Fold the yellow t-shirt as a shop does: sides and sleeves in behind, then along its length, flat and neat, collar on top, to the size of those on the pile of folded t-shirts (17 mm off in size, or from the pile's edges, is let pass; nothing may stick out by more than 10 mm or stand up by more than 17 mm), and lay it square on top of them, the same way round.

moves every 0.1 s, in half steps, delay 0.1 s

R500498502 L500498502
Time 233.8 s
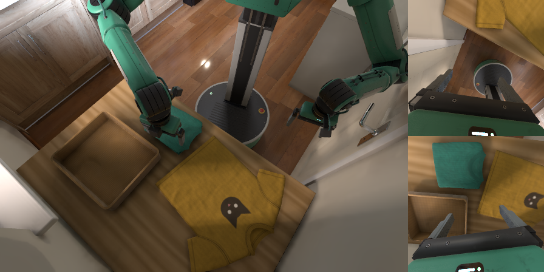C565 R475670328500600500592500461110e434615412 L602682341500600500407500538110e678652388

hold
R504498504 B501498500
R508498503 B502496500
R510498503 B503494500
R513500505 B503492500
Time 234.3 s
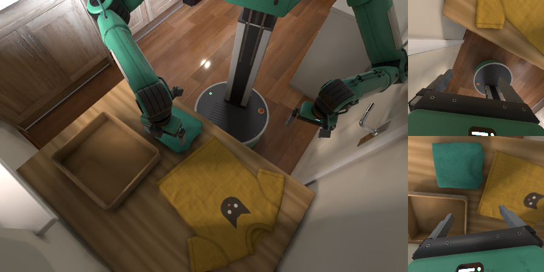C565 R475670328500600500592500461110e434615411 L601682341500600500407500538110e678652388

R519498504 B504491500
R523498504 B505490500
R526498503 B506488500
R528500503 B506487500
R527498505 B506486500
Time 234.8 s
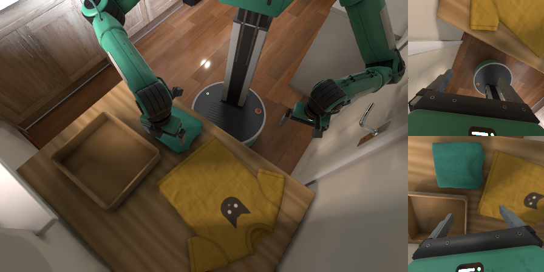C565 R475670328500600500592500461110e430615409 L595682340500600500407500538110e672652388

R527498505 B506486500
R531498505 B506486500
R530498503 B506486499
R528498503 B506486500
R526498503 B506487500
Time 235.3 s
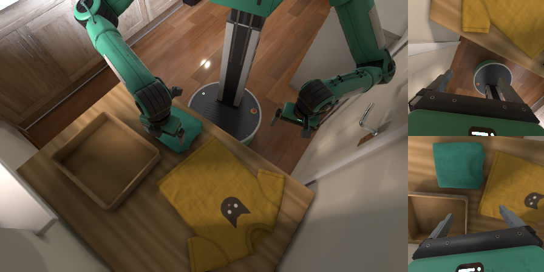C565 R475670328500600500592500461110e425616406 L586682340500600500408500538110e663652388

R526498503 B506488500
R525498503 B505489500
R523498504 B505490500
R519498504 B504491500
R512498503 B503493500
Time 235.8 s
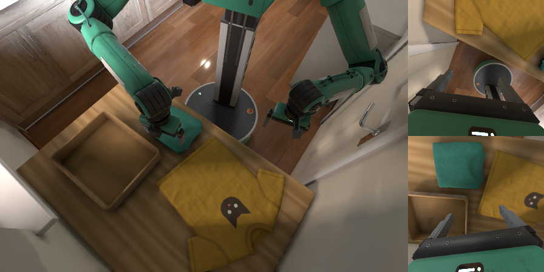C565 R475670328500600500592500461110e421616404 L579682340500600500407500538110e656652387

R508498503 B502495500
R506498503
R506498503
R507498505 B501499499
R509498507 B503499498
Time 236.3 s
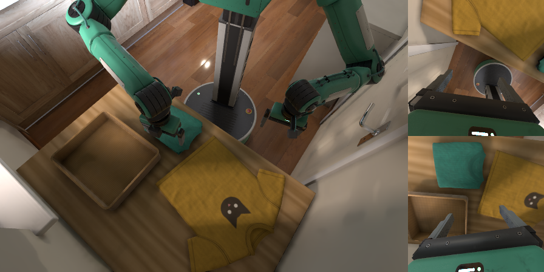C565 R475670328500600500592500461110e420617403 L577682340500600500408500538110e654652387

R507498507500498500500 L496498502 B504499498
R511500507 B505499497
R517498510 B507498496
R522498514500498500500 B509497495
R524498515 B510497494
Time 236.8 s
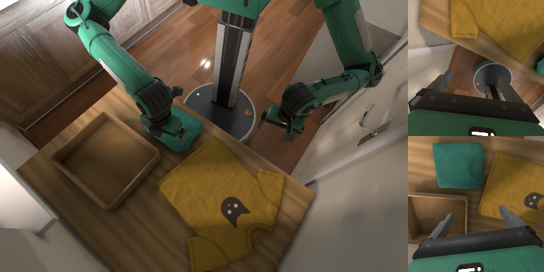C565 R475670328500600500592500461110e418617401 L574682337500600500408500539110e651652384

R524500517500498500500 B511497493
R528498519500496500500 B512497493
R532498519 B513496492
R534498518500496498500 B514496491
R534498520 B515496491
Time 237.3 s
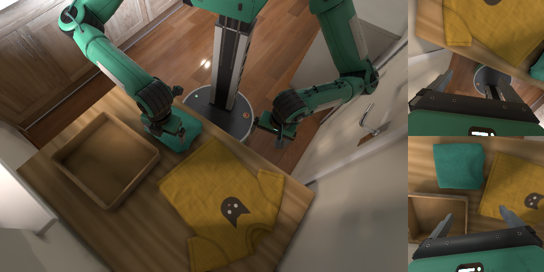C565 R475670329500600500592501461110e414618398 L566682331500600500409500542110e644652376

R535498522500496500500e515512494 B515496491
R537498522 B516496491
R539498522498496500500 B516496491
R536498520 B515495491
R536498520500496500500 B515495491
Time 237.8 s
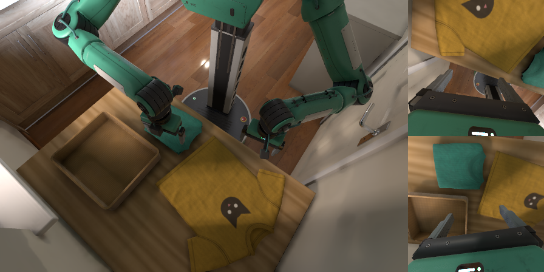C565 R475670329500600500592500461110e410620394 L555682323500600500411500545110e636652366

R535498522 B515496491
R532498521500496500500 B514496491
R532498519 B514496492
R532498519500498498500 B513497493
R528498517500498498500 B512497493
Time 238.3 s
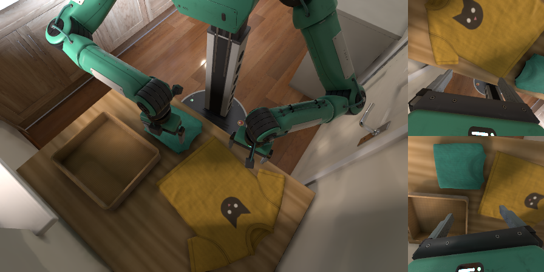C565 R475670330500600500592500461110e406621390 L545682316500600500412500548110e627652356

R524498515500498500500 B510497493
R520498514500498500500 B509497494
R517498512500498500500 B507498496
R515498510500498500500 B506499497
R513498509 B505499497
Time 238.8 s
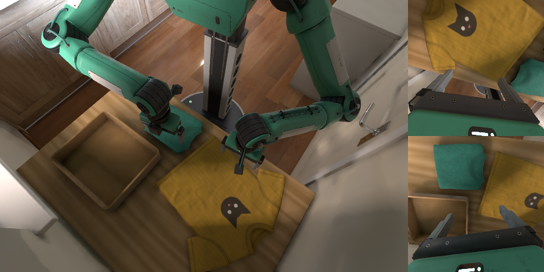C565 R475670330500600500592500461110e403622387 L539682312500600500413500550110e621652350

R507498505
R500498504 B501499499
hold
hold
hold
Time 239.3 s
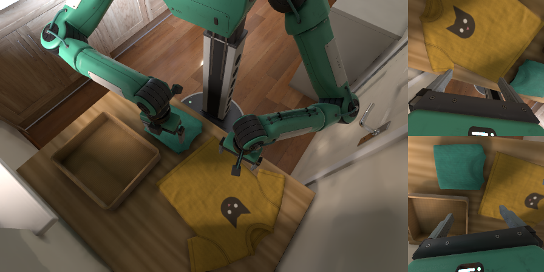C565 R475670330500600500592500460110e402622387 L537682311500600500413500550110e619652348

hold
R504504504500508500500 L504502498500496500500e504494496
R509510505500514500495 L509506493500490500495e511486493
R511512507500518500500 L513508489500488500500e513482493
R511514507500520500493 L513510489500488500496e513482494
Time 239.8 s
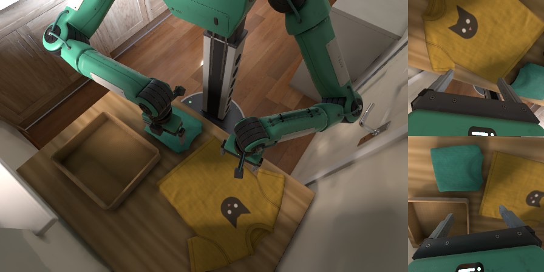C565 R476672330500600500589500454105e403624387 L539683310500600500411500546105e620650348

R513516507500522500500 L515510486500486500500e517476490
R515516508498524500496 L514512484500484500496e517472488
R515518508498526500500 L516512482500484500500e513482494
R515520508500528500496 L516514482500482500496e508494501
R517522506500530500500 L518514482498482500500e505502506
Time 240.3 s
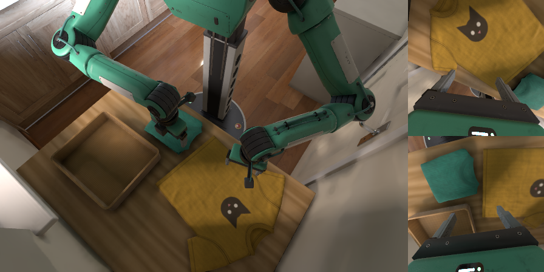C565 R480677332500600500576500435094e406628387 L543687305500600500405500533094e625644346

R519520506500530498496 L520514480498482500496e503502508
R519522508500530498500 L520516480500480500500
R517522508498532500495 L520516480500478500495
R519524510500534500500 L520518478500478500500
R521524508500534500495 L522518477500480500495
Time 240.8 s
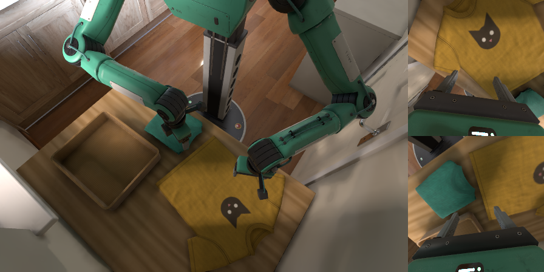C565 R485683333500600500553500415085e411634388 L549692298500600500401500514085e627644348

R521526508500534500500 L522518477500480498500
R521526510500534500496 L523516475498478498496
R519526510500534500500 L521516476498476500500
R519524508498536500495e525532509 L521518476500476500495
R521524510498536500500 L523518475500478500500
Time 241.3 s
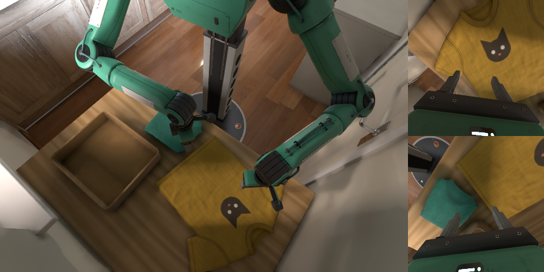C565 R491691335500600501522501403071e417641390 L555697291500600500400500492071e627645350

R521526510500536500495 L523518475498478500495
R521526508500536500500 L522518477500478500500
R521526508500534498495 L522518477500478500495
R521524508498534498500 L521516476498478500500
R519524508498534500496 L522518477500478498496
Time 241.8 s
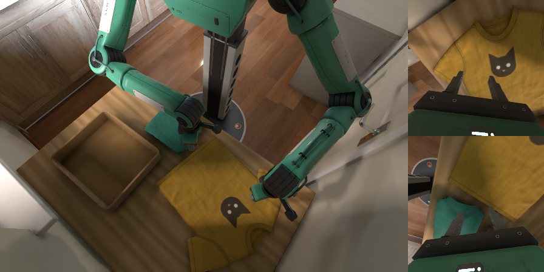C565 R497699336500600500488500401061e423649392 L561703284500600500404500471061e626647351

R519524508500534500500 L522516477500478498500
R519524508500532500496 L520516478498480500496
R519522508500532500500e530524513 L518516478498480500500
R517522508500530500496 L520514480500480500496
R517520508500528500500 L518512480500482500500
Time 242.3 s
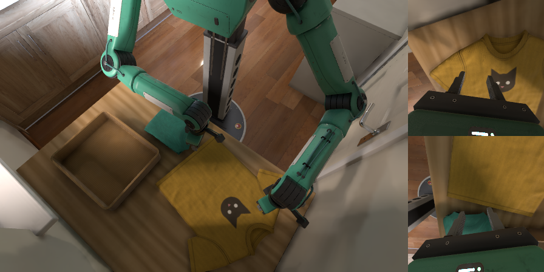C565 R503706338500600500458500409049e430655396 L567708277500600500412500453049e624650351

R517518506498528500497 L518514482500484500497
R517518506498526500500e516506502 L516512482500484500500
R515518506500524500497e507496493 L514510484498484498497
R513516507500524500500e510498495 L514510484498484498500
R511514507500522500500 L513510487500486500500
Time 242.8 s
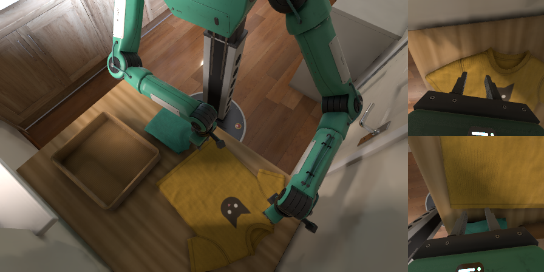C565 R507712339500600500436500423043e435658397 L572712271500600500420500439043e622651350

R511512507500518500500 L513508489500488500500
R511510505500516500500 L509506491500490500500
R506506503 L506502495
R500502504500504498497 L502500500498498500497
hold
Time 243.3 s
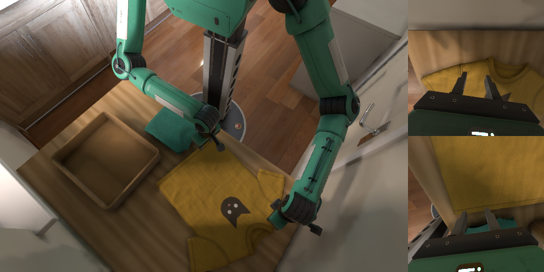C565 R510715340500600500426500432043e438660398 L575715268500600500426500433043e620652350

L498496504
hold
hold
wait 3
R498496504 L498494504
hold
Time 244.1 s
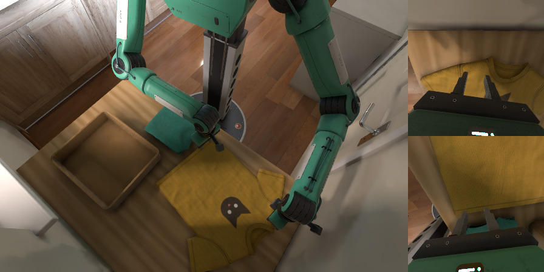C565 R509715340501600500426501433040e438660399 L575715268500600500426500432040e620652350

hold
hold
R498504502 L500504502
R498512504 L500512502
R496518504 L498516502
R496520504 L498518502
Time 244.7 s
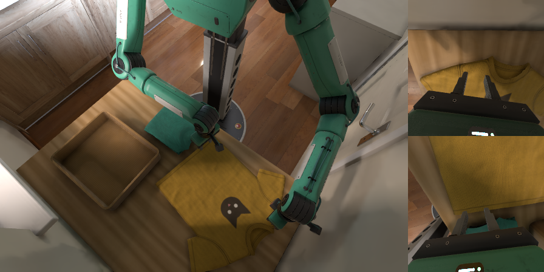C565 R509716340501600500426501433040e437661399 L575716269500600500426500432040e620652350

R496522504 L500520500
R496522504 L500522500
R496522504 L500522502
R496520504 L500520502
R498516504 L500516500
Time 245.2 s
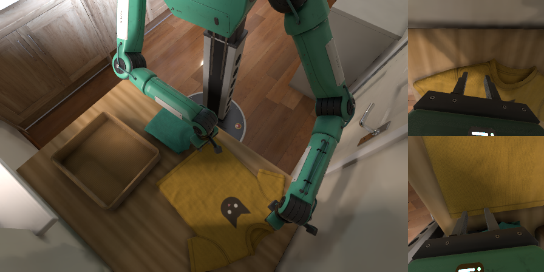C565 R508722341500600500426501433040e438662401 L575722268500600500426500432040e618654350

R498514502 L500512502
L500506502
hold
hold
hold
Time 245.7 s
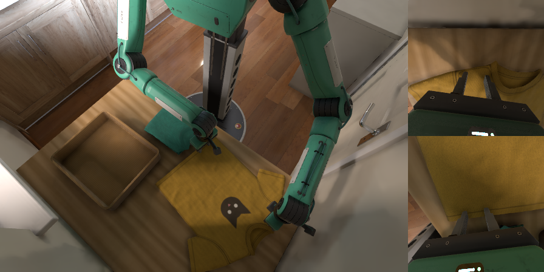C565 R508725341501600500426501433040e438662401 L575726268500600500426500432040e617655351

R500500504 L500498502
R500502504 L500500502
R498504502 L498502502
R498504502 L498504504
R500504502 L500504504
R500504502 L500504504
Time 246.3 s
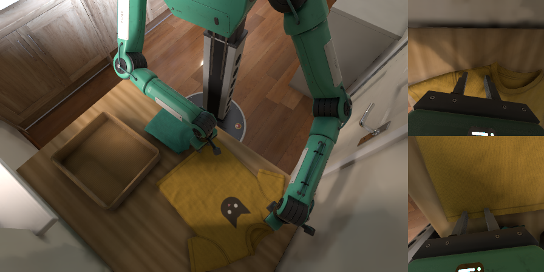C565 R508727341500600500426501433040e438663402 L575726268500600500426500432040e616656351

hold
hold
R500500502500500500493 L500504504502500500493
hold
hold
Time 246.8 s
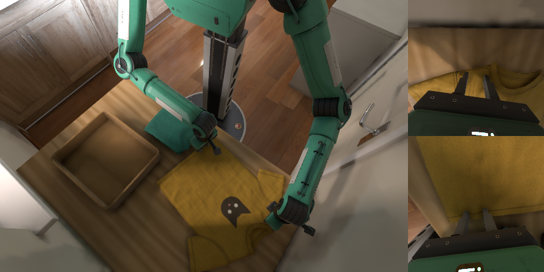C565 R508727341500600500426501433033e438663401 L575726268499600500426500432033e616656350

L500504504
R498500502500500500496 L500504504500500498496
hold
hold
R500500502498500500494 L500504504500500500494
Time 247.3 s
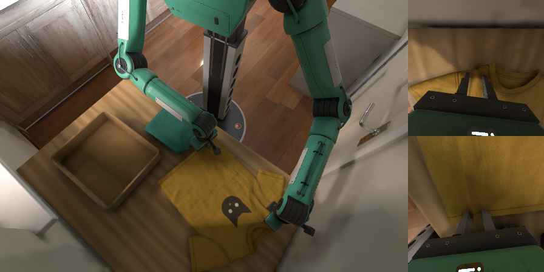C565 R508727341500600500426501433029e438663401 L575726268500600500426500433029e616656350

hold
hold
R500500502500500500496 L500504504500500500495
hold
hold
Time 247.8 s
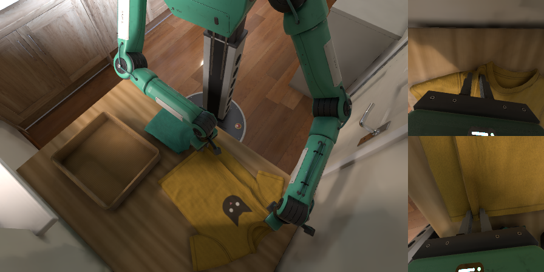C565 R508727341500600500426500433019e438663402 L575726268500600499426499433018e616656350

R498500502500500500494 L500504504502500498495
hold
L500504504500500500500
hold
R500500502500500500497 L500504504500500500496
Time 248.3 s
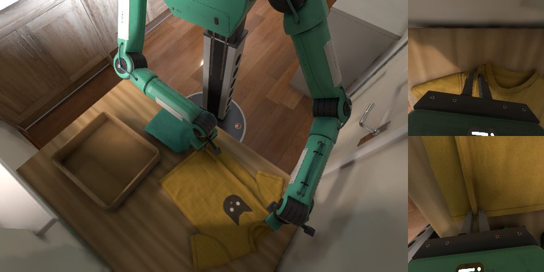C565 R508727341500600500426500433013e438663402 L575726268500600500426500433014e616656350

R500500502500500500505
hold
hold
R498500500500500500504 L500504504500500500497
hold
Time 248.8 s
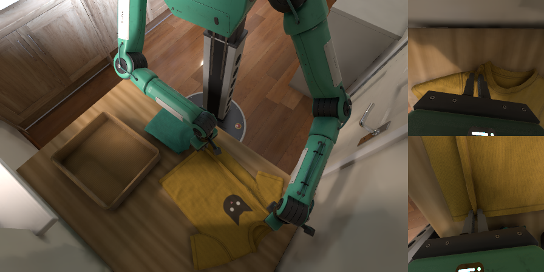C565 R508727341500600500426500433004e438663401 L575726268500600500426499433005e616656350

L500504504500500500503
R500500502
R500500502500500500490 L500504504502500498495
hold
L500506504500500500500
hold
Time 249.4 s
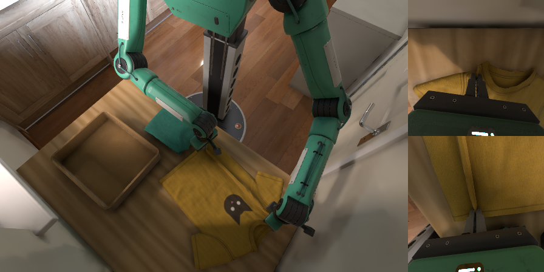C565 R508727341500600500426500433003e438663401 L575726268500600500426500433003e616656350

hold
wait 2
R496494500 L498498502
R494486499 L498490500
R494480499 L496482498
R492476499 L496476496
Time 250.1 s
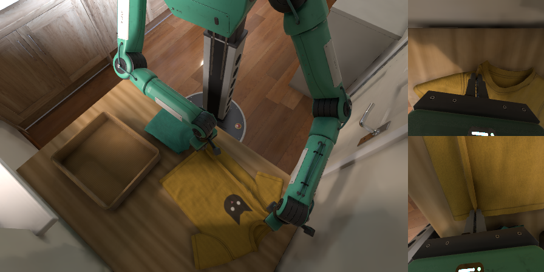C565 R507726341500600500426500433003e438662401 L575726268500600500426500433003e616656350

R490474499 L493472495
R490472497e496496496 L493470493
R489470495 L491470493
R487470493 L489468491
R485468492 L489468489
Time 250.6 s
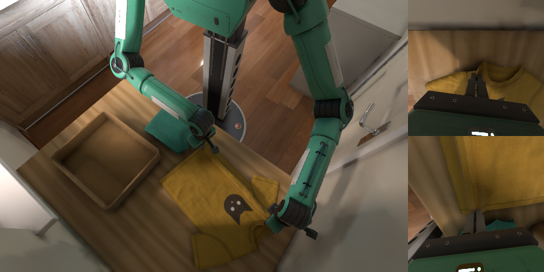C565 R505719339500600500426500433003e435661400 L573719265500600500426500433003e616654348

R483466492 L487466489
R483466490 L485464488
R483466488 L485462488
R480464486 L480462484
R478462484 L478462484
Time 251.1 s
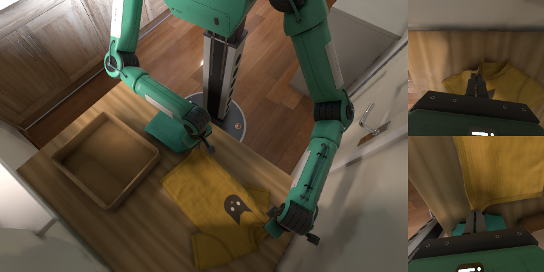C565 R501710336500600500426500433003e432657397 L569710261500600500426500433003e614652344

R478462482 L478462482
R476462483 L478462482
R476464483 L478462482
R478466482 L478464482
R478468484e495486490 L478466482
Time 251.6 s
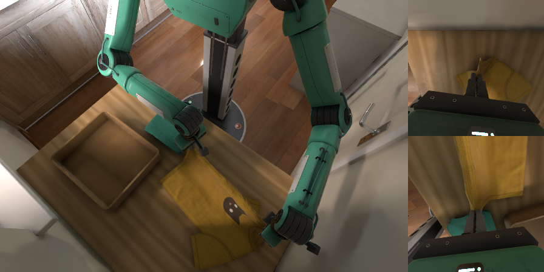C565 R495700330500600500426500433003e428653394 L563700256500600500426500433003e609650338

R478468484e495488490 L478466484
R478468484 L478466484
R478470484 L478470484
R478472486 L480470484
R480474486 L480472486
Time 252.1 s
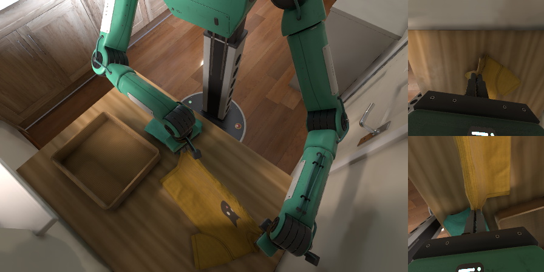C565 R489692325500600500426500433003e425649391 L557692251500600500426500433003e603648331

R482476486 L483474488
R483476488 L483476488
R483478490 L485478488
R483482490 L485478488
R485484492 L485482492
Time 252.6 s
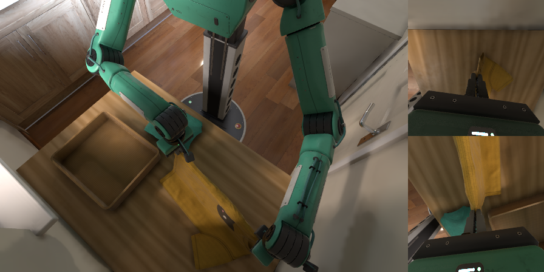C565 R484686320500600500426500433003e423645389 L552686246500600500426500433003e598646327

R489484493 L487486493
R494490497 L494490497
hold
hold
hold
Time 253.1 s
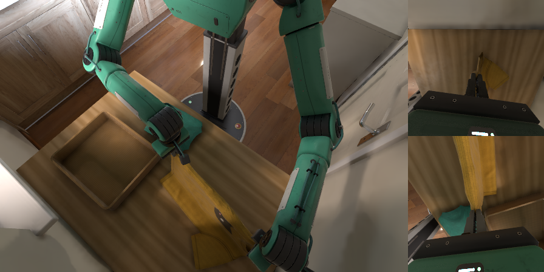C565 R482683318500600500426500433003e422643388 L550683244500600500426500433003e595645325

hold
hold
hold
hold
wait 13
R503500506498498502500 L503498506498500500500e506494499
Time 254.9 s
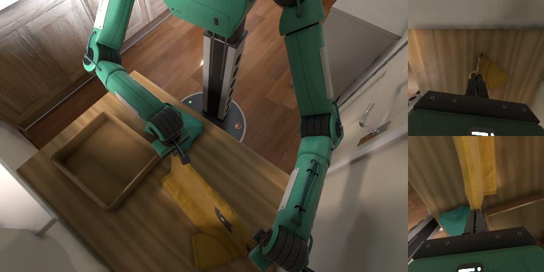C565 R482683318500600500426500433003e422643388 L550683244500600500426500433003e595645325

R507502511 L507500509
R509502513498500502500 L511500513496500502500
R509504513496500504500e500498498 L511502513496500504500
R510504515496500504500e495492494 L511504513
R510506515496500502500e495490494 L511504513496500502500
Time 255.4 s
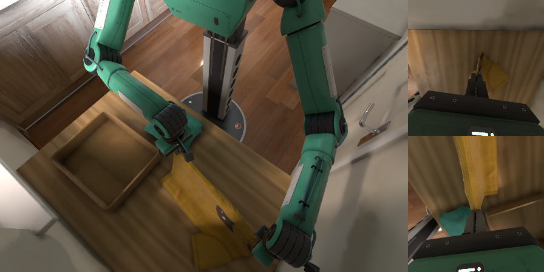C565 R484684320498600498426497432003e422643388 L552684246498600498426497433003e599645327

R512508515496500502500 L514504515496500504500
R512508515496500504500 L514504517496500504500
R514508517496500504500 L514508517496500504500
R514510517496500504500 L516510514494500505500
R514512519496500504500 L516510516494500505500
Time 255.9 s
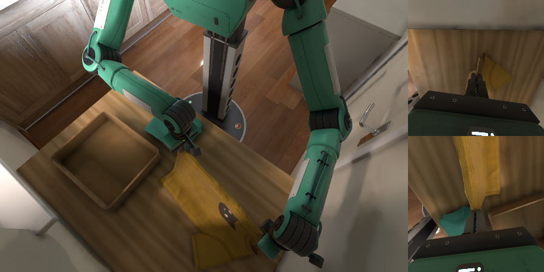C565 R487687323495600495426492433003e422643388 L556686249494600495426492433003e605647332

R516514518494500505500 L516512516494500505500
R516516518495500507500e503496494 L516514518494500505500
R516518518495500507500e501484488 L516516518494500505500
R514518517495500507500e503492492 L516518518494500505500
R516520518494500505500e510504499 L518520518495500507500
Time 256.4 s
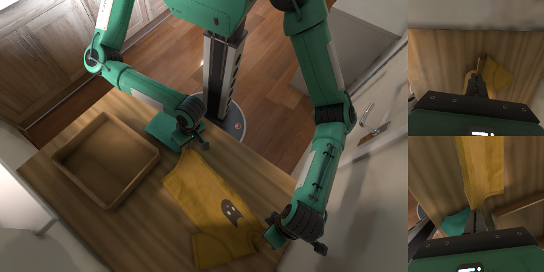C565 R492691328489599490427486433003e423643387 L560690253490599490427486433003e612649339

R516522520494500505500 L518522518495500507500
R516522518495500507500 L516522518495500507500
R516524518495500507500 L516524518494500505500
R518522518495500507500e513498493 L518522518494500505500
R518522520495500507500e510488485 L518522518495500507500
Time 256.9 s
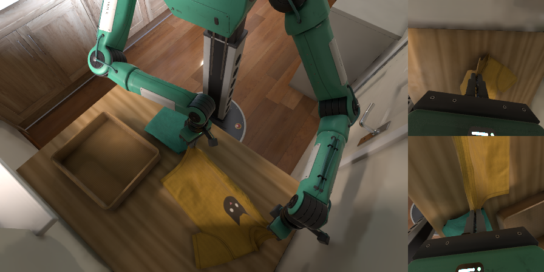C565 R497698332484598485428478434003e426645388 L565697258484598485428478434003e619651347

R516522518493500507500e513492489 L518522518493500507500
R516524518495500507500 L516524518493500507500
R516524520495500507500 L516522518493500507500
R516524520495500507500e517500494 L516524518495500507500
R516524518494500505500e516488484 L516524518494498505500
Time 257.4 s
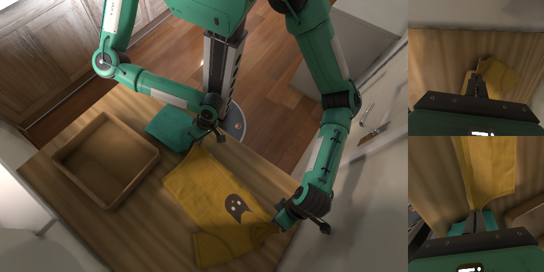C565 R502705337478596480430471435003e430645386 L570704262478595480429470436003e624653357

R516524516494500505500e519492488 L518524518494498505500
R516524516495500507500 L518522518493500507500
R516522518495500507500 L516522516493500507500
R516522518495500507500 L516522516494500505500
R514520517494500505500 L514520517494500505500
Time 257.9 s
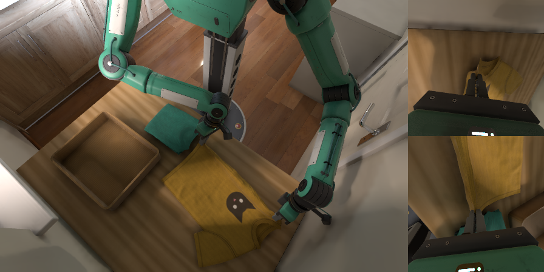C565 R506712341473593476432464437003e435645384 L575712266473593475431463437003e628655366

R514518517494500505500 L514520517494500505500
R514516517494500505500 L514516515494500505500
R514514517494500505500 L516514514494500505500
R512514515496500504500 L514514517496500504500
R512514515496500504500 L512512515496500504500
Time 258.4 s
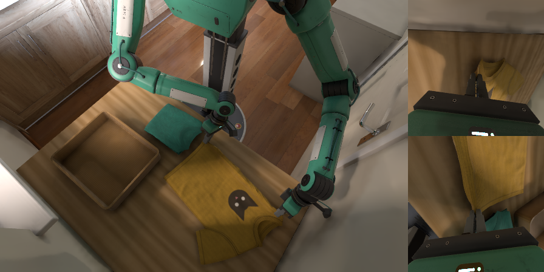C565 R511718345469590471433457439003e441648385 L579717270469590471433457439003e630657373

R514512515496500504500 L511512513496500504500
R511512513496500504500 L511510513494500505500
R509510511496500502500 L511508513
R509508513496500502500 L509506511496500502500
R509508513496500502500 L509508511
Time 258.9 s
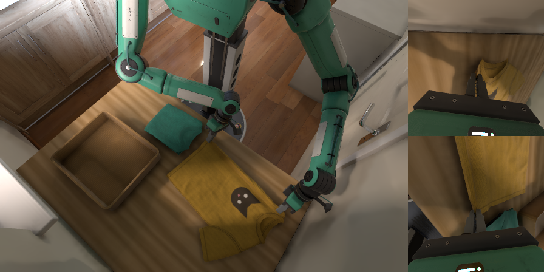C565 R514722347466588468435453440003e446650386 L582721273465588468435453441003e631657378

R509508511496500502500 L509508511496500502500
R507506509498500502500 L507504509496498504500
R505504510498502502500 L507504509
hold
R500500504500500502500
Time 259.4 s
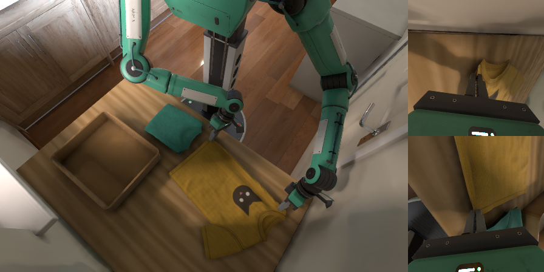C565 R516724350464587466436451442003e449651387 L585723276463587466436450441003e631658382

hold
hold
R500498504498500500510 L500496502500500500510
R500498504498500500509 L500496502500500500509
hold
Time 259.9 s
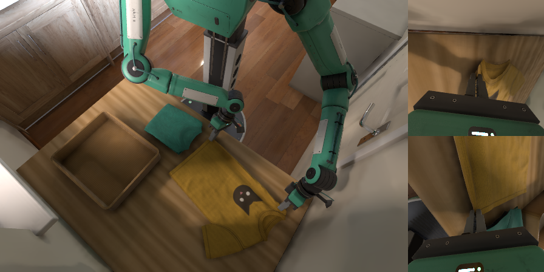C565 R517724350463587466436450442010e450651387 L585723276463587467436450441008e631658382

hold
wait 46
R498498502500500500508 L498498502498500500508
R500496502 L500496504
R500494504 L502492504
R505488508 L505486506
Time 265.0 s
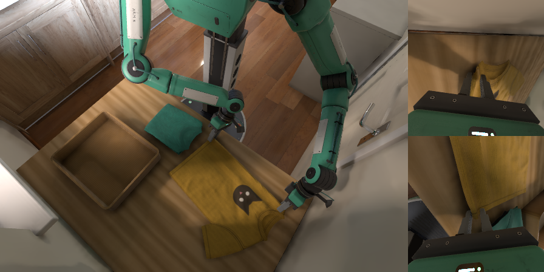C565 R517724350463586466436450442020e450651387 L585723276463586466436450441020e631658383

R507480509500500500504 L507478509500502500504
R511466513e504484485 L512468515
R514460517e507472475 L516462518
R509474513e506478481 L509472513
hold
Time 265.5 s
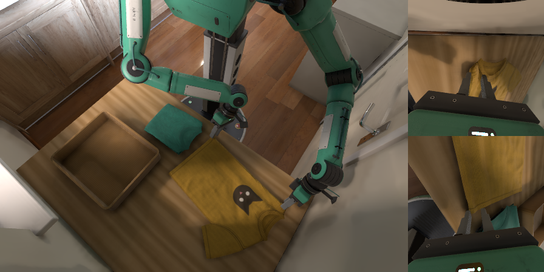C565 R519717352463587466436450442024e451648384 L588717278463586466436450442024e635655385

hold
hold
R496490496504500496503 L494490499504498496500
R491480493507500491504 L489480495507498491504
R487474487509500489500 L483476490509500489500
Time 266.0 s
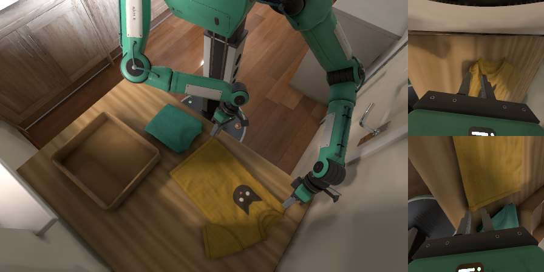C565 R519716353464587467436451441027e450647383 L587715278464587467436451441024e636654384

R484474484511500489503 L479476488511502489503
R482476482511500489500 L476476486511500489500
R480480482511500487500 L476478485511500487500
R476486479511500487500 L474484483513500487500
R473492477513500487505 L472492479513500487505
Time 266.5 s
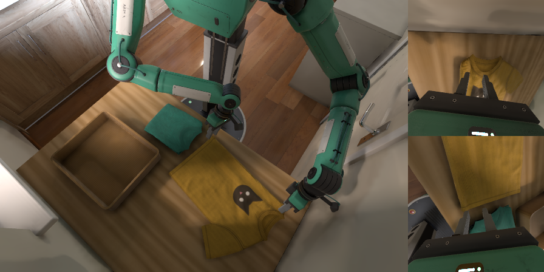C565 R515710348474594476431465437031e440644382 L582710274474594476431465437031e635651372

R469498473513500487500 L469496475513500487500
R467500471511500487500 L465498474513500487500
R462500470511500487500 L462498470511500487500
R462498470513500487504 L462498470511500487504
R462498470511500489500 L462496470511500489500
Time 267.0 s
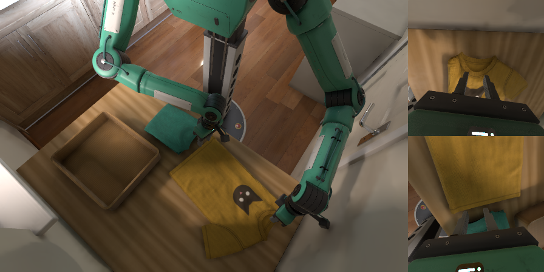C565 R507709339486598487427481434036e430642384 L573709266486598488428482433036e625652355

R462500470509500489500 L462496468509502489500
R464500470507500491500 L464498470507502491500
R465502472505500493500 L467498473505500493500
R469504475503500494500 L467504475504500496500
R471510477504500496500 L469508475504500496500
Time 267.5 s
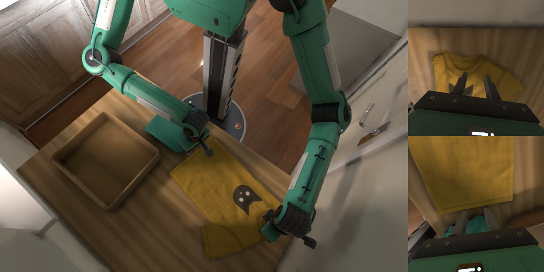C565 R497710330496600496426494433040e424640385 L563709257496600496426494433040e611653342

R472514479504500496500 L472512479504500496500
R474516479504500496500 L474514479502500496500
R476516483 L476516483
R480516484 L478516484502500498500
R482516486500500500500 L483514488
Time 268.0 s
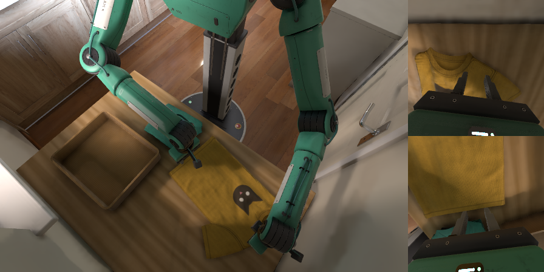C565 R489714324500600500426499433040e422639385 L556714251499600499426499433040e599654335

R485512490 L485510490
R489506495 L491504495
hold
hold
L500498504
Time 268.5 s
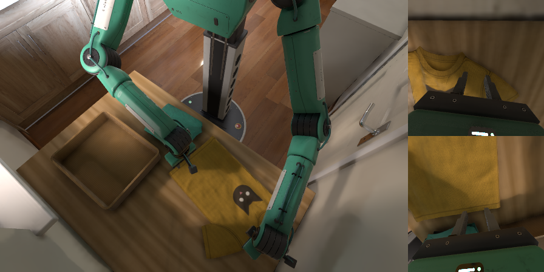C565 R486717321500600500426500433040e423640385 L553717248500600500426500433040e593654332

hold
hold
R500504502 L500504504
R500512504 L500510504
R500518504 L501514506
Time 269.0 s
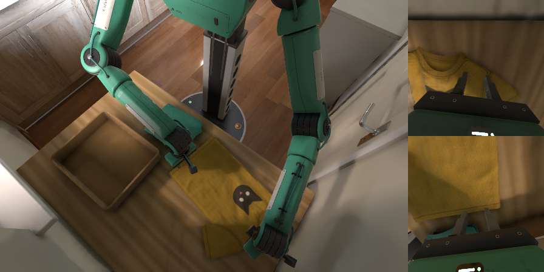C565 R486718321500600500426500433040e423640385 L553718248500600500426500433040e593654332

R500520504 L501516506
R500518504 L500518504
R500518504 L500516504
R500516502500500498500 L500514504
R500514502 L500512504
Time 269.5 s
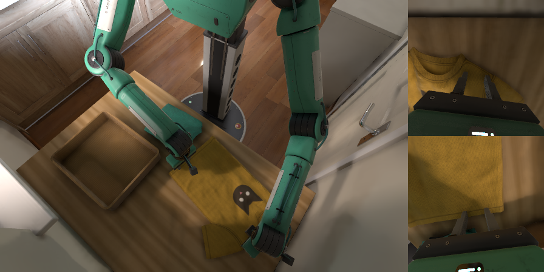C565 R486724321500600500426500433040e425642386 L553723249500600500426500433040e592655333

R500512502 L500510504
R500510502 L500508502
R500506504 L498506502
R498504504 L498504502
R498504502 L500502504
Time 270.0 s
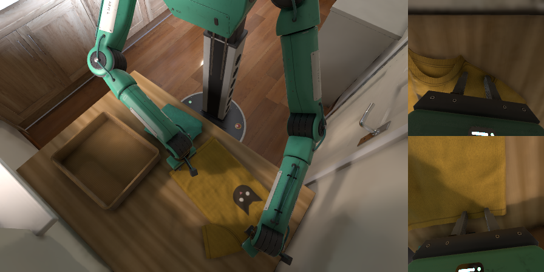C565 R486727321500600500426500433040e426644387 L553726249500600500426500433040e591656333

L500502504
hold
hold
R500502504500500500493 L500502504500500500493
R503502506500500500490 L503502506500500500490
R503502506 L505502506
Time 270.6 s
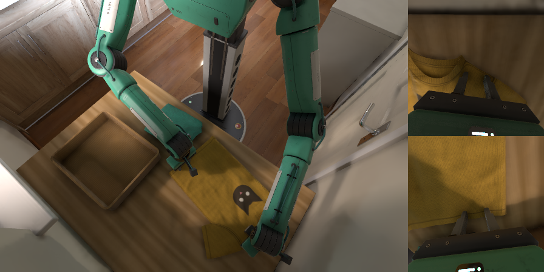C565 R486727321500600500426500433034e426644387 L553726249500600500426500433033e591656333

R503502508500500500495 L505502508500500500495
R505502508 L505502508
R503502508500500500495 L505502508500500500495
R505502508 L505502508
R503502508500500500496 L505502508500500500496
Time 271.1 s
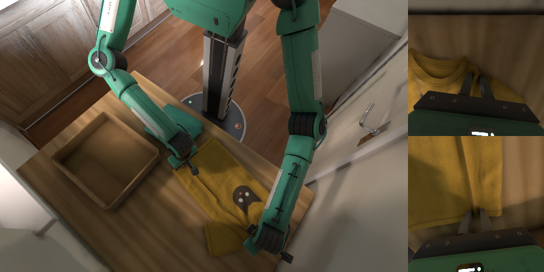C565 R487727322500600500426500433020e427644387 L554726250500600500426500433020e592656334

R503502508 L507502507
R503502508500500500495 L505502508500498498495
R505502508 L505502508
R503504508500500500497 L505502508500500500497
R503502508 L505502508
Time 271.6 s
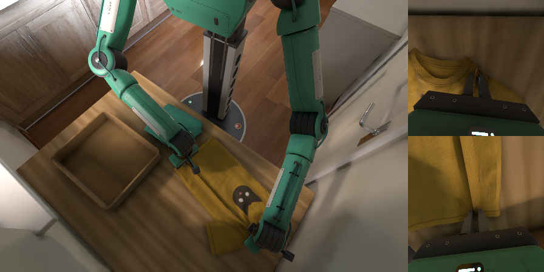C565 R488727323500600500426500433012e427644387 L555726250500600500426500432011e594656335

R503502508502500500497 L505502508500500500497
R503504506 L505502508
R503502506500500500500 L505502508500500500504
R503502506
L503502506500500498497
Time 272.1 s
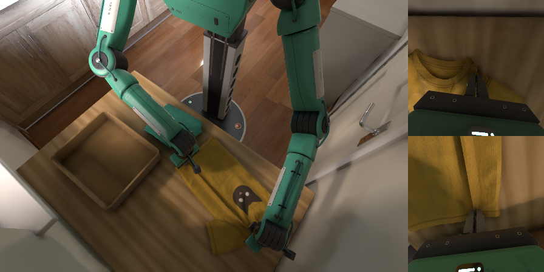C565 R489727324500600500426500433004e427644387 L556726251499600499426499432005e595657336

R500502504500500500490
hold
L500502504502500500500
hold
hold
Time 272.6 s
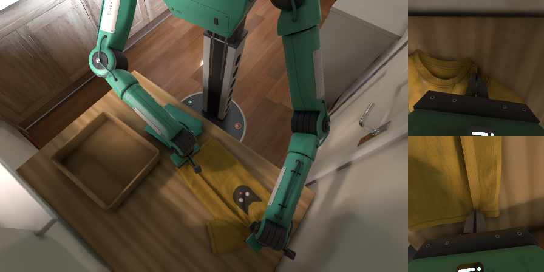C565 R490727324500600500426500433004e427644387 L557726252500600500426500433003e595656336

R501496508 L505494506
R503488510 L507486507e512492499
R505480510 L509480509
R505474511 L509474509
R506474513 L509472509
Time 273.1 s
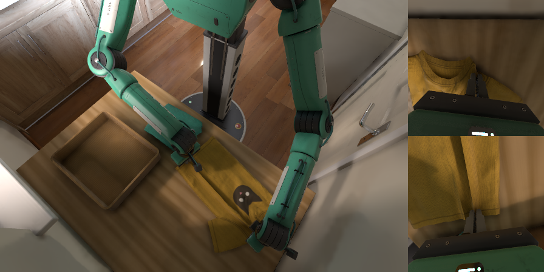C565 R490725325500600500426500433004e426644387 L558724252500600500426500432003e598655336

R507472513 L511470509
R509472513 L511470511
R510470515 L513470513
R510470517 L516470514
R512470517e500498500 L516468514
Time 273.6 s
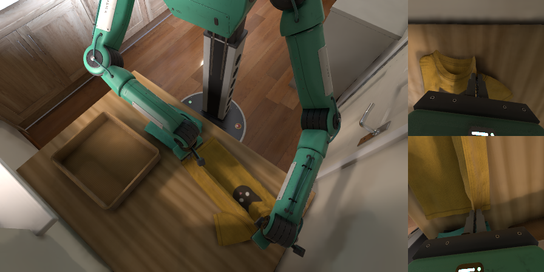C565 R493717328500600500426500433004e424642386 L561717255500600500426500432003e604654338

R514470519 L516468516
R514468519 L518466516
R516468520 L518468518
R519468522 L520468520
R521468522 L521468522
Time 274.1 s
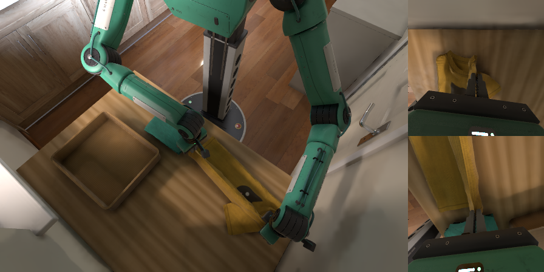C565 R497709333500600500426500433004e422641386 L566709259500600500426500433003e611652340

R521468522 L521468524
R523470522 L523468524
R523470522 L523468524
R523470524 L523470524
R523470526 L523470524
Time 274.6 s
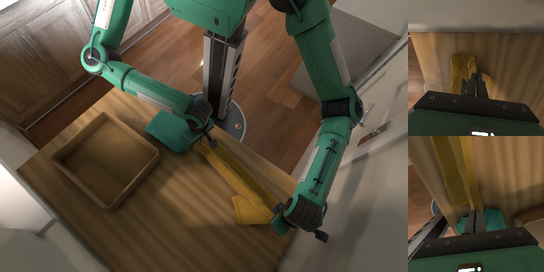C565 R503701338500600500426500433004e423639385 L572700264500600500426500432003e620648345

R523472524 L523470524
R523472524 L523472524
R521474524 L525474523
R521476524 L523474524
R521476524 L523474524
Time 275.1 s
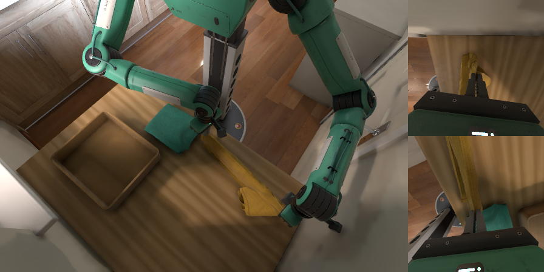C565 R510694344500600500426500433004e426638383 L578693270500600500426500432003e628644349

R523476524 L523476522
R523478524 L523478522
R521480524 L523478522
R519480522 L521480522
R518482520 L518482520
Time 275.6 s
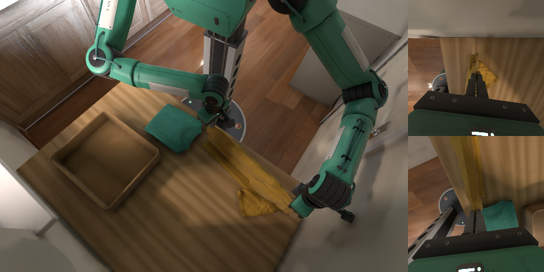C565 R516688350500600500426500433004e429637381 L584687276500600500426500433003e635640354

R516484518 L518482518
R514486519 L516484518e517484510
R514486517 L514486517
R512488515e514506498 L514486515
R507492511
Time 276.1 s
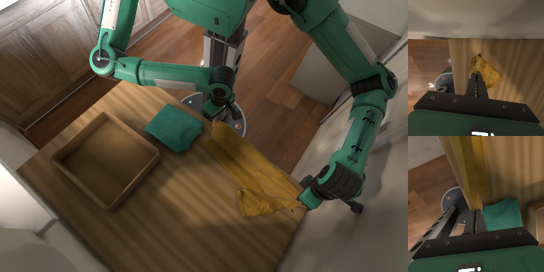C565 R521684354500600500426500433004e432637380 L589683280500600500426500433003e640636358

L503496506
hold
hold
hold
hold
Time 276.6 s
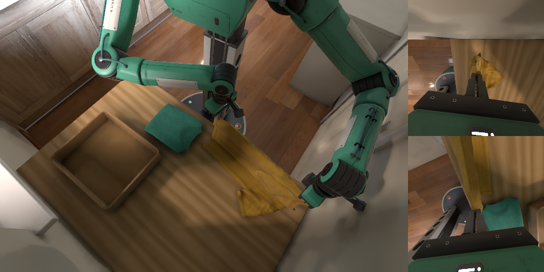C565 R522683355500600500426500433004e433638380 L590682281500600500426500433003e641635359

hold
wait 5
L500498502
R498504502 L500502502500500498500
R498508502502500498500 L500506502502500496500
R500510504504500496500 L500510502504500496500
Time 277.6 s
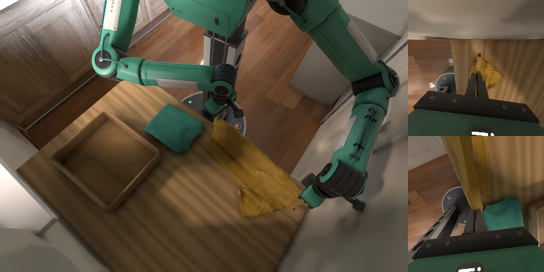C565 R522684355500600500426501433004e433638380 L590683281501600501426501433003e641636359

R498512504504500496500 L498510502504500496500
R498512502504500496500 L498512504504500496500
R498514502504500496500 L498512502504500496500
R496514502504500496500 L498514500504500496500
R494516501506500495500 L496514500504500496500
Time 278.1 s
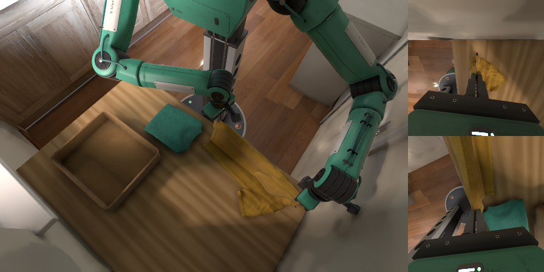C565 R522688355505600504426506433004e432640382 L590687281505600505426506433003e639636356

R494516497506500495500 L494514499504500496500
R491516493504500496500 L491514493503500494500
R487516491504500496500 L487514489503500494500
R483516490504500496500 L483516488504500496500
R480516486505500493500 L480516486504500496500
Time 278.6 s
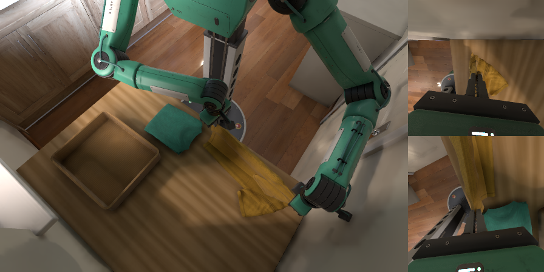C565 R519693353509599509427513433004e430643384 L588692279509599509427513433003e635639352

R480518484505500493500 L480516486503500494500
R480518486504500496500 L480516486503500494500
R481518488504500496500 L480516486505500493500
R481518488506500495500 L482516486505500493500
R482520486506500495500 L483518488504500496500
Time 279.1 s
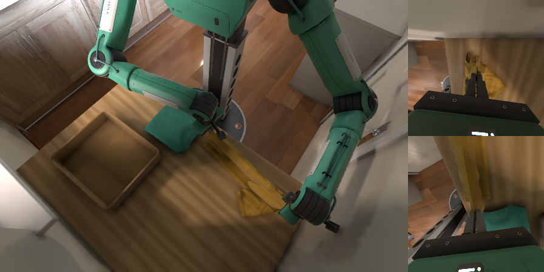C565 R514698348514598513427519434004e426644387 L582697274515598513428520434003e626643346

R483520488503500494500 L485518488504500496500
R483520488503500494500 L483520488503500494500
R480518486506500495500 L480518486503500494500
R480518486506500495500 L480518486504500496500
R483520488504500496500 L482518486504500496500
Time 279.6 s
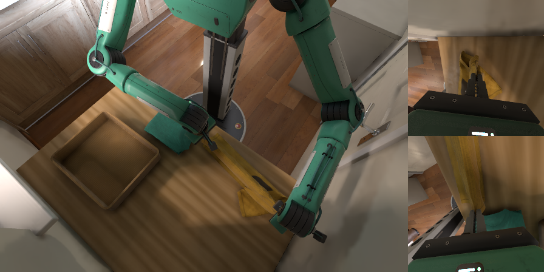C565 R509704343519597518428526435004e425645389 L577703270519597518429526435003e617647340

R483520488504500496500 L483518488503502494500
R483518488504498496500 L483516488503502494500
R483518488504500496500 L482516486504500496500
R482518486504500496500 L482518486504500496500
R482518486503500494500 L483518488504500496500
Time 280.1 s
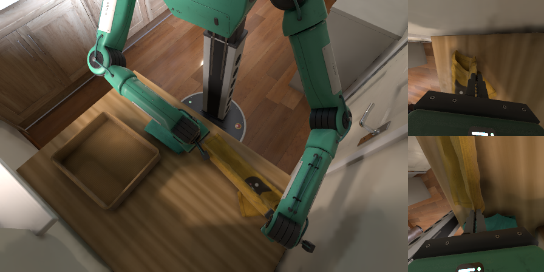C565 R504710339523595521430531436004e424646390 L573709265523595521430532436003e607649335

R483518488503500494500 L483516488504500496500
R483516488504500496500 L483514488502500496500
R483516488504500498500 L483514488501500494500
R483516488504500498500 L483514488504500496500
R483514490504500496500 L484514486504500496500
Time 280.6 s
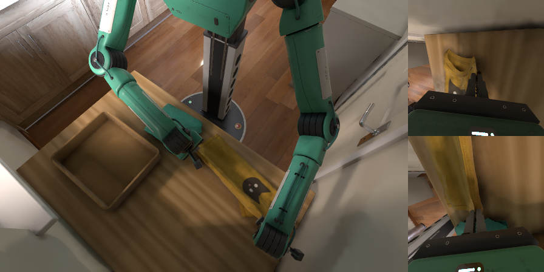C565 R500715335527593525431537437004e425647390 L568714261527593525431537437003e597650330

R485514490504500496500 L485514488502500496500
R485514490504500496500 L485512490502500496500
R485512490 L485510490502500496500
R485512490502500498500 L487510489504500496500
R485512492504500496500 L485510492
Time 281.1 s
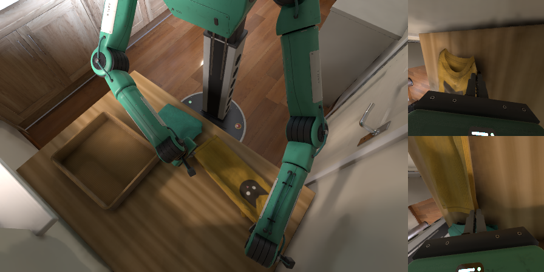C565 R496720331530591528433541439004e427648390 L564719257531591528433541438003e587649325

R487510491 L487508491502500498500
R489508493502500498500 L487508491
R489508493502500498500 L489508491502502498500
R487508493502500498500 L489508495502502496500
R489508493502500498500 L489504495
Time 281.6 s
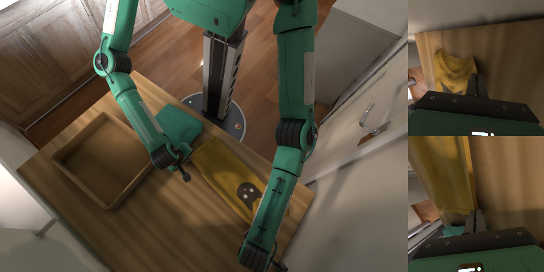C565 R492723328533590530434544440004e429647389 L561722254532590530433544440003e577647322

R491506495 L492502497500500498500
L496500498
R498498502
hold
hold
hold
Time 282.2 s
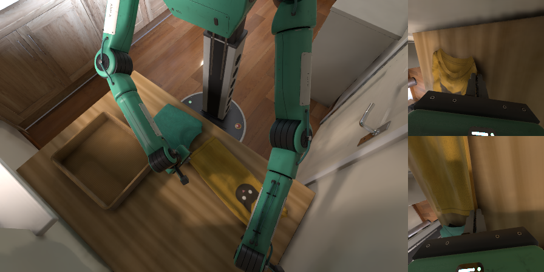C565 R491724327533589530434545440004e430647388 L559723253534589530434545440003e572646320

R498498502 L498496502
R496498500 L496496500
R494498497 L494496497
R492498497 L492496497
R492498497 L492496499
R494498499 L494496499
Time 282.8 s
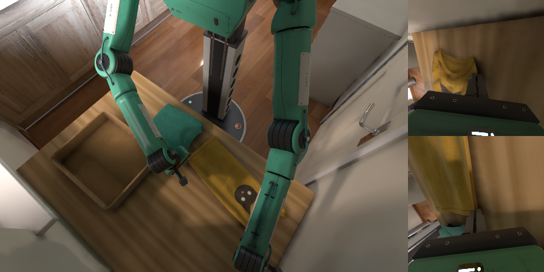C565 R490724325533589530434545440004e430647388 L558723251533589530434545440003e570645319

R496496498 L494496499
R494496499 L494496499
hold
hold
hold
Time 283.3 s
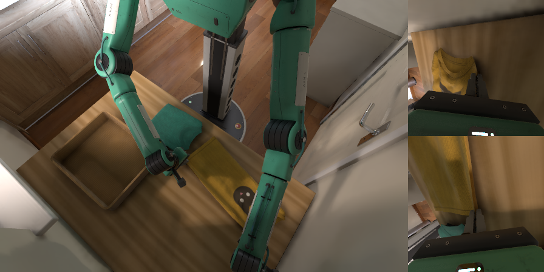C565 R489724324533589530434545440004e431646387 L557723250534589530434545440003e567643318

hold
hold
hold
L501496506
hold
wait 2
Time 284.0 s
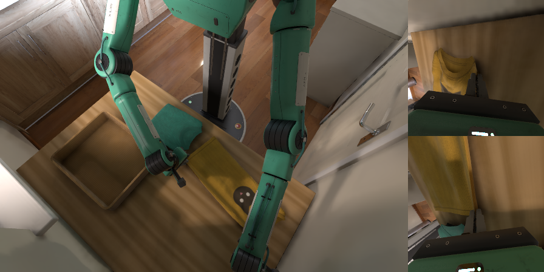C565 R488724324533589530434545440004e431646387 L557724250534589530434545440003e567643318

hold
R498498502500500498510 L500496504502500500510
R498498502500500498509 L500496504502500500509
hold
R500498504500500500497 L498496504498500500497
R500498504500500500494 L500494504498500500494
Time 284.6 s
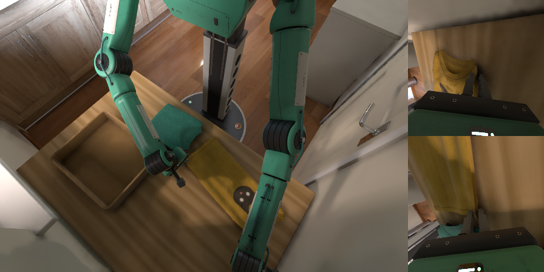C565 R488724324534589530434546440013e430646387 L557724250534589531434546440012e566643317

L501496506
R500496502500500500515 L499496506500500500516
L498494504
R496490500 L496488500
R494482499 L494482499
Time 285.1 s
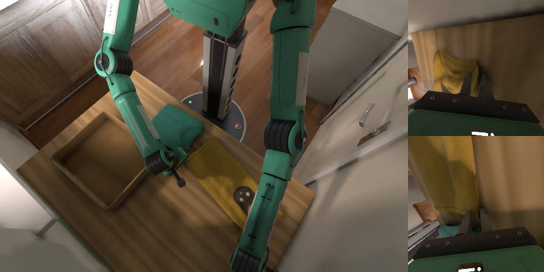C565 R488724324534589531434546440020e431646387 L557723250533589530434545440020e567643318

R489474493496500504504 L490474497496500502504
R485468490489500511500 L485464492491498511500
R487470491489500511500 L487468493489500511500
R492482497495500507500 L496482498
L498494502498500502500
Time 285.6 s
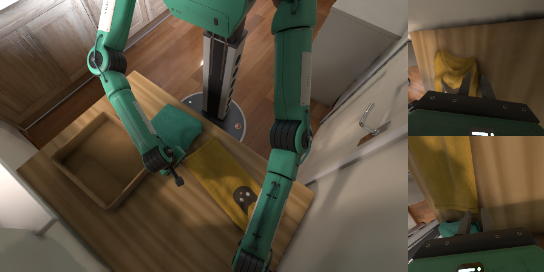C565 R486718322529592526432538438024e426643386 L554717248529592526432538438024e572644318

hold
hold
R504490504498502502500 L501490508498502502500
R507484505497504506503 L504480514497504506503
R507478505495506509500 L506474517495506509500
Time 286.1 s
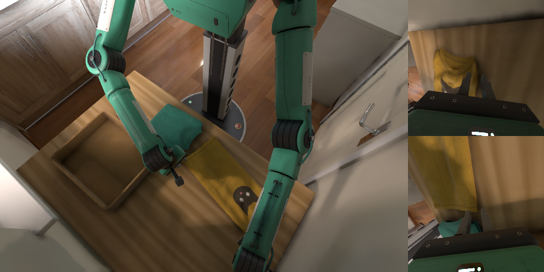C565 R486717321527593525431537438024e425643386 L553716248527593524431536438024e574645319

R507476505493506509500 L506474519495508509503e544506513
R508476503493508509500e498496500 L504474522495508511500
R508478501495512511504 L502474522495510511500
R508478503497514510500 L505476524495512511500
R508480503497514510500 L505478526497514510504
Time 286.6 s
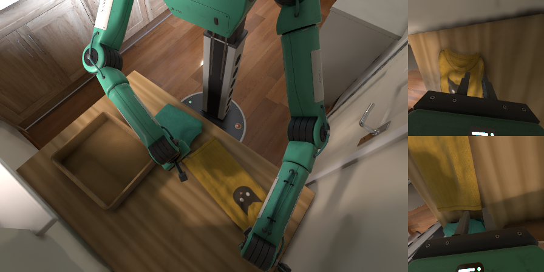C565 R488711322520596518423527442031e423641386 L555710252520596518423527442029e588647325

R508484501495516511500 L507482529497516510500
R510488499497518508505 L505488532499518510503
R510490499497522508500 L504490536499522510500
R510492497497526510500 L502492540497526508500
R510492497497528510500 L499492546497528508500
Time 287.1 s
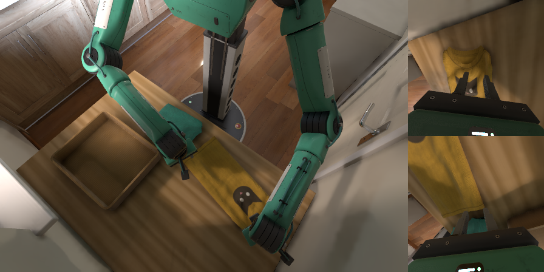C565 R491707321514598512412518455036e424640385 L556706260513598512412517455036e601649331

R512492499499532508505 L497492549499532510505
R510492499499534508500 L496494551499534510500
R508494497497536508500 L494494553499536508500
R510496497497538508500 L492494553499538508500
R510496499497538508503 L492496551499538508504
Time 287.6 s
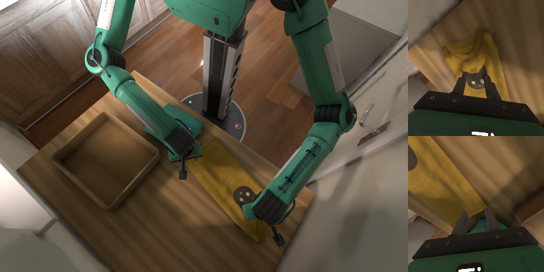C565 R494706320508599507402509484041e427640384 L555704273508599507402509485041e613649339

R510496499497536506500 L494496551499536506500
R510496497498534504500 L493498549499534506500
R508498497498534504500 L493498547499532506500
R508498497498534504503 L493500545498532504500
R508498497498532504500 L495502543498532504500
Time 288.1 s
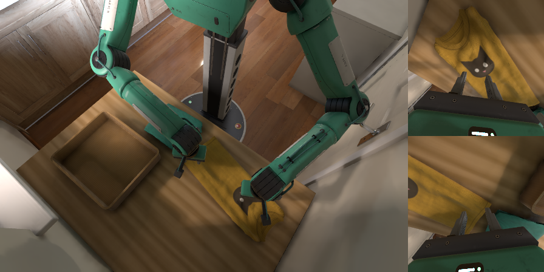C565 R496706318504600503402503519044e431641383 L553704286503600503402503519045e622646345

R508498497498530504500 L494502541500532504503
R508500497498530502500 L494502541500530502500
R506500497498528502500 L494504539498528502500
R506500497498528502500e518510502 L494506537498528502500
R506498497498526502503 L494506535500526502500
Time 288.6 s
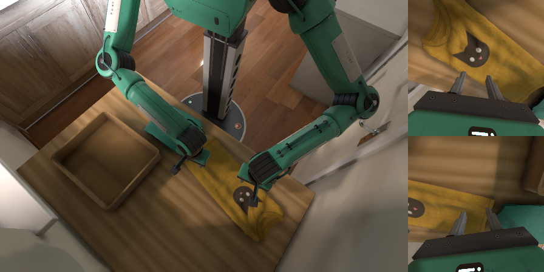C565 R499706317501600501411500546047e434643383 L552706296501600501412500547048e628643348

R506500497500524502500 L494506533500524502500
R504500496500524500500 L495506531498524502500
R504500498498522500500 L495506529498522500500
R504500500498520500500 L495504525500520500503
R504500500498518500500 L494504523500518500500
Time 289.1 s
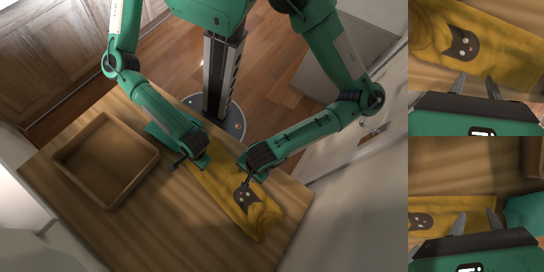C565 R500706315500600501425500566050e438644384 L550708305500600500425500566048e631641350

R502500498500514500500 L496504521500514500500
R500500500500508500500 L497502512500508500500
hold
hold
hold
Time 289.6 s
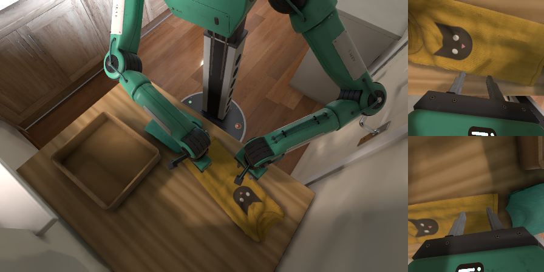C565 R501707315500600500433500574050e439645384 L549709308500600500433500574051e631641350

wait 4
L500498500
hold
hold
hold
L498498502
R496498502 L494498503 B500500501
R492498503500502500500 L492498501498502500500 B500500503
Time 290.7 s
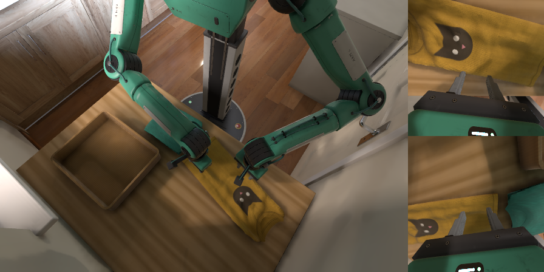C565 R501707315500600500432500574050e439645384 L549709308500600500432500574051e631641350

R490498505 L490498501 B500500505
R489498505500502500500 L486498502500504500500 B500500507
R485498506500504500500 L482498500 B500500509
R481496506500506500500 L480498498500504500500 B500500510
R477498507 L477498496500504500500 B500500511
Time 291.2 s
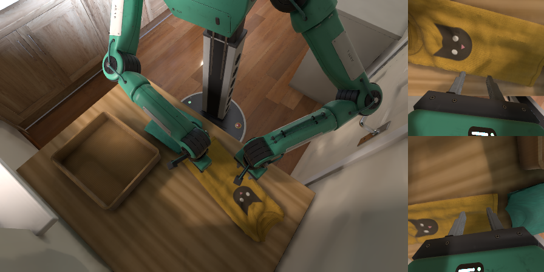C565 R501707315500600500433500574050e438645383 L549709308500600500433500574051e631643351

R474498505498504500500 L474498497500506500500 B500500513
R472498505498506500500 L470498497500506500500 B500500515
R469498507500508500500 L470498497500506500500 B500500516
R469498509500508500500 L467498496498508500500 B500500517
R465498510500508500500 L463498496498508500500 B500500518
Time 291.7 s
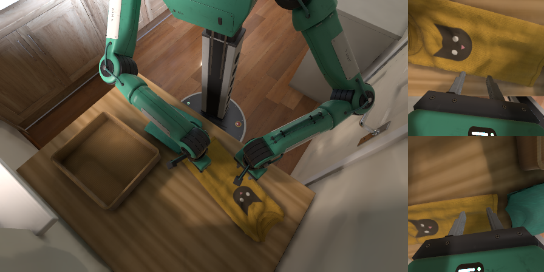C565 R500707315500600500433500574050e435646381 L549709308500600500433500574051e629647354

R463498508500508500500 L459496494500508500500 B500500519
R461498508500508500500 L459496494500508500500 B500500520
R461500508500508500500 L457498495500508500500 B500500521
R459500511500508500500 L457498495500508500500 B500500522
R457498511500510500500 L455498495500510500500 B500500523
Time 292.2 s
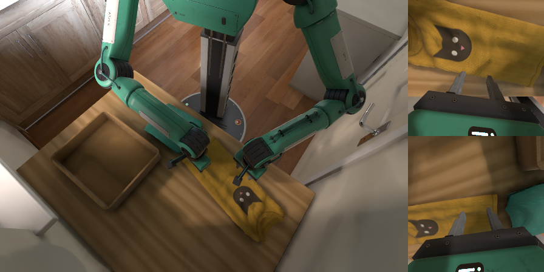C565 R500707315500600500433500574050e432647378 L548709308500600500433500574051e627652358

R457498511500510500500 L453498493498510500500 B500500523
R455498509500508500500 L453498493498510500500 B500500523
R455498509500510500500 L453498495500510500500 B500500524
R455498509500510500500 L453496495500510500500 B500500524
R455498509500510500500 L451498493500510500500 B500500524
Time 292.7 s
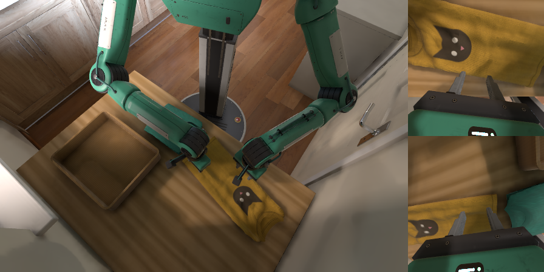C565 R500707315500600500433500574050e428648374 L549709308500600500433500575051e624656362

R455498511500510500500 L451498493500508500500 B500500524
R455500511500510500500 L453498495500510500500 B500500524
R455498509500510500500 L453496493498510500500 B500500523
R457498509500508500500 L453498493498508500500 B500500523
R459498511500508500500 L455498495500508500500 B500500523
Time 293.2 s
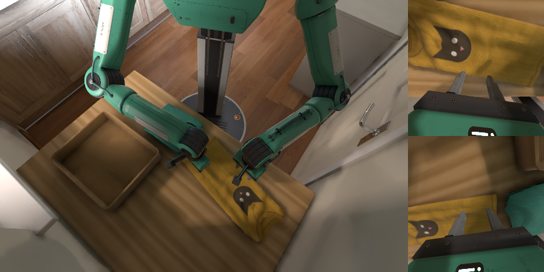C565 R500707315500600500433500575050e425649370 L548709308500600500433500574051e621659365

R459500511500510500500 L457498495500510500500 B500500522
R461500508500508500500 L457496495500510500500 B500500521
R461498508500508500500 L459498496500508500500 B500500520
R463498508500508500500 L461498496500508500500 B500500519
R467498508500508500500e478506517 L463498496500508500500 B500500518
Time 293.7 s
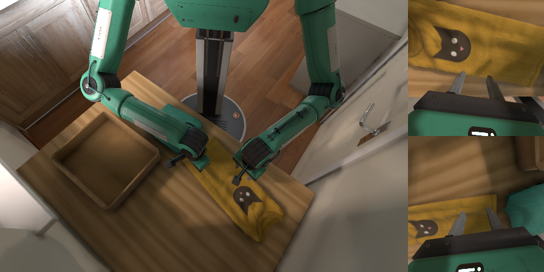C565 R499707315500600500433500575050e422649366 L548709308500600500433500575051e619660368

R471498507500506500500 L467498496500506500500 B500500517
R471500507500506500500 L469498495498506500500 B500500516
R472498505500506500500 L473498495498506500500 B500500514
R474498505500506500500 L475498497500504500500 B500500513
R478498504500504500500 L478498498500504500500 B500500511
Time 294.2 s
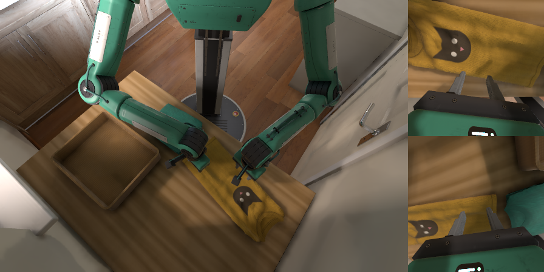C565 R499707315500600500433500575050e421650364 L548709308500600500433500575051e616661371

R483498506500504500500 L480498498500504500500 B500500510
R485498506 L484496500500504500500 B500500508
R488500503500502500500 L488496499 B500500507
R492500503500502500500 L490498501 B500500505
R494498503 L494500501 B500500503
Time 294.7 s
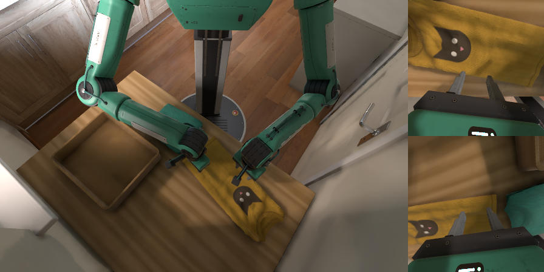C565 R499707315500600500433500574050e420650362 L548709308500600500433500574051e615661372

R496498502 L496500502500502500500
L498498502
hold
hold
R505498493 L500500502
R512500483502502498500
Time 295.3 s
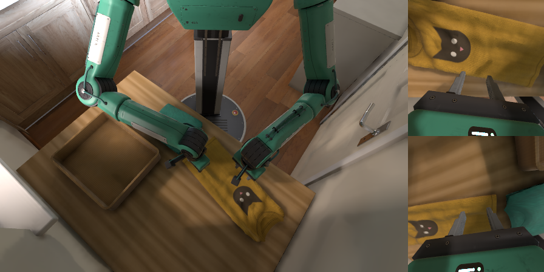C565 R499707315500600500433500574050e420650362 L548709308500600500434500575051e615661372

R515502476 L502502502
R519502476502502498500 L502504502498500502500
R521500474502502498500 L502504504
R523500471502502498500 L502502504
R523502469502502498500 L502502502498502500500
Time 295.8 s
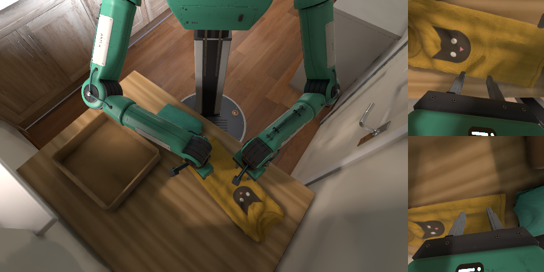C565 R504708308502600502434500576050e426649359 L548710308499600500434500575051e616661373

R525504469502500498500 L502504502
R527506469502500498500 L502504502498500502500
R527506469 L502504502498500502500
R527506471 L502504504
R527506473 L502504504
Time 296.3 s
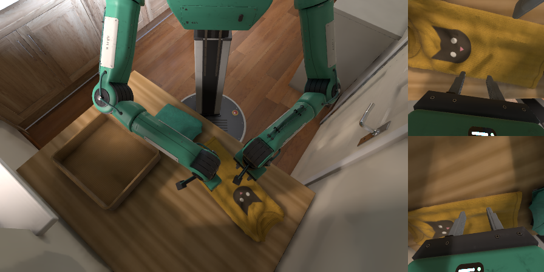C565 R511709299504600504435499576050e436648354 L549712308498600498434500575051e617662374

R527506475 L502504502498502502500
R527506475 L502504502
R528508477 L500504504
R526508479 L500502504
R522508481 L500502502498500502500
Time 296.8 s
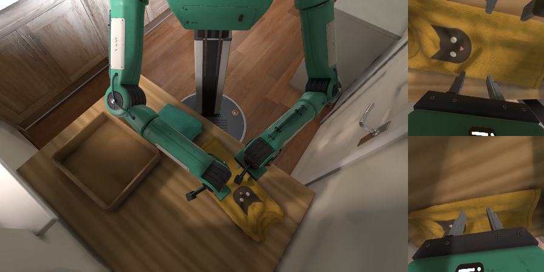C565 R519712291504600504435499576050e447646350 L550713308497600497435500576051e618662375

R520506484 L500502502
R517504488 L500502502
R515504492 L500500502
R508502497 L500500502
hold
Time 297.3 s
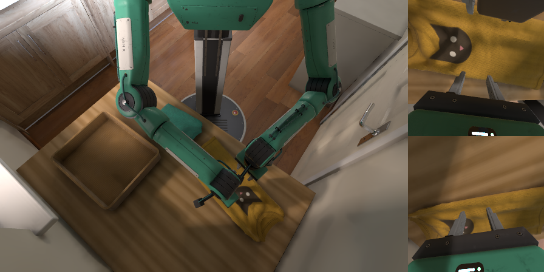C565 R524714287504600504435499576050e456645348 L550714308496600497435500576051e618662376

R498498502
hold
R498500502
R498506502 L498506500
R499516506 L498514500
R499522508 L496520500
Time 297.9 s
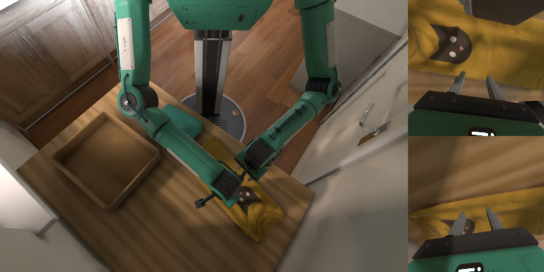C565 R525716287504600504435500576050e456645348 L550716308496600497435500576051e618663376

R501524506 L496522500
R501524506 L496524500
R499522506 L498522500
R498520504 L498520500
R500516504 L498518500
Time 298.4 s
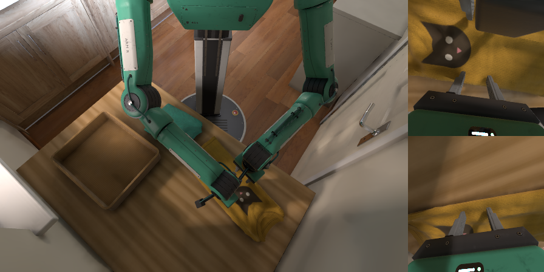C565 R525723288504600504435500576050e458647350 L549722308496600497435500576051e616664376

R498514504 L500514502500502500497
R498512502 L500510502
R498510502 L498510502
R498506502 L498508502
R498506502 L498506502
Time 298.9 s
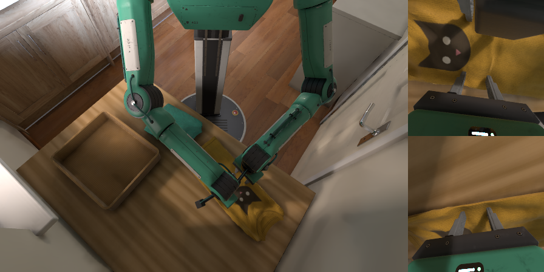C565 R525726288504600503435500576050e460648351 L549726307496600497436500577048e615664377

L500506502
R498506502 L500506502
L498506502500500500503
hold
hold
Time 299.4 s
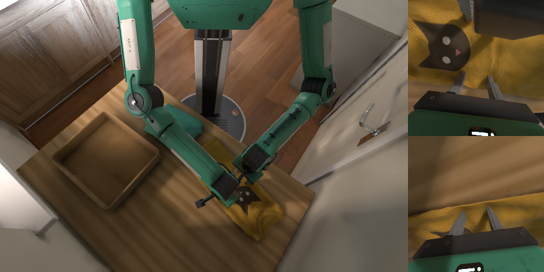C565 R525726288504600503435500576050e460647351 L549726307496600496436500576050e615665377

L500506502
hold
hold
R498506502500500498493 L500506502500500500492
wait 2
L498506504500500500503
R498506502500500500495 L498506504500500500497
L500506502
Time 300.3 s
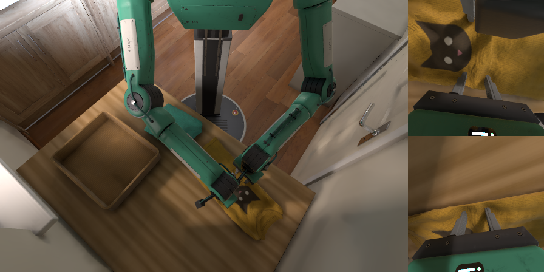C565 R525726288504600503435500576043e460648351 L549726307496600496436500576045e615665377

L500506502
hold
R498506504500500500495 L500506502500500500493
hold
hold
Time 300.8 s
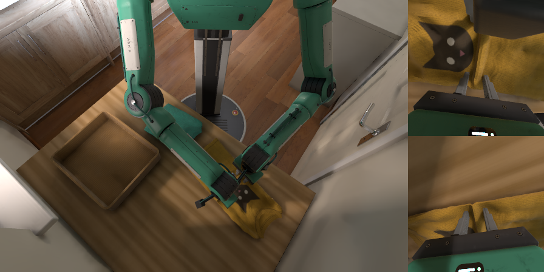C565 R525726288504600503435501576034e460648351 L549726307496600496436500577033e615665377

hold
R498506502502500500494 L500506504502498500496
hold
L500506502500500500500
hold
R496506504500500500496 L500506504500500500494
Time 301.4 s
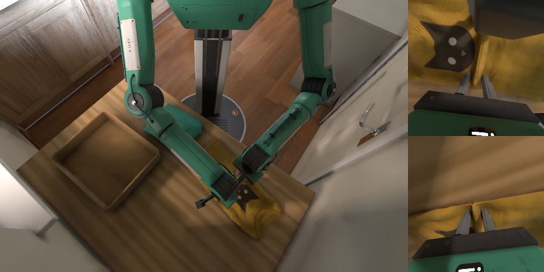C565 R525726288504600503435500576028e460647351 L549726307496600496435500576029e615665377

hold
hold
hold
R498506502500500500493 L500506504502500500494
hold
hold
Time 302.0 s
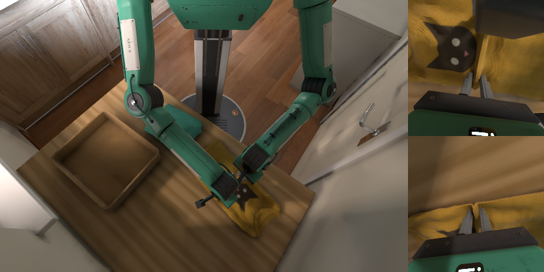C565 R525726288504600503435500576018e460648351 L549726307496600496435500576018e615665377

hold
R496506504500500500496 L498506502500500500495
hold
hold
hold
R498506502502500500495 L498506504500500500494
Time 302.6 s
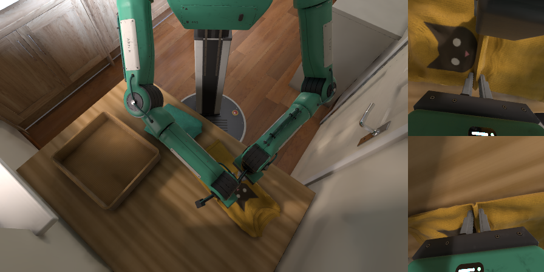C565 R525726288504600502435501576014e460648351 L549726307496600496435500576015e615665377

hold
hold
R496506504
R496506504500500500497 L500508504502500500497
L500508504502500500504
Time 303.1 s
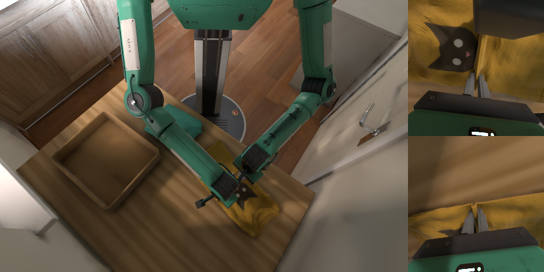C565 R525726288504600503435501576008e460648351 L549726307496600496435500576007e615665377

hold
hold
L500508502500500500490
hold
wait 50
R496500502 L500500504
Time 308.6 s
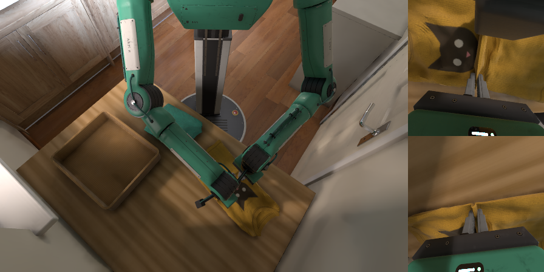C565 R525726288504600503435501576008e460648351 L549726307496600496436500577007e615665377

R496492502 L500492504
R496484502 L500484502
R496478502 L500478502
R498474504 L500474502
R498472504 L500474504
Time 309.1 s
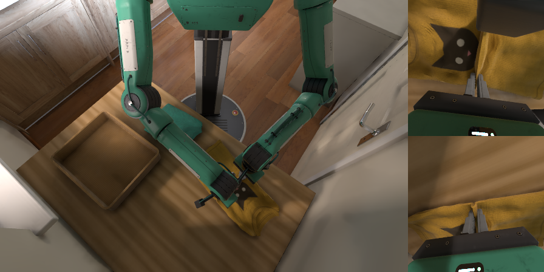C565 R525723288504600503435500576008e458647350 L549723307496600496436500577006e616664377

R498470502 L500472502
R498470500 L498470502
R498470500 L498470502
R498468502 L498468502
R498466502 L500466502
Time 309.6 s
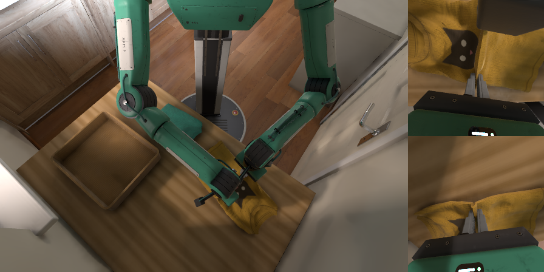C565 R525715288504600503435500576008e455645349 L549715308496600496436500577006e617663376

R498466502 L500466502
R498464502 L498464504
R498462502 L500462504
R498460502 L500462504
R498460502 L498462502500498498500
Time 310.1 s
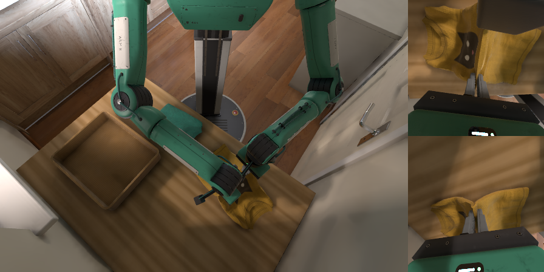C565 R525706288504600503435500576008e452643347 L550705308496600496436500577006e619661374

R496460502 L498460504
R496458504500498500500 L498458504502498500500
R498458504 L499458506
R498458502500498502500 L497458506500496500500
R496458502500498500500 L496458504
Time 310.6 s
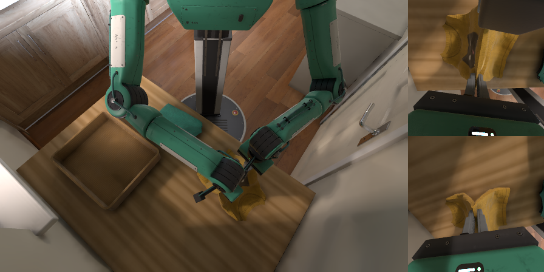C565 R524695288504600503434500575008e450639345 L549694309496600497435500576006e619659371

R496460504500496500500e499492494 L496460504500496500500
R498460504 L497460506e508478479
R500462504500496500500 L497462508e517466472
R498464502500496500500 L497464506500496500500e519462472
R498466504500496500500 L495466509500494500500e515466472
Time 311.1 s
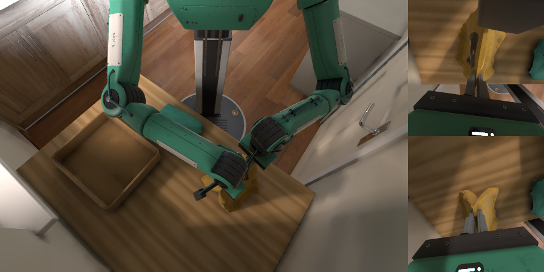C565 R524684289504600503432500573008e448636343 L548684310496600496433500574006e621654367

R498464504500494500500 L495466509500494500500e515464474
R498466504500494500500 L495466509502494500500e513464474
R500468504500494500500 L495468509502492500500e511464475
R500472504500492500500 L493470511500490500500e512466477
R498470502500490500500 L493470511500490500500e508472481
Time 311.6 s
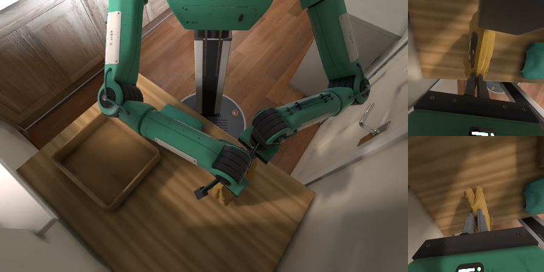C565 R524675289504600504428500570008e448633341 L547675311496600496428500569006e626644360

R498472504500490500500 L493472511500492500500e502478484
R498474504500492500500 L493474511500492500500e502480486
R498476504500492500500 L493476511500490500500e500480486
R498476504500490500500 L493478511500490500500e501480488
R498478504500492500500 L493478511500490500500e501482488
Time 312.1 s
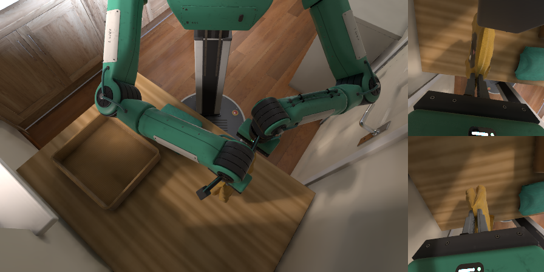C565 R525669290503600504422500563008e448630340 L545668313496600496422500563006e628638356

R498480504498492500500 L493480511500492500500e501482488
R498482504500492500500 L495482509502492500500e501482488
R498484502500492500500 L495484509502492500500e501480488
R500486502500494500500 L495486509500494498500e501482488
L497490506500496500500e499488492
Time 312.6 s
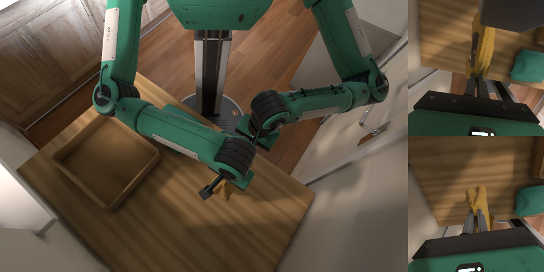C565 R525664290503600504418500557008e447627339 L544664315497600496418500558006e628632353

Le500498498
hold
hold
hold
hold
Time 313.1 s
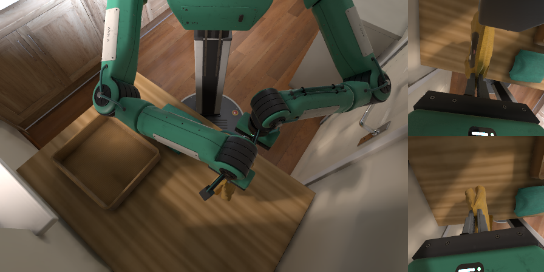C565 R525664290503600505418500557008e448627338 L544663316497600496418500557006e629631352

hold
hold
hold
hold
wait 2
B498499500
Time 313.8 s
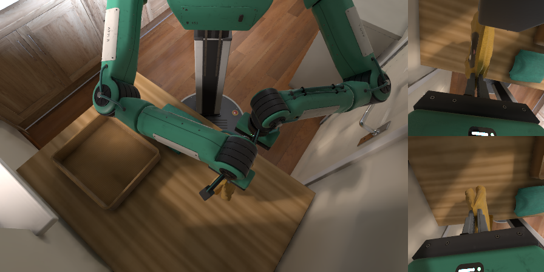C565 R525664290503600505418500557008e448627338 L544663316497600496418500557006e629631352

B490493500
R496496504 B478485500
B466477500
B458472500
B454469500
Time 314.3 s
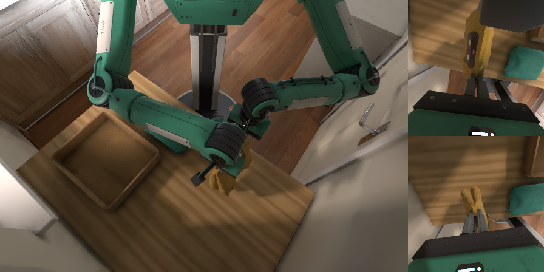C565 R518664301503600505418500557008e441627347 L537663326496600496418499557006e623631361

B455470500
B461474500
B470480500
L504502496 B482488500
B493495500
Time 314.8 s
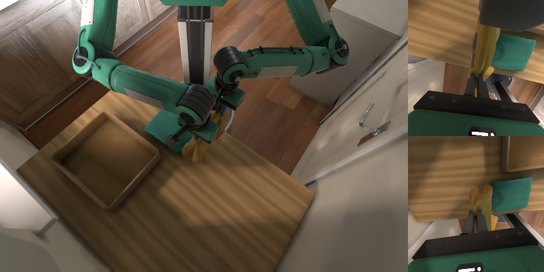C565 R503663323503600504418500557008e427627369 L522663348497600496418500557006e608631383

hold
hold
hold
hold
hold
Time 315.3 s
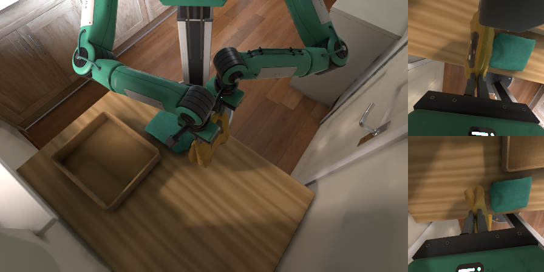C565 R503664323503600505418500557008e426627371 L522663348496600496418499557006e607631385

hold
hold
hold
hold
hold
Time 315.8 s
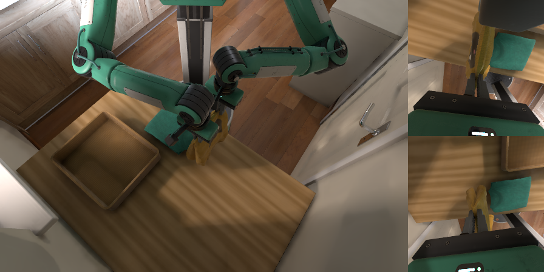C565 R503664323503600505418500557008e426627371 L522663348497600496418500557006e607631385

hold
hold
hold
hold
hold
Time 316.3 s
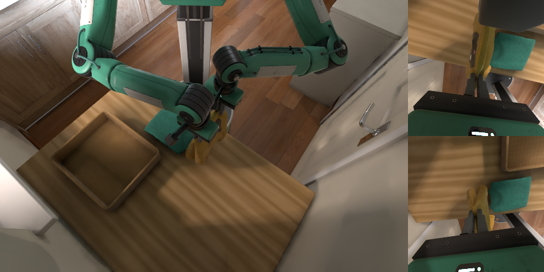C565 R503663323503600505418500557008e426627371 L522663349497600496418500557006e607631385

hold
hold
hold
hold
hold
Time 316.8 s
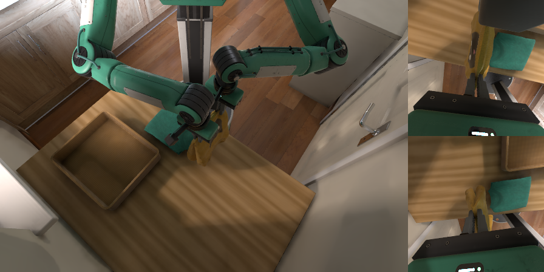C565 R503663323503600505418500557008e426627371 L522663349497600496418500557006e607631385

hold
hold
hold
hold
hold
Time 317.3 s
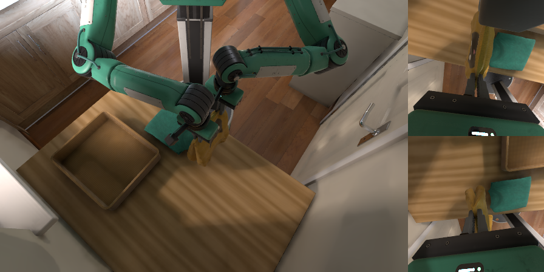C565 R503663323503600505418500557008e426627371 L522663349497600496418500557006e607631385

hold
hold
hold
hold
hold
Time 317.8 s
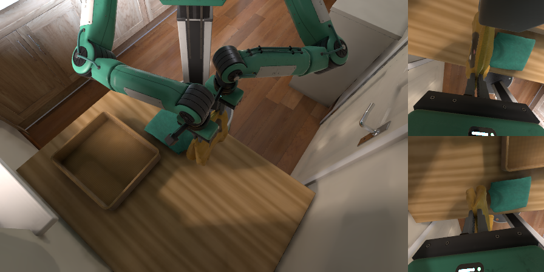C565 R503663323503600505418500557008e426627371 L522663349497600496418500557006e607631385

hold
hold
hold
hold
hold
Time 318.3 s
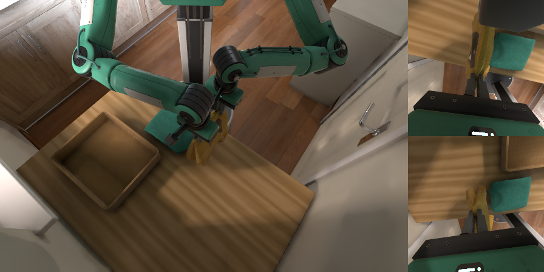C565 R503663323503600505418500557008e426627371 L522663349497600496418500557006e607631385

hold
R498506502498500496500 L498506502498500496500e497494494
R498514502495500492500 L500514502495500492500e497488492
R498518502493500491500 L498516502493498491500e497486490
R496518502491500489500 L496516504493498489500e495486489
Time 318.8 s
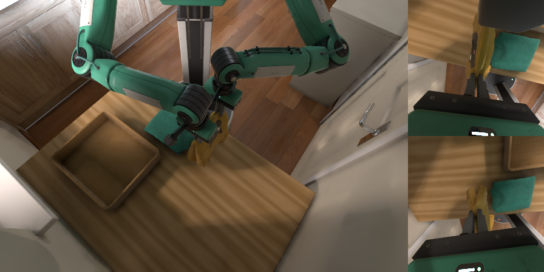C565 R503666323506600502418504557008e424628372 L522665348500600493418504557006e607630384

R496520504493500489500 L496518504493500489500e489494489
R494520505493500489500 L497518506493500489500
R494518505493500491500 L495516507493500491500
R493514507493500491500 L493514507493500491500
R489514509493500491500 L489514511493498491500e481498490
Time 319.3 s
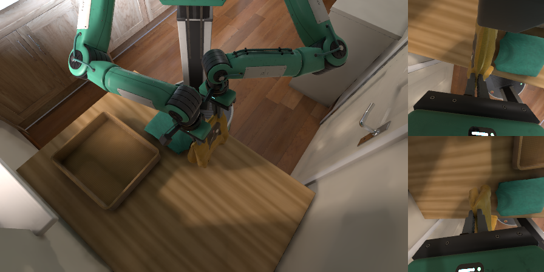C565 R502671324516599495419516557008e418634376 L521671349510599487419516556006e604629382

R483514512493500493500 L483512514493498493500e480490484
R478514517495500492500 L480510516495500492500e478486480
R476510519495500492500 L476510519495500492500e472490481
R470510521495500492500 L470510523495500492500e466488480
R466510524495498492500 L467510526495500492500e461482476
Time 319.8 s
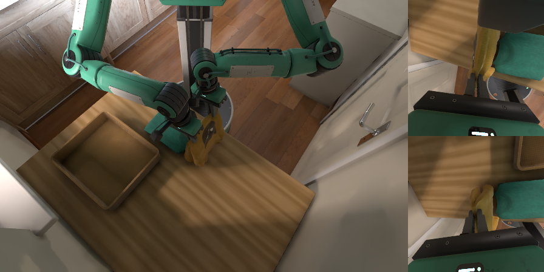C565 R497675328523597490421525556008e409639382 L516674353517597482420525555006e599627378

R463510528495498494500 L463510528495500492500e457476473
R461510528495500494500 L463508528495500494500e455474473
R463512526495500492500 L465510528497498494500e453474473
R465512526495500492500 L467512528497498494500e453478477
R466514524495500494500 L467514526495500492500e450490483
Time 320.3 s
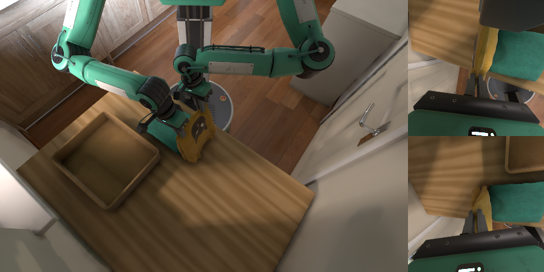C565 R487679335530595486422532554008e396643390 L506678360523595478422531554006e587621371

R470516521495500494500 L469516526495500492500e450490485
R472518521495500494500 L472516523495500494500e450484485
R472518523495500494500 L472516523495500494500e453492489
R472520523495500492500 L472520523495500492500e449492490
R472520521495500492500 L472520523495500492500e445486490
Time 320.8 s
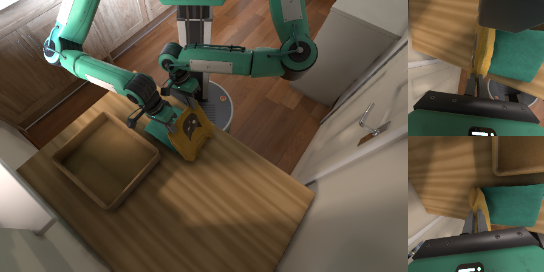C565 R479684340535592482424539553008e385646400 L497683366529592474424538552006e573617367

R472522521495500494500 L472520521495500494500e449496496
R472522521495500494500 L474522521495500494500e456510501
R474522519495500494500 L476522523495500494500e456516505
R476522519495500494500 L476522523495500494500e452502501
R476524521495500494500 L476522521497500494500e446490500
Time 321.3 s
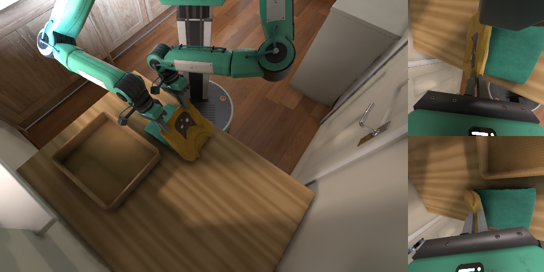C565 R471690346540589479427545551008e375647411 L489689371534589470426545551006e559618366

R476524521495500494500 L476522521497500494500e448498504
R476524519497500494500 L476524521495500494500e455512509
R478526519498500496500 L478526521495500494500
R478526517496500496500 L480524518
R478526519495500494500 L480524518498500496500
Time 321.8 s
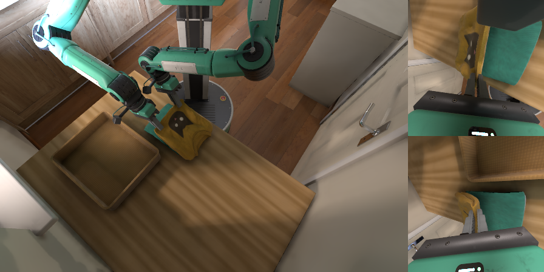C565 R464698351545586476429550549008e368647421 L482697376539586467429550549006e546619368

R480526518495500494500 L480526518495500494500
R480526516496502496500 L480526518495500494500
R481526514498502496500 L480524518498500496500
R481524514498500496500 L482524516498500496500
R483520514496500496500 L484522516496500496500
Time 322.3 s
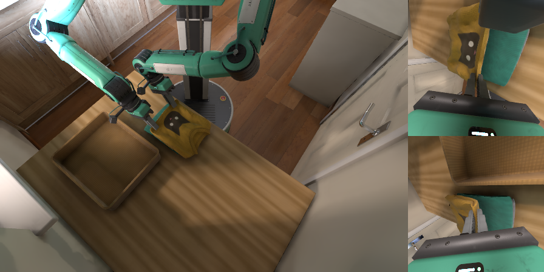C565 R458706355548583473432555548008e363647429 L476704380542584465431555548006e536625372

R483520514496500496500 L484520516496500496500
R483518514498500496500 L483516514
R485516514498500496500 L485516514498500496500e480520518
R487514511 L487514513498500496500e478520519
R487514511498500498500 L487512513498500496500
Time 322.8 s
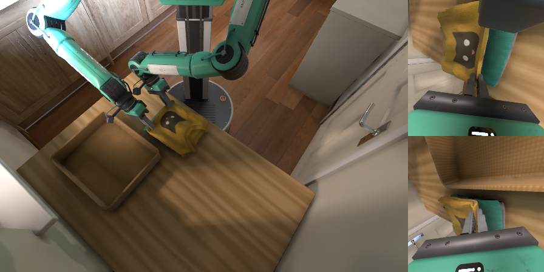C565 R453711358551581471433558546008e359646435 L471710384545581463433558546006e529630377

R487512511498500496500 L487510511498500498500
R487510511498500496500 L489510511498500498500
R489510509 L491510511498500498500
R493508507498500498500 L493508511498500498500
R496504504 L497504506
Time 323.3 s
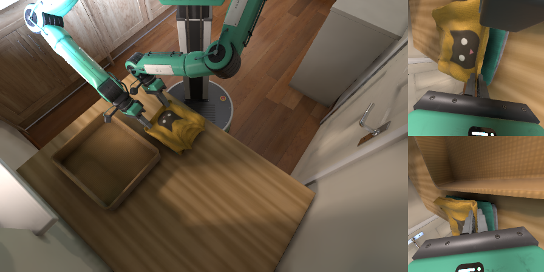C565 R449715361553579470435561545008e357644439 L467713386547580461435560545006e524633381

hold
hold
R506490497500500502500 L508490499
R510482495500500504500 L511482495502500502500
R513478493502500504500 L515480492502498504500
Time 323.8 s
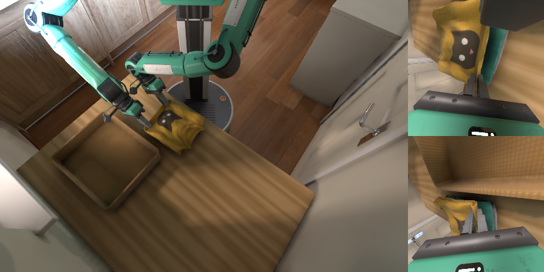C565 R449714360553579470435561545008e357644439 L468712386547580461435560545006e523634381

R515478490502500504500 L517478492502498504500
R517476490503500506500 L517476490502500504500
R517474488503500506500e509500475 L517476490502500504500
R519472488503500506500e511500473 L519474490502500504500
R519472488503500506500e513502472 L521474488504500504500
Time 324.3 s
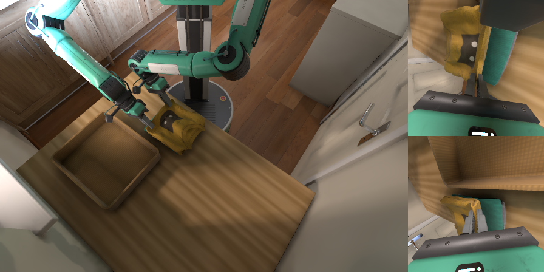C565 R453708357549582473432556547008e359645434 L472707383543583464432556547006e530630376

R521472486505500506500 L523472485505500506500
R523470485505500506500 L523470487503500506500
R523470485503500508500 L525472487503500506500
R525470485503500508500 L525472485505498506500
R527468485505500506500 L527470485505498508500
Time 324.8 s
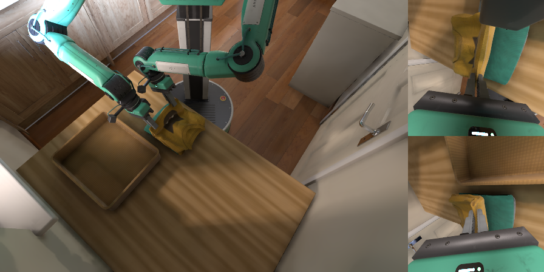C565 R459700353544586476429550549008e363646427 L477699378538586467429550549006e540625371

R527468485507500505500 L528470483503500508500
R527468485505500508500 L528470481503500508500e542472483
R529470485505500508500 L528470483505500508500
R530470483507500507500 L528468483505502508500
R530470483507498507500 L528470483503502508500
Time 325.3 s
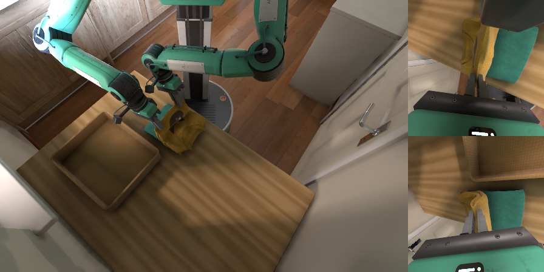C565 R466692348539590481426543552008e370647416 L484691373531590471425542551006e553619367

R530468485507498507500 L530470481503500508500
R530468485507500507500 L530472481503500508500
R532470484507500507500 L530472481503500510500
R532470484507498507500 L530470481505500510500
R532468484507498507500 L530470481505500511500
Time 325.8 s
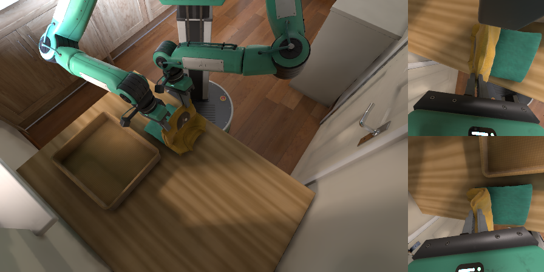C565 R474684343533593488423534554008e380646404 L492683367524593473423535553006e567614365

R530470483509500507500 L530472481503502512500
R530470485509500507500 L530472481503502512500
R533470486509498509500 L528472481503500512500
R533472486511498509500 L528472481503500512500
R530472485511500507500 L528474479503500512500
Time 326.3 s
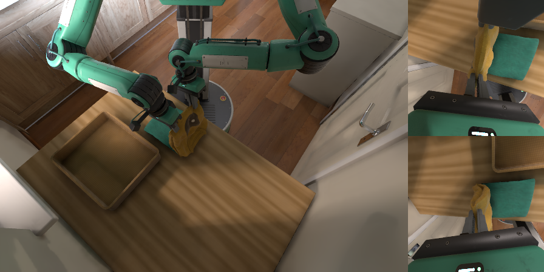C565 R483677338526596496420524555007e391642392 L500676361513596477420524555006e582609366

R529474485509500507500 L526474479503500512500e551480510
R529476487509498507500 L526476481503500512500
R529478487507498505500 L524478483503502512500
R527478487507500505500 L524480483503502510500
R525480487507500505500 L524482483503500508500
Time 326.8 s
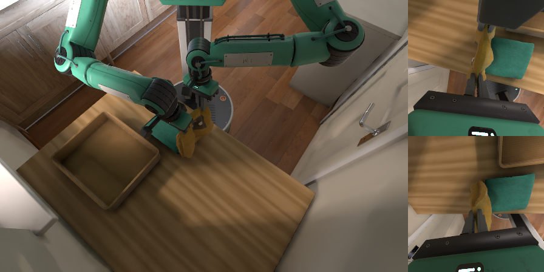C565 R491671334521598505419515556007e403638382 L507670356503598479419514556006e596604369

R525484487507500505500 L522484483501500508500
R525484489506500503500 L520486484501500508500
R523486489504500504500 L521488486503500506500
R521488490504500504500 L519488486503500506500
R519488492504500504500 L517488488501500506500
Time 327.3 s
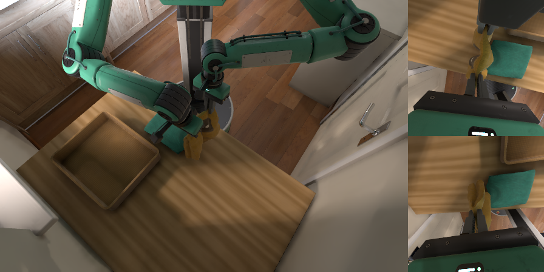C565 R497667330516598510418508557007e414633377 L514666351496598481418508557006e606603374

R517490494 L515490490501500506500
R513490494502500502500 L511492491
R506494497 L506494495500500502500
hold
R498498502
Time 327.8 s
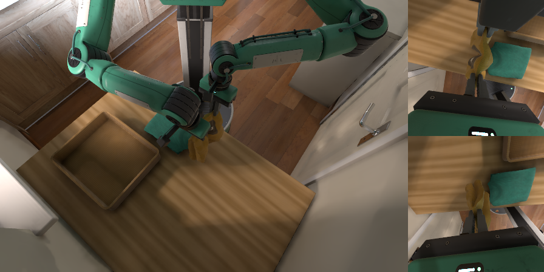C565 R501665328515598513418505557007e420630374 L517664348493598482418505557006e611602376

hold
hold
hold
hold
hold
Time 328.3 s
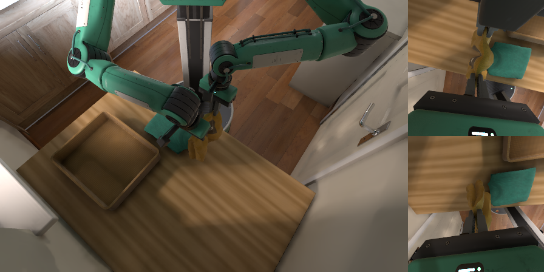C565 R501665327515598513418505557007e420630374 L517664348493598481418505557006e611602376

hold
hold
hold
hold
hold
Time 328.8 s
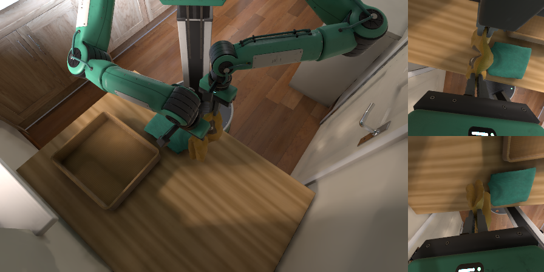C565 R501665328515598513418505557007e420630374 L517664348493598481418505557006e611602376

hold
hold
hold
hold
R500498502502500500500 L500498502
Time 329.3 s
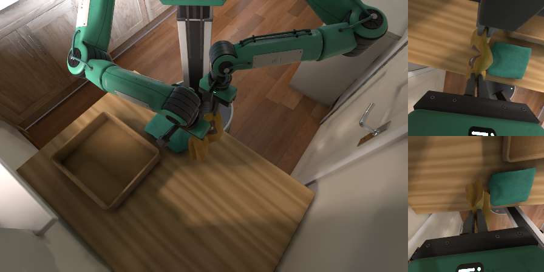C565 R501665328515598513418505557007e420630374 L517664348493598482418505557006e611602376

R500498500 L502500504498500502500
R500498498504500498500 L502500504496500504500
R500498498504500496500 L502498504496500504500
R500498498504500498500 L502496502496500502500
R498498498504500498500 L502498502496500502500
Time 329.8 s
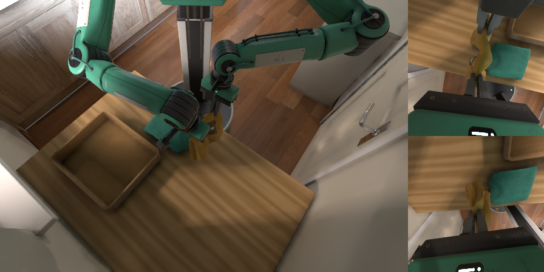C565 R502665327517597516418505557007e420630374 L518664348491597479418504557006e613602377

R500498498504498498500 L502498504494500505500
R500498498506498497500 L504498504494500505500
R500496498506500495500 L504498504496500502500
L502498504496500502500
R498500500502500498500 L500498504
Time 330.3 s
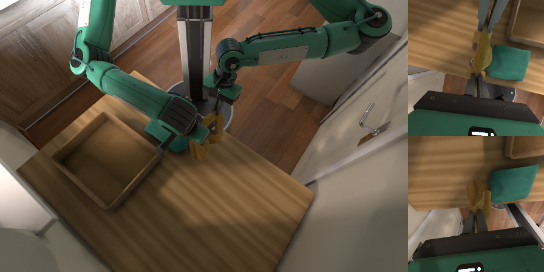C565 R502665325520596520418505557007e421630373 L519664348488596475418505557006e615603379

R498500500504500498500 L500498504498500502500
R498498500 L500500502498500502500
hold
hold
hold
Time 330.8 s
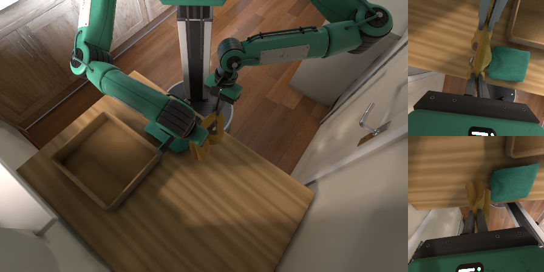C565 R502665325521595522418505557007e422630373 L519664348487595473418505557006e617603380

hold
hold
hold
hold
hold
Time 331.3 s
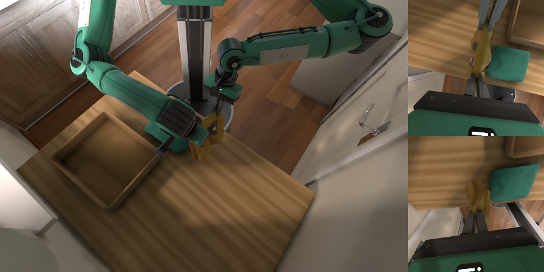C565 R502665325521595522418505557007e422630373 L519664348487595473418505557006e617603380

hold
hold
R500504502498500498500 L500504502498500498500
R500510500493500495500 L500510502497500494500e487496491
R498514500493500493500 L500512502495500492500
R498514500493500493500 L500512500495500490500
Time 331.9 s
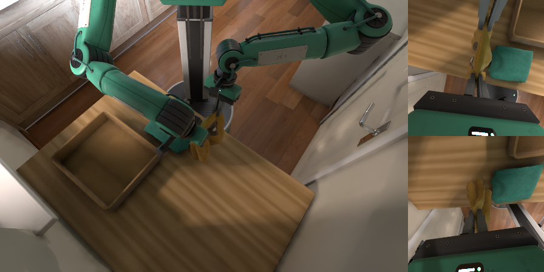C565 R502667325523595519418509557007e421631374 L520666348490595472418508557006e616603380

R502514502493500493500 L500516502495500490500
R502516502493500493500 L500516502495500490500
R500516500493500493500 L500514502495500492500
R498514500493500493500 L500514504495498492500
R494512505493502493500 L497512506495498492500
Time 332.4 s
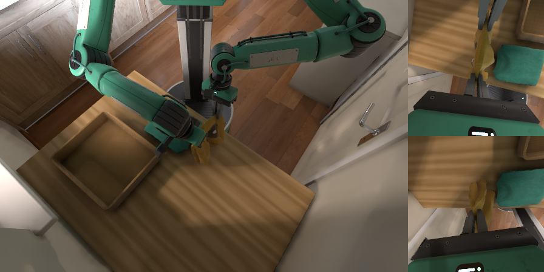C565 R502671324530595513419518556007e417635377 L520671348498594467419518556006e612604377

R489512509493502493500 L489510509497500492500
R481510514495500494500 L481510514497500492500
R476510517495500494500 L476512519497500492500
R468510522493500495500 L470510523497500492500
R465510526493500495500 L465508526497500492500
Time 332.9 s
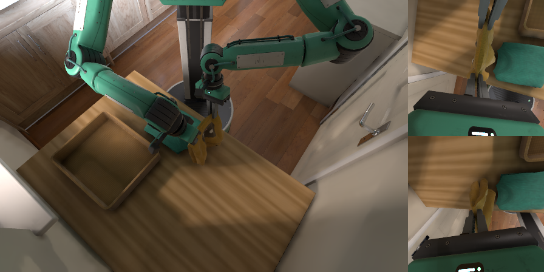C565 R498675327535593508421525555007e410640382 L516675351505593465420525555006e605607374

R461510528495500494500 L461510530497500492500
R459512531495500494500 L459510531495498492500
R459512531495500494500 L461510530495498494500e442510482
R461514528495500494500 L463512530497500494500e444512486
R467514526495502494500 L467514528497500492500e447518490
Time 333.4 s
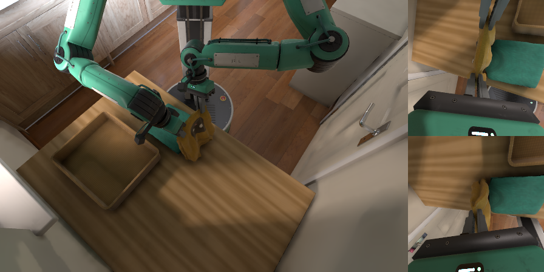C565 R487679335540592503422532554007e397644391 L505678358511592462422532553006e591611369

R470516523493502495500 L471516525497500492500e449516492
R472518521493500495500 L472516523497500492500
R472518521495500494500 L472518523495500492500
R472520523495500494500 L472520523495500492500
R472522523493500495500 L472520523497500494500
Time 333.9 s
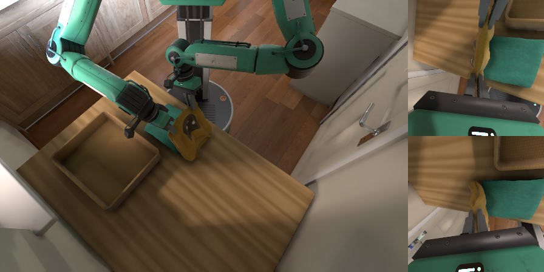C565 R479684341544590498424539553007e386647401 L496683364518590459424539552006e576615367

R472520521493500495500 L473520525497498494500
R474520521495502494500 L474522523497498492500
R474524521495502494500 L476522523495500492500
R476524521495500494500 L476522523495500494500
R476522521494500497500 L476522521497500494500
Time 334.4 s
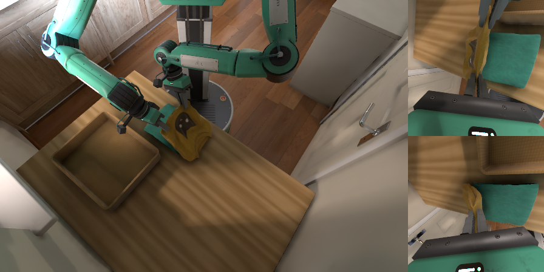C565 R471691346549587493427545551007e377649411 L489690370524587457426545551006e563621367

R476524521494502497500 L476522521497500494500
R478524521495502494500 L478524521497498494500
R478524519496500496500 L478524521497498492500
R478526519494500497500 L478526521497500492500e457514511
R478528519494502497500 L480526520497500494500e461512510
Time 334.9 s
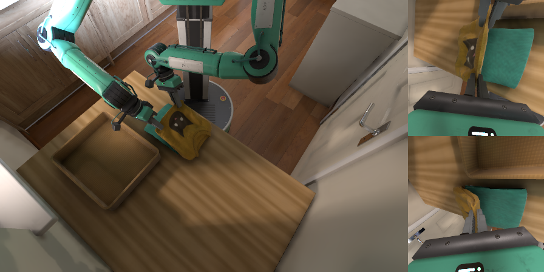C565 R464698351552585489429550549007e370650421 L482697375530585456429551549006e551627370

R480528516496502496500 L480526520500498496500
R482526516496502496500 L482526518499498494500
R484524516494502497500 L482524518497498494500
R482524516 L484522518497498494500
R482522516496502498500 L484520518
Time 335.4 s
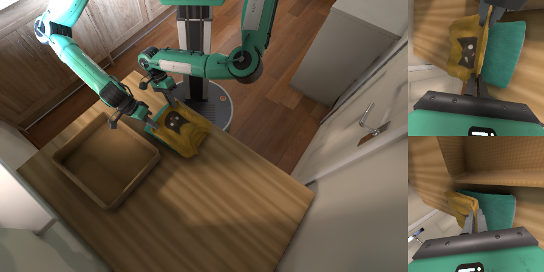C565 R458706355555582483432555548007e365650430 L476704380535582455431555547006e541632374

R483520514494502497500 L484520516500500496500
R483516514494502499500 L484518516499498494500
R483516514496502498500 L486514516499498494500
R485514514496502498500 L486512516500498496500
R487512513494502499500 L488512515500498496500
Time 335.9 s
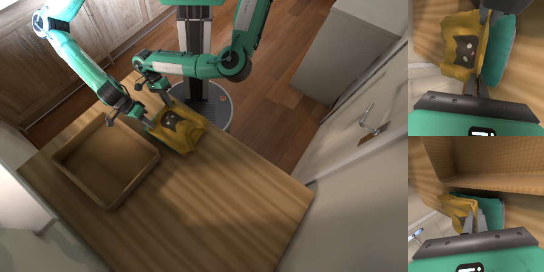C565 R453711359556580479434558547007e362649437 L471710384539580455433558546006e533637379

R487510511494502499500 L489512513500498496500
R487510511496502498500 L489510513502498496500
R489508509496502500500 L489508513502498496500
R491508509496502500500 L491506511500498496500
hold
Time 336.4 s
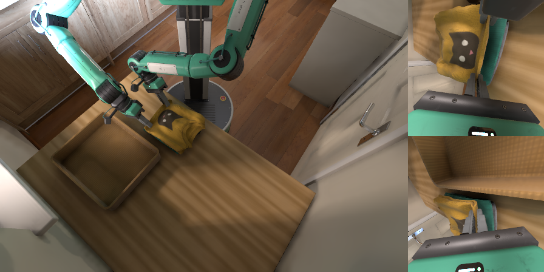C565 R449714362556579475435561545007e359648442 L467713387543579457435561545006e528639383

R498500504 L500500504
hold
hold
hold
hold
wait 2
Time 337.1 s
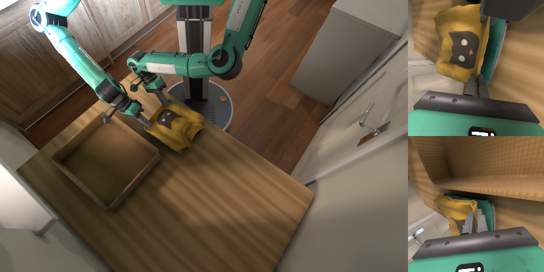C565 R449715362556579474435561545007e358647443 L467713387544579457435561545006e526640384

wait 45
R502496500
R502492500500502500500 L504492502
R502486500500504500500 L506484499500502498500
R502482502 L508482499
R502480502498504500500 L508482499502504500500e503484488
R502482500498506502500 L506482497
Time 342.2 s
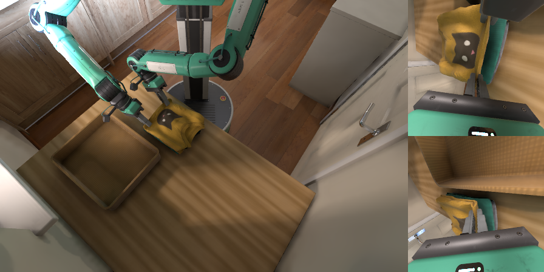C565 R449712362556578473436561546007e358647443 L468711387544579457436561546006e527639383

R502484500 L506484497500502498500
R502488500498504500500 L506488501500502498500
R502490500 L504490502
R502494502498502500500
R500498500498502500500 L502498502
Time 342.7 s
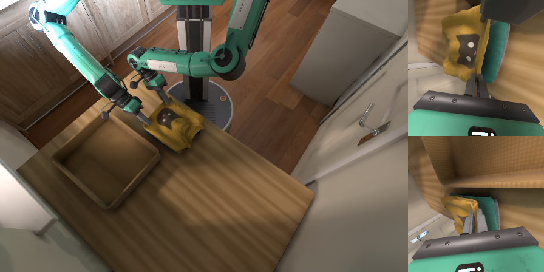C565 R449709362554579470437561548007e358646444 L469708386543579456437561548006e528636381

R500504502 L502504502500500498500
R500508502498502498500 L500508504498500496500
R498514504496500496500 L499514506497500494500
R496518504496500496500 L497518506497500494500
R494520505496500496500 L497520506498498496500
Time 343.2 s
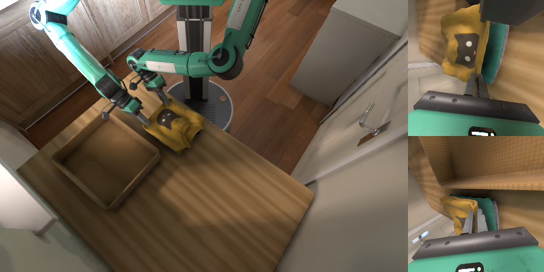C565 R449712362555577468439564547007e358647446 L468710386545577455439563547006e526637382

R496520504496500496500 L497520506498498496500
R498520504496502498500 L497518506498500496500
R498518504496502498500 L497516506498500496500e490518519
R498508502498500498500 L500510504
L502502502
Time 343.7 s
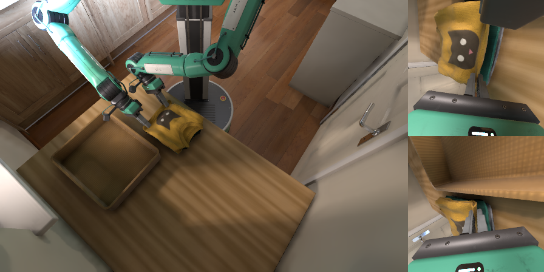C565 R447717363557574465441567545007e358648448 L467716387549575454440566545006e523641386

hold
hold
hold
hold
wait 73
R508488497502500502500 L508490497500500502500
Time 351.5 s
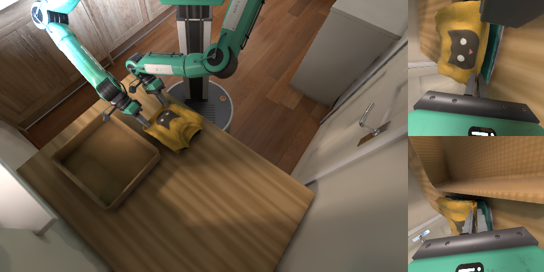C565 R447717363558574466441567545007e358648448 L467716387548575454440566545006e523642387

R515478492505500506500 L515478492503500506500
R519472488505500508500 L521472490505500508500
R521470488505500508500 L523472487505502506500
R521468488507500507500 L523470485505502506500
R521466488507500507500e510502465 L523466485505500508500
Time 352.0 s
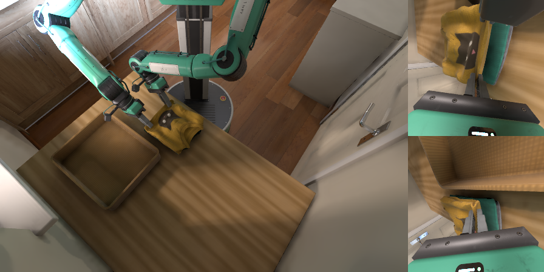C565 R451711360554579469437561548007e360649444 L471710384544579456437561548006e530639382

R523464485507500507500 L525466485505500510500
R524464483507498507500 L526466483503502510500e541474473
R526464483509498507500 L526464483503502508500e537460468
R529464485509500507500 L528464483505502508500e533450466
R529464485509500505500 L530466481505502510500e543454469
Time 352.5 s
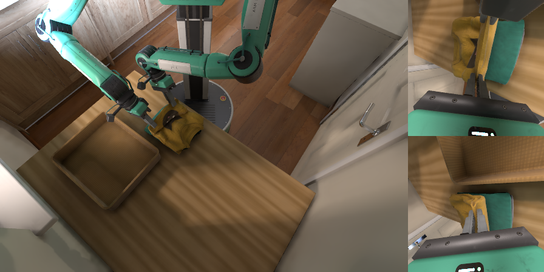C565 R457702355548584476433553552007e364650434 L477701379536584459433553551006e541632374

R530464483507498505500 L528466481503502510500
R530466481509498505500 L530466481503502510500
R532466480509498505500 L530466479503502508500
R532466482509498505500 L530468477503502508500
R532466482509498505500 L530468479501502510500
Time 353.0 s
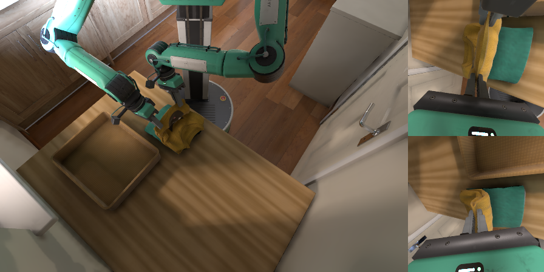C565 R466693350545588483430546555007e371652422 L485692373527588461430546554006e554622368

R532466480509496505500 L532468478501502510500
R532466480509496505500 L532468478501502510500
R532468480509498505500 L532468478503502510500
R534466480509500505500 L532468478503502512500
R534466480511498505500 L532468476503500512500
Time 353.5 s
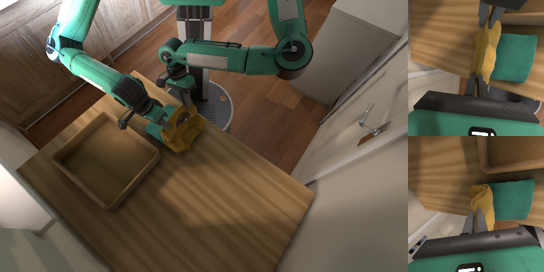C565 R474684344541591492427538557007e381650408 L493683367518591463427538557006e570616366

R534466480511498505500 L532468476503502512500e559470502
R532466480509498507500 L532468478503502512500
R532466480509498507500 L532468478503500510500
R532468482509500505500 L530470479503500510500
R530472483509500505500 L528472479503502512500e558496518
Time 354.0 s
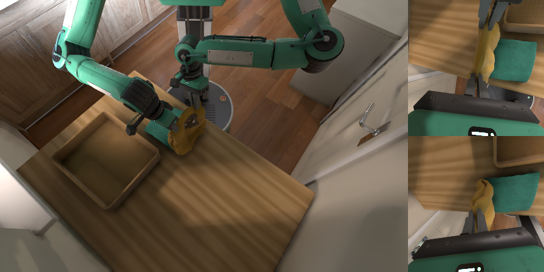C565 R483675338536593502424528559007e393647395 L501675360508593465424528558006e586609367

R528474481509498507500 L530474479503502512500e559500522
R530476481509498507500 L530478481503500510500
R530480481509500505500 L530482481503500510500
R528482483507500505500 L528484483503500510500
R526484483507500505500 L526484483503500510500
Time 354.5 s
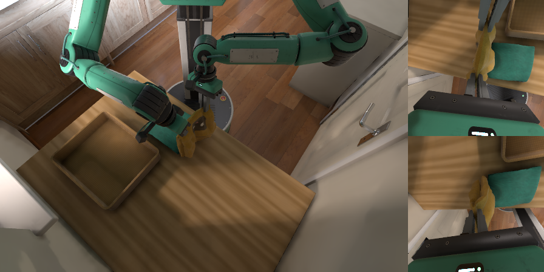C565 R491670332531595510422519560007e404641385 L510669354499595468422519560006e601607372

R524486483507500505500 L524486483503500508500
R522488483506500503500 L525490485503500508500
R523488485506500503500 L523490485503502508500
R521490488504500504500 L521490488503502508500
R517492490504500504500 L517492490501500506500
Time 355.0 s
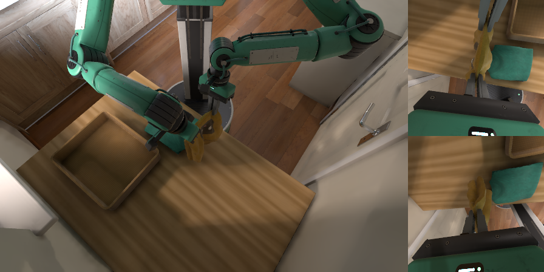C565 R498666327527595516422512561007e415637378 L516666349491595471422512561006e612605377

R508496495 L510496495
hold
hold
hold
hold
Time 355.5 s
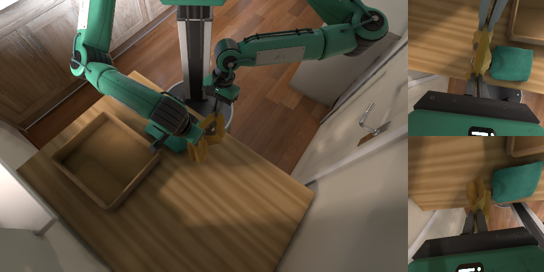C565 R500666325526595517422510561007e418635376 L518665347490595470421510561006e615605379

hold
hold
R500504502498500498500 L500504502500500498500
R500510500496500496500 L500510502498500496500
R500514500495500494500 L500514502495500494500
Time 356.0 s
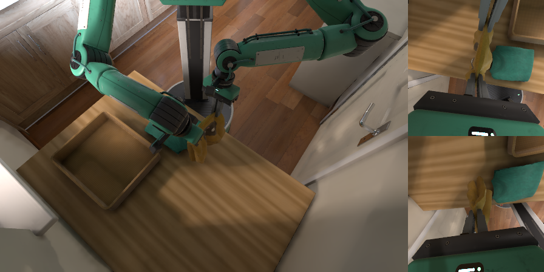C565 R500667325527595516422512561007e418635377 L519666347491595470421511561006e615605379

R500514500495500492500 L500516502495500492500
R500516500495500492500 L500516502495500492500
R502516500493500493500 L500514502493500495500
R500514504495500492500 L500514504495500494500
R496512504495500494500 L498514504495500494500
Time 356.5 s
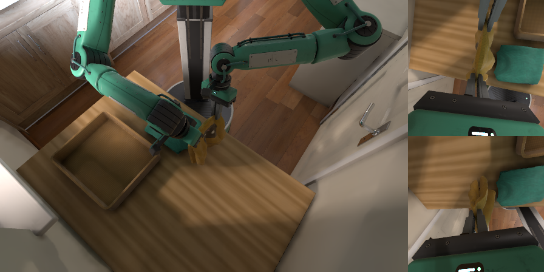C565 R500672325533594512423520560007e416639379 L519671347497594465422519560006e612607378

R489512507495500494500 L491512507495500494500e479502488
R483512514495500494500 L483510514495500494500
R476510519495500494500 L476508519495500494500
R470508521495500494500 L470508523495500494500
R467510526497500494500 L467510526495500494500
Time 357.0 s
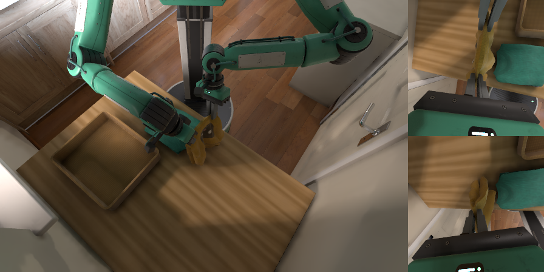C565 R496675328538592508424526559007e409643384 L515674350502592462423526559006e606609375

R463510528497500494500 L463510528495500494500
R461512528495500494500 L461510530495500494500
R461512530495500494500 L461510530495500494500
R463512528495500494500 L463512530495500494500
R467514526495500494500 L467514528495500494500e448512488
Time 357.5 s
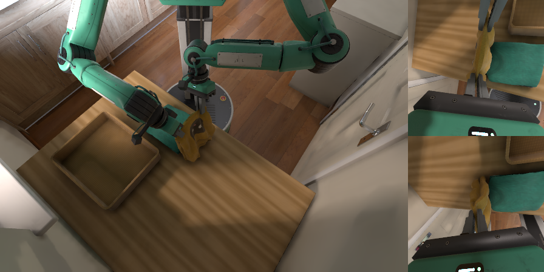C565 R486679335543590504425533558007e397647393 L505678357507590458425532558006e593614371

R470518523495500494500 L469518526495500494500
R470518523497500494500 L470518521495500494500
R472518523497500494500 L472518523495500494500
R472520523495500494500 L474518523495500494500
R474522523495500494500 L474520523495500494500
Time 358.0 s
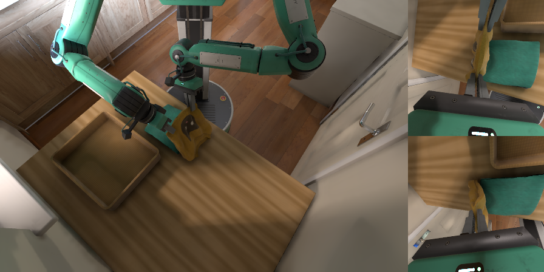C565 R478684341547588501427539557007e386650403 L496683363511588454427539556006e580619368

R474522523495500494500 L472522523495500494500
R474522523495500494500 L474522523493500495500
R474522521495500492500 L474522523493500495500
R474522521495500492500 L474522523495500494500
R474524521495500494500 L474522521495500494500
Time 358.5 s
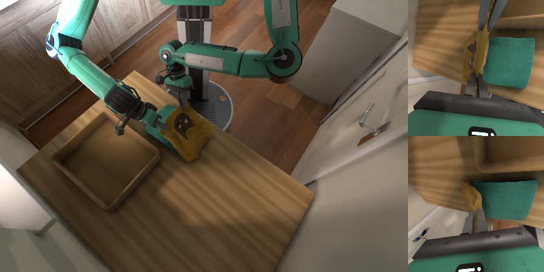C565 R470691347553585497430546555007e378652414 L488690369516585450429545554006e567625369

R476526521496500496500 L478524521495500494500e456512505
R478526521496500496500 L478524521497500494500e458512507
R478526521495500494500 L478524521497500494500
R478526519495500494500 L478528523497500494500
R480528518496500496500 L478528521495500494500
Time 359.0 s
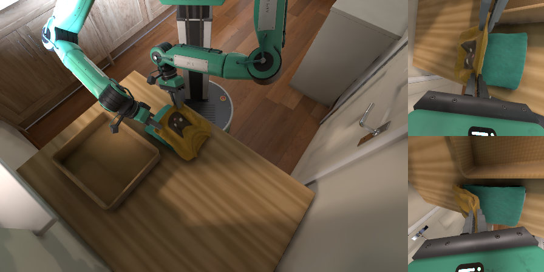C565 R463698352557582493432551553007e371653424 L481697374521583448432550553006e555630371

R480528518496502496500 L480526518495500494500
R480528518496502496500 L482526518498500496500
R482524518496500496500 L482524518498500496500
R482522516496500496500 L482524518498500496500
R482522516496500496500 L482522518498500496500
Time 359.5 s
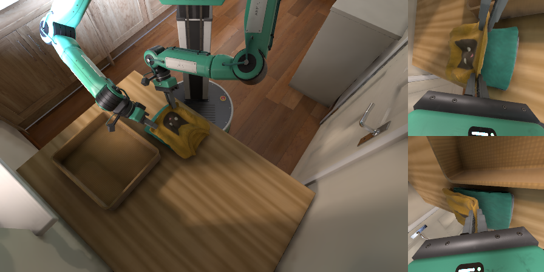C565 R457706356559580490434555551007e367652433 L475705379525580446434555551006e546636376

R484520516496500496500 L484520518495500494500
R484518516496500496500 L484516516495500494500
R484516516496500496500 L486514516498500496500
R485514514496502496500 L486514516498500496500e471506511
R487514513498502496500 L485514514496500496500
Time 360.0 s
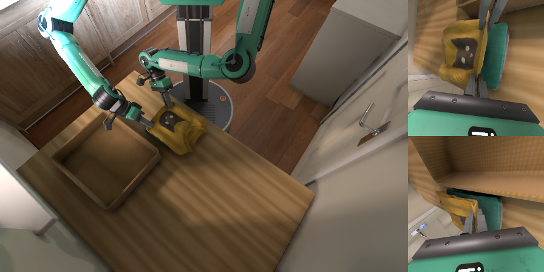C565 R452712360562577487436560549007e363652440 L470710383528578444436559549006e537640380

R487512513498500496500 L485510514496500496500
R489510513498500496500 L489510513498500496500
R491508511498500498500 L491508511498500498500
R495506507 L497504506
hold
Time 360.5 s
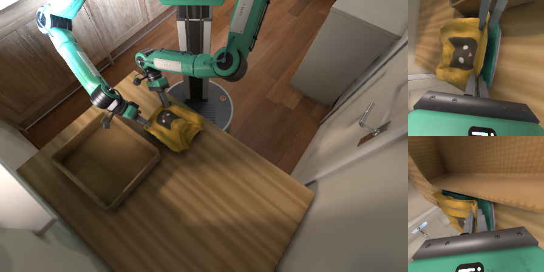C565 R448715363564575485438562548007e361651444 L467714386531575442438562548006e531642384

hold
hold
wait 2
R504496502
L504500504
R504498504 L504500504500500498500
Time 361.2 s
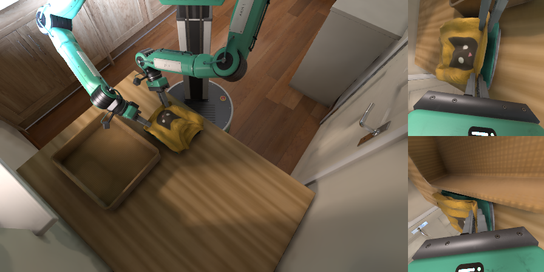C565 R449715363564575485438562548007e361651444 L467714386530575442438562548006e531642384

hold
hold
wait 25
R502498502500500498505 L502498502500500500510
L502498502500500500506
hold
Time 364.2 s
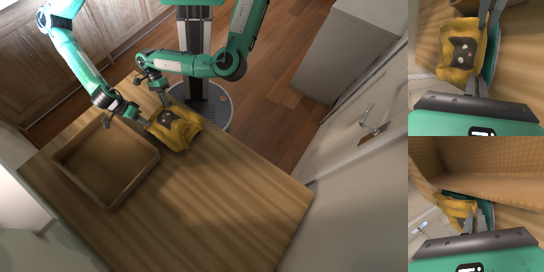C565 R449715363565575485439563548012e361651445 L467714386531575442438562548011e531642384

hold
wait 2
R500498502500500502508 L502498502498500500508
R500496502 L500496502
R496490502 L499492506
R490486503 L497486512
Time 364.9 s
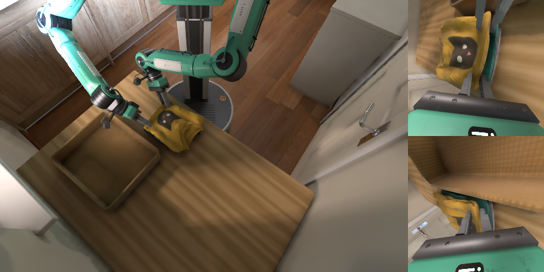C565 R449715363564575485438562548020e361651445 L467714386531575441438563547020e530642384

R483476506498500500504 L492476521500500502504
R473464509 L487464530
R469454513500500504506 L485454530504500502506
R473448515503500510500 L485448524511500505500e493482491
R481444514504500518505 L486444518517500508505
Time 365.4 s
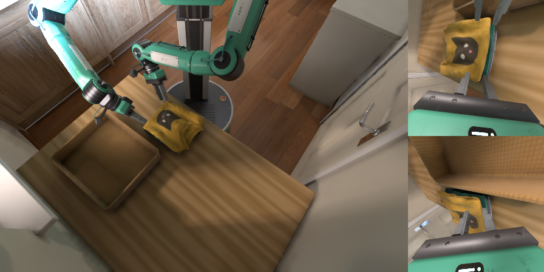C565 R442708365563576485438562548030e355644447 L464706391530576442438561548030e528642384

R485438512507498523500 L489438513521500510500
R489438509507498525505 L493438513521500512505
R493440507507500525500 L495442511521500512500e515468474
R494450505504500522500 L497450508519500510500e506448467
R494458503504500516500 L497460506515500508500e503446470
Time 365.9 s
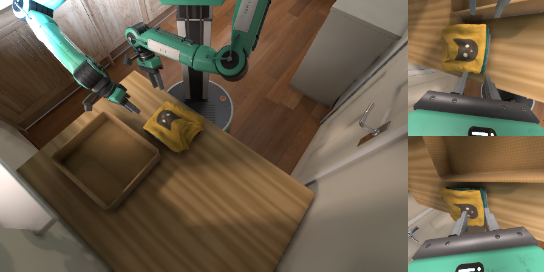C565 R438692367547588489427545551040e351636442 L461690395522588458432545558040e532636379

R496472504503500510500 L499472506509500505500e500462480
hold
R502496504
hold
hold
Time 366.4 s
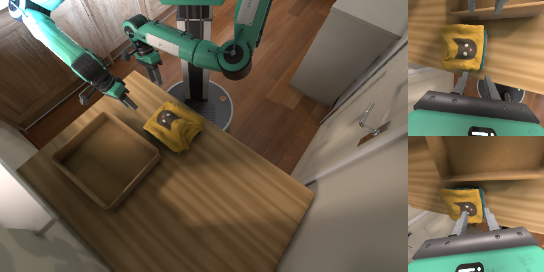C565 R437686368539592491423538551040e351634439 L460684396518592464431538562040e532628374

hold
hold
R504500500
hold
R502498502
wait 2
R515498494502500504500 L513500494502498504503e515482486
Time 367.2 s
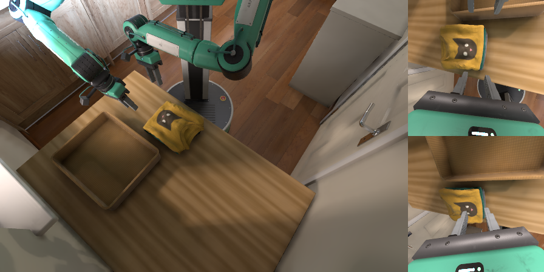C565 R437686368539591491423538551040e351634438 L460684396518592464431538561040e532628374

R529500487505502508503 L527502485505496508500e532468476
R538502482507502509500 L536502478505494510500e546476477
R542502477507502509503 L540504476507494509503
R546504477507504509500 L541506473507494509500
R548506475507504511503 L543508473509494509503
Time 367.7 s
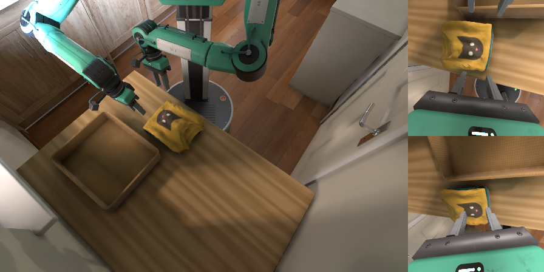C565 R446687363533594496422530555046e359641429 L468686390513594470426530560046e542623370

R551508472507502511500 L547510471509492511500
R555508468507502511500 L551512468509494511500
R557510468506500513500 L555514466509494509500
R559512465506500515506 L557516466511494509506
R562516459504500516500 L558518463513496511500
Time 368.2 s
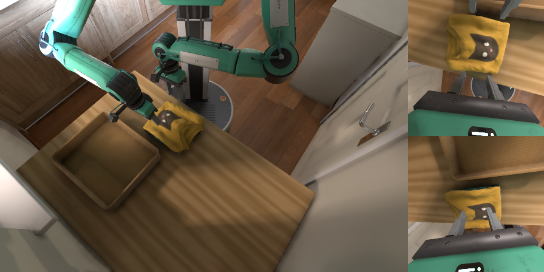C565 R460690354522598502420517557055e375649412 L481689381506598479420517557055e564625369

R566518457502498516504 L562520461515496510504e592492512
R568520456502496518500 L564522459515496508500
R564522457502496518500 L560524461515496506500
R552524464500498514500 L553526468513498505500
R541526471499498508500 L541528473509498505500
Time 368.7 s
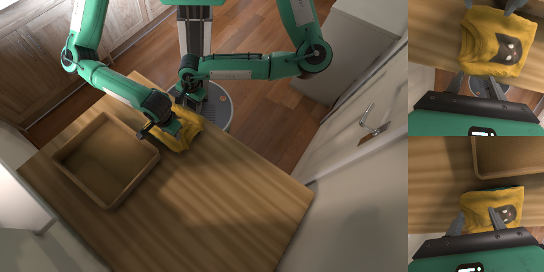C565 R477696341506600505417502556059e398650395 L498696370498600493417503556059e588624373

R528526481498500504500 L528528481
R521526488498500502500 L519526488502500500500
R513528493 L511528493
R510528495 L510530495
R506526497 L508526497
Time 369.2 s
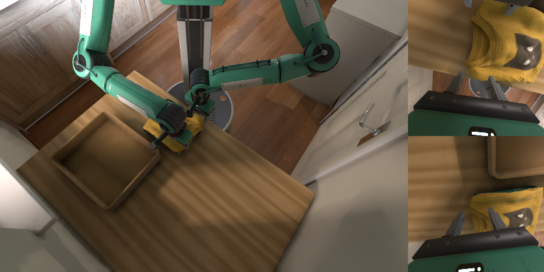C565 R484704337502600505417499555059e409651391 L504704365497600496417499555059e595626376

R504522500 L504520500
R502512502 L500512502
hold
hold
hold
hold
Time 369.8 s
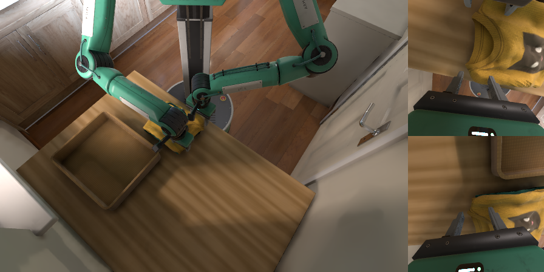C565 R485708336503600505417500555059e411652391 L505708365497600496417499555059e595628378

R498498502
R496498502 L498498502
hold
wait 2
R500510502 L500510502
R500524502 L500524502e494506501
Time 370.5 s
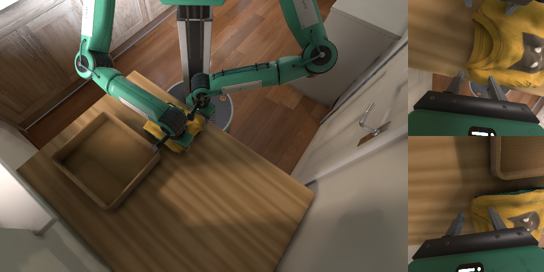C565 R484709336503600505417500555059e410652391 L505708365497600496417499555059e595628377

R498528502 L500528502
R500524502 L498524500
R500518502 L500520502
R500512502500500500493 L500514502500500500493
R496506504 L496506504
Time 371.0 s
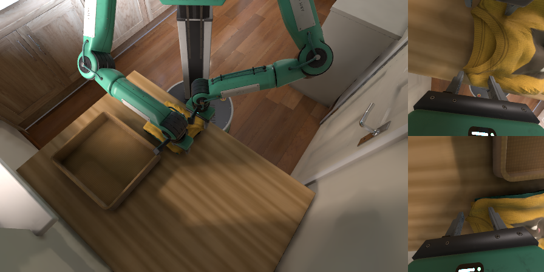C565 R484715336502600505417499556055e412654393 L505715365497600496417500555059e594631378

R495502507500500500490 L493500507498500500491
R491498507500500500490 L493498507
R493498507500500498490 L493500507500500500490
R493498507500500498490 L493500507500500500490
R493500507500500500494 L493498507500500500490
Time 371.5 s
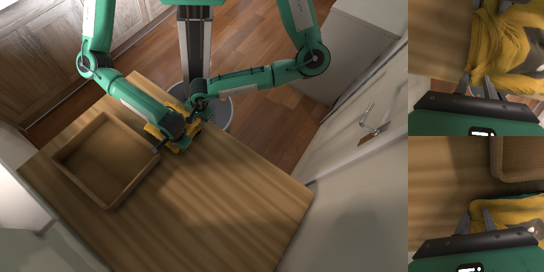C565 R483716337503600505417500556032e410654394 L503716366497600496417500555034e592632378

R491500507 L493498507500500500490
R493498507500500500490 L493498507500500500494
R493498507500500500490 L493498507
R493498507500500500494 L493498507500500500491
R493498507 L493498507500500500491
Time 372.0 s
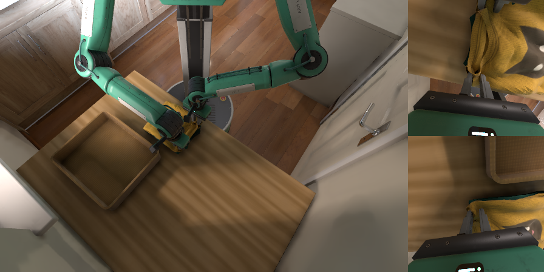C565 R480716339503600505417500556010e408654395 L501715367497600496417499555010e591632378

R493498507498500500496 L493500507500500500497
R493500507 L493500507
R492500505500500500503 L495498507500500500503
L496498504
hold
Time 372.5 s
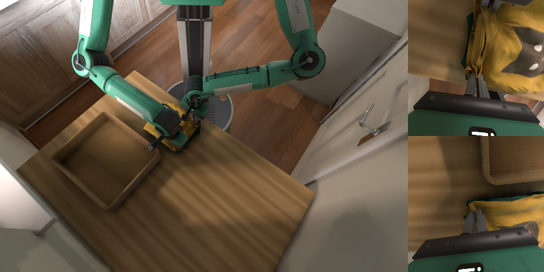C565 R478716340503600505417500556006e405654396 L499715369497600496417499555005e589633378

R500498502500500500495 L500500502500500500495
hold
hold
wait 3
R500498502 L500498502
R498490502 L498490502
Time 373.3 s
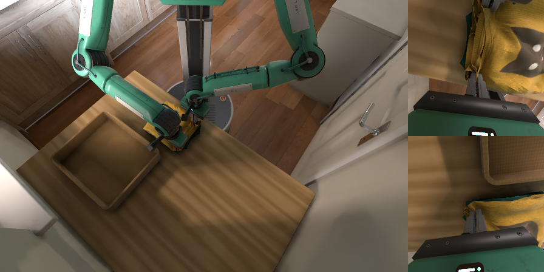C565 R478716340503600505417500556004e405654396 L499715369497600496417499555003e589633378

R498482504 L498482504
R496472504 L496472504
R494464505e496496496 L494464505
R492458505 L492458505e501480488
R491458507 L493458507e499480488
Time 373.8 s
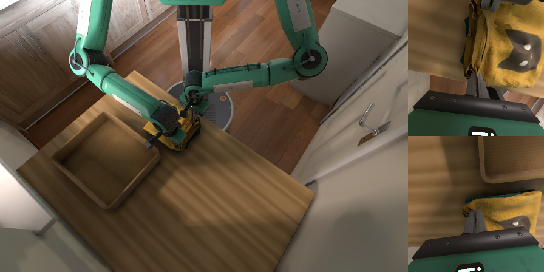C565 R478709341503600505417500556004e404653396 L498709369497600496417499555003e589631377

R489464507 L491464507e495484490
R491472509 L491472509e493490493
R495482507 L495484507e495494494
hold
hold
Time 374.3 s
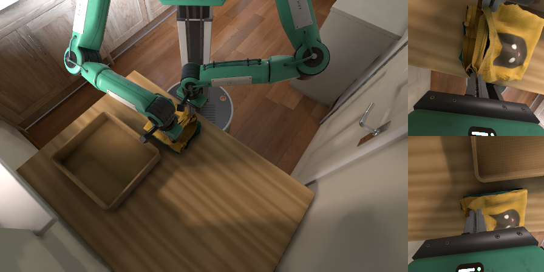C565 R475702342503600505417500556004e400652395 L496702371497600496417499555003e588627374

hold
L500498502
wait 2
L502502502
L508516497
L515530492
L519532492
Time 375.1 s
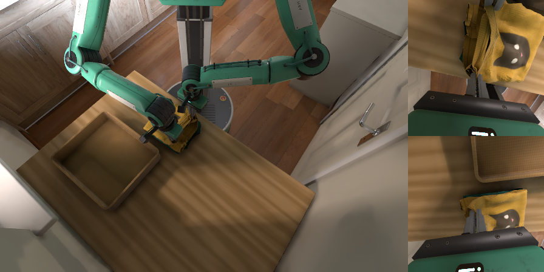C565 R475702342503600505417500556004e400652395 L497704370497600496417499555003e589628375

L519530492
L513522493
L510514495498500500522
L510506495
L510502495500500500535
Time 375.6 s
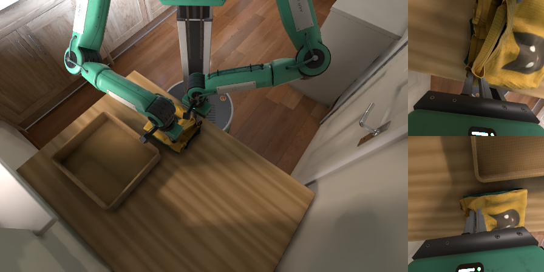C565 R476702342503600505417500556004e400652395 L501711367497600496417500555024e591631377

L511496493
L515490490500500500513
L515484490
L511480493
L504480498
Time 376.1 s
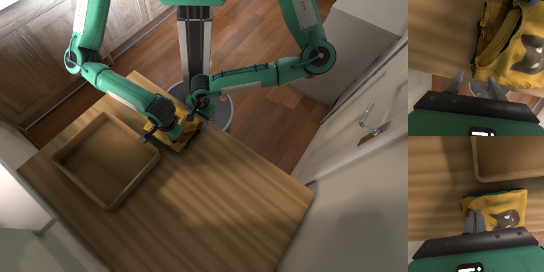C565 R476702342503600505417500556004e400652395 L505709365497600496417499555060e595629378

L500484502
hold
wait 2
L500498502
L496498498
L487498495496500502500
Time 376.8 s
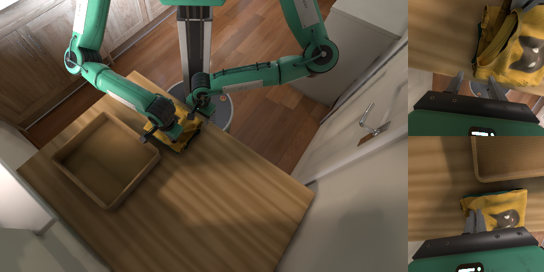C565 R475702342503600505417500556004e400652395 L505706364497600496417499555060e595627377

L481504492494500505500e487500495
L479512492494500505500
L483518494494500503500
L492524499
L494522503500500500492
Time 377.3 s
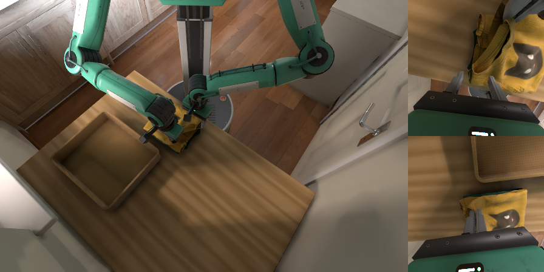C565 R475702342503600505417500556004e400652395 L500709362494599492417500555060e592629377

L494510505
L493500507500500500492
L493498507
L493498507498500500490
L495498507498500502490
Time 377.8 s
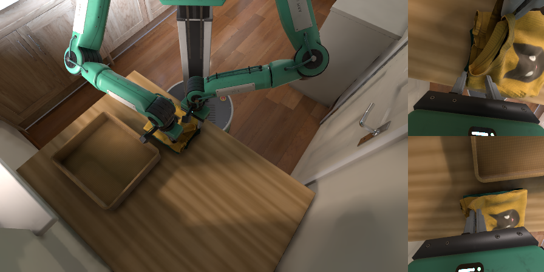C565 R475702342503600505417500556004e400652395 L499712363494600492417500555044e590631377

L495498509500500502490
L493498509500500500490
L493498509500500500493
L493498507
L493498507500500500492
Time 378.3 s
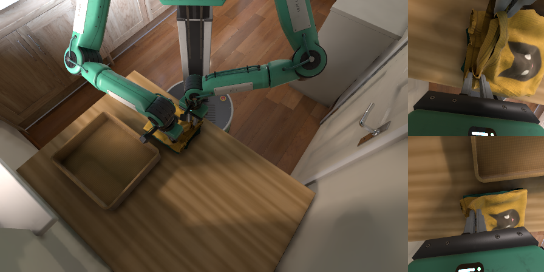C565 R475702342503600505417500556004e400652395 L497712365493599491417499555017e589632377

L493498507
L495498507500500500497
L495498507
L497500506500500500503
hold
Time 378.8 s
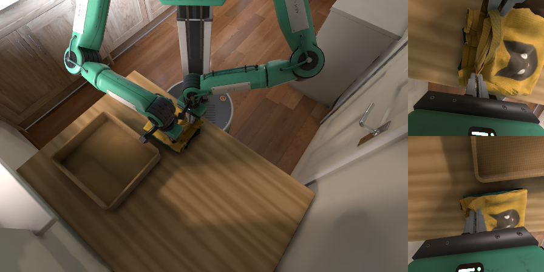C565 R475702342503600505417500556004e400652395 L495712366493599492417499555004e587632377

L500498502
L500498502500500500495
hold
hold
hold
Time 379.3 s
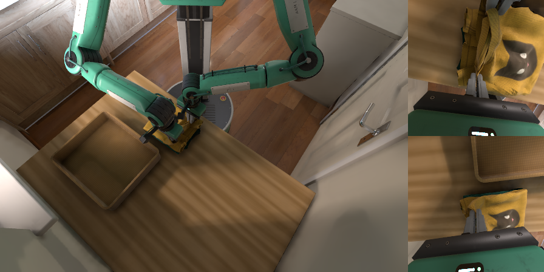C565 R475702342503600505417500556004e400652395 L495712366494599492417499556004e587632377

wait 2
L500496502
L500486502
L500476502
L498468504
L495464507
L495466507e495480489
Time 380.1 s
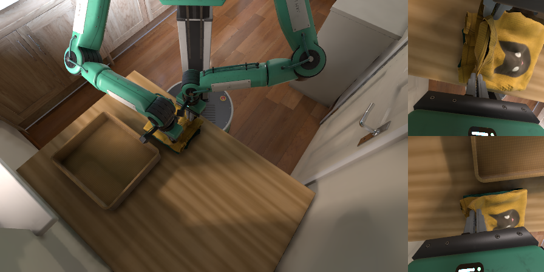C565 R475702342503600505417500556004e400652395 L494706367493599492417499555004e588631376

L494472505
L496484504
hold
L502498502
hold
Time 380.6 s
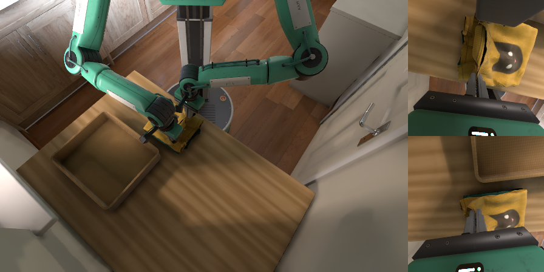C565 R475702342503600505417500556004e400652395 L493702367493599492417499556004e587628374

hold
hold
R495488507 L495488507
R487478511 L489478511498500498500
R483472514500502498500 L485472514
R483470514 L483468514500502498500
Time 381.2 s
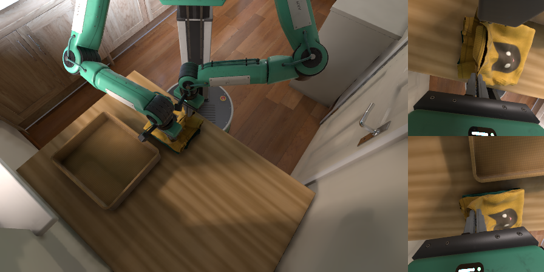C565 R474700343503600505417500556004e398651396 L492700368494599491417500556004e586627374

R484468516500500498500 L485466514500502496500
R484464516500500496500 L485466514
R483462514500502496500 L485462514498500498500
R485462514500502496500 L485460514498500496500
R485458514 L487458513500502496500
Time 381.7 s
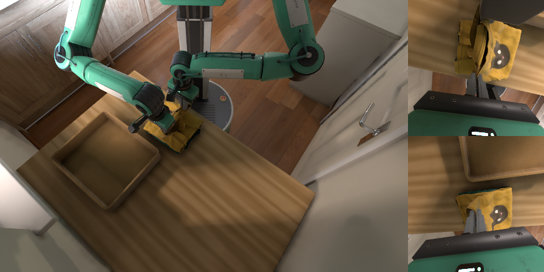C565 R469691346506600504418503557004e392649398 L488691371496599490417502556004e582624371

R487456513500500496500 L489456511500502496500
R491456511500500496500 L493454509498500496500e482472486
R491454507500502496500 L495454507498500496500
R496452504500502496500e483476490 L497452506497500494500
R500450504497500494500e480464482 L500450504497500494500
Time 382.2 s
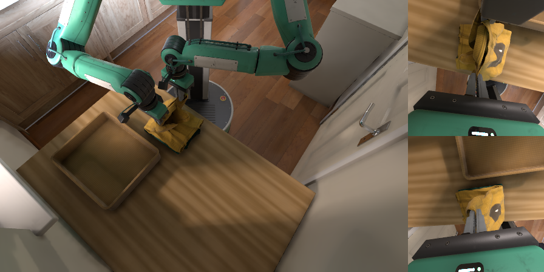C565 R466680349510599503418507557004e387646399 L485679374500599489418506557004e576618368

R502448502497500494500e486468483 L504448500498500496500
R506448499497500494500 L508450499497500494500
R510448497498500496500 L510448497495500494500
R511448495495500494500e498472480 L511448495495500494500
R513446493495500494500e491458475 L513446493495500494500
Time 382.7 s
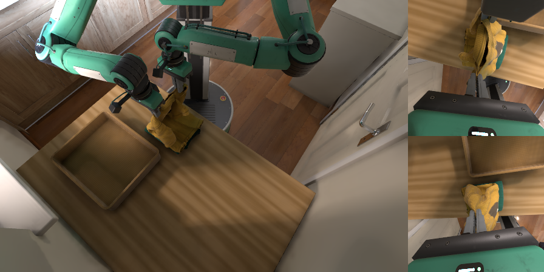C565 R467666348515599501419512557004e384639395 L486665373505599486419512557004e574610365

R513444493495500494500e497464476 L513444493495500492500
R515446494495500494500e506478481 L515446492495500492500e501442490
R515446494495500494500e508480483 L515446492495500494500e503426488
R515446492495500494500e502468480 L515446492495500494500e503434494
R515446492495500492500e496458478 L515448494495500494500e504436496
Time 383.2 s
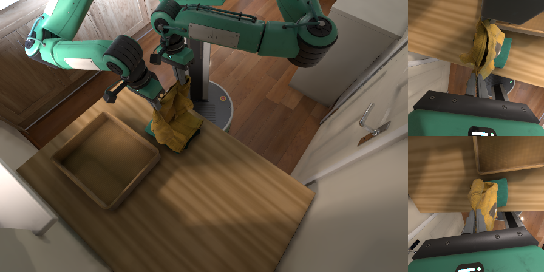C565 R470651346520598496420519557004e383630389 L489650370510598482420519556004e574596362

R513446493495500492500e500464480 L515448494497500494500e504430498
R513448493495500494500 L515448492497500492500e506436499
R515450492495500494500e512480483 L515448492495500494500e504436504
R515452492495500494500e514488480 L515450492495500494500e505432508
R515452494497500494500 L515452492495500494500e505448508
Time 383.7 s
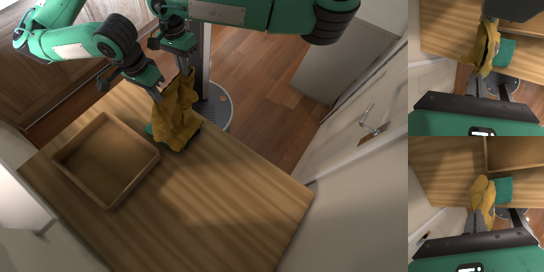C565 R474637343526596492421526556004e384621384 L493636368515596478421525556004e575577362

R515448492497500494500 L513450493495500494500e507454507
R515456494496500496500 L513456494497500494500e507450509
R513456494496500496500e504468485 L515456492497498494500e507442513
R513456494496500496500e496454486 L513456493496498496500e507452513
R513460494497500494500e501464488 L513460494496500496500e509468509
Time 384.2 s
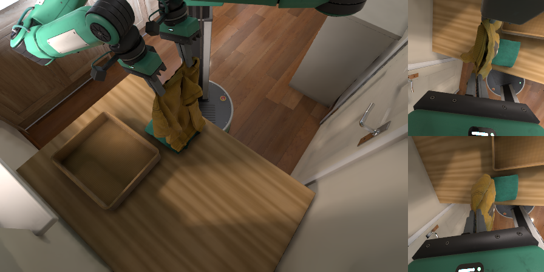C565 R477625341530595489422531555004e386615380 L496624365520595475422531555004e576562365

R513462493497500494500 L513462494497500494500e507476507
R513464493498500496500 L513464494498500496500e506462513
R511466495498500496500 L511468495498500496500e506450517
R512468497498500496500 L512470497498500496500e506460515
R510472497 L510472497498500496500
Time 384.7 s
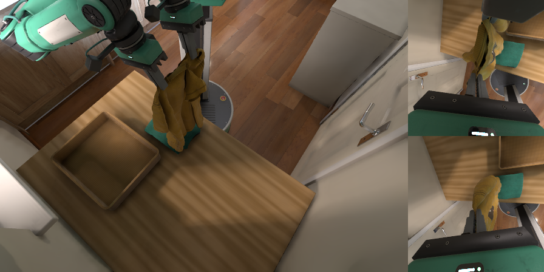C565 R481615338534593487424535554004e388608377 L500614363524593473423535554004e578551369

R508476497498500498500 L510474497
R506484499498500498500 L506484499498500498500
hold
hold
L500498502
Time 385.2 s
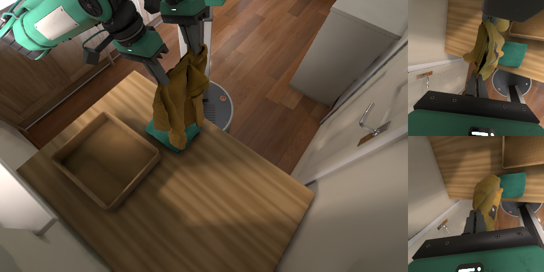C565 R482610337535593486424537554004e389606375 L501609362525593472424537553004e579547370

hold
hold
hold
R504500504 L504498504
hold
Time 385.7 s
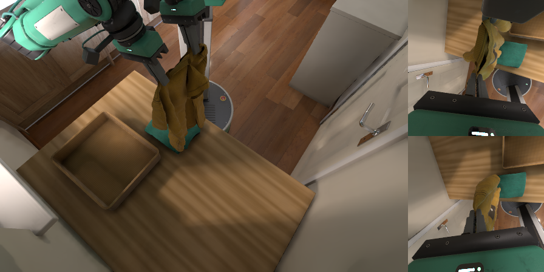C565 R482610337535593486424537554004e389606375 L501609362525592472424537553004e579547370

hold
hold
hold
hold
hold
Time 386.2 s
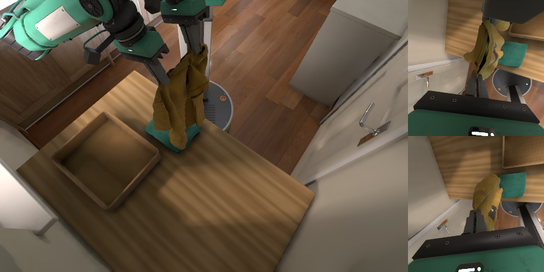C565 R482610337535593486424537554004e390606375 L501609362525592472424537553004e579547370

hold
hold
hold
hold
hold
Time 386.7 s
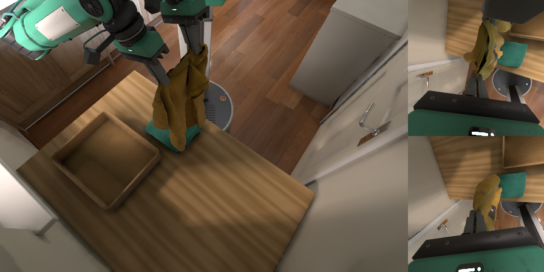C565 R482610337535593486424537554004e390606375 L501609362525592472424537553004e579547370

B505504505
B515513516
B526523528
L517504490 B534531538
B539537544
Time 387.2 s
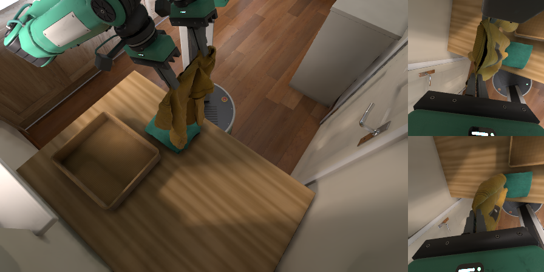C565 R492610332537592487422538550004e400606364 L510608358527592472422538550004e590547368

B540538546
B538535543
B531528535
B521520525
R489494507 B510509512
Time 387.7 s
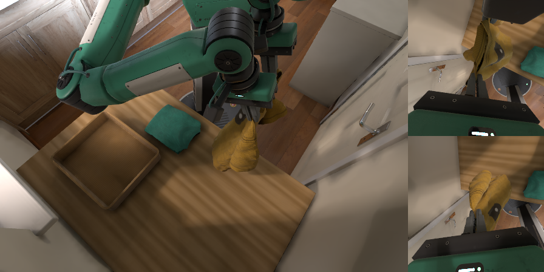C565 R539611312537593494415536537004e439606330 L552609340530593478415537537004e625547364

hold
hold
hold
hold
hold
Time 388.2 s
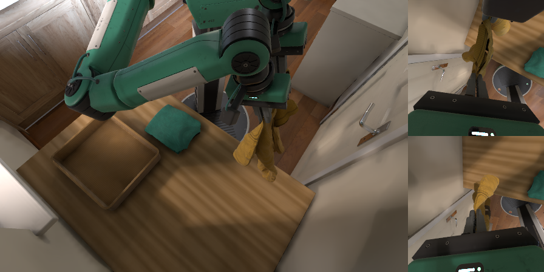C565 R542610311538592494414538535004e444606327 L555609340532592478414538535004e629547365

hold
hold
hold
hold
hold
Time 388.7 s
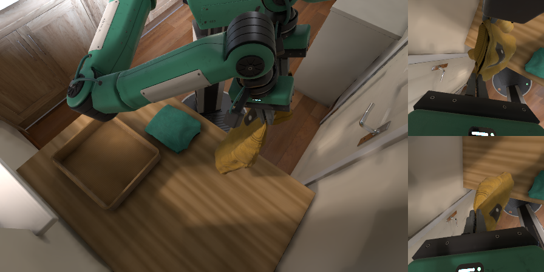C565 R543610310538593494414537535004e444606326 L556609339531592478414537535004e630547365

hold
hold
hold
hold
hold
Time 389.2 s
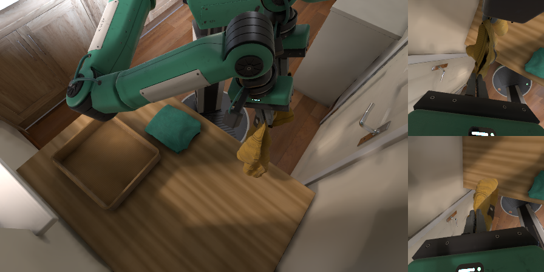C565 R543610310538592494414537535004e444606326 L556609339531592478414537535004e630547364

hold
hold
hold
hold
hold
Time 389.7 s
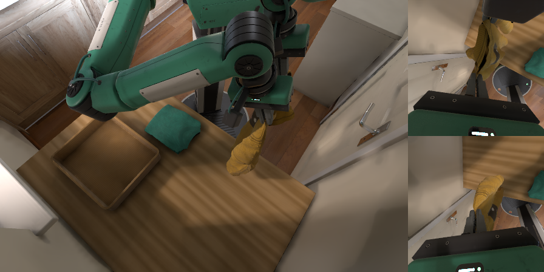C565 R543610310538592494414537535004e444606326 L556609339531592478414537535004e630547364

hold
hold
hold
hold
hold
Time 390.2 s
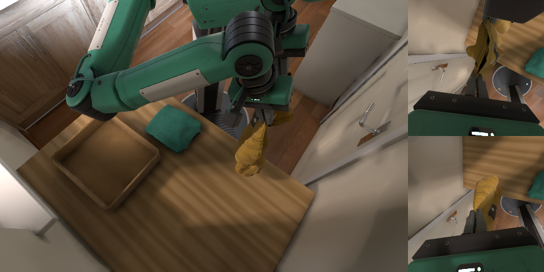C565 R543610310538592494414537535004e444606326 L556609339531592478414537535004e630547364

hold
hold
hold
hold
hold
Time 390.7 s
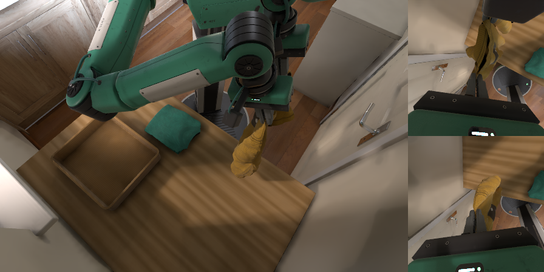C565 R543610310538592494414537535004e444606326 L556609339531592478414537535004e630547364

hold
hold
hold
hold
hold
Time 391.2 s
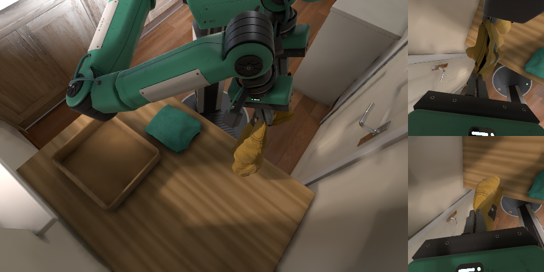C565 R543610310538592494414537535004e444606326 L556609339531592478414537535004e630547364

hold
hold
hold
hold
hold
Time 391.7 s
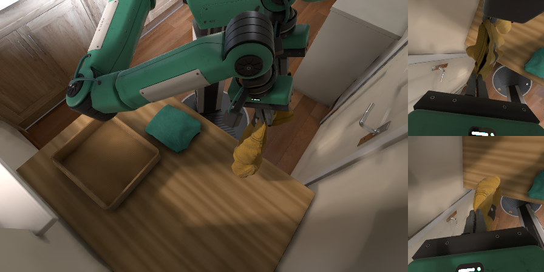C565 R543610310538592494414537535004e444606326 L556609339531592478414537535004e630547364

hold
hold
hold
hold
hold
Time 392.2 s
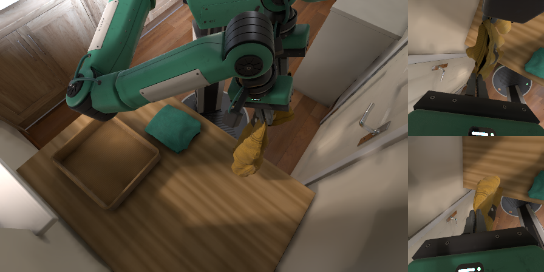C565 R543610310538592494414537535004e444606326 L556609339531592478414537535004e630547364

hold
hold
hold
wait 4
R507498489498502496500 L507498487498502496500
R511498473495502492500 L515498472497502492500
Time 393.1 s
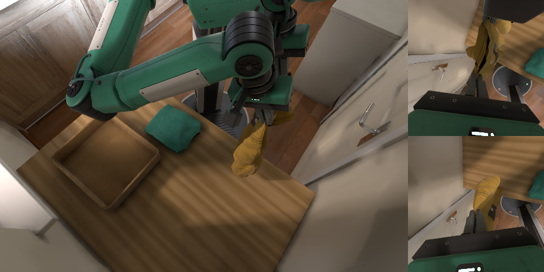C565 R543610310538592494414537535004e444606326 L556609339531592478414537535004e630547364

R514498462495504490500 L520498462495504490500
R518500458495506489500 L521500455495506490500
R521500453495506489500 L525500451493506489500
R523500449493506489500 L528500447493506487500
R524500447493506487500 L530500442493506487500
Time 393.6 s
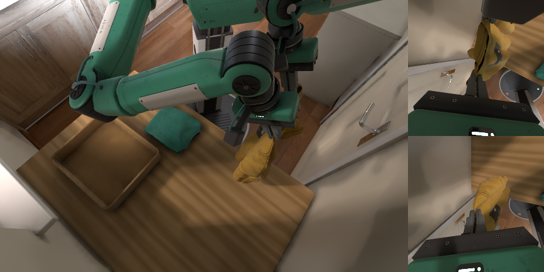C565 R547610299545589489419546537004e445608326 L561609328538589473419546537004e630547364

R526502443493506487500 L532502440493506489500e496500498
R528504441493508487500 L533504438493508489500
R532504440493508487500 L535504436493508487500
R531504438493508487500 L537506436493508489500
R531506438493508489500 L537506434493508489500
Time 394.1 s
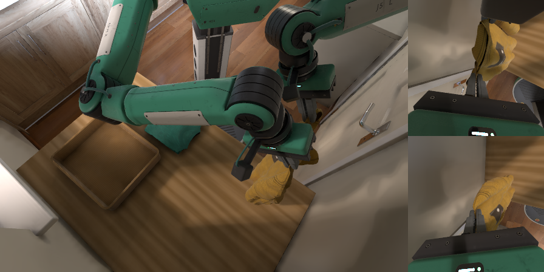C565 R554612283554582481428557539004e450610326 L570611310546582466428557539004e629548364

R534508440493508491500 L539506433493508489500e500508496
R534510440493508491500 L539508435493508491500e502512496
R534510442493508491500 L539512437493508493500e504516496
R534514444493508491500 L540514439493508493500e501518494
R533516448495508492500 L538514442493508493500e501518494
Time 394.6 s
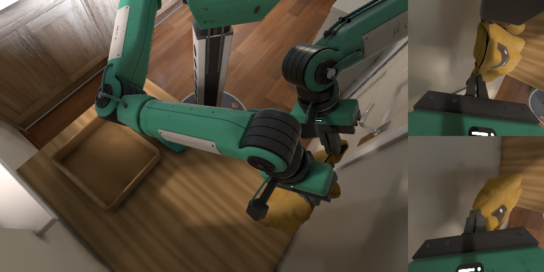C565 R563615265560575472436566541004e459611325 L581614291551575458436566541004e630551363

R531516450495508492500 L536516446495508492500
R529514455495508494500 L533516452495506494500
R526514461496506496500 L529514457496506496500
R524512465496506496500 L526512461496506496500
R519510472496504496500 L523510469
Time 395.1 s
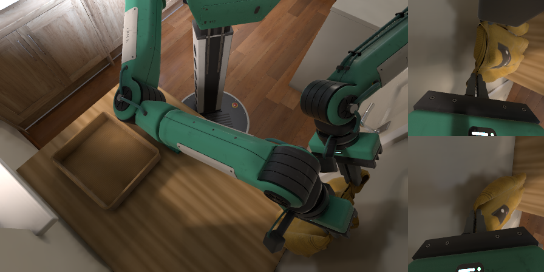C565 R572620251562571466443570542004e469612325 L591618276552571452443571542004e631556362

R510504485498502496500 L512506485498502498500
hold
hold
hold
hold
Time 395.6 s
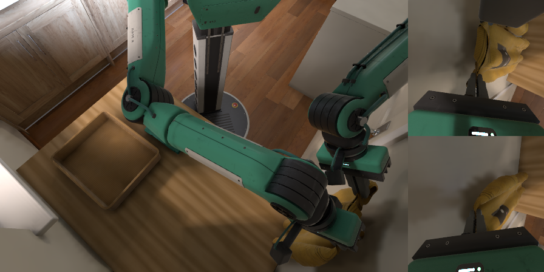C565 R575621246563569463445572542004e473611325 L594620271552569450445572542004e631558361

hold
hold
hold
R495504507 L495504507
R489512511 L489512509
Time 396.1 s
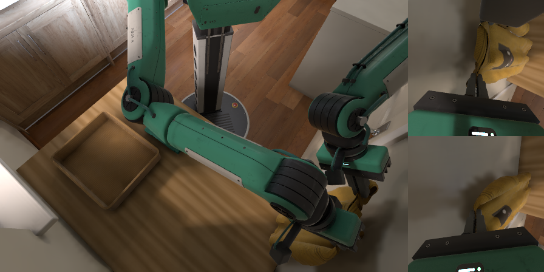C565 R575621246563569464445572542004e473611325 L594620271552569450444572542004e631558361

R485518514 L485518512e489508493
R485520514 L485520514e489508493
R481522514 L484522516e491512493
R482524518 L482526518e489516491
R480530520 L480528520
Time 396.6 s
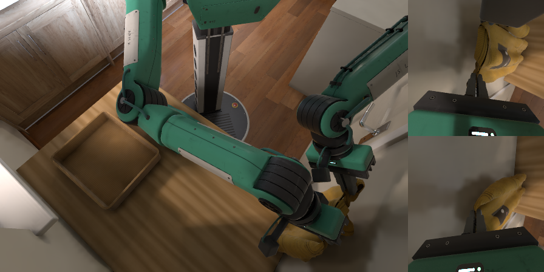C565 R571627249562569463445572542004e468616326 L591626274552569450444572542004e630559360

R476532521 L476532521
R472534523 L472534523500502500500
R469538526 L471538525
R467542528500500500500 L469542528
R465544530 L463546530
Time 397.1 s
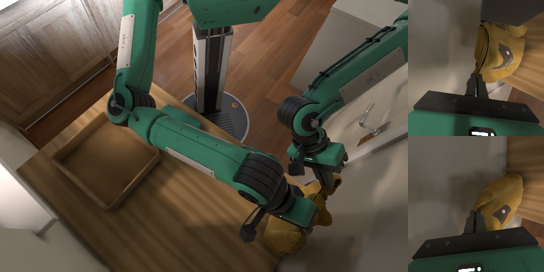C565 R564637254562569463445572542004e459624329 L584635279551569449445572542004e627564357

R461548532502500502500 L460548535502500500500e472526485
R460552535 L460550535e470526485
R456554537 L456554537500500502500e470534485
R454556539500500502500 L454556539500500502500e468538485
R452556539502500504500 L454556539502500502500e466542486
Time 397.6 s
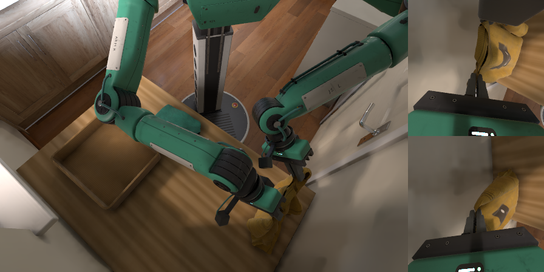C565 R553651263562570464444571543004e446632336 L573650287551570450444571543004e620571354

R452558539 L454556541502500502500e466542488
R452560541502500502500 L452560541502500504500e462546488
R452560541502500502500 L450560542502500504500e463544490
R452558539502500504500 L452558541502500504500e459544490
R452558539502500504500 L452558541
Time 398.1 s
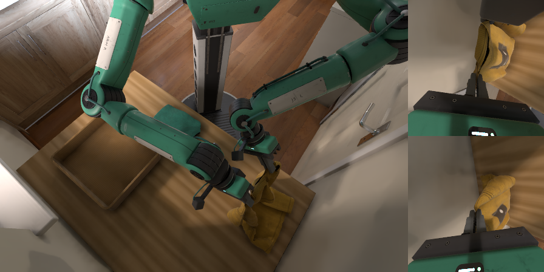C565 R539667273560572465443569544004e431639346 L559666298549572452442569544004e610582350

R454558539502500504500 L454558539502500504500
R456558539502500504500 L456558539502500504500
R456558539505500506500 L456558539505502506500
R454558539505500506500 L454558539505502508500
R452558539505500508500 L454558539505500508500e464544504
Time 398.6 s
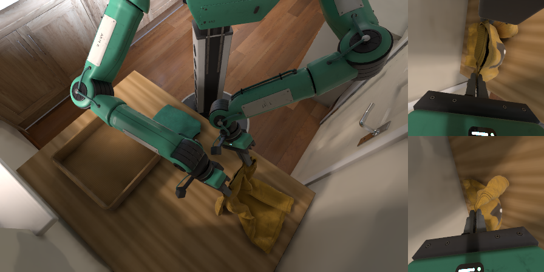C565 R526684284557576467440565546004e420643356 L546683308546576454440565546004e600596349

R454558539507500509500 L454558541505500508500e464544506
R456556537507500509500 L454556539507500509500e467546508
R458554537507500509500 L458556537507500509500
R462552536507500509500 L462550534507500509500
R463548532507500509500 L463546532507502509500e488554515
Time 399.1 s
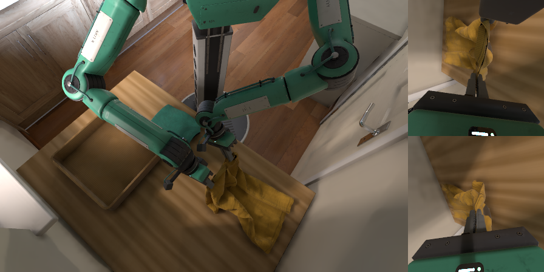C565 R513700294551582472435557550004e411644364 L533700318541581458435558549004e590608351

R465542530507500509500 L465542530507502509500e492560519
R469538528507500507500 L469540528505500510500e490550517
R473536525505500508500 L473534525505500510500
R474532523505500508500 L476530523505500508500
R476528521505500508500 L478528521505500508500
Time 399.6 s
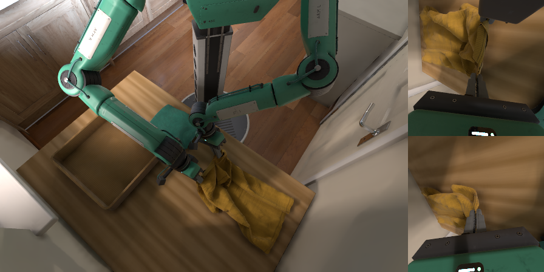C565 R503712301544587477431549553004e407644368 L523712325534587463431549553004e587621355

R480526518505500508500 L480526518505500508500
R482522518505500508500 L482524516505500508500
R484520516505502508500 L482522516505500508500
R485518514505502506500 L484518516505502506500
R487516513505500506500 L487514513505502506500
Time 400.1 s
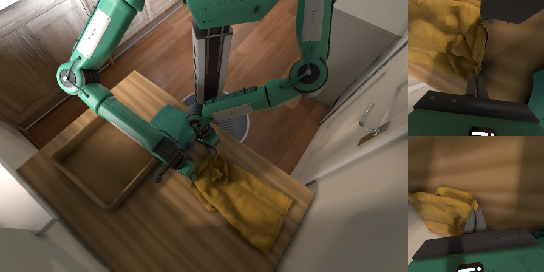C565 R497720306538590481428542555003e406644370 L518719330528590467428542555004e584627358

R489514513505500506500 L489512513505500506500
R493510511503500506500e501496494 L491510511503500506500
R497504506 L495506507502500504500
hold
R500498502502500500500
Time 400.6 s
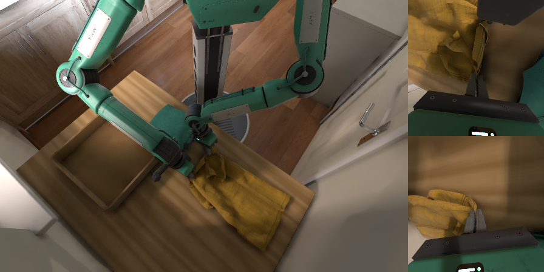C565 R495724308535592484426538556003e406644370 L515723332524592470426538556004e583630359

hold
R500498502
hold
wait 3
R500498502498500500512 L502500502500500500512
hold
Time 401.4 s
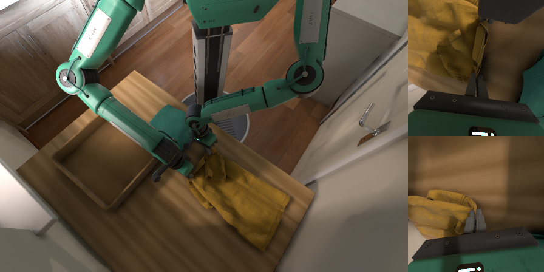C565 R495724308535592485427537557003e406644370 L515723332524592470426538556004e583630359

hold
hold
hold
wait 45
R498496504502500502517 L498496504500500502517
R495492509 L493492509
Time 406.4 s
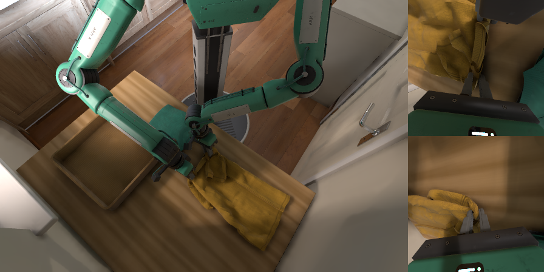C565 R494724308535592484426538556015e405644370 L515723332524592471426537557016e583630359

R489486511502500504531 L489486511502500504526
R487482513505500506500 L487482513505500506500
R489472513505500508510 L489474513507500507510e509486493
R491462511507500511500 L491462511507500509500e515478488
R493448507509500513500 L495448507507500511500
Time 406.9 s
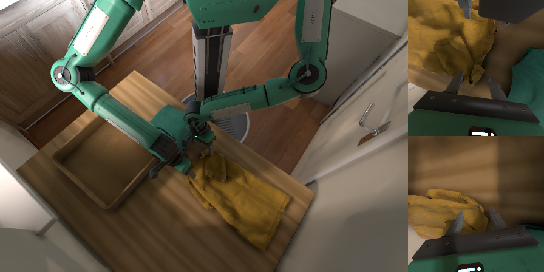C565 R491719311530595488425531558060e403641370 L511718335519595474425531558060e584629358

R498434504509500513500 L498438504509500513500
R502428502511500513500 L504430500512500515500
R506428499512498515500 L506430499512500515500
R506434499510498515500 L506436499511500513500
R506444499509500513500 L506446499509500513500e531476493
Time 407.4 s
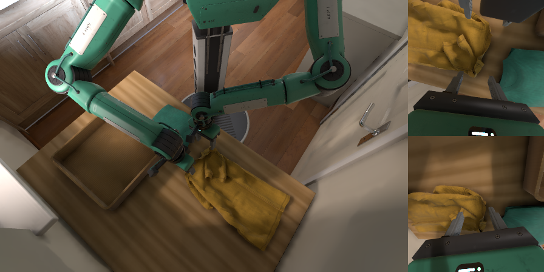C565 R491701311517598497421516560060e404636364 L511701335507598484422515560060e595621355

R502462500507500509500 L504462500507500509500
R502482502 L502482502
hold
hold
hold
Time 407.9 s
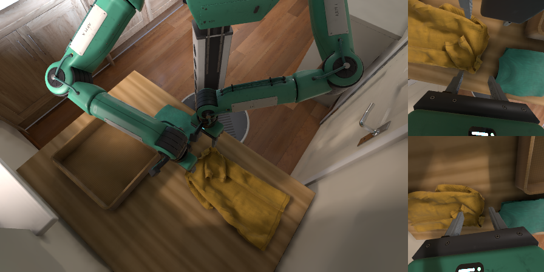C565 R491695311512599502421509560060e407634359 L512694335502599488421509561060e600618354

hold
R504498500
R504498500 L504500502
hold
hold
hold
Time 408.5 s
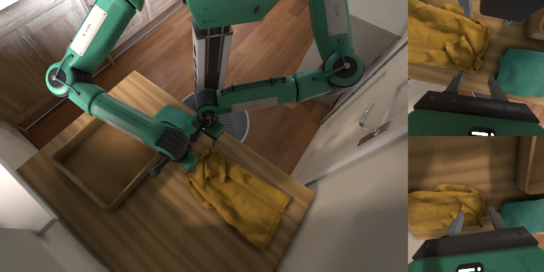C565 R492695310512599502421509560060e407634359 L512695334502599488421509561060e600618354

R509498489500502502497 L502498504500492500500
R517500476500504504496 L506498503500484502500
R523502467499506506500 L508498501502480502500
R524504463499506508497 L510498501502478502497
R524506461499506508500 L508498503502474502500
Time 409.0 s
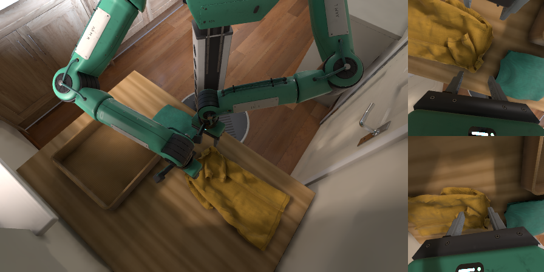C565 R495696304509600501422506563053e412635355 L513694334502599489414507551060e601619355

R526508459499506508500 L511498505502472502500
R525510457499508508500 L513498505502470502500
R527512457499508508497 L512498503502468504500
R528516459499506506500 L512500503502466504500
R526518463498506504500 L513500505502466502497e509508505
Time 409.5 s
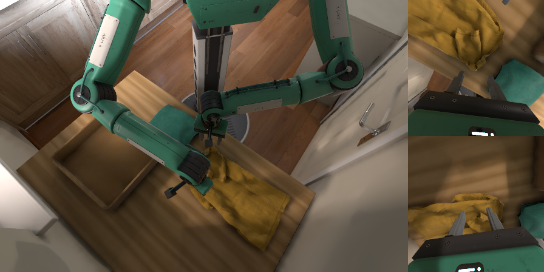C565 R502699292501600501426501568050e426638347 L516694335502600493403504525057e604622356

R524518465498508502500 L511498505502468502500e508504503
R523518467498508500500 L510496503502468504497
R523524471498506500500 L513498505504466504500
R521528474498506500500 L513500505504468502500
R519530476498506500500 L510500503502470502500
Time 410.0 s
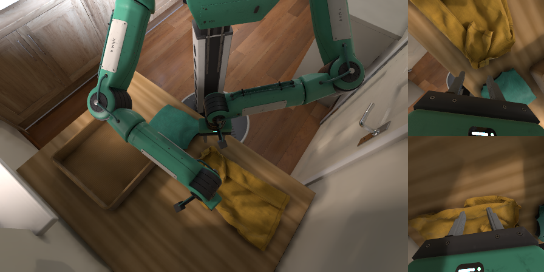C565 R508706282500600500431500572050e438639343 L519695335502600497400502493053e607625358

R518530478500506500500 L510498503502472502500
R514530482500504500500 L508498503502474502500
R512528485498504500500 L508498503502476502497
R511526489498504500500 L508498503502478502500
R509520493 L506498503500482502500
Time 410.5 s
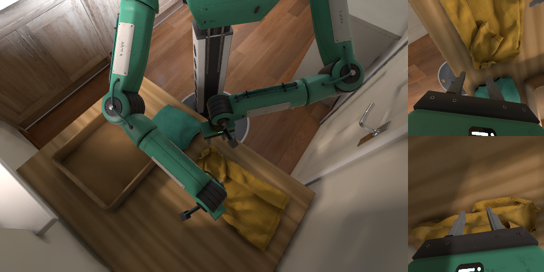C565 R512715276500600500435500576050e447642341 L521695335501600499405500468050e609628360

R504510498500502500500
L502498502500498500500
hold
R502498504
hold
hold
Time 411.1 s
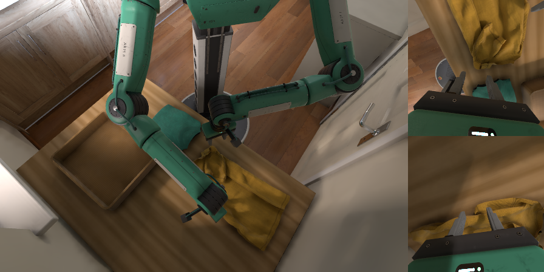C565 R513717275500600500435500576050e450642341 L521695335500600500408500462050e610629361

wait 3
R500496502
hold
R500496502 L500498502
hold
hold
R498514502
R496530502
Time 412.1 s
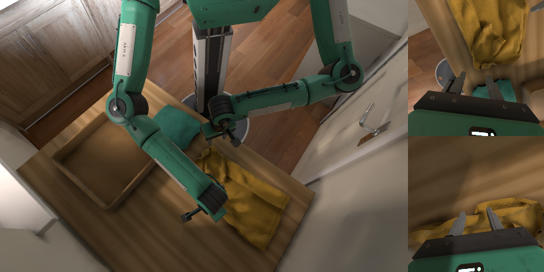C565 R513717275500600500435500576050e450642341 L521695335500600500407500462050e610629360

R498536502
R500534502
R500526502
R500518502
hold
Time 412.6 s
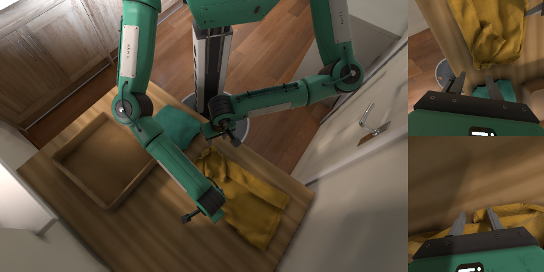C565 R512726275500600500435500576050e453645342 L521695335500600500407500462050e610629360

R500500504
R500502502500500500493
hold
hold
hold
R502500502498500500493
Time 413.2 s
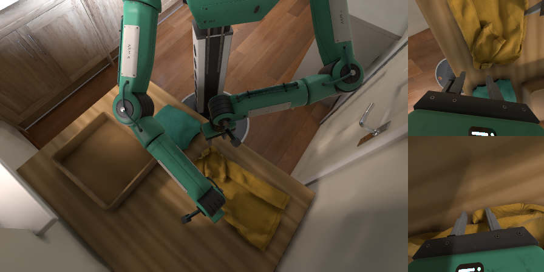C565 R512727275500600501435499576044e454645342 L521695335500600500407500462050e610629360

hold
hold
hold
R500502502500500500492
hold
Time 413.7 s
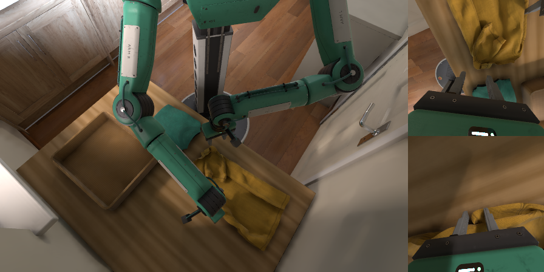C565 R512727275500600500435500576029e454645342 L521695335500600500407500462050e610629360

hold
hold
R500500502498500498490
R500500502498500498490
R500502502498500500503
hold
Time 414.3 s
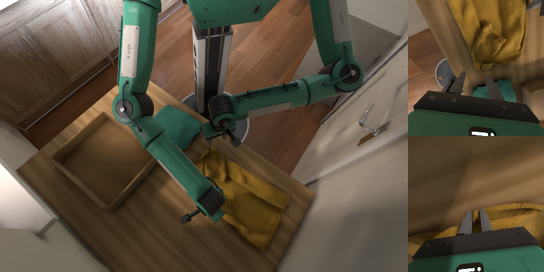C565 R512727275500600500435500576019e453645342 L521695335500600500407500462050e610629360

R500502504500500500500
R500502502500500500490
R500502502500500500490
hold
R500502502500500500503
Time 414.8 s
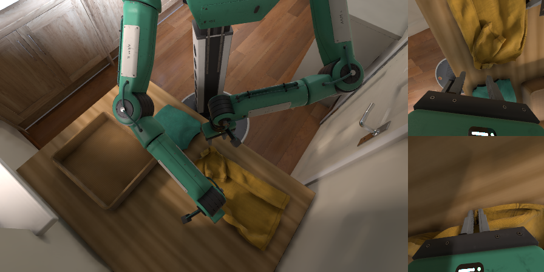C565 R512727275500600500435500576012e454645342 L521695335500600500407500462050e610629360

R500502502500500500496
hold
hold
hold
R500502504498500500495
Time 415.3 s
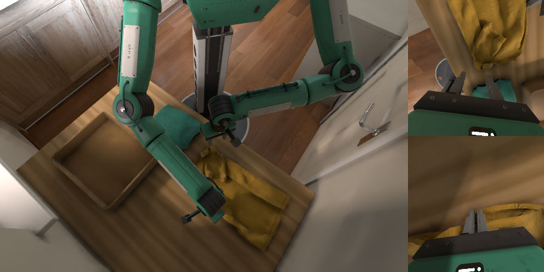C565 R512727275500600500435500576007e454645342 L521695335500600500407500462050e610629360

hold
R500502502500500500500
hold
hold
hold
R500494502
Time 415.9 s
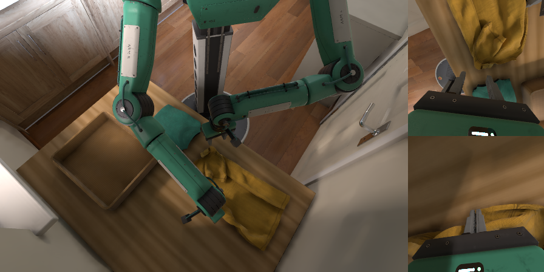C565 R512727275500600500435500576003e454645342 L521695335500600500407500462050e610629360

R498486502
R496480502500504500500
R494478503500506500500 L500496504
R490478503500506500500
R486480502500510500500
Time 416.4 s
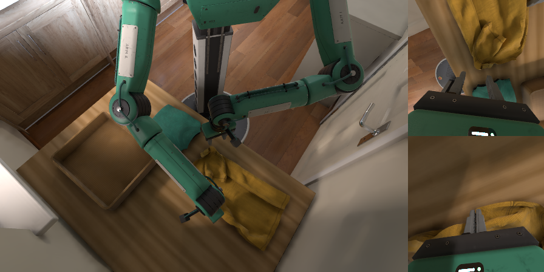C565 R511723275500600500437500578003e451644342 L521694335500600500407500462050e610629360

R480484498500518500500
R474486497500524500500
R467486496500530500500
R461486494500534500500
R461490496500534500500
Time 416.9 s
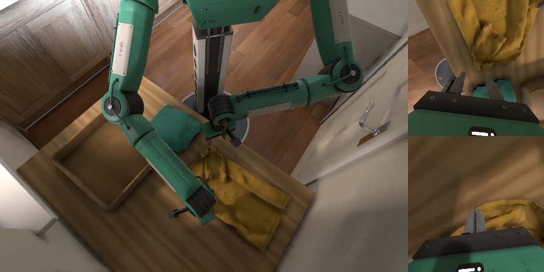C565 R504719274500600500455500590003e446643343 L521694335500600500407500462050e610629360

R463494496500532500500
R468498498500530502500
R470498497500530502500
R472498497498528500500
R474498497498524500500
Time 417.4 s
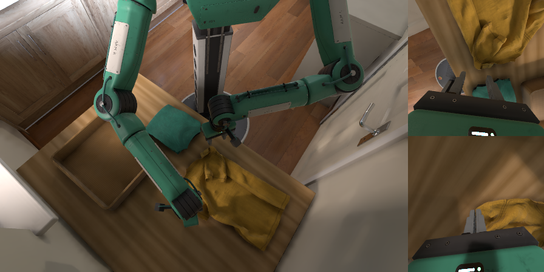C565 R494719272500600500484500599003e440643345 L521694335500600500407500462050e610629360

R475500497500524500500
R478500498500522500500
R482500500500518500500
R484500500500516500500
hold
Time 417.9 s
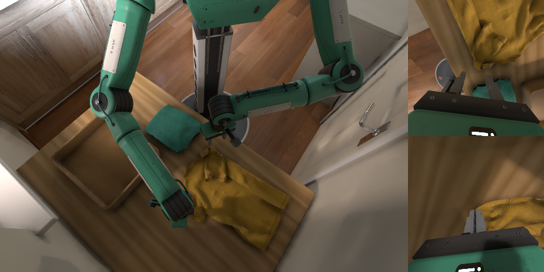C565 R487719271500600500504500600003e437644346 L521694335500600500407500462050e610629360

hold
hold
hold
L501502490500490500500
L497506476500478500503e488500497
R500498502 L495510470500472500500
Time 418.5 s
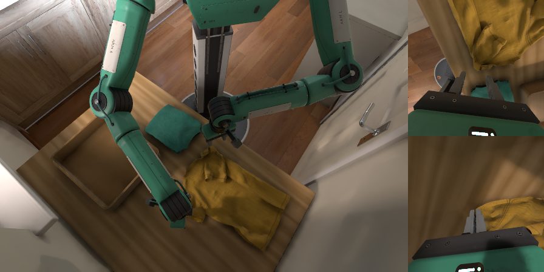C565 R487719271500600500506500600003e436644347 L521695334500600500410500457051e610630361

L494510466500470500500
L494514462500468500500
L494516460498468500500
L492518461498466500500
L492520461498466500503
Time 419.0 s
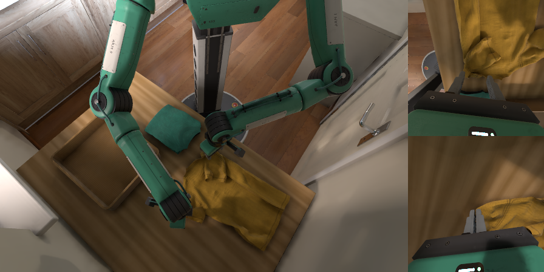C565 R487719271500600500506500600003e436644347 L519699323500600500426500432053e604632360

L492522461498466502500
L491522459498466502500e464506500
L487524457500468500500e454502499
L487526457500468500500e448504500
L488530461498468500500e446506502
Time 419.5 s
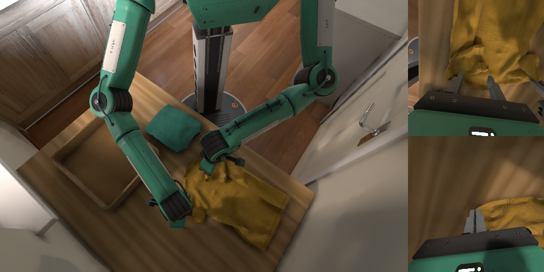C565 R487719271500600500506500600003e436644347 L516706311500600501452501412056e594634361

L488530463498472500500
L491532477498482500500
L497532488498490500500
L500532496
L500530500
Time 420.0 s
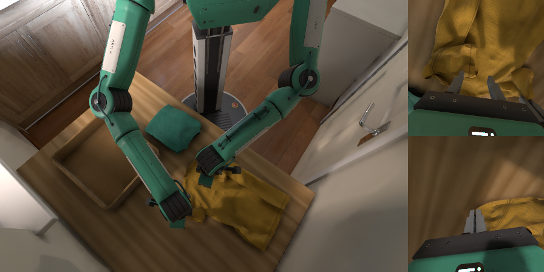C565 R487719271500600500506500600003e436644347 L514716303500600500470500405056e582636362

L502530504
L500528502
L500524502
L502520504500498500492
L505512508
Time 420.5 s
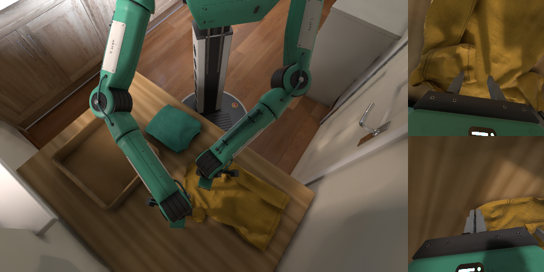C565 R487719271500600500506500600003e436644347 L514724303500600500469500405056e577639365

L503502510500500500491
L505496511
L505496511498500500492
L505498511
L503498512500500500492
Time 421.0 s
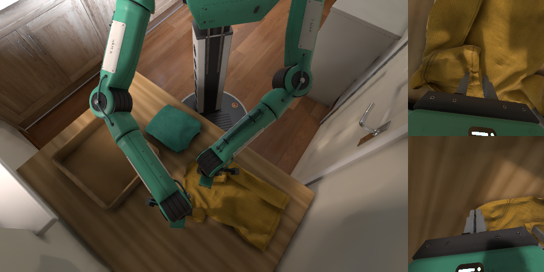C565 R487719271500600500506500600003e436644347 L514725305500600499470500405031e579640365

L503498512
L505498511500500500490
L505498511500500502490
L505498511500500502494
L503498512500500500494
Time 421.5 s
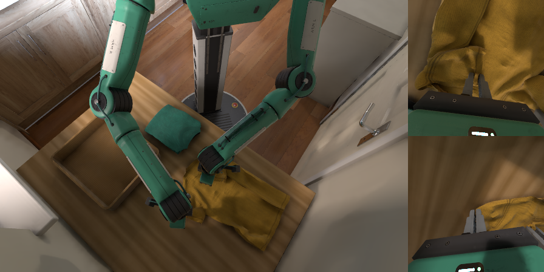C565 R487719271500600500506500600003e436644347 L515725307500600500470500405005e582641366

L503498512500500500495
hold
L505498506
hold
L502496504
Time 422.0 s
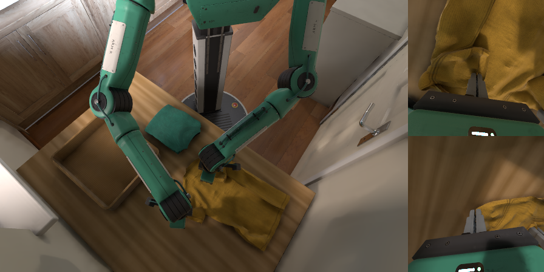C565 R487719271500600500506500600003e436644347 L516725309500600500470500405002e584642366

L501486506e501492494
L503476508e509486489
L505466510500502500500
L506460513500504500500
L506462515500504500500
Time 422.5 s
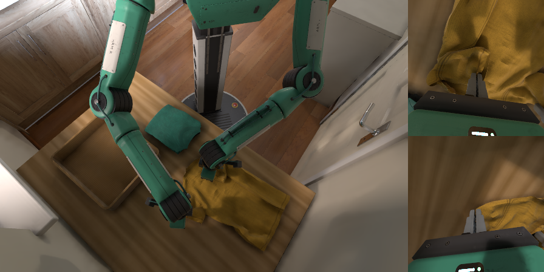C565 R487719271500600500506500600003e436644347 L516720310500600500469500405002e588640365

L506468515500504500500
L505480510
L503492506
hold
hold
hold
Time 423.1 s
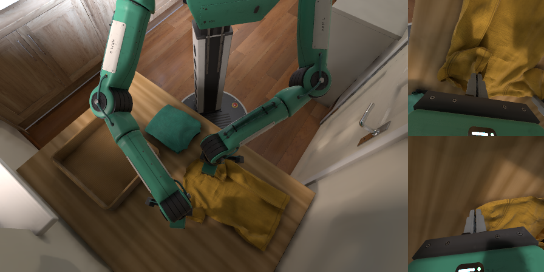C565 R487719271500600500506500600003e436644347 L517714313500600500467500406002e592639364

L505488508500504500500
L507476513500508500500
L510470515500508500500
L510470519500508500500
R500496502500502500500 L511468523500510500500
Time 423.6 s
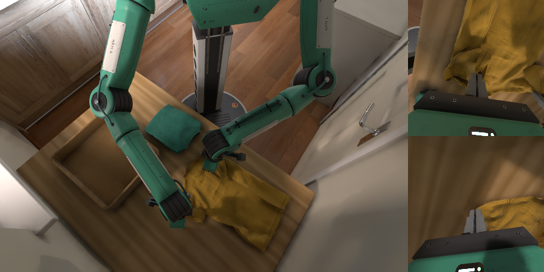C565 R487719271500600500506500600003e436644347 L518710315500600500462500407002e596638363

L515468525500512500500
L517470526502512500500
L517474528502514500500e528486495
L520478532500516500500
L524484536500516500500
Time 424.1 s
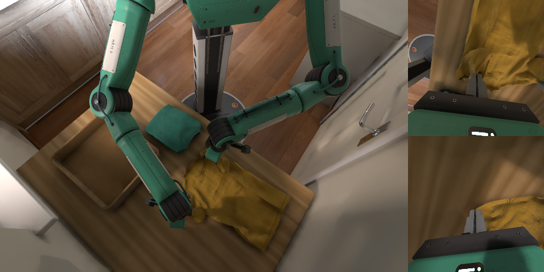C565 R486719271500600500507500600003e436644347 L522702322500600500451500413002e604635362

L527484541500518500500
R500498504500502500500 L529486545500520500500
L531488547500520500500
L532490549502520500500
R500496502 L532494549502520500500
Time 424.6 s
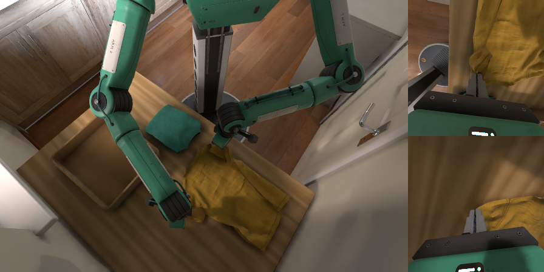C565 R486719271500600500507500600003e436644347 L529699333500600499437499423002e615634364

R498496502500502500500 L531498547500520500500
L529504545500520500500e533494510
R498498502498502500500 L529512543500518500500e529496511
R498500502 L527520541500518500500
R496500502500504500500 L526526539502518500500
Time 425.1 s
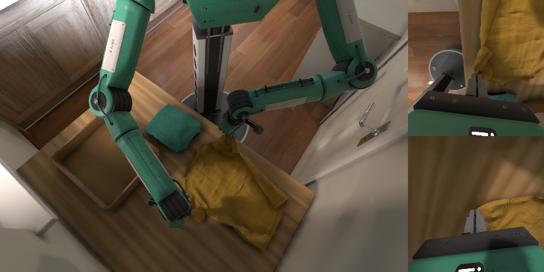C565 R486719271500600500509500600003e436644347 L537701345500600499424500436002e625634368

R496498502 L524528536502516500500
R496498502500504502500 L524530534500514500500
R496498502 L520528532500512500500
R496498502500504500500 L519526528500510500500
R494498503 L517524526500510500500
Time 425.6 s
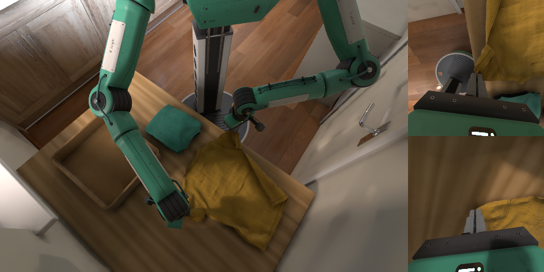C565 R485720271500600500511500599003e436644347 L543709354500600500415500447002e632636373

R494498503500504500500 L515524523500508500500
R494500501500504500500 L512524521500506500500
R494500501500504500500 L512522519500506500500e509504507
R496498502 L510520515e506502503
R496498502500502500500 L510518515500504500500
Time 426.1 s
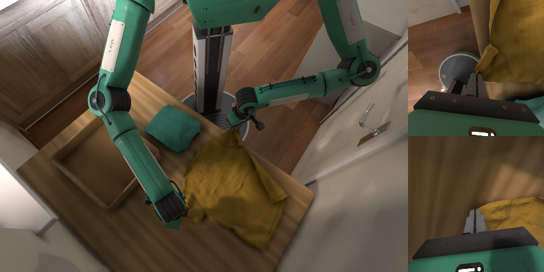C565 R483720271500600500515500599003e435644348 L546715359500600500412500452002e635639376

R496498502500504500500 L507518513
R496498502 L505516510
L505508508498502500500
hold
hold
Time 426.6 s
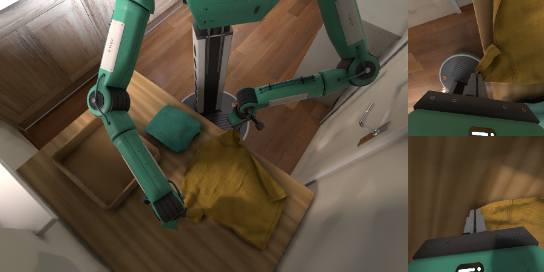C565 R482720271500600500517500599003e434644348 L548719362500600499411500454002e636640378

hold
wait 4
R496496504 L499500506
R493496507 L499500508
R491496509 L497498510
R491496509 L497496510
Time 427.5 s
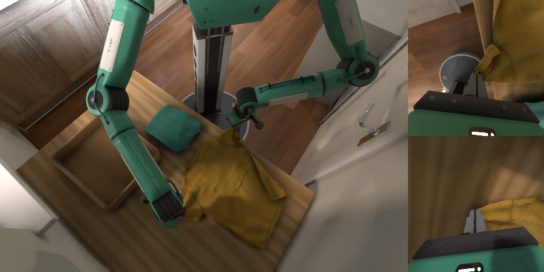C565 R481720271500600500516500599003e433644348 L548720362500600499411500454002e636641378

R491496507 L497498508
R491494507 L497498508
R491494507 L495496509
R491496507 L495496507
R493496507 L495496507
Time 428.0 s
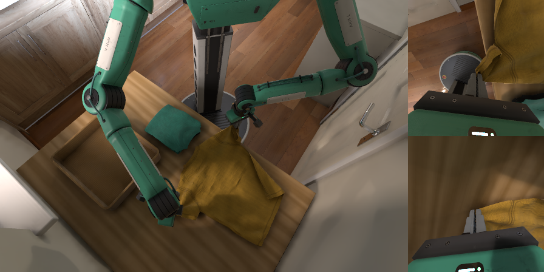C565 R478720273500600500516500599003e430644350 L546719364500600500411500454002e635641378

R494496505 L495494507
R496496504 L493494507
R496498504 L492492505
L492484501500498500500
R502498502 L489476495500496500500
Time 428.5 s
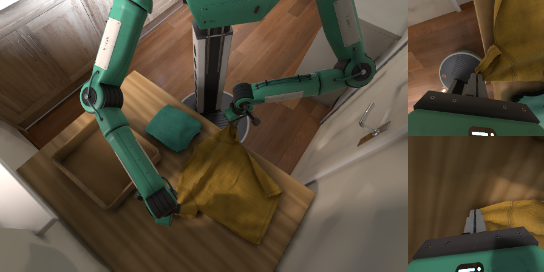C565 R476720274500600500516500599003e428644351 L544718365500600500411500454002e633642377

L487464489500494500500e490484483
R502500502 L486454485500494500500
R502502502 L484450482500492500500
R502502502 L481450478500490500500
R502500502 L479454472500486500500
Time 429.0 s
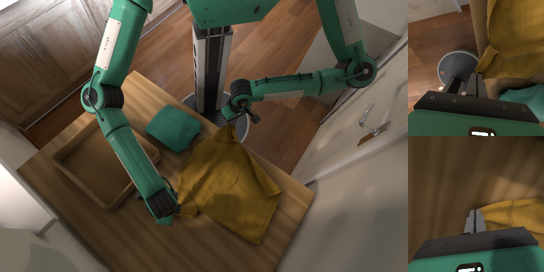C565 R477720273500600500516500599003e429644350 L540707361500600500415500448002e631638373

L477460470500486500500
R502498502 L472464465500484500500e471486477
R502500502 L469468459500482500500e467486477
L469474457500482500500e466490482
L469482455498482500500e466494484
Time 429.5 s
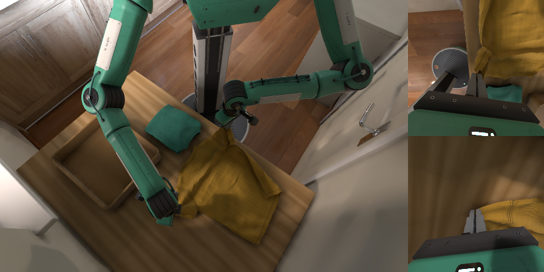C565 R477721273500600500517500599003e429644350 L532697350500600500424501435002e624635368

R502498502 L469486455498482500500e464496484
R502500502 L469488457498482500500e462496486
L469492455498482502500
R502500502 L469496455500484502500
L469502457500486500500
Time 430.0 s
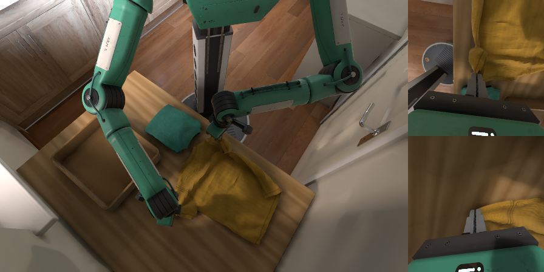C565 R477721273500600500517500599003e430644350 L523694337500600500435500424002e613634364

L469508457498486500500
R502498502 L471514457498486500500
L473518459498486500500
R502498502 L476520462498488500500
L476522466498490500500
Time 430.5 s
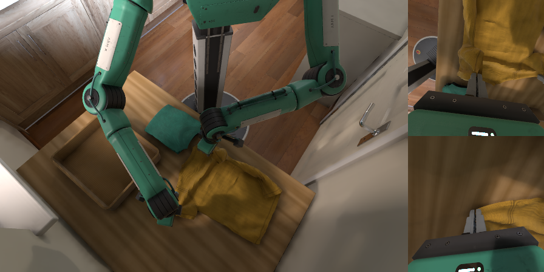C565 R477722273500600500516500599003e430644350 L515698325500600500446500416002e601634362

R502498502 L478524468500490500500
L481528472500490502500e460500498
R502500502 L481530476498492502500
L483528478498492500500
L488526483498494500500
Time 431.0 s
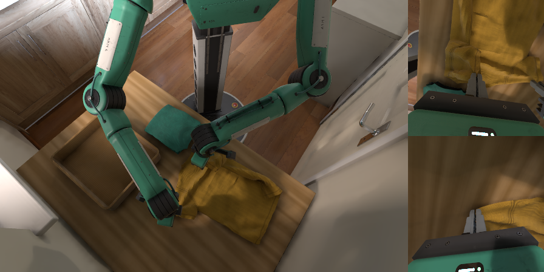C565 R477722273500600500516500599003e431644350 L509706316500600500453500412002e590635362

L491524487498494500500
L493522489500494500500
L493522491500496500500
R500498502 L495520490
L495518492498496500500
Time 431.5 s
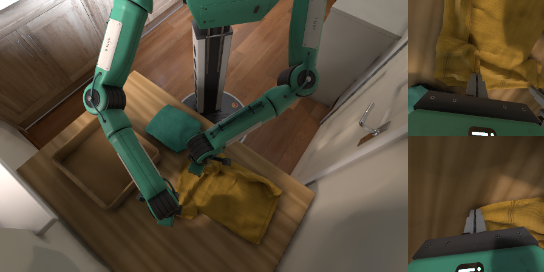C565 R477722273500600500516500599003e431644350 L506713312500600500458500409002e582637363

L497518494
L498516496
L498514498500498500500
L500512500
L500506502
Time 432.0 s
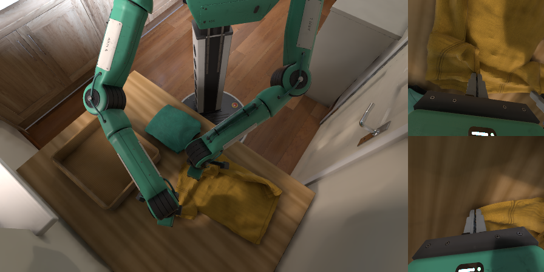C565 R477722273500600500516500599003e431645350 L505718310501600500460500408002e577638365

hold
hold
hold
L502498502
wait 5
L500504496494500503500
L499512490489500505500
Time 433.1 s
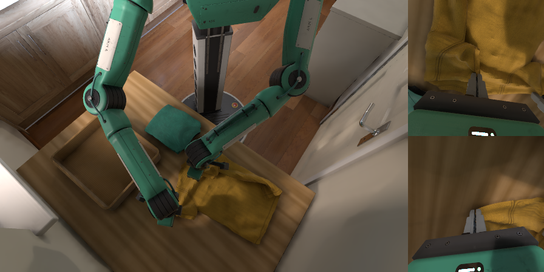C565 R477722273500600500516500599003e431645350 L505719310500600499460499409002e576639365

L499514492487498507500
L499512494489500507514
L499506492490500505500
L495498490494500503524
L495490490496500502500
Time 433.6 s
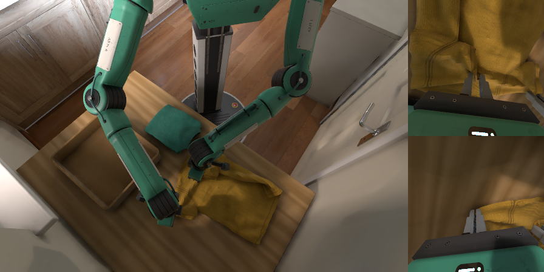C565 R477722273500600500516500599003e431645350 L504722307495599489460488409027e579641366

L495484490496500502508
L499476494496500500500e503486490
L502468500e507482487
L510466499502500500500
L514468498504502500506
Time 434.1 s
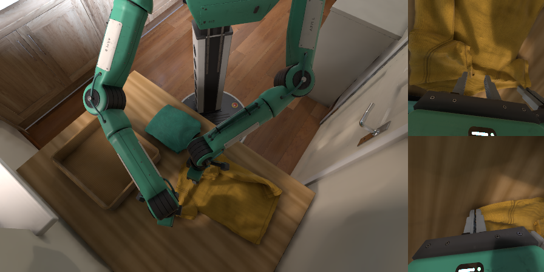C565 R477722273500600500516500599003e431645350 L503717305495599487460486409041e580638364

L520468496504504498500
L526466495504504498503
L532466495506504497500
L537468492506506497500
L545472489504508498500
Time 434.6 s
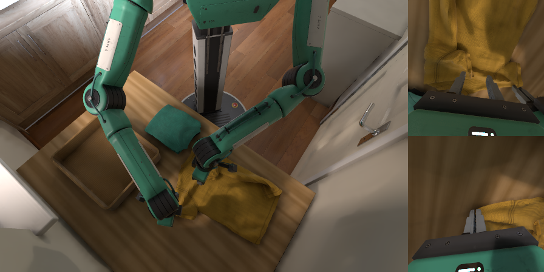C565 R477722273500600500516500599003e431645350 L510708303496600492457491410050e585635362

L551480488504510496500
L563484485506512495500
L572484482506516497500e541482491
L584486481506518497500e549480493
L588488480506518497500e550484497
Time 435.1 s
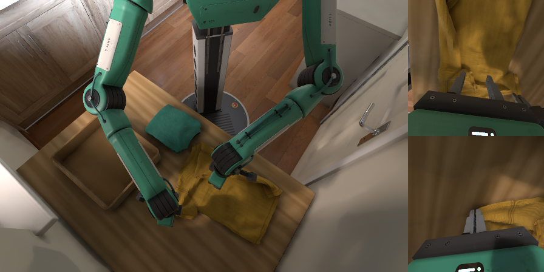C565 R477722273500600500516500599003e431645350 L527704298499600497446496416050e596631359

L588492480504520498500e546488499
L584494481502520498500e544490501
L574494482502516500500e536490502
L567496487502514500500
L559500489500514500500
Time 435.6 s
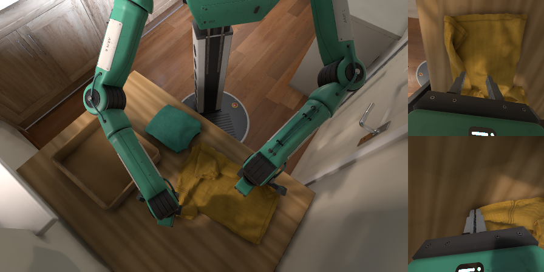C565 R477722273500600500516500599003e430645350 L549702292500600500432500427050e610627360

L553502490500514500500
L547502493500512500500
L544504495500510500500
L538506496500510500500
L532504497500508500500
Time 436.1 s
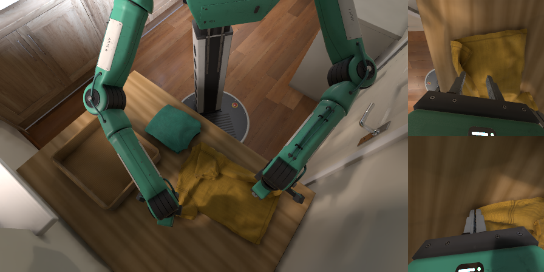C565 R477722273500600500516500599003e430645350 L562703290500600500424500435050e618627361

L526504499500506500500
L522504502500506500500
L512502503
L504498502
hold
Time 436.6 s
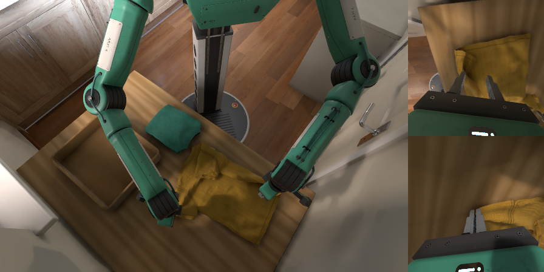C565 R477722273500600500516500599003e430645350 L568704289500600500421500439050e621627363

hold
L504506502500508500497
L510516501500516500500
L514522502498520500494
L514526502498520500494
L514528502500520500500e490504499
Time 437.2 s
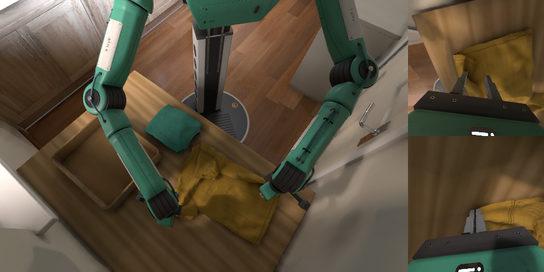C565 R477722273500600500516500599003e430645350 L570709289500600500414500449041e621628363

L512530501500520500500
L512532501500520500500
L510536503500516500500
L508534503500510500500
L504530504498508500500
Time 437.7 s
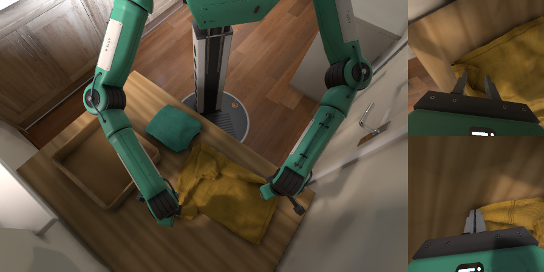C565 R477722273500600500516500599003e430645350 L573718288500600500407500464041e618631364

L502524504
L502522504
L502516502
L502510502500500500493
L504504504
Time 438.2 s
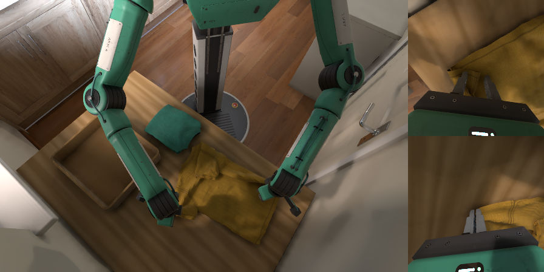C565 R477722273500600500516500599003e430645350 L573725288500600500406500467041e615634365

L507500505500500500490
L509498505
L509498505500500500490
L509498505500500500490
L509498505500498500493
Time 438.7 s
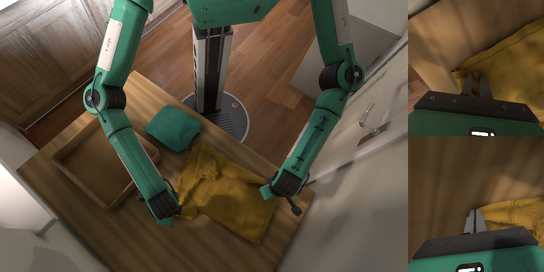C565 R477722273500600500516500599003e430645350 L574725289500600500406500467017e616635365

L509498505
L509498507500500500497
L509498507
L507498505500500500504
L504498504
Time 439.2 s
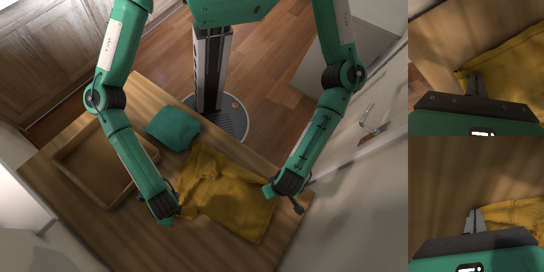C565 R477722273500600500516500599003e430645350 L577725290500600500406500467004e618635366

L502498504500500500495
L502498504
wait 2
L502498502
hold
L502496504
L502488504
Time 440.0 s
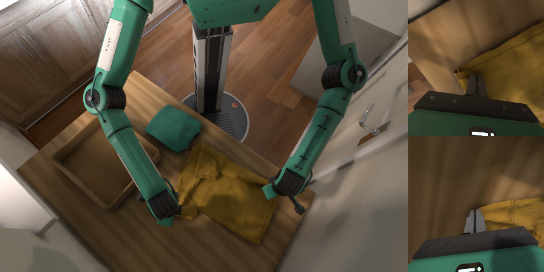C565 R477722273500600500516500599003e430645350 L577725290501600500406501467003e618635366

L502480502498494500500
L504476498498484500500
L508474495500474502500e501486492
L511476493500466502500
L513482493500464500500
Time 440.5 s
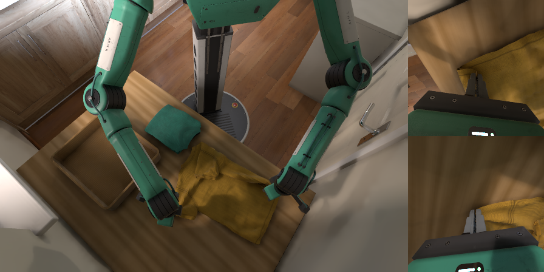C565 R477722273500600500516500599003e430645350 L578721289500600500410500456003e621633365

L515492494500464500500
L515496494500464500500
L513500494500462500500
L510504497500464500500
L506506499500468500500
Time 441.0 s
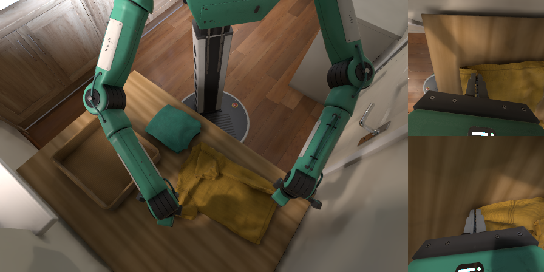C565 R477722273500600500516500599003e430644350 L581719287500600500431500428003e621632365

L504506500498472498500
L504502500498484498500
hold
hold
hold
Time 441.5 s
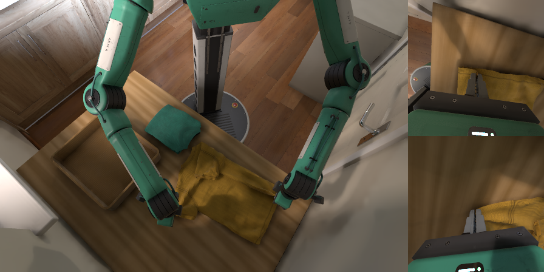C565 R477722273500600500516500599003e430644350 L582720286500600500446500416003e620634366

L498502498500498500500
L493508495500496502500
L491512493500494500500
L493514495500494500500
L496516496
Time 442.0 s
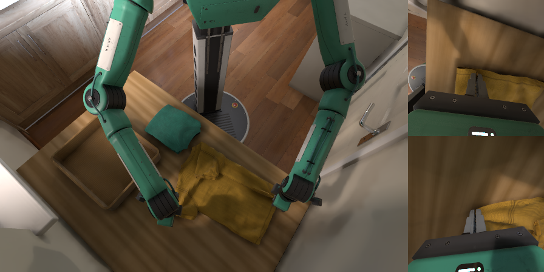C565 R477722273500600500516500599003e430644350 L581723284500600500448500414003e616634365

L500516500
L504510500
L510504499
L514502496
L517500494
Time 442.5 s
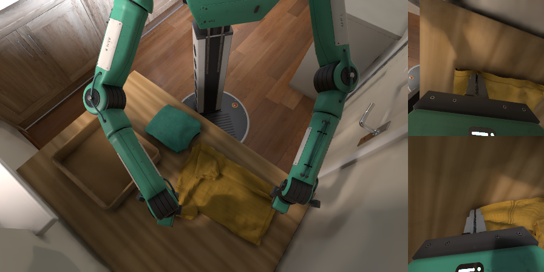C565 R477722273500600500516500599003e430644350 L581726283500600500449500414003e612635364

L519500494
R502498502 L517502494
L516500496
L516500496
hold
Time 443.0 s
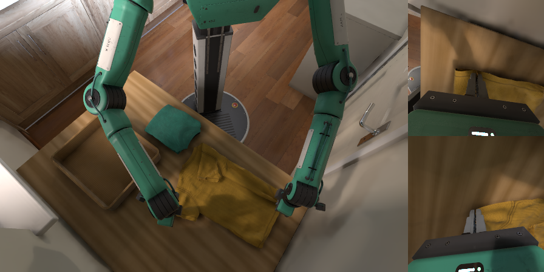C565 R477722273500600500516500599003e431645350 L585726280500600500449500414003e610635363

hold
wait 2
R502498502 L505502506
R508498501 L509502507 B501500498
R514496500 L515500508500498500500 B501499496
R518496500500498500500 L521502512500496500500 B501498494
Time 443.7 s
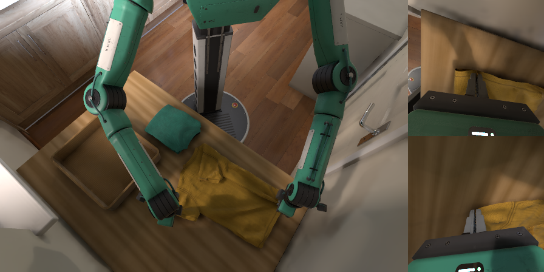C565 R478722273500600500517500599003e431645350 L586726280500600500449500414003e610634363

R522498502500496500500 L526502515500496500500e525498503 B501498493
R528498501498496500500 L530500519500496500500e531498507 B502498491
R536496500498496500500 L536500520500494500500 B502497488
R542496501500496500500 L541502522500494500500 B503496487
R542498501500494500500 L545502525500494500500 B503496486
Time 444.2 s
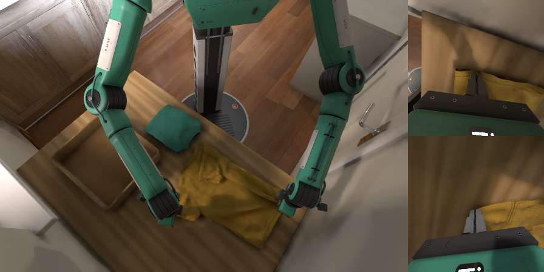C565 R478722273500600500517500599003e431645350 L586726280500600500449500414003e615634361

R548498499500494500500 L549502527500492500500 B503496484
R552498500500494500500 L553502528500492500500 B503496482
R556496500500492500500 L556502532500492500500 B504495481
R558496500500492500500 L560502532500492500500 B504495480
R562498499500492500500 L562502533500490500500e553496522 B504494479
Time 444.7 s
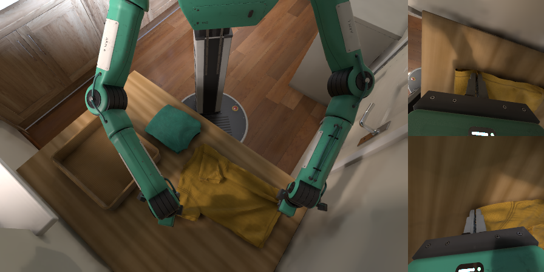C565 R478722273500600500517500599003e431646351 L586726280500600499449499414003e622635359

R563500501500492500500 L564502535502490500500 B504494478
R564496499498492500500 L566502535502490500500 B504494478
R566496499498490500500 L566502537500490500500 B504494477
R568498501500490500500 L568502537500490500500 B505494476
R568498501500492500500 L568502537500490500500 B505494476
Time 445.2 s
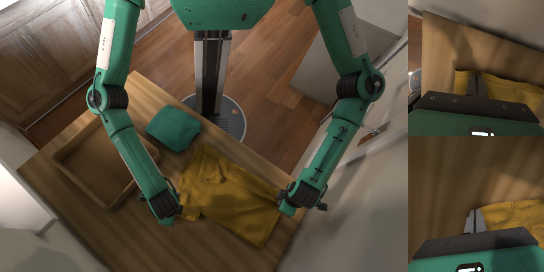C565 R478722273500600500516500599003e432646351 L586726280500600499449499414003e628634356

R568498499500492500500 L568502537502490500500e549492529 B504494476
R568498499500490500500 L568502537502490500500e549490529 B504494477
R566498499500490500500 L566502537500490500500e548492531 B505494477
R566496499500492500500 L566502537500490500500 B505494477
R562498499500492500500 L564502535500490500500 B504494478
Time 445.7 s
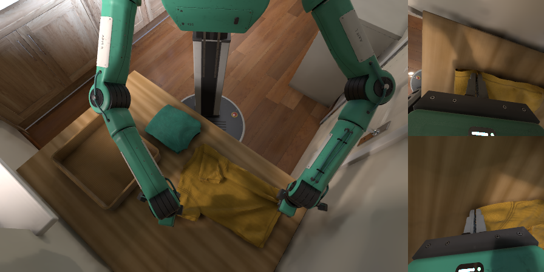C565 R478722273500600500516500599003e434646352 L586726280500600499449499414003e632632352

R561498501498492500500 L560502534500490500500 B504494479
R559496502498492500500 L558502532500492500500 B504495479
R554498500500492500500 L556502532502492500500 B504495480
R552498498500494500500 L551502529502492500500 B503495482
R548498499500494500500 L547502527500494500500 B503496483
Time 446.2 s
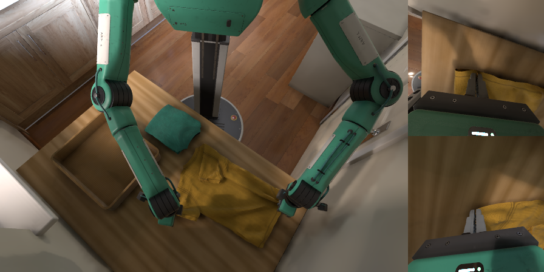C565 R478722273500600500516500599003e436645353 L586726280500600500449500414003e634629349

R542498501500494500500 L543502525500494500500 B503496485
R538496502500494498500 L539502524500494500500e522490514 B503496486
R532498500 L532502521500494500500 B502497488
R526498501500498500500 L528502517 B502498490
R522496502500496502500 L524502515500496500500 B502498491
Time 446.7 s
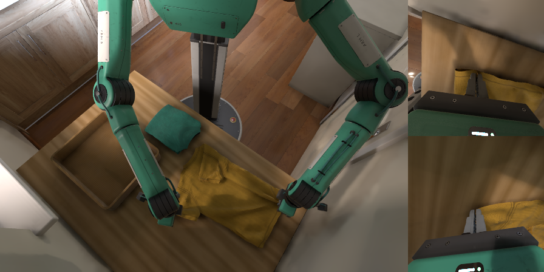C565 R478722273501600500517500599003e438643354 L586726280500600499449500414003e634626347

R518496500 L520502514 B501498493
R510498501 L511502509500498500500 B501499495
R506498503 L505502508500498500500
L503502506
hold
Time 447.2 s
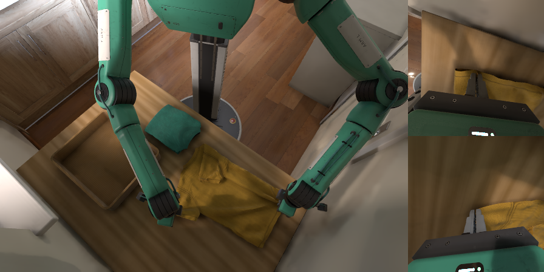C565 R477722273500600500517500598003e439642354 L586726280500600499449500414003e634625346

hold
L498498502
hold
hold
hold
hold
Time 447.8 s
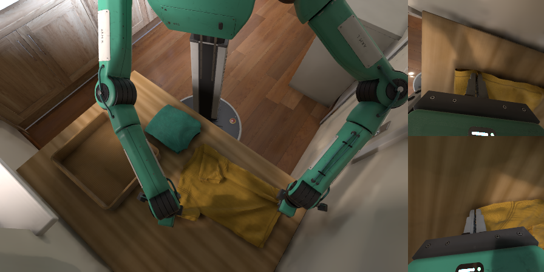C565 R478722273500600500517500599003e439642354 L586725280500600500449500414003e634625346

hold
L498492502
L498488502500500500515
L496488496
L493492491500500500520
L489496487
L486498485500500500511
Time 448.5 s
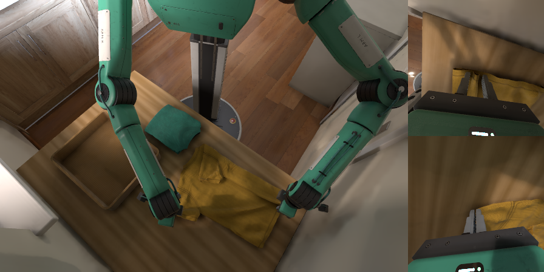C565 R478722273500600500517500599003e439642354 L586724279500600500449500414034e634624345

L486500483
L488502481
L483502478
L481500476
L481496474
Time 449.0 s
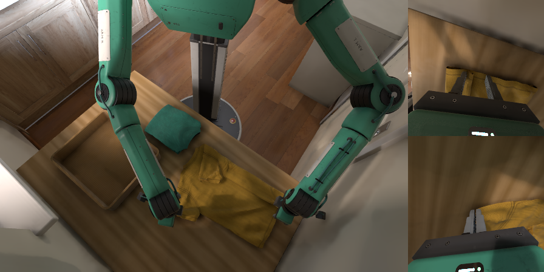C565 R478722273500600500517500599003e439642354 L582725273500600500449500414045e629627342

L479492472
L476482468
L474470467500500500503
L470454465500502500500
L464444462e466482467
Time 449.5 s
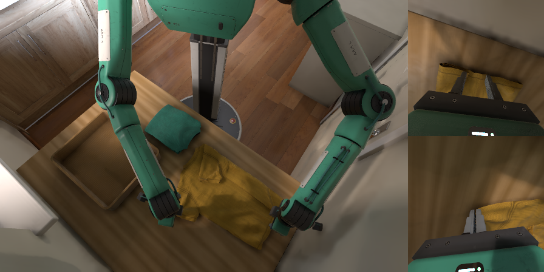C565 R478722273500600500517500599003e439642354 L576721264500600500449500414048e622628336

L459446456500502498500e456482463
L457456452e445490462
L457472456500502500500
L461486460498504500503
L468500467
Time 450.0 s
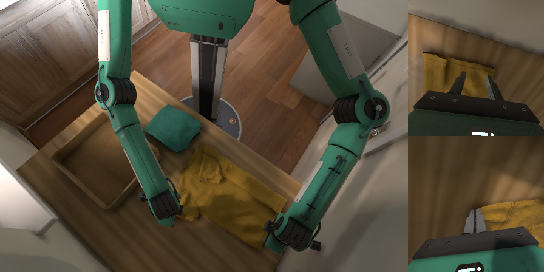C565 R478722273500600500517500599003e439642354 L566710252500600501447500415048e611624328

L477506474
L487504487
hold
hold
hold
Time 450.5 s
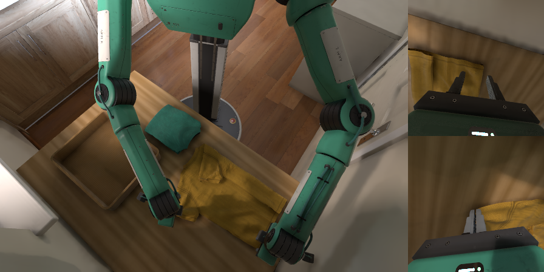C565 R478722273500600500517500599003e439642354 L561711245500600500446500416051e602625324

hold
hold
L494496503
L494496505
hold
hold
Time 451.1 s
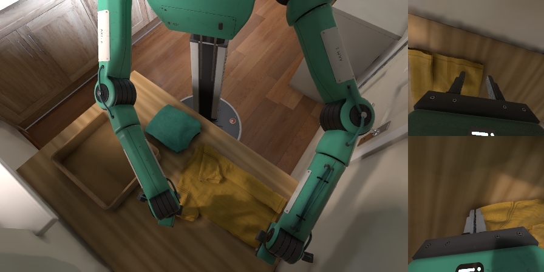C565 R478722273500600500517500599003e439642354 L560711246500600500446500416051e602625324

L498498502
L498498502500500500495
L489500505
L475502509500500500495
L465506510
L461508510500500500497
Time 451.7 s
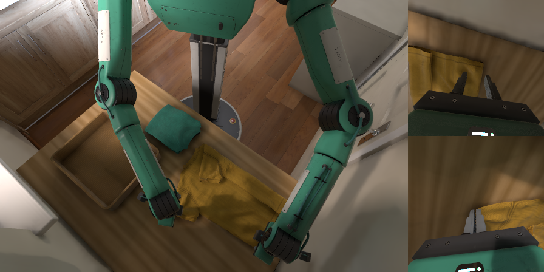C565 R478722273500600500517500599003e439642354 L558711246500600500446500416042e601626324

L461512510
L461516510
L465522512
L467524512e463510494
L473526511
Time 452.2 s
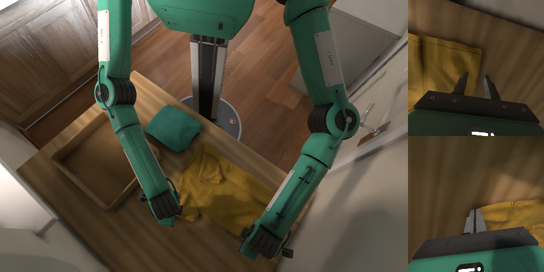C565 R478722273500600500517500599003e439642354 L547716248500600500446500416039e594629323

L479528508
L489530507
L494526505
L498518502
L498514502
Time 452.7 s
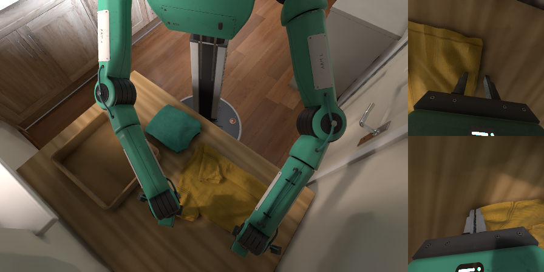C565 R478722273500600500517500599003e439642354 L543725250500600500446500416039e588633323

L498508504
L500504504500500500493
hold
hold
hold
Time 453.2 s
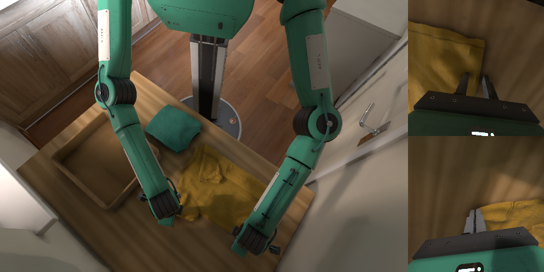C565 R478722273500600500517500599003e439642354 L543726250500600500446500416032e586633323

L498504504498500500494
hold
L498504504500500500494
hold
L498504502498500500497
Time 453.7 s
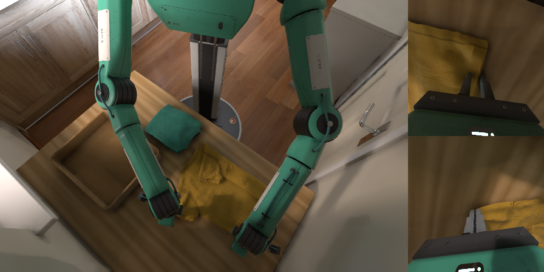C565 R478722273500600500517500599003e439642354 L543726250500600500446500416021e586633323

hold
L500504504500500500494
hold
L498504502498500500495
hold
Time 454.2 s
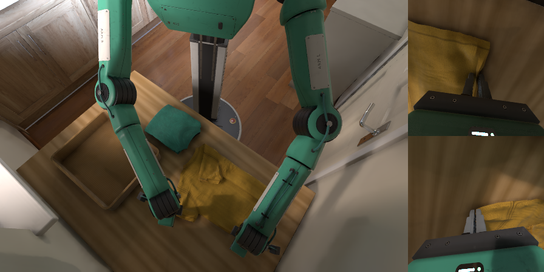C565 R478722273500600500517500599003e439642354 L543726250500600500446501416013e586633323

L500504504500500500495
hold
hold
hold
hold
R498494504 L500498504
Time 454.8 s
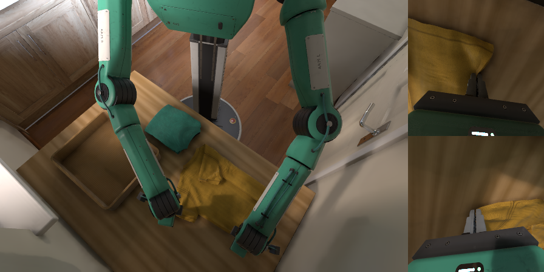C565 R478722273500600500517500599003e439642354 L543726250500600500446500416002e586633323

R498486504 L503488506
R499474506500500498500 L505474508
R501458512 L507462511
R504454518 L508460517
R510454517500500500500 L510462519
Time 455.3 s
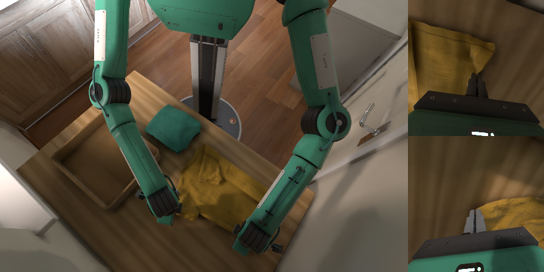C565 R478716274500600500517500599003e434642354 L544721251500600500446500416002e591632323

R507468513 L509474513
hold
L498498504
hold
hold
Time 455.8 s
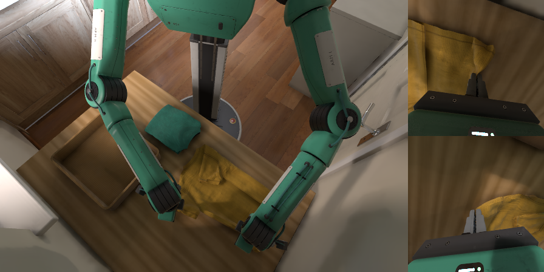C565 R480711276500600500517500599003e431642355 L545717253500600500446500416002e597630324

hold
hold
R494498505 L500496502
hold
hold
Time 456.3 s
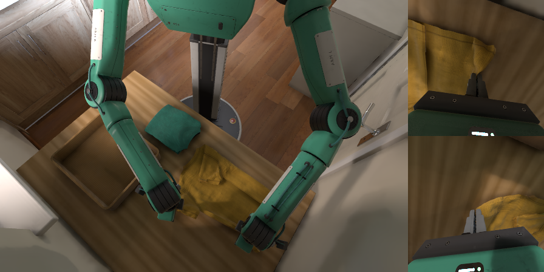C565 R479711276500600500517500599003e431642355 L546717253500600500446500416002e597630324

hold
hold
hold
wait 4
R501490508 L500496504498502502500e500494498
R503482512 L501494506496502502500
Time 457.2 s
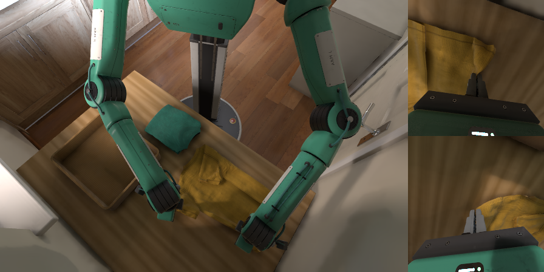C565 R479711276500600500517500599003e431642355 L546717253500600500446500416002e597630324

R504478514 L503492508494500503500
R506478515 L505494510494500503500
R510476517 L503494508494500505500
R510476517 L503492508494502505500
R510476519 L503492508494502505500
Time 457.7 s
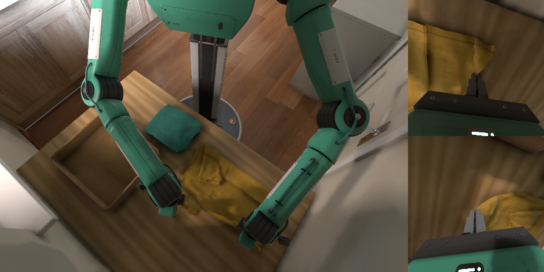C565 R481706279500600500517500599003e428642356 L547716254497600496446495416002e602628326

R513476523 L503492508492500505500
R515478527 L505494510492500505500
R517480528 L505494510492502505500
R520480532 L505494510492502505500
R522478536 L505496510492502505500
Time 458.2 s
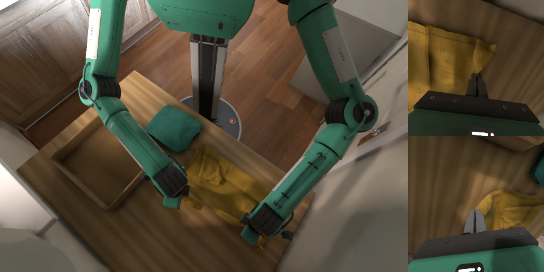C565 R485700285500600500517500599003e426643357 L548715256493599490445487417002e609628329

R526480539 L507496511490500505500
R529482543 L505494511490500505500
R529484545 L506496513491502507500
R529488545 L506498513491502507500
R531494543 L507498511491502507500
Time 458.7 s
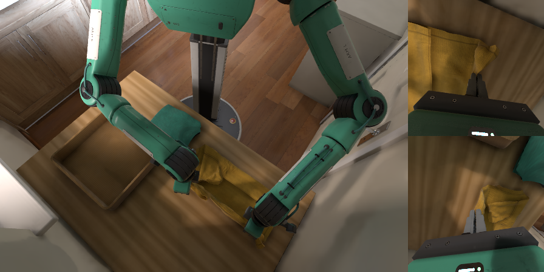C565 R493695296500600500517500599003e425646359 L550714259488598482445478419002e616628333

R531500543 L505498511491502507500
R529506543 L507500511489502507500
R529510543500502500500 L507500511489502507500
R529514543 L507502513489500507500
R529518541 L506504513489500507500
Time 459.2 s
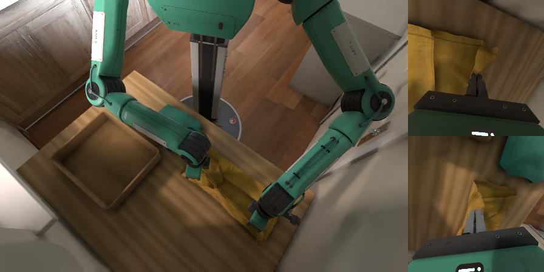C565 R502696307500600500517500598003e427650362 L552714261481594473445467423002e624628338

R526520537500502500500 L505504510491502507500
R524522536 L503504510491502507500
R520526534 L503506510491500507500
R519532530500502500500 L505506510490500505500
R517534528 L503506508492500505500
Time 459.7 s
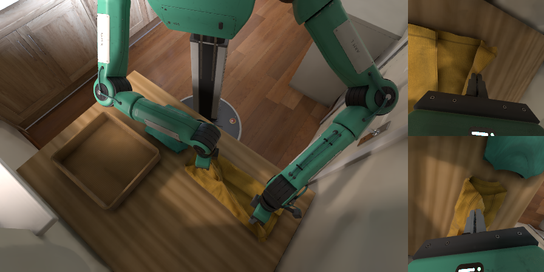C565 R509703317500600500518500598003e431655366 L554716264474590465448457427002e629630343

R515532525500502498500 L503508508492500505500
R512532521500502498500 L503508508492500505500e505502506
R510528517500502500500 L503506506492500505500
R508524515 L503506506
R507524513500502500500 L503506506496498502500
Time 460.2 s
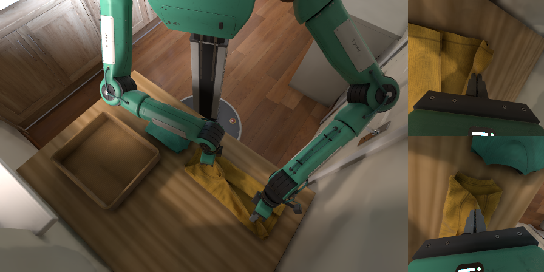C565 R513712323500600500520500598003e433659370 L555719265470586459449449430002e631630346

R505522511 L500504504496498502500
R503520510500502500500 L500504504496500502500
R503516508 L500504504496500502500
R503514506 L500504504496500502500
L498502504
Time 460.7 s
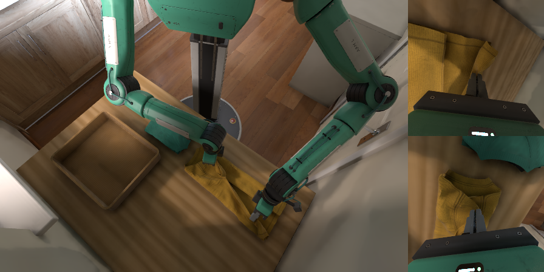C565 R515718325500600501521499598003e435662372 L556721266469584456451446431002e632632348

hold
hold
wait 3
L498496500
hold
hold
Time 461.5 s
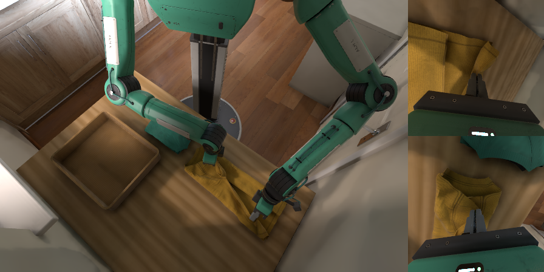C565 R515719325500600501521499598003e435662372 L556721266468584456451445432002e632632348

hold
L500498502500500500513
hold
hold
L498498504
hold
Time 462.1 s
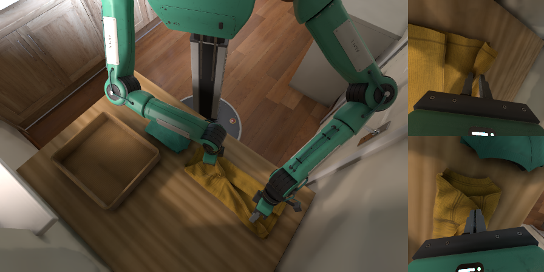C565 R515719325500600501521499598003e435662372 L556721266468584456451445432015e632632348

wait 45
L501496506500500498513
L503496510502500498500
L508496515506500495508
L512494521509500493500
L517490524511500491504
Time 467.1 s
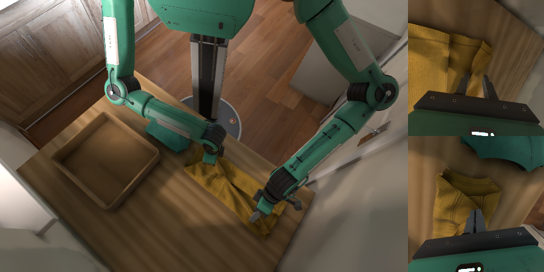C565 R515719325500600501521499598003e435662372 L557721268470585457450448431032e633631349

L519486526515500488500
L517476524519500488506
L512462521521500486500
L506456517522500483503
L497452512526500481500e480476464
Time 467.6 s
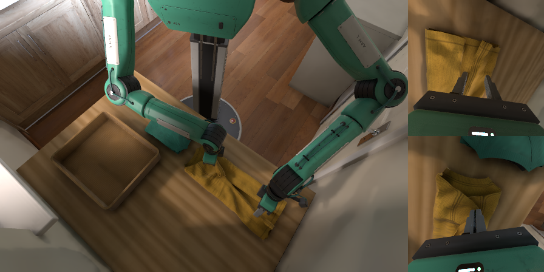C565 R515719325500600501521499598003e435662372 L561716274479593471446464424042e635626347

L491454507526500481500
L484462502524502481500
L484472500522502483500
L488480497519500486500
L494486497513500489500
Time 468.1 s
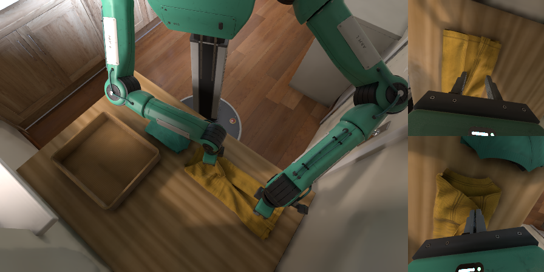C565 R515719325500600501521499598003e435662372 L559706275495600493442492419045e627622338

hold
L498498502502500498500
L500498502
hold
hold
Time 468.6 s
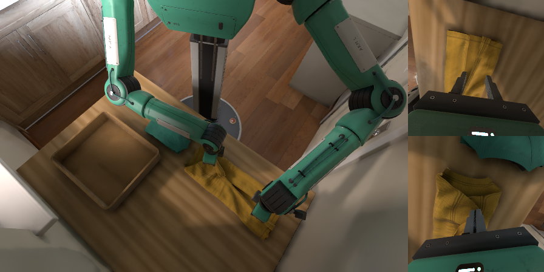C565 R515719325500600501521499598003e435662372 L558704274500600500442500419045e624622334

L507502493500500500497
L515508486
L518512484
L522514481500500500495
L524516479
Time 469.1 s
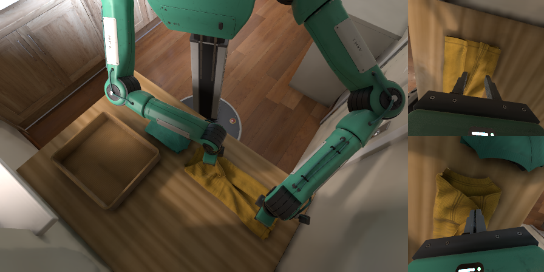C565 R515719325500600501521499598003e435662372 L562707270500600500442500419037e623622334

L524520479
L522522479498500500500
L520524480
L520528482
L518530482e481510492
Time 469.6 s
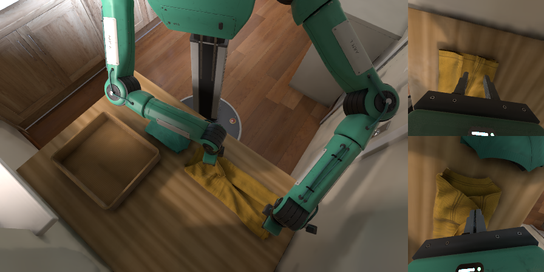C565 R515719325500600501521499598003e435662372 L569713264500600500442500419037e621625334

L513530489e479510490
L507528493
L504526500
L500524502
L498518502
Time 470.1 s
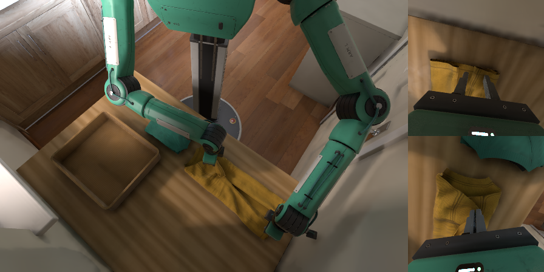C565 R515719325500600501521499598003e435662372 L572722261500600500442500419037e617628333

L498512502500500500492
L496506500
L494502497500500500487
L494498497
L494496497500500500490
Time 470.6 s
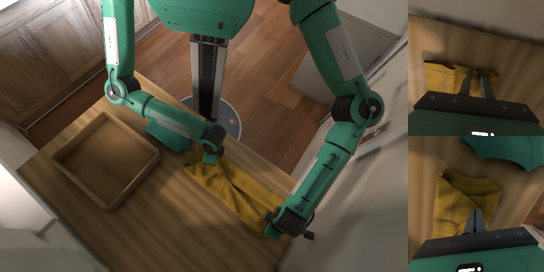C565 R515719325500600501521499598003e435662372 L571725261500600500442500419022e615630333

L493496495500500500490
L493498495500500500496
L494498497
L496496496498500500495
L496496496
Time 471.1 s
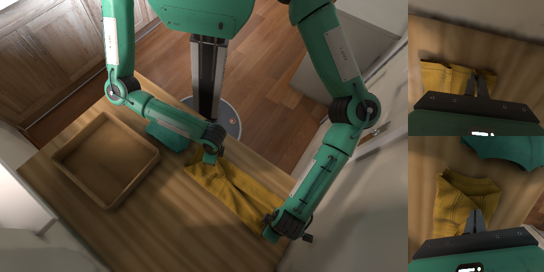C565 R515719325500600501521499598003e435662372 L570725259500600500442500419003e613630332

L496498498
hold
L498496500
L498490500
L498482500
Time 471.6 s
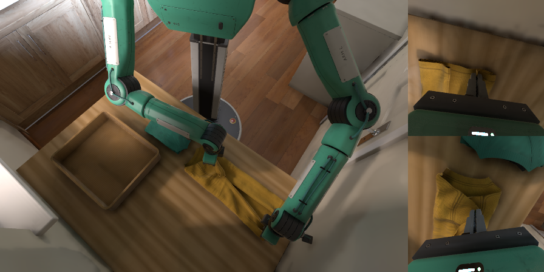C565 R515719325500600501521499598003e435662372 L569725258500600500442500419003e612630331

L496476500
L496476498
L496484500
L498494502
hold
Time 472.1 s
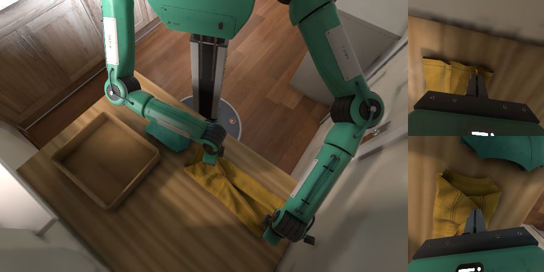C565 R515719325500600501521499598003e435662372 L568720258500600500441499419003e613628331

hold
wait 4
R496490500 L498496502
R494482497
R491476493 L498494500
R491476493 L498494500
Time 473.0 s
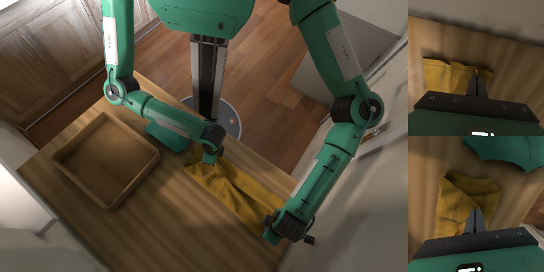C565 R514717324500600501521499598003e435661372 L568720257500600500442499419003e613628331

R491474493 L498494500
R489474491 L496492500
R489472489500498500500 L496492498
R489472487 L496492498
R486472485 L496492498
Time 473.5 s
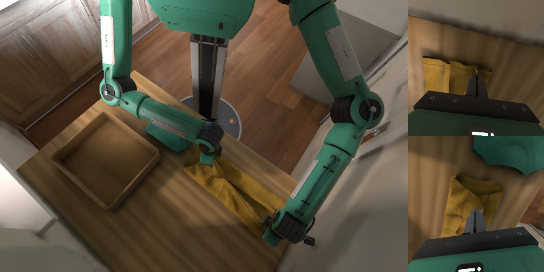C565 R512710321500600501520499598003e433659369 L568719257500600500442500419003e613628331

R484472484 L494492499
R484470482498498500500 L494490497
R482470480 L493488495
R479470478 L491488493
R477472474500500500500 L491488493
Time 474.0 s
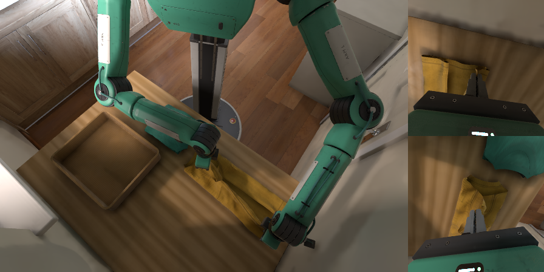C565 R508703315500600500519500598003e430655366 L567717255500600500442499419003e612627330

R477476472500498500500 L491490493
R475480471 L491492493
R475482471 L491492493
R472484469500498500500 L489492491
R470484465 L489492489
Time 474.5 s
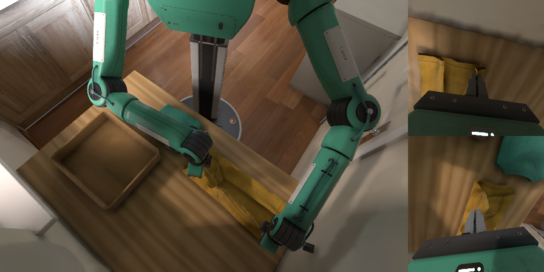C565 R501697307500600500518500598003e428651362 L565716252500600500442500419003e609627328

R470488465 L489494489
R470494463500498500500 L489496491
R468498461 L489496491
R465506458498498500500 L489498489
R465512458498496500500 L489500491
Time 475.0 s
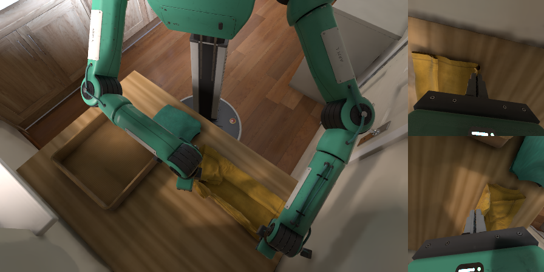C565 R493696296500600500516500599003e425646359 L562715249500600500442499419003e605627326

R468512463500496500500 L491500493
R477510472 L493500495
R491504491498498500500 Le485496492
R505498510496498502500 L501496506
R517498526494500503500 L505494510
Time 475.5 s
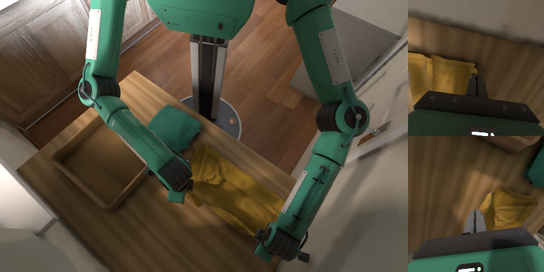C565 R488699288500600500513500599003e425644357 L560716247500600500442500419003e601627324

R524498536492502505500 L507494513
R524498540493500507500 L507494513
R524498538493500507500 L506496513
R524502534492500505500 L506498513
R522506532492500505500 L507498513
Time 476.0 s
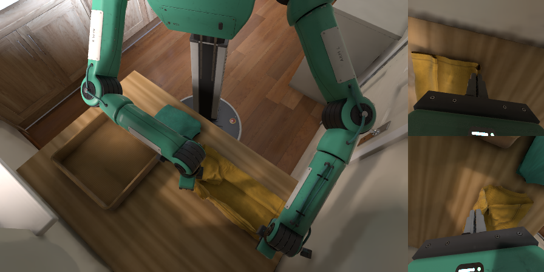C565 R495699297494600493513508599003e425647359 L562715249500600500442499419003e605627326

R519510530494500505500 L507498513
R519514530494500505500 L507500513
R517516528494500505500 L507500513
R515516527494500505500 L507500513
R515516523494500503500 L506500513
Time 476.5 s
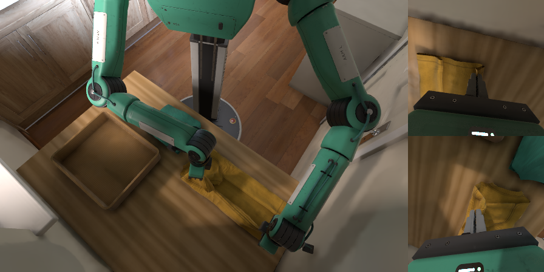C565 R500703305490599487512514598003e427650362 L565716252500600500442499419003e609627327

R514518521494500503500 L505500511
R512518519494500503500 L505502510
R510518519494500503500 L505504510
R508520517496500502500 L505504510
R508520515496500502500 L505504510
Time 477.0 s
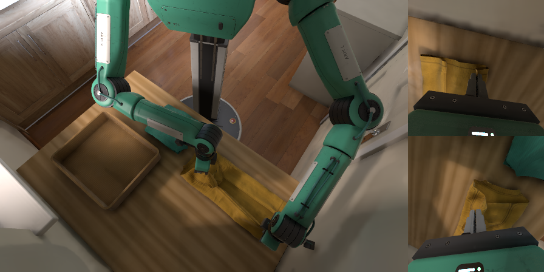C565 R504708310487598483512519597003e430653364 L566717255500600500442499419003e611627329

R507518513496500502500 L503504510
R506518513496500502500 L501504508
R505518511 L501502508
R503516510498502500500 L503502506
R501508506 L502500504
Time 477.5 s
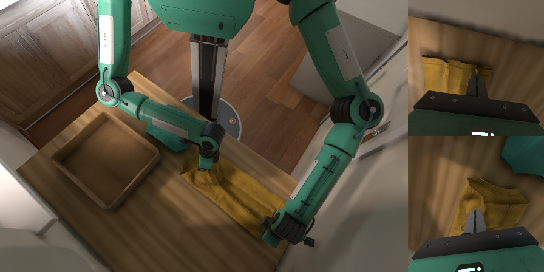C565 R506714313485597480511522597003e432656366 L568719256500600500442499419003e612628330

R500500502498500500500
hold
hold
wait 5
R503502508 L501502508
R507506513 L503508512
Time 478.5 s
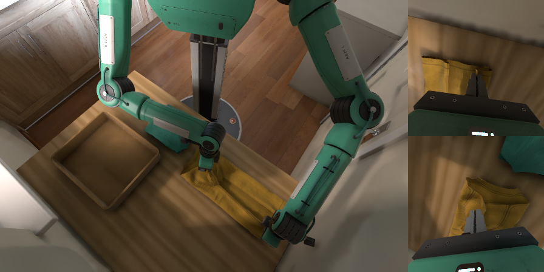C565 R506714313485597480512522597003e432656367 L568719256500600500442499419003e613628330

R510508517 L507510511
R510510517 L507510511
R508510515 L505508510
R505508511500500500513 L503506510500500500514
R505502511 L505502510
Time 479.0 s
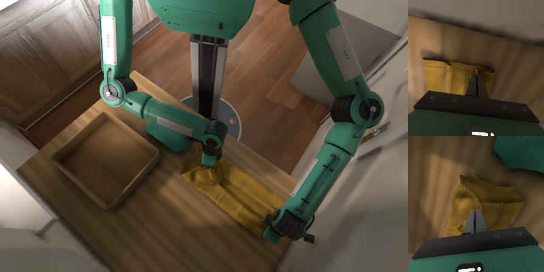C565 R509717316484597479512522597003e434658368 L570722259500600500442499419003e614629332

R506500513500500500523 L505500511500500498519
R506500517502498500500 L507496513
R508500521504496498500 L508494515500500500500
R515502523506496497500 L510496517
R523506524506496495500 L510496519
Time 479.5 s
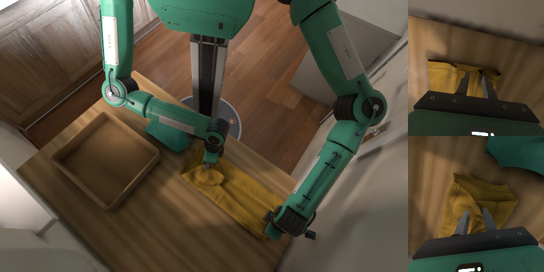C565 R511718320485597481510521597032e435659369 L572723261500600500442500419030e617629333

R529506525508496495500 L510492517
R533502525508494495500 L510486517500500500503
R534496520508494495500 L506476515e516484502
R532490521508496495504 L498464516500500500503e516478500
R522472518509494493500 L492452515
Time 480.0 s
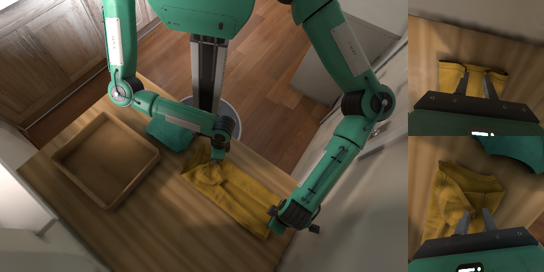C565 R519719326490599487506514599032e440661370 L574720265500600500442500419033e622626336

R507456513511490493508 L485446514500500500504
R489444505511488493500 L481446512
R475440497511484493500 L479450512
R471446495509482493500 L481460510
R473458495508482495500 L483472508
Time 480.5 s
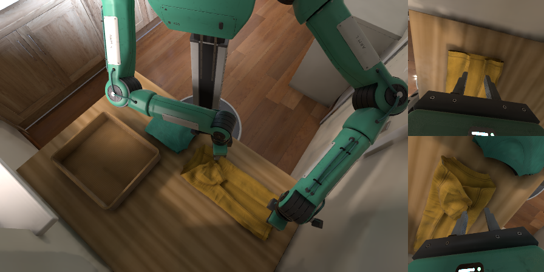C565 R520707328497600497497503600040e437658368 L571707269500600499442499419040e627621337

R484476498 L489486505
R494492501502498498500 L496494502
hold
R500498502500500500500
R498498500500498500497
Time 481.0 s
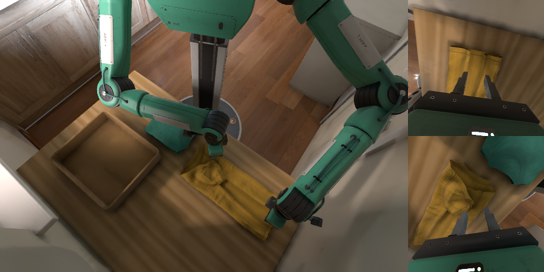C565 R516702327500600500489500599040e433656366 L569704269500600500442500419040e627620336

R493502489500492500500 L496496502500504500500
R489504477498486500500 L496496504500508500500
R489506469498480500500 L498498504500510500500
R486510467500476500496 L498498504500512500500
R484512464500472500500 L498498504500512500500
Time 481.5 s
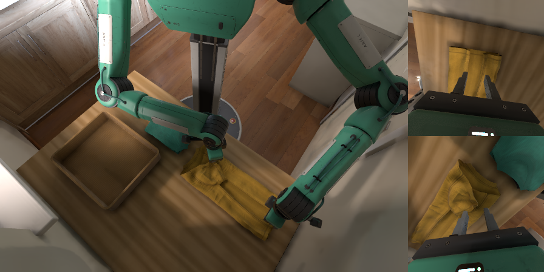C565 R515703322500600500479500598037e432654364 L568704269500600500438500422040e627620336

R482512462500470500497 L498496502500512500500
R484514462500470500500 L496496502500514500500
R484518462500470500497 L496496504500516500500
R481522460498466500500 L496496504500516500500
R481524460498464498500 L498496504500516500500
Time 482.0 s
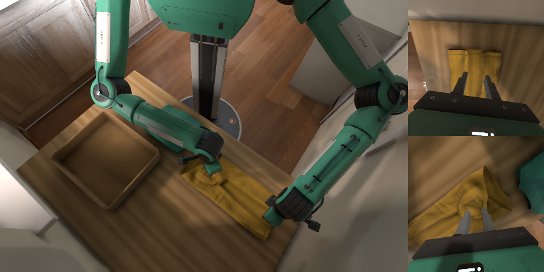C565 R511708311500600501453499588027e432648359 L568703270500600500428500431040e627620336

R482526464500464498500 L496496504500516500500
R482528466500468500497 L496496504500518500500
R487528475498476500500 L496498504500518500500e495494494
R493526489498486500500 L497498506498518500500
R498524500 L497496506498520500500
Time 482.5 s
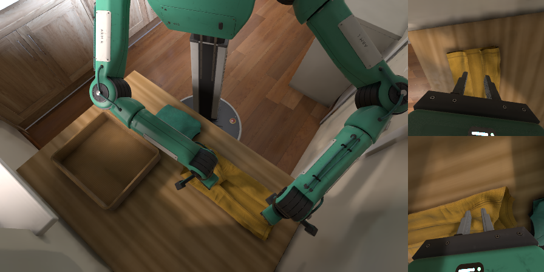C565 R506716301500600500428500570024e434645357 L567703270500600500417500444040e627619336

R503522506500498500500 L497496506500520500500
R505518508 L496496504500520500500
R503514512 L496498504500520498500
R510508519 L498498504500520498500
R517502526 L496496504500520500500
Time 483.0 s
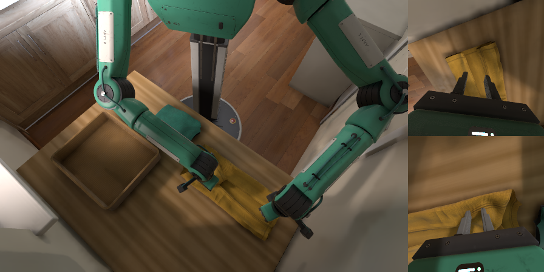C565 R507722301500600500426500567024e436647358 L567703271500600500408500460040e627618336

R523500530 L496496504500520500500
R526498531 L496496504500522500500
R526498533 L496496504500522500500
R524498534 L496496504500520500500
R524498534 L496496504500520500500
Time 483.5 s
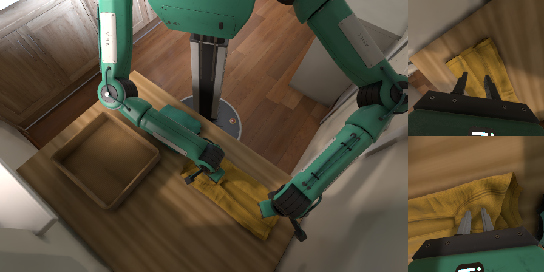C565 R513722309500600500426500567024e438649359 L566703272500600500402500480040e627618336

R526498533 L496496504500520500500
R526498533 L498496504500520500500
R524498534 L498496504500520500500
R524498534 L496496504500520500500
R524496534 L495496507500520500500e497494494
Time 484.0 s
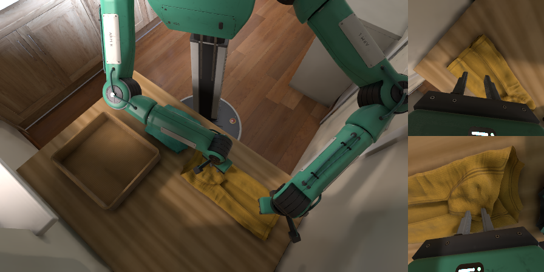C565 R521722318500600500426500568024e440652361 L566702272500600500400500499040e627617336

R521498530 L497496506500520500500
R519496524 L498496504500520500500
R514486517 L496498502500518500500
R509474507500500500506 L496498504498518500500
R505458487 L496496504498518500500
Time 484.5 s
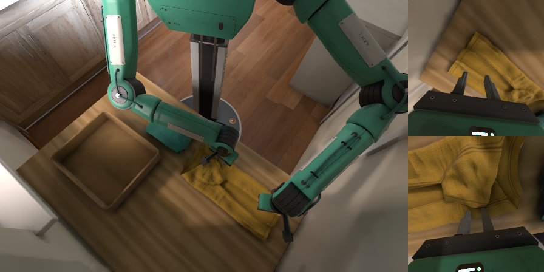C565 R527721324500600500426500567024e443653362 L565702273500600500402500518040e627616335

R500444468500496498505 L498496504500516500500
R494440448 L498496504500514500500
R491446433500496500505 L496498504500514500500
R490458425500494500500 L496498502500514500500
R491466420500494500500 L498496504500514500500
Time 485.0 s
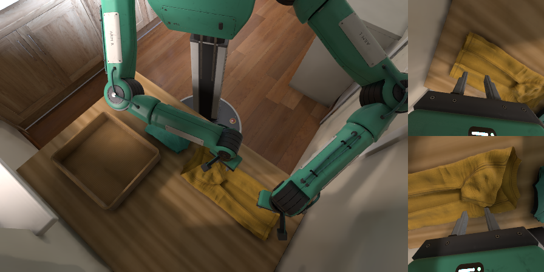C565 R526708313500600500425500566040e444646356 L565702273500600500406500533040e628616335

R494474424500496500500 L498496504500514500500
R499480432498496500500 L498496504500512500500
R502488447498496500500 L498496504500510500500
R500494466498496500500 L498496504500508498500
R500498486 L496498504500506498500
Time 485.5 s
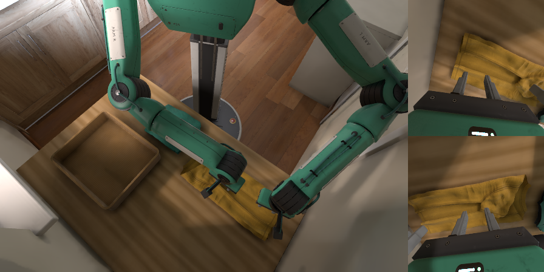C565 R526702293500600501422500562040e453636350 L565702274500600500410500544040e628616335

L496498502
hold
R498498502
R498498502
R496498502 L496498502
R492498503 L492498503 B500500502
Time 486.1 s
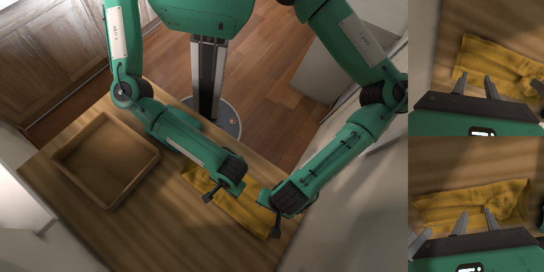C565 R526702291500600500421500561040e454635349 L565702274500600500411500546040e628616335

R488498503500502500500 L488498501500502500500 B501501504
R484498504 L484496500 B501501506
R482498504500502500500 L480496498500504500500 B501501507
R478498504500504500500 L478498500 B501501508
R474496505500504500500 L474498501498504500500 B502502510
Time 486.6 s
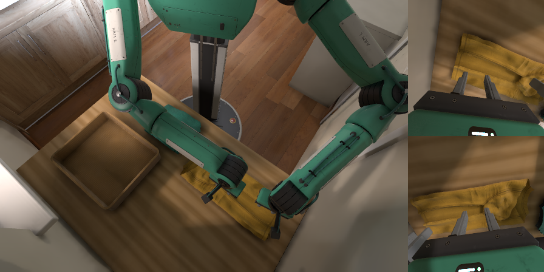C565 R526702291500600500421500561040e453636348 L564702274500600500412500547040e627616335

R472498505500504500500 L470498499498504500500e478500484 B502502512
R470498505500506500500 L466498498500506500500 B502502513
R466498506500506500500 L464498498500506500500 B503502514
R460498506500506500500 L458496499500506500500 B503503515
R458498507500506500500 L455496497500506500500 B503503516
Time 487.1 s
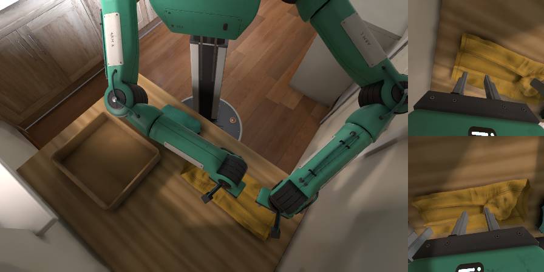C565 R526702291500600500421500561040e450637344 L564702274500600500411500546040e628617335

R458498507500508500500 L453498497500508500500 B503503518
R456498507500508500500 L451498497500508500500 B503503519
R453498507500508500500 L447496498500508500500 B503504520
R451498507500508500500 L445496496500508500500 B503504521
R451498507500508500500e459512511 L445498496498508500500 B504503521
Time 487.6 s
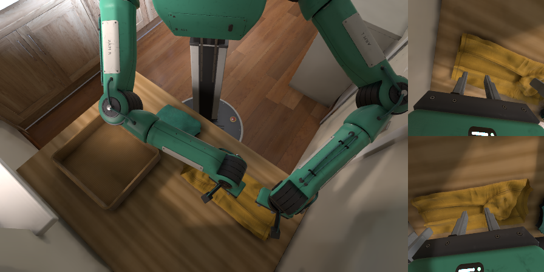C565 R526702291500600500421500561040e446639339 L564702274500600500412500547040e628619336

R449500508500508500500 L443498496498508500500 B504503522
R442500506500510500500 L439496497500508500500e455502473 B504504523
R445498508500510500500 L439496495500510500500 B504504523
R445498508500508500500 L439498497500510500500 B504504523
R445498508500510500500 L437500497500510500500 B504504524
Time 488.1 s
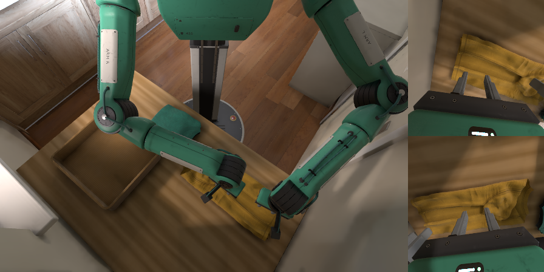C565 R526702291500600500421500561040e443641334 L564702273500600500412500547040e627621337

R443498508500510500500 L437498495500510500500 B504505524
R445498508502510500500 L437496495500510500500 B504504524
R445500508502510500500 L437496497498510500500 B504504524
R443498508500510500500 L437498497498508500500e451502475 B504504525
R442498506500508500500 L437498497500508500500e449500473 B504504524
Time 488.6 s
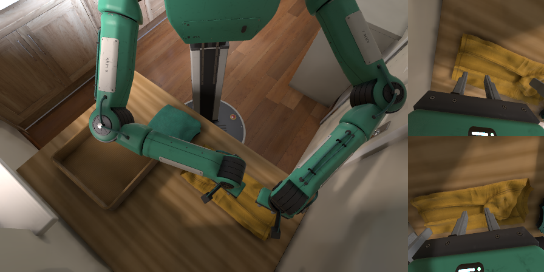C565 R526702291500600500421500561040e440642328 L564702274500600500412500547040e627623339

R446498506500508500500 L441498494500510500500 B504504523
R447500508500510500500 L441498496500510500500 B504504523
R447500508500510500500 L441498496500508500500 B504504523
R449498508500508500500 L445498496500508500500 B503504522
R451498507500508500500 L445498496500508500500 B503504521
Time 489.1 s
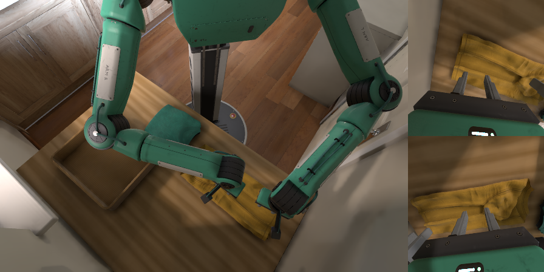C565 R526702291501600500421500561040e438643322 L564702274500600500411500546040e625624341

R454498507500508500500 L447498498498508500500 B503503521
R456498505500508502500 L449498498498508500500 B504503520
R458498505500508502500 L455498497500508500500e460498482 B503503518
R460500506500506500500 L457498497500508500500e462496482 B503503517
R462500506500506500500 L460498498500506500500 B503503516
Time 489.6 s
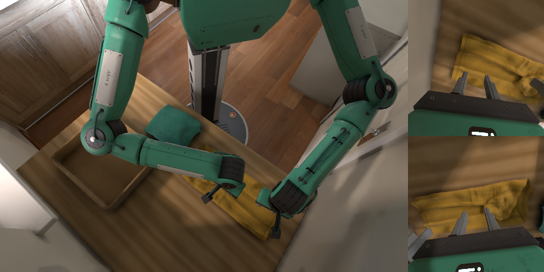C565 R526702291500600500421500561040e437642317 L565702274500600500411500546040e623624343

R466498506500506500500 L462496498500506500500 B503503515
R470498505500506500500 L466498498500506500500 B502502514
R472498505500504500500 L470498499498504500500 B502502513
R474498505500504500500 L472498499498504500500 B502502511
R480498504500504500500 L476498499500504502500 B502502509
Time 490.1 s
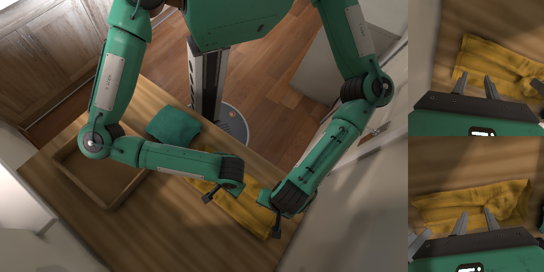C565 R526702291500600500421500561040e437641314 L565702274501600500411501546040e622625344

R482498504500504500500 L482498500 B501501508
R486498504 L486498502500502500500 B501501507
R489498505 L488496501 B501501505
R492498503 L492496503500502500500 B501501503
R496498502500502500500 L496498502 B500500502
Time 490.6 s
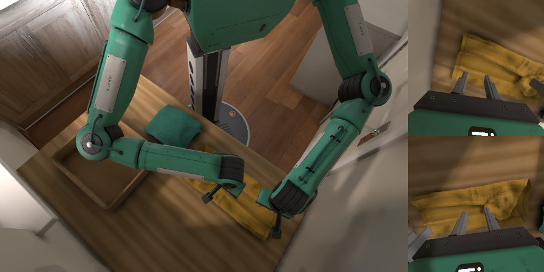C565 R526702291500600500420500560040e436640313 L565702274500600500411500546040e621625345

hold
hold
hold
R502498502
hold
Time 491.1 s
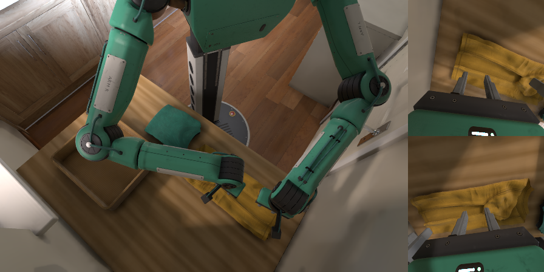C565 R526702291501600500421500561040e436640313 L565702274500600500411500546040e621625345

hold
hold
R504498496 L513500507498504500500
R506498485 L525502511496506502497
R512498481502500500500 L536504512496508502500
R514498478502500498497 L538504512496510502500
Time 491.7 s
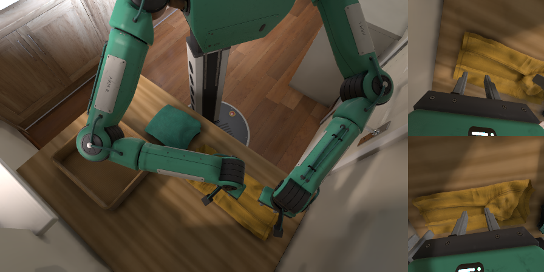C565 R527702289501600500421500561040e437640312 L567702275499600499412500548040e624625347

R515500474 L538506514496510502500
R517500472502500500500 L538506514494510503500
R521500472502500500500 L538506514494512505500
R523500469502500498500 L538506514496510504500
R527500469 L533508510496508502500
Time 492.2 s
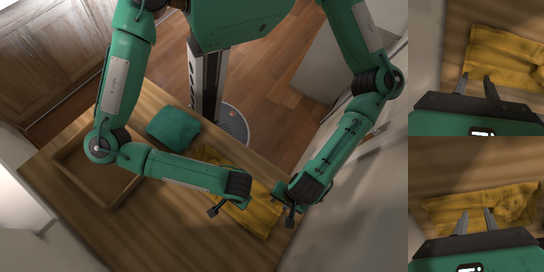C565 R531703282502600503421500561037e443640310 L578704278496600495418500557037e635626353

R529502469 L527508509498506500497
R533502468502500498500 L521508506498504500500
R536502466502502498497 L514508500
R544504465 L510508499500502500500
R550506462502500498500 L508508499
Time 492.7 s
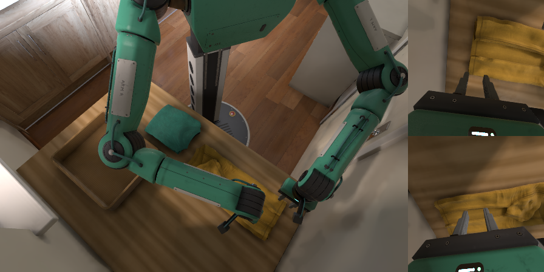C565 R540704272503600505421500561034e453640307 L585707279495600493420500561034e640628356

R556508462 L506506499e493498495
R560510461 L504506498
R556510464500500498500 L504506498
R553512468502500498500 L504508500
R543512473 L502508500
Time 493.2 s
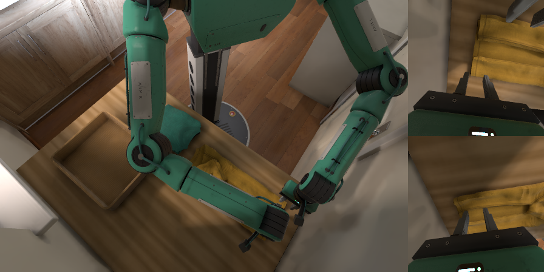C565 R555707261505600506421500561034e473639304 L586710278495600493421500561034e639628356

R534512480 L502508500
R525516485 L502510500
R521516488 L502512500
R517518490 L502514500
R513520493 L500514502
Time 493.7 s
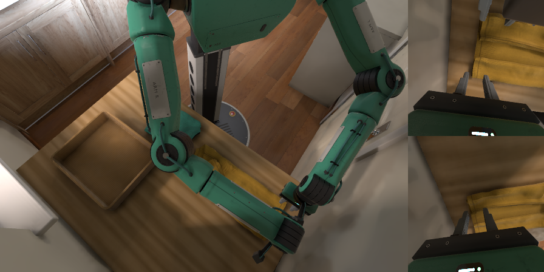C565 R564711255505600507421500561034e487637305 L587713277495600493421500561034e638629356

R511520495 L500514502
R508518497500500500497 L502514502
R504516500 L502512500
R502514502 L500508500
R500508502 L498504502
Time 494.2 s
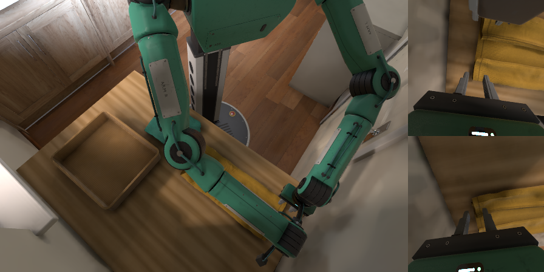C565 R567717253505600507421500561031e495637306 L588717277495600493421500561034e636631356

hold
hold
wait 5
R500496504 L500498504
L502498504
hold
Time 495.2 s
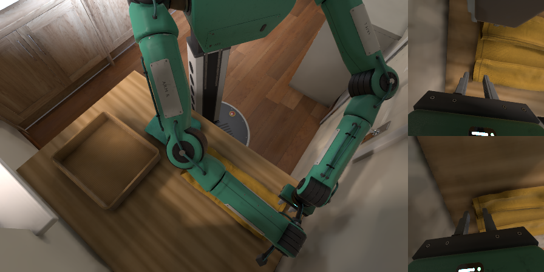C565 R567718253505600507421500561031e496638307 L588718277495600493421500561034e636632356

R498498504
hold
L498500502
R496502502 L498504502
R496508502 L496508502
R496512504 L494512503
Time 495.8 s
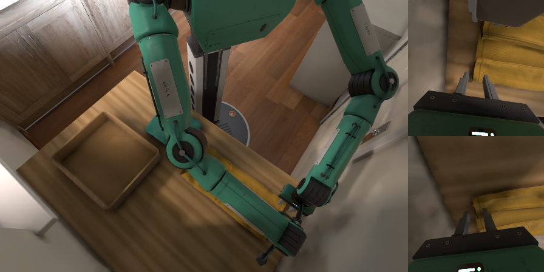C565 R567719253505600507421500561031e496638307 L588719277495600493421500561034e636632356

R496514504 L494514505
R496514504 L496514504
R498514504 L498514502
R498512504 L500514502
R498512504 L498514502
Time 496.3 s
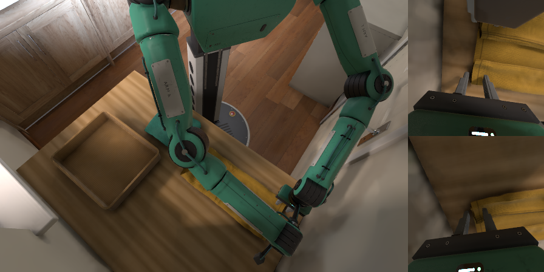C565 R567723253505600507421500561031e498639308 L587723277495600493421500561034e633634356

R496512502 L498512502
R498510504 L498510502
R498506504 L498506502
R498506504 L498508502
hold
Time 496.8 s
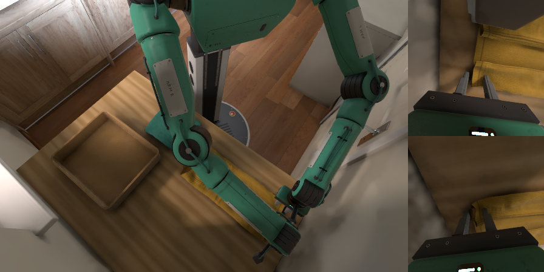C565 R567726253505600507421500561031e500639309 L587726277495600493421500561034e632636356

R498506504
R498506504500500500497 L498508502500500500494
hold
hold
R500506502500500498500
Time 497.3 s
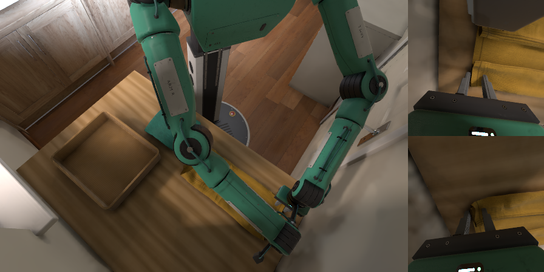C565 R567726253504600507421499561028e501639309 L587726277494600494421500561028e631636356

hold
hold
R498506502500500498493 L502506502498498500494
hold
L502508500500500498500
L502508500
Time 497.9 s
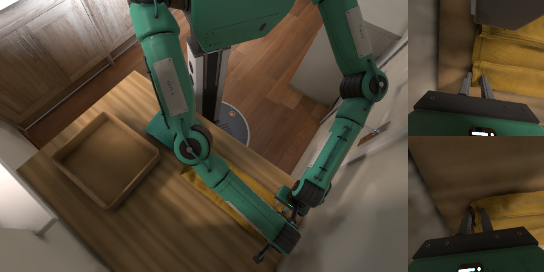C565 R567726253505600507421500561022e500639309 L586726278494600493421499561022e632636357

R498506502500500500497 L502506500498500498497
hold
hold
L502508502
R500506502500500498495 L502508502500500500495
hold
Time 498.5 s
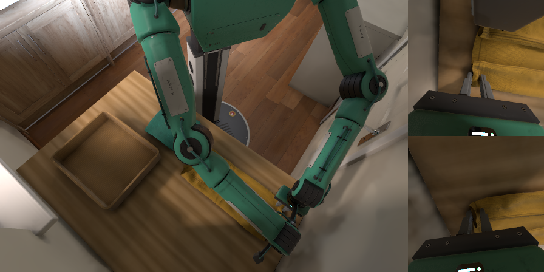C565 R567726253504600507421499561019e501639309 L586726277494600493421500561020e631636356

hold
hold
R498506502500500500496 L504508500500500498496
hold
hold
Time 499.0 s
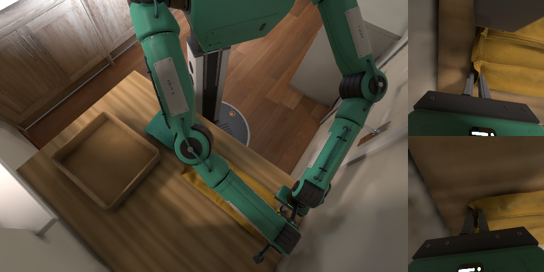C565 R567726253504600507421499561011e501639309 L586726277494600494421499561011e631636356

hold
R498506502500502498497 L504508502498500498497
L504508502498500498497
hold
hold
R498506502500500500497 L504508502500498498497
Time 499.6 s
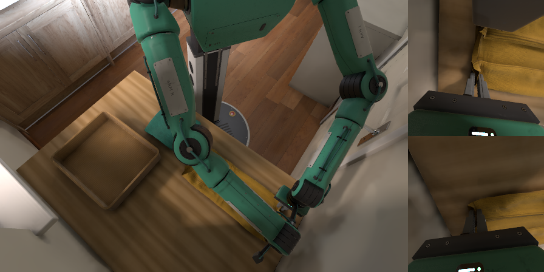C565 R567726253505600507421500561007e500639309 L586726277494600493421500561008e631636356

hold
R498506502500500500503
hold
hold
R500498502 L500500500500500500490
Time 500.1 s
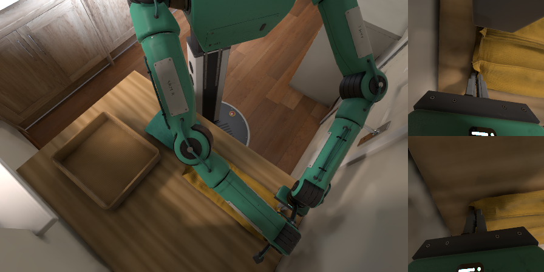C565 R567726253505600507421499561005e501639309 L586726277494600493421500561004e631636356

hold
R498500502 L500500502500500500510
hold
L500500502498500500495
R498500502 L498500502500500500493
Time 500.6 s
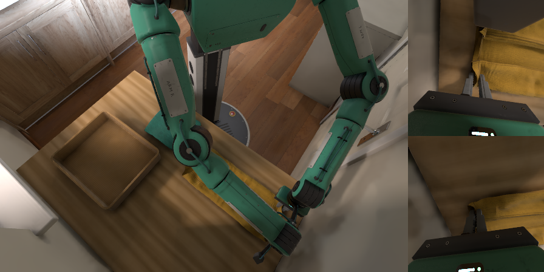C565 R567726253505600507421499561005e500639309 L586726277494600493421499561014e632636357

hold
hold
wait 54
R496496502 L498496502
R496492504 L498492502498500498500
R494486505 L498486502
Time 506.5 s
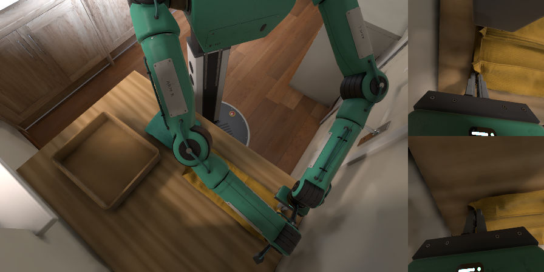C565 R567726253505600507421499561005e500639309 L586725277494600494421499561005e631636356

R492480505 L496482504
R492476505 L496478504
R492474505500498498500 L495474507
R493472507 L495472507
R491472507 L495472507
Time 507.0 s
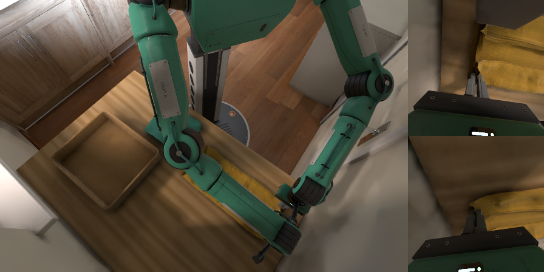C565 R565721254506600507421500561005e494639307 L585720278495600493421500561005e634634357

R491472507 L493472507
R491472509 L493472509
R491474509 L493474509
R493476507 L493478509
R497484506 L495486507
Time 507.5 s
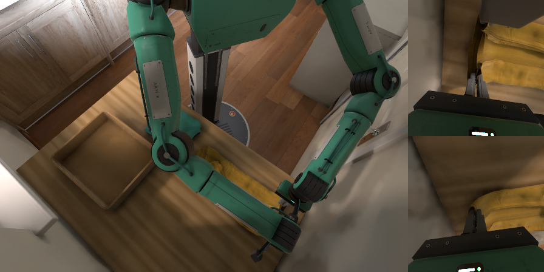C565 R563714255506600507421500561005e487638305 L583713280495600493421500561005e637632357

hold
R498498502
hold
hold
R496488504 L496488504
R493480509 L493480509
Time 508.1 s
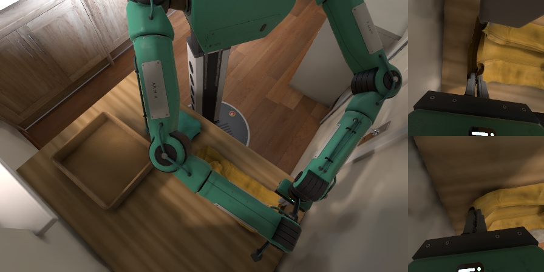C565 R563712256506600507421500561005e485638305 L583712280495600493420500561005e638631357

R489476509 L491476509
R487474509 L489476509e501486494
R487472509 L487474511
R489472511 L487472513
R485472514 L485472514
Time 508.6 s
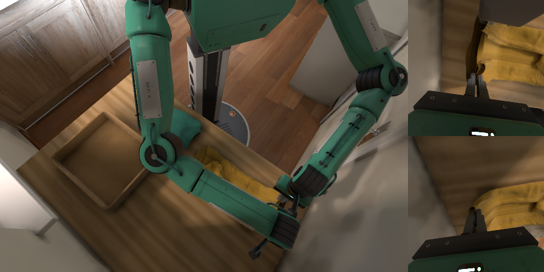C565 R560706258506600507421500561005e480637303 L580706282495600493421500561005e639628357

R484472516 L485470514
R482472516 L484470516
R482470516 L482470516
R480470516 L480472518
R478470519 L478472519500502498500
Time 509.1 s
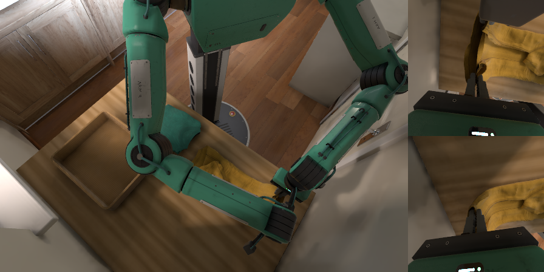C565 R555698262506600507421500561005e472636302 L576698286495600493420500561005e641626356

R474470521498500500500 L476470521
R474470521 L474470523
R472470523500500498500 L474470523498500498500
R471472525500500498500 L472472523
R471476525498500498500 L469474526498500498500
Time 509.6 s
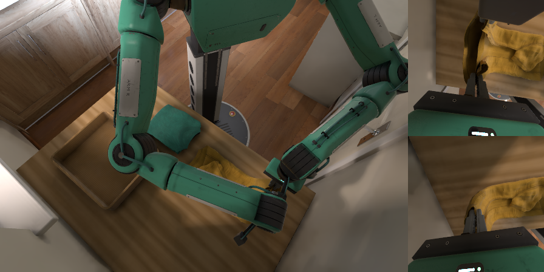C565 R548690267507600506421502561005e461634302 L569690291496600492421502561005e641624355

R469478528498500496500 L467478528498500496500e491490489
R467480528498500496500 L467480530498500496500
R465484528498500496500 L467482530498500496500
R463484530495500494500 L465484530495500494500
R463486532495500492500 L463486532495500492500
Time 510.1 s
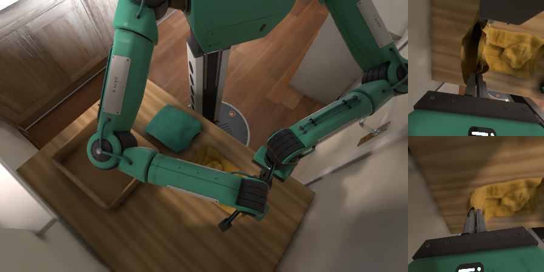C565 R539685274510599503421506561005e448634304 L559685298500599489421506561005e639622353

R461488532495500490500 L461486532493500491500
R461490532493500491500 L461490532493500491500
R461494532493500491500 L462496534493500491500
R463500532493500491500 L462500534493500491500
R461506530493500493500 L463504532493500491500
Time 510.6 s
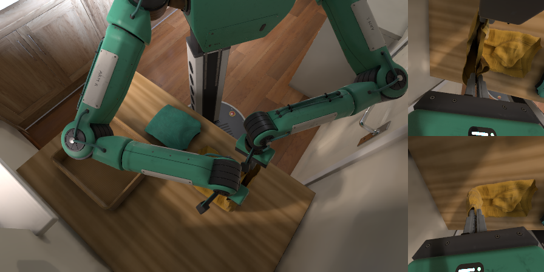C565 R528683282519598497422517560005e431633311 L548683307508598483422517560005e631622349

R461510530493500491500 L463508532493500491500e460504484
R463514532493500491500 L463512532491500491500e458504484
R463516532493500491500 L463514532491500491500
R465516530493500491500 L465516532493500491500
R469516528493500491500 L469516528493500491500
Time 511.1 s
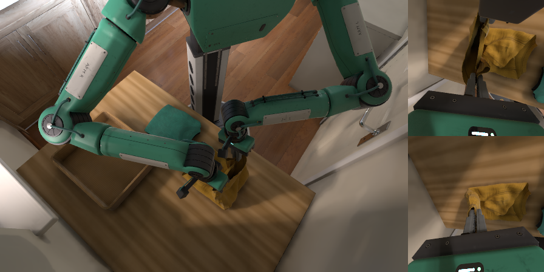C565 R518687290528596490424528558005e415632321 L538686315517595475424529558005e620624345

R471520525493500491500 L471520525493500491500
R473522525493500491500 L473524525493500491500
R474526523493500491500 L475524525493500491500
R474528523493500491500 L475526525493500491500
R478528521493500493500 L478528521493500493500
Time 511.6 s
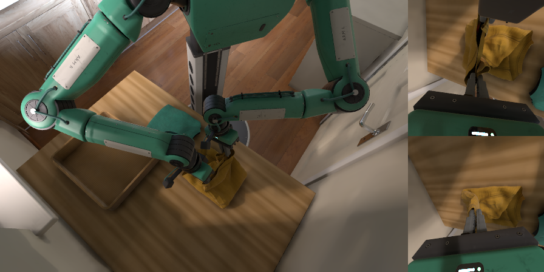C565 R509694297536592484427539556005e403629330 L529693321526592469427539556005e608629343

R480528518493500493500 L480528518493500495500
R482526516495500494500 L484528518495500494500
R486526516495500494500 L486526516495500494500
R487526513495500494500 L485524514497500494500
R487524513 L487524513498500496500
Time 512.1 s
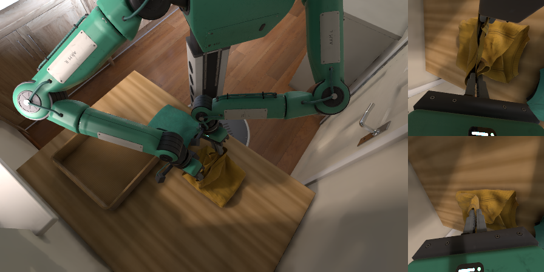C565 R504702301542589479429546554005e397627338 L524701325531588465430546554005e598634345

R489522511498502496500 L489522513498500498500e478508502
R491522511 L491522511498500498500
R491522509498500498500 L491520509498500496500
R491520509 L491520509
R493518509498500498500 L493518509498500498500
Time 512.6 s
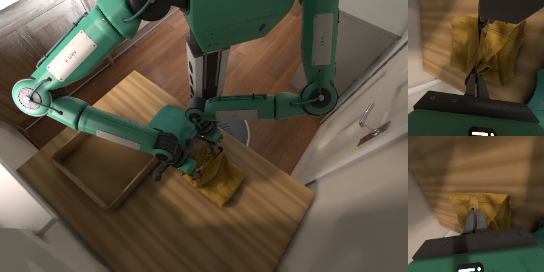C565 R501708303544587477431549553005e395628341 L521708328534587464431549553005e592637346

R497516506498500498500e498500502 L497516506
R498508504 L498508504
L500502504
hold
hold
hold
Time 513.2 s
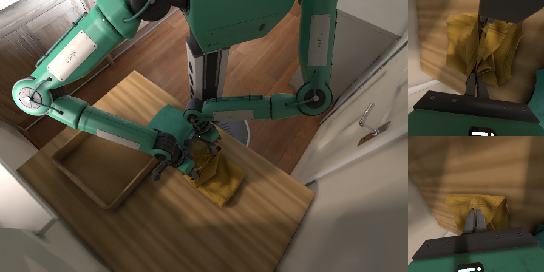C565 R500711304545586477431550553005e394628342 L520711329535586463431550553005e590639347

hold
R502498502 L502498502
R504498502
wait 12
R498500504498500498500 L498500504498500498500
R495502507 L495502507
R491504509498500498500 L491504509498500498500
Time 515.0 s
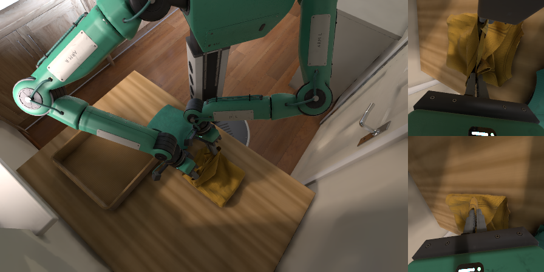C565 R500712304545586476432551553005e394628342 L520711329535586463432551553005e590639347

R489506511498500498500 L491506511498500496500
R489506509498500496500 L491506511
R489506509 L491506509498500498500
R491508509498500498500 L491506509
R493508509498500498500 L491506509498500498500
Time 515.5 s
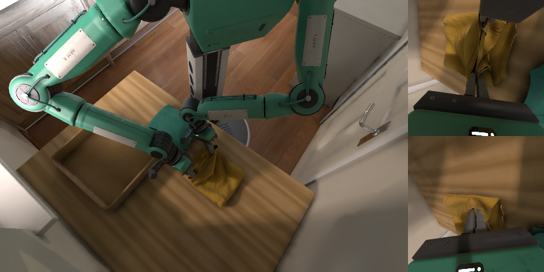C565 R497714306547585475433553552005e392627345 L517713330537584461433553552005e586640348

R495506509 L493508509
R495506507 L495508507
R496504504498500498500 L496506504
R498502504 L498502504498500498500
R498502504 L498500504
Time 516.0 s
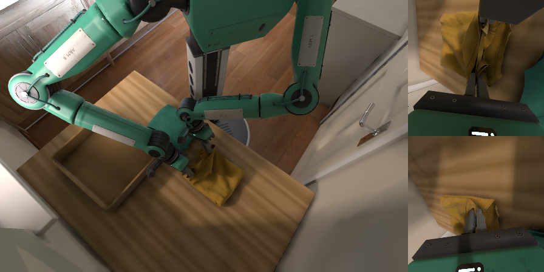C565 R495716307549583474434555551005e391627347 L515715332538584460433554551005e583642349

hold
hold
hold
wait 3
Le505514510
Le511534525
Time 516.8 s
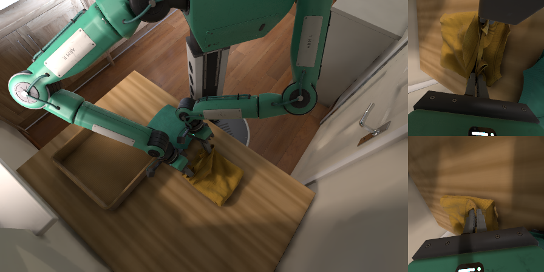C565 R495716308549583474434555551005e391627347 L515716332538583460434555551005e582642350

Le514544533
Le512546537
Le508542535
R498502502 L500502502e501530528
R498506502 L498506504e496516517
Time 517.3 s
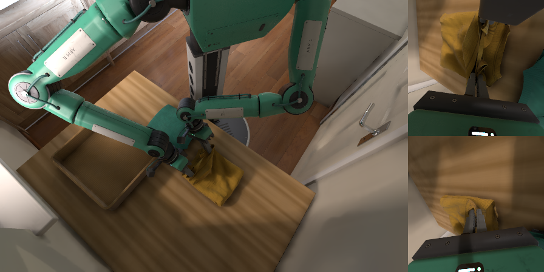C565 R495716308549583474434555551005e391627347 L515716332538583460434555551005e585653358

R498508504498500498500 L496508504e493508509
R498508504 L496508502498500498500
R498508504 L498510504
R498510504498500498500 L499510506498500498500
R498510504 L498510504
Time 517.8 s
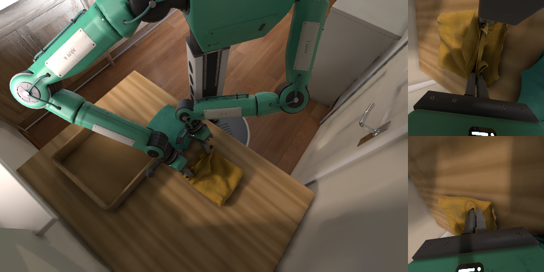C565 R494719308549583473434556550005e391628348 L514718332539582459434556550005e583656361

R498508504 L498508504498500498500
R498506504500500498500 L500506504
R498504504500500498513 L500502502500500500512
L500500502
hold
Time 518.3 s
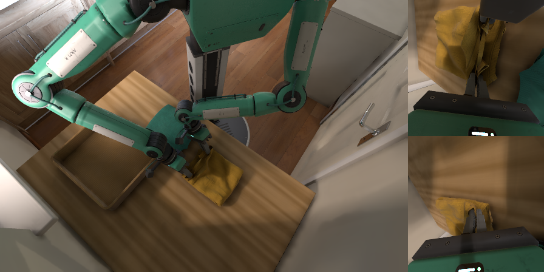C565 R493721308551582472435557550005e391629349 L513721333540581458435558550016e582657362

hold
L500498502
hold
hold
hold
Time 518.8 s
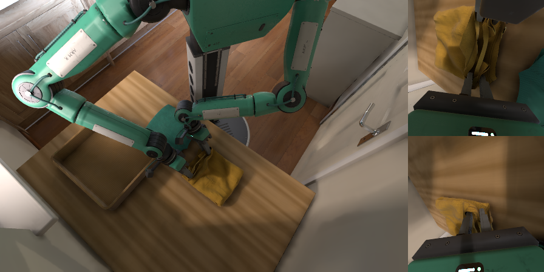C565 R493721308551582472435557550018e391629349 L513721333540582458435557550017e582657362

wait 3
R500500504500500502500 L500498504500500502500
R499500506502500504500 L498498504502500504500
R497498506503500506500 L496500504502500504500
R495498507503500506500 L497500506503500506500
R495500507505500506500 L495500509505500506500
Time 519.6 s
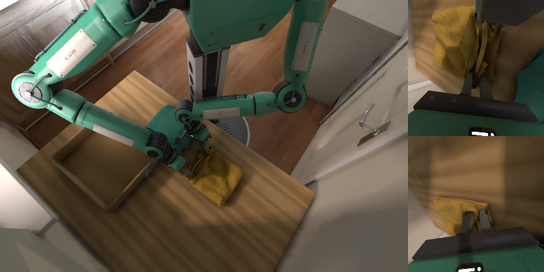C565 R493722309548584474433555551018e391628349 L512721333538583460434555551017e582657362

R495500507505500506500 L495500509505500506500
R495498507505500508500 L495500507505500508500
R493498509507500507500e504492485 L495500507507500507500
R493500509507500509500e502492486 L493500507507500507500
R493500507507500509500e503496490 L493500509507500509500
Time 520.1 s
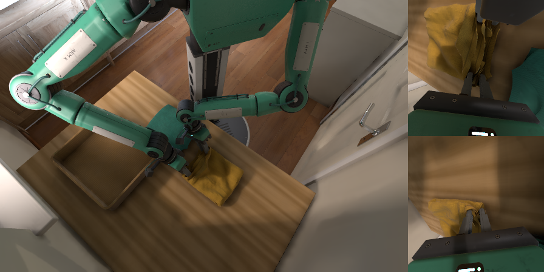C565 R491722310543588478430548554018e391627347 L511721335533588464430548554017e584658363

R493498509507500509500e503496492 L493500511507500509500
R491498511507500509500 L493498509507500509500
R491498511507500509500 L491498509507500511500
R491498511507500511500 L489500511507500511500
R489498511507500511500 L489498511507500511500
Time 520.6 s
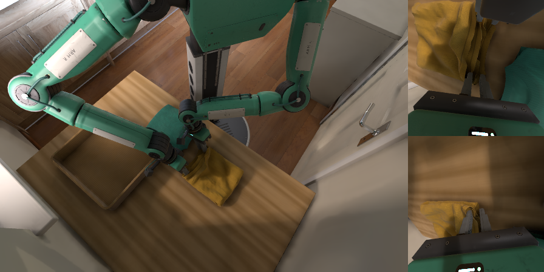C565 R488722312535592484426537557018e392626344 L508722337524593471426537557017e586659364

R489496511509500511500 L491496509507500511500
R491496509509500511500 L493496509509500511500
R495496507507500511500 L495496509509500511500
R497492506507500511500 L497494506507500511500
R499486506509500511500 L497488506507500511500
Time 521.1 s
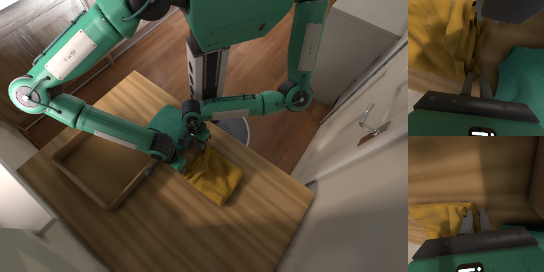C565 R485722314525597492423525559018e393626343 L506721339514597478423524559017e589660366

R499482506509500511500 L499482506509500511500
R498478504507500511500 L498478504509500511500
R498474504507500511500 L498476502507502509500e513494493
R500474504507500509500 L500476504505500508500e513494491
R502474500505500508500 L502476502505500508500
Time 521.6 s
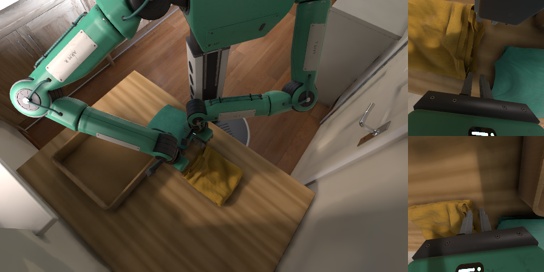C565 R485716315515599500421512561018e395626340 L505716339504599486422512561017e593660366

R504474500505500508500 L506476499505500508500
R506474499505500508500 L506474499505500508500
R508474499505500506500 L508474497505500506500
R508474497505500506500 L508476497505500506500
R508476495505498506500 L508476497505500506500
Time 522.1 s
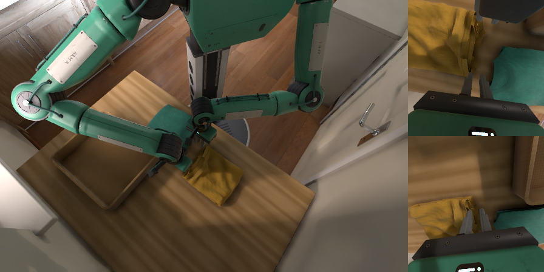C565 R486709314509600504421504561018e397626337 L506709339498600490421504561017e597659365

R510478495 L510478497
R508480497502500504500 L508480497502500502500
R504488500 L504488500
hold
hold
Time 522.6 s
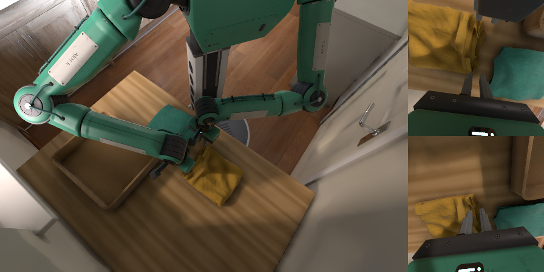C565 R487705313505600507420500561018e399627334 L508705338495600493421501561017e600658364

hold
R502498502 L502498500
R506498499 L506498499 B499499499
R510498497 L510500497500498502500 B498499497
R514498496500498500500e511502489 L512500497 B497498495
R517498494 L516498496500498500500 B495498494
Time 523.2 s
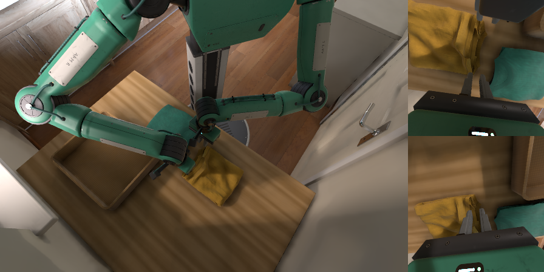C565 R488705313505600507421500561018e399627334 L508705337495600493421500561017e600658364

R523498489498498500500 L519498492 B494497493
R527498489498496500500 L523498491498496500500 B493497491
R531498487500496500500 L525498489498494500500 B493496490
R532498484500496500500 L529500487500496500500 B492496489
R536498482500494500500 L532498484500496500500 B491495487
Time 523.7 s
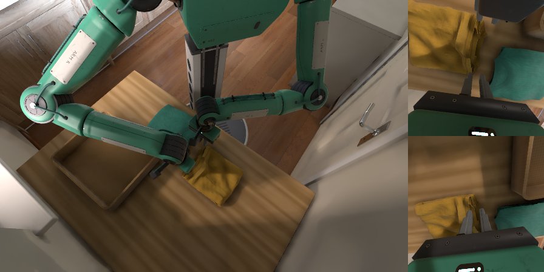C565 R488705313505600507421500561018e399631337 L508705337495600492421501561017e600658365

R540498480500494500500 L536498484500494500500 B489494485
R542496479500494500500 L538498484500494500500 B489494485
R546496477498494500500 L540498481500494500500 B488494484
R550498476498494500500 L542498479500492500500 B488494483
R551498474500492500500 L544500479500492500500 B487494483
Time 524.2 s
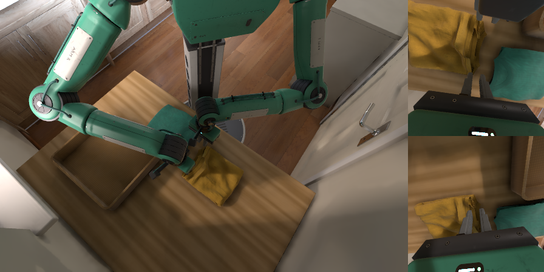C565 R487705313505600507421500561018e399637341 L508705337495600493421500561017e600657366

R551498472500492500500 L546500479500494500500 B486493482
R555498472500492500500 L548498477500492500500e538488498 B486493481
R555498472500492500500 L548496477500492500500 B486493481
R557496470498492500500 L550498474500492500500 B485492480
R559496471498492500500 L552500476500492500500 B485492480
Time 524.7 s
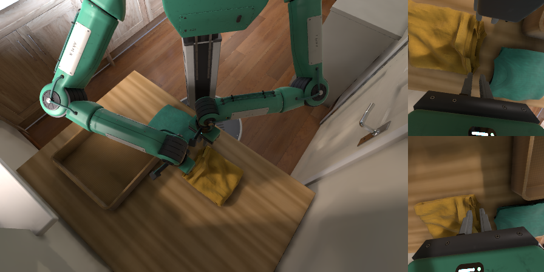C565 R488705313505600507421500561018e401642347 L508705337495600493421500561017e600655367

R557498472498492500500 L550498476498492500500 B485492480
R557498472500494500500 L552498476498492500500 B485493480
R557498470500492498500 L552500476500492500500 B485493480
R557498472500492500500 L550498474500492500500 B486493480
R555498472498492500500 L548498475500492500500 B486492481
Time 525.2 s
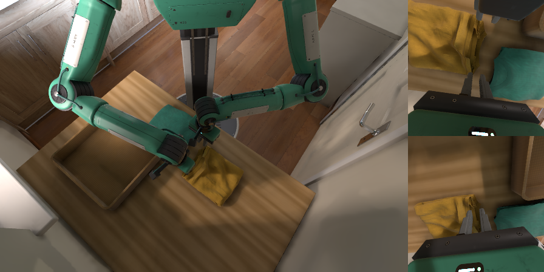C565 R487705313506600507421500561018e404644354 L508705337495600493421500561017e599653369

R553498472498494500500 L548500477500494498500 B486493481
R551496472500494500500 L546500479500494498500 B486493482
R550496474500492500500 L542498479500492500500 B487493482
R548498477498492500500 L542498479500492500500 B487493483
R544498477498494500500 L538498480500494500500 B488494484
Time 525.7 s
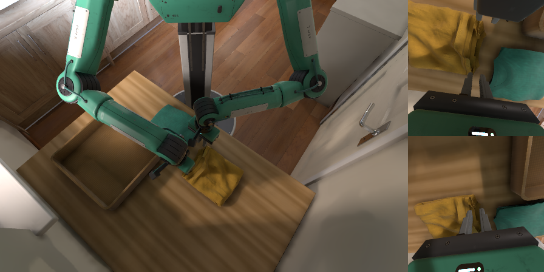C565 R487705313505600507421500561018e408644361 L507705337495600493421500561017e597650372

R542498479500494500500 L536498482500494500500 B489495485
R540498480500496500500 L534498484500494500500e526486501 B490495486
R536498482500496500500 L533500486500496500500 B491495488
R530498485498496498500 L529500487500496500500 B492495489
R527498485498496498500 L525500489500496500500 B492496490
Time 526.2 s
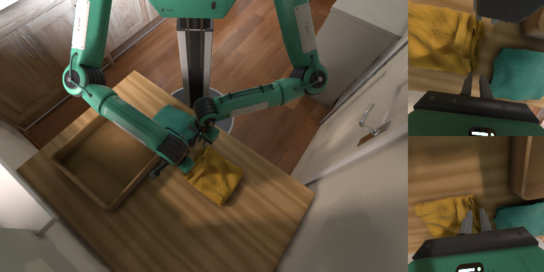C565 R487705313505600507421500561018e412643366 L507705337495600493421500561017e597647373

R523496487500496500500 L519498490 B493497491
R521496492 L517498492498498500500 B495497492
R517498492500498500500 L515498494498496500500 B496498494
R513500494 L510498497 B497499496
R508498497 L506498497 B498499497
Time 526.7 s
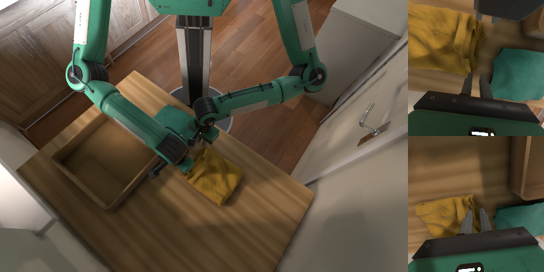C565 R487705313506600507421500561018e414642370 L507705337495600492421501561017e596646375

R504498500498498500500
R500498502
R498498502500500500500
hold
hold
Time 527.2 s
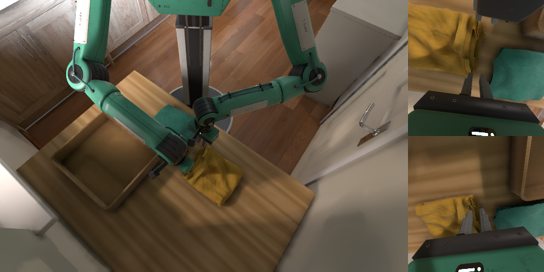C565 R486705313505600507421500561018e414642370 L507705337495600493421501562017e596646375

R500502502498500498505 L502502504498500496505
R502508502494500497511 L507506505497500494512
R502512500491500495500 L507510507497500492500
R502512500491500493507 L509512507497498490506
R504514500493500493500 L509514505497498490500
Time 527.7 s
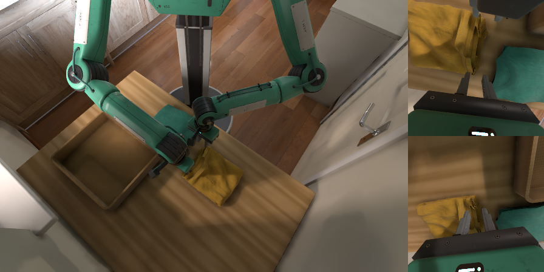C565 R487708312508600502421505561035e413643371 L508707338500600491421505561035e596646375

R504514500491500495505 L509514505497500490505
R504516500491500495500 L506514503495500490500
R504516500493500495503 L506514501495500492504
R502514498493500495500 L504514504497500492500
R502512498493500495500 L504514502497500492500
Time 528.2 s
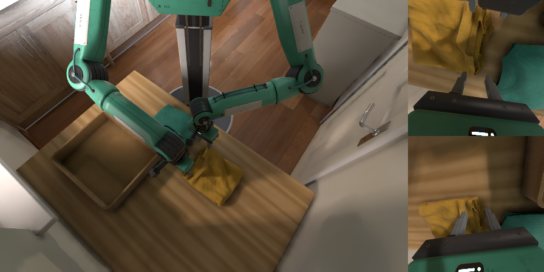C565 R488712312514599496421513560044e411646374 L511711338508599487422514561044e594648375

R502512500496500496500 L504512500497500494500
R502510500496500496503 L502510502498500496503
R502508500 L502508502
R500506500498502498500 L502506502498500498500
hold
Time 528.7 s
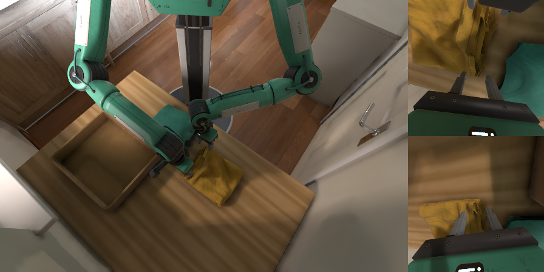C565 R489715311517598492422518560047e411648376 L511715338512598486422518560047e592649375

hold
hold
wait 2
R498498502 L496498500
R496498502
hold
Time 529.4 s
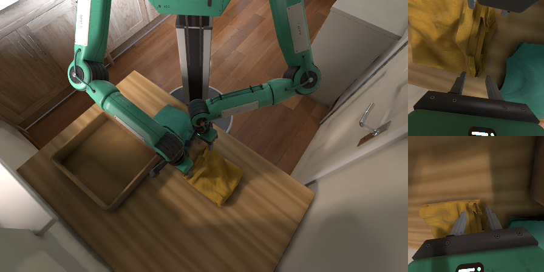C565 R489716311517598491422519560047e410648376 L511715338512598485422519560047e592649375

hold
hold
R500506502 L500506502
R500512502498500500503 L500512502
R502516502 L500516502500500498500
R502518502500500498500 L500518500
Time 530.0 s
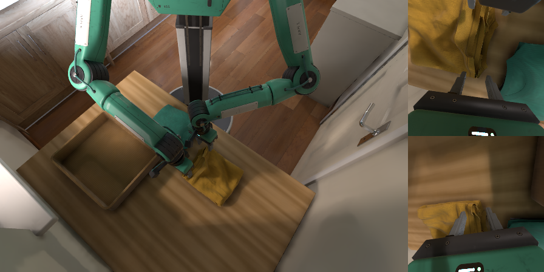C565 R489717311517598491422519560050e411649376 L511717338513598485422519560047e591649375

R500520502 L500520500
R500520502 L500520502
R502518502 L500518502
R500514502 L500516502
R500512502 L500512502
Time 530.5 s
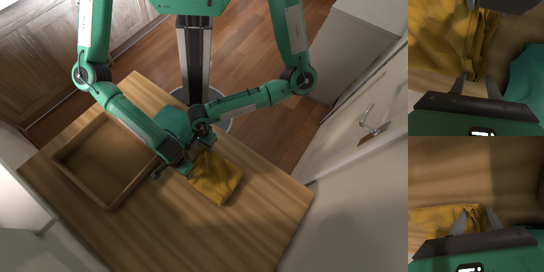C565 R489723311518598491423519560050e413650377 L511722338513598485423520560047e590651376

R500510502 L498510502
R498508502 L498508502
R498506502 L500506502
hold
R500502502500500500495 L500500502500500500497
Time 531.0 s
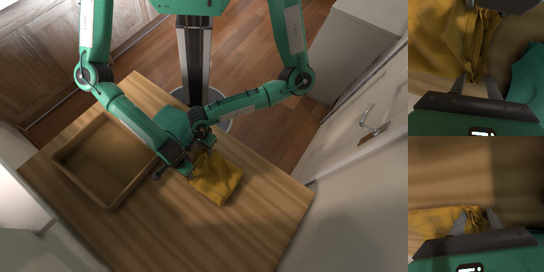C565 R489726311518598491423520560050e414651378 L511725338513598485423520560047e589652377

R500502500 L502500500500500498497
R502502500498500496493 L502500498498500498497
R504502498 L504500498498500496500
R504502498496500496493 L504500498498500496494
R506502497495500494500 L506500497496500496500
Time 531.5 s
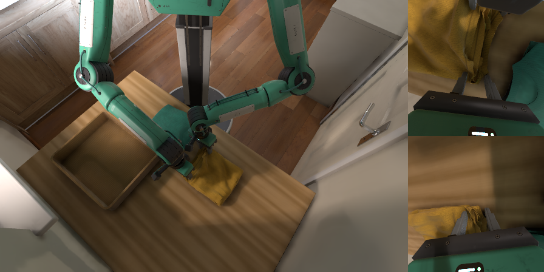C565 R489726310519598490423521560042e413651378 L512725338515598484423521560041e589652377

R504500500497500494497 L506498497496500496497
R506502497495498494500 L506500497496498496500
R506502497495500494495 L504500498495498494495
R506502497495500494500 L504500498495500494500
R506502497495500492496 L504498498495500494496
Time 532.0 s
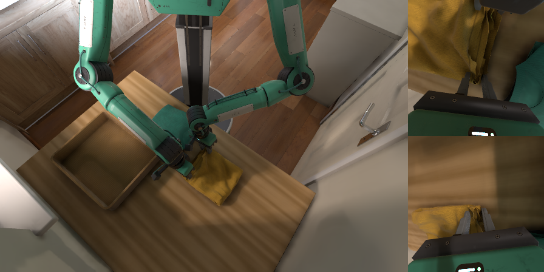C565 R490726310523597487424526559028e412652379 L513725337519596481423527559028e588652376

R506502497493500493500 L504498498495500492500
R506500497493500493495 L504498498495500492496
R508502495493500491500 L504500498493500495500
R506502495495500492496 L504500498493500495496e493494493
R506502497 L504500500
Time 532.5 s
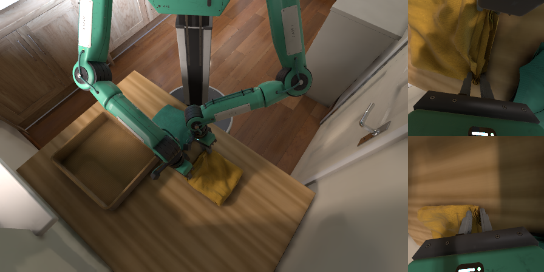C565 R491726309528594482426533558020e410654381 L514725336525594476425534557020e586652376

R506502497498500498492 L504500498500500498492
R506504499498500498492 L504502500500500500492
R502504502500500500495 L502502500
R500504502500500500495
L502504500
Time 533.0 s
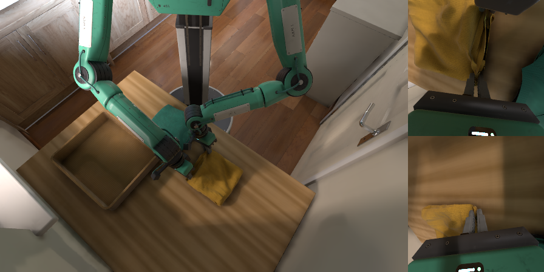C565 R493725308531593480426536557006e411654381 L515725335526593475426536557009e586651375

hold
hold
hold
R500502502 L502498500
R500496502 L502492500
R500490502 L502486500
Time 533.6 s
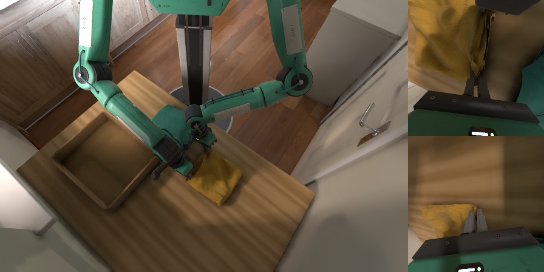C565 R493725308531593480426536557006e411654381 L515725335526593475426536557008e586651375

R498486502 L502482502
R500480502 L502478502
R502474502 L502474500
R502470500 L504472500
R502468500 L504470500
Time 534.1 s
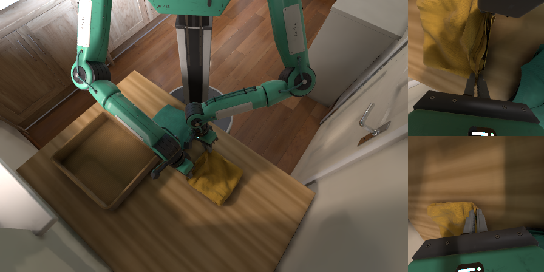C565 R493720308530593481426536557006e410653380 L515719335526593475426536557008e588650374

R506468497500498502500 L506468497502500500500
R506468497 L506468497502500502500
R508468497502500502500 L506470497502500502500
R506470497 L506472497502500502500
R506472497502500502500 L506474497
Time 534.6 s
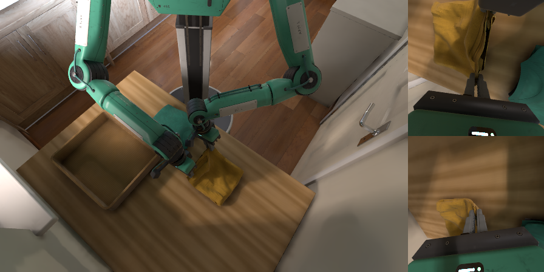C565 R495712306529594482425534557006e410650378 L517711334525594477426534558008e591647373

R504478498 L506478497500500502500
R502486500 L502486500
hold
hold
hold
hold
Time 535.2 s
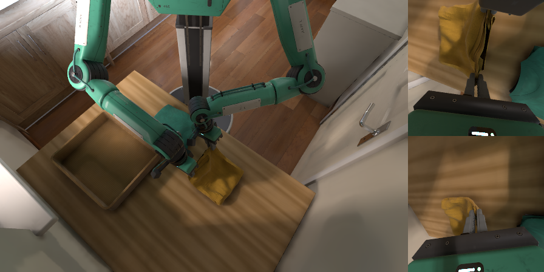C565 R495708306528594483425533558006e410648376 L518708333524594477425533558008e593645372

hold
R504488500500500502500 L504488500502500502500
R508476497502500504500 L508476497502500504500
R510468495503500506500 L510470495502500504500e515482492
R510466495503500506500 L510466495502500504500
R510464495504500504500 L507464493505500506500
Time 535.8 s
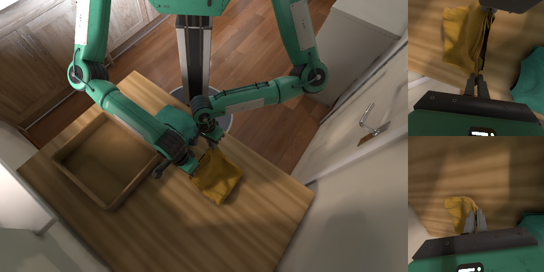C565 R497705305526595484424530558006e412646374 L519704332522595478425530558008e595643372

R508462495504500504500 L510462495505500506500
R508460495505500506500 L510460495505500506500
R510456495505500508500 L510458495505500506500
R511454495505500508500 L511454493505500506500
R511452493505500508500 L511452493505500506500
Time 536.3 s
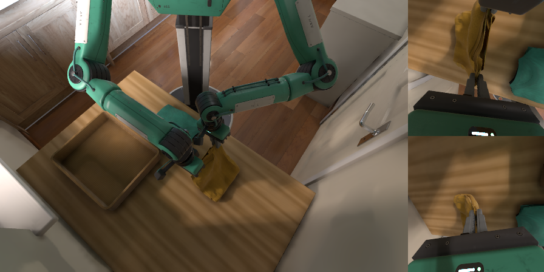C565 R499694303521597489423523559006e417640368 L522693330516597483423524559008e600638371

R509450493505500508500 L509450493507500507500
R508448495505500508500 L510450495507500507500
R504450500507500507500 L506452497505500508500
R500452504507500507500 L498452502505500508500e509480493
R493452509505500508500 L493452509507500507500e505480489
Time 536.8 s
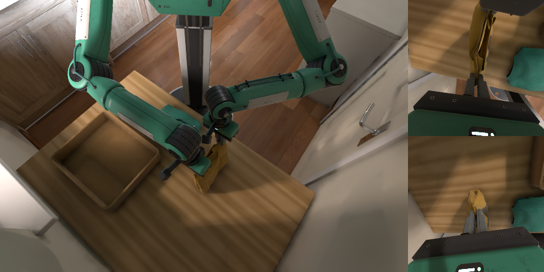C565 R502681301514599494422515560006e422632363 L525680328510599488422515561008e605633370

R488452515505500508500 L490452515505498506500
R484454520505500508500 L486454522505498506500
R481458524505500508500 L481458524505500506500
R479466528505498506500 L479466528505500506500e495482489
R477474533504498504500 L477474533504498504500e498472484
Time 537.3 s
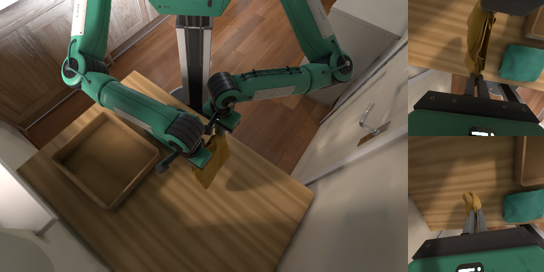C565 R499669304507600498421507561006e421626360 L522668332503600493421507561007e605630368

R472478537504498504500 L472480539502498504500e491484487
R465482544504498504500 L465482546502498504500e483498488
R462484553502498504500e457500509 L460484555e480486482
R458486557502498504500e444484506 L456484557502498502500e476484479
R454486557502498504500e443482508 L454488559502498504500e472488479
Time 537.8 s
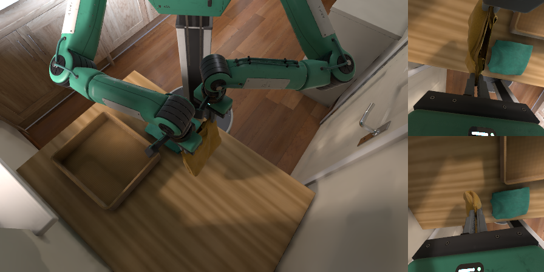C565 R492663315504600501420503559006e411626362 L513663343500600495420503560007e602625364

R454490557e441482511 L454492559e469482477
R456494555502498502500e441478513 L456494557502498502500e463488478
R457496551e445486516 L456496553e458500482
R457500551 L456498553e455490479
R457500551502498500500 L456498553500498500500e453484477
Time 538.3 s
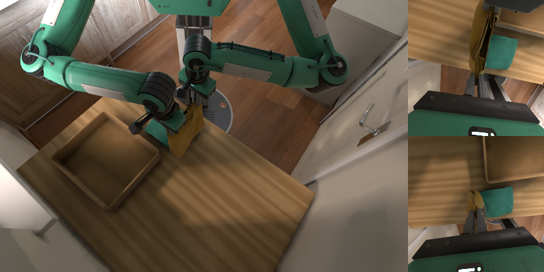C565 R479661330502600502419501558006e395621365 L501661358498600497419500558007e593622358

R455500551 L457498551e450500483
R457500549 L457500551e446506488
R459500547500498502500 L457500549e448486482
R458500543 L459500545500498500500e447478480
R460500541 L460500541
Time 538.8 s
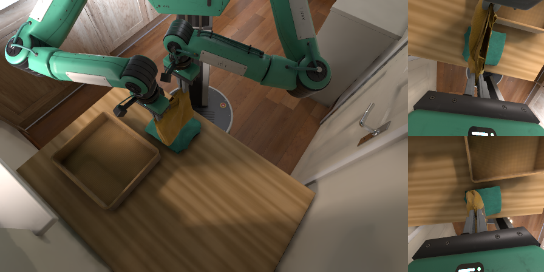C565 R467662343502600503418500557006e381622373 L488661371498600497418500557007e578620353

R464500536 L462500536
R465502532 L466502534
R467502530 L469502532
R471502527 L471502529
R473502525 L473502527
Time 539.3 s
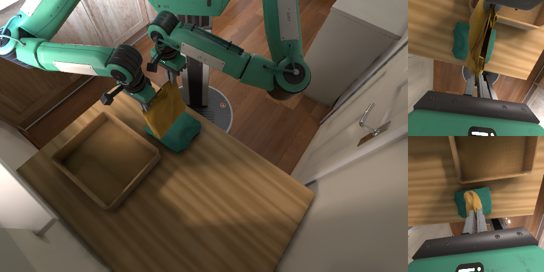C565 R457662352502600503418500557006e370622382 L478662381498600497418500557007e564621351

R474504523 L474504523
R474504523 L474504523
R476504521 L478504521
R480502518 L480502518
R482502516 L482502516
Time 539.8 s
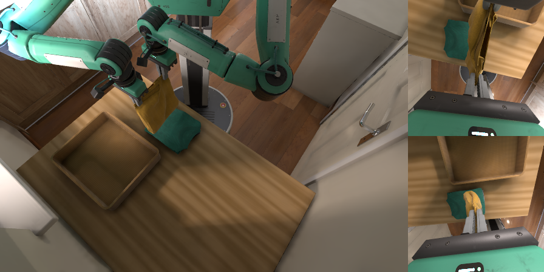C565 R449664358502600503418500557006e363621389 L470664387499600497418500557007e554623352

R484502516 L484504516
R483504514 L485504514
R487502509 L487502511
R493500507 L493500507
hold
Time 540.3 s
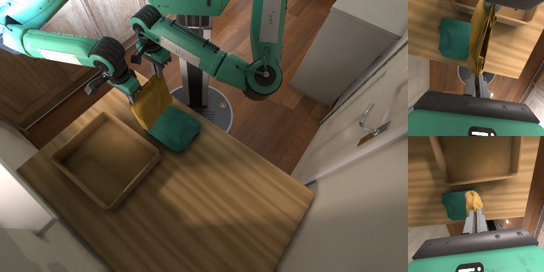C565 R444665362502600503418500557006e358620394 L465665390498600497418500557007e548624353

hold
hold
hold
hold
R504498502 L504500504
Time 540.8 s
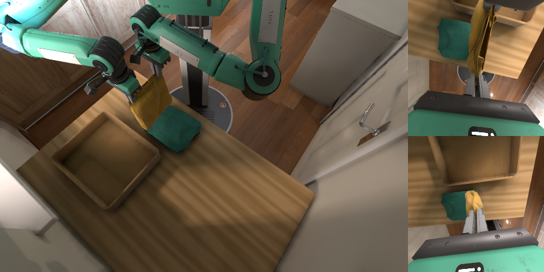C565 R444665362502600503418500557006e358620394 L465665390498600497418500557007e548624353

hold
hold
hold
hold
hold
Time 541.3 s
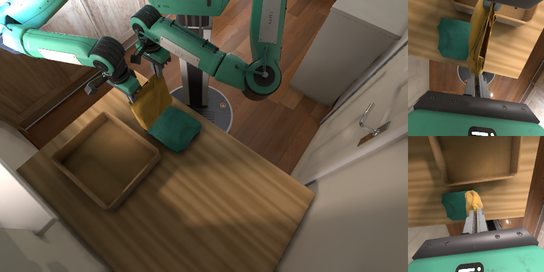C565 R444665362502600503418500557006e358620394 L465665390498600497418500557007e548624353

hold
hold
hold
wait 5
R499500506500502500500 L501500506500502500500
R495502511500504500500 L499502508500504500500
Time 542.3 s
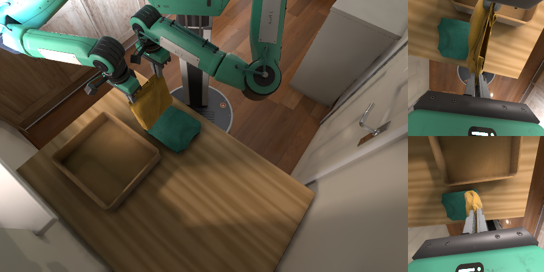C565 R444665362502600503418500557006e358620394 L465665390498600497418500557007e548624353

R491504513500504500500 L497504510500504500500
R491506513500504502500 L497504510500506500500
R491506513500506502500 L499506508500506500500
R491506513500506500500 L499506508500506500500
R493506513500506500500 L499506508500506500500
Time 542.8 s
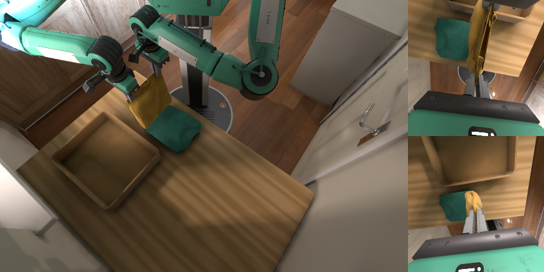C565 R441667365502600503420500560006e356620398 L464667392498600497420500560007e546625353

R493506513500506500500 L499506508500506502500
R493508513500506502500 L499508508
R493508511500504502500 L499508508500504500500
R495508509500504500500 L499508508500504500500
R497508508 L499510506500504500500
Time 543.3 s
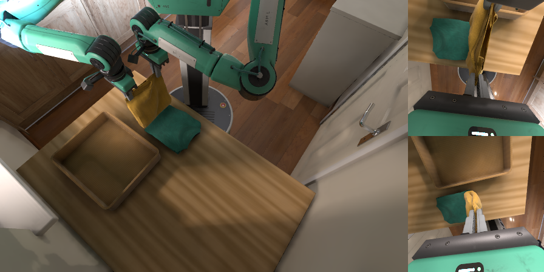C565 R439669368502600503423500564006e353621401 L463669394498600497423500564007e545626354

R499510506 L500510504
R500512504500502502500 L502510504
R502512504 L504512504
R502512502500502500500 L504512502500502500500
R502512502 L502512502
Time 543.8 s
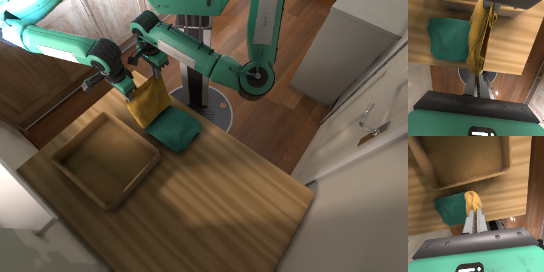C565 R438673369502600503425499566006e353622403 L462672394498600498424500566007e545627354

R502512502 L502512502
R502512502 L504512502
R504512500500500502500 L506512499500500502500
R508510497502500504500 L508512497502500504500
R511510495503500506500 L511512495502500504500
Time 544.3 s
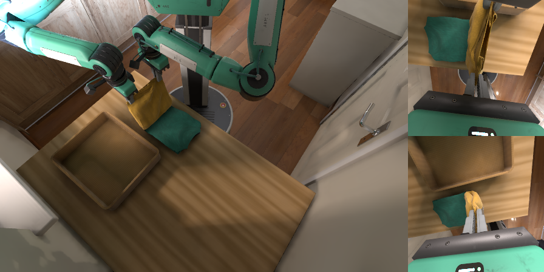C565 R438677368502600503425500566006e353623404 L463676394498600498425500566007e547629355

R513508493503500506500 L513510494505500506500
R515506492505500506500 L515508492505500506500e532500498
R519506490505500506500 L517506490505498506500
R521506488505498508500 L519504490505498508500
R525504485507496507500 L521504490507498507500
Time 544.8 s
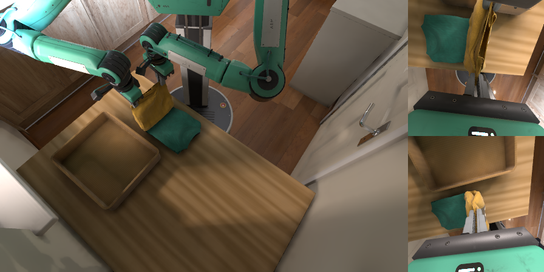C565 R442679366498600507425494566006e358626398 L466679391493600501425494566007e555630355

R526504483507498507500 L525506487507498507500
R525504485505498510500 L523508485507496507500
R523506487505498510500e534504464 L521508488505496508500
R525508485505496508500 L521508488505498508500
R524508483507496507500 L523508487507498507500
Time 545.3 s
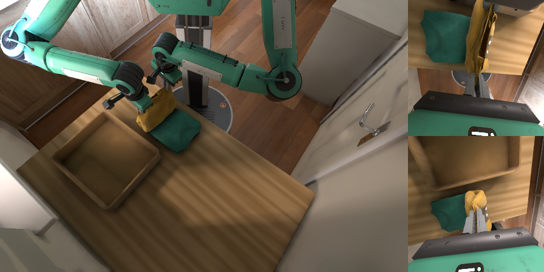C565 R448682361490599513424484563006e368629388 L471681388486599507424485563007e567632356

R525508485507498507500e536494462 L523508487507498507500
R525508485505498508500e532480458 L521510488505498508500
R523508485505498508500e532484464 L521510488505496508500
R521508488505498508500e534486466 L519510488505498508500
R521510488505498508500e533486468 L519510490505498506495
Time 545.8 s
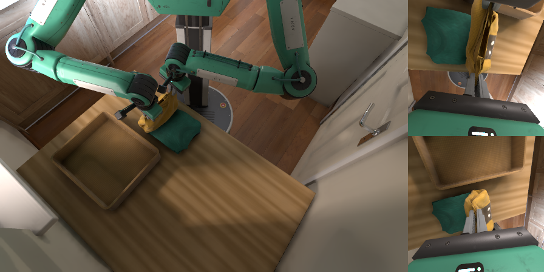C565 R454684356483597518424475560006e377627379 L477684383479597512424476560007e579634359

R519510488505498506500e531488472 L517510490505498506500
R517508490505498506500e530492477 L515510490505498506500
R517510490503498506500 L515512492505498506500
R515510490503498506500 L513512493505498506500
R515510492505498506500e528492481 L513510493505498506500
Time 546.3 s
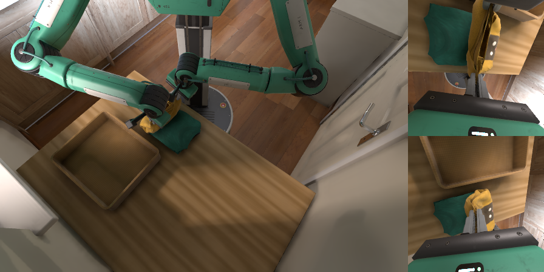C565 R459688353477595522425469558006e386625372 L481688380473595516424469558005e588635363

R513510493505498506500e528484477 L511510495503498506500
R513508493502498504500e526486479 L511510495503498506500
R511508493502498504500 L511510495
R509508493502498504500 L510508495504498504500
R508508495502498504500 L508508495
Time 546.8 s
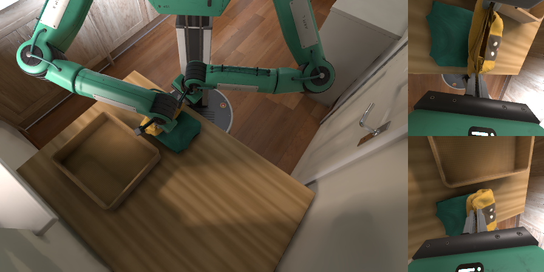C565 R463691350473593525425463555006e392623367 L485691378468593518425464555005e595636366

R508506497 L506508497502500504500
R506504499500500502500 L504504500
hold
hold
hold
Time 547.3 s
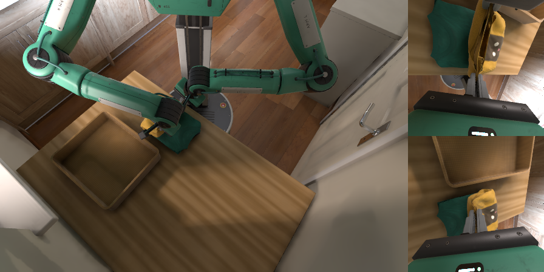C565 R465693349471592526425461554006e396624366 L486693377466592520426461554005e597636368

hold
hold
R498498502 L498498502
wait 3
R504500498502500502500 L504502500
R508502495502500504500 L508504497502498502500
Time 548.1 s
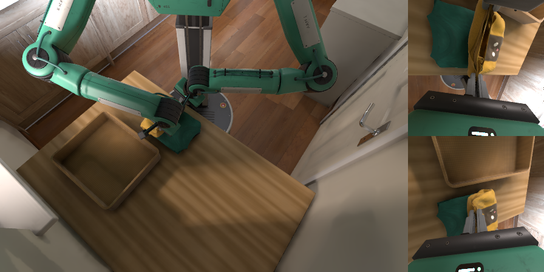C565 R464693349471592526425461554006e395624366 L486693377466592520426461554005e597636368

R511504495502498504500e523492487 L510504495502498504500
R511506495503498506500e527488485 L511506495503500506500
R513506493503500506500e529488485 L513508493505500506500
R513508493502500504500e530490485 L513508493505498506500
R513508491502498504500 L511508493503498506500
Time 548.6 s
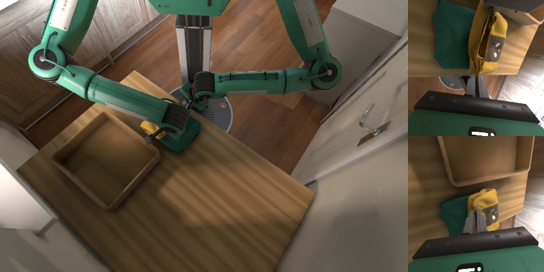C565 R468694346467590528427457553006e401622363 L489695374463590522427456552005e601636370

R513510493505498506500 L511510493503498506500
R513510493505500506500 L513512493504500504500
R513510491503500506500 L513512493504500504500
R513512491503498506500 L511512493503498506500
R513512493503498506500 L511512493503498506500
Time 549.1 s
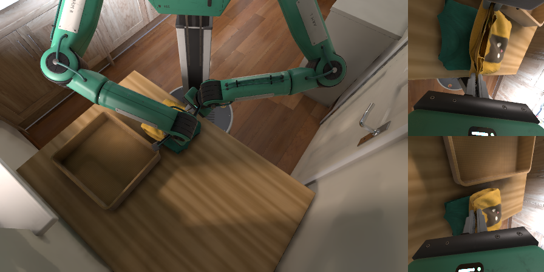C565 R471698343462587531429451550006e410622361 L493698372458587525428452550005e605637373

R513512493503498506500 L511512493505500506500
R509512493502500504500 L511514495
R509514493502500504500 L510514495502500504500
R508512495502498504500 L508512495502498504500
R508512495502498504500 L506512495502498504500
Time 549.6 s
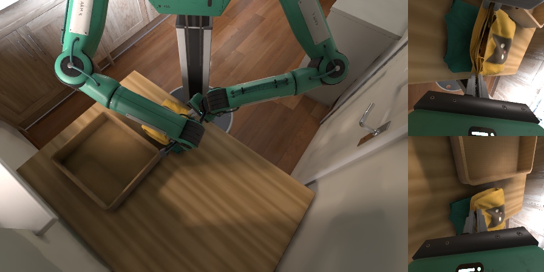C565 R475702341458585533430447548006e418624360 L496702369454585527430447548005e609638376

R508510495500500504500 L506512497502500504500
R506510497500500504500 L506510497502500504500
R504508498 L504506498
hold
L500500502
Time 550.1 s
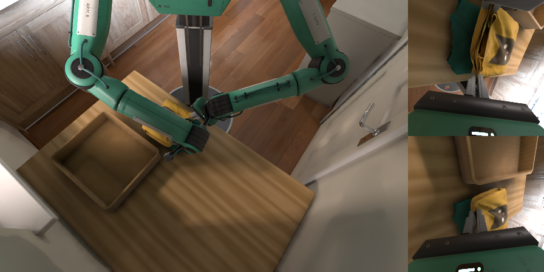C565 R477705339456583534432444547006e423626360 L498705368452583528432444547005e610639378

R498498502502500500500 L498500502
Le497496494
hold
hold
hold
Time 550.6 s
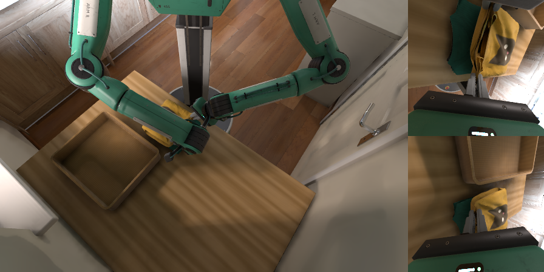C565 R477705339456583535432444547006e424626360 L498705368452583528431444547005e610638378

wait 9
R500502502500500502500 L500502502502500502500
R502508502 L502506502
R502510502502500502500 L504510500502500504500
R502510500502498504500 L502512500
R504512500 L502512500502500504500
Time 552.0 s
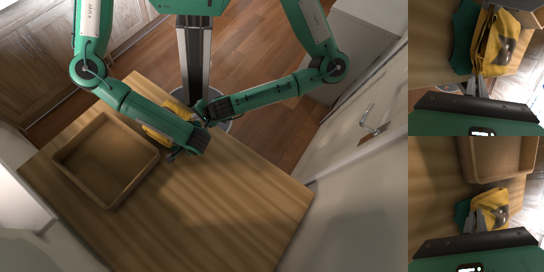C565 R477707339455582536432443546006e426627360 L498707367451582530433442546005e611639379

R504512500500500504500 L502514502
R502514500502500504500 L502514502502498504500
R502514502 L500514502
R500514502502500502500 L502514500500500502500
R500514500502500504500 L500514500502500502500
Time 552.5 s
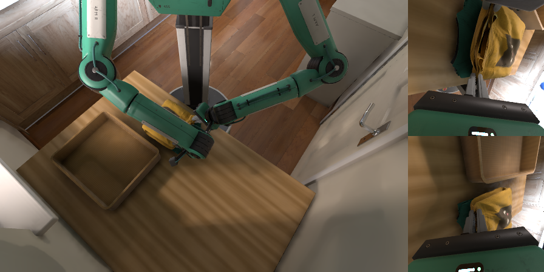C565 R479711339452580537434440545006e431629361 L499711367448580531434440545005e611641381

R500512500 L500512502502500504500
R500510502500500502500 L500512502
R500510502500500502500 L500512500500500502500
R498510502 L498510502
R498508502500500502500 L498508502502500502500
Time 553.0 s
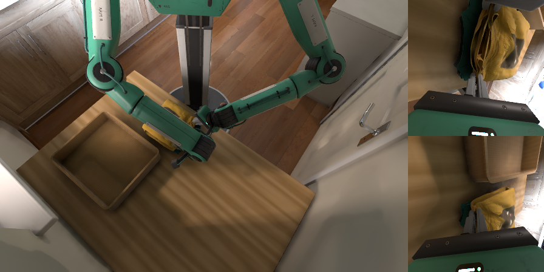C565 R479715338451578538435438544006e435631362 L500715367446578532435438544005e611643382

R498506502 L498506502
R498504502
hold
hold
hold
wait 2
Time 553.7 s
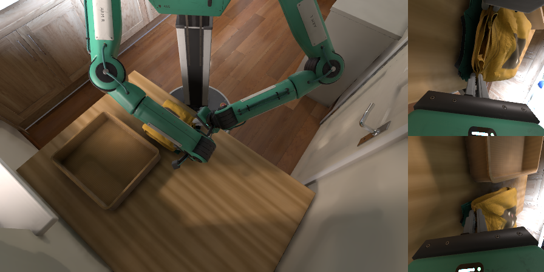C565 R479716338450578538436437544006e436632362 L500716367446578532436437544005e610644383

hold
R496498502
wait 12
R498498502502500500511 L498500502500500500512
hold
hold
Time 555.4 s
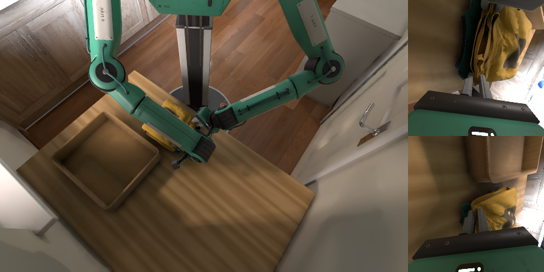C565 R479716338450578539436437544017e436632362 L500717367446578532436437544017e610644383

hold
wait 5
R500500500498500498500 L500498502498500498500
R502500500 L502498500498500496500
R502498500498500496500 L504500498498500496500
R504500498495500494500 L504500498498500496500
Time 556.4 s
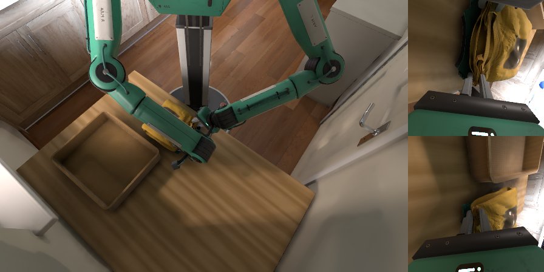C565 R479716338451578538435438544017e436632362 L500717367447578532435438544017e611643382

R504500498495500494500 L504500498495500494500
R504500498497500494500 L506500497495500492500
R506500497495500494500 L508500497495500492500
R506500495495500494500 L508500495495500492500
R506500495495500492500 L506500495495500492500
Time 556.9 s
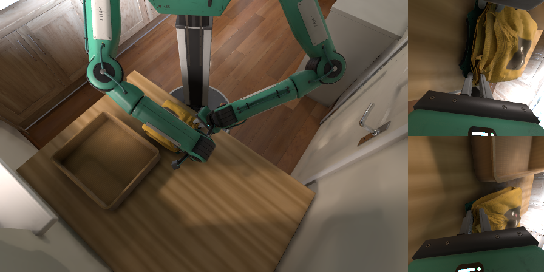C565 R481717337455582535432443546017e435632362 L502717365451582529432443546017e611642381

R508500495495500490500 L506498497495500492500
R508498497493500491500 L508500495495500492500
R508498497493500491500 L510500495493500491500
R510500495493500491500 L509500493493500491500
R509500493493500491500 L509500493493500491500e496488486
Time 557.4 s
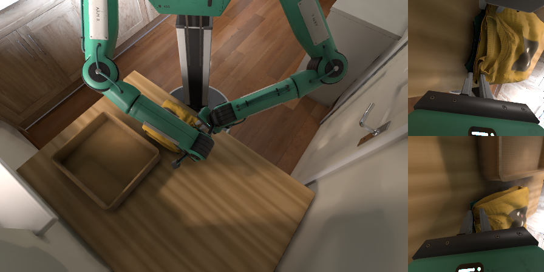C565 R483717335461587531428451549017e432631362 L504717364457587525428451549017e611640380

R509500493493500489500 L509500493493500489500
R509500493493500489500 L511498493493500489500
R510498495493500489500 L511498495493500489500
R511498495493500489500 L511498495491500489500
R511498493493500489500 L511498493491500487500
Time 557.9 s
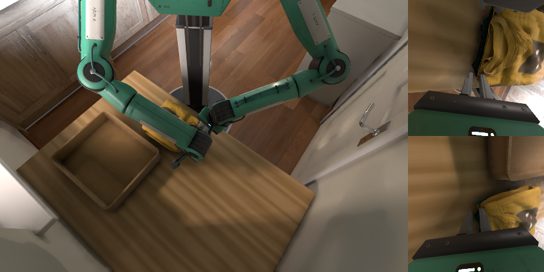C565 R487717333470592525424462552017e428631362 L508717361466592519424461552017e610638377

R511498493491500487500 L511498493493500487500
R513496493491500487500 L511496493493500489500
R513494493493500489500 L513494493491500489500
R513492493493500489500 L515492492493500489500
R513492493493500489500 L513490493493500489500
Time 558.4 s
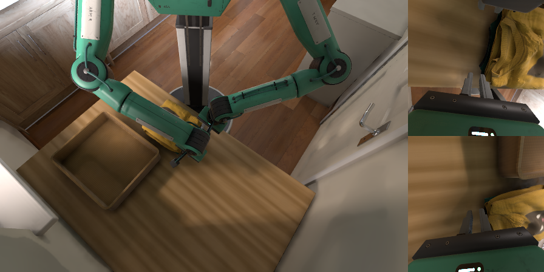C565 R490717330481597517420474554017e425631362 L511717359477597511420474554017e610636375

R511488495493500491500 L509488493493500489500
R508486495493500491500 L508486495493500491500
R504486498493500491500 L506484497493500491500
R504484500493500491500 L504482500493500491500
R502478500495500490500 L502478500493500491500
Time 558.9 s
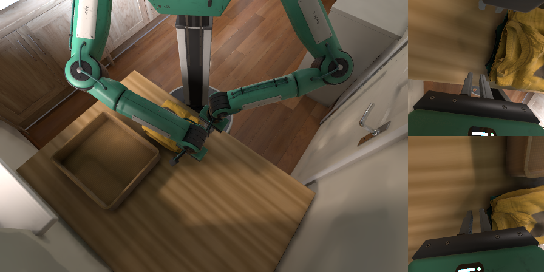C565 R493714328490599511418485556017e421630362 L515714357486599505418486555017e609634373

R500476500495500490500 L502476500495500492500
R502474500495500492500 L502474500495500492500
R502474500495500494500 L502474500495500492500
R500474500495500494500 L502474500495502492500
R500474502495500494500 L500474500497502494500
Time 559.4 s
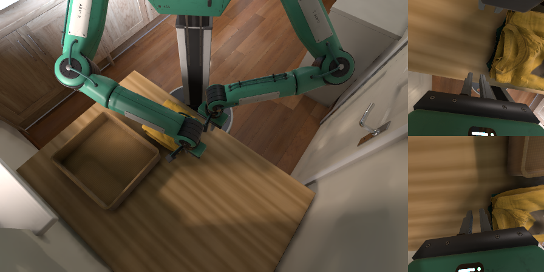C565 R494708328497600506417494556017e415628362 L515708356493600500417495556017e608631371

R500476502497500494500 L500476502497500494500
R500478500497502494500 L500478502497500494500e495486489
R500484500 L500484502e495488490
hold
hold
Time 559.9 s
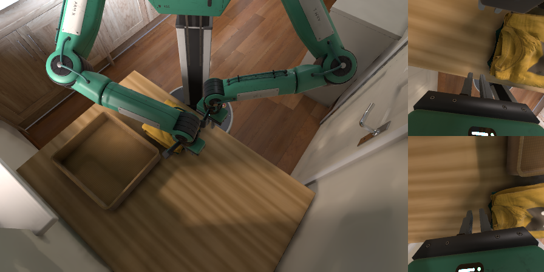C565 R495702327502600503418500557017e411625362 L516702356498600497418500557017e607628368

hold
hold
R493490507 L500498502
R487480509498500500500 L502496502
R483476510 L504494502
R479476512498500502503 L506492501
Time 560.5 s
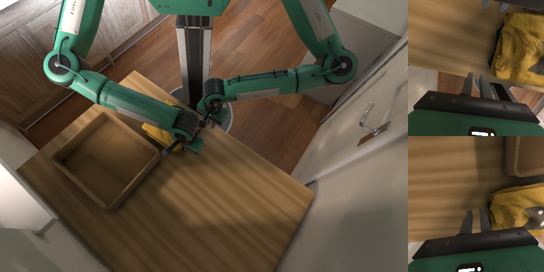C565 R493700328502600502418500557017e409625362 L516702356498600497418500557017e607628368

R478474517498500502500 L506492501
R476472519 L508494501502500498500
R472472521498500500500 L508494501
R470474521 L506492501502500498503
R469478526498500502500 L506490501
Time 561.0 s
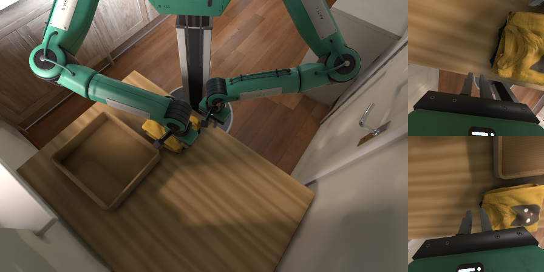C565 R487693332501600501418500557020e401621363 L518700356499600498418500557017e609627369

R465480528 L508492501
R461484532 L510492501
R458486535 L510492501
R454488539 L510492501502500500500
R448490544 L510494499
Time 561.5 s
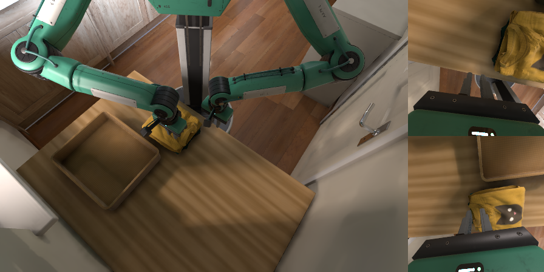C565 R477689340500600500418500557020e390618366 L521698355499600499418500557020e611625369

R445490548e445486528 L510494499
R445490550 L508494499
R445492550 L510494499
R447494550 L510494499
R449496550 L510494499
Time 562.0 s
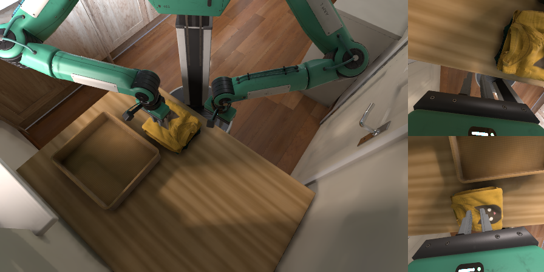C565 R463686352500600500418500557020e375616375 L524697355499600500418500557020e613624371

R453498549 L510494499
R457500547 L510494499
R459500545 L510494499
R462500542 L510496499
R464502542e467488534 L510496499
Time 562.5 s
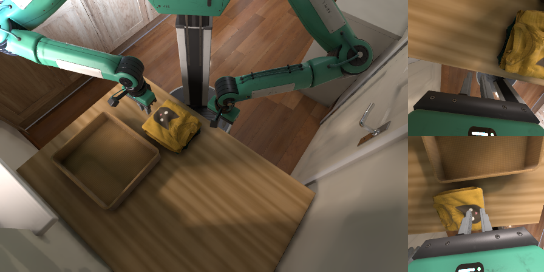C565 R450686365500600500418500557020e362614387 L526696354499600500418500557020e616622372

R466502542 L510496499
R468502540 L510496499
R472504537 L508496499
R474504535 L508496497
R475504533 L508496499
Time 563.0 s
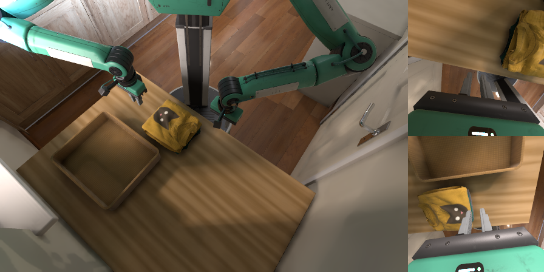C565 R441687376500600500418500557020e353612397 L529695353500600500418500557020e618621373

R479504528 L508498499
R483504526 L506498499
R484502522 L506498499
R491500513
R499500506
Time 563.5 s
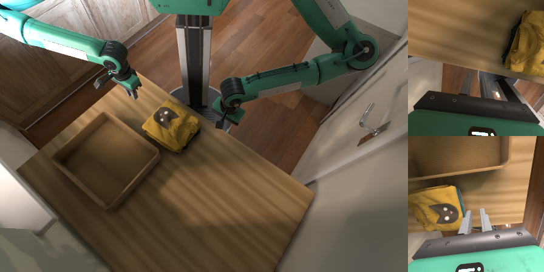C565 R435688383500600500418500557020e348611404 L531695352500600500418500557020e619620374

L500498502
hold
hold
hold
R502498502
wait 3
R510500503500500498500 L490500505500510500500
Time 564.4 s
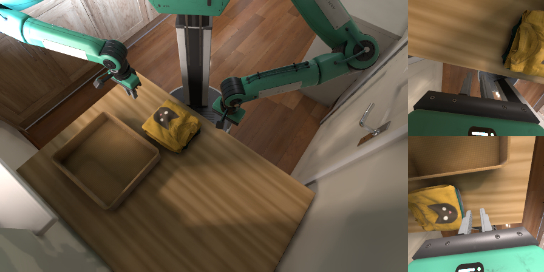C565 R435688383500600500418500557020e348611405 L531694352500600500418500557020e619620374

R519502504498500498500 L481500510500520502500
R520504502498500498500 L479500510502524504500
R522506502498500496503 L481500510503524506500
R524506501e514508480 L479500510501524506500e489496487
R526504503498500496500 L479500512500524504500
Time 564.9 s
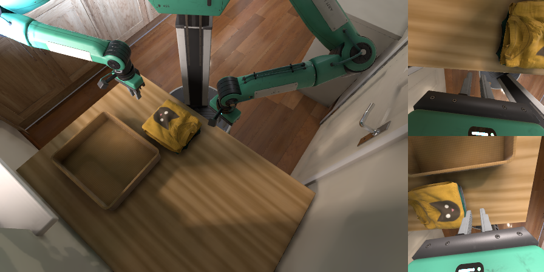C565 R439690383502600499418502557023e350614402 L526695354497600501428497570020e617621372

R526504503 L479502512500524504500
R526506503498500496500 L479502512500522504500
R528506503 L481502510502522504500
R528508503498500496500 L481502510502524504500
R528508503498500496500 L479502510500524504500
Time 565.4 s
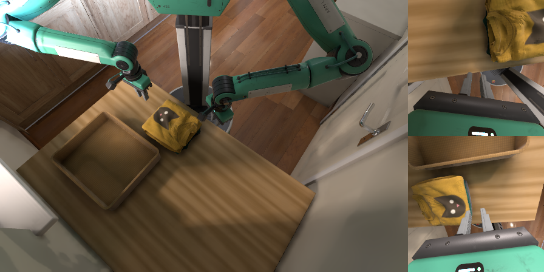C565 R446691384505600497418506557023e354617398 L520696357494600503446494584020e613621369

R526508503496500496500 L479502510501524506500
R526508501496500496500 L481502510501524506500
R526510501498500496500 L481502512500522504500
R528510503498500496500e518512484 L481502512500522504500
R526510501498500496500 L481502510500524504500
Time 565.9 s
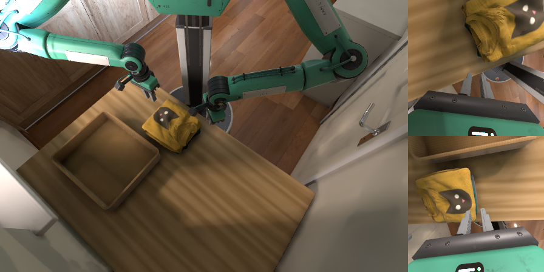C565 R454694384508599494418510557023e359623395 L514697359491599506467491594020e609622367

R524510501498500496500 L479502510500524504500
R524512501498500496500 L479504510498524504500
R526512501498500496500 L479504510499526506500
R526512501495500494500 L479504512499526506500
R524512501 L479504512499526506500
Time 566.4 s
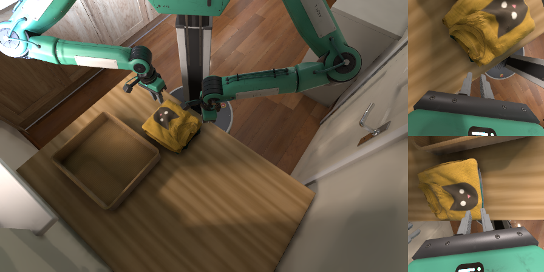C565 R461698384512599492419514556023e364627392 L509698361488599508490491599020e605623365

R525512503498500496500 L477504511499526506500
R524514501498500496500 L477506511499526506500e481498488
R520514500498500496500 L479506510499524506500
R518514500498500496500 L481506510499524506500
R514514502498500496500e510508497 L481506512499524506500
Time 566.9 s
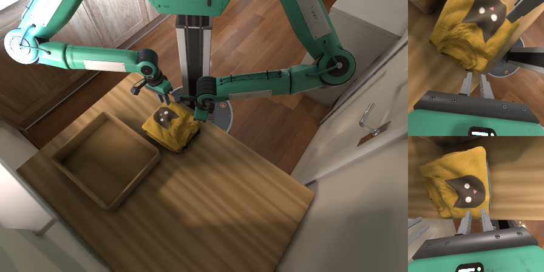C565 R467702383515598490419519556023e368632391 L502700364485598510515492599020e600623362

R510516503e508506497 L481506510497522506500
R508516501e506506497 L483506510496522504500
R506516501 L485508510498520504500
R504518502 L487508507498518504500
R502520502 L491508507498516504500
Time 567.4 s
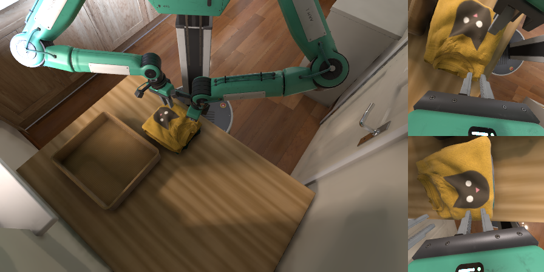C565 R470707383517598489419520556023e370635390 L497702366483598512536495593020e596624361

R500520504 L491508507498514504500
R502520504 L490510505498514504500
R502520502 L492510505498514504500
R500518500 L492510505501512506500
R500514502 L492512505500510504500
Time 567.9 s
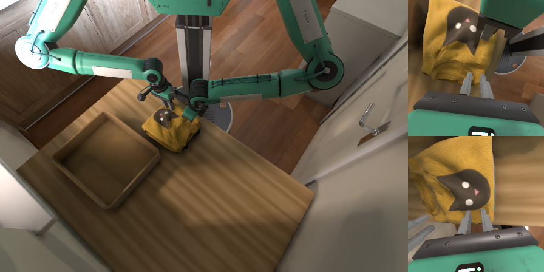C565 R470713383517598489419520556023e371638392 L495705367481597513550498587020e594626360

R502510504 L494514505498510502500
R502508502 L496514504498508502500
L498514504500504502500
R500502502 L500514504500502502500
L500512502
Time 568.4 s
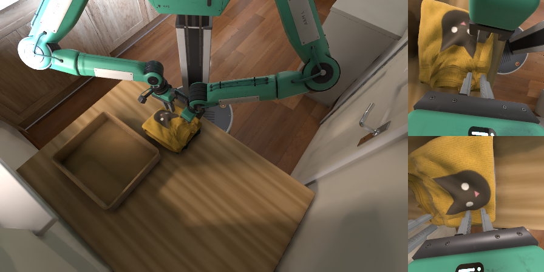C565 R470715383517598489419520556023e372639392 L493709368479597515556500583020e593628361

R500502502 L500512502
L500512500
L502514500
L502514500
L504514500
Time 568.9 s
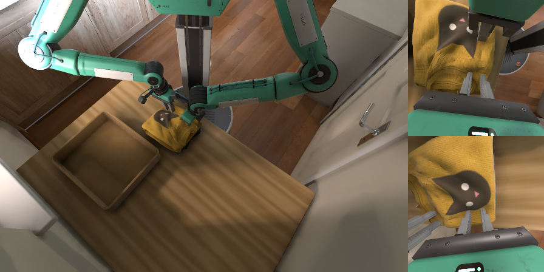C565 R470716383517598489419520556023e372639393 L493713368479597515557500582020e592630362

L506514499500500500497
R502500502 L506512499
L504508502
L502502502
hold
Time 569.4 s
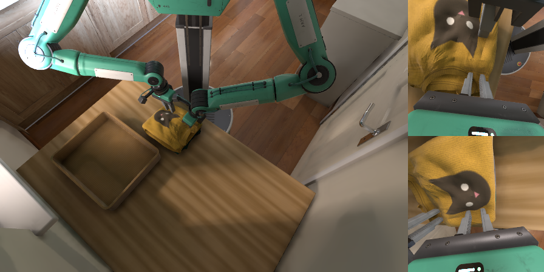C565 R470716383517598489419520556023e372639393 L494717367479597515557500582017e593631363

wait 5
L502500500
L504500500
L506500497
L508498497
L510498497
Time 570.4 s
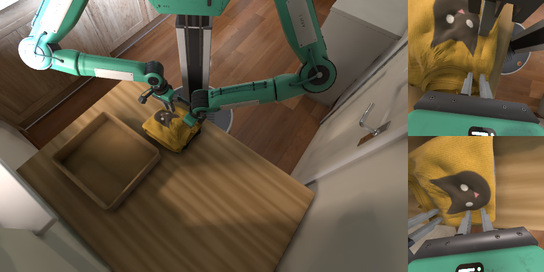C565 R470716383517598489419520556023e372639393 L495717367479597515557500582017e593631363

L510500497
L508500495
L508500495
L508500495
L510500497
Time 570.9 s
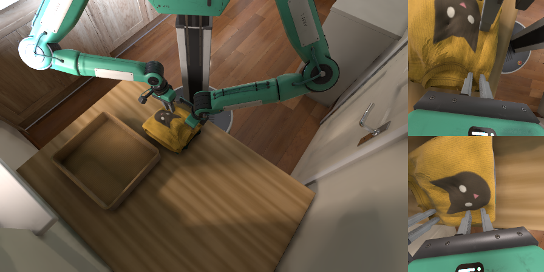C565 R470716383517598489419520556023e372639393 L497717365479597515557500582017e595630363

L510500497
L508500497
L506498497
L506498499
L504500500
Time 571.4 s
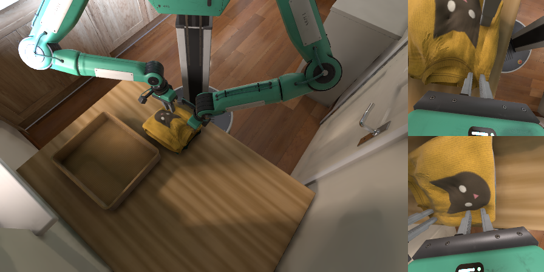C565 R470716383517598489419520556023e372639393 L499717364479597515557500582017e596630363

hold
hold
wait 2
R500502502
R500504502
R500508502e502498496
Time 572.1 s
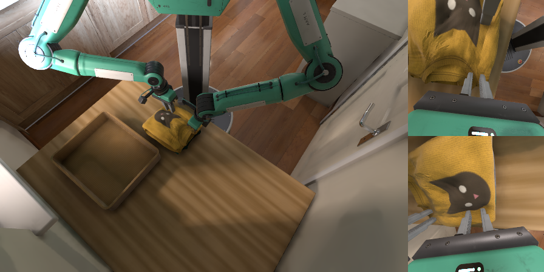C565 R470716383517598489419520556023e372639393 L499717364479597515557500582017e597630364

R500508502
R500508500
R500508502
R500504502
hold
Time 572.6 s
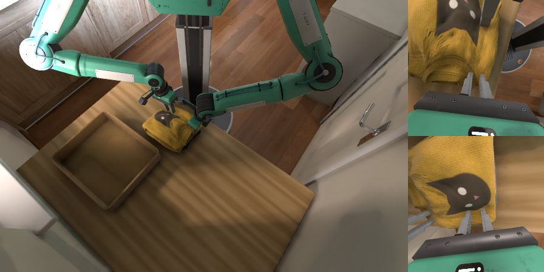C565 R470718383517598489419520556023e372640392 L499717364479597515557500582017e597630364

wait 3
R500496502
R500492502
R500490502
R500488502
R500484502
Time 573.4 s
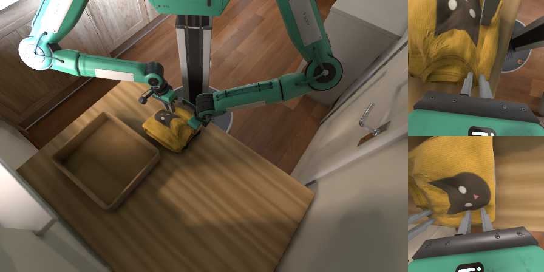C565 R470717384517598489419520556023e372639392 L499717364479597515557500582017e597630364

R498482502
R498482502
R498482502
R498480502
R498478502e495486492 L502498502
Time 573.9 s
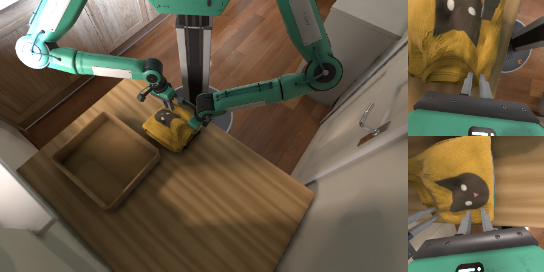C565 R470712384517598489419521556023e371638392 L499717364479597515557500582017e597630364

R496476502e493484493 L504498500
R494474501e491484495 L506498497
R492472501e488484499 L508498497
R488472501e486482502 L508500497
R486474500e484480502 L506500497
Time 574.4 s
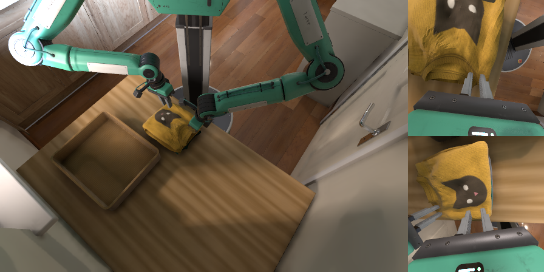C565 R468705383517598489419521556023e369634391 L501717363479597515557500582017e598629364

R484478500e484482502 L506498497
R486482500 L508498497e502492496
R486486498 L508498497
R483490496 L508496497
R483492496 L508496497
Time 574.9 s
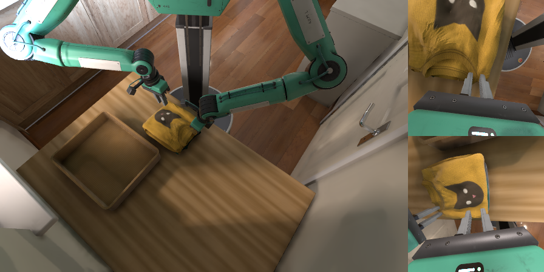C565 R464700383517598489419521556023e364629392 L502717362479597515557500582017e599628364

R483494494 L508494497
R483494494 L508494497
R483494492 L506492497
R481494490 L504492498
R481496490 L504490496
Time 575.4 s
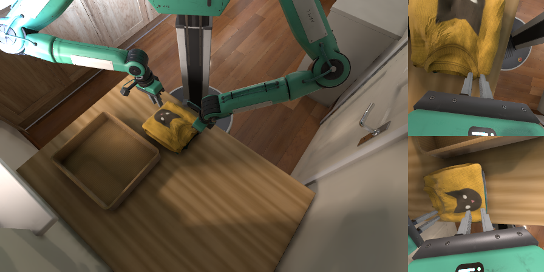C565 R459699380517598489419521556023e360626395 L504715360479597515557500582017e600627364

R481496490 L503486494
R481496490 L501482494
R483498490 L501480492
R483498490 L501478490
R485498492e490484503 L501474490
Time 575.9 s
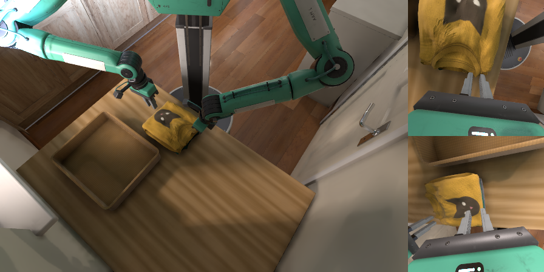C565 R453698377517598489420521556023e356622398 L505711358479597515557500582017e601624363

R487498493 L501472490
R489498493 L501474490
R494498497 L499484494
L500494498
R500500502
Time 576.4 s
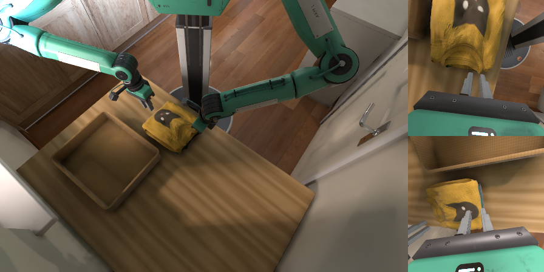C565 R450698375517598489420521556023e354619399 L504706355479597515557500582017e602621362

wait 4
L502500502
hold
L502498502
hold
hold
R514506500 L498498500
R528512497 L496496498
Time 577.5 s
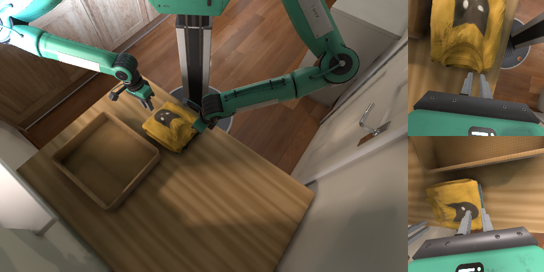C565 R450699375517598488420521556023e354620399 L504706355479597515557500582017e602621362

R532516495 L496496498
R528518495 L494496499
R524516499 L494496497
R522516500 L492496497
R518516498 L492496497
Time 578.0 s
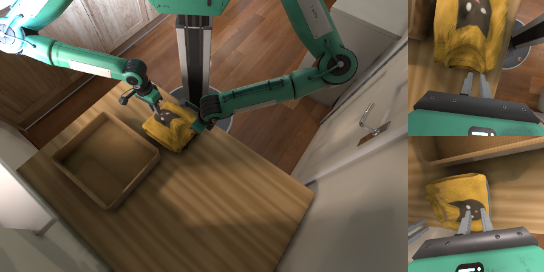C565 R458704373517598489419520556023e360625395 L503705354479597515557500582017e601621361

R514516498e513508489 L492494497
R510518501e511508491 L492494497
R506520501e508510495 L489496495
R504522502e508510497 L489496495
R504522500 L489496495
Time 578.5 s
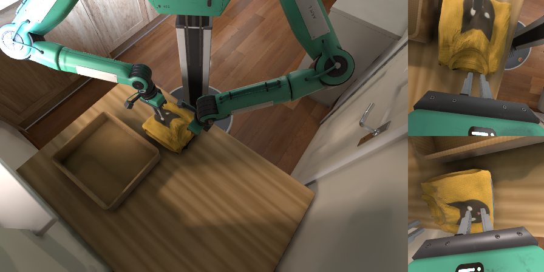C565 R461709373517598489420520556023e364629392 L500704352479597515557500582017e598621360

R504522502 L489496495
R504522502 L490496497
R504522502 L487496495
R502520502 L487498493
R502514502 L487498493
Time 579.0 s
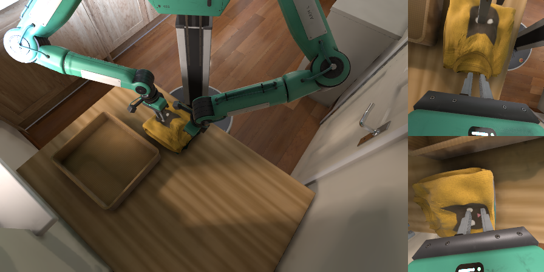C565 R462716373517598489419520556023e366632393 L497704350479597515557500582017e595621359

R502510502 L487496495
L487496495
R500502502 L487498493
L485498494
L485498496
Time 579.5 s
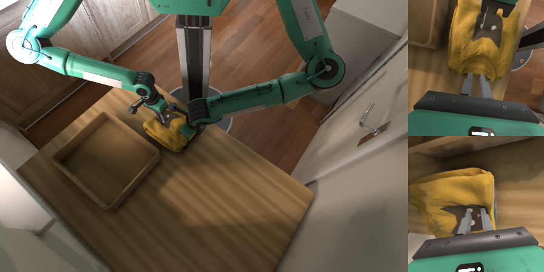C565 R462718373517598488419521556023e367633393 L493703348479597515557500582017e591622357

R500496502 L487498495
R500490500 L487500495
R500482498 L485500496
R498476498 L485498496
R498472498e493480493 L487498493e483496492
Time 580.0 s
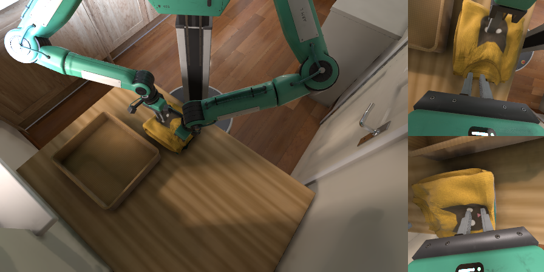C565 R462715372517598489419520556023e366633393 L489703346479597515557500582017e587622356

R498468496 L487500495
R495468494 L487500495
R495470494 L487500495
R495474494 L487498495
R496480496 L487498495
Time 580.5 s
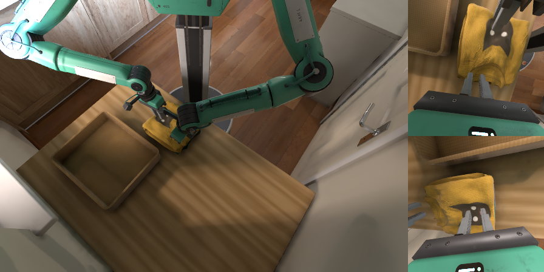C565 R460707370517598488420521556023e364628392 L485704344479597515557500582017e583622355

R495486494 L487500495
R495492492 L490500497
R493496491 L490500497
R493498489 L490500497
R492498485 L492500499
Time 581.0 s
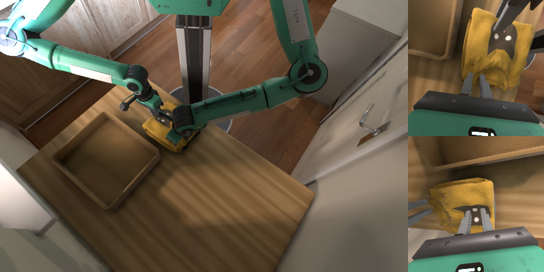C565 R458705368517598489420520556023e362626392 L481704343479597515557500582017e580623354

R490496485 L492500499
R488496485 L492500499
R488498483e496486496 L494500499
hold
R500498498
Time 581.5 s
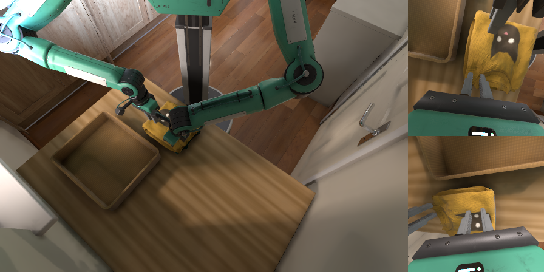C565 R455705363517598488420521556023e361623392 L479705342479597515557500582017e577623354

hold
hold
hold
R500508498 L496500504
R497516494 L493502507
R497518494 L493504507
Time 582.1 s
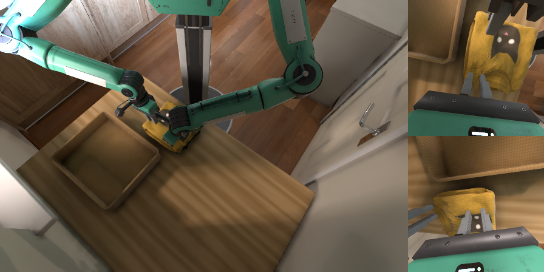C565 R455706362517598489420521556023e361623392 L478705342479597515557500582017e577623354

R498516496 L495504507
R498516498 L495504507
R500516498 L497506506
R500516500 L498506504
R500518502 L500506502
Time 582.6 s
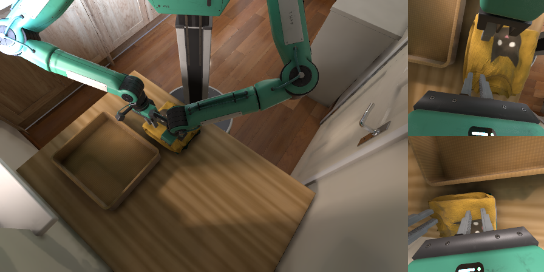C565 R454711361517598489420521556023e362625393 L476707343479597515557500582017e575625354

R502518502 L500508502
R502518500 L500510502
R502516502 L500510502
R502514502e505502493 L502510502
R500512502 L502510504
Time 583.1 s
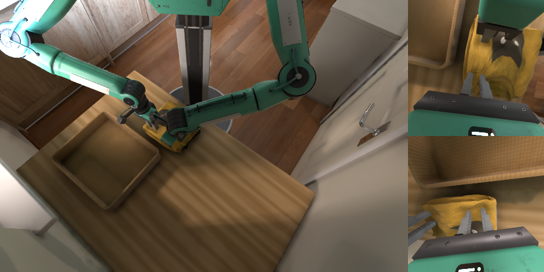C565 R454716361517598489420521556023e363628393 L476710343479597515557500582017e574626355

R500508502 L502512504
L500512502
L502512502
L504514500
L504514500
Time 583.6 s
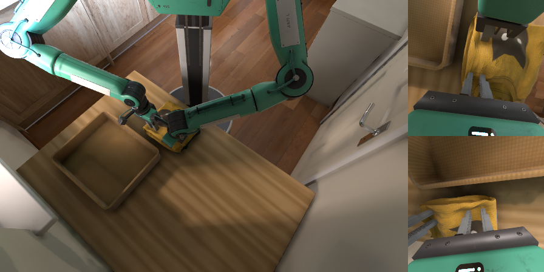C565 R454718361517598488420521556023e363628393 L476713343479597515557500582017e573628355

L502512500
L504510500
L506508499
R502500502 L506504499
L506502497
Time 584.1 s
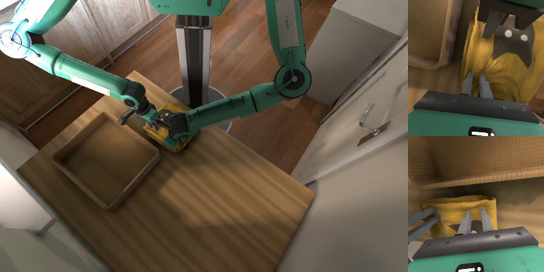C565 R454718361517598488420521556023e363628393 L477717343479597515557500582017e573630356

Le498494496
L506500499
L506498497
L508500497
L508500497
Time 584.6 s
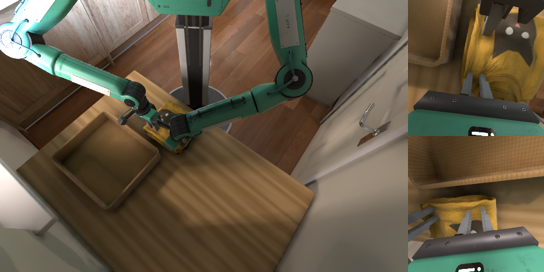C565 R454718361517598488420521556023e363628393 L478717342479597515557500582017e573629356

L508500497
L508498497
L510498497
L510498495
L510500495
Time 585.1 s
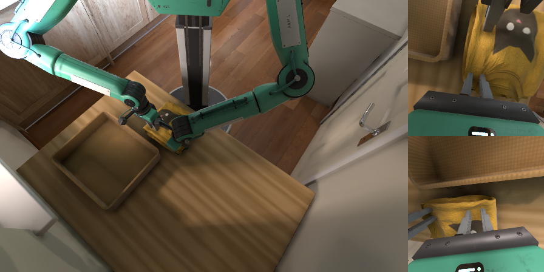C565 R454718361517598488420521556023e363628393 L480717341479597515557500582017e575629356

L510500495
L510498495
L510498497
hold
hold
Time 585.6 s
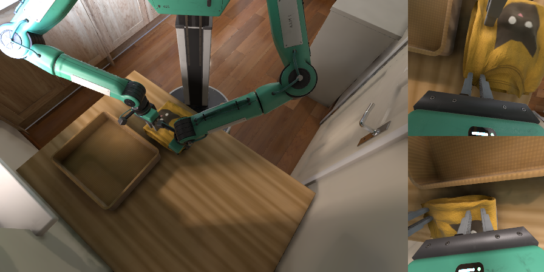C565 R454718361517598488420521556023e363628393 L482717339479597515557500582017e576629356

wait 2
R500496502
R502492502
R502490502
R500490502
R500488502
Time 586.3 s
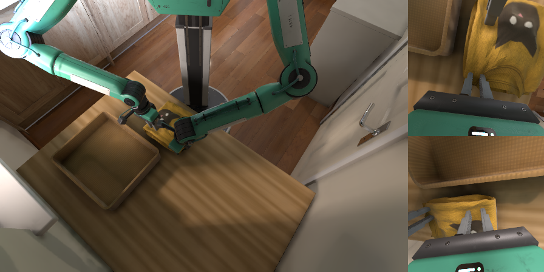C565 R454717361517598488420521556023e363628393 L482717339479597515557500582017e576629356

R500486502
R500486502 L502498500
R502486502
R502486502
R500484504 L504498502
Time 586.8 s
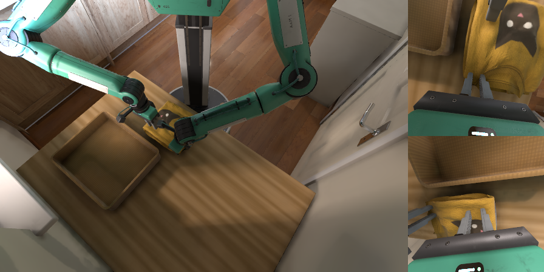C565 R454713361517598488420521556023e362626393 L482717339479597515557500582017e576629356

R498482504 L506498499
R498482502 L506498497
R498480504 L508500497
R497478506 L508500497
R495476507e492484501 L508498497
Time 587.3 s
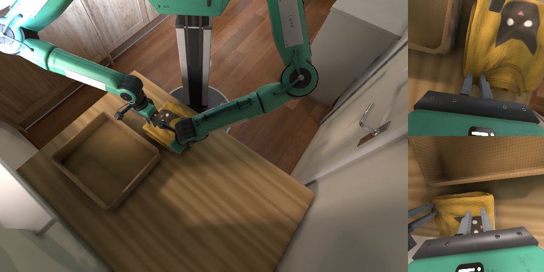C565 R453709362517598488420521556023e360624393 L483717338479597515557500582017e577629356

R495476507e492484501 L508498497
R493476507e490484503 L508498497
R493478509 L508496497
R493480509 L508496497
R493484509 L508496497
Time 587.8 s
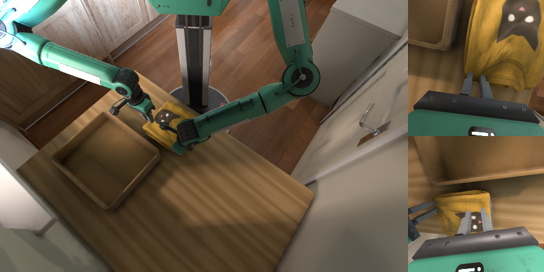C565 R451703363517598488420521556023e358620395 L485717337479597515557500582017e578628356

R495488507 L508494497
R495492507 L508492497
R495492507 L510492497
R495492509 L510490499
R495492507 L512486499
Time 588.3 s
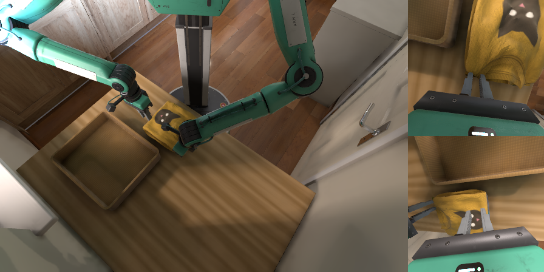C565 R449700365517598488420521556023e355618397 L487716335479597515557500582017e580627356

R495494507 L514482498
R497494506 L516478496
R497494508 L516476496
R495494507 L516474496
R495496507 L516474496
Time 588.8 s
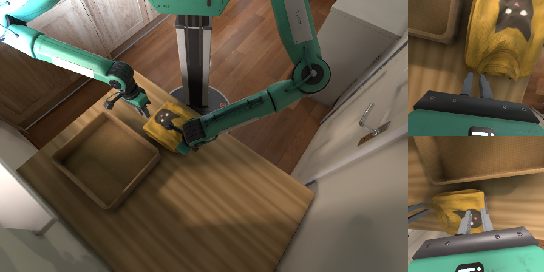C565 R447699366517598488420521556023e354617399 L490711334479597515557500582017e584625356

R495496507 L518476496
R495496507 L520480498
R497496506 L524482497
R497496506 L526482497
R497496506 L526484497e518484500
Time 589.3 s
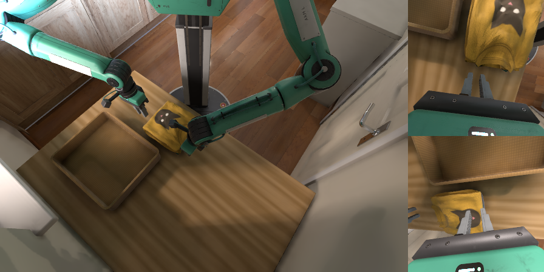C565 R445698367517598488420521556023e352616400 L495705333479597515557500582017e589621356

R497496506 L530484497
R497496506 L532484498
R496498504 L534486500
R496498504 L538486502
R498498504 L540486502
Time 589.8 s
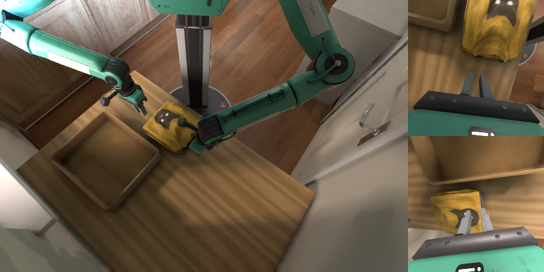C565 R444697368517598488420521556023e351616402 L503701332479597515557500582017e596618358

R499498506 L542486501
L544488501
R498498504 L544488501
R498498504 L542490501
L526494501
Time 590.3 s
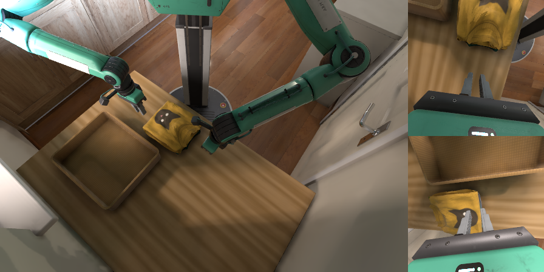C565 R443697369517598488420521556023e350615403 L515698332479597515557500582017e606615362

R500498502
L500498502
hold
R502498502500500500503
R518500496500500502500
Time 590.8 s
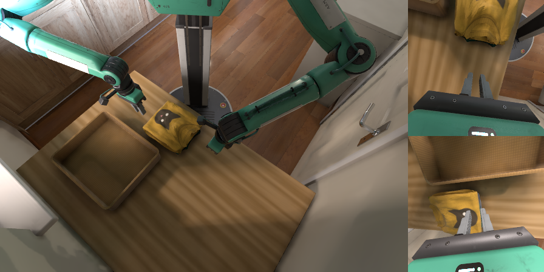C565 R443697369517598489420521556023e350615403 L518697332479597515557500582017e609614363

R533502490503500506500e529512457
R539504488505500506500e539512449 Le495496494
R537506488505500506500
R535506490503500506500
R533504490503500506500
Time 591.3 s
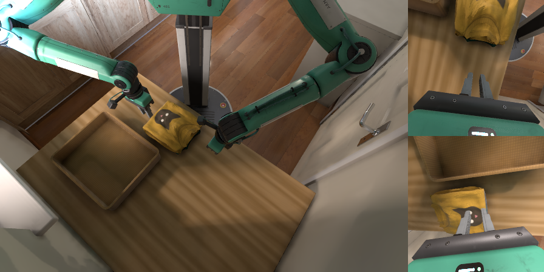C565 R450698367513599491419516556026e357618394 L518697332479597515557500582017e609613363

R533504492503500506500
R533504490503500506500
R531506493502500504500
R529506493502500504500
R530506495502500504500e537506470
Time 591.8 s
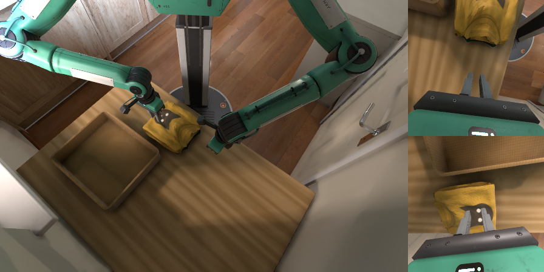C565 R459700363508599494418510557026e367623385 L518697332479597515557500582017e609613363

R529508493503500506500
R529508493503500506500
R532508495502500504500
R530508495502500504500
R530508497502500504500
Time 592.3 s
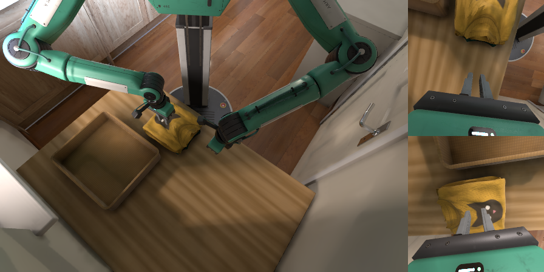C565 R468703361504600497418505557026e377625378 L518697332479597515557500582017e609613363

R528508497502500504500
R524508497502500504500
R520510498
R514510498502500502500
R508510499
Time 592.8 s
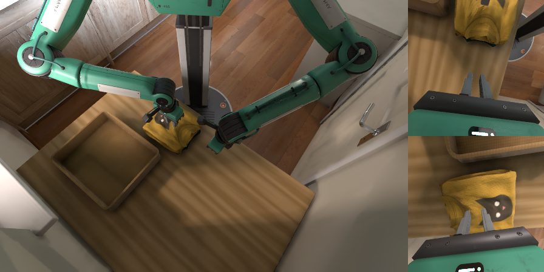C565 R475706360500600499418501557026e386629374 L518697332479597515557500582017e609613363

R504512502
R502516502
R502516502
R502516502
R500518500
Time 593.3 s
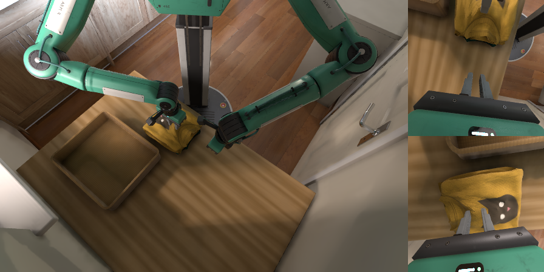C565 R476710359500600501418500557026e388631374 L518697332479597515557500582017e609613363

R500520500e506504497
R500518502
R500516502
R500514502
R500510502
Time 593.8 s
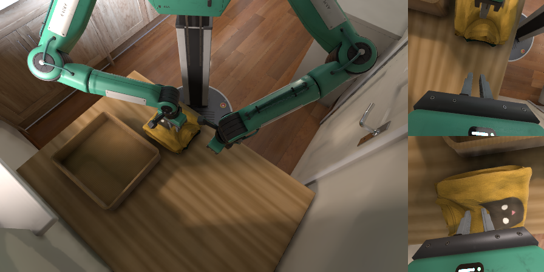C565 R477715359500600500418500557026e390633374 L518697332479597515557500582017e609613363

R500508502
hold
hold
hold
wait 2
R500484502
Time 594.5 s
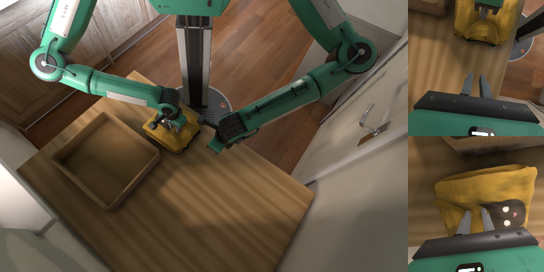C565 R477717359500600500418500557026e390634374 L518697332479597515557500582017e609613363

R498470500
R496466498
R496470498
R496472498
R494476497
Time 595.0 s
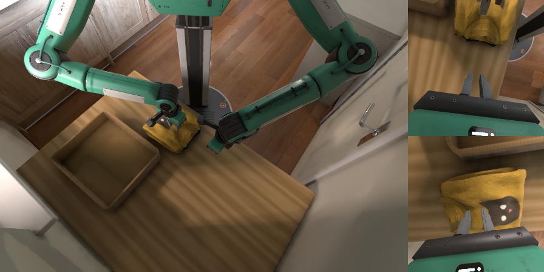C565 R476710359500600500418500557026e389631373 L518697332479597515557500582017e609613363

R492482497
R491488495500500500503
R489494493
R487498489500500500503
R482498486
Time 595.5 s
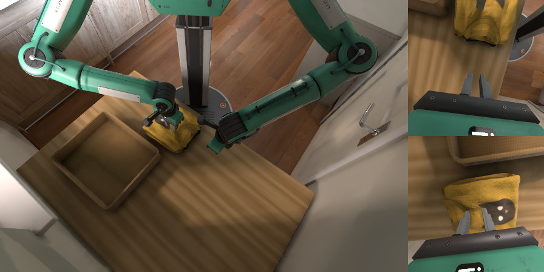C565 R474707357500600500418500557032e386629373 L518697332479597515557500582017e609613363

R480498484
R480498486
R483500488
R489502493
R494506499498500500503e500494498
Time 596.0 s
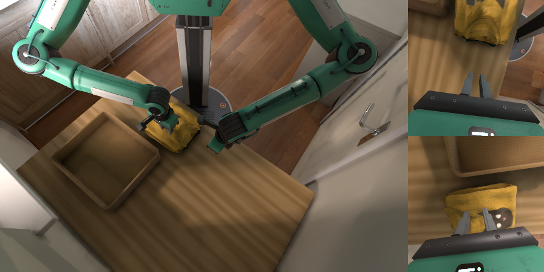C565 R469707352500600500418500557032e383627374 L518697332479597515557500582017e609613363

R496512500
R498518500
R498524502
R498526500
R498526500
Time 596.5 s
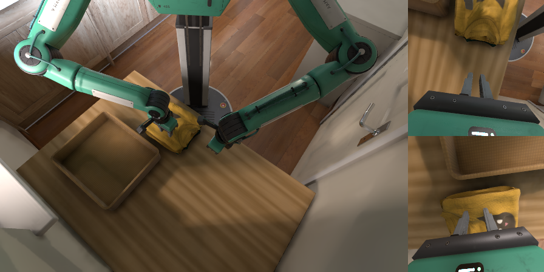C565 R468712352500600500418500557035e383628375 L518697332479597515557500582017e609613363

R498524502
R498518502500500500497
R500510502
R500504502
hold
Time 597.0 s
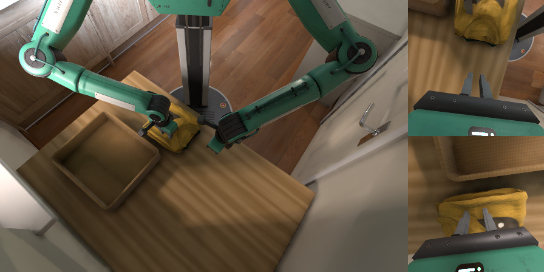C565 R468717352500600500418500557032e385630376 L518697332479597515557500582017e609613363

hold
R498498502
R498490500500500500503
R498482500
R496476498
R496470498500500500497
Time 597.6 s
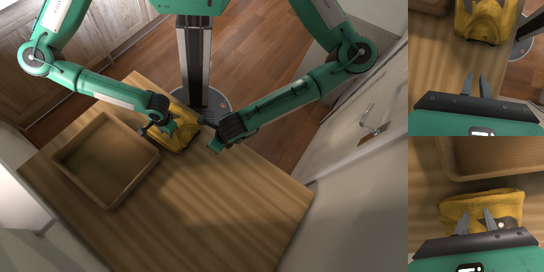C565 R468715352500600500418500557035e384630376 L518697332479597515557500582017e609613363

R496468498
R494470499
R494474497
R494480497500500500504
R494486497
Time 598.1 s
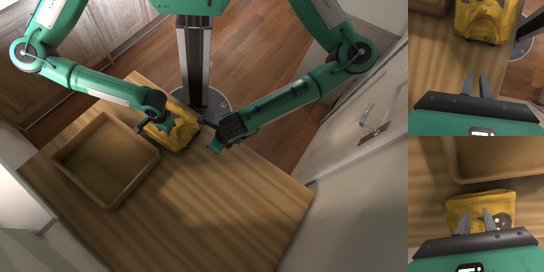C565 R466707350500600500418500557033e381626375 L518697332479597515557500582017e609613363

R493490495498500500505
R491492495
R491494493498500502507
R491494491496500502500
R489494491496500502510
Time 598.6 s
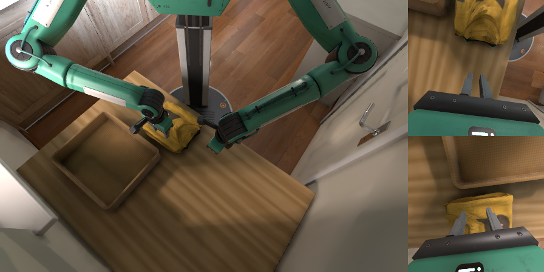C565 R464705348499600499418500557048e380624375 L518697332479597515557500582017e609613363

R487494489496500502500e498488496
R487494489496500502511
R487496487494500503500
R487498487494500505511
R485496488494500505500
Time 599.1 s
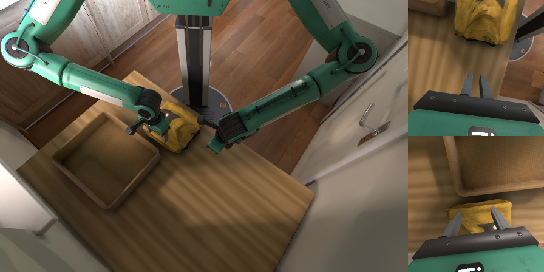C565 R461704345496600494418500557078e379622375 L518697332479597515557500582017e609613363

R487496487494500505500
R491498493496500502500
hold
hold
hold
R500508500
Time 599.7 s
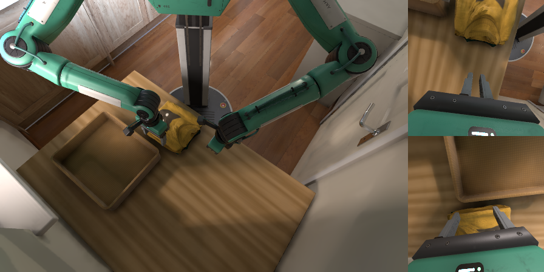C565 R458704342494599492418500557080e378621375 L518697332479597515557500582017e609613363

R498516500
R498518502500502500500
R500518502
R500518502
R500516500
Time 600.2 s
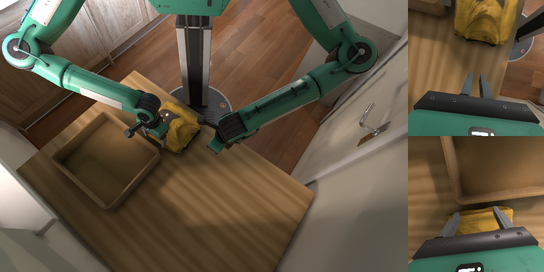C565 R458708342494599492418500558080e379623376 L518697332479597515557500582017e609613363

R500516500500502500500
R500516502
R498516502
R498514500
R498514500
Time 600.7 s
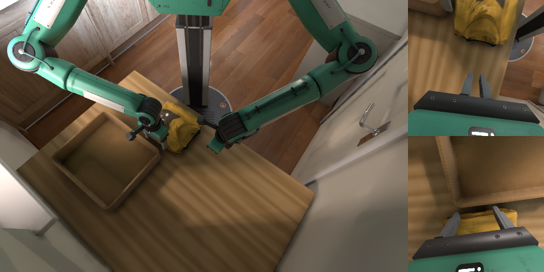C565 R458713342494599492419500558080e380626376 L518697332479597515557500582017e609613363

R500514500
R500516500
R498516500
R498514502e504502498
R498514502500500498500
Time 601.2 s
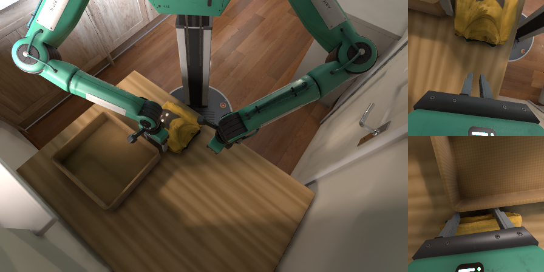C565 R458718341494599492419500558080e381628377 L518697332479597515557500582017e609613363

R500512502
R500510502502500500500
R500506502502500500500
R500504502
R500502502502500498500
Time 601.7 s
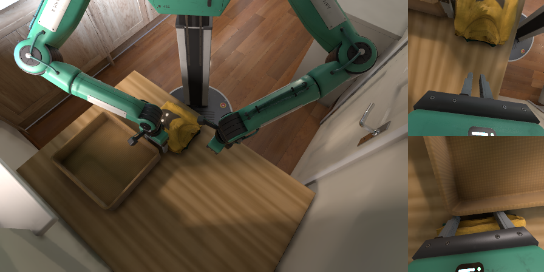C565 R458721341495600493419500558080e382629377 L518697332479597515557500582017e609613363

R502502504
R502502504504500498500
R503500506504500498500
R503500506504500496500
R503500506
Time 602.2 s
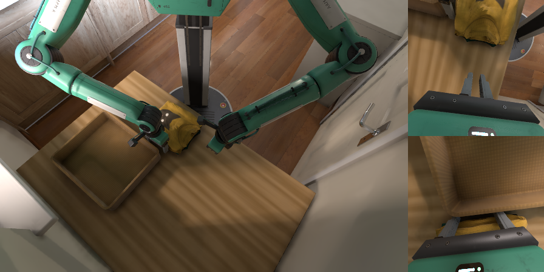C565 R458722342496600496419500558080e382630377 L518697332479597515557500582017e609613363

R503498506504500498500
R503498508
R503498506502500498500
R503498506502500498500
R503498506
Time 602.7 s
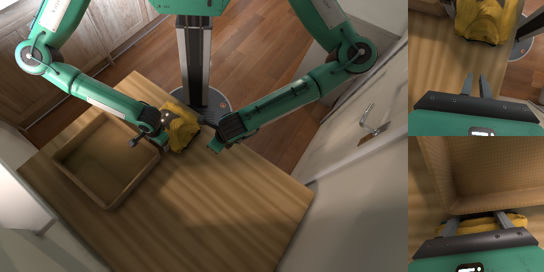C565 R459722343499600498419500558080e382630377 L518697332479597515557500582017e609613363

R503500506502500500500
hold
R500498504
hold
R500498502
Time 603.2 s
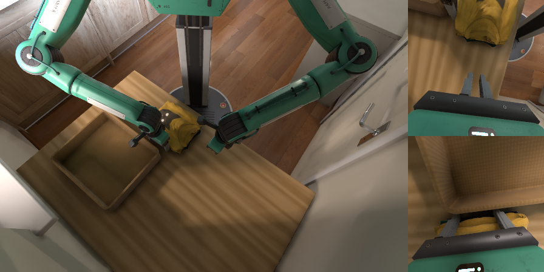C565 R459722344500600500419500558080e382630377 L518697332479597515557500582017e609613363

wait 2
R498498500
R496498496498500500500
R496498496
R496496496498500502500
R496496496496500502500
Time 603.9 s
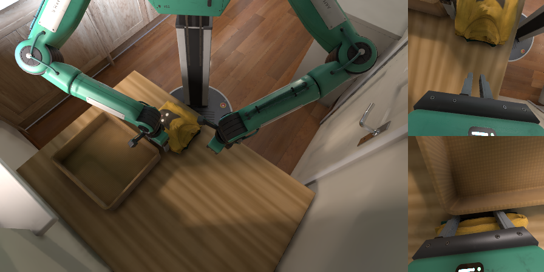C565 R459722343499600499419500558080e381630377 L518697332479597515557500582017e609613363

R498496498
R498496500
R498494500498500502500
R500490500
R500484502
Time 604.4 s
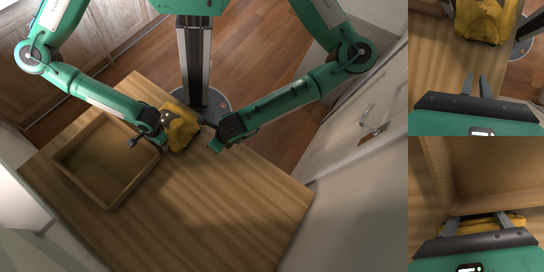C565 R458721342498600497419500558080e381629377 L518697332479597515557500582017e609613363

R498480502498500500500
R498478502
R500476502
R500476502
R500474502
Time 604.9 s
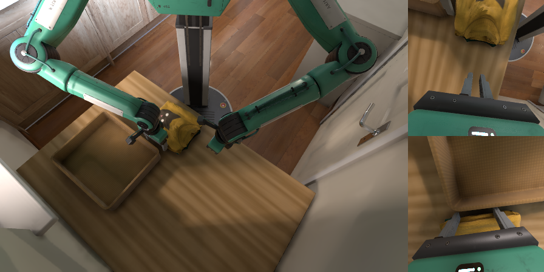C565 R458716342497600496419500558080e380627377 L518697332479597515557500582017e609613363

R500474502e499484492
R500474500
R500474502
R500472502
R500470502
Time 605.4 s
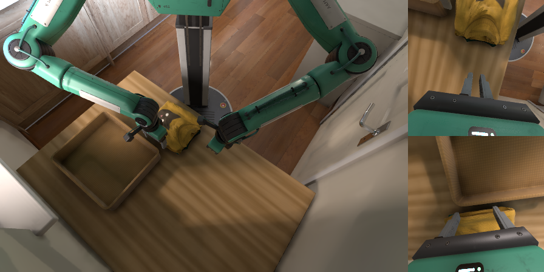C565 R458710342497600496419500558080e378624376 L518697332479597515557500582017e609613363

R500468504
R500468504502500500500
R500470504
R500472504
R499474506
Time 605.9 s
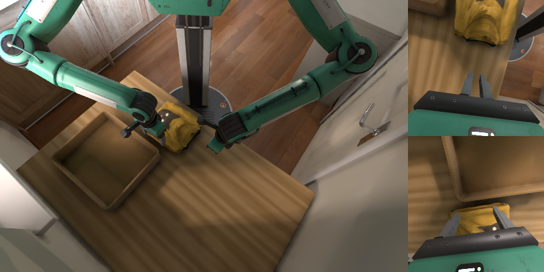C565 R458701342498600497419500558080e377620376 L518697332479597515557500582017e609613363

R497476510502500498500
R492476517
R486476522502500500500
R483476526502500500500
R481476528502500498500
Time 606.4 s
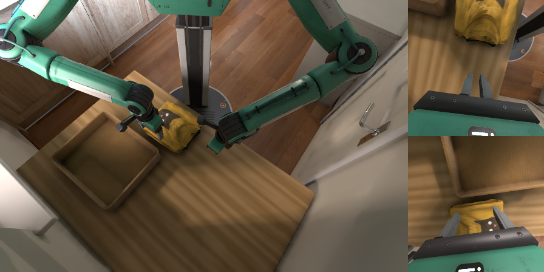C565 R457695345499600498419500558080e373617377 L518697332479597515557500582017e609613363

R479478532e473482515
R478480535502500500500
R478482535
R475482533502500500500
R475484531
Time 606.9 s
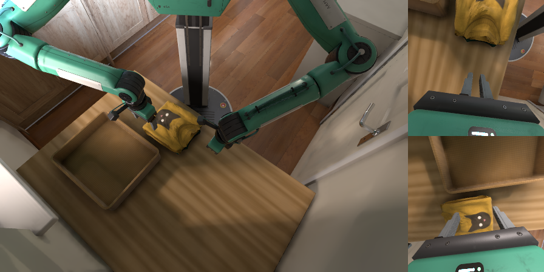C565 R451689354500600499419500558080e366613382 L518697332479597515557500582017e609613363

R477486531
R477488531
R477490531
R477490531
R475490531
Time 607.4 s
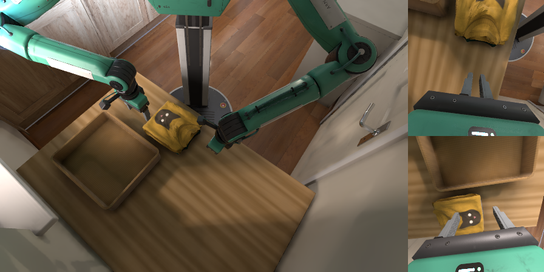C565 R444686362500600500419500558080e358611389 L518697332479597515557500582017e609613363

R475490531
R475490531
R473490531
R471492533
R471494533
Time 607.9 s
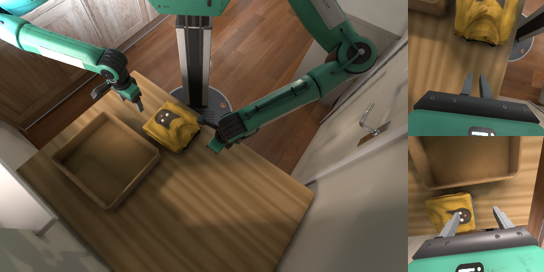C565 R437683370500600500419500558080e351608397 L518697332479597515557500582017e609613363

R471494533
R472494535e474482537
R473496531
R484498520
hold
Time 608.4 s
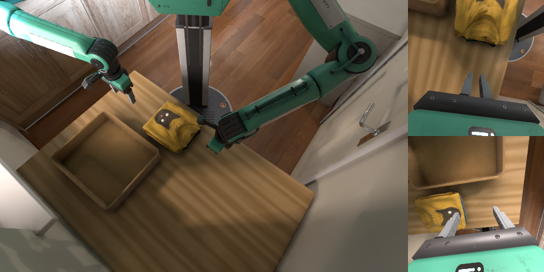C565 R429682378500600500419500558080e344605408 L518697332479597515557500582017e609613363

R500498502
hold
R502498500
R507502493
R514504484498500500496
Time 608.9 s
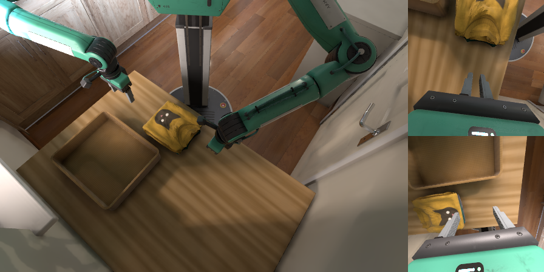C565 R428682379500600500419500558080e344605409 L518697332479597515557500582017e609613363

R520506480
R522508477498500500496
R521508476
R523508475
R523508473498502502500
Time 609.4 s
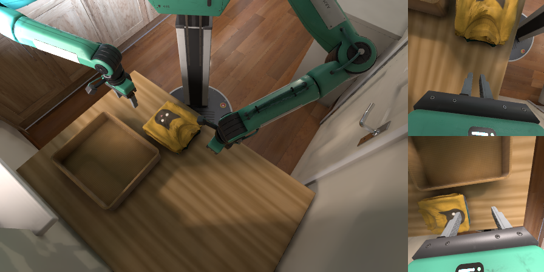C565 R433684373500600499419500558073e348607402 L518697332479597515557500582017e609613363

R523510471498502502495
R523512471
R523512471498500500500e527508467
R523514471496500502500e528508465
R525514471
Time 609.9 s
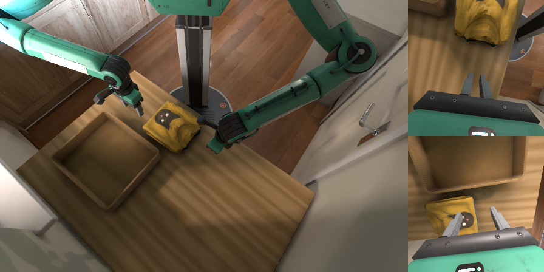C565 R439688365498600498419500559068e355611393 L518697332479597515557500582017e609613363

R525516473498500500500
R523516475496500500497
R521516476496500502500
R521518474
R521520472496500502500
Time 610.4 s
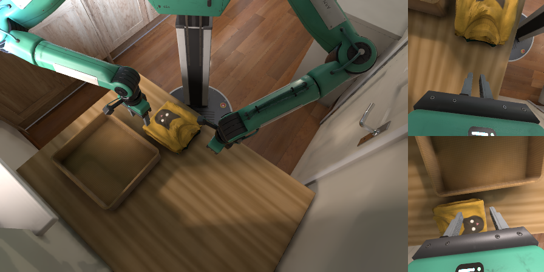C565 R446693357497600496419500559065e362615386 L518697332479597515557500582017e609613363

R523520473
R523522475496500502500
R519522476496500502500
R516522480496500502500
R512522485
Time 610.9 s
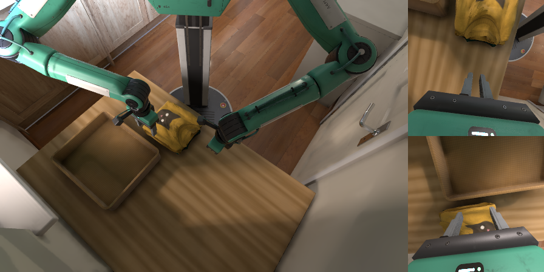C565 R451699349494600493419500559065e370619380 L518697332479597515557500582017e609613363

R507522489498500500500e515506490
R503524494
R502524498
R502524500
R500522500
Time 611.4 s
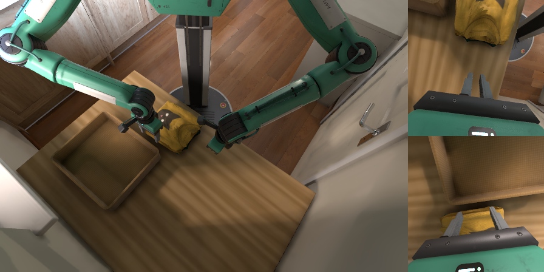C565 R453706346494599492419500559065e374622378 L518697332479597515557500582017e609613363

R500522500
R500522500
R500520500
R498518500
R500518502
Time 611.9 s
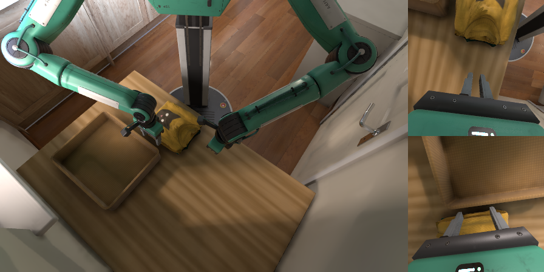C565 R453713345494599492419500559065e375625379 L518697332479597515557500582017e609613363

R500516502
R500516500
R498514500
R498512502502500498500
R500512502
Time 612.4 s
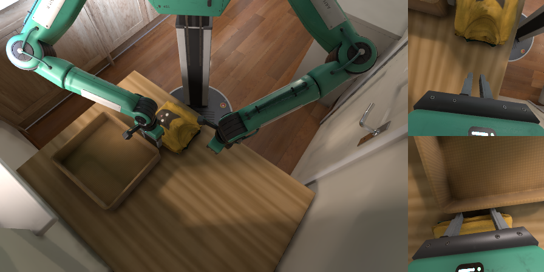C565 R453718345494599492419500559065e377628379 L518697332479597515557500582017e609613363

R500510500
R500508500
R500506502
R500504502
hold
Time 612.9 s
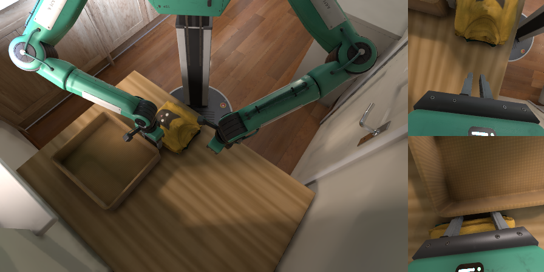C565 R453721345495600493419500559065e377629380 L518697332479597515557500582017e609613363

hold
hold
R500500504502500498500
R503500506504500498500
R503500506504500498500
R503500506506500497500
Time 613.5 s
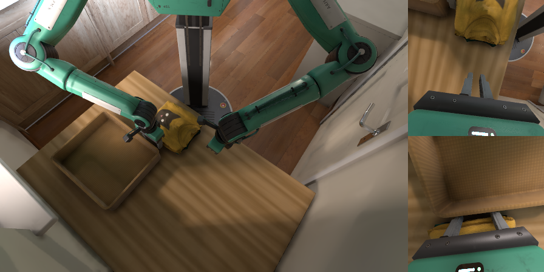C565 R453721345496600494419500559065e377629380 L518697332479597515557500582017e609613363

R503500506506500495500
R505500508504500496500e502496496
R505500508504500498500
R505498506504500498500
R503496506506500495500
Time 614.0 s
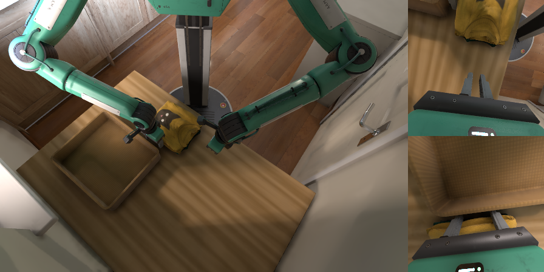C565 R454722346499600499419500559065e377629380 L518697332479597515557500582017e609613363

R503498508
R503498508504500498500
R505498508504500498500
R503498506504500498500
R503498506
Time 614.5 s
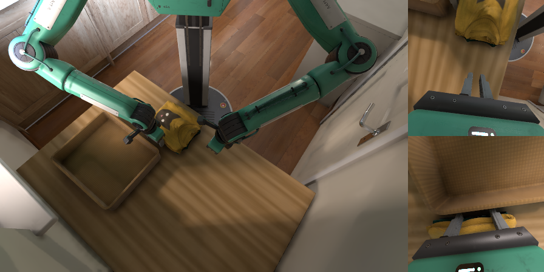C565 R455721348502600503419500559065e377629380 L518697332479597515557500582017e609613363

R503498506
R503498506500500498500
R503498506
R502498504502500500500
hold
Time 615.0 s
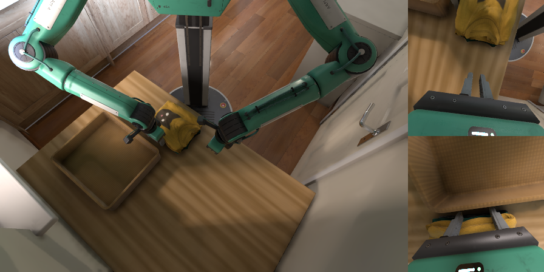C565 R456721349503600504419500559065e376629381 L518697332479597515557500582017e609613363

hold
hold
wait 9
R498498498498500500500 L502496502500500500503
R495498494494500503500 L504494502498500500505
R493498495494500505500 L504494502498498498500
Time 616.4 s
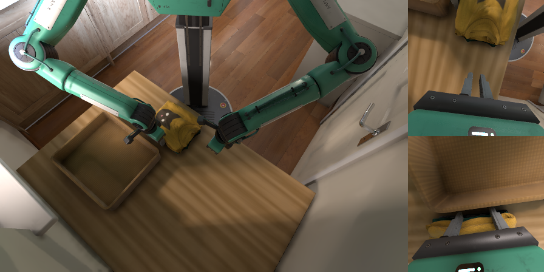C565 R456721348503600504419500559065e377629380 L518697332479597515557500582019e609613363

R494496497496500502500 L506494501
R496496496496500502500 L506494501500498498500
R496498496496500502500 L506494501500498498505
R498498498496500502500 L506492501500496498500
R498496498496500502500 L506492501500496498503
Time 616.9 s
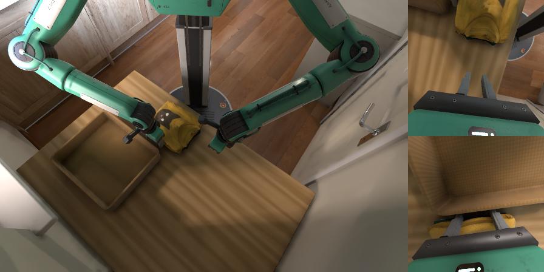C565 R454721346500600500419500559065e377629380 L520696332480597514555500583027e610612363

R498494500 L506492501
R498490500498500502500 L506492501500498498503
R498486500496500502500 L508492501500496498500
R498482500 L508492501498496498503
R498478500498500502500 L508492501
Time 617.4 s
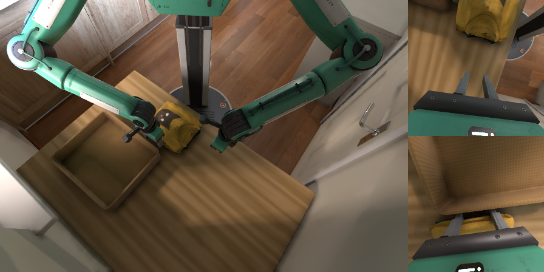C565 R454719346498600497419500559065e376628380 L522694331481597513552499585033e611611364

R500476500 L508492501500498498504
R500476502 L508492501500496498500
R498474502498500500500 L508490499500496498503
R498472502 L508490499500496498500
R500472502 L508490501498496498504
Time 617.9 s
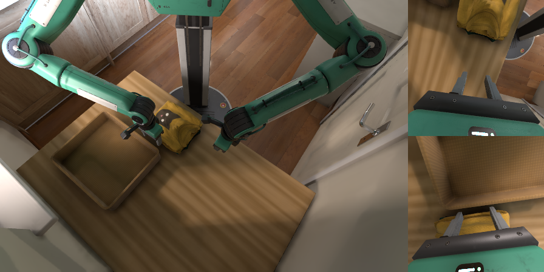C565 R454713346497600496419500559065e375625380 L524692331482598512550499587043e613610364

R502472502 L508490501498496496500
R502470502502500500500e497480492 L510490501500496496504
R500468502 L508490501500496498500
R500468504 L508492501500496498503
R501468506502500498500 L510490501500496498500
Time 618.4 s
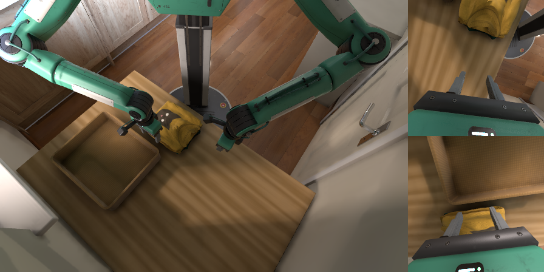C565 R454705346497600496419500559065e373621379 L526690331484598510546498589051e614608365

R500468504 L510490501498496498504
R499470506 L508490501498496498500
R495472509502500500504 L508490501500496498504
R492472515 L510490501500496498500
R488472519502500498504 L510490501500496496504
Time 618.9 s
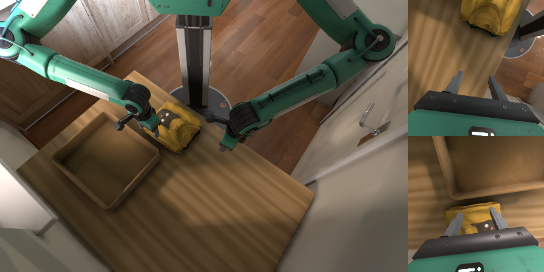C565 R454697347498600497419500559068e371617379 L529688330486599509543498590062e616607366

R485474524 L508490501
R481474528502500500503 L508490501498498498503
R479474530502500500500 L508490501498496498500
R479474532502500498503 L510490501500496498503
R477478533 L510492499500496498500
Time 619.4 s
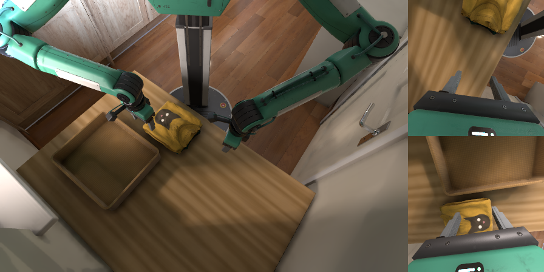C565 R449690353499600499419500559075e365614383 L532685330488599507540498592069e618605367

R475480533502498500503 L508492499500496498504
R477480533 L508490501500496496500
R477482533e478484521 L508490501498496496503
R477484531e478482521 L508492501
R477484531500500500504 L508492501500498498503
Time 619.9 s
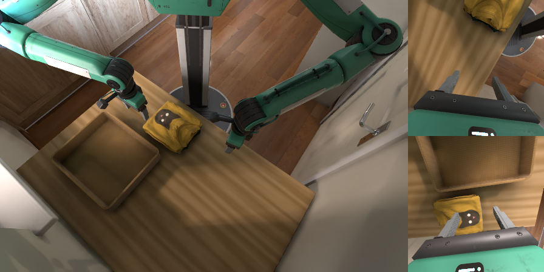C565 R443685362500600500419500558081e357610390 L534683330490599506536498593079e619604367

R477484533 L508492501500496498500
R476486535 L506492501
R474486535 L506492501500498498500e500492498
R474488537500500500503 L506492501500496498505e500492498
R472488537 L506492501e502494500
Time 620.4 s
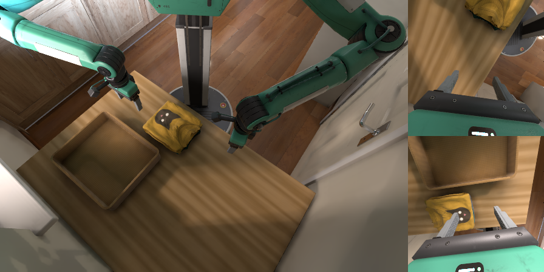C565 R436681370500600500419500558085e350607399 L536681329491599506534497594082e620602368

R472488539 L508494501498498498500
R470488539 L506494501498498498500
R470490539 L506494501500498498503
R468492540 L504494502
R470494539500500500503 L504494502500498500500
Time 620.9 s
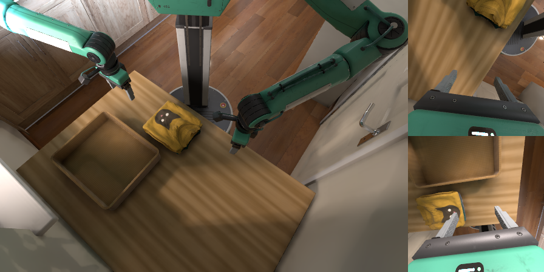C565 R428678381500600500419500558088e343603411 L538680329493600505531498595090e621601368

R483496526
hold
hold
hold
hold
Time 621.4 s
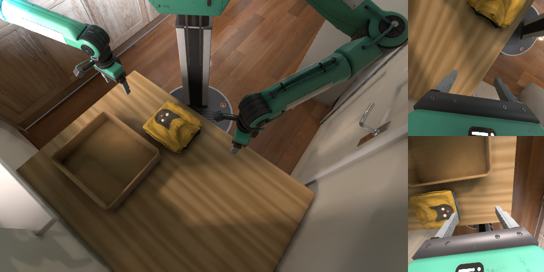C565 R424677386500600500419501558091e340601418 L538679329493600505531498595090e621600369

hold
hold
hold
R524508499500500500497
R548518497500498500494e531526438
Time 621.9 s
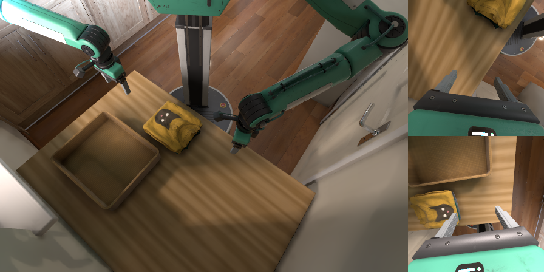C565 R424677386500600500419500558091e340601418 L538679329493600505531498595090e621600369

R556522496500496502500e538530427
R554520496
R554518498500498500500
R552518498500496498495
R550520499
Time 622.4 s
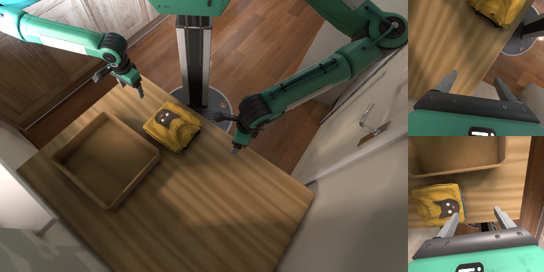C565 R438683384500600500417500556085e349610401 L538680329493600505531497595090e621600369

R548520497
R548518497500498500500e541524455
R546518499500498500495
R544518499
R542518499 L500498502
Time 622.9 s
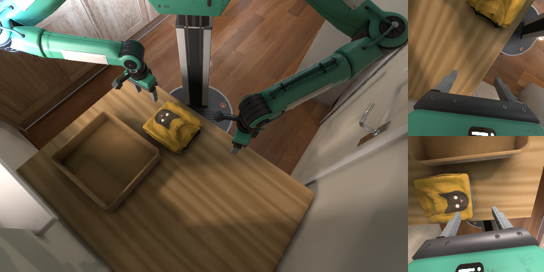C565 R451688383500600500416500554075e360618389 L538680329493600505531497595090e621600369

R540516500
R540516500498500500495
R540516500
R542516499e540520476
R542516499e542516475
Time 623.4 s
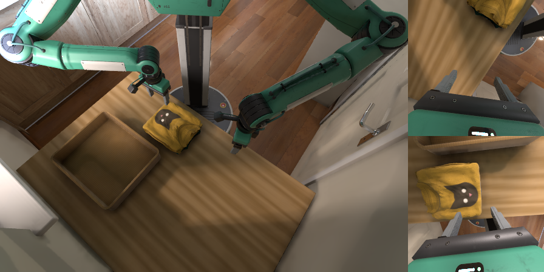C565 R463694382500600500416500554070e372625382 L538680329493600505531498595090e621600369

R540518502500500500495e540518480
R536516502e536520484
R534514500e535520486
R532514500e531518489
R530516501e529514489
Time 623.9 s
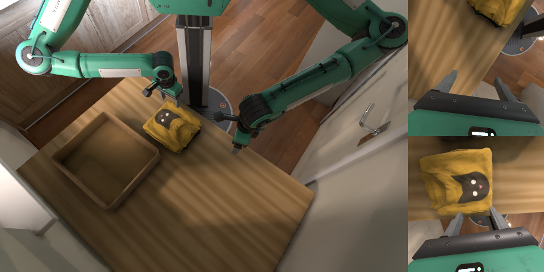C565 R474698382499600500416500554065e383631377 L538680329493600505531497595090e621600369

R524516501
R520514500500500498497
R514514500
R510514501
R506514501
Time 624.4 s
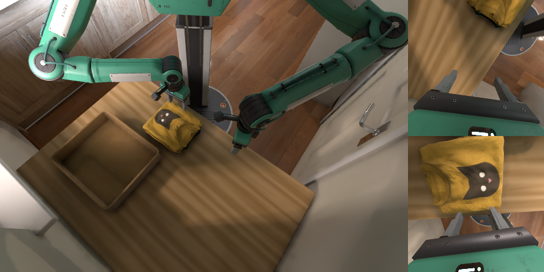C565 R480703381500600500416500554065e389635375 L538680329493600505531498595090e621600369

R504516502
R504516502
R504514502
R504512502
R502512502
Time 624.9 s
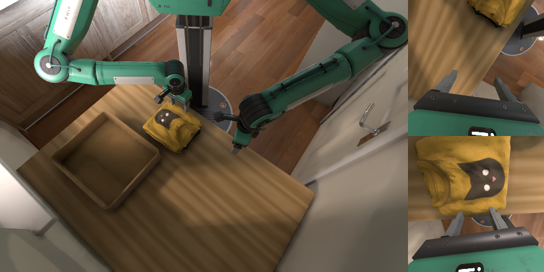C565 R482708381500600500416500554062e391637376 L538680329493600505531498595090e621600369

R500514502
R500514502
R500512502
R498512500
R496514500
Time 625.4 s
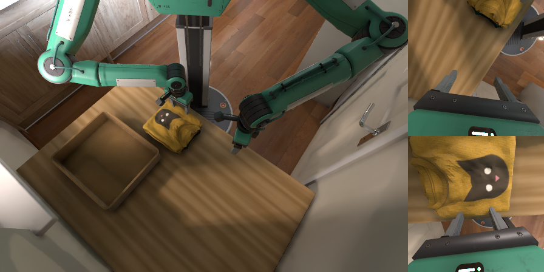C565 R482711381500600500416500554062e392639377 L538680329493600505531498595090e621600369

R496514500
R498514498
R498514498
R498512498
R496510498
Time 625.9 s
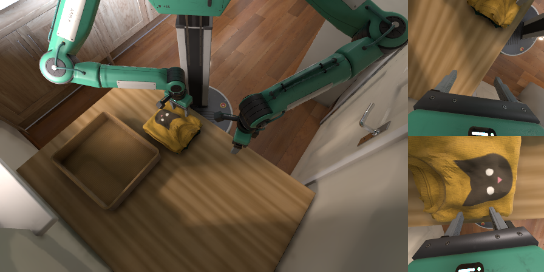C565 R482716381500600500416500554062e392640378 L538680329493600505531498595090e621600369

R496506500
R498504502
hold
hold
R498500500
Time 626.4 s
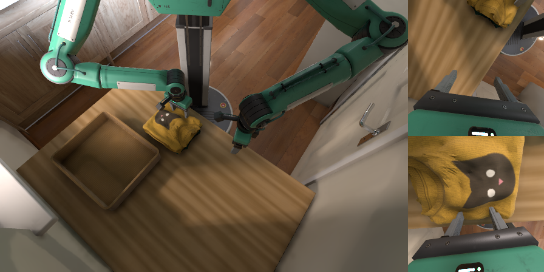C565 R482717380500600500416500554062e392641378 L538680329493600505531498595090e621600369

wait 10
R498496502e503492494
R498492502
R500490502
R498488502
R498486502
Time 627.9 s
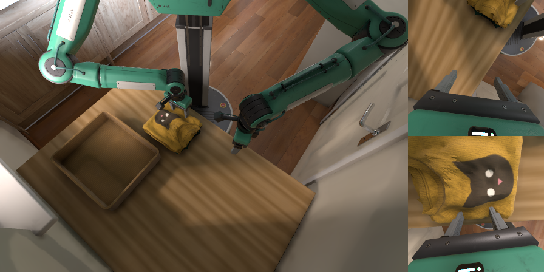C565 R481716380500600500416500554062e392640378 L538680329493600505531498595090e621600369

R498484502
R500482500
R500480500
R498478502
R498476502
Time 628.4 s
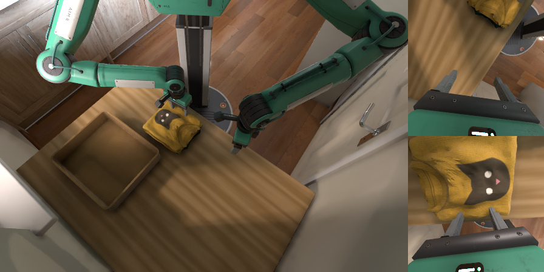C565 R481712380500600500416500554062e391638377 L538680329493600505531498595090e621600369

R496476502
R494472505500498500503
R489468505
R483466506500500500503
R477464509e479474496
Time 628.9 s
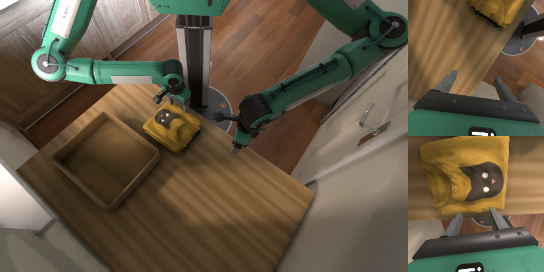C565 R480705380500600500416500554065e389635376 L538680329493600505531498595090e621600369

R475464509500500500503e476474499
R471466509
R469470511500500502503
R467472512
R467474512
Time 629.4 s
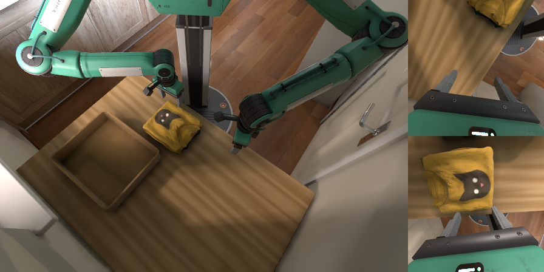C565 R473695382500600500416500554074e382629377 L538680329493600505531498595090e621600369

R463476512
R459476513500500500505
R457476513
R455478513e456470523
R453480513
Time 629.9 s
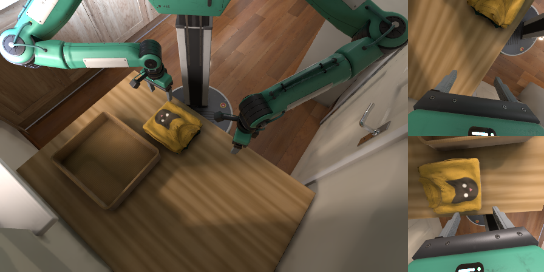C565 R463689385500600500416500554079e371624382 L538680329493600505531497595090e621600369

R453480513500500500504
R451482515
R451484515
R451484515
R451486515500500500504
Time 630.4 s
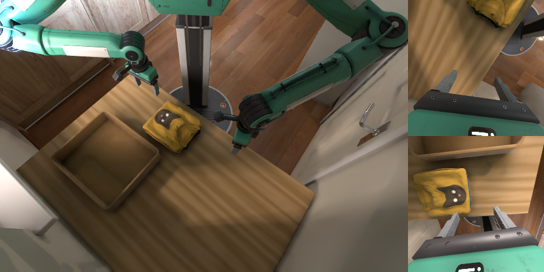C565 R450684389500600500416500554083e358617392 L538680329493600505531497595090e621600369

R453488513e461468545
R455490513
R457490513
R459492513500500502503
R463494512
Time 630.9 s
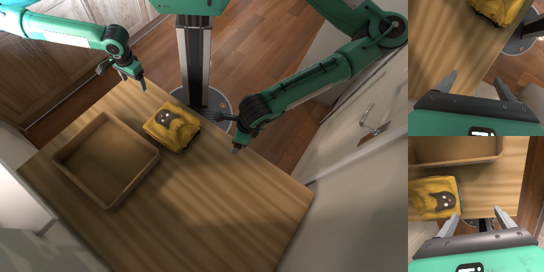C565 R437681392500600500416501554087e347609405 L538680329493600505531497595090e621600369

R467496510
R480498504
R494498503
hold
hold
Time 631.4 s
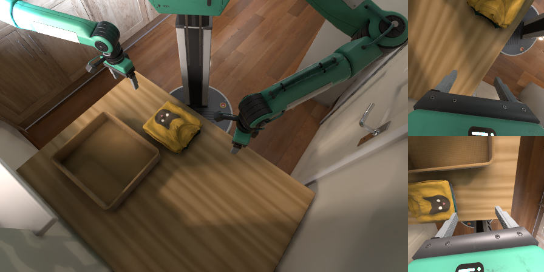C565 R430680393500600500416500554090e342605413 L538679329493600505531498595090e621600369

hold
hold
hold
hold
hold
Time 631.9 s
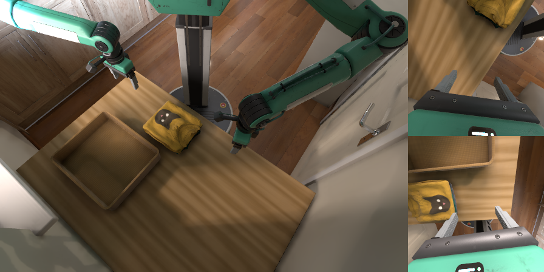C565 R430680393500600500416500554090e342605413 L538680329493600505531497595090e621600369

hold
hold
hold
hold
hold
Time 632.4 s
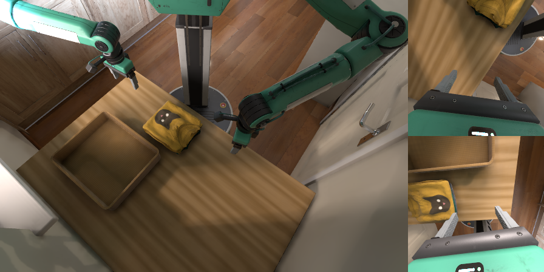C565 R430680393500600500416500554090e342605413 L538680329493600505531497595090e621600369

done
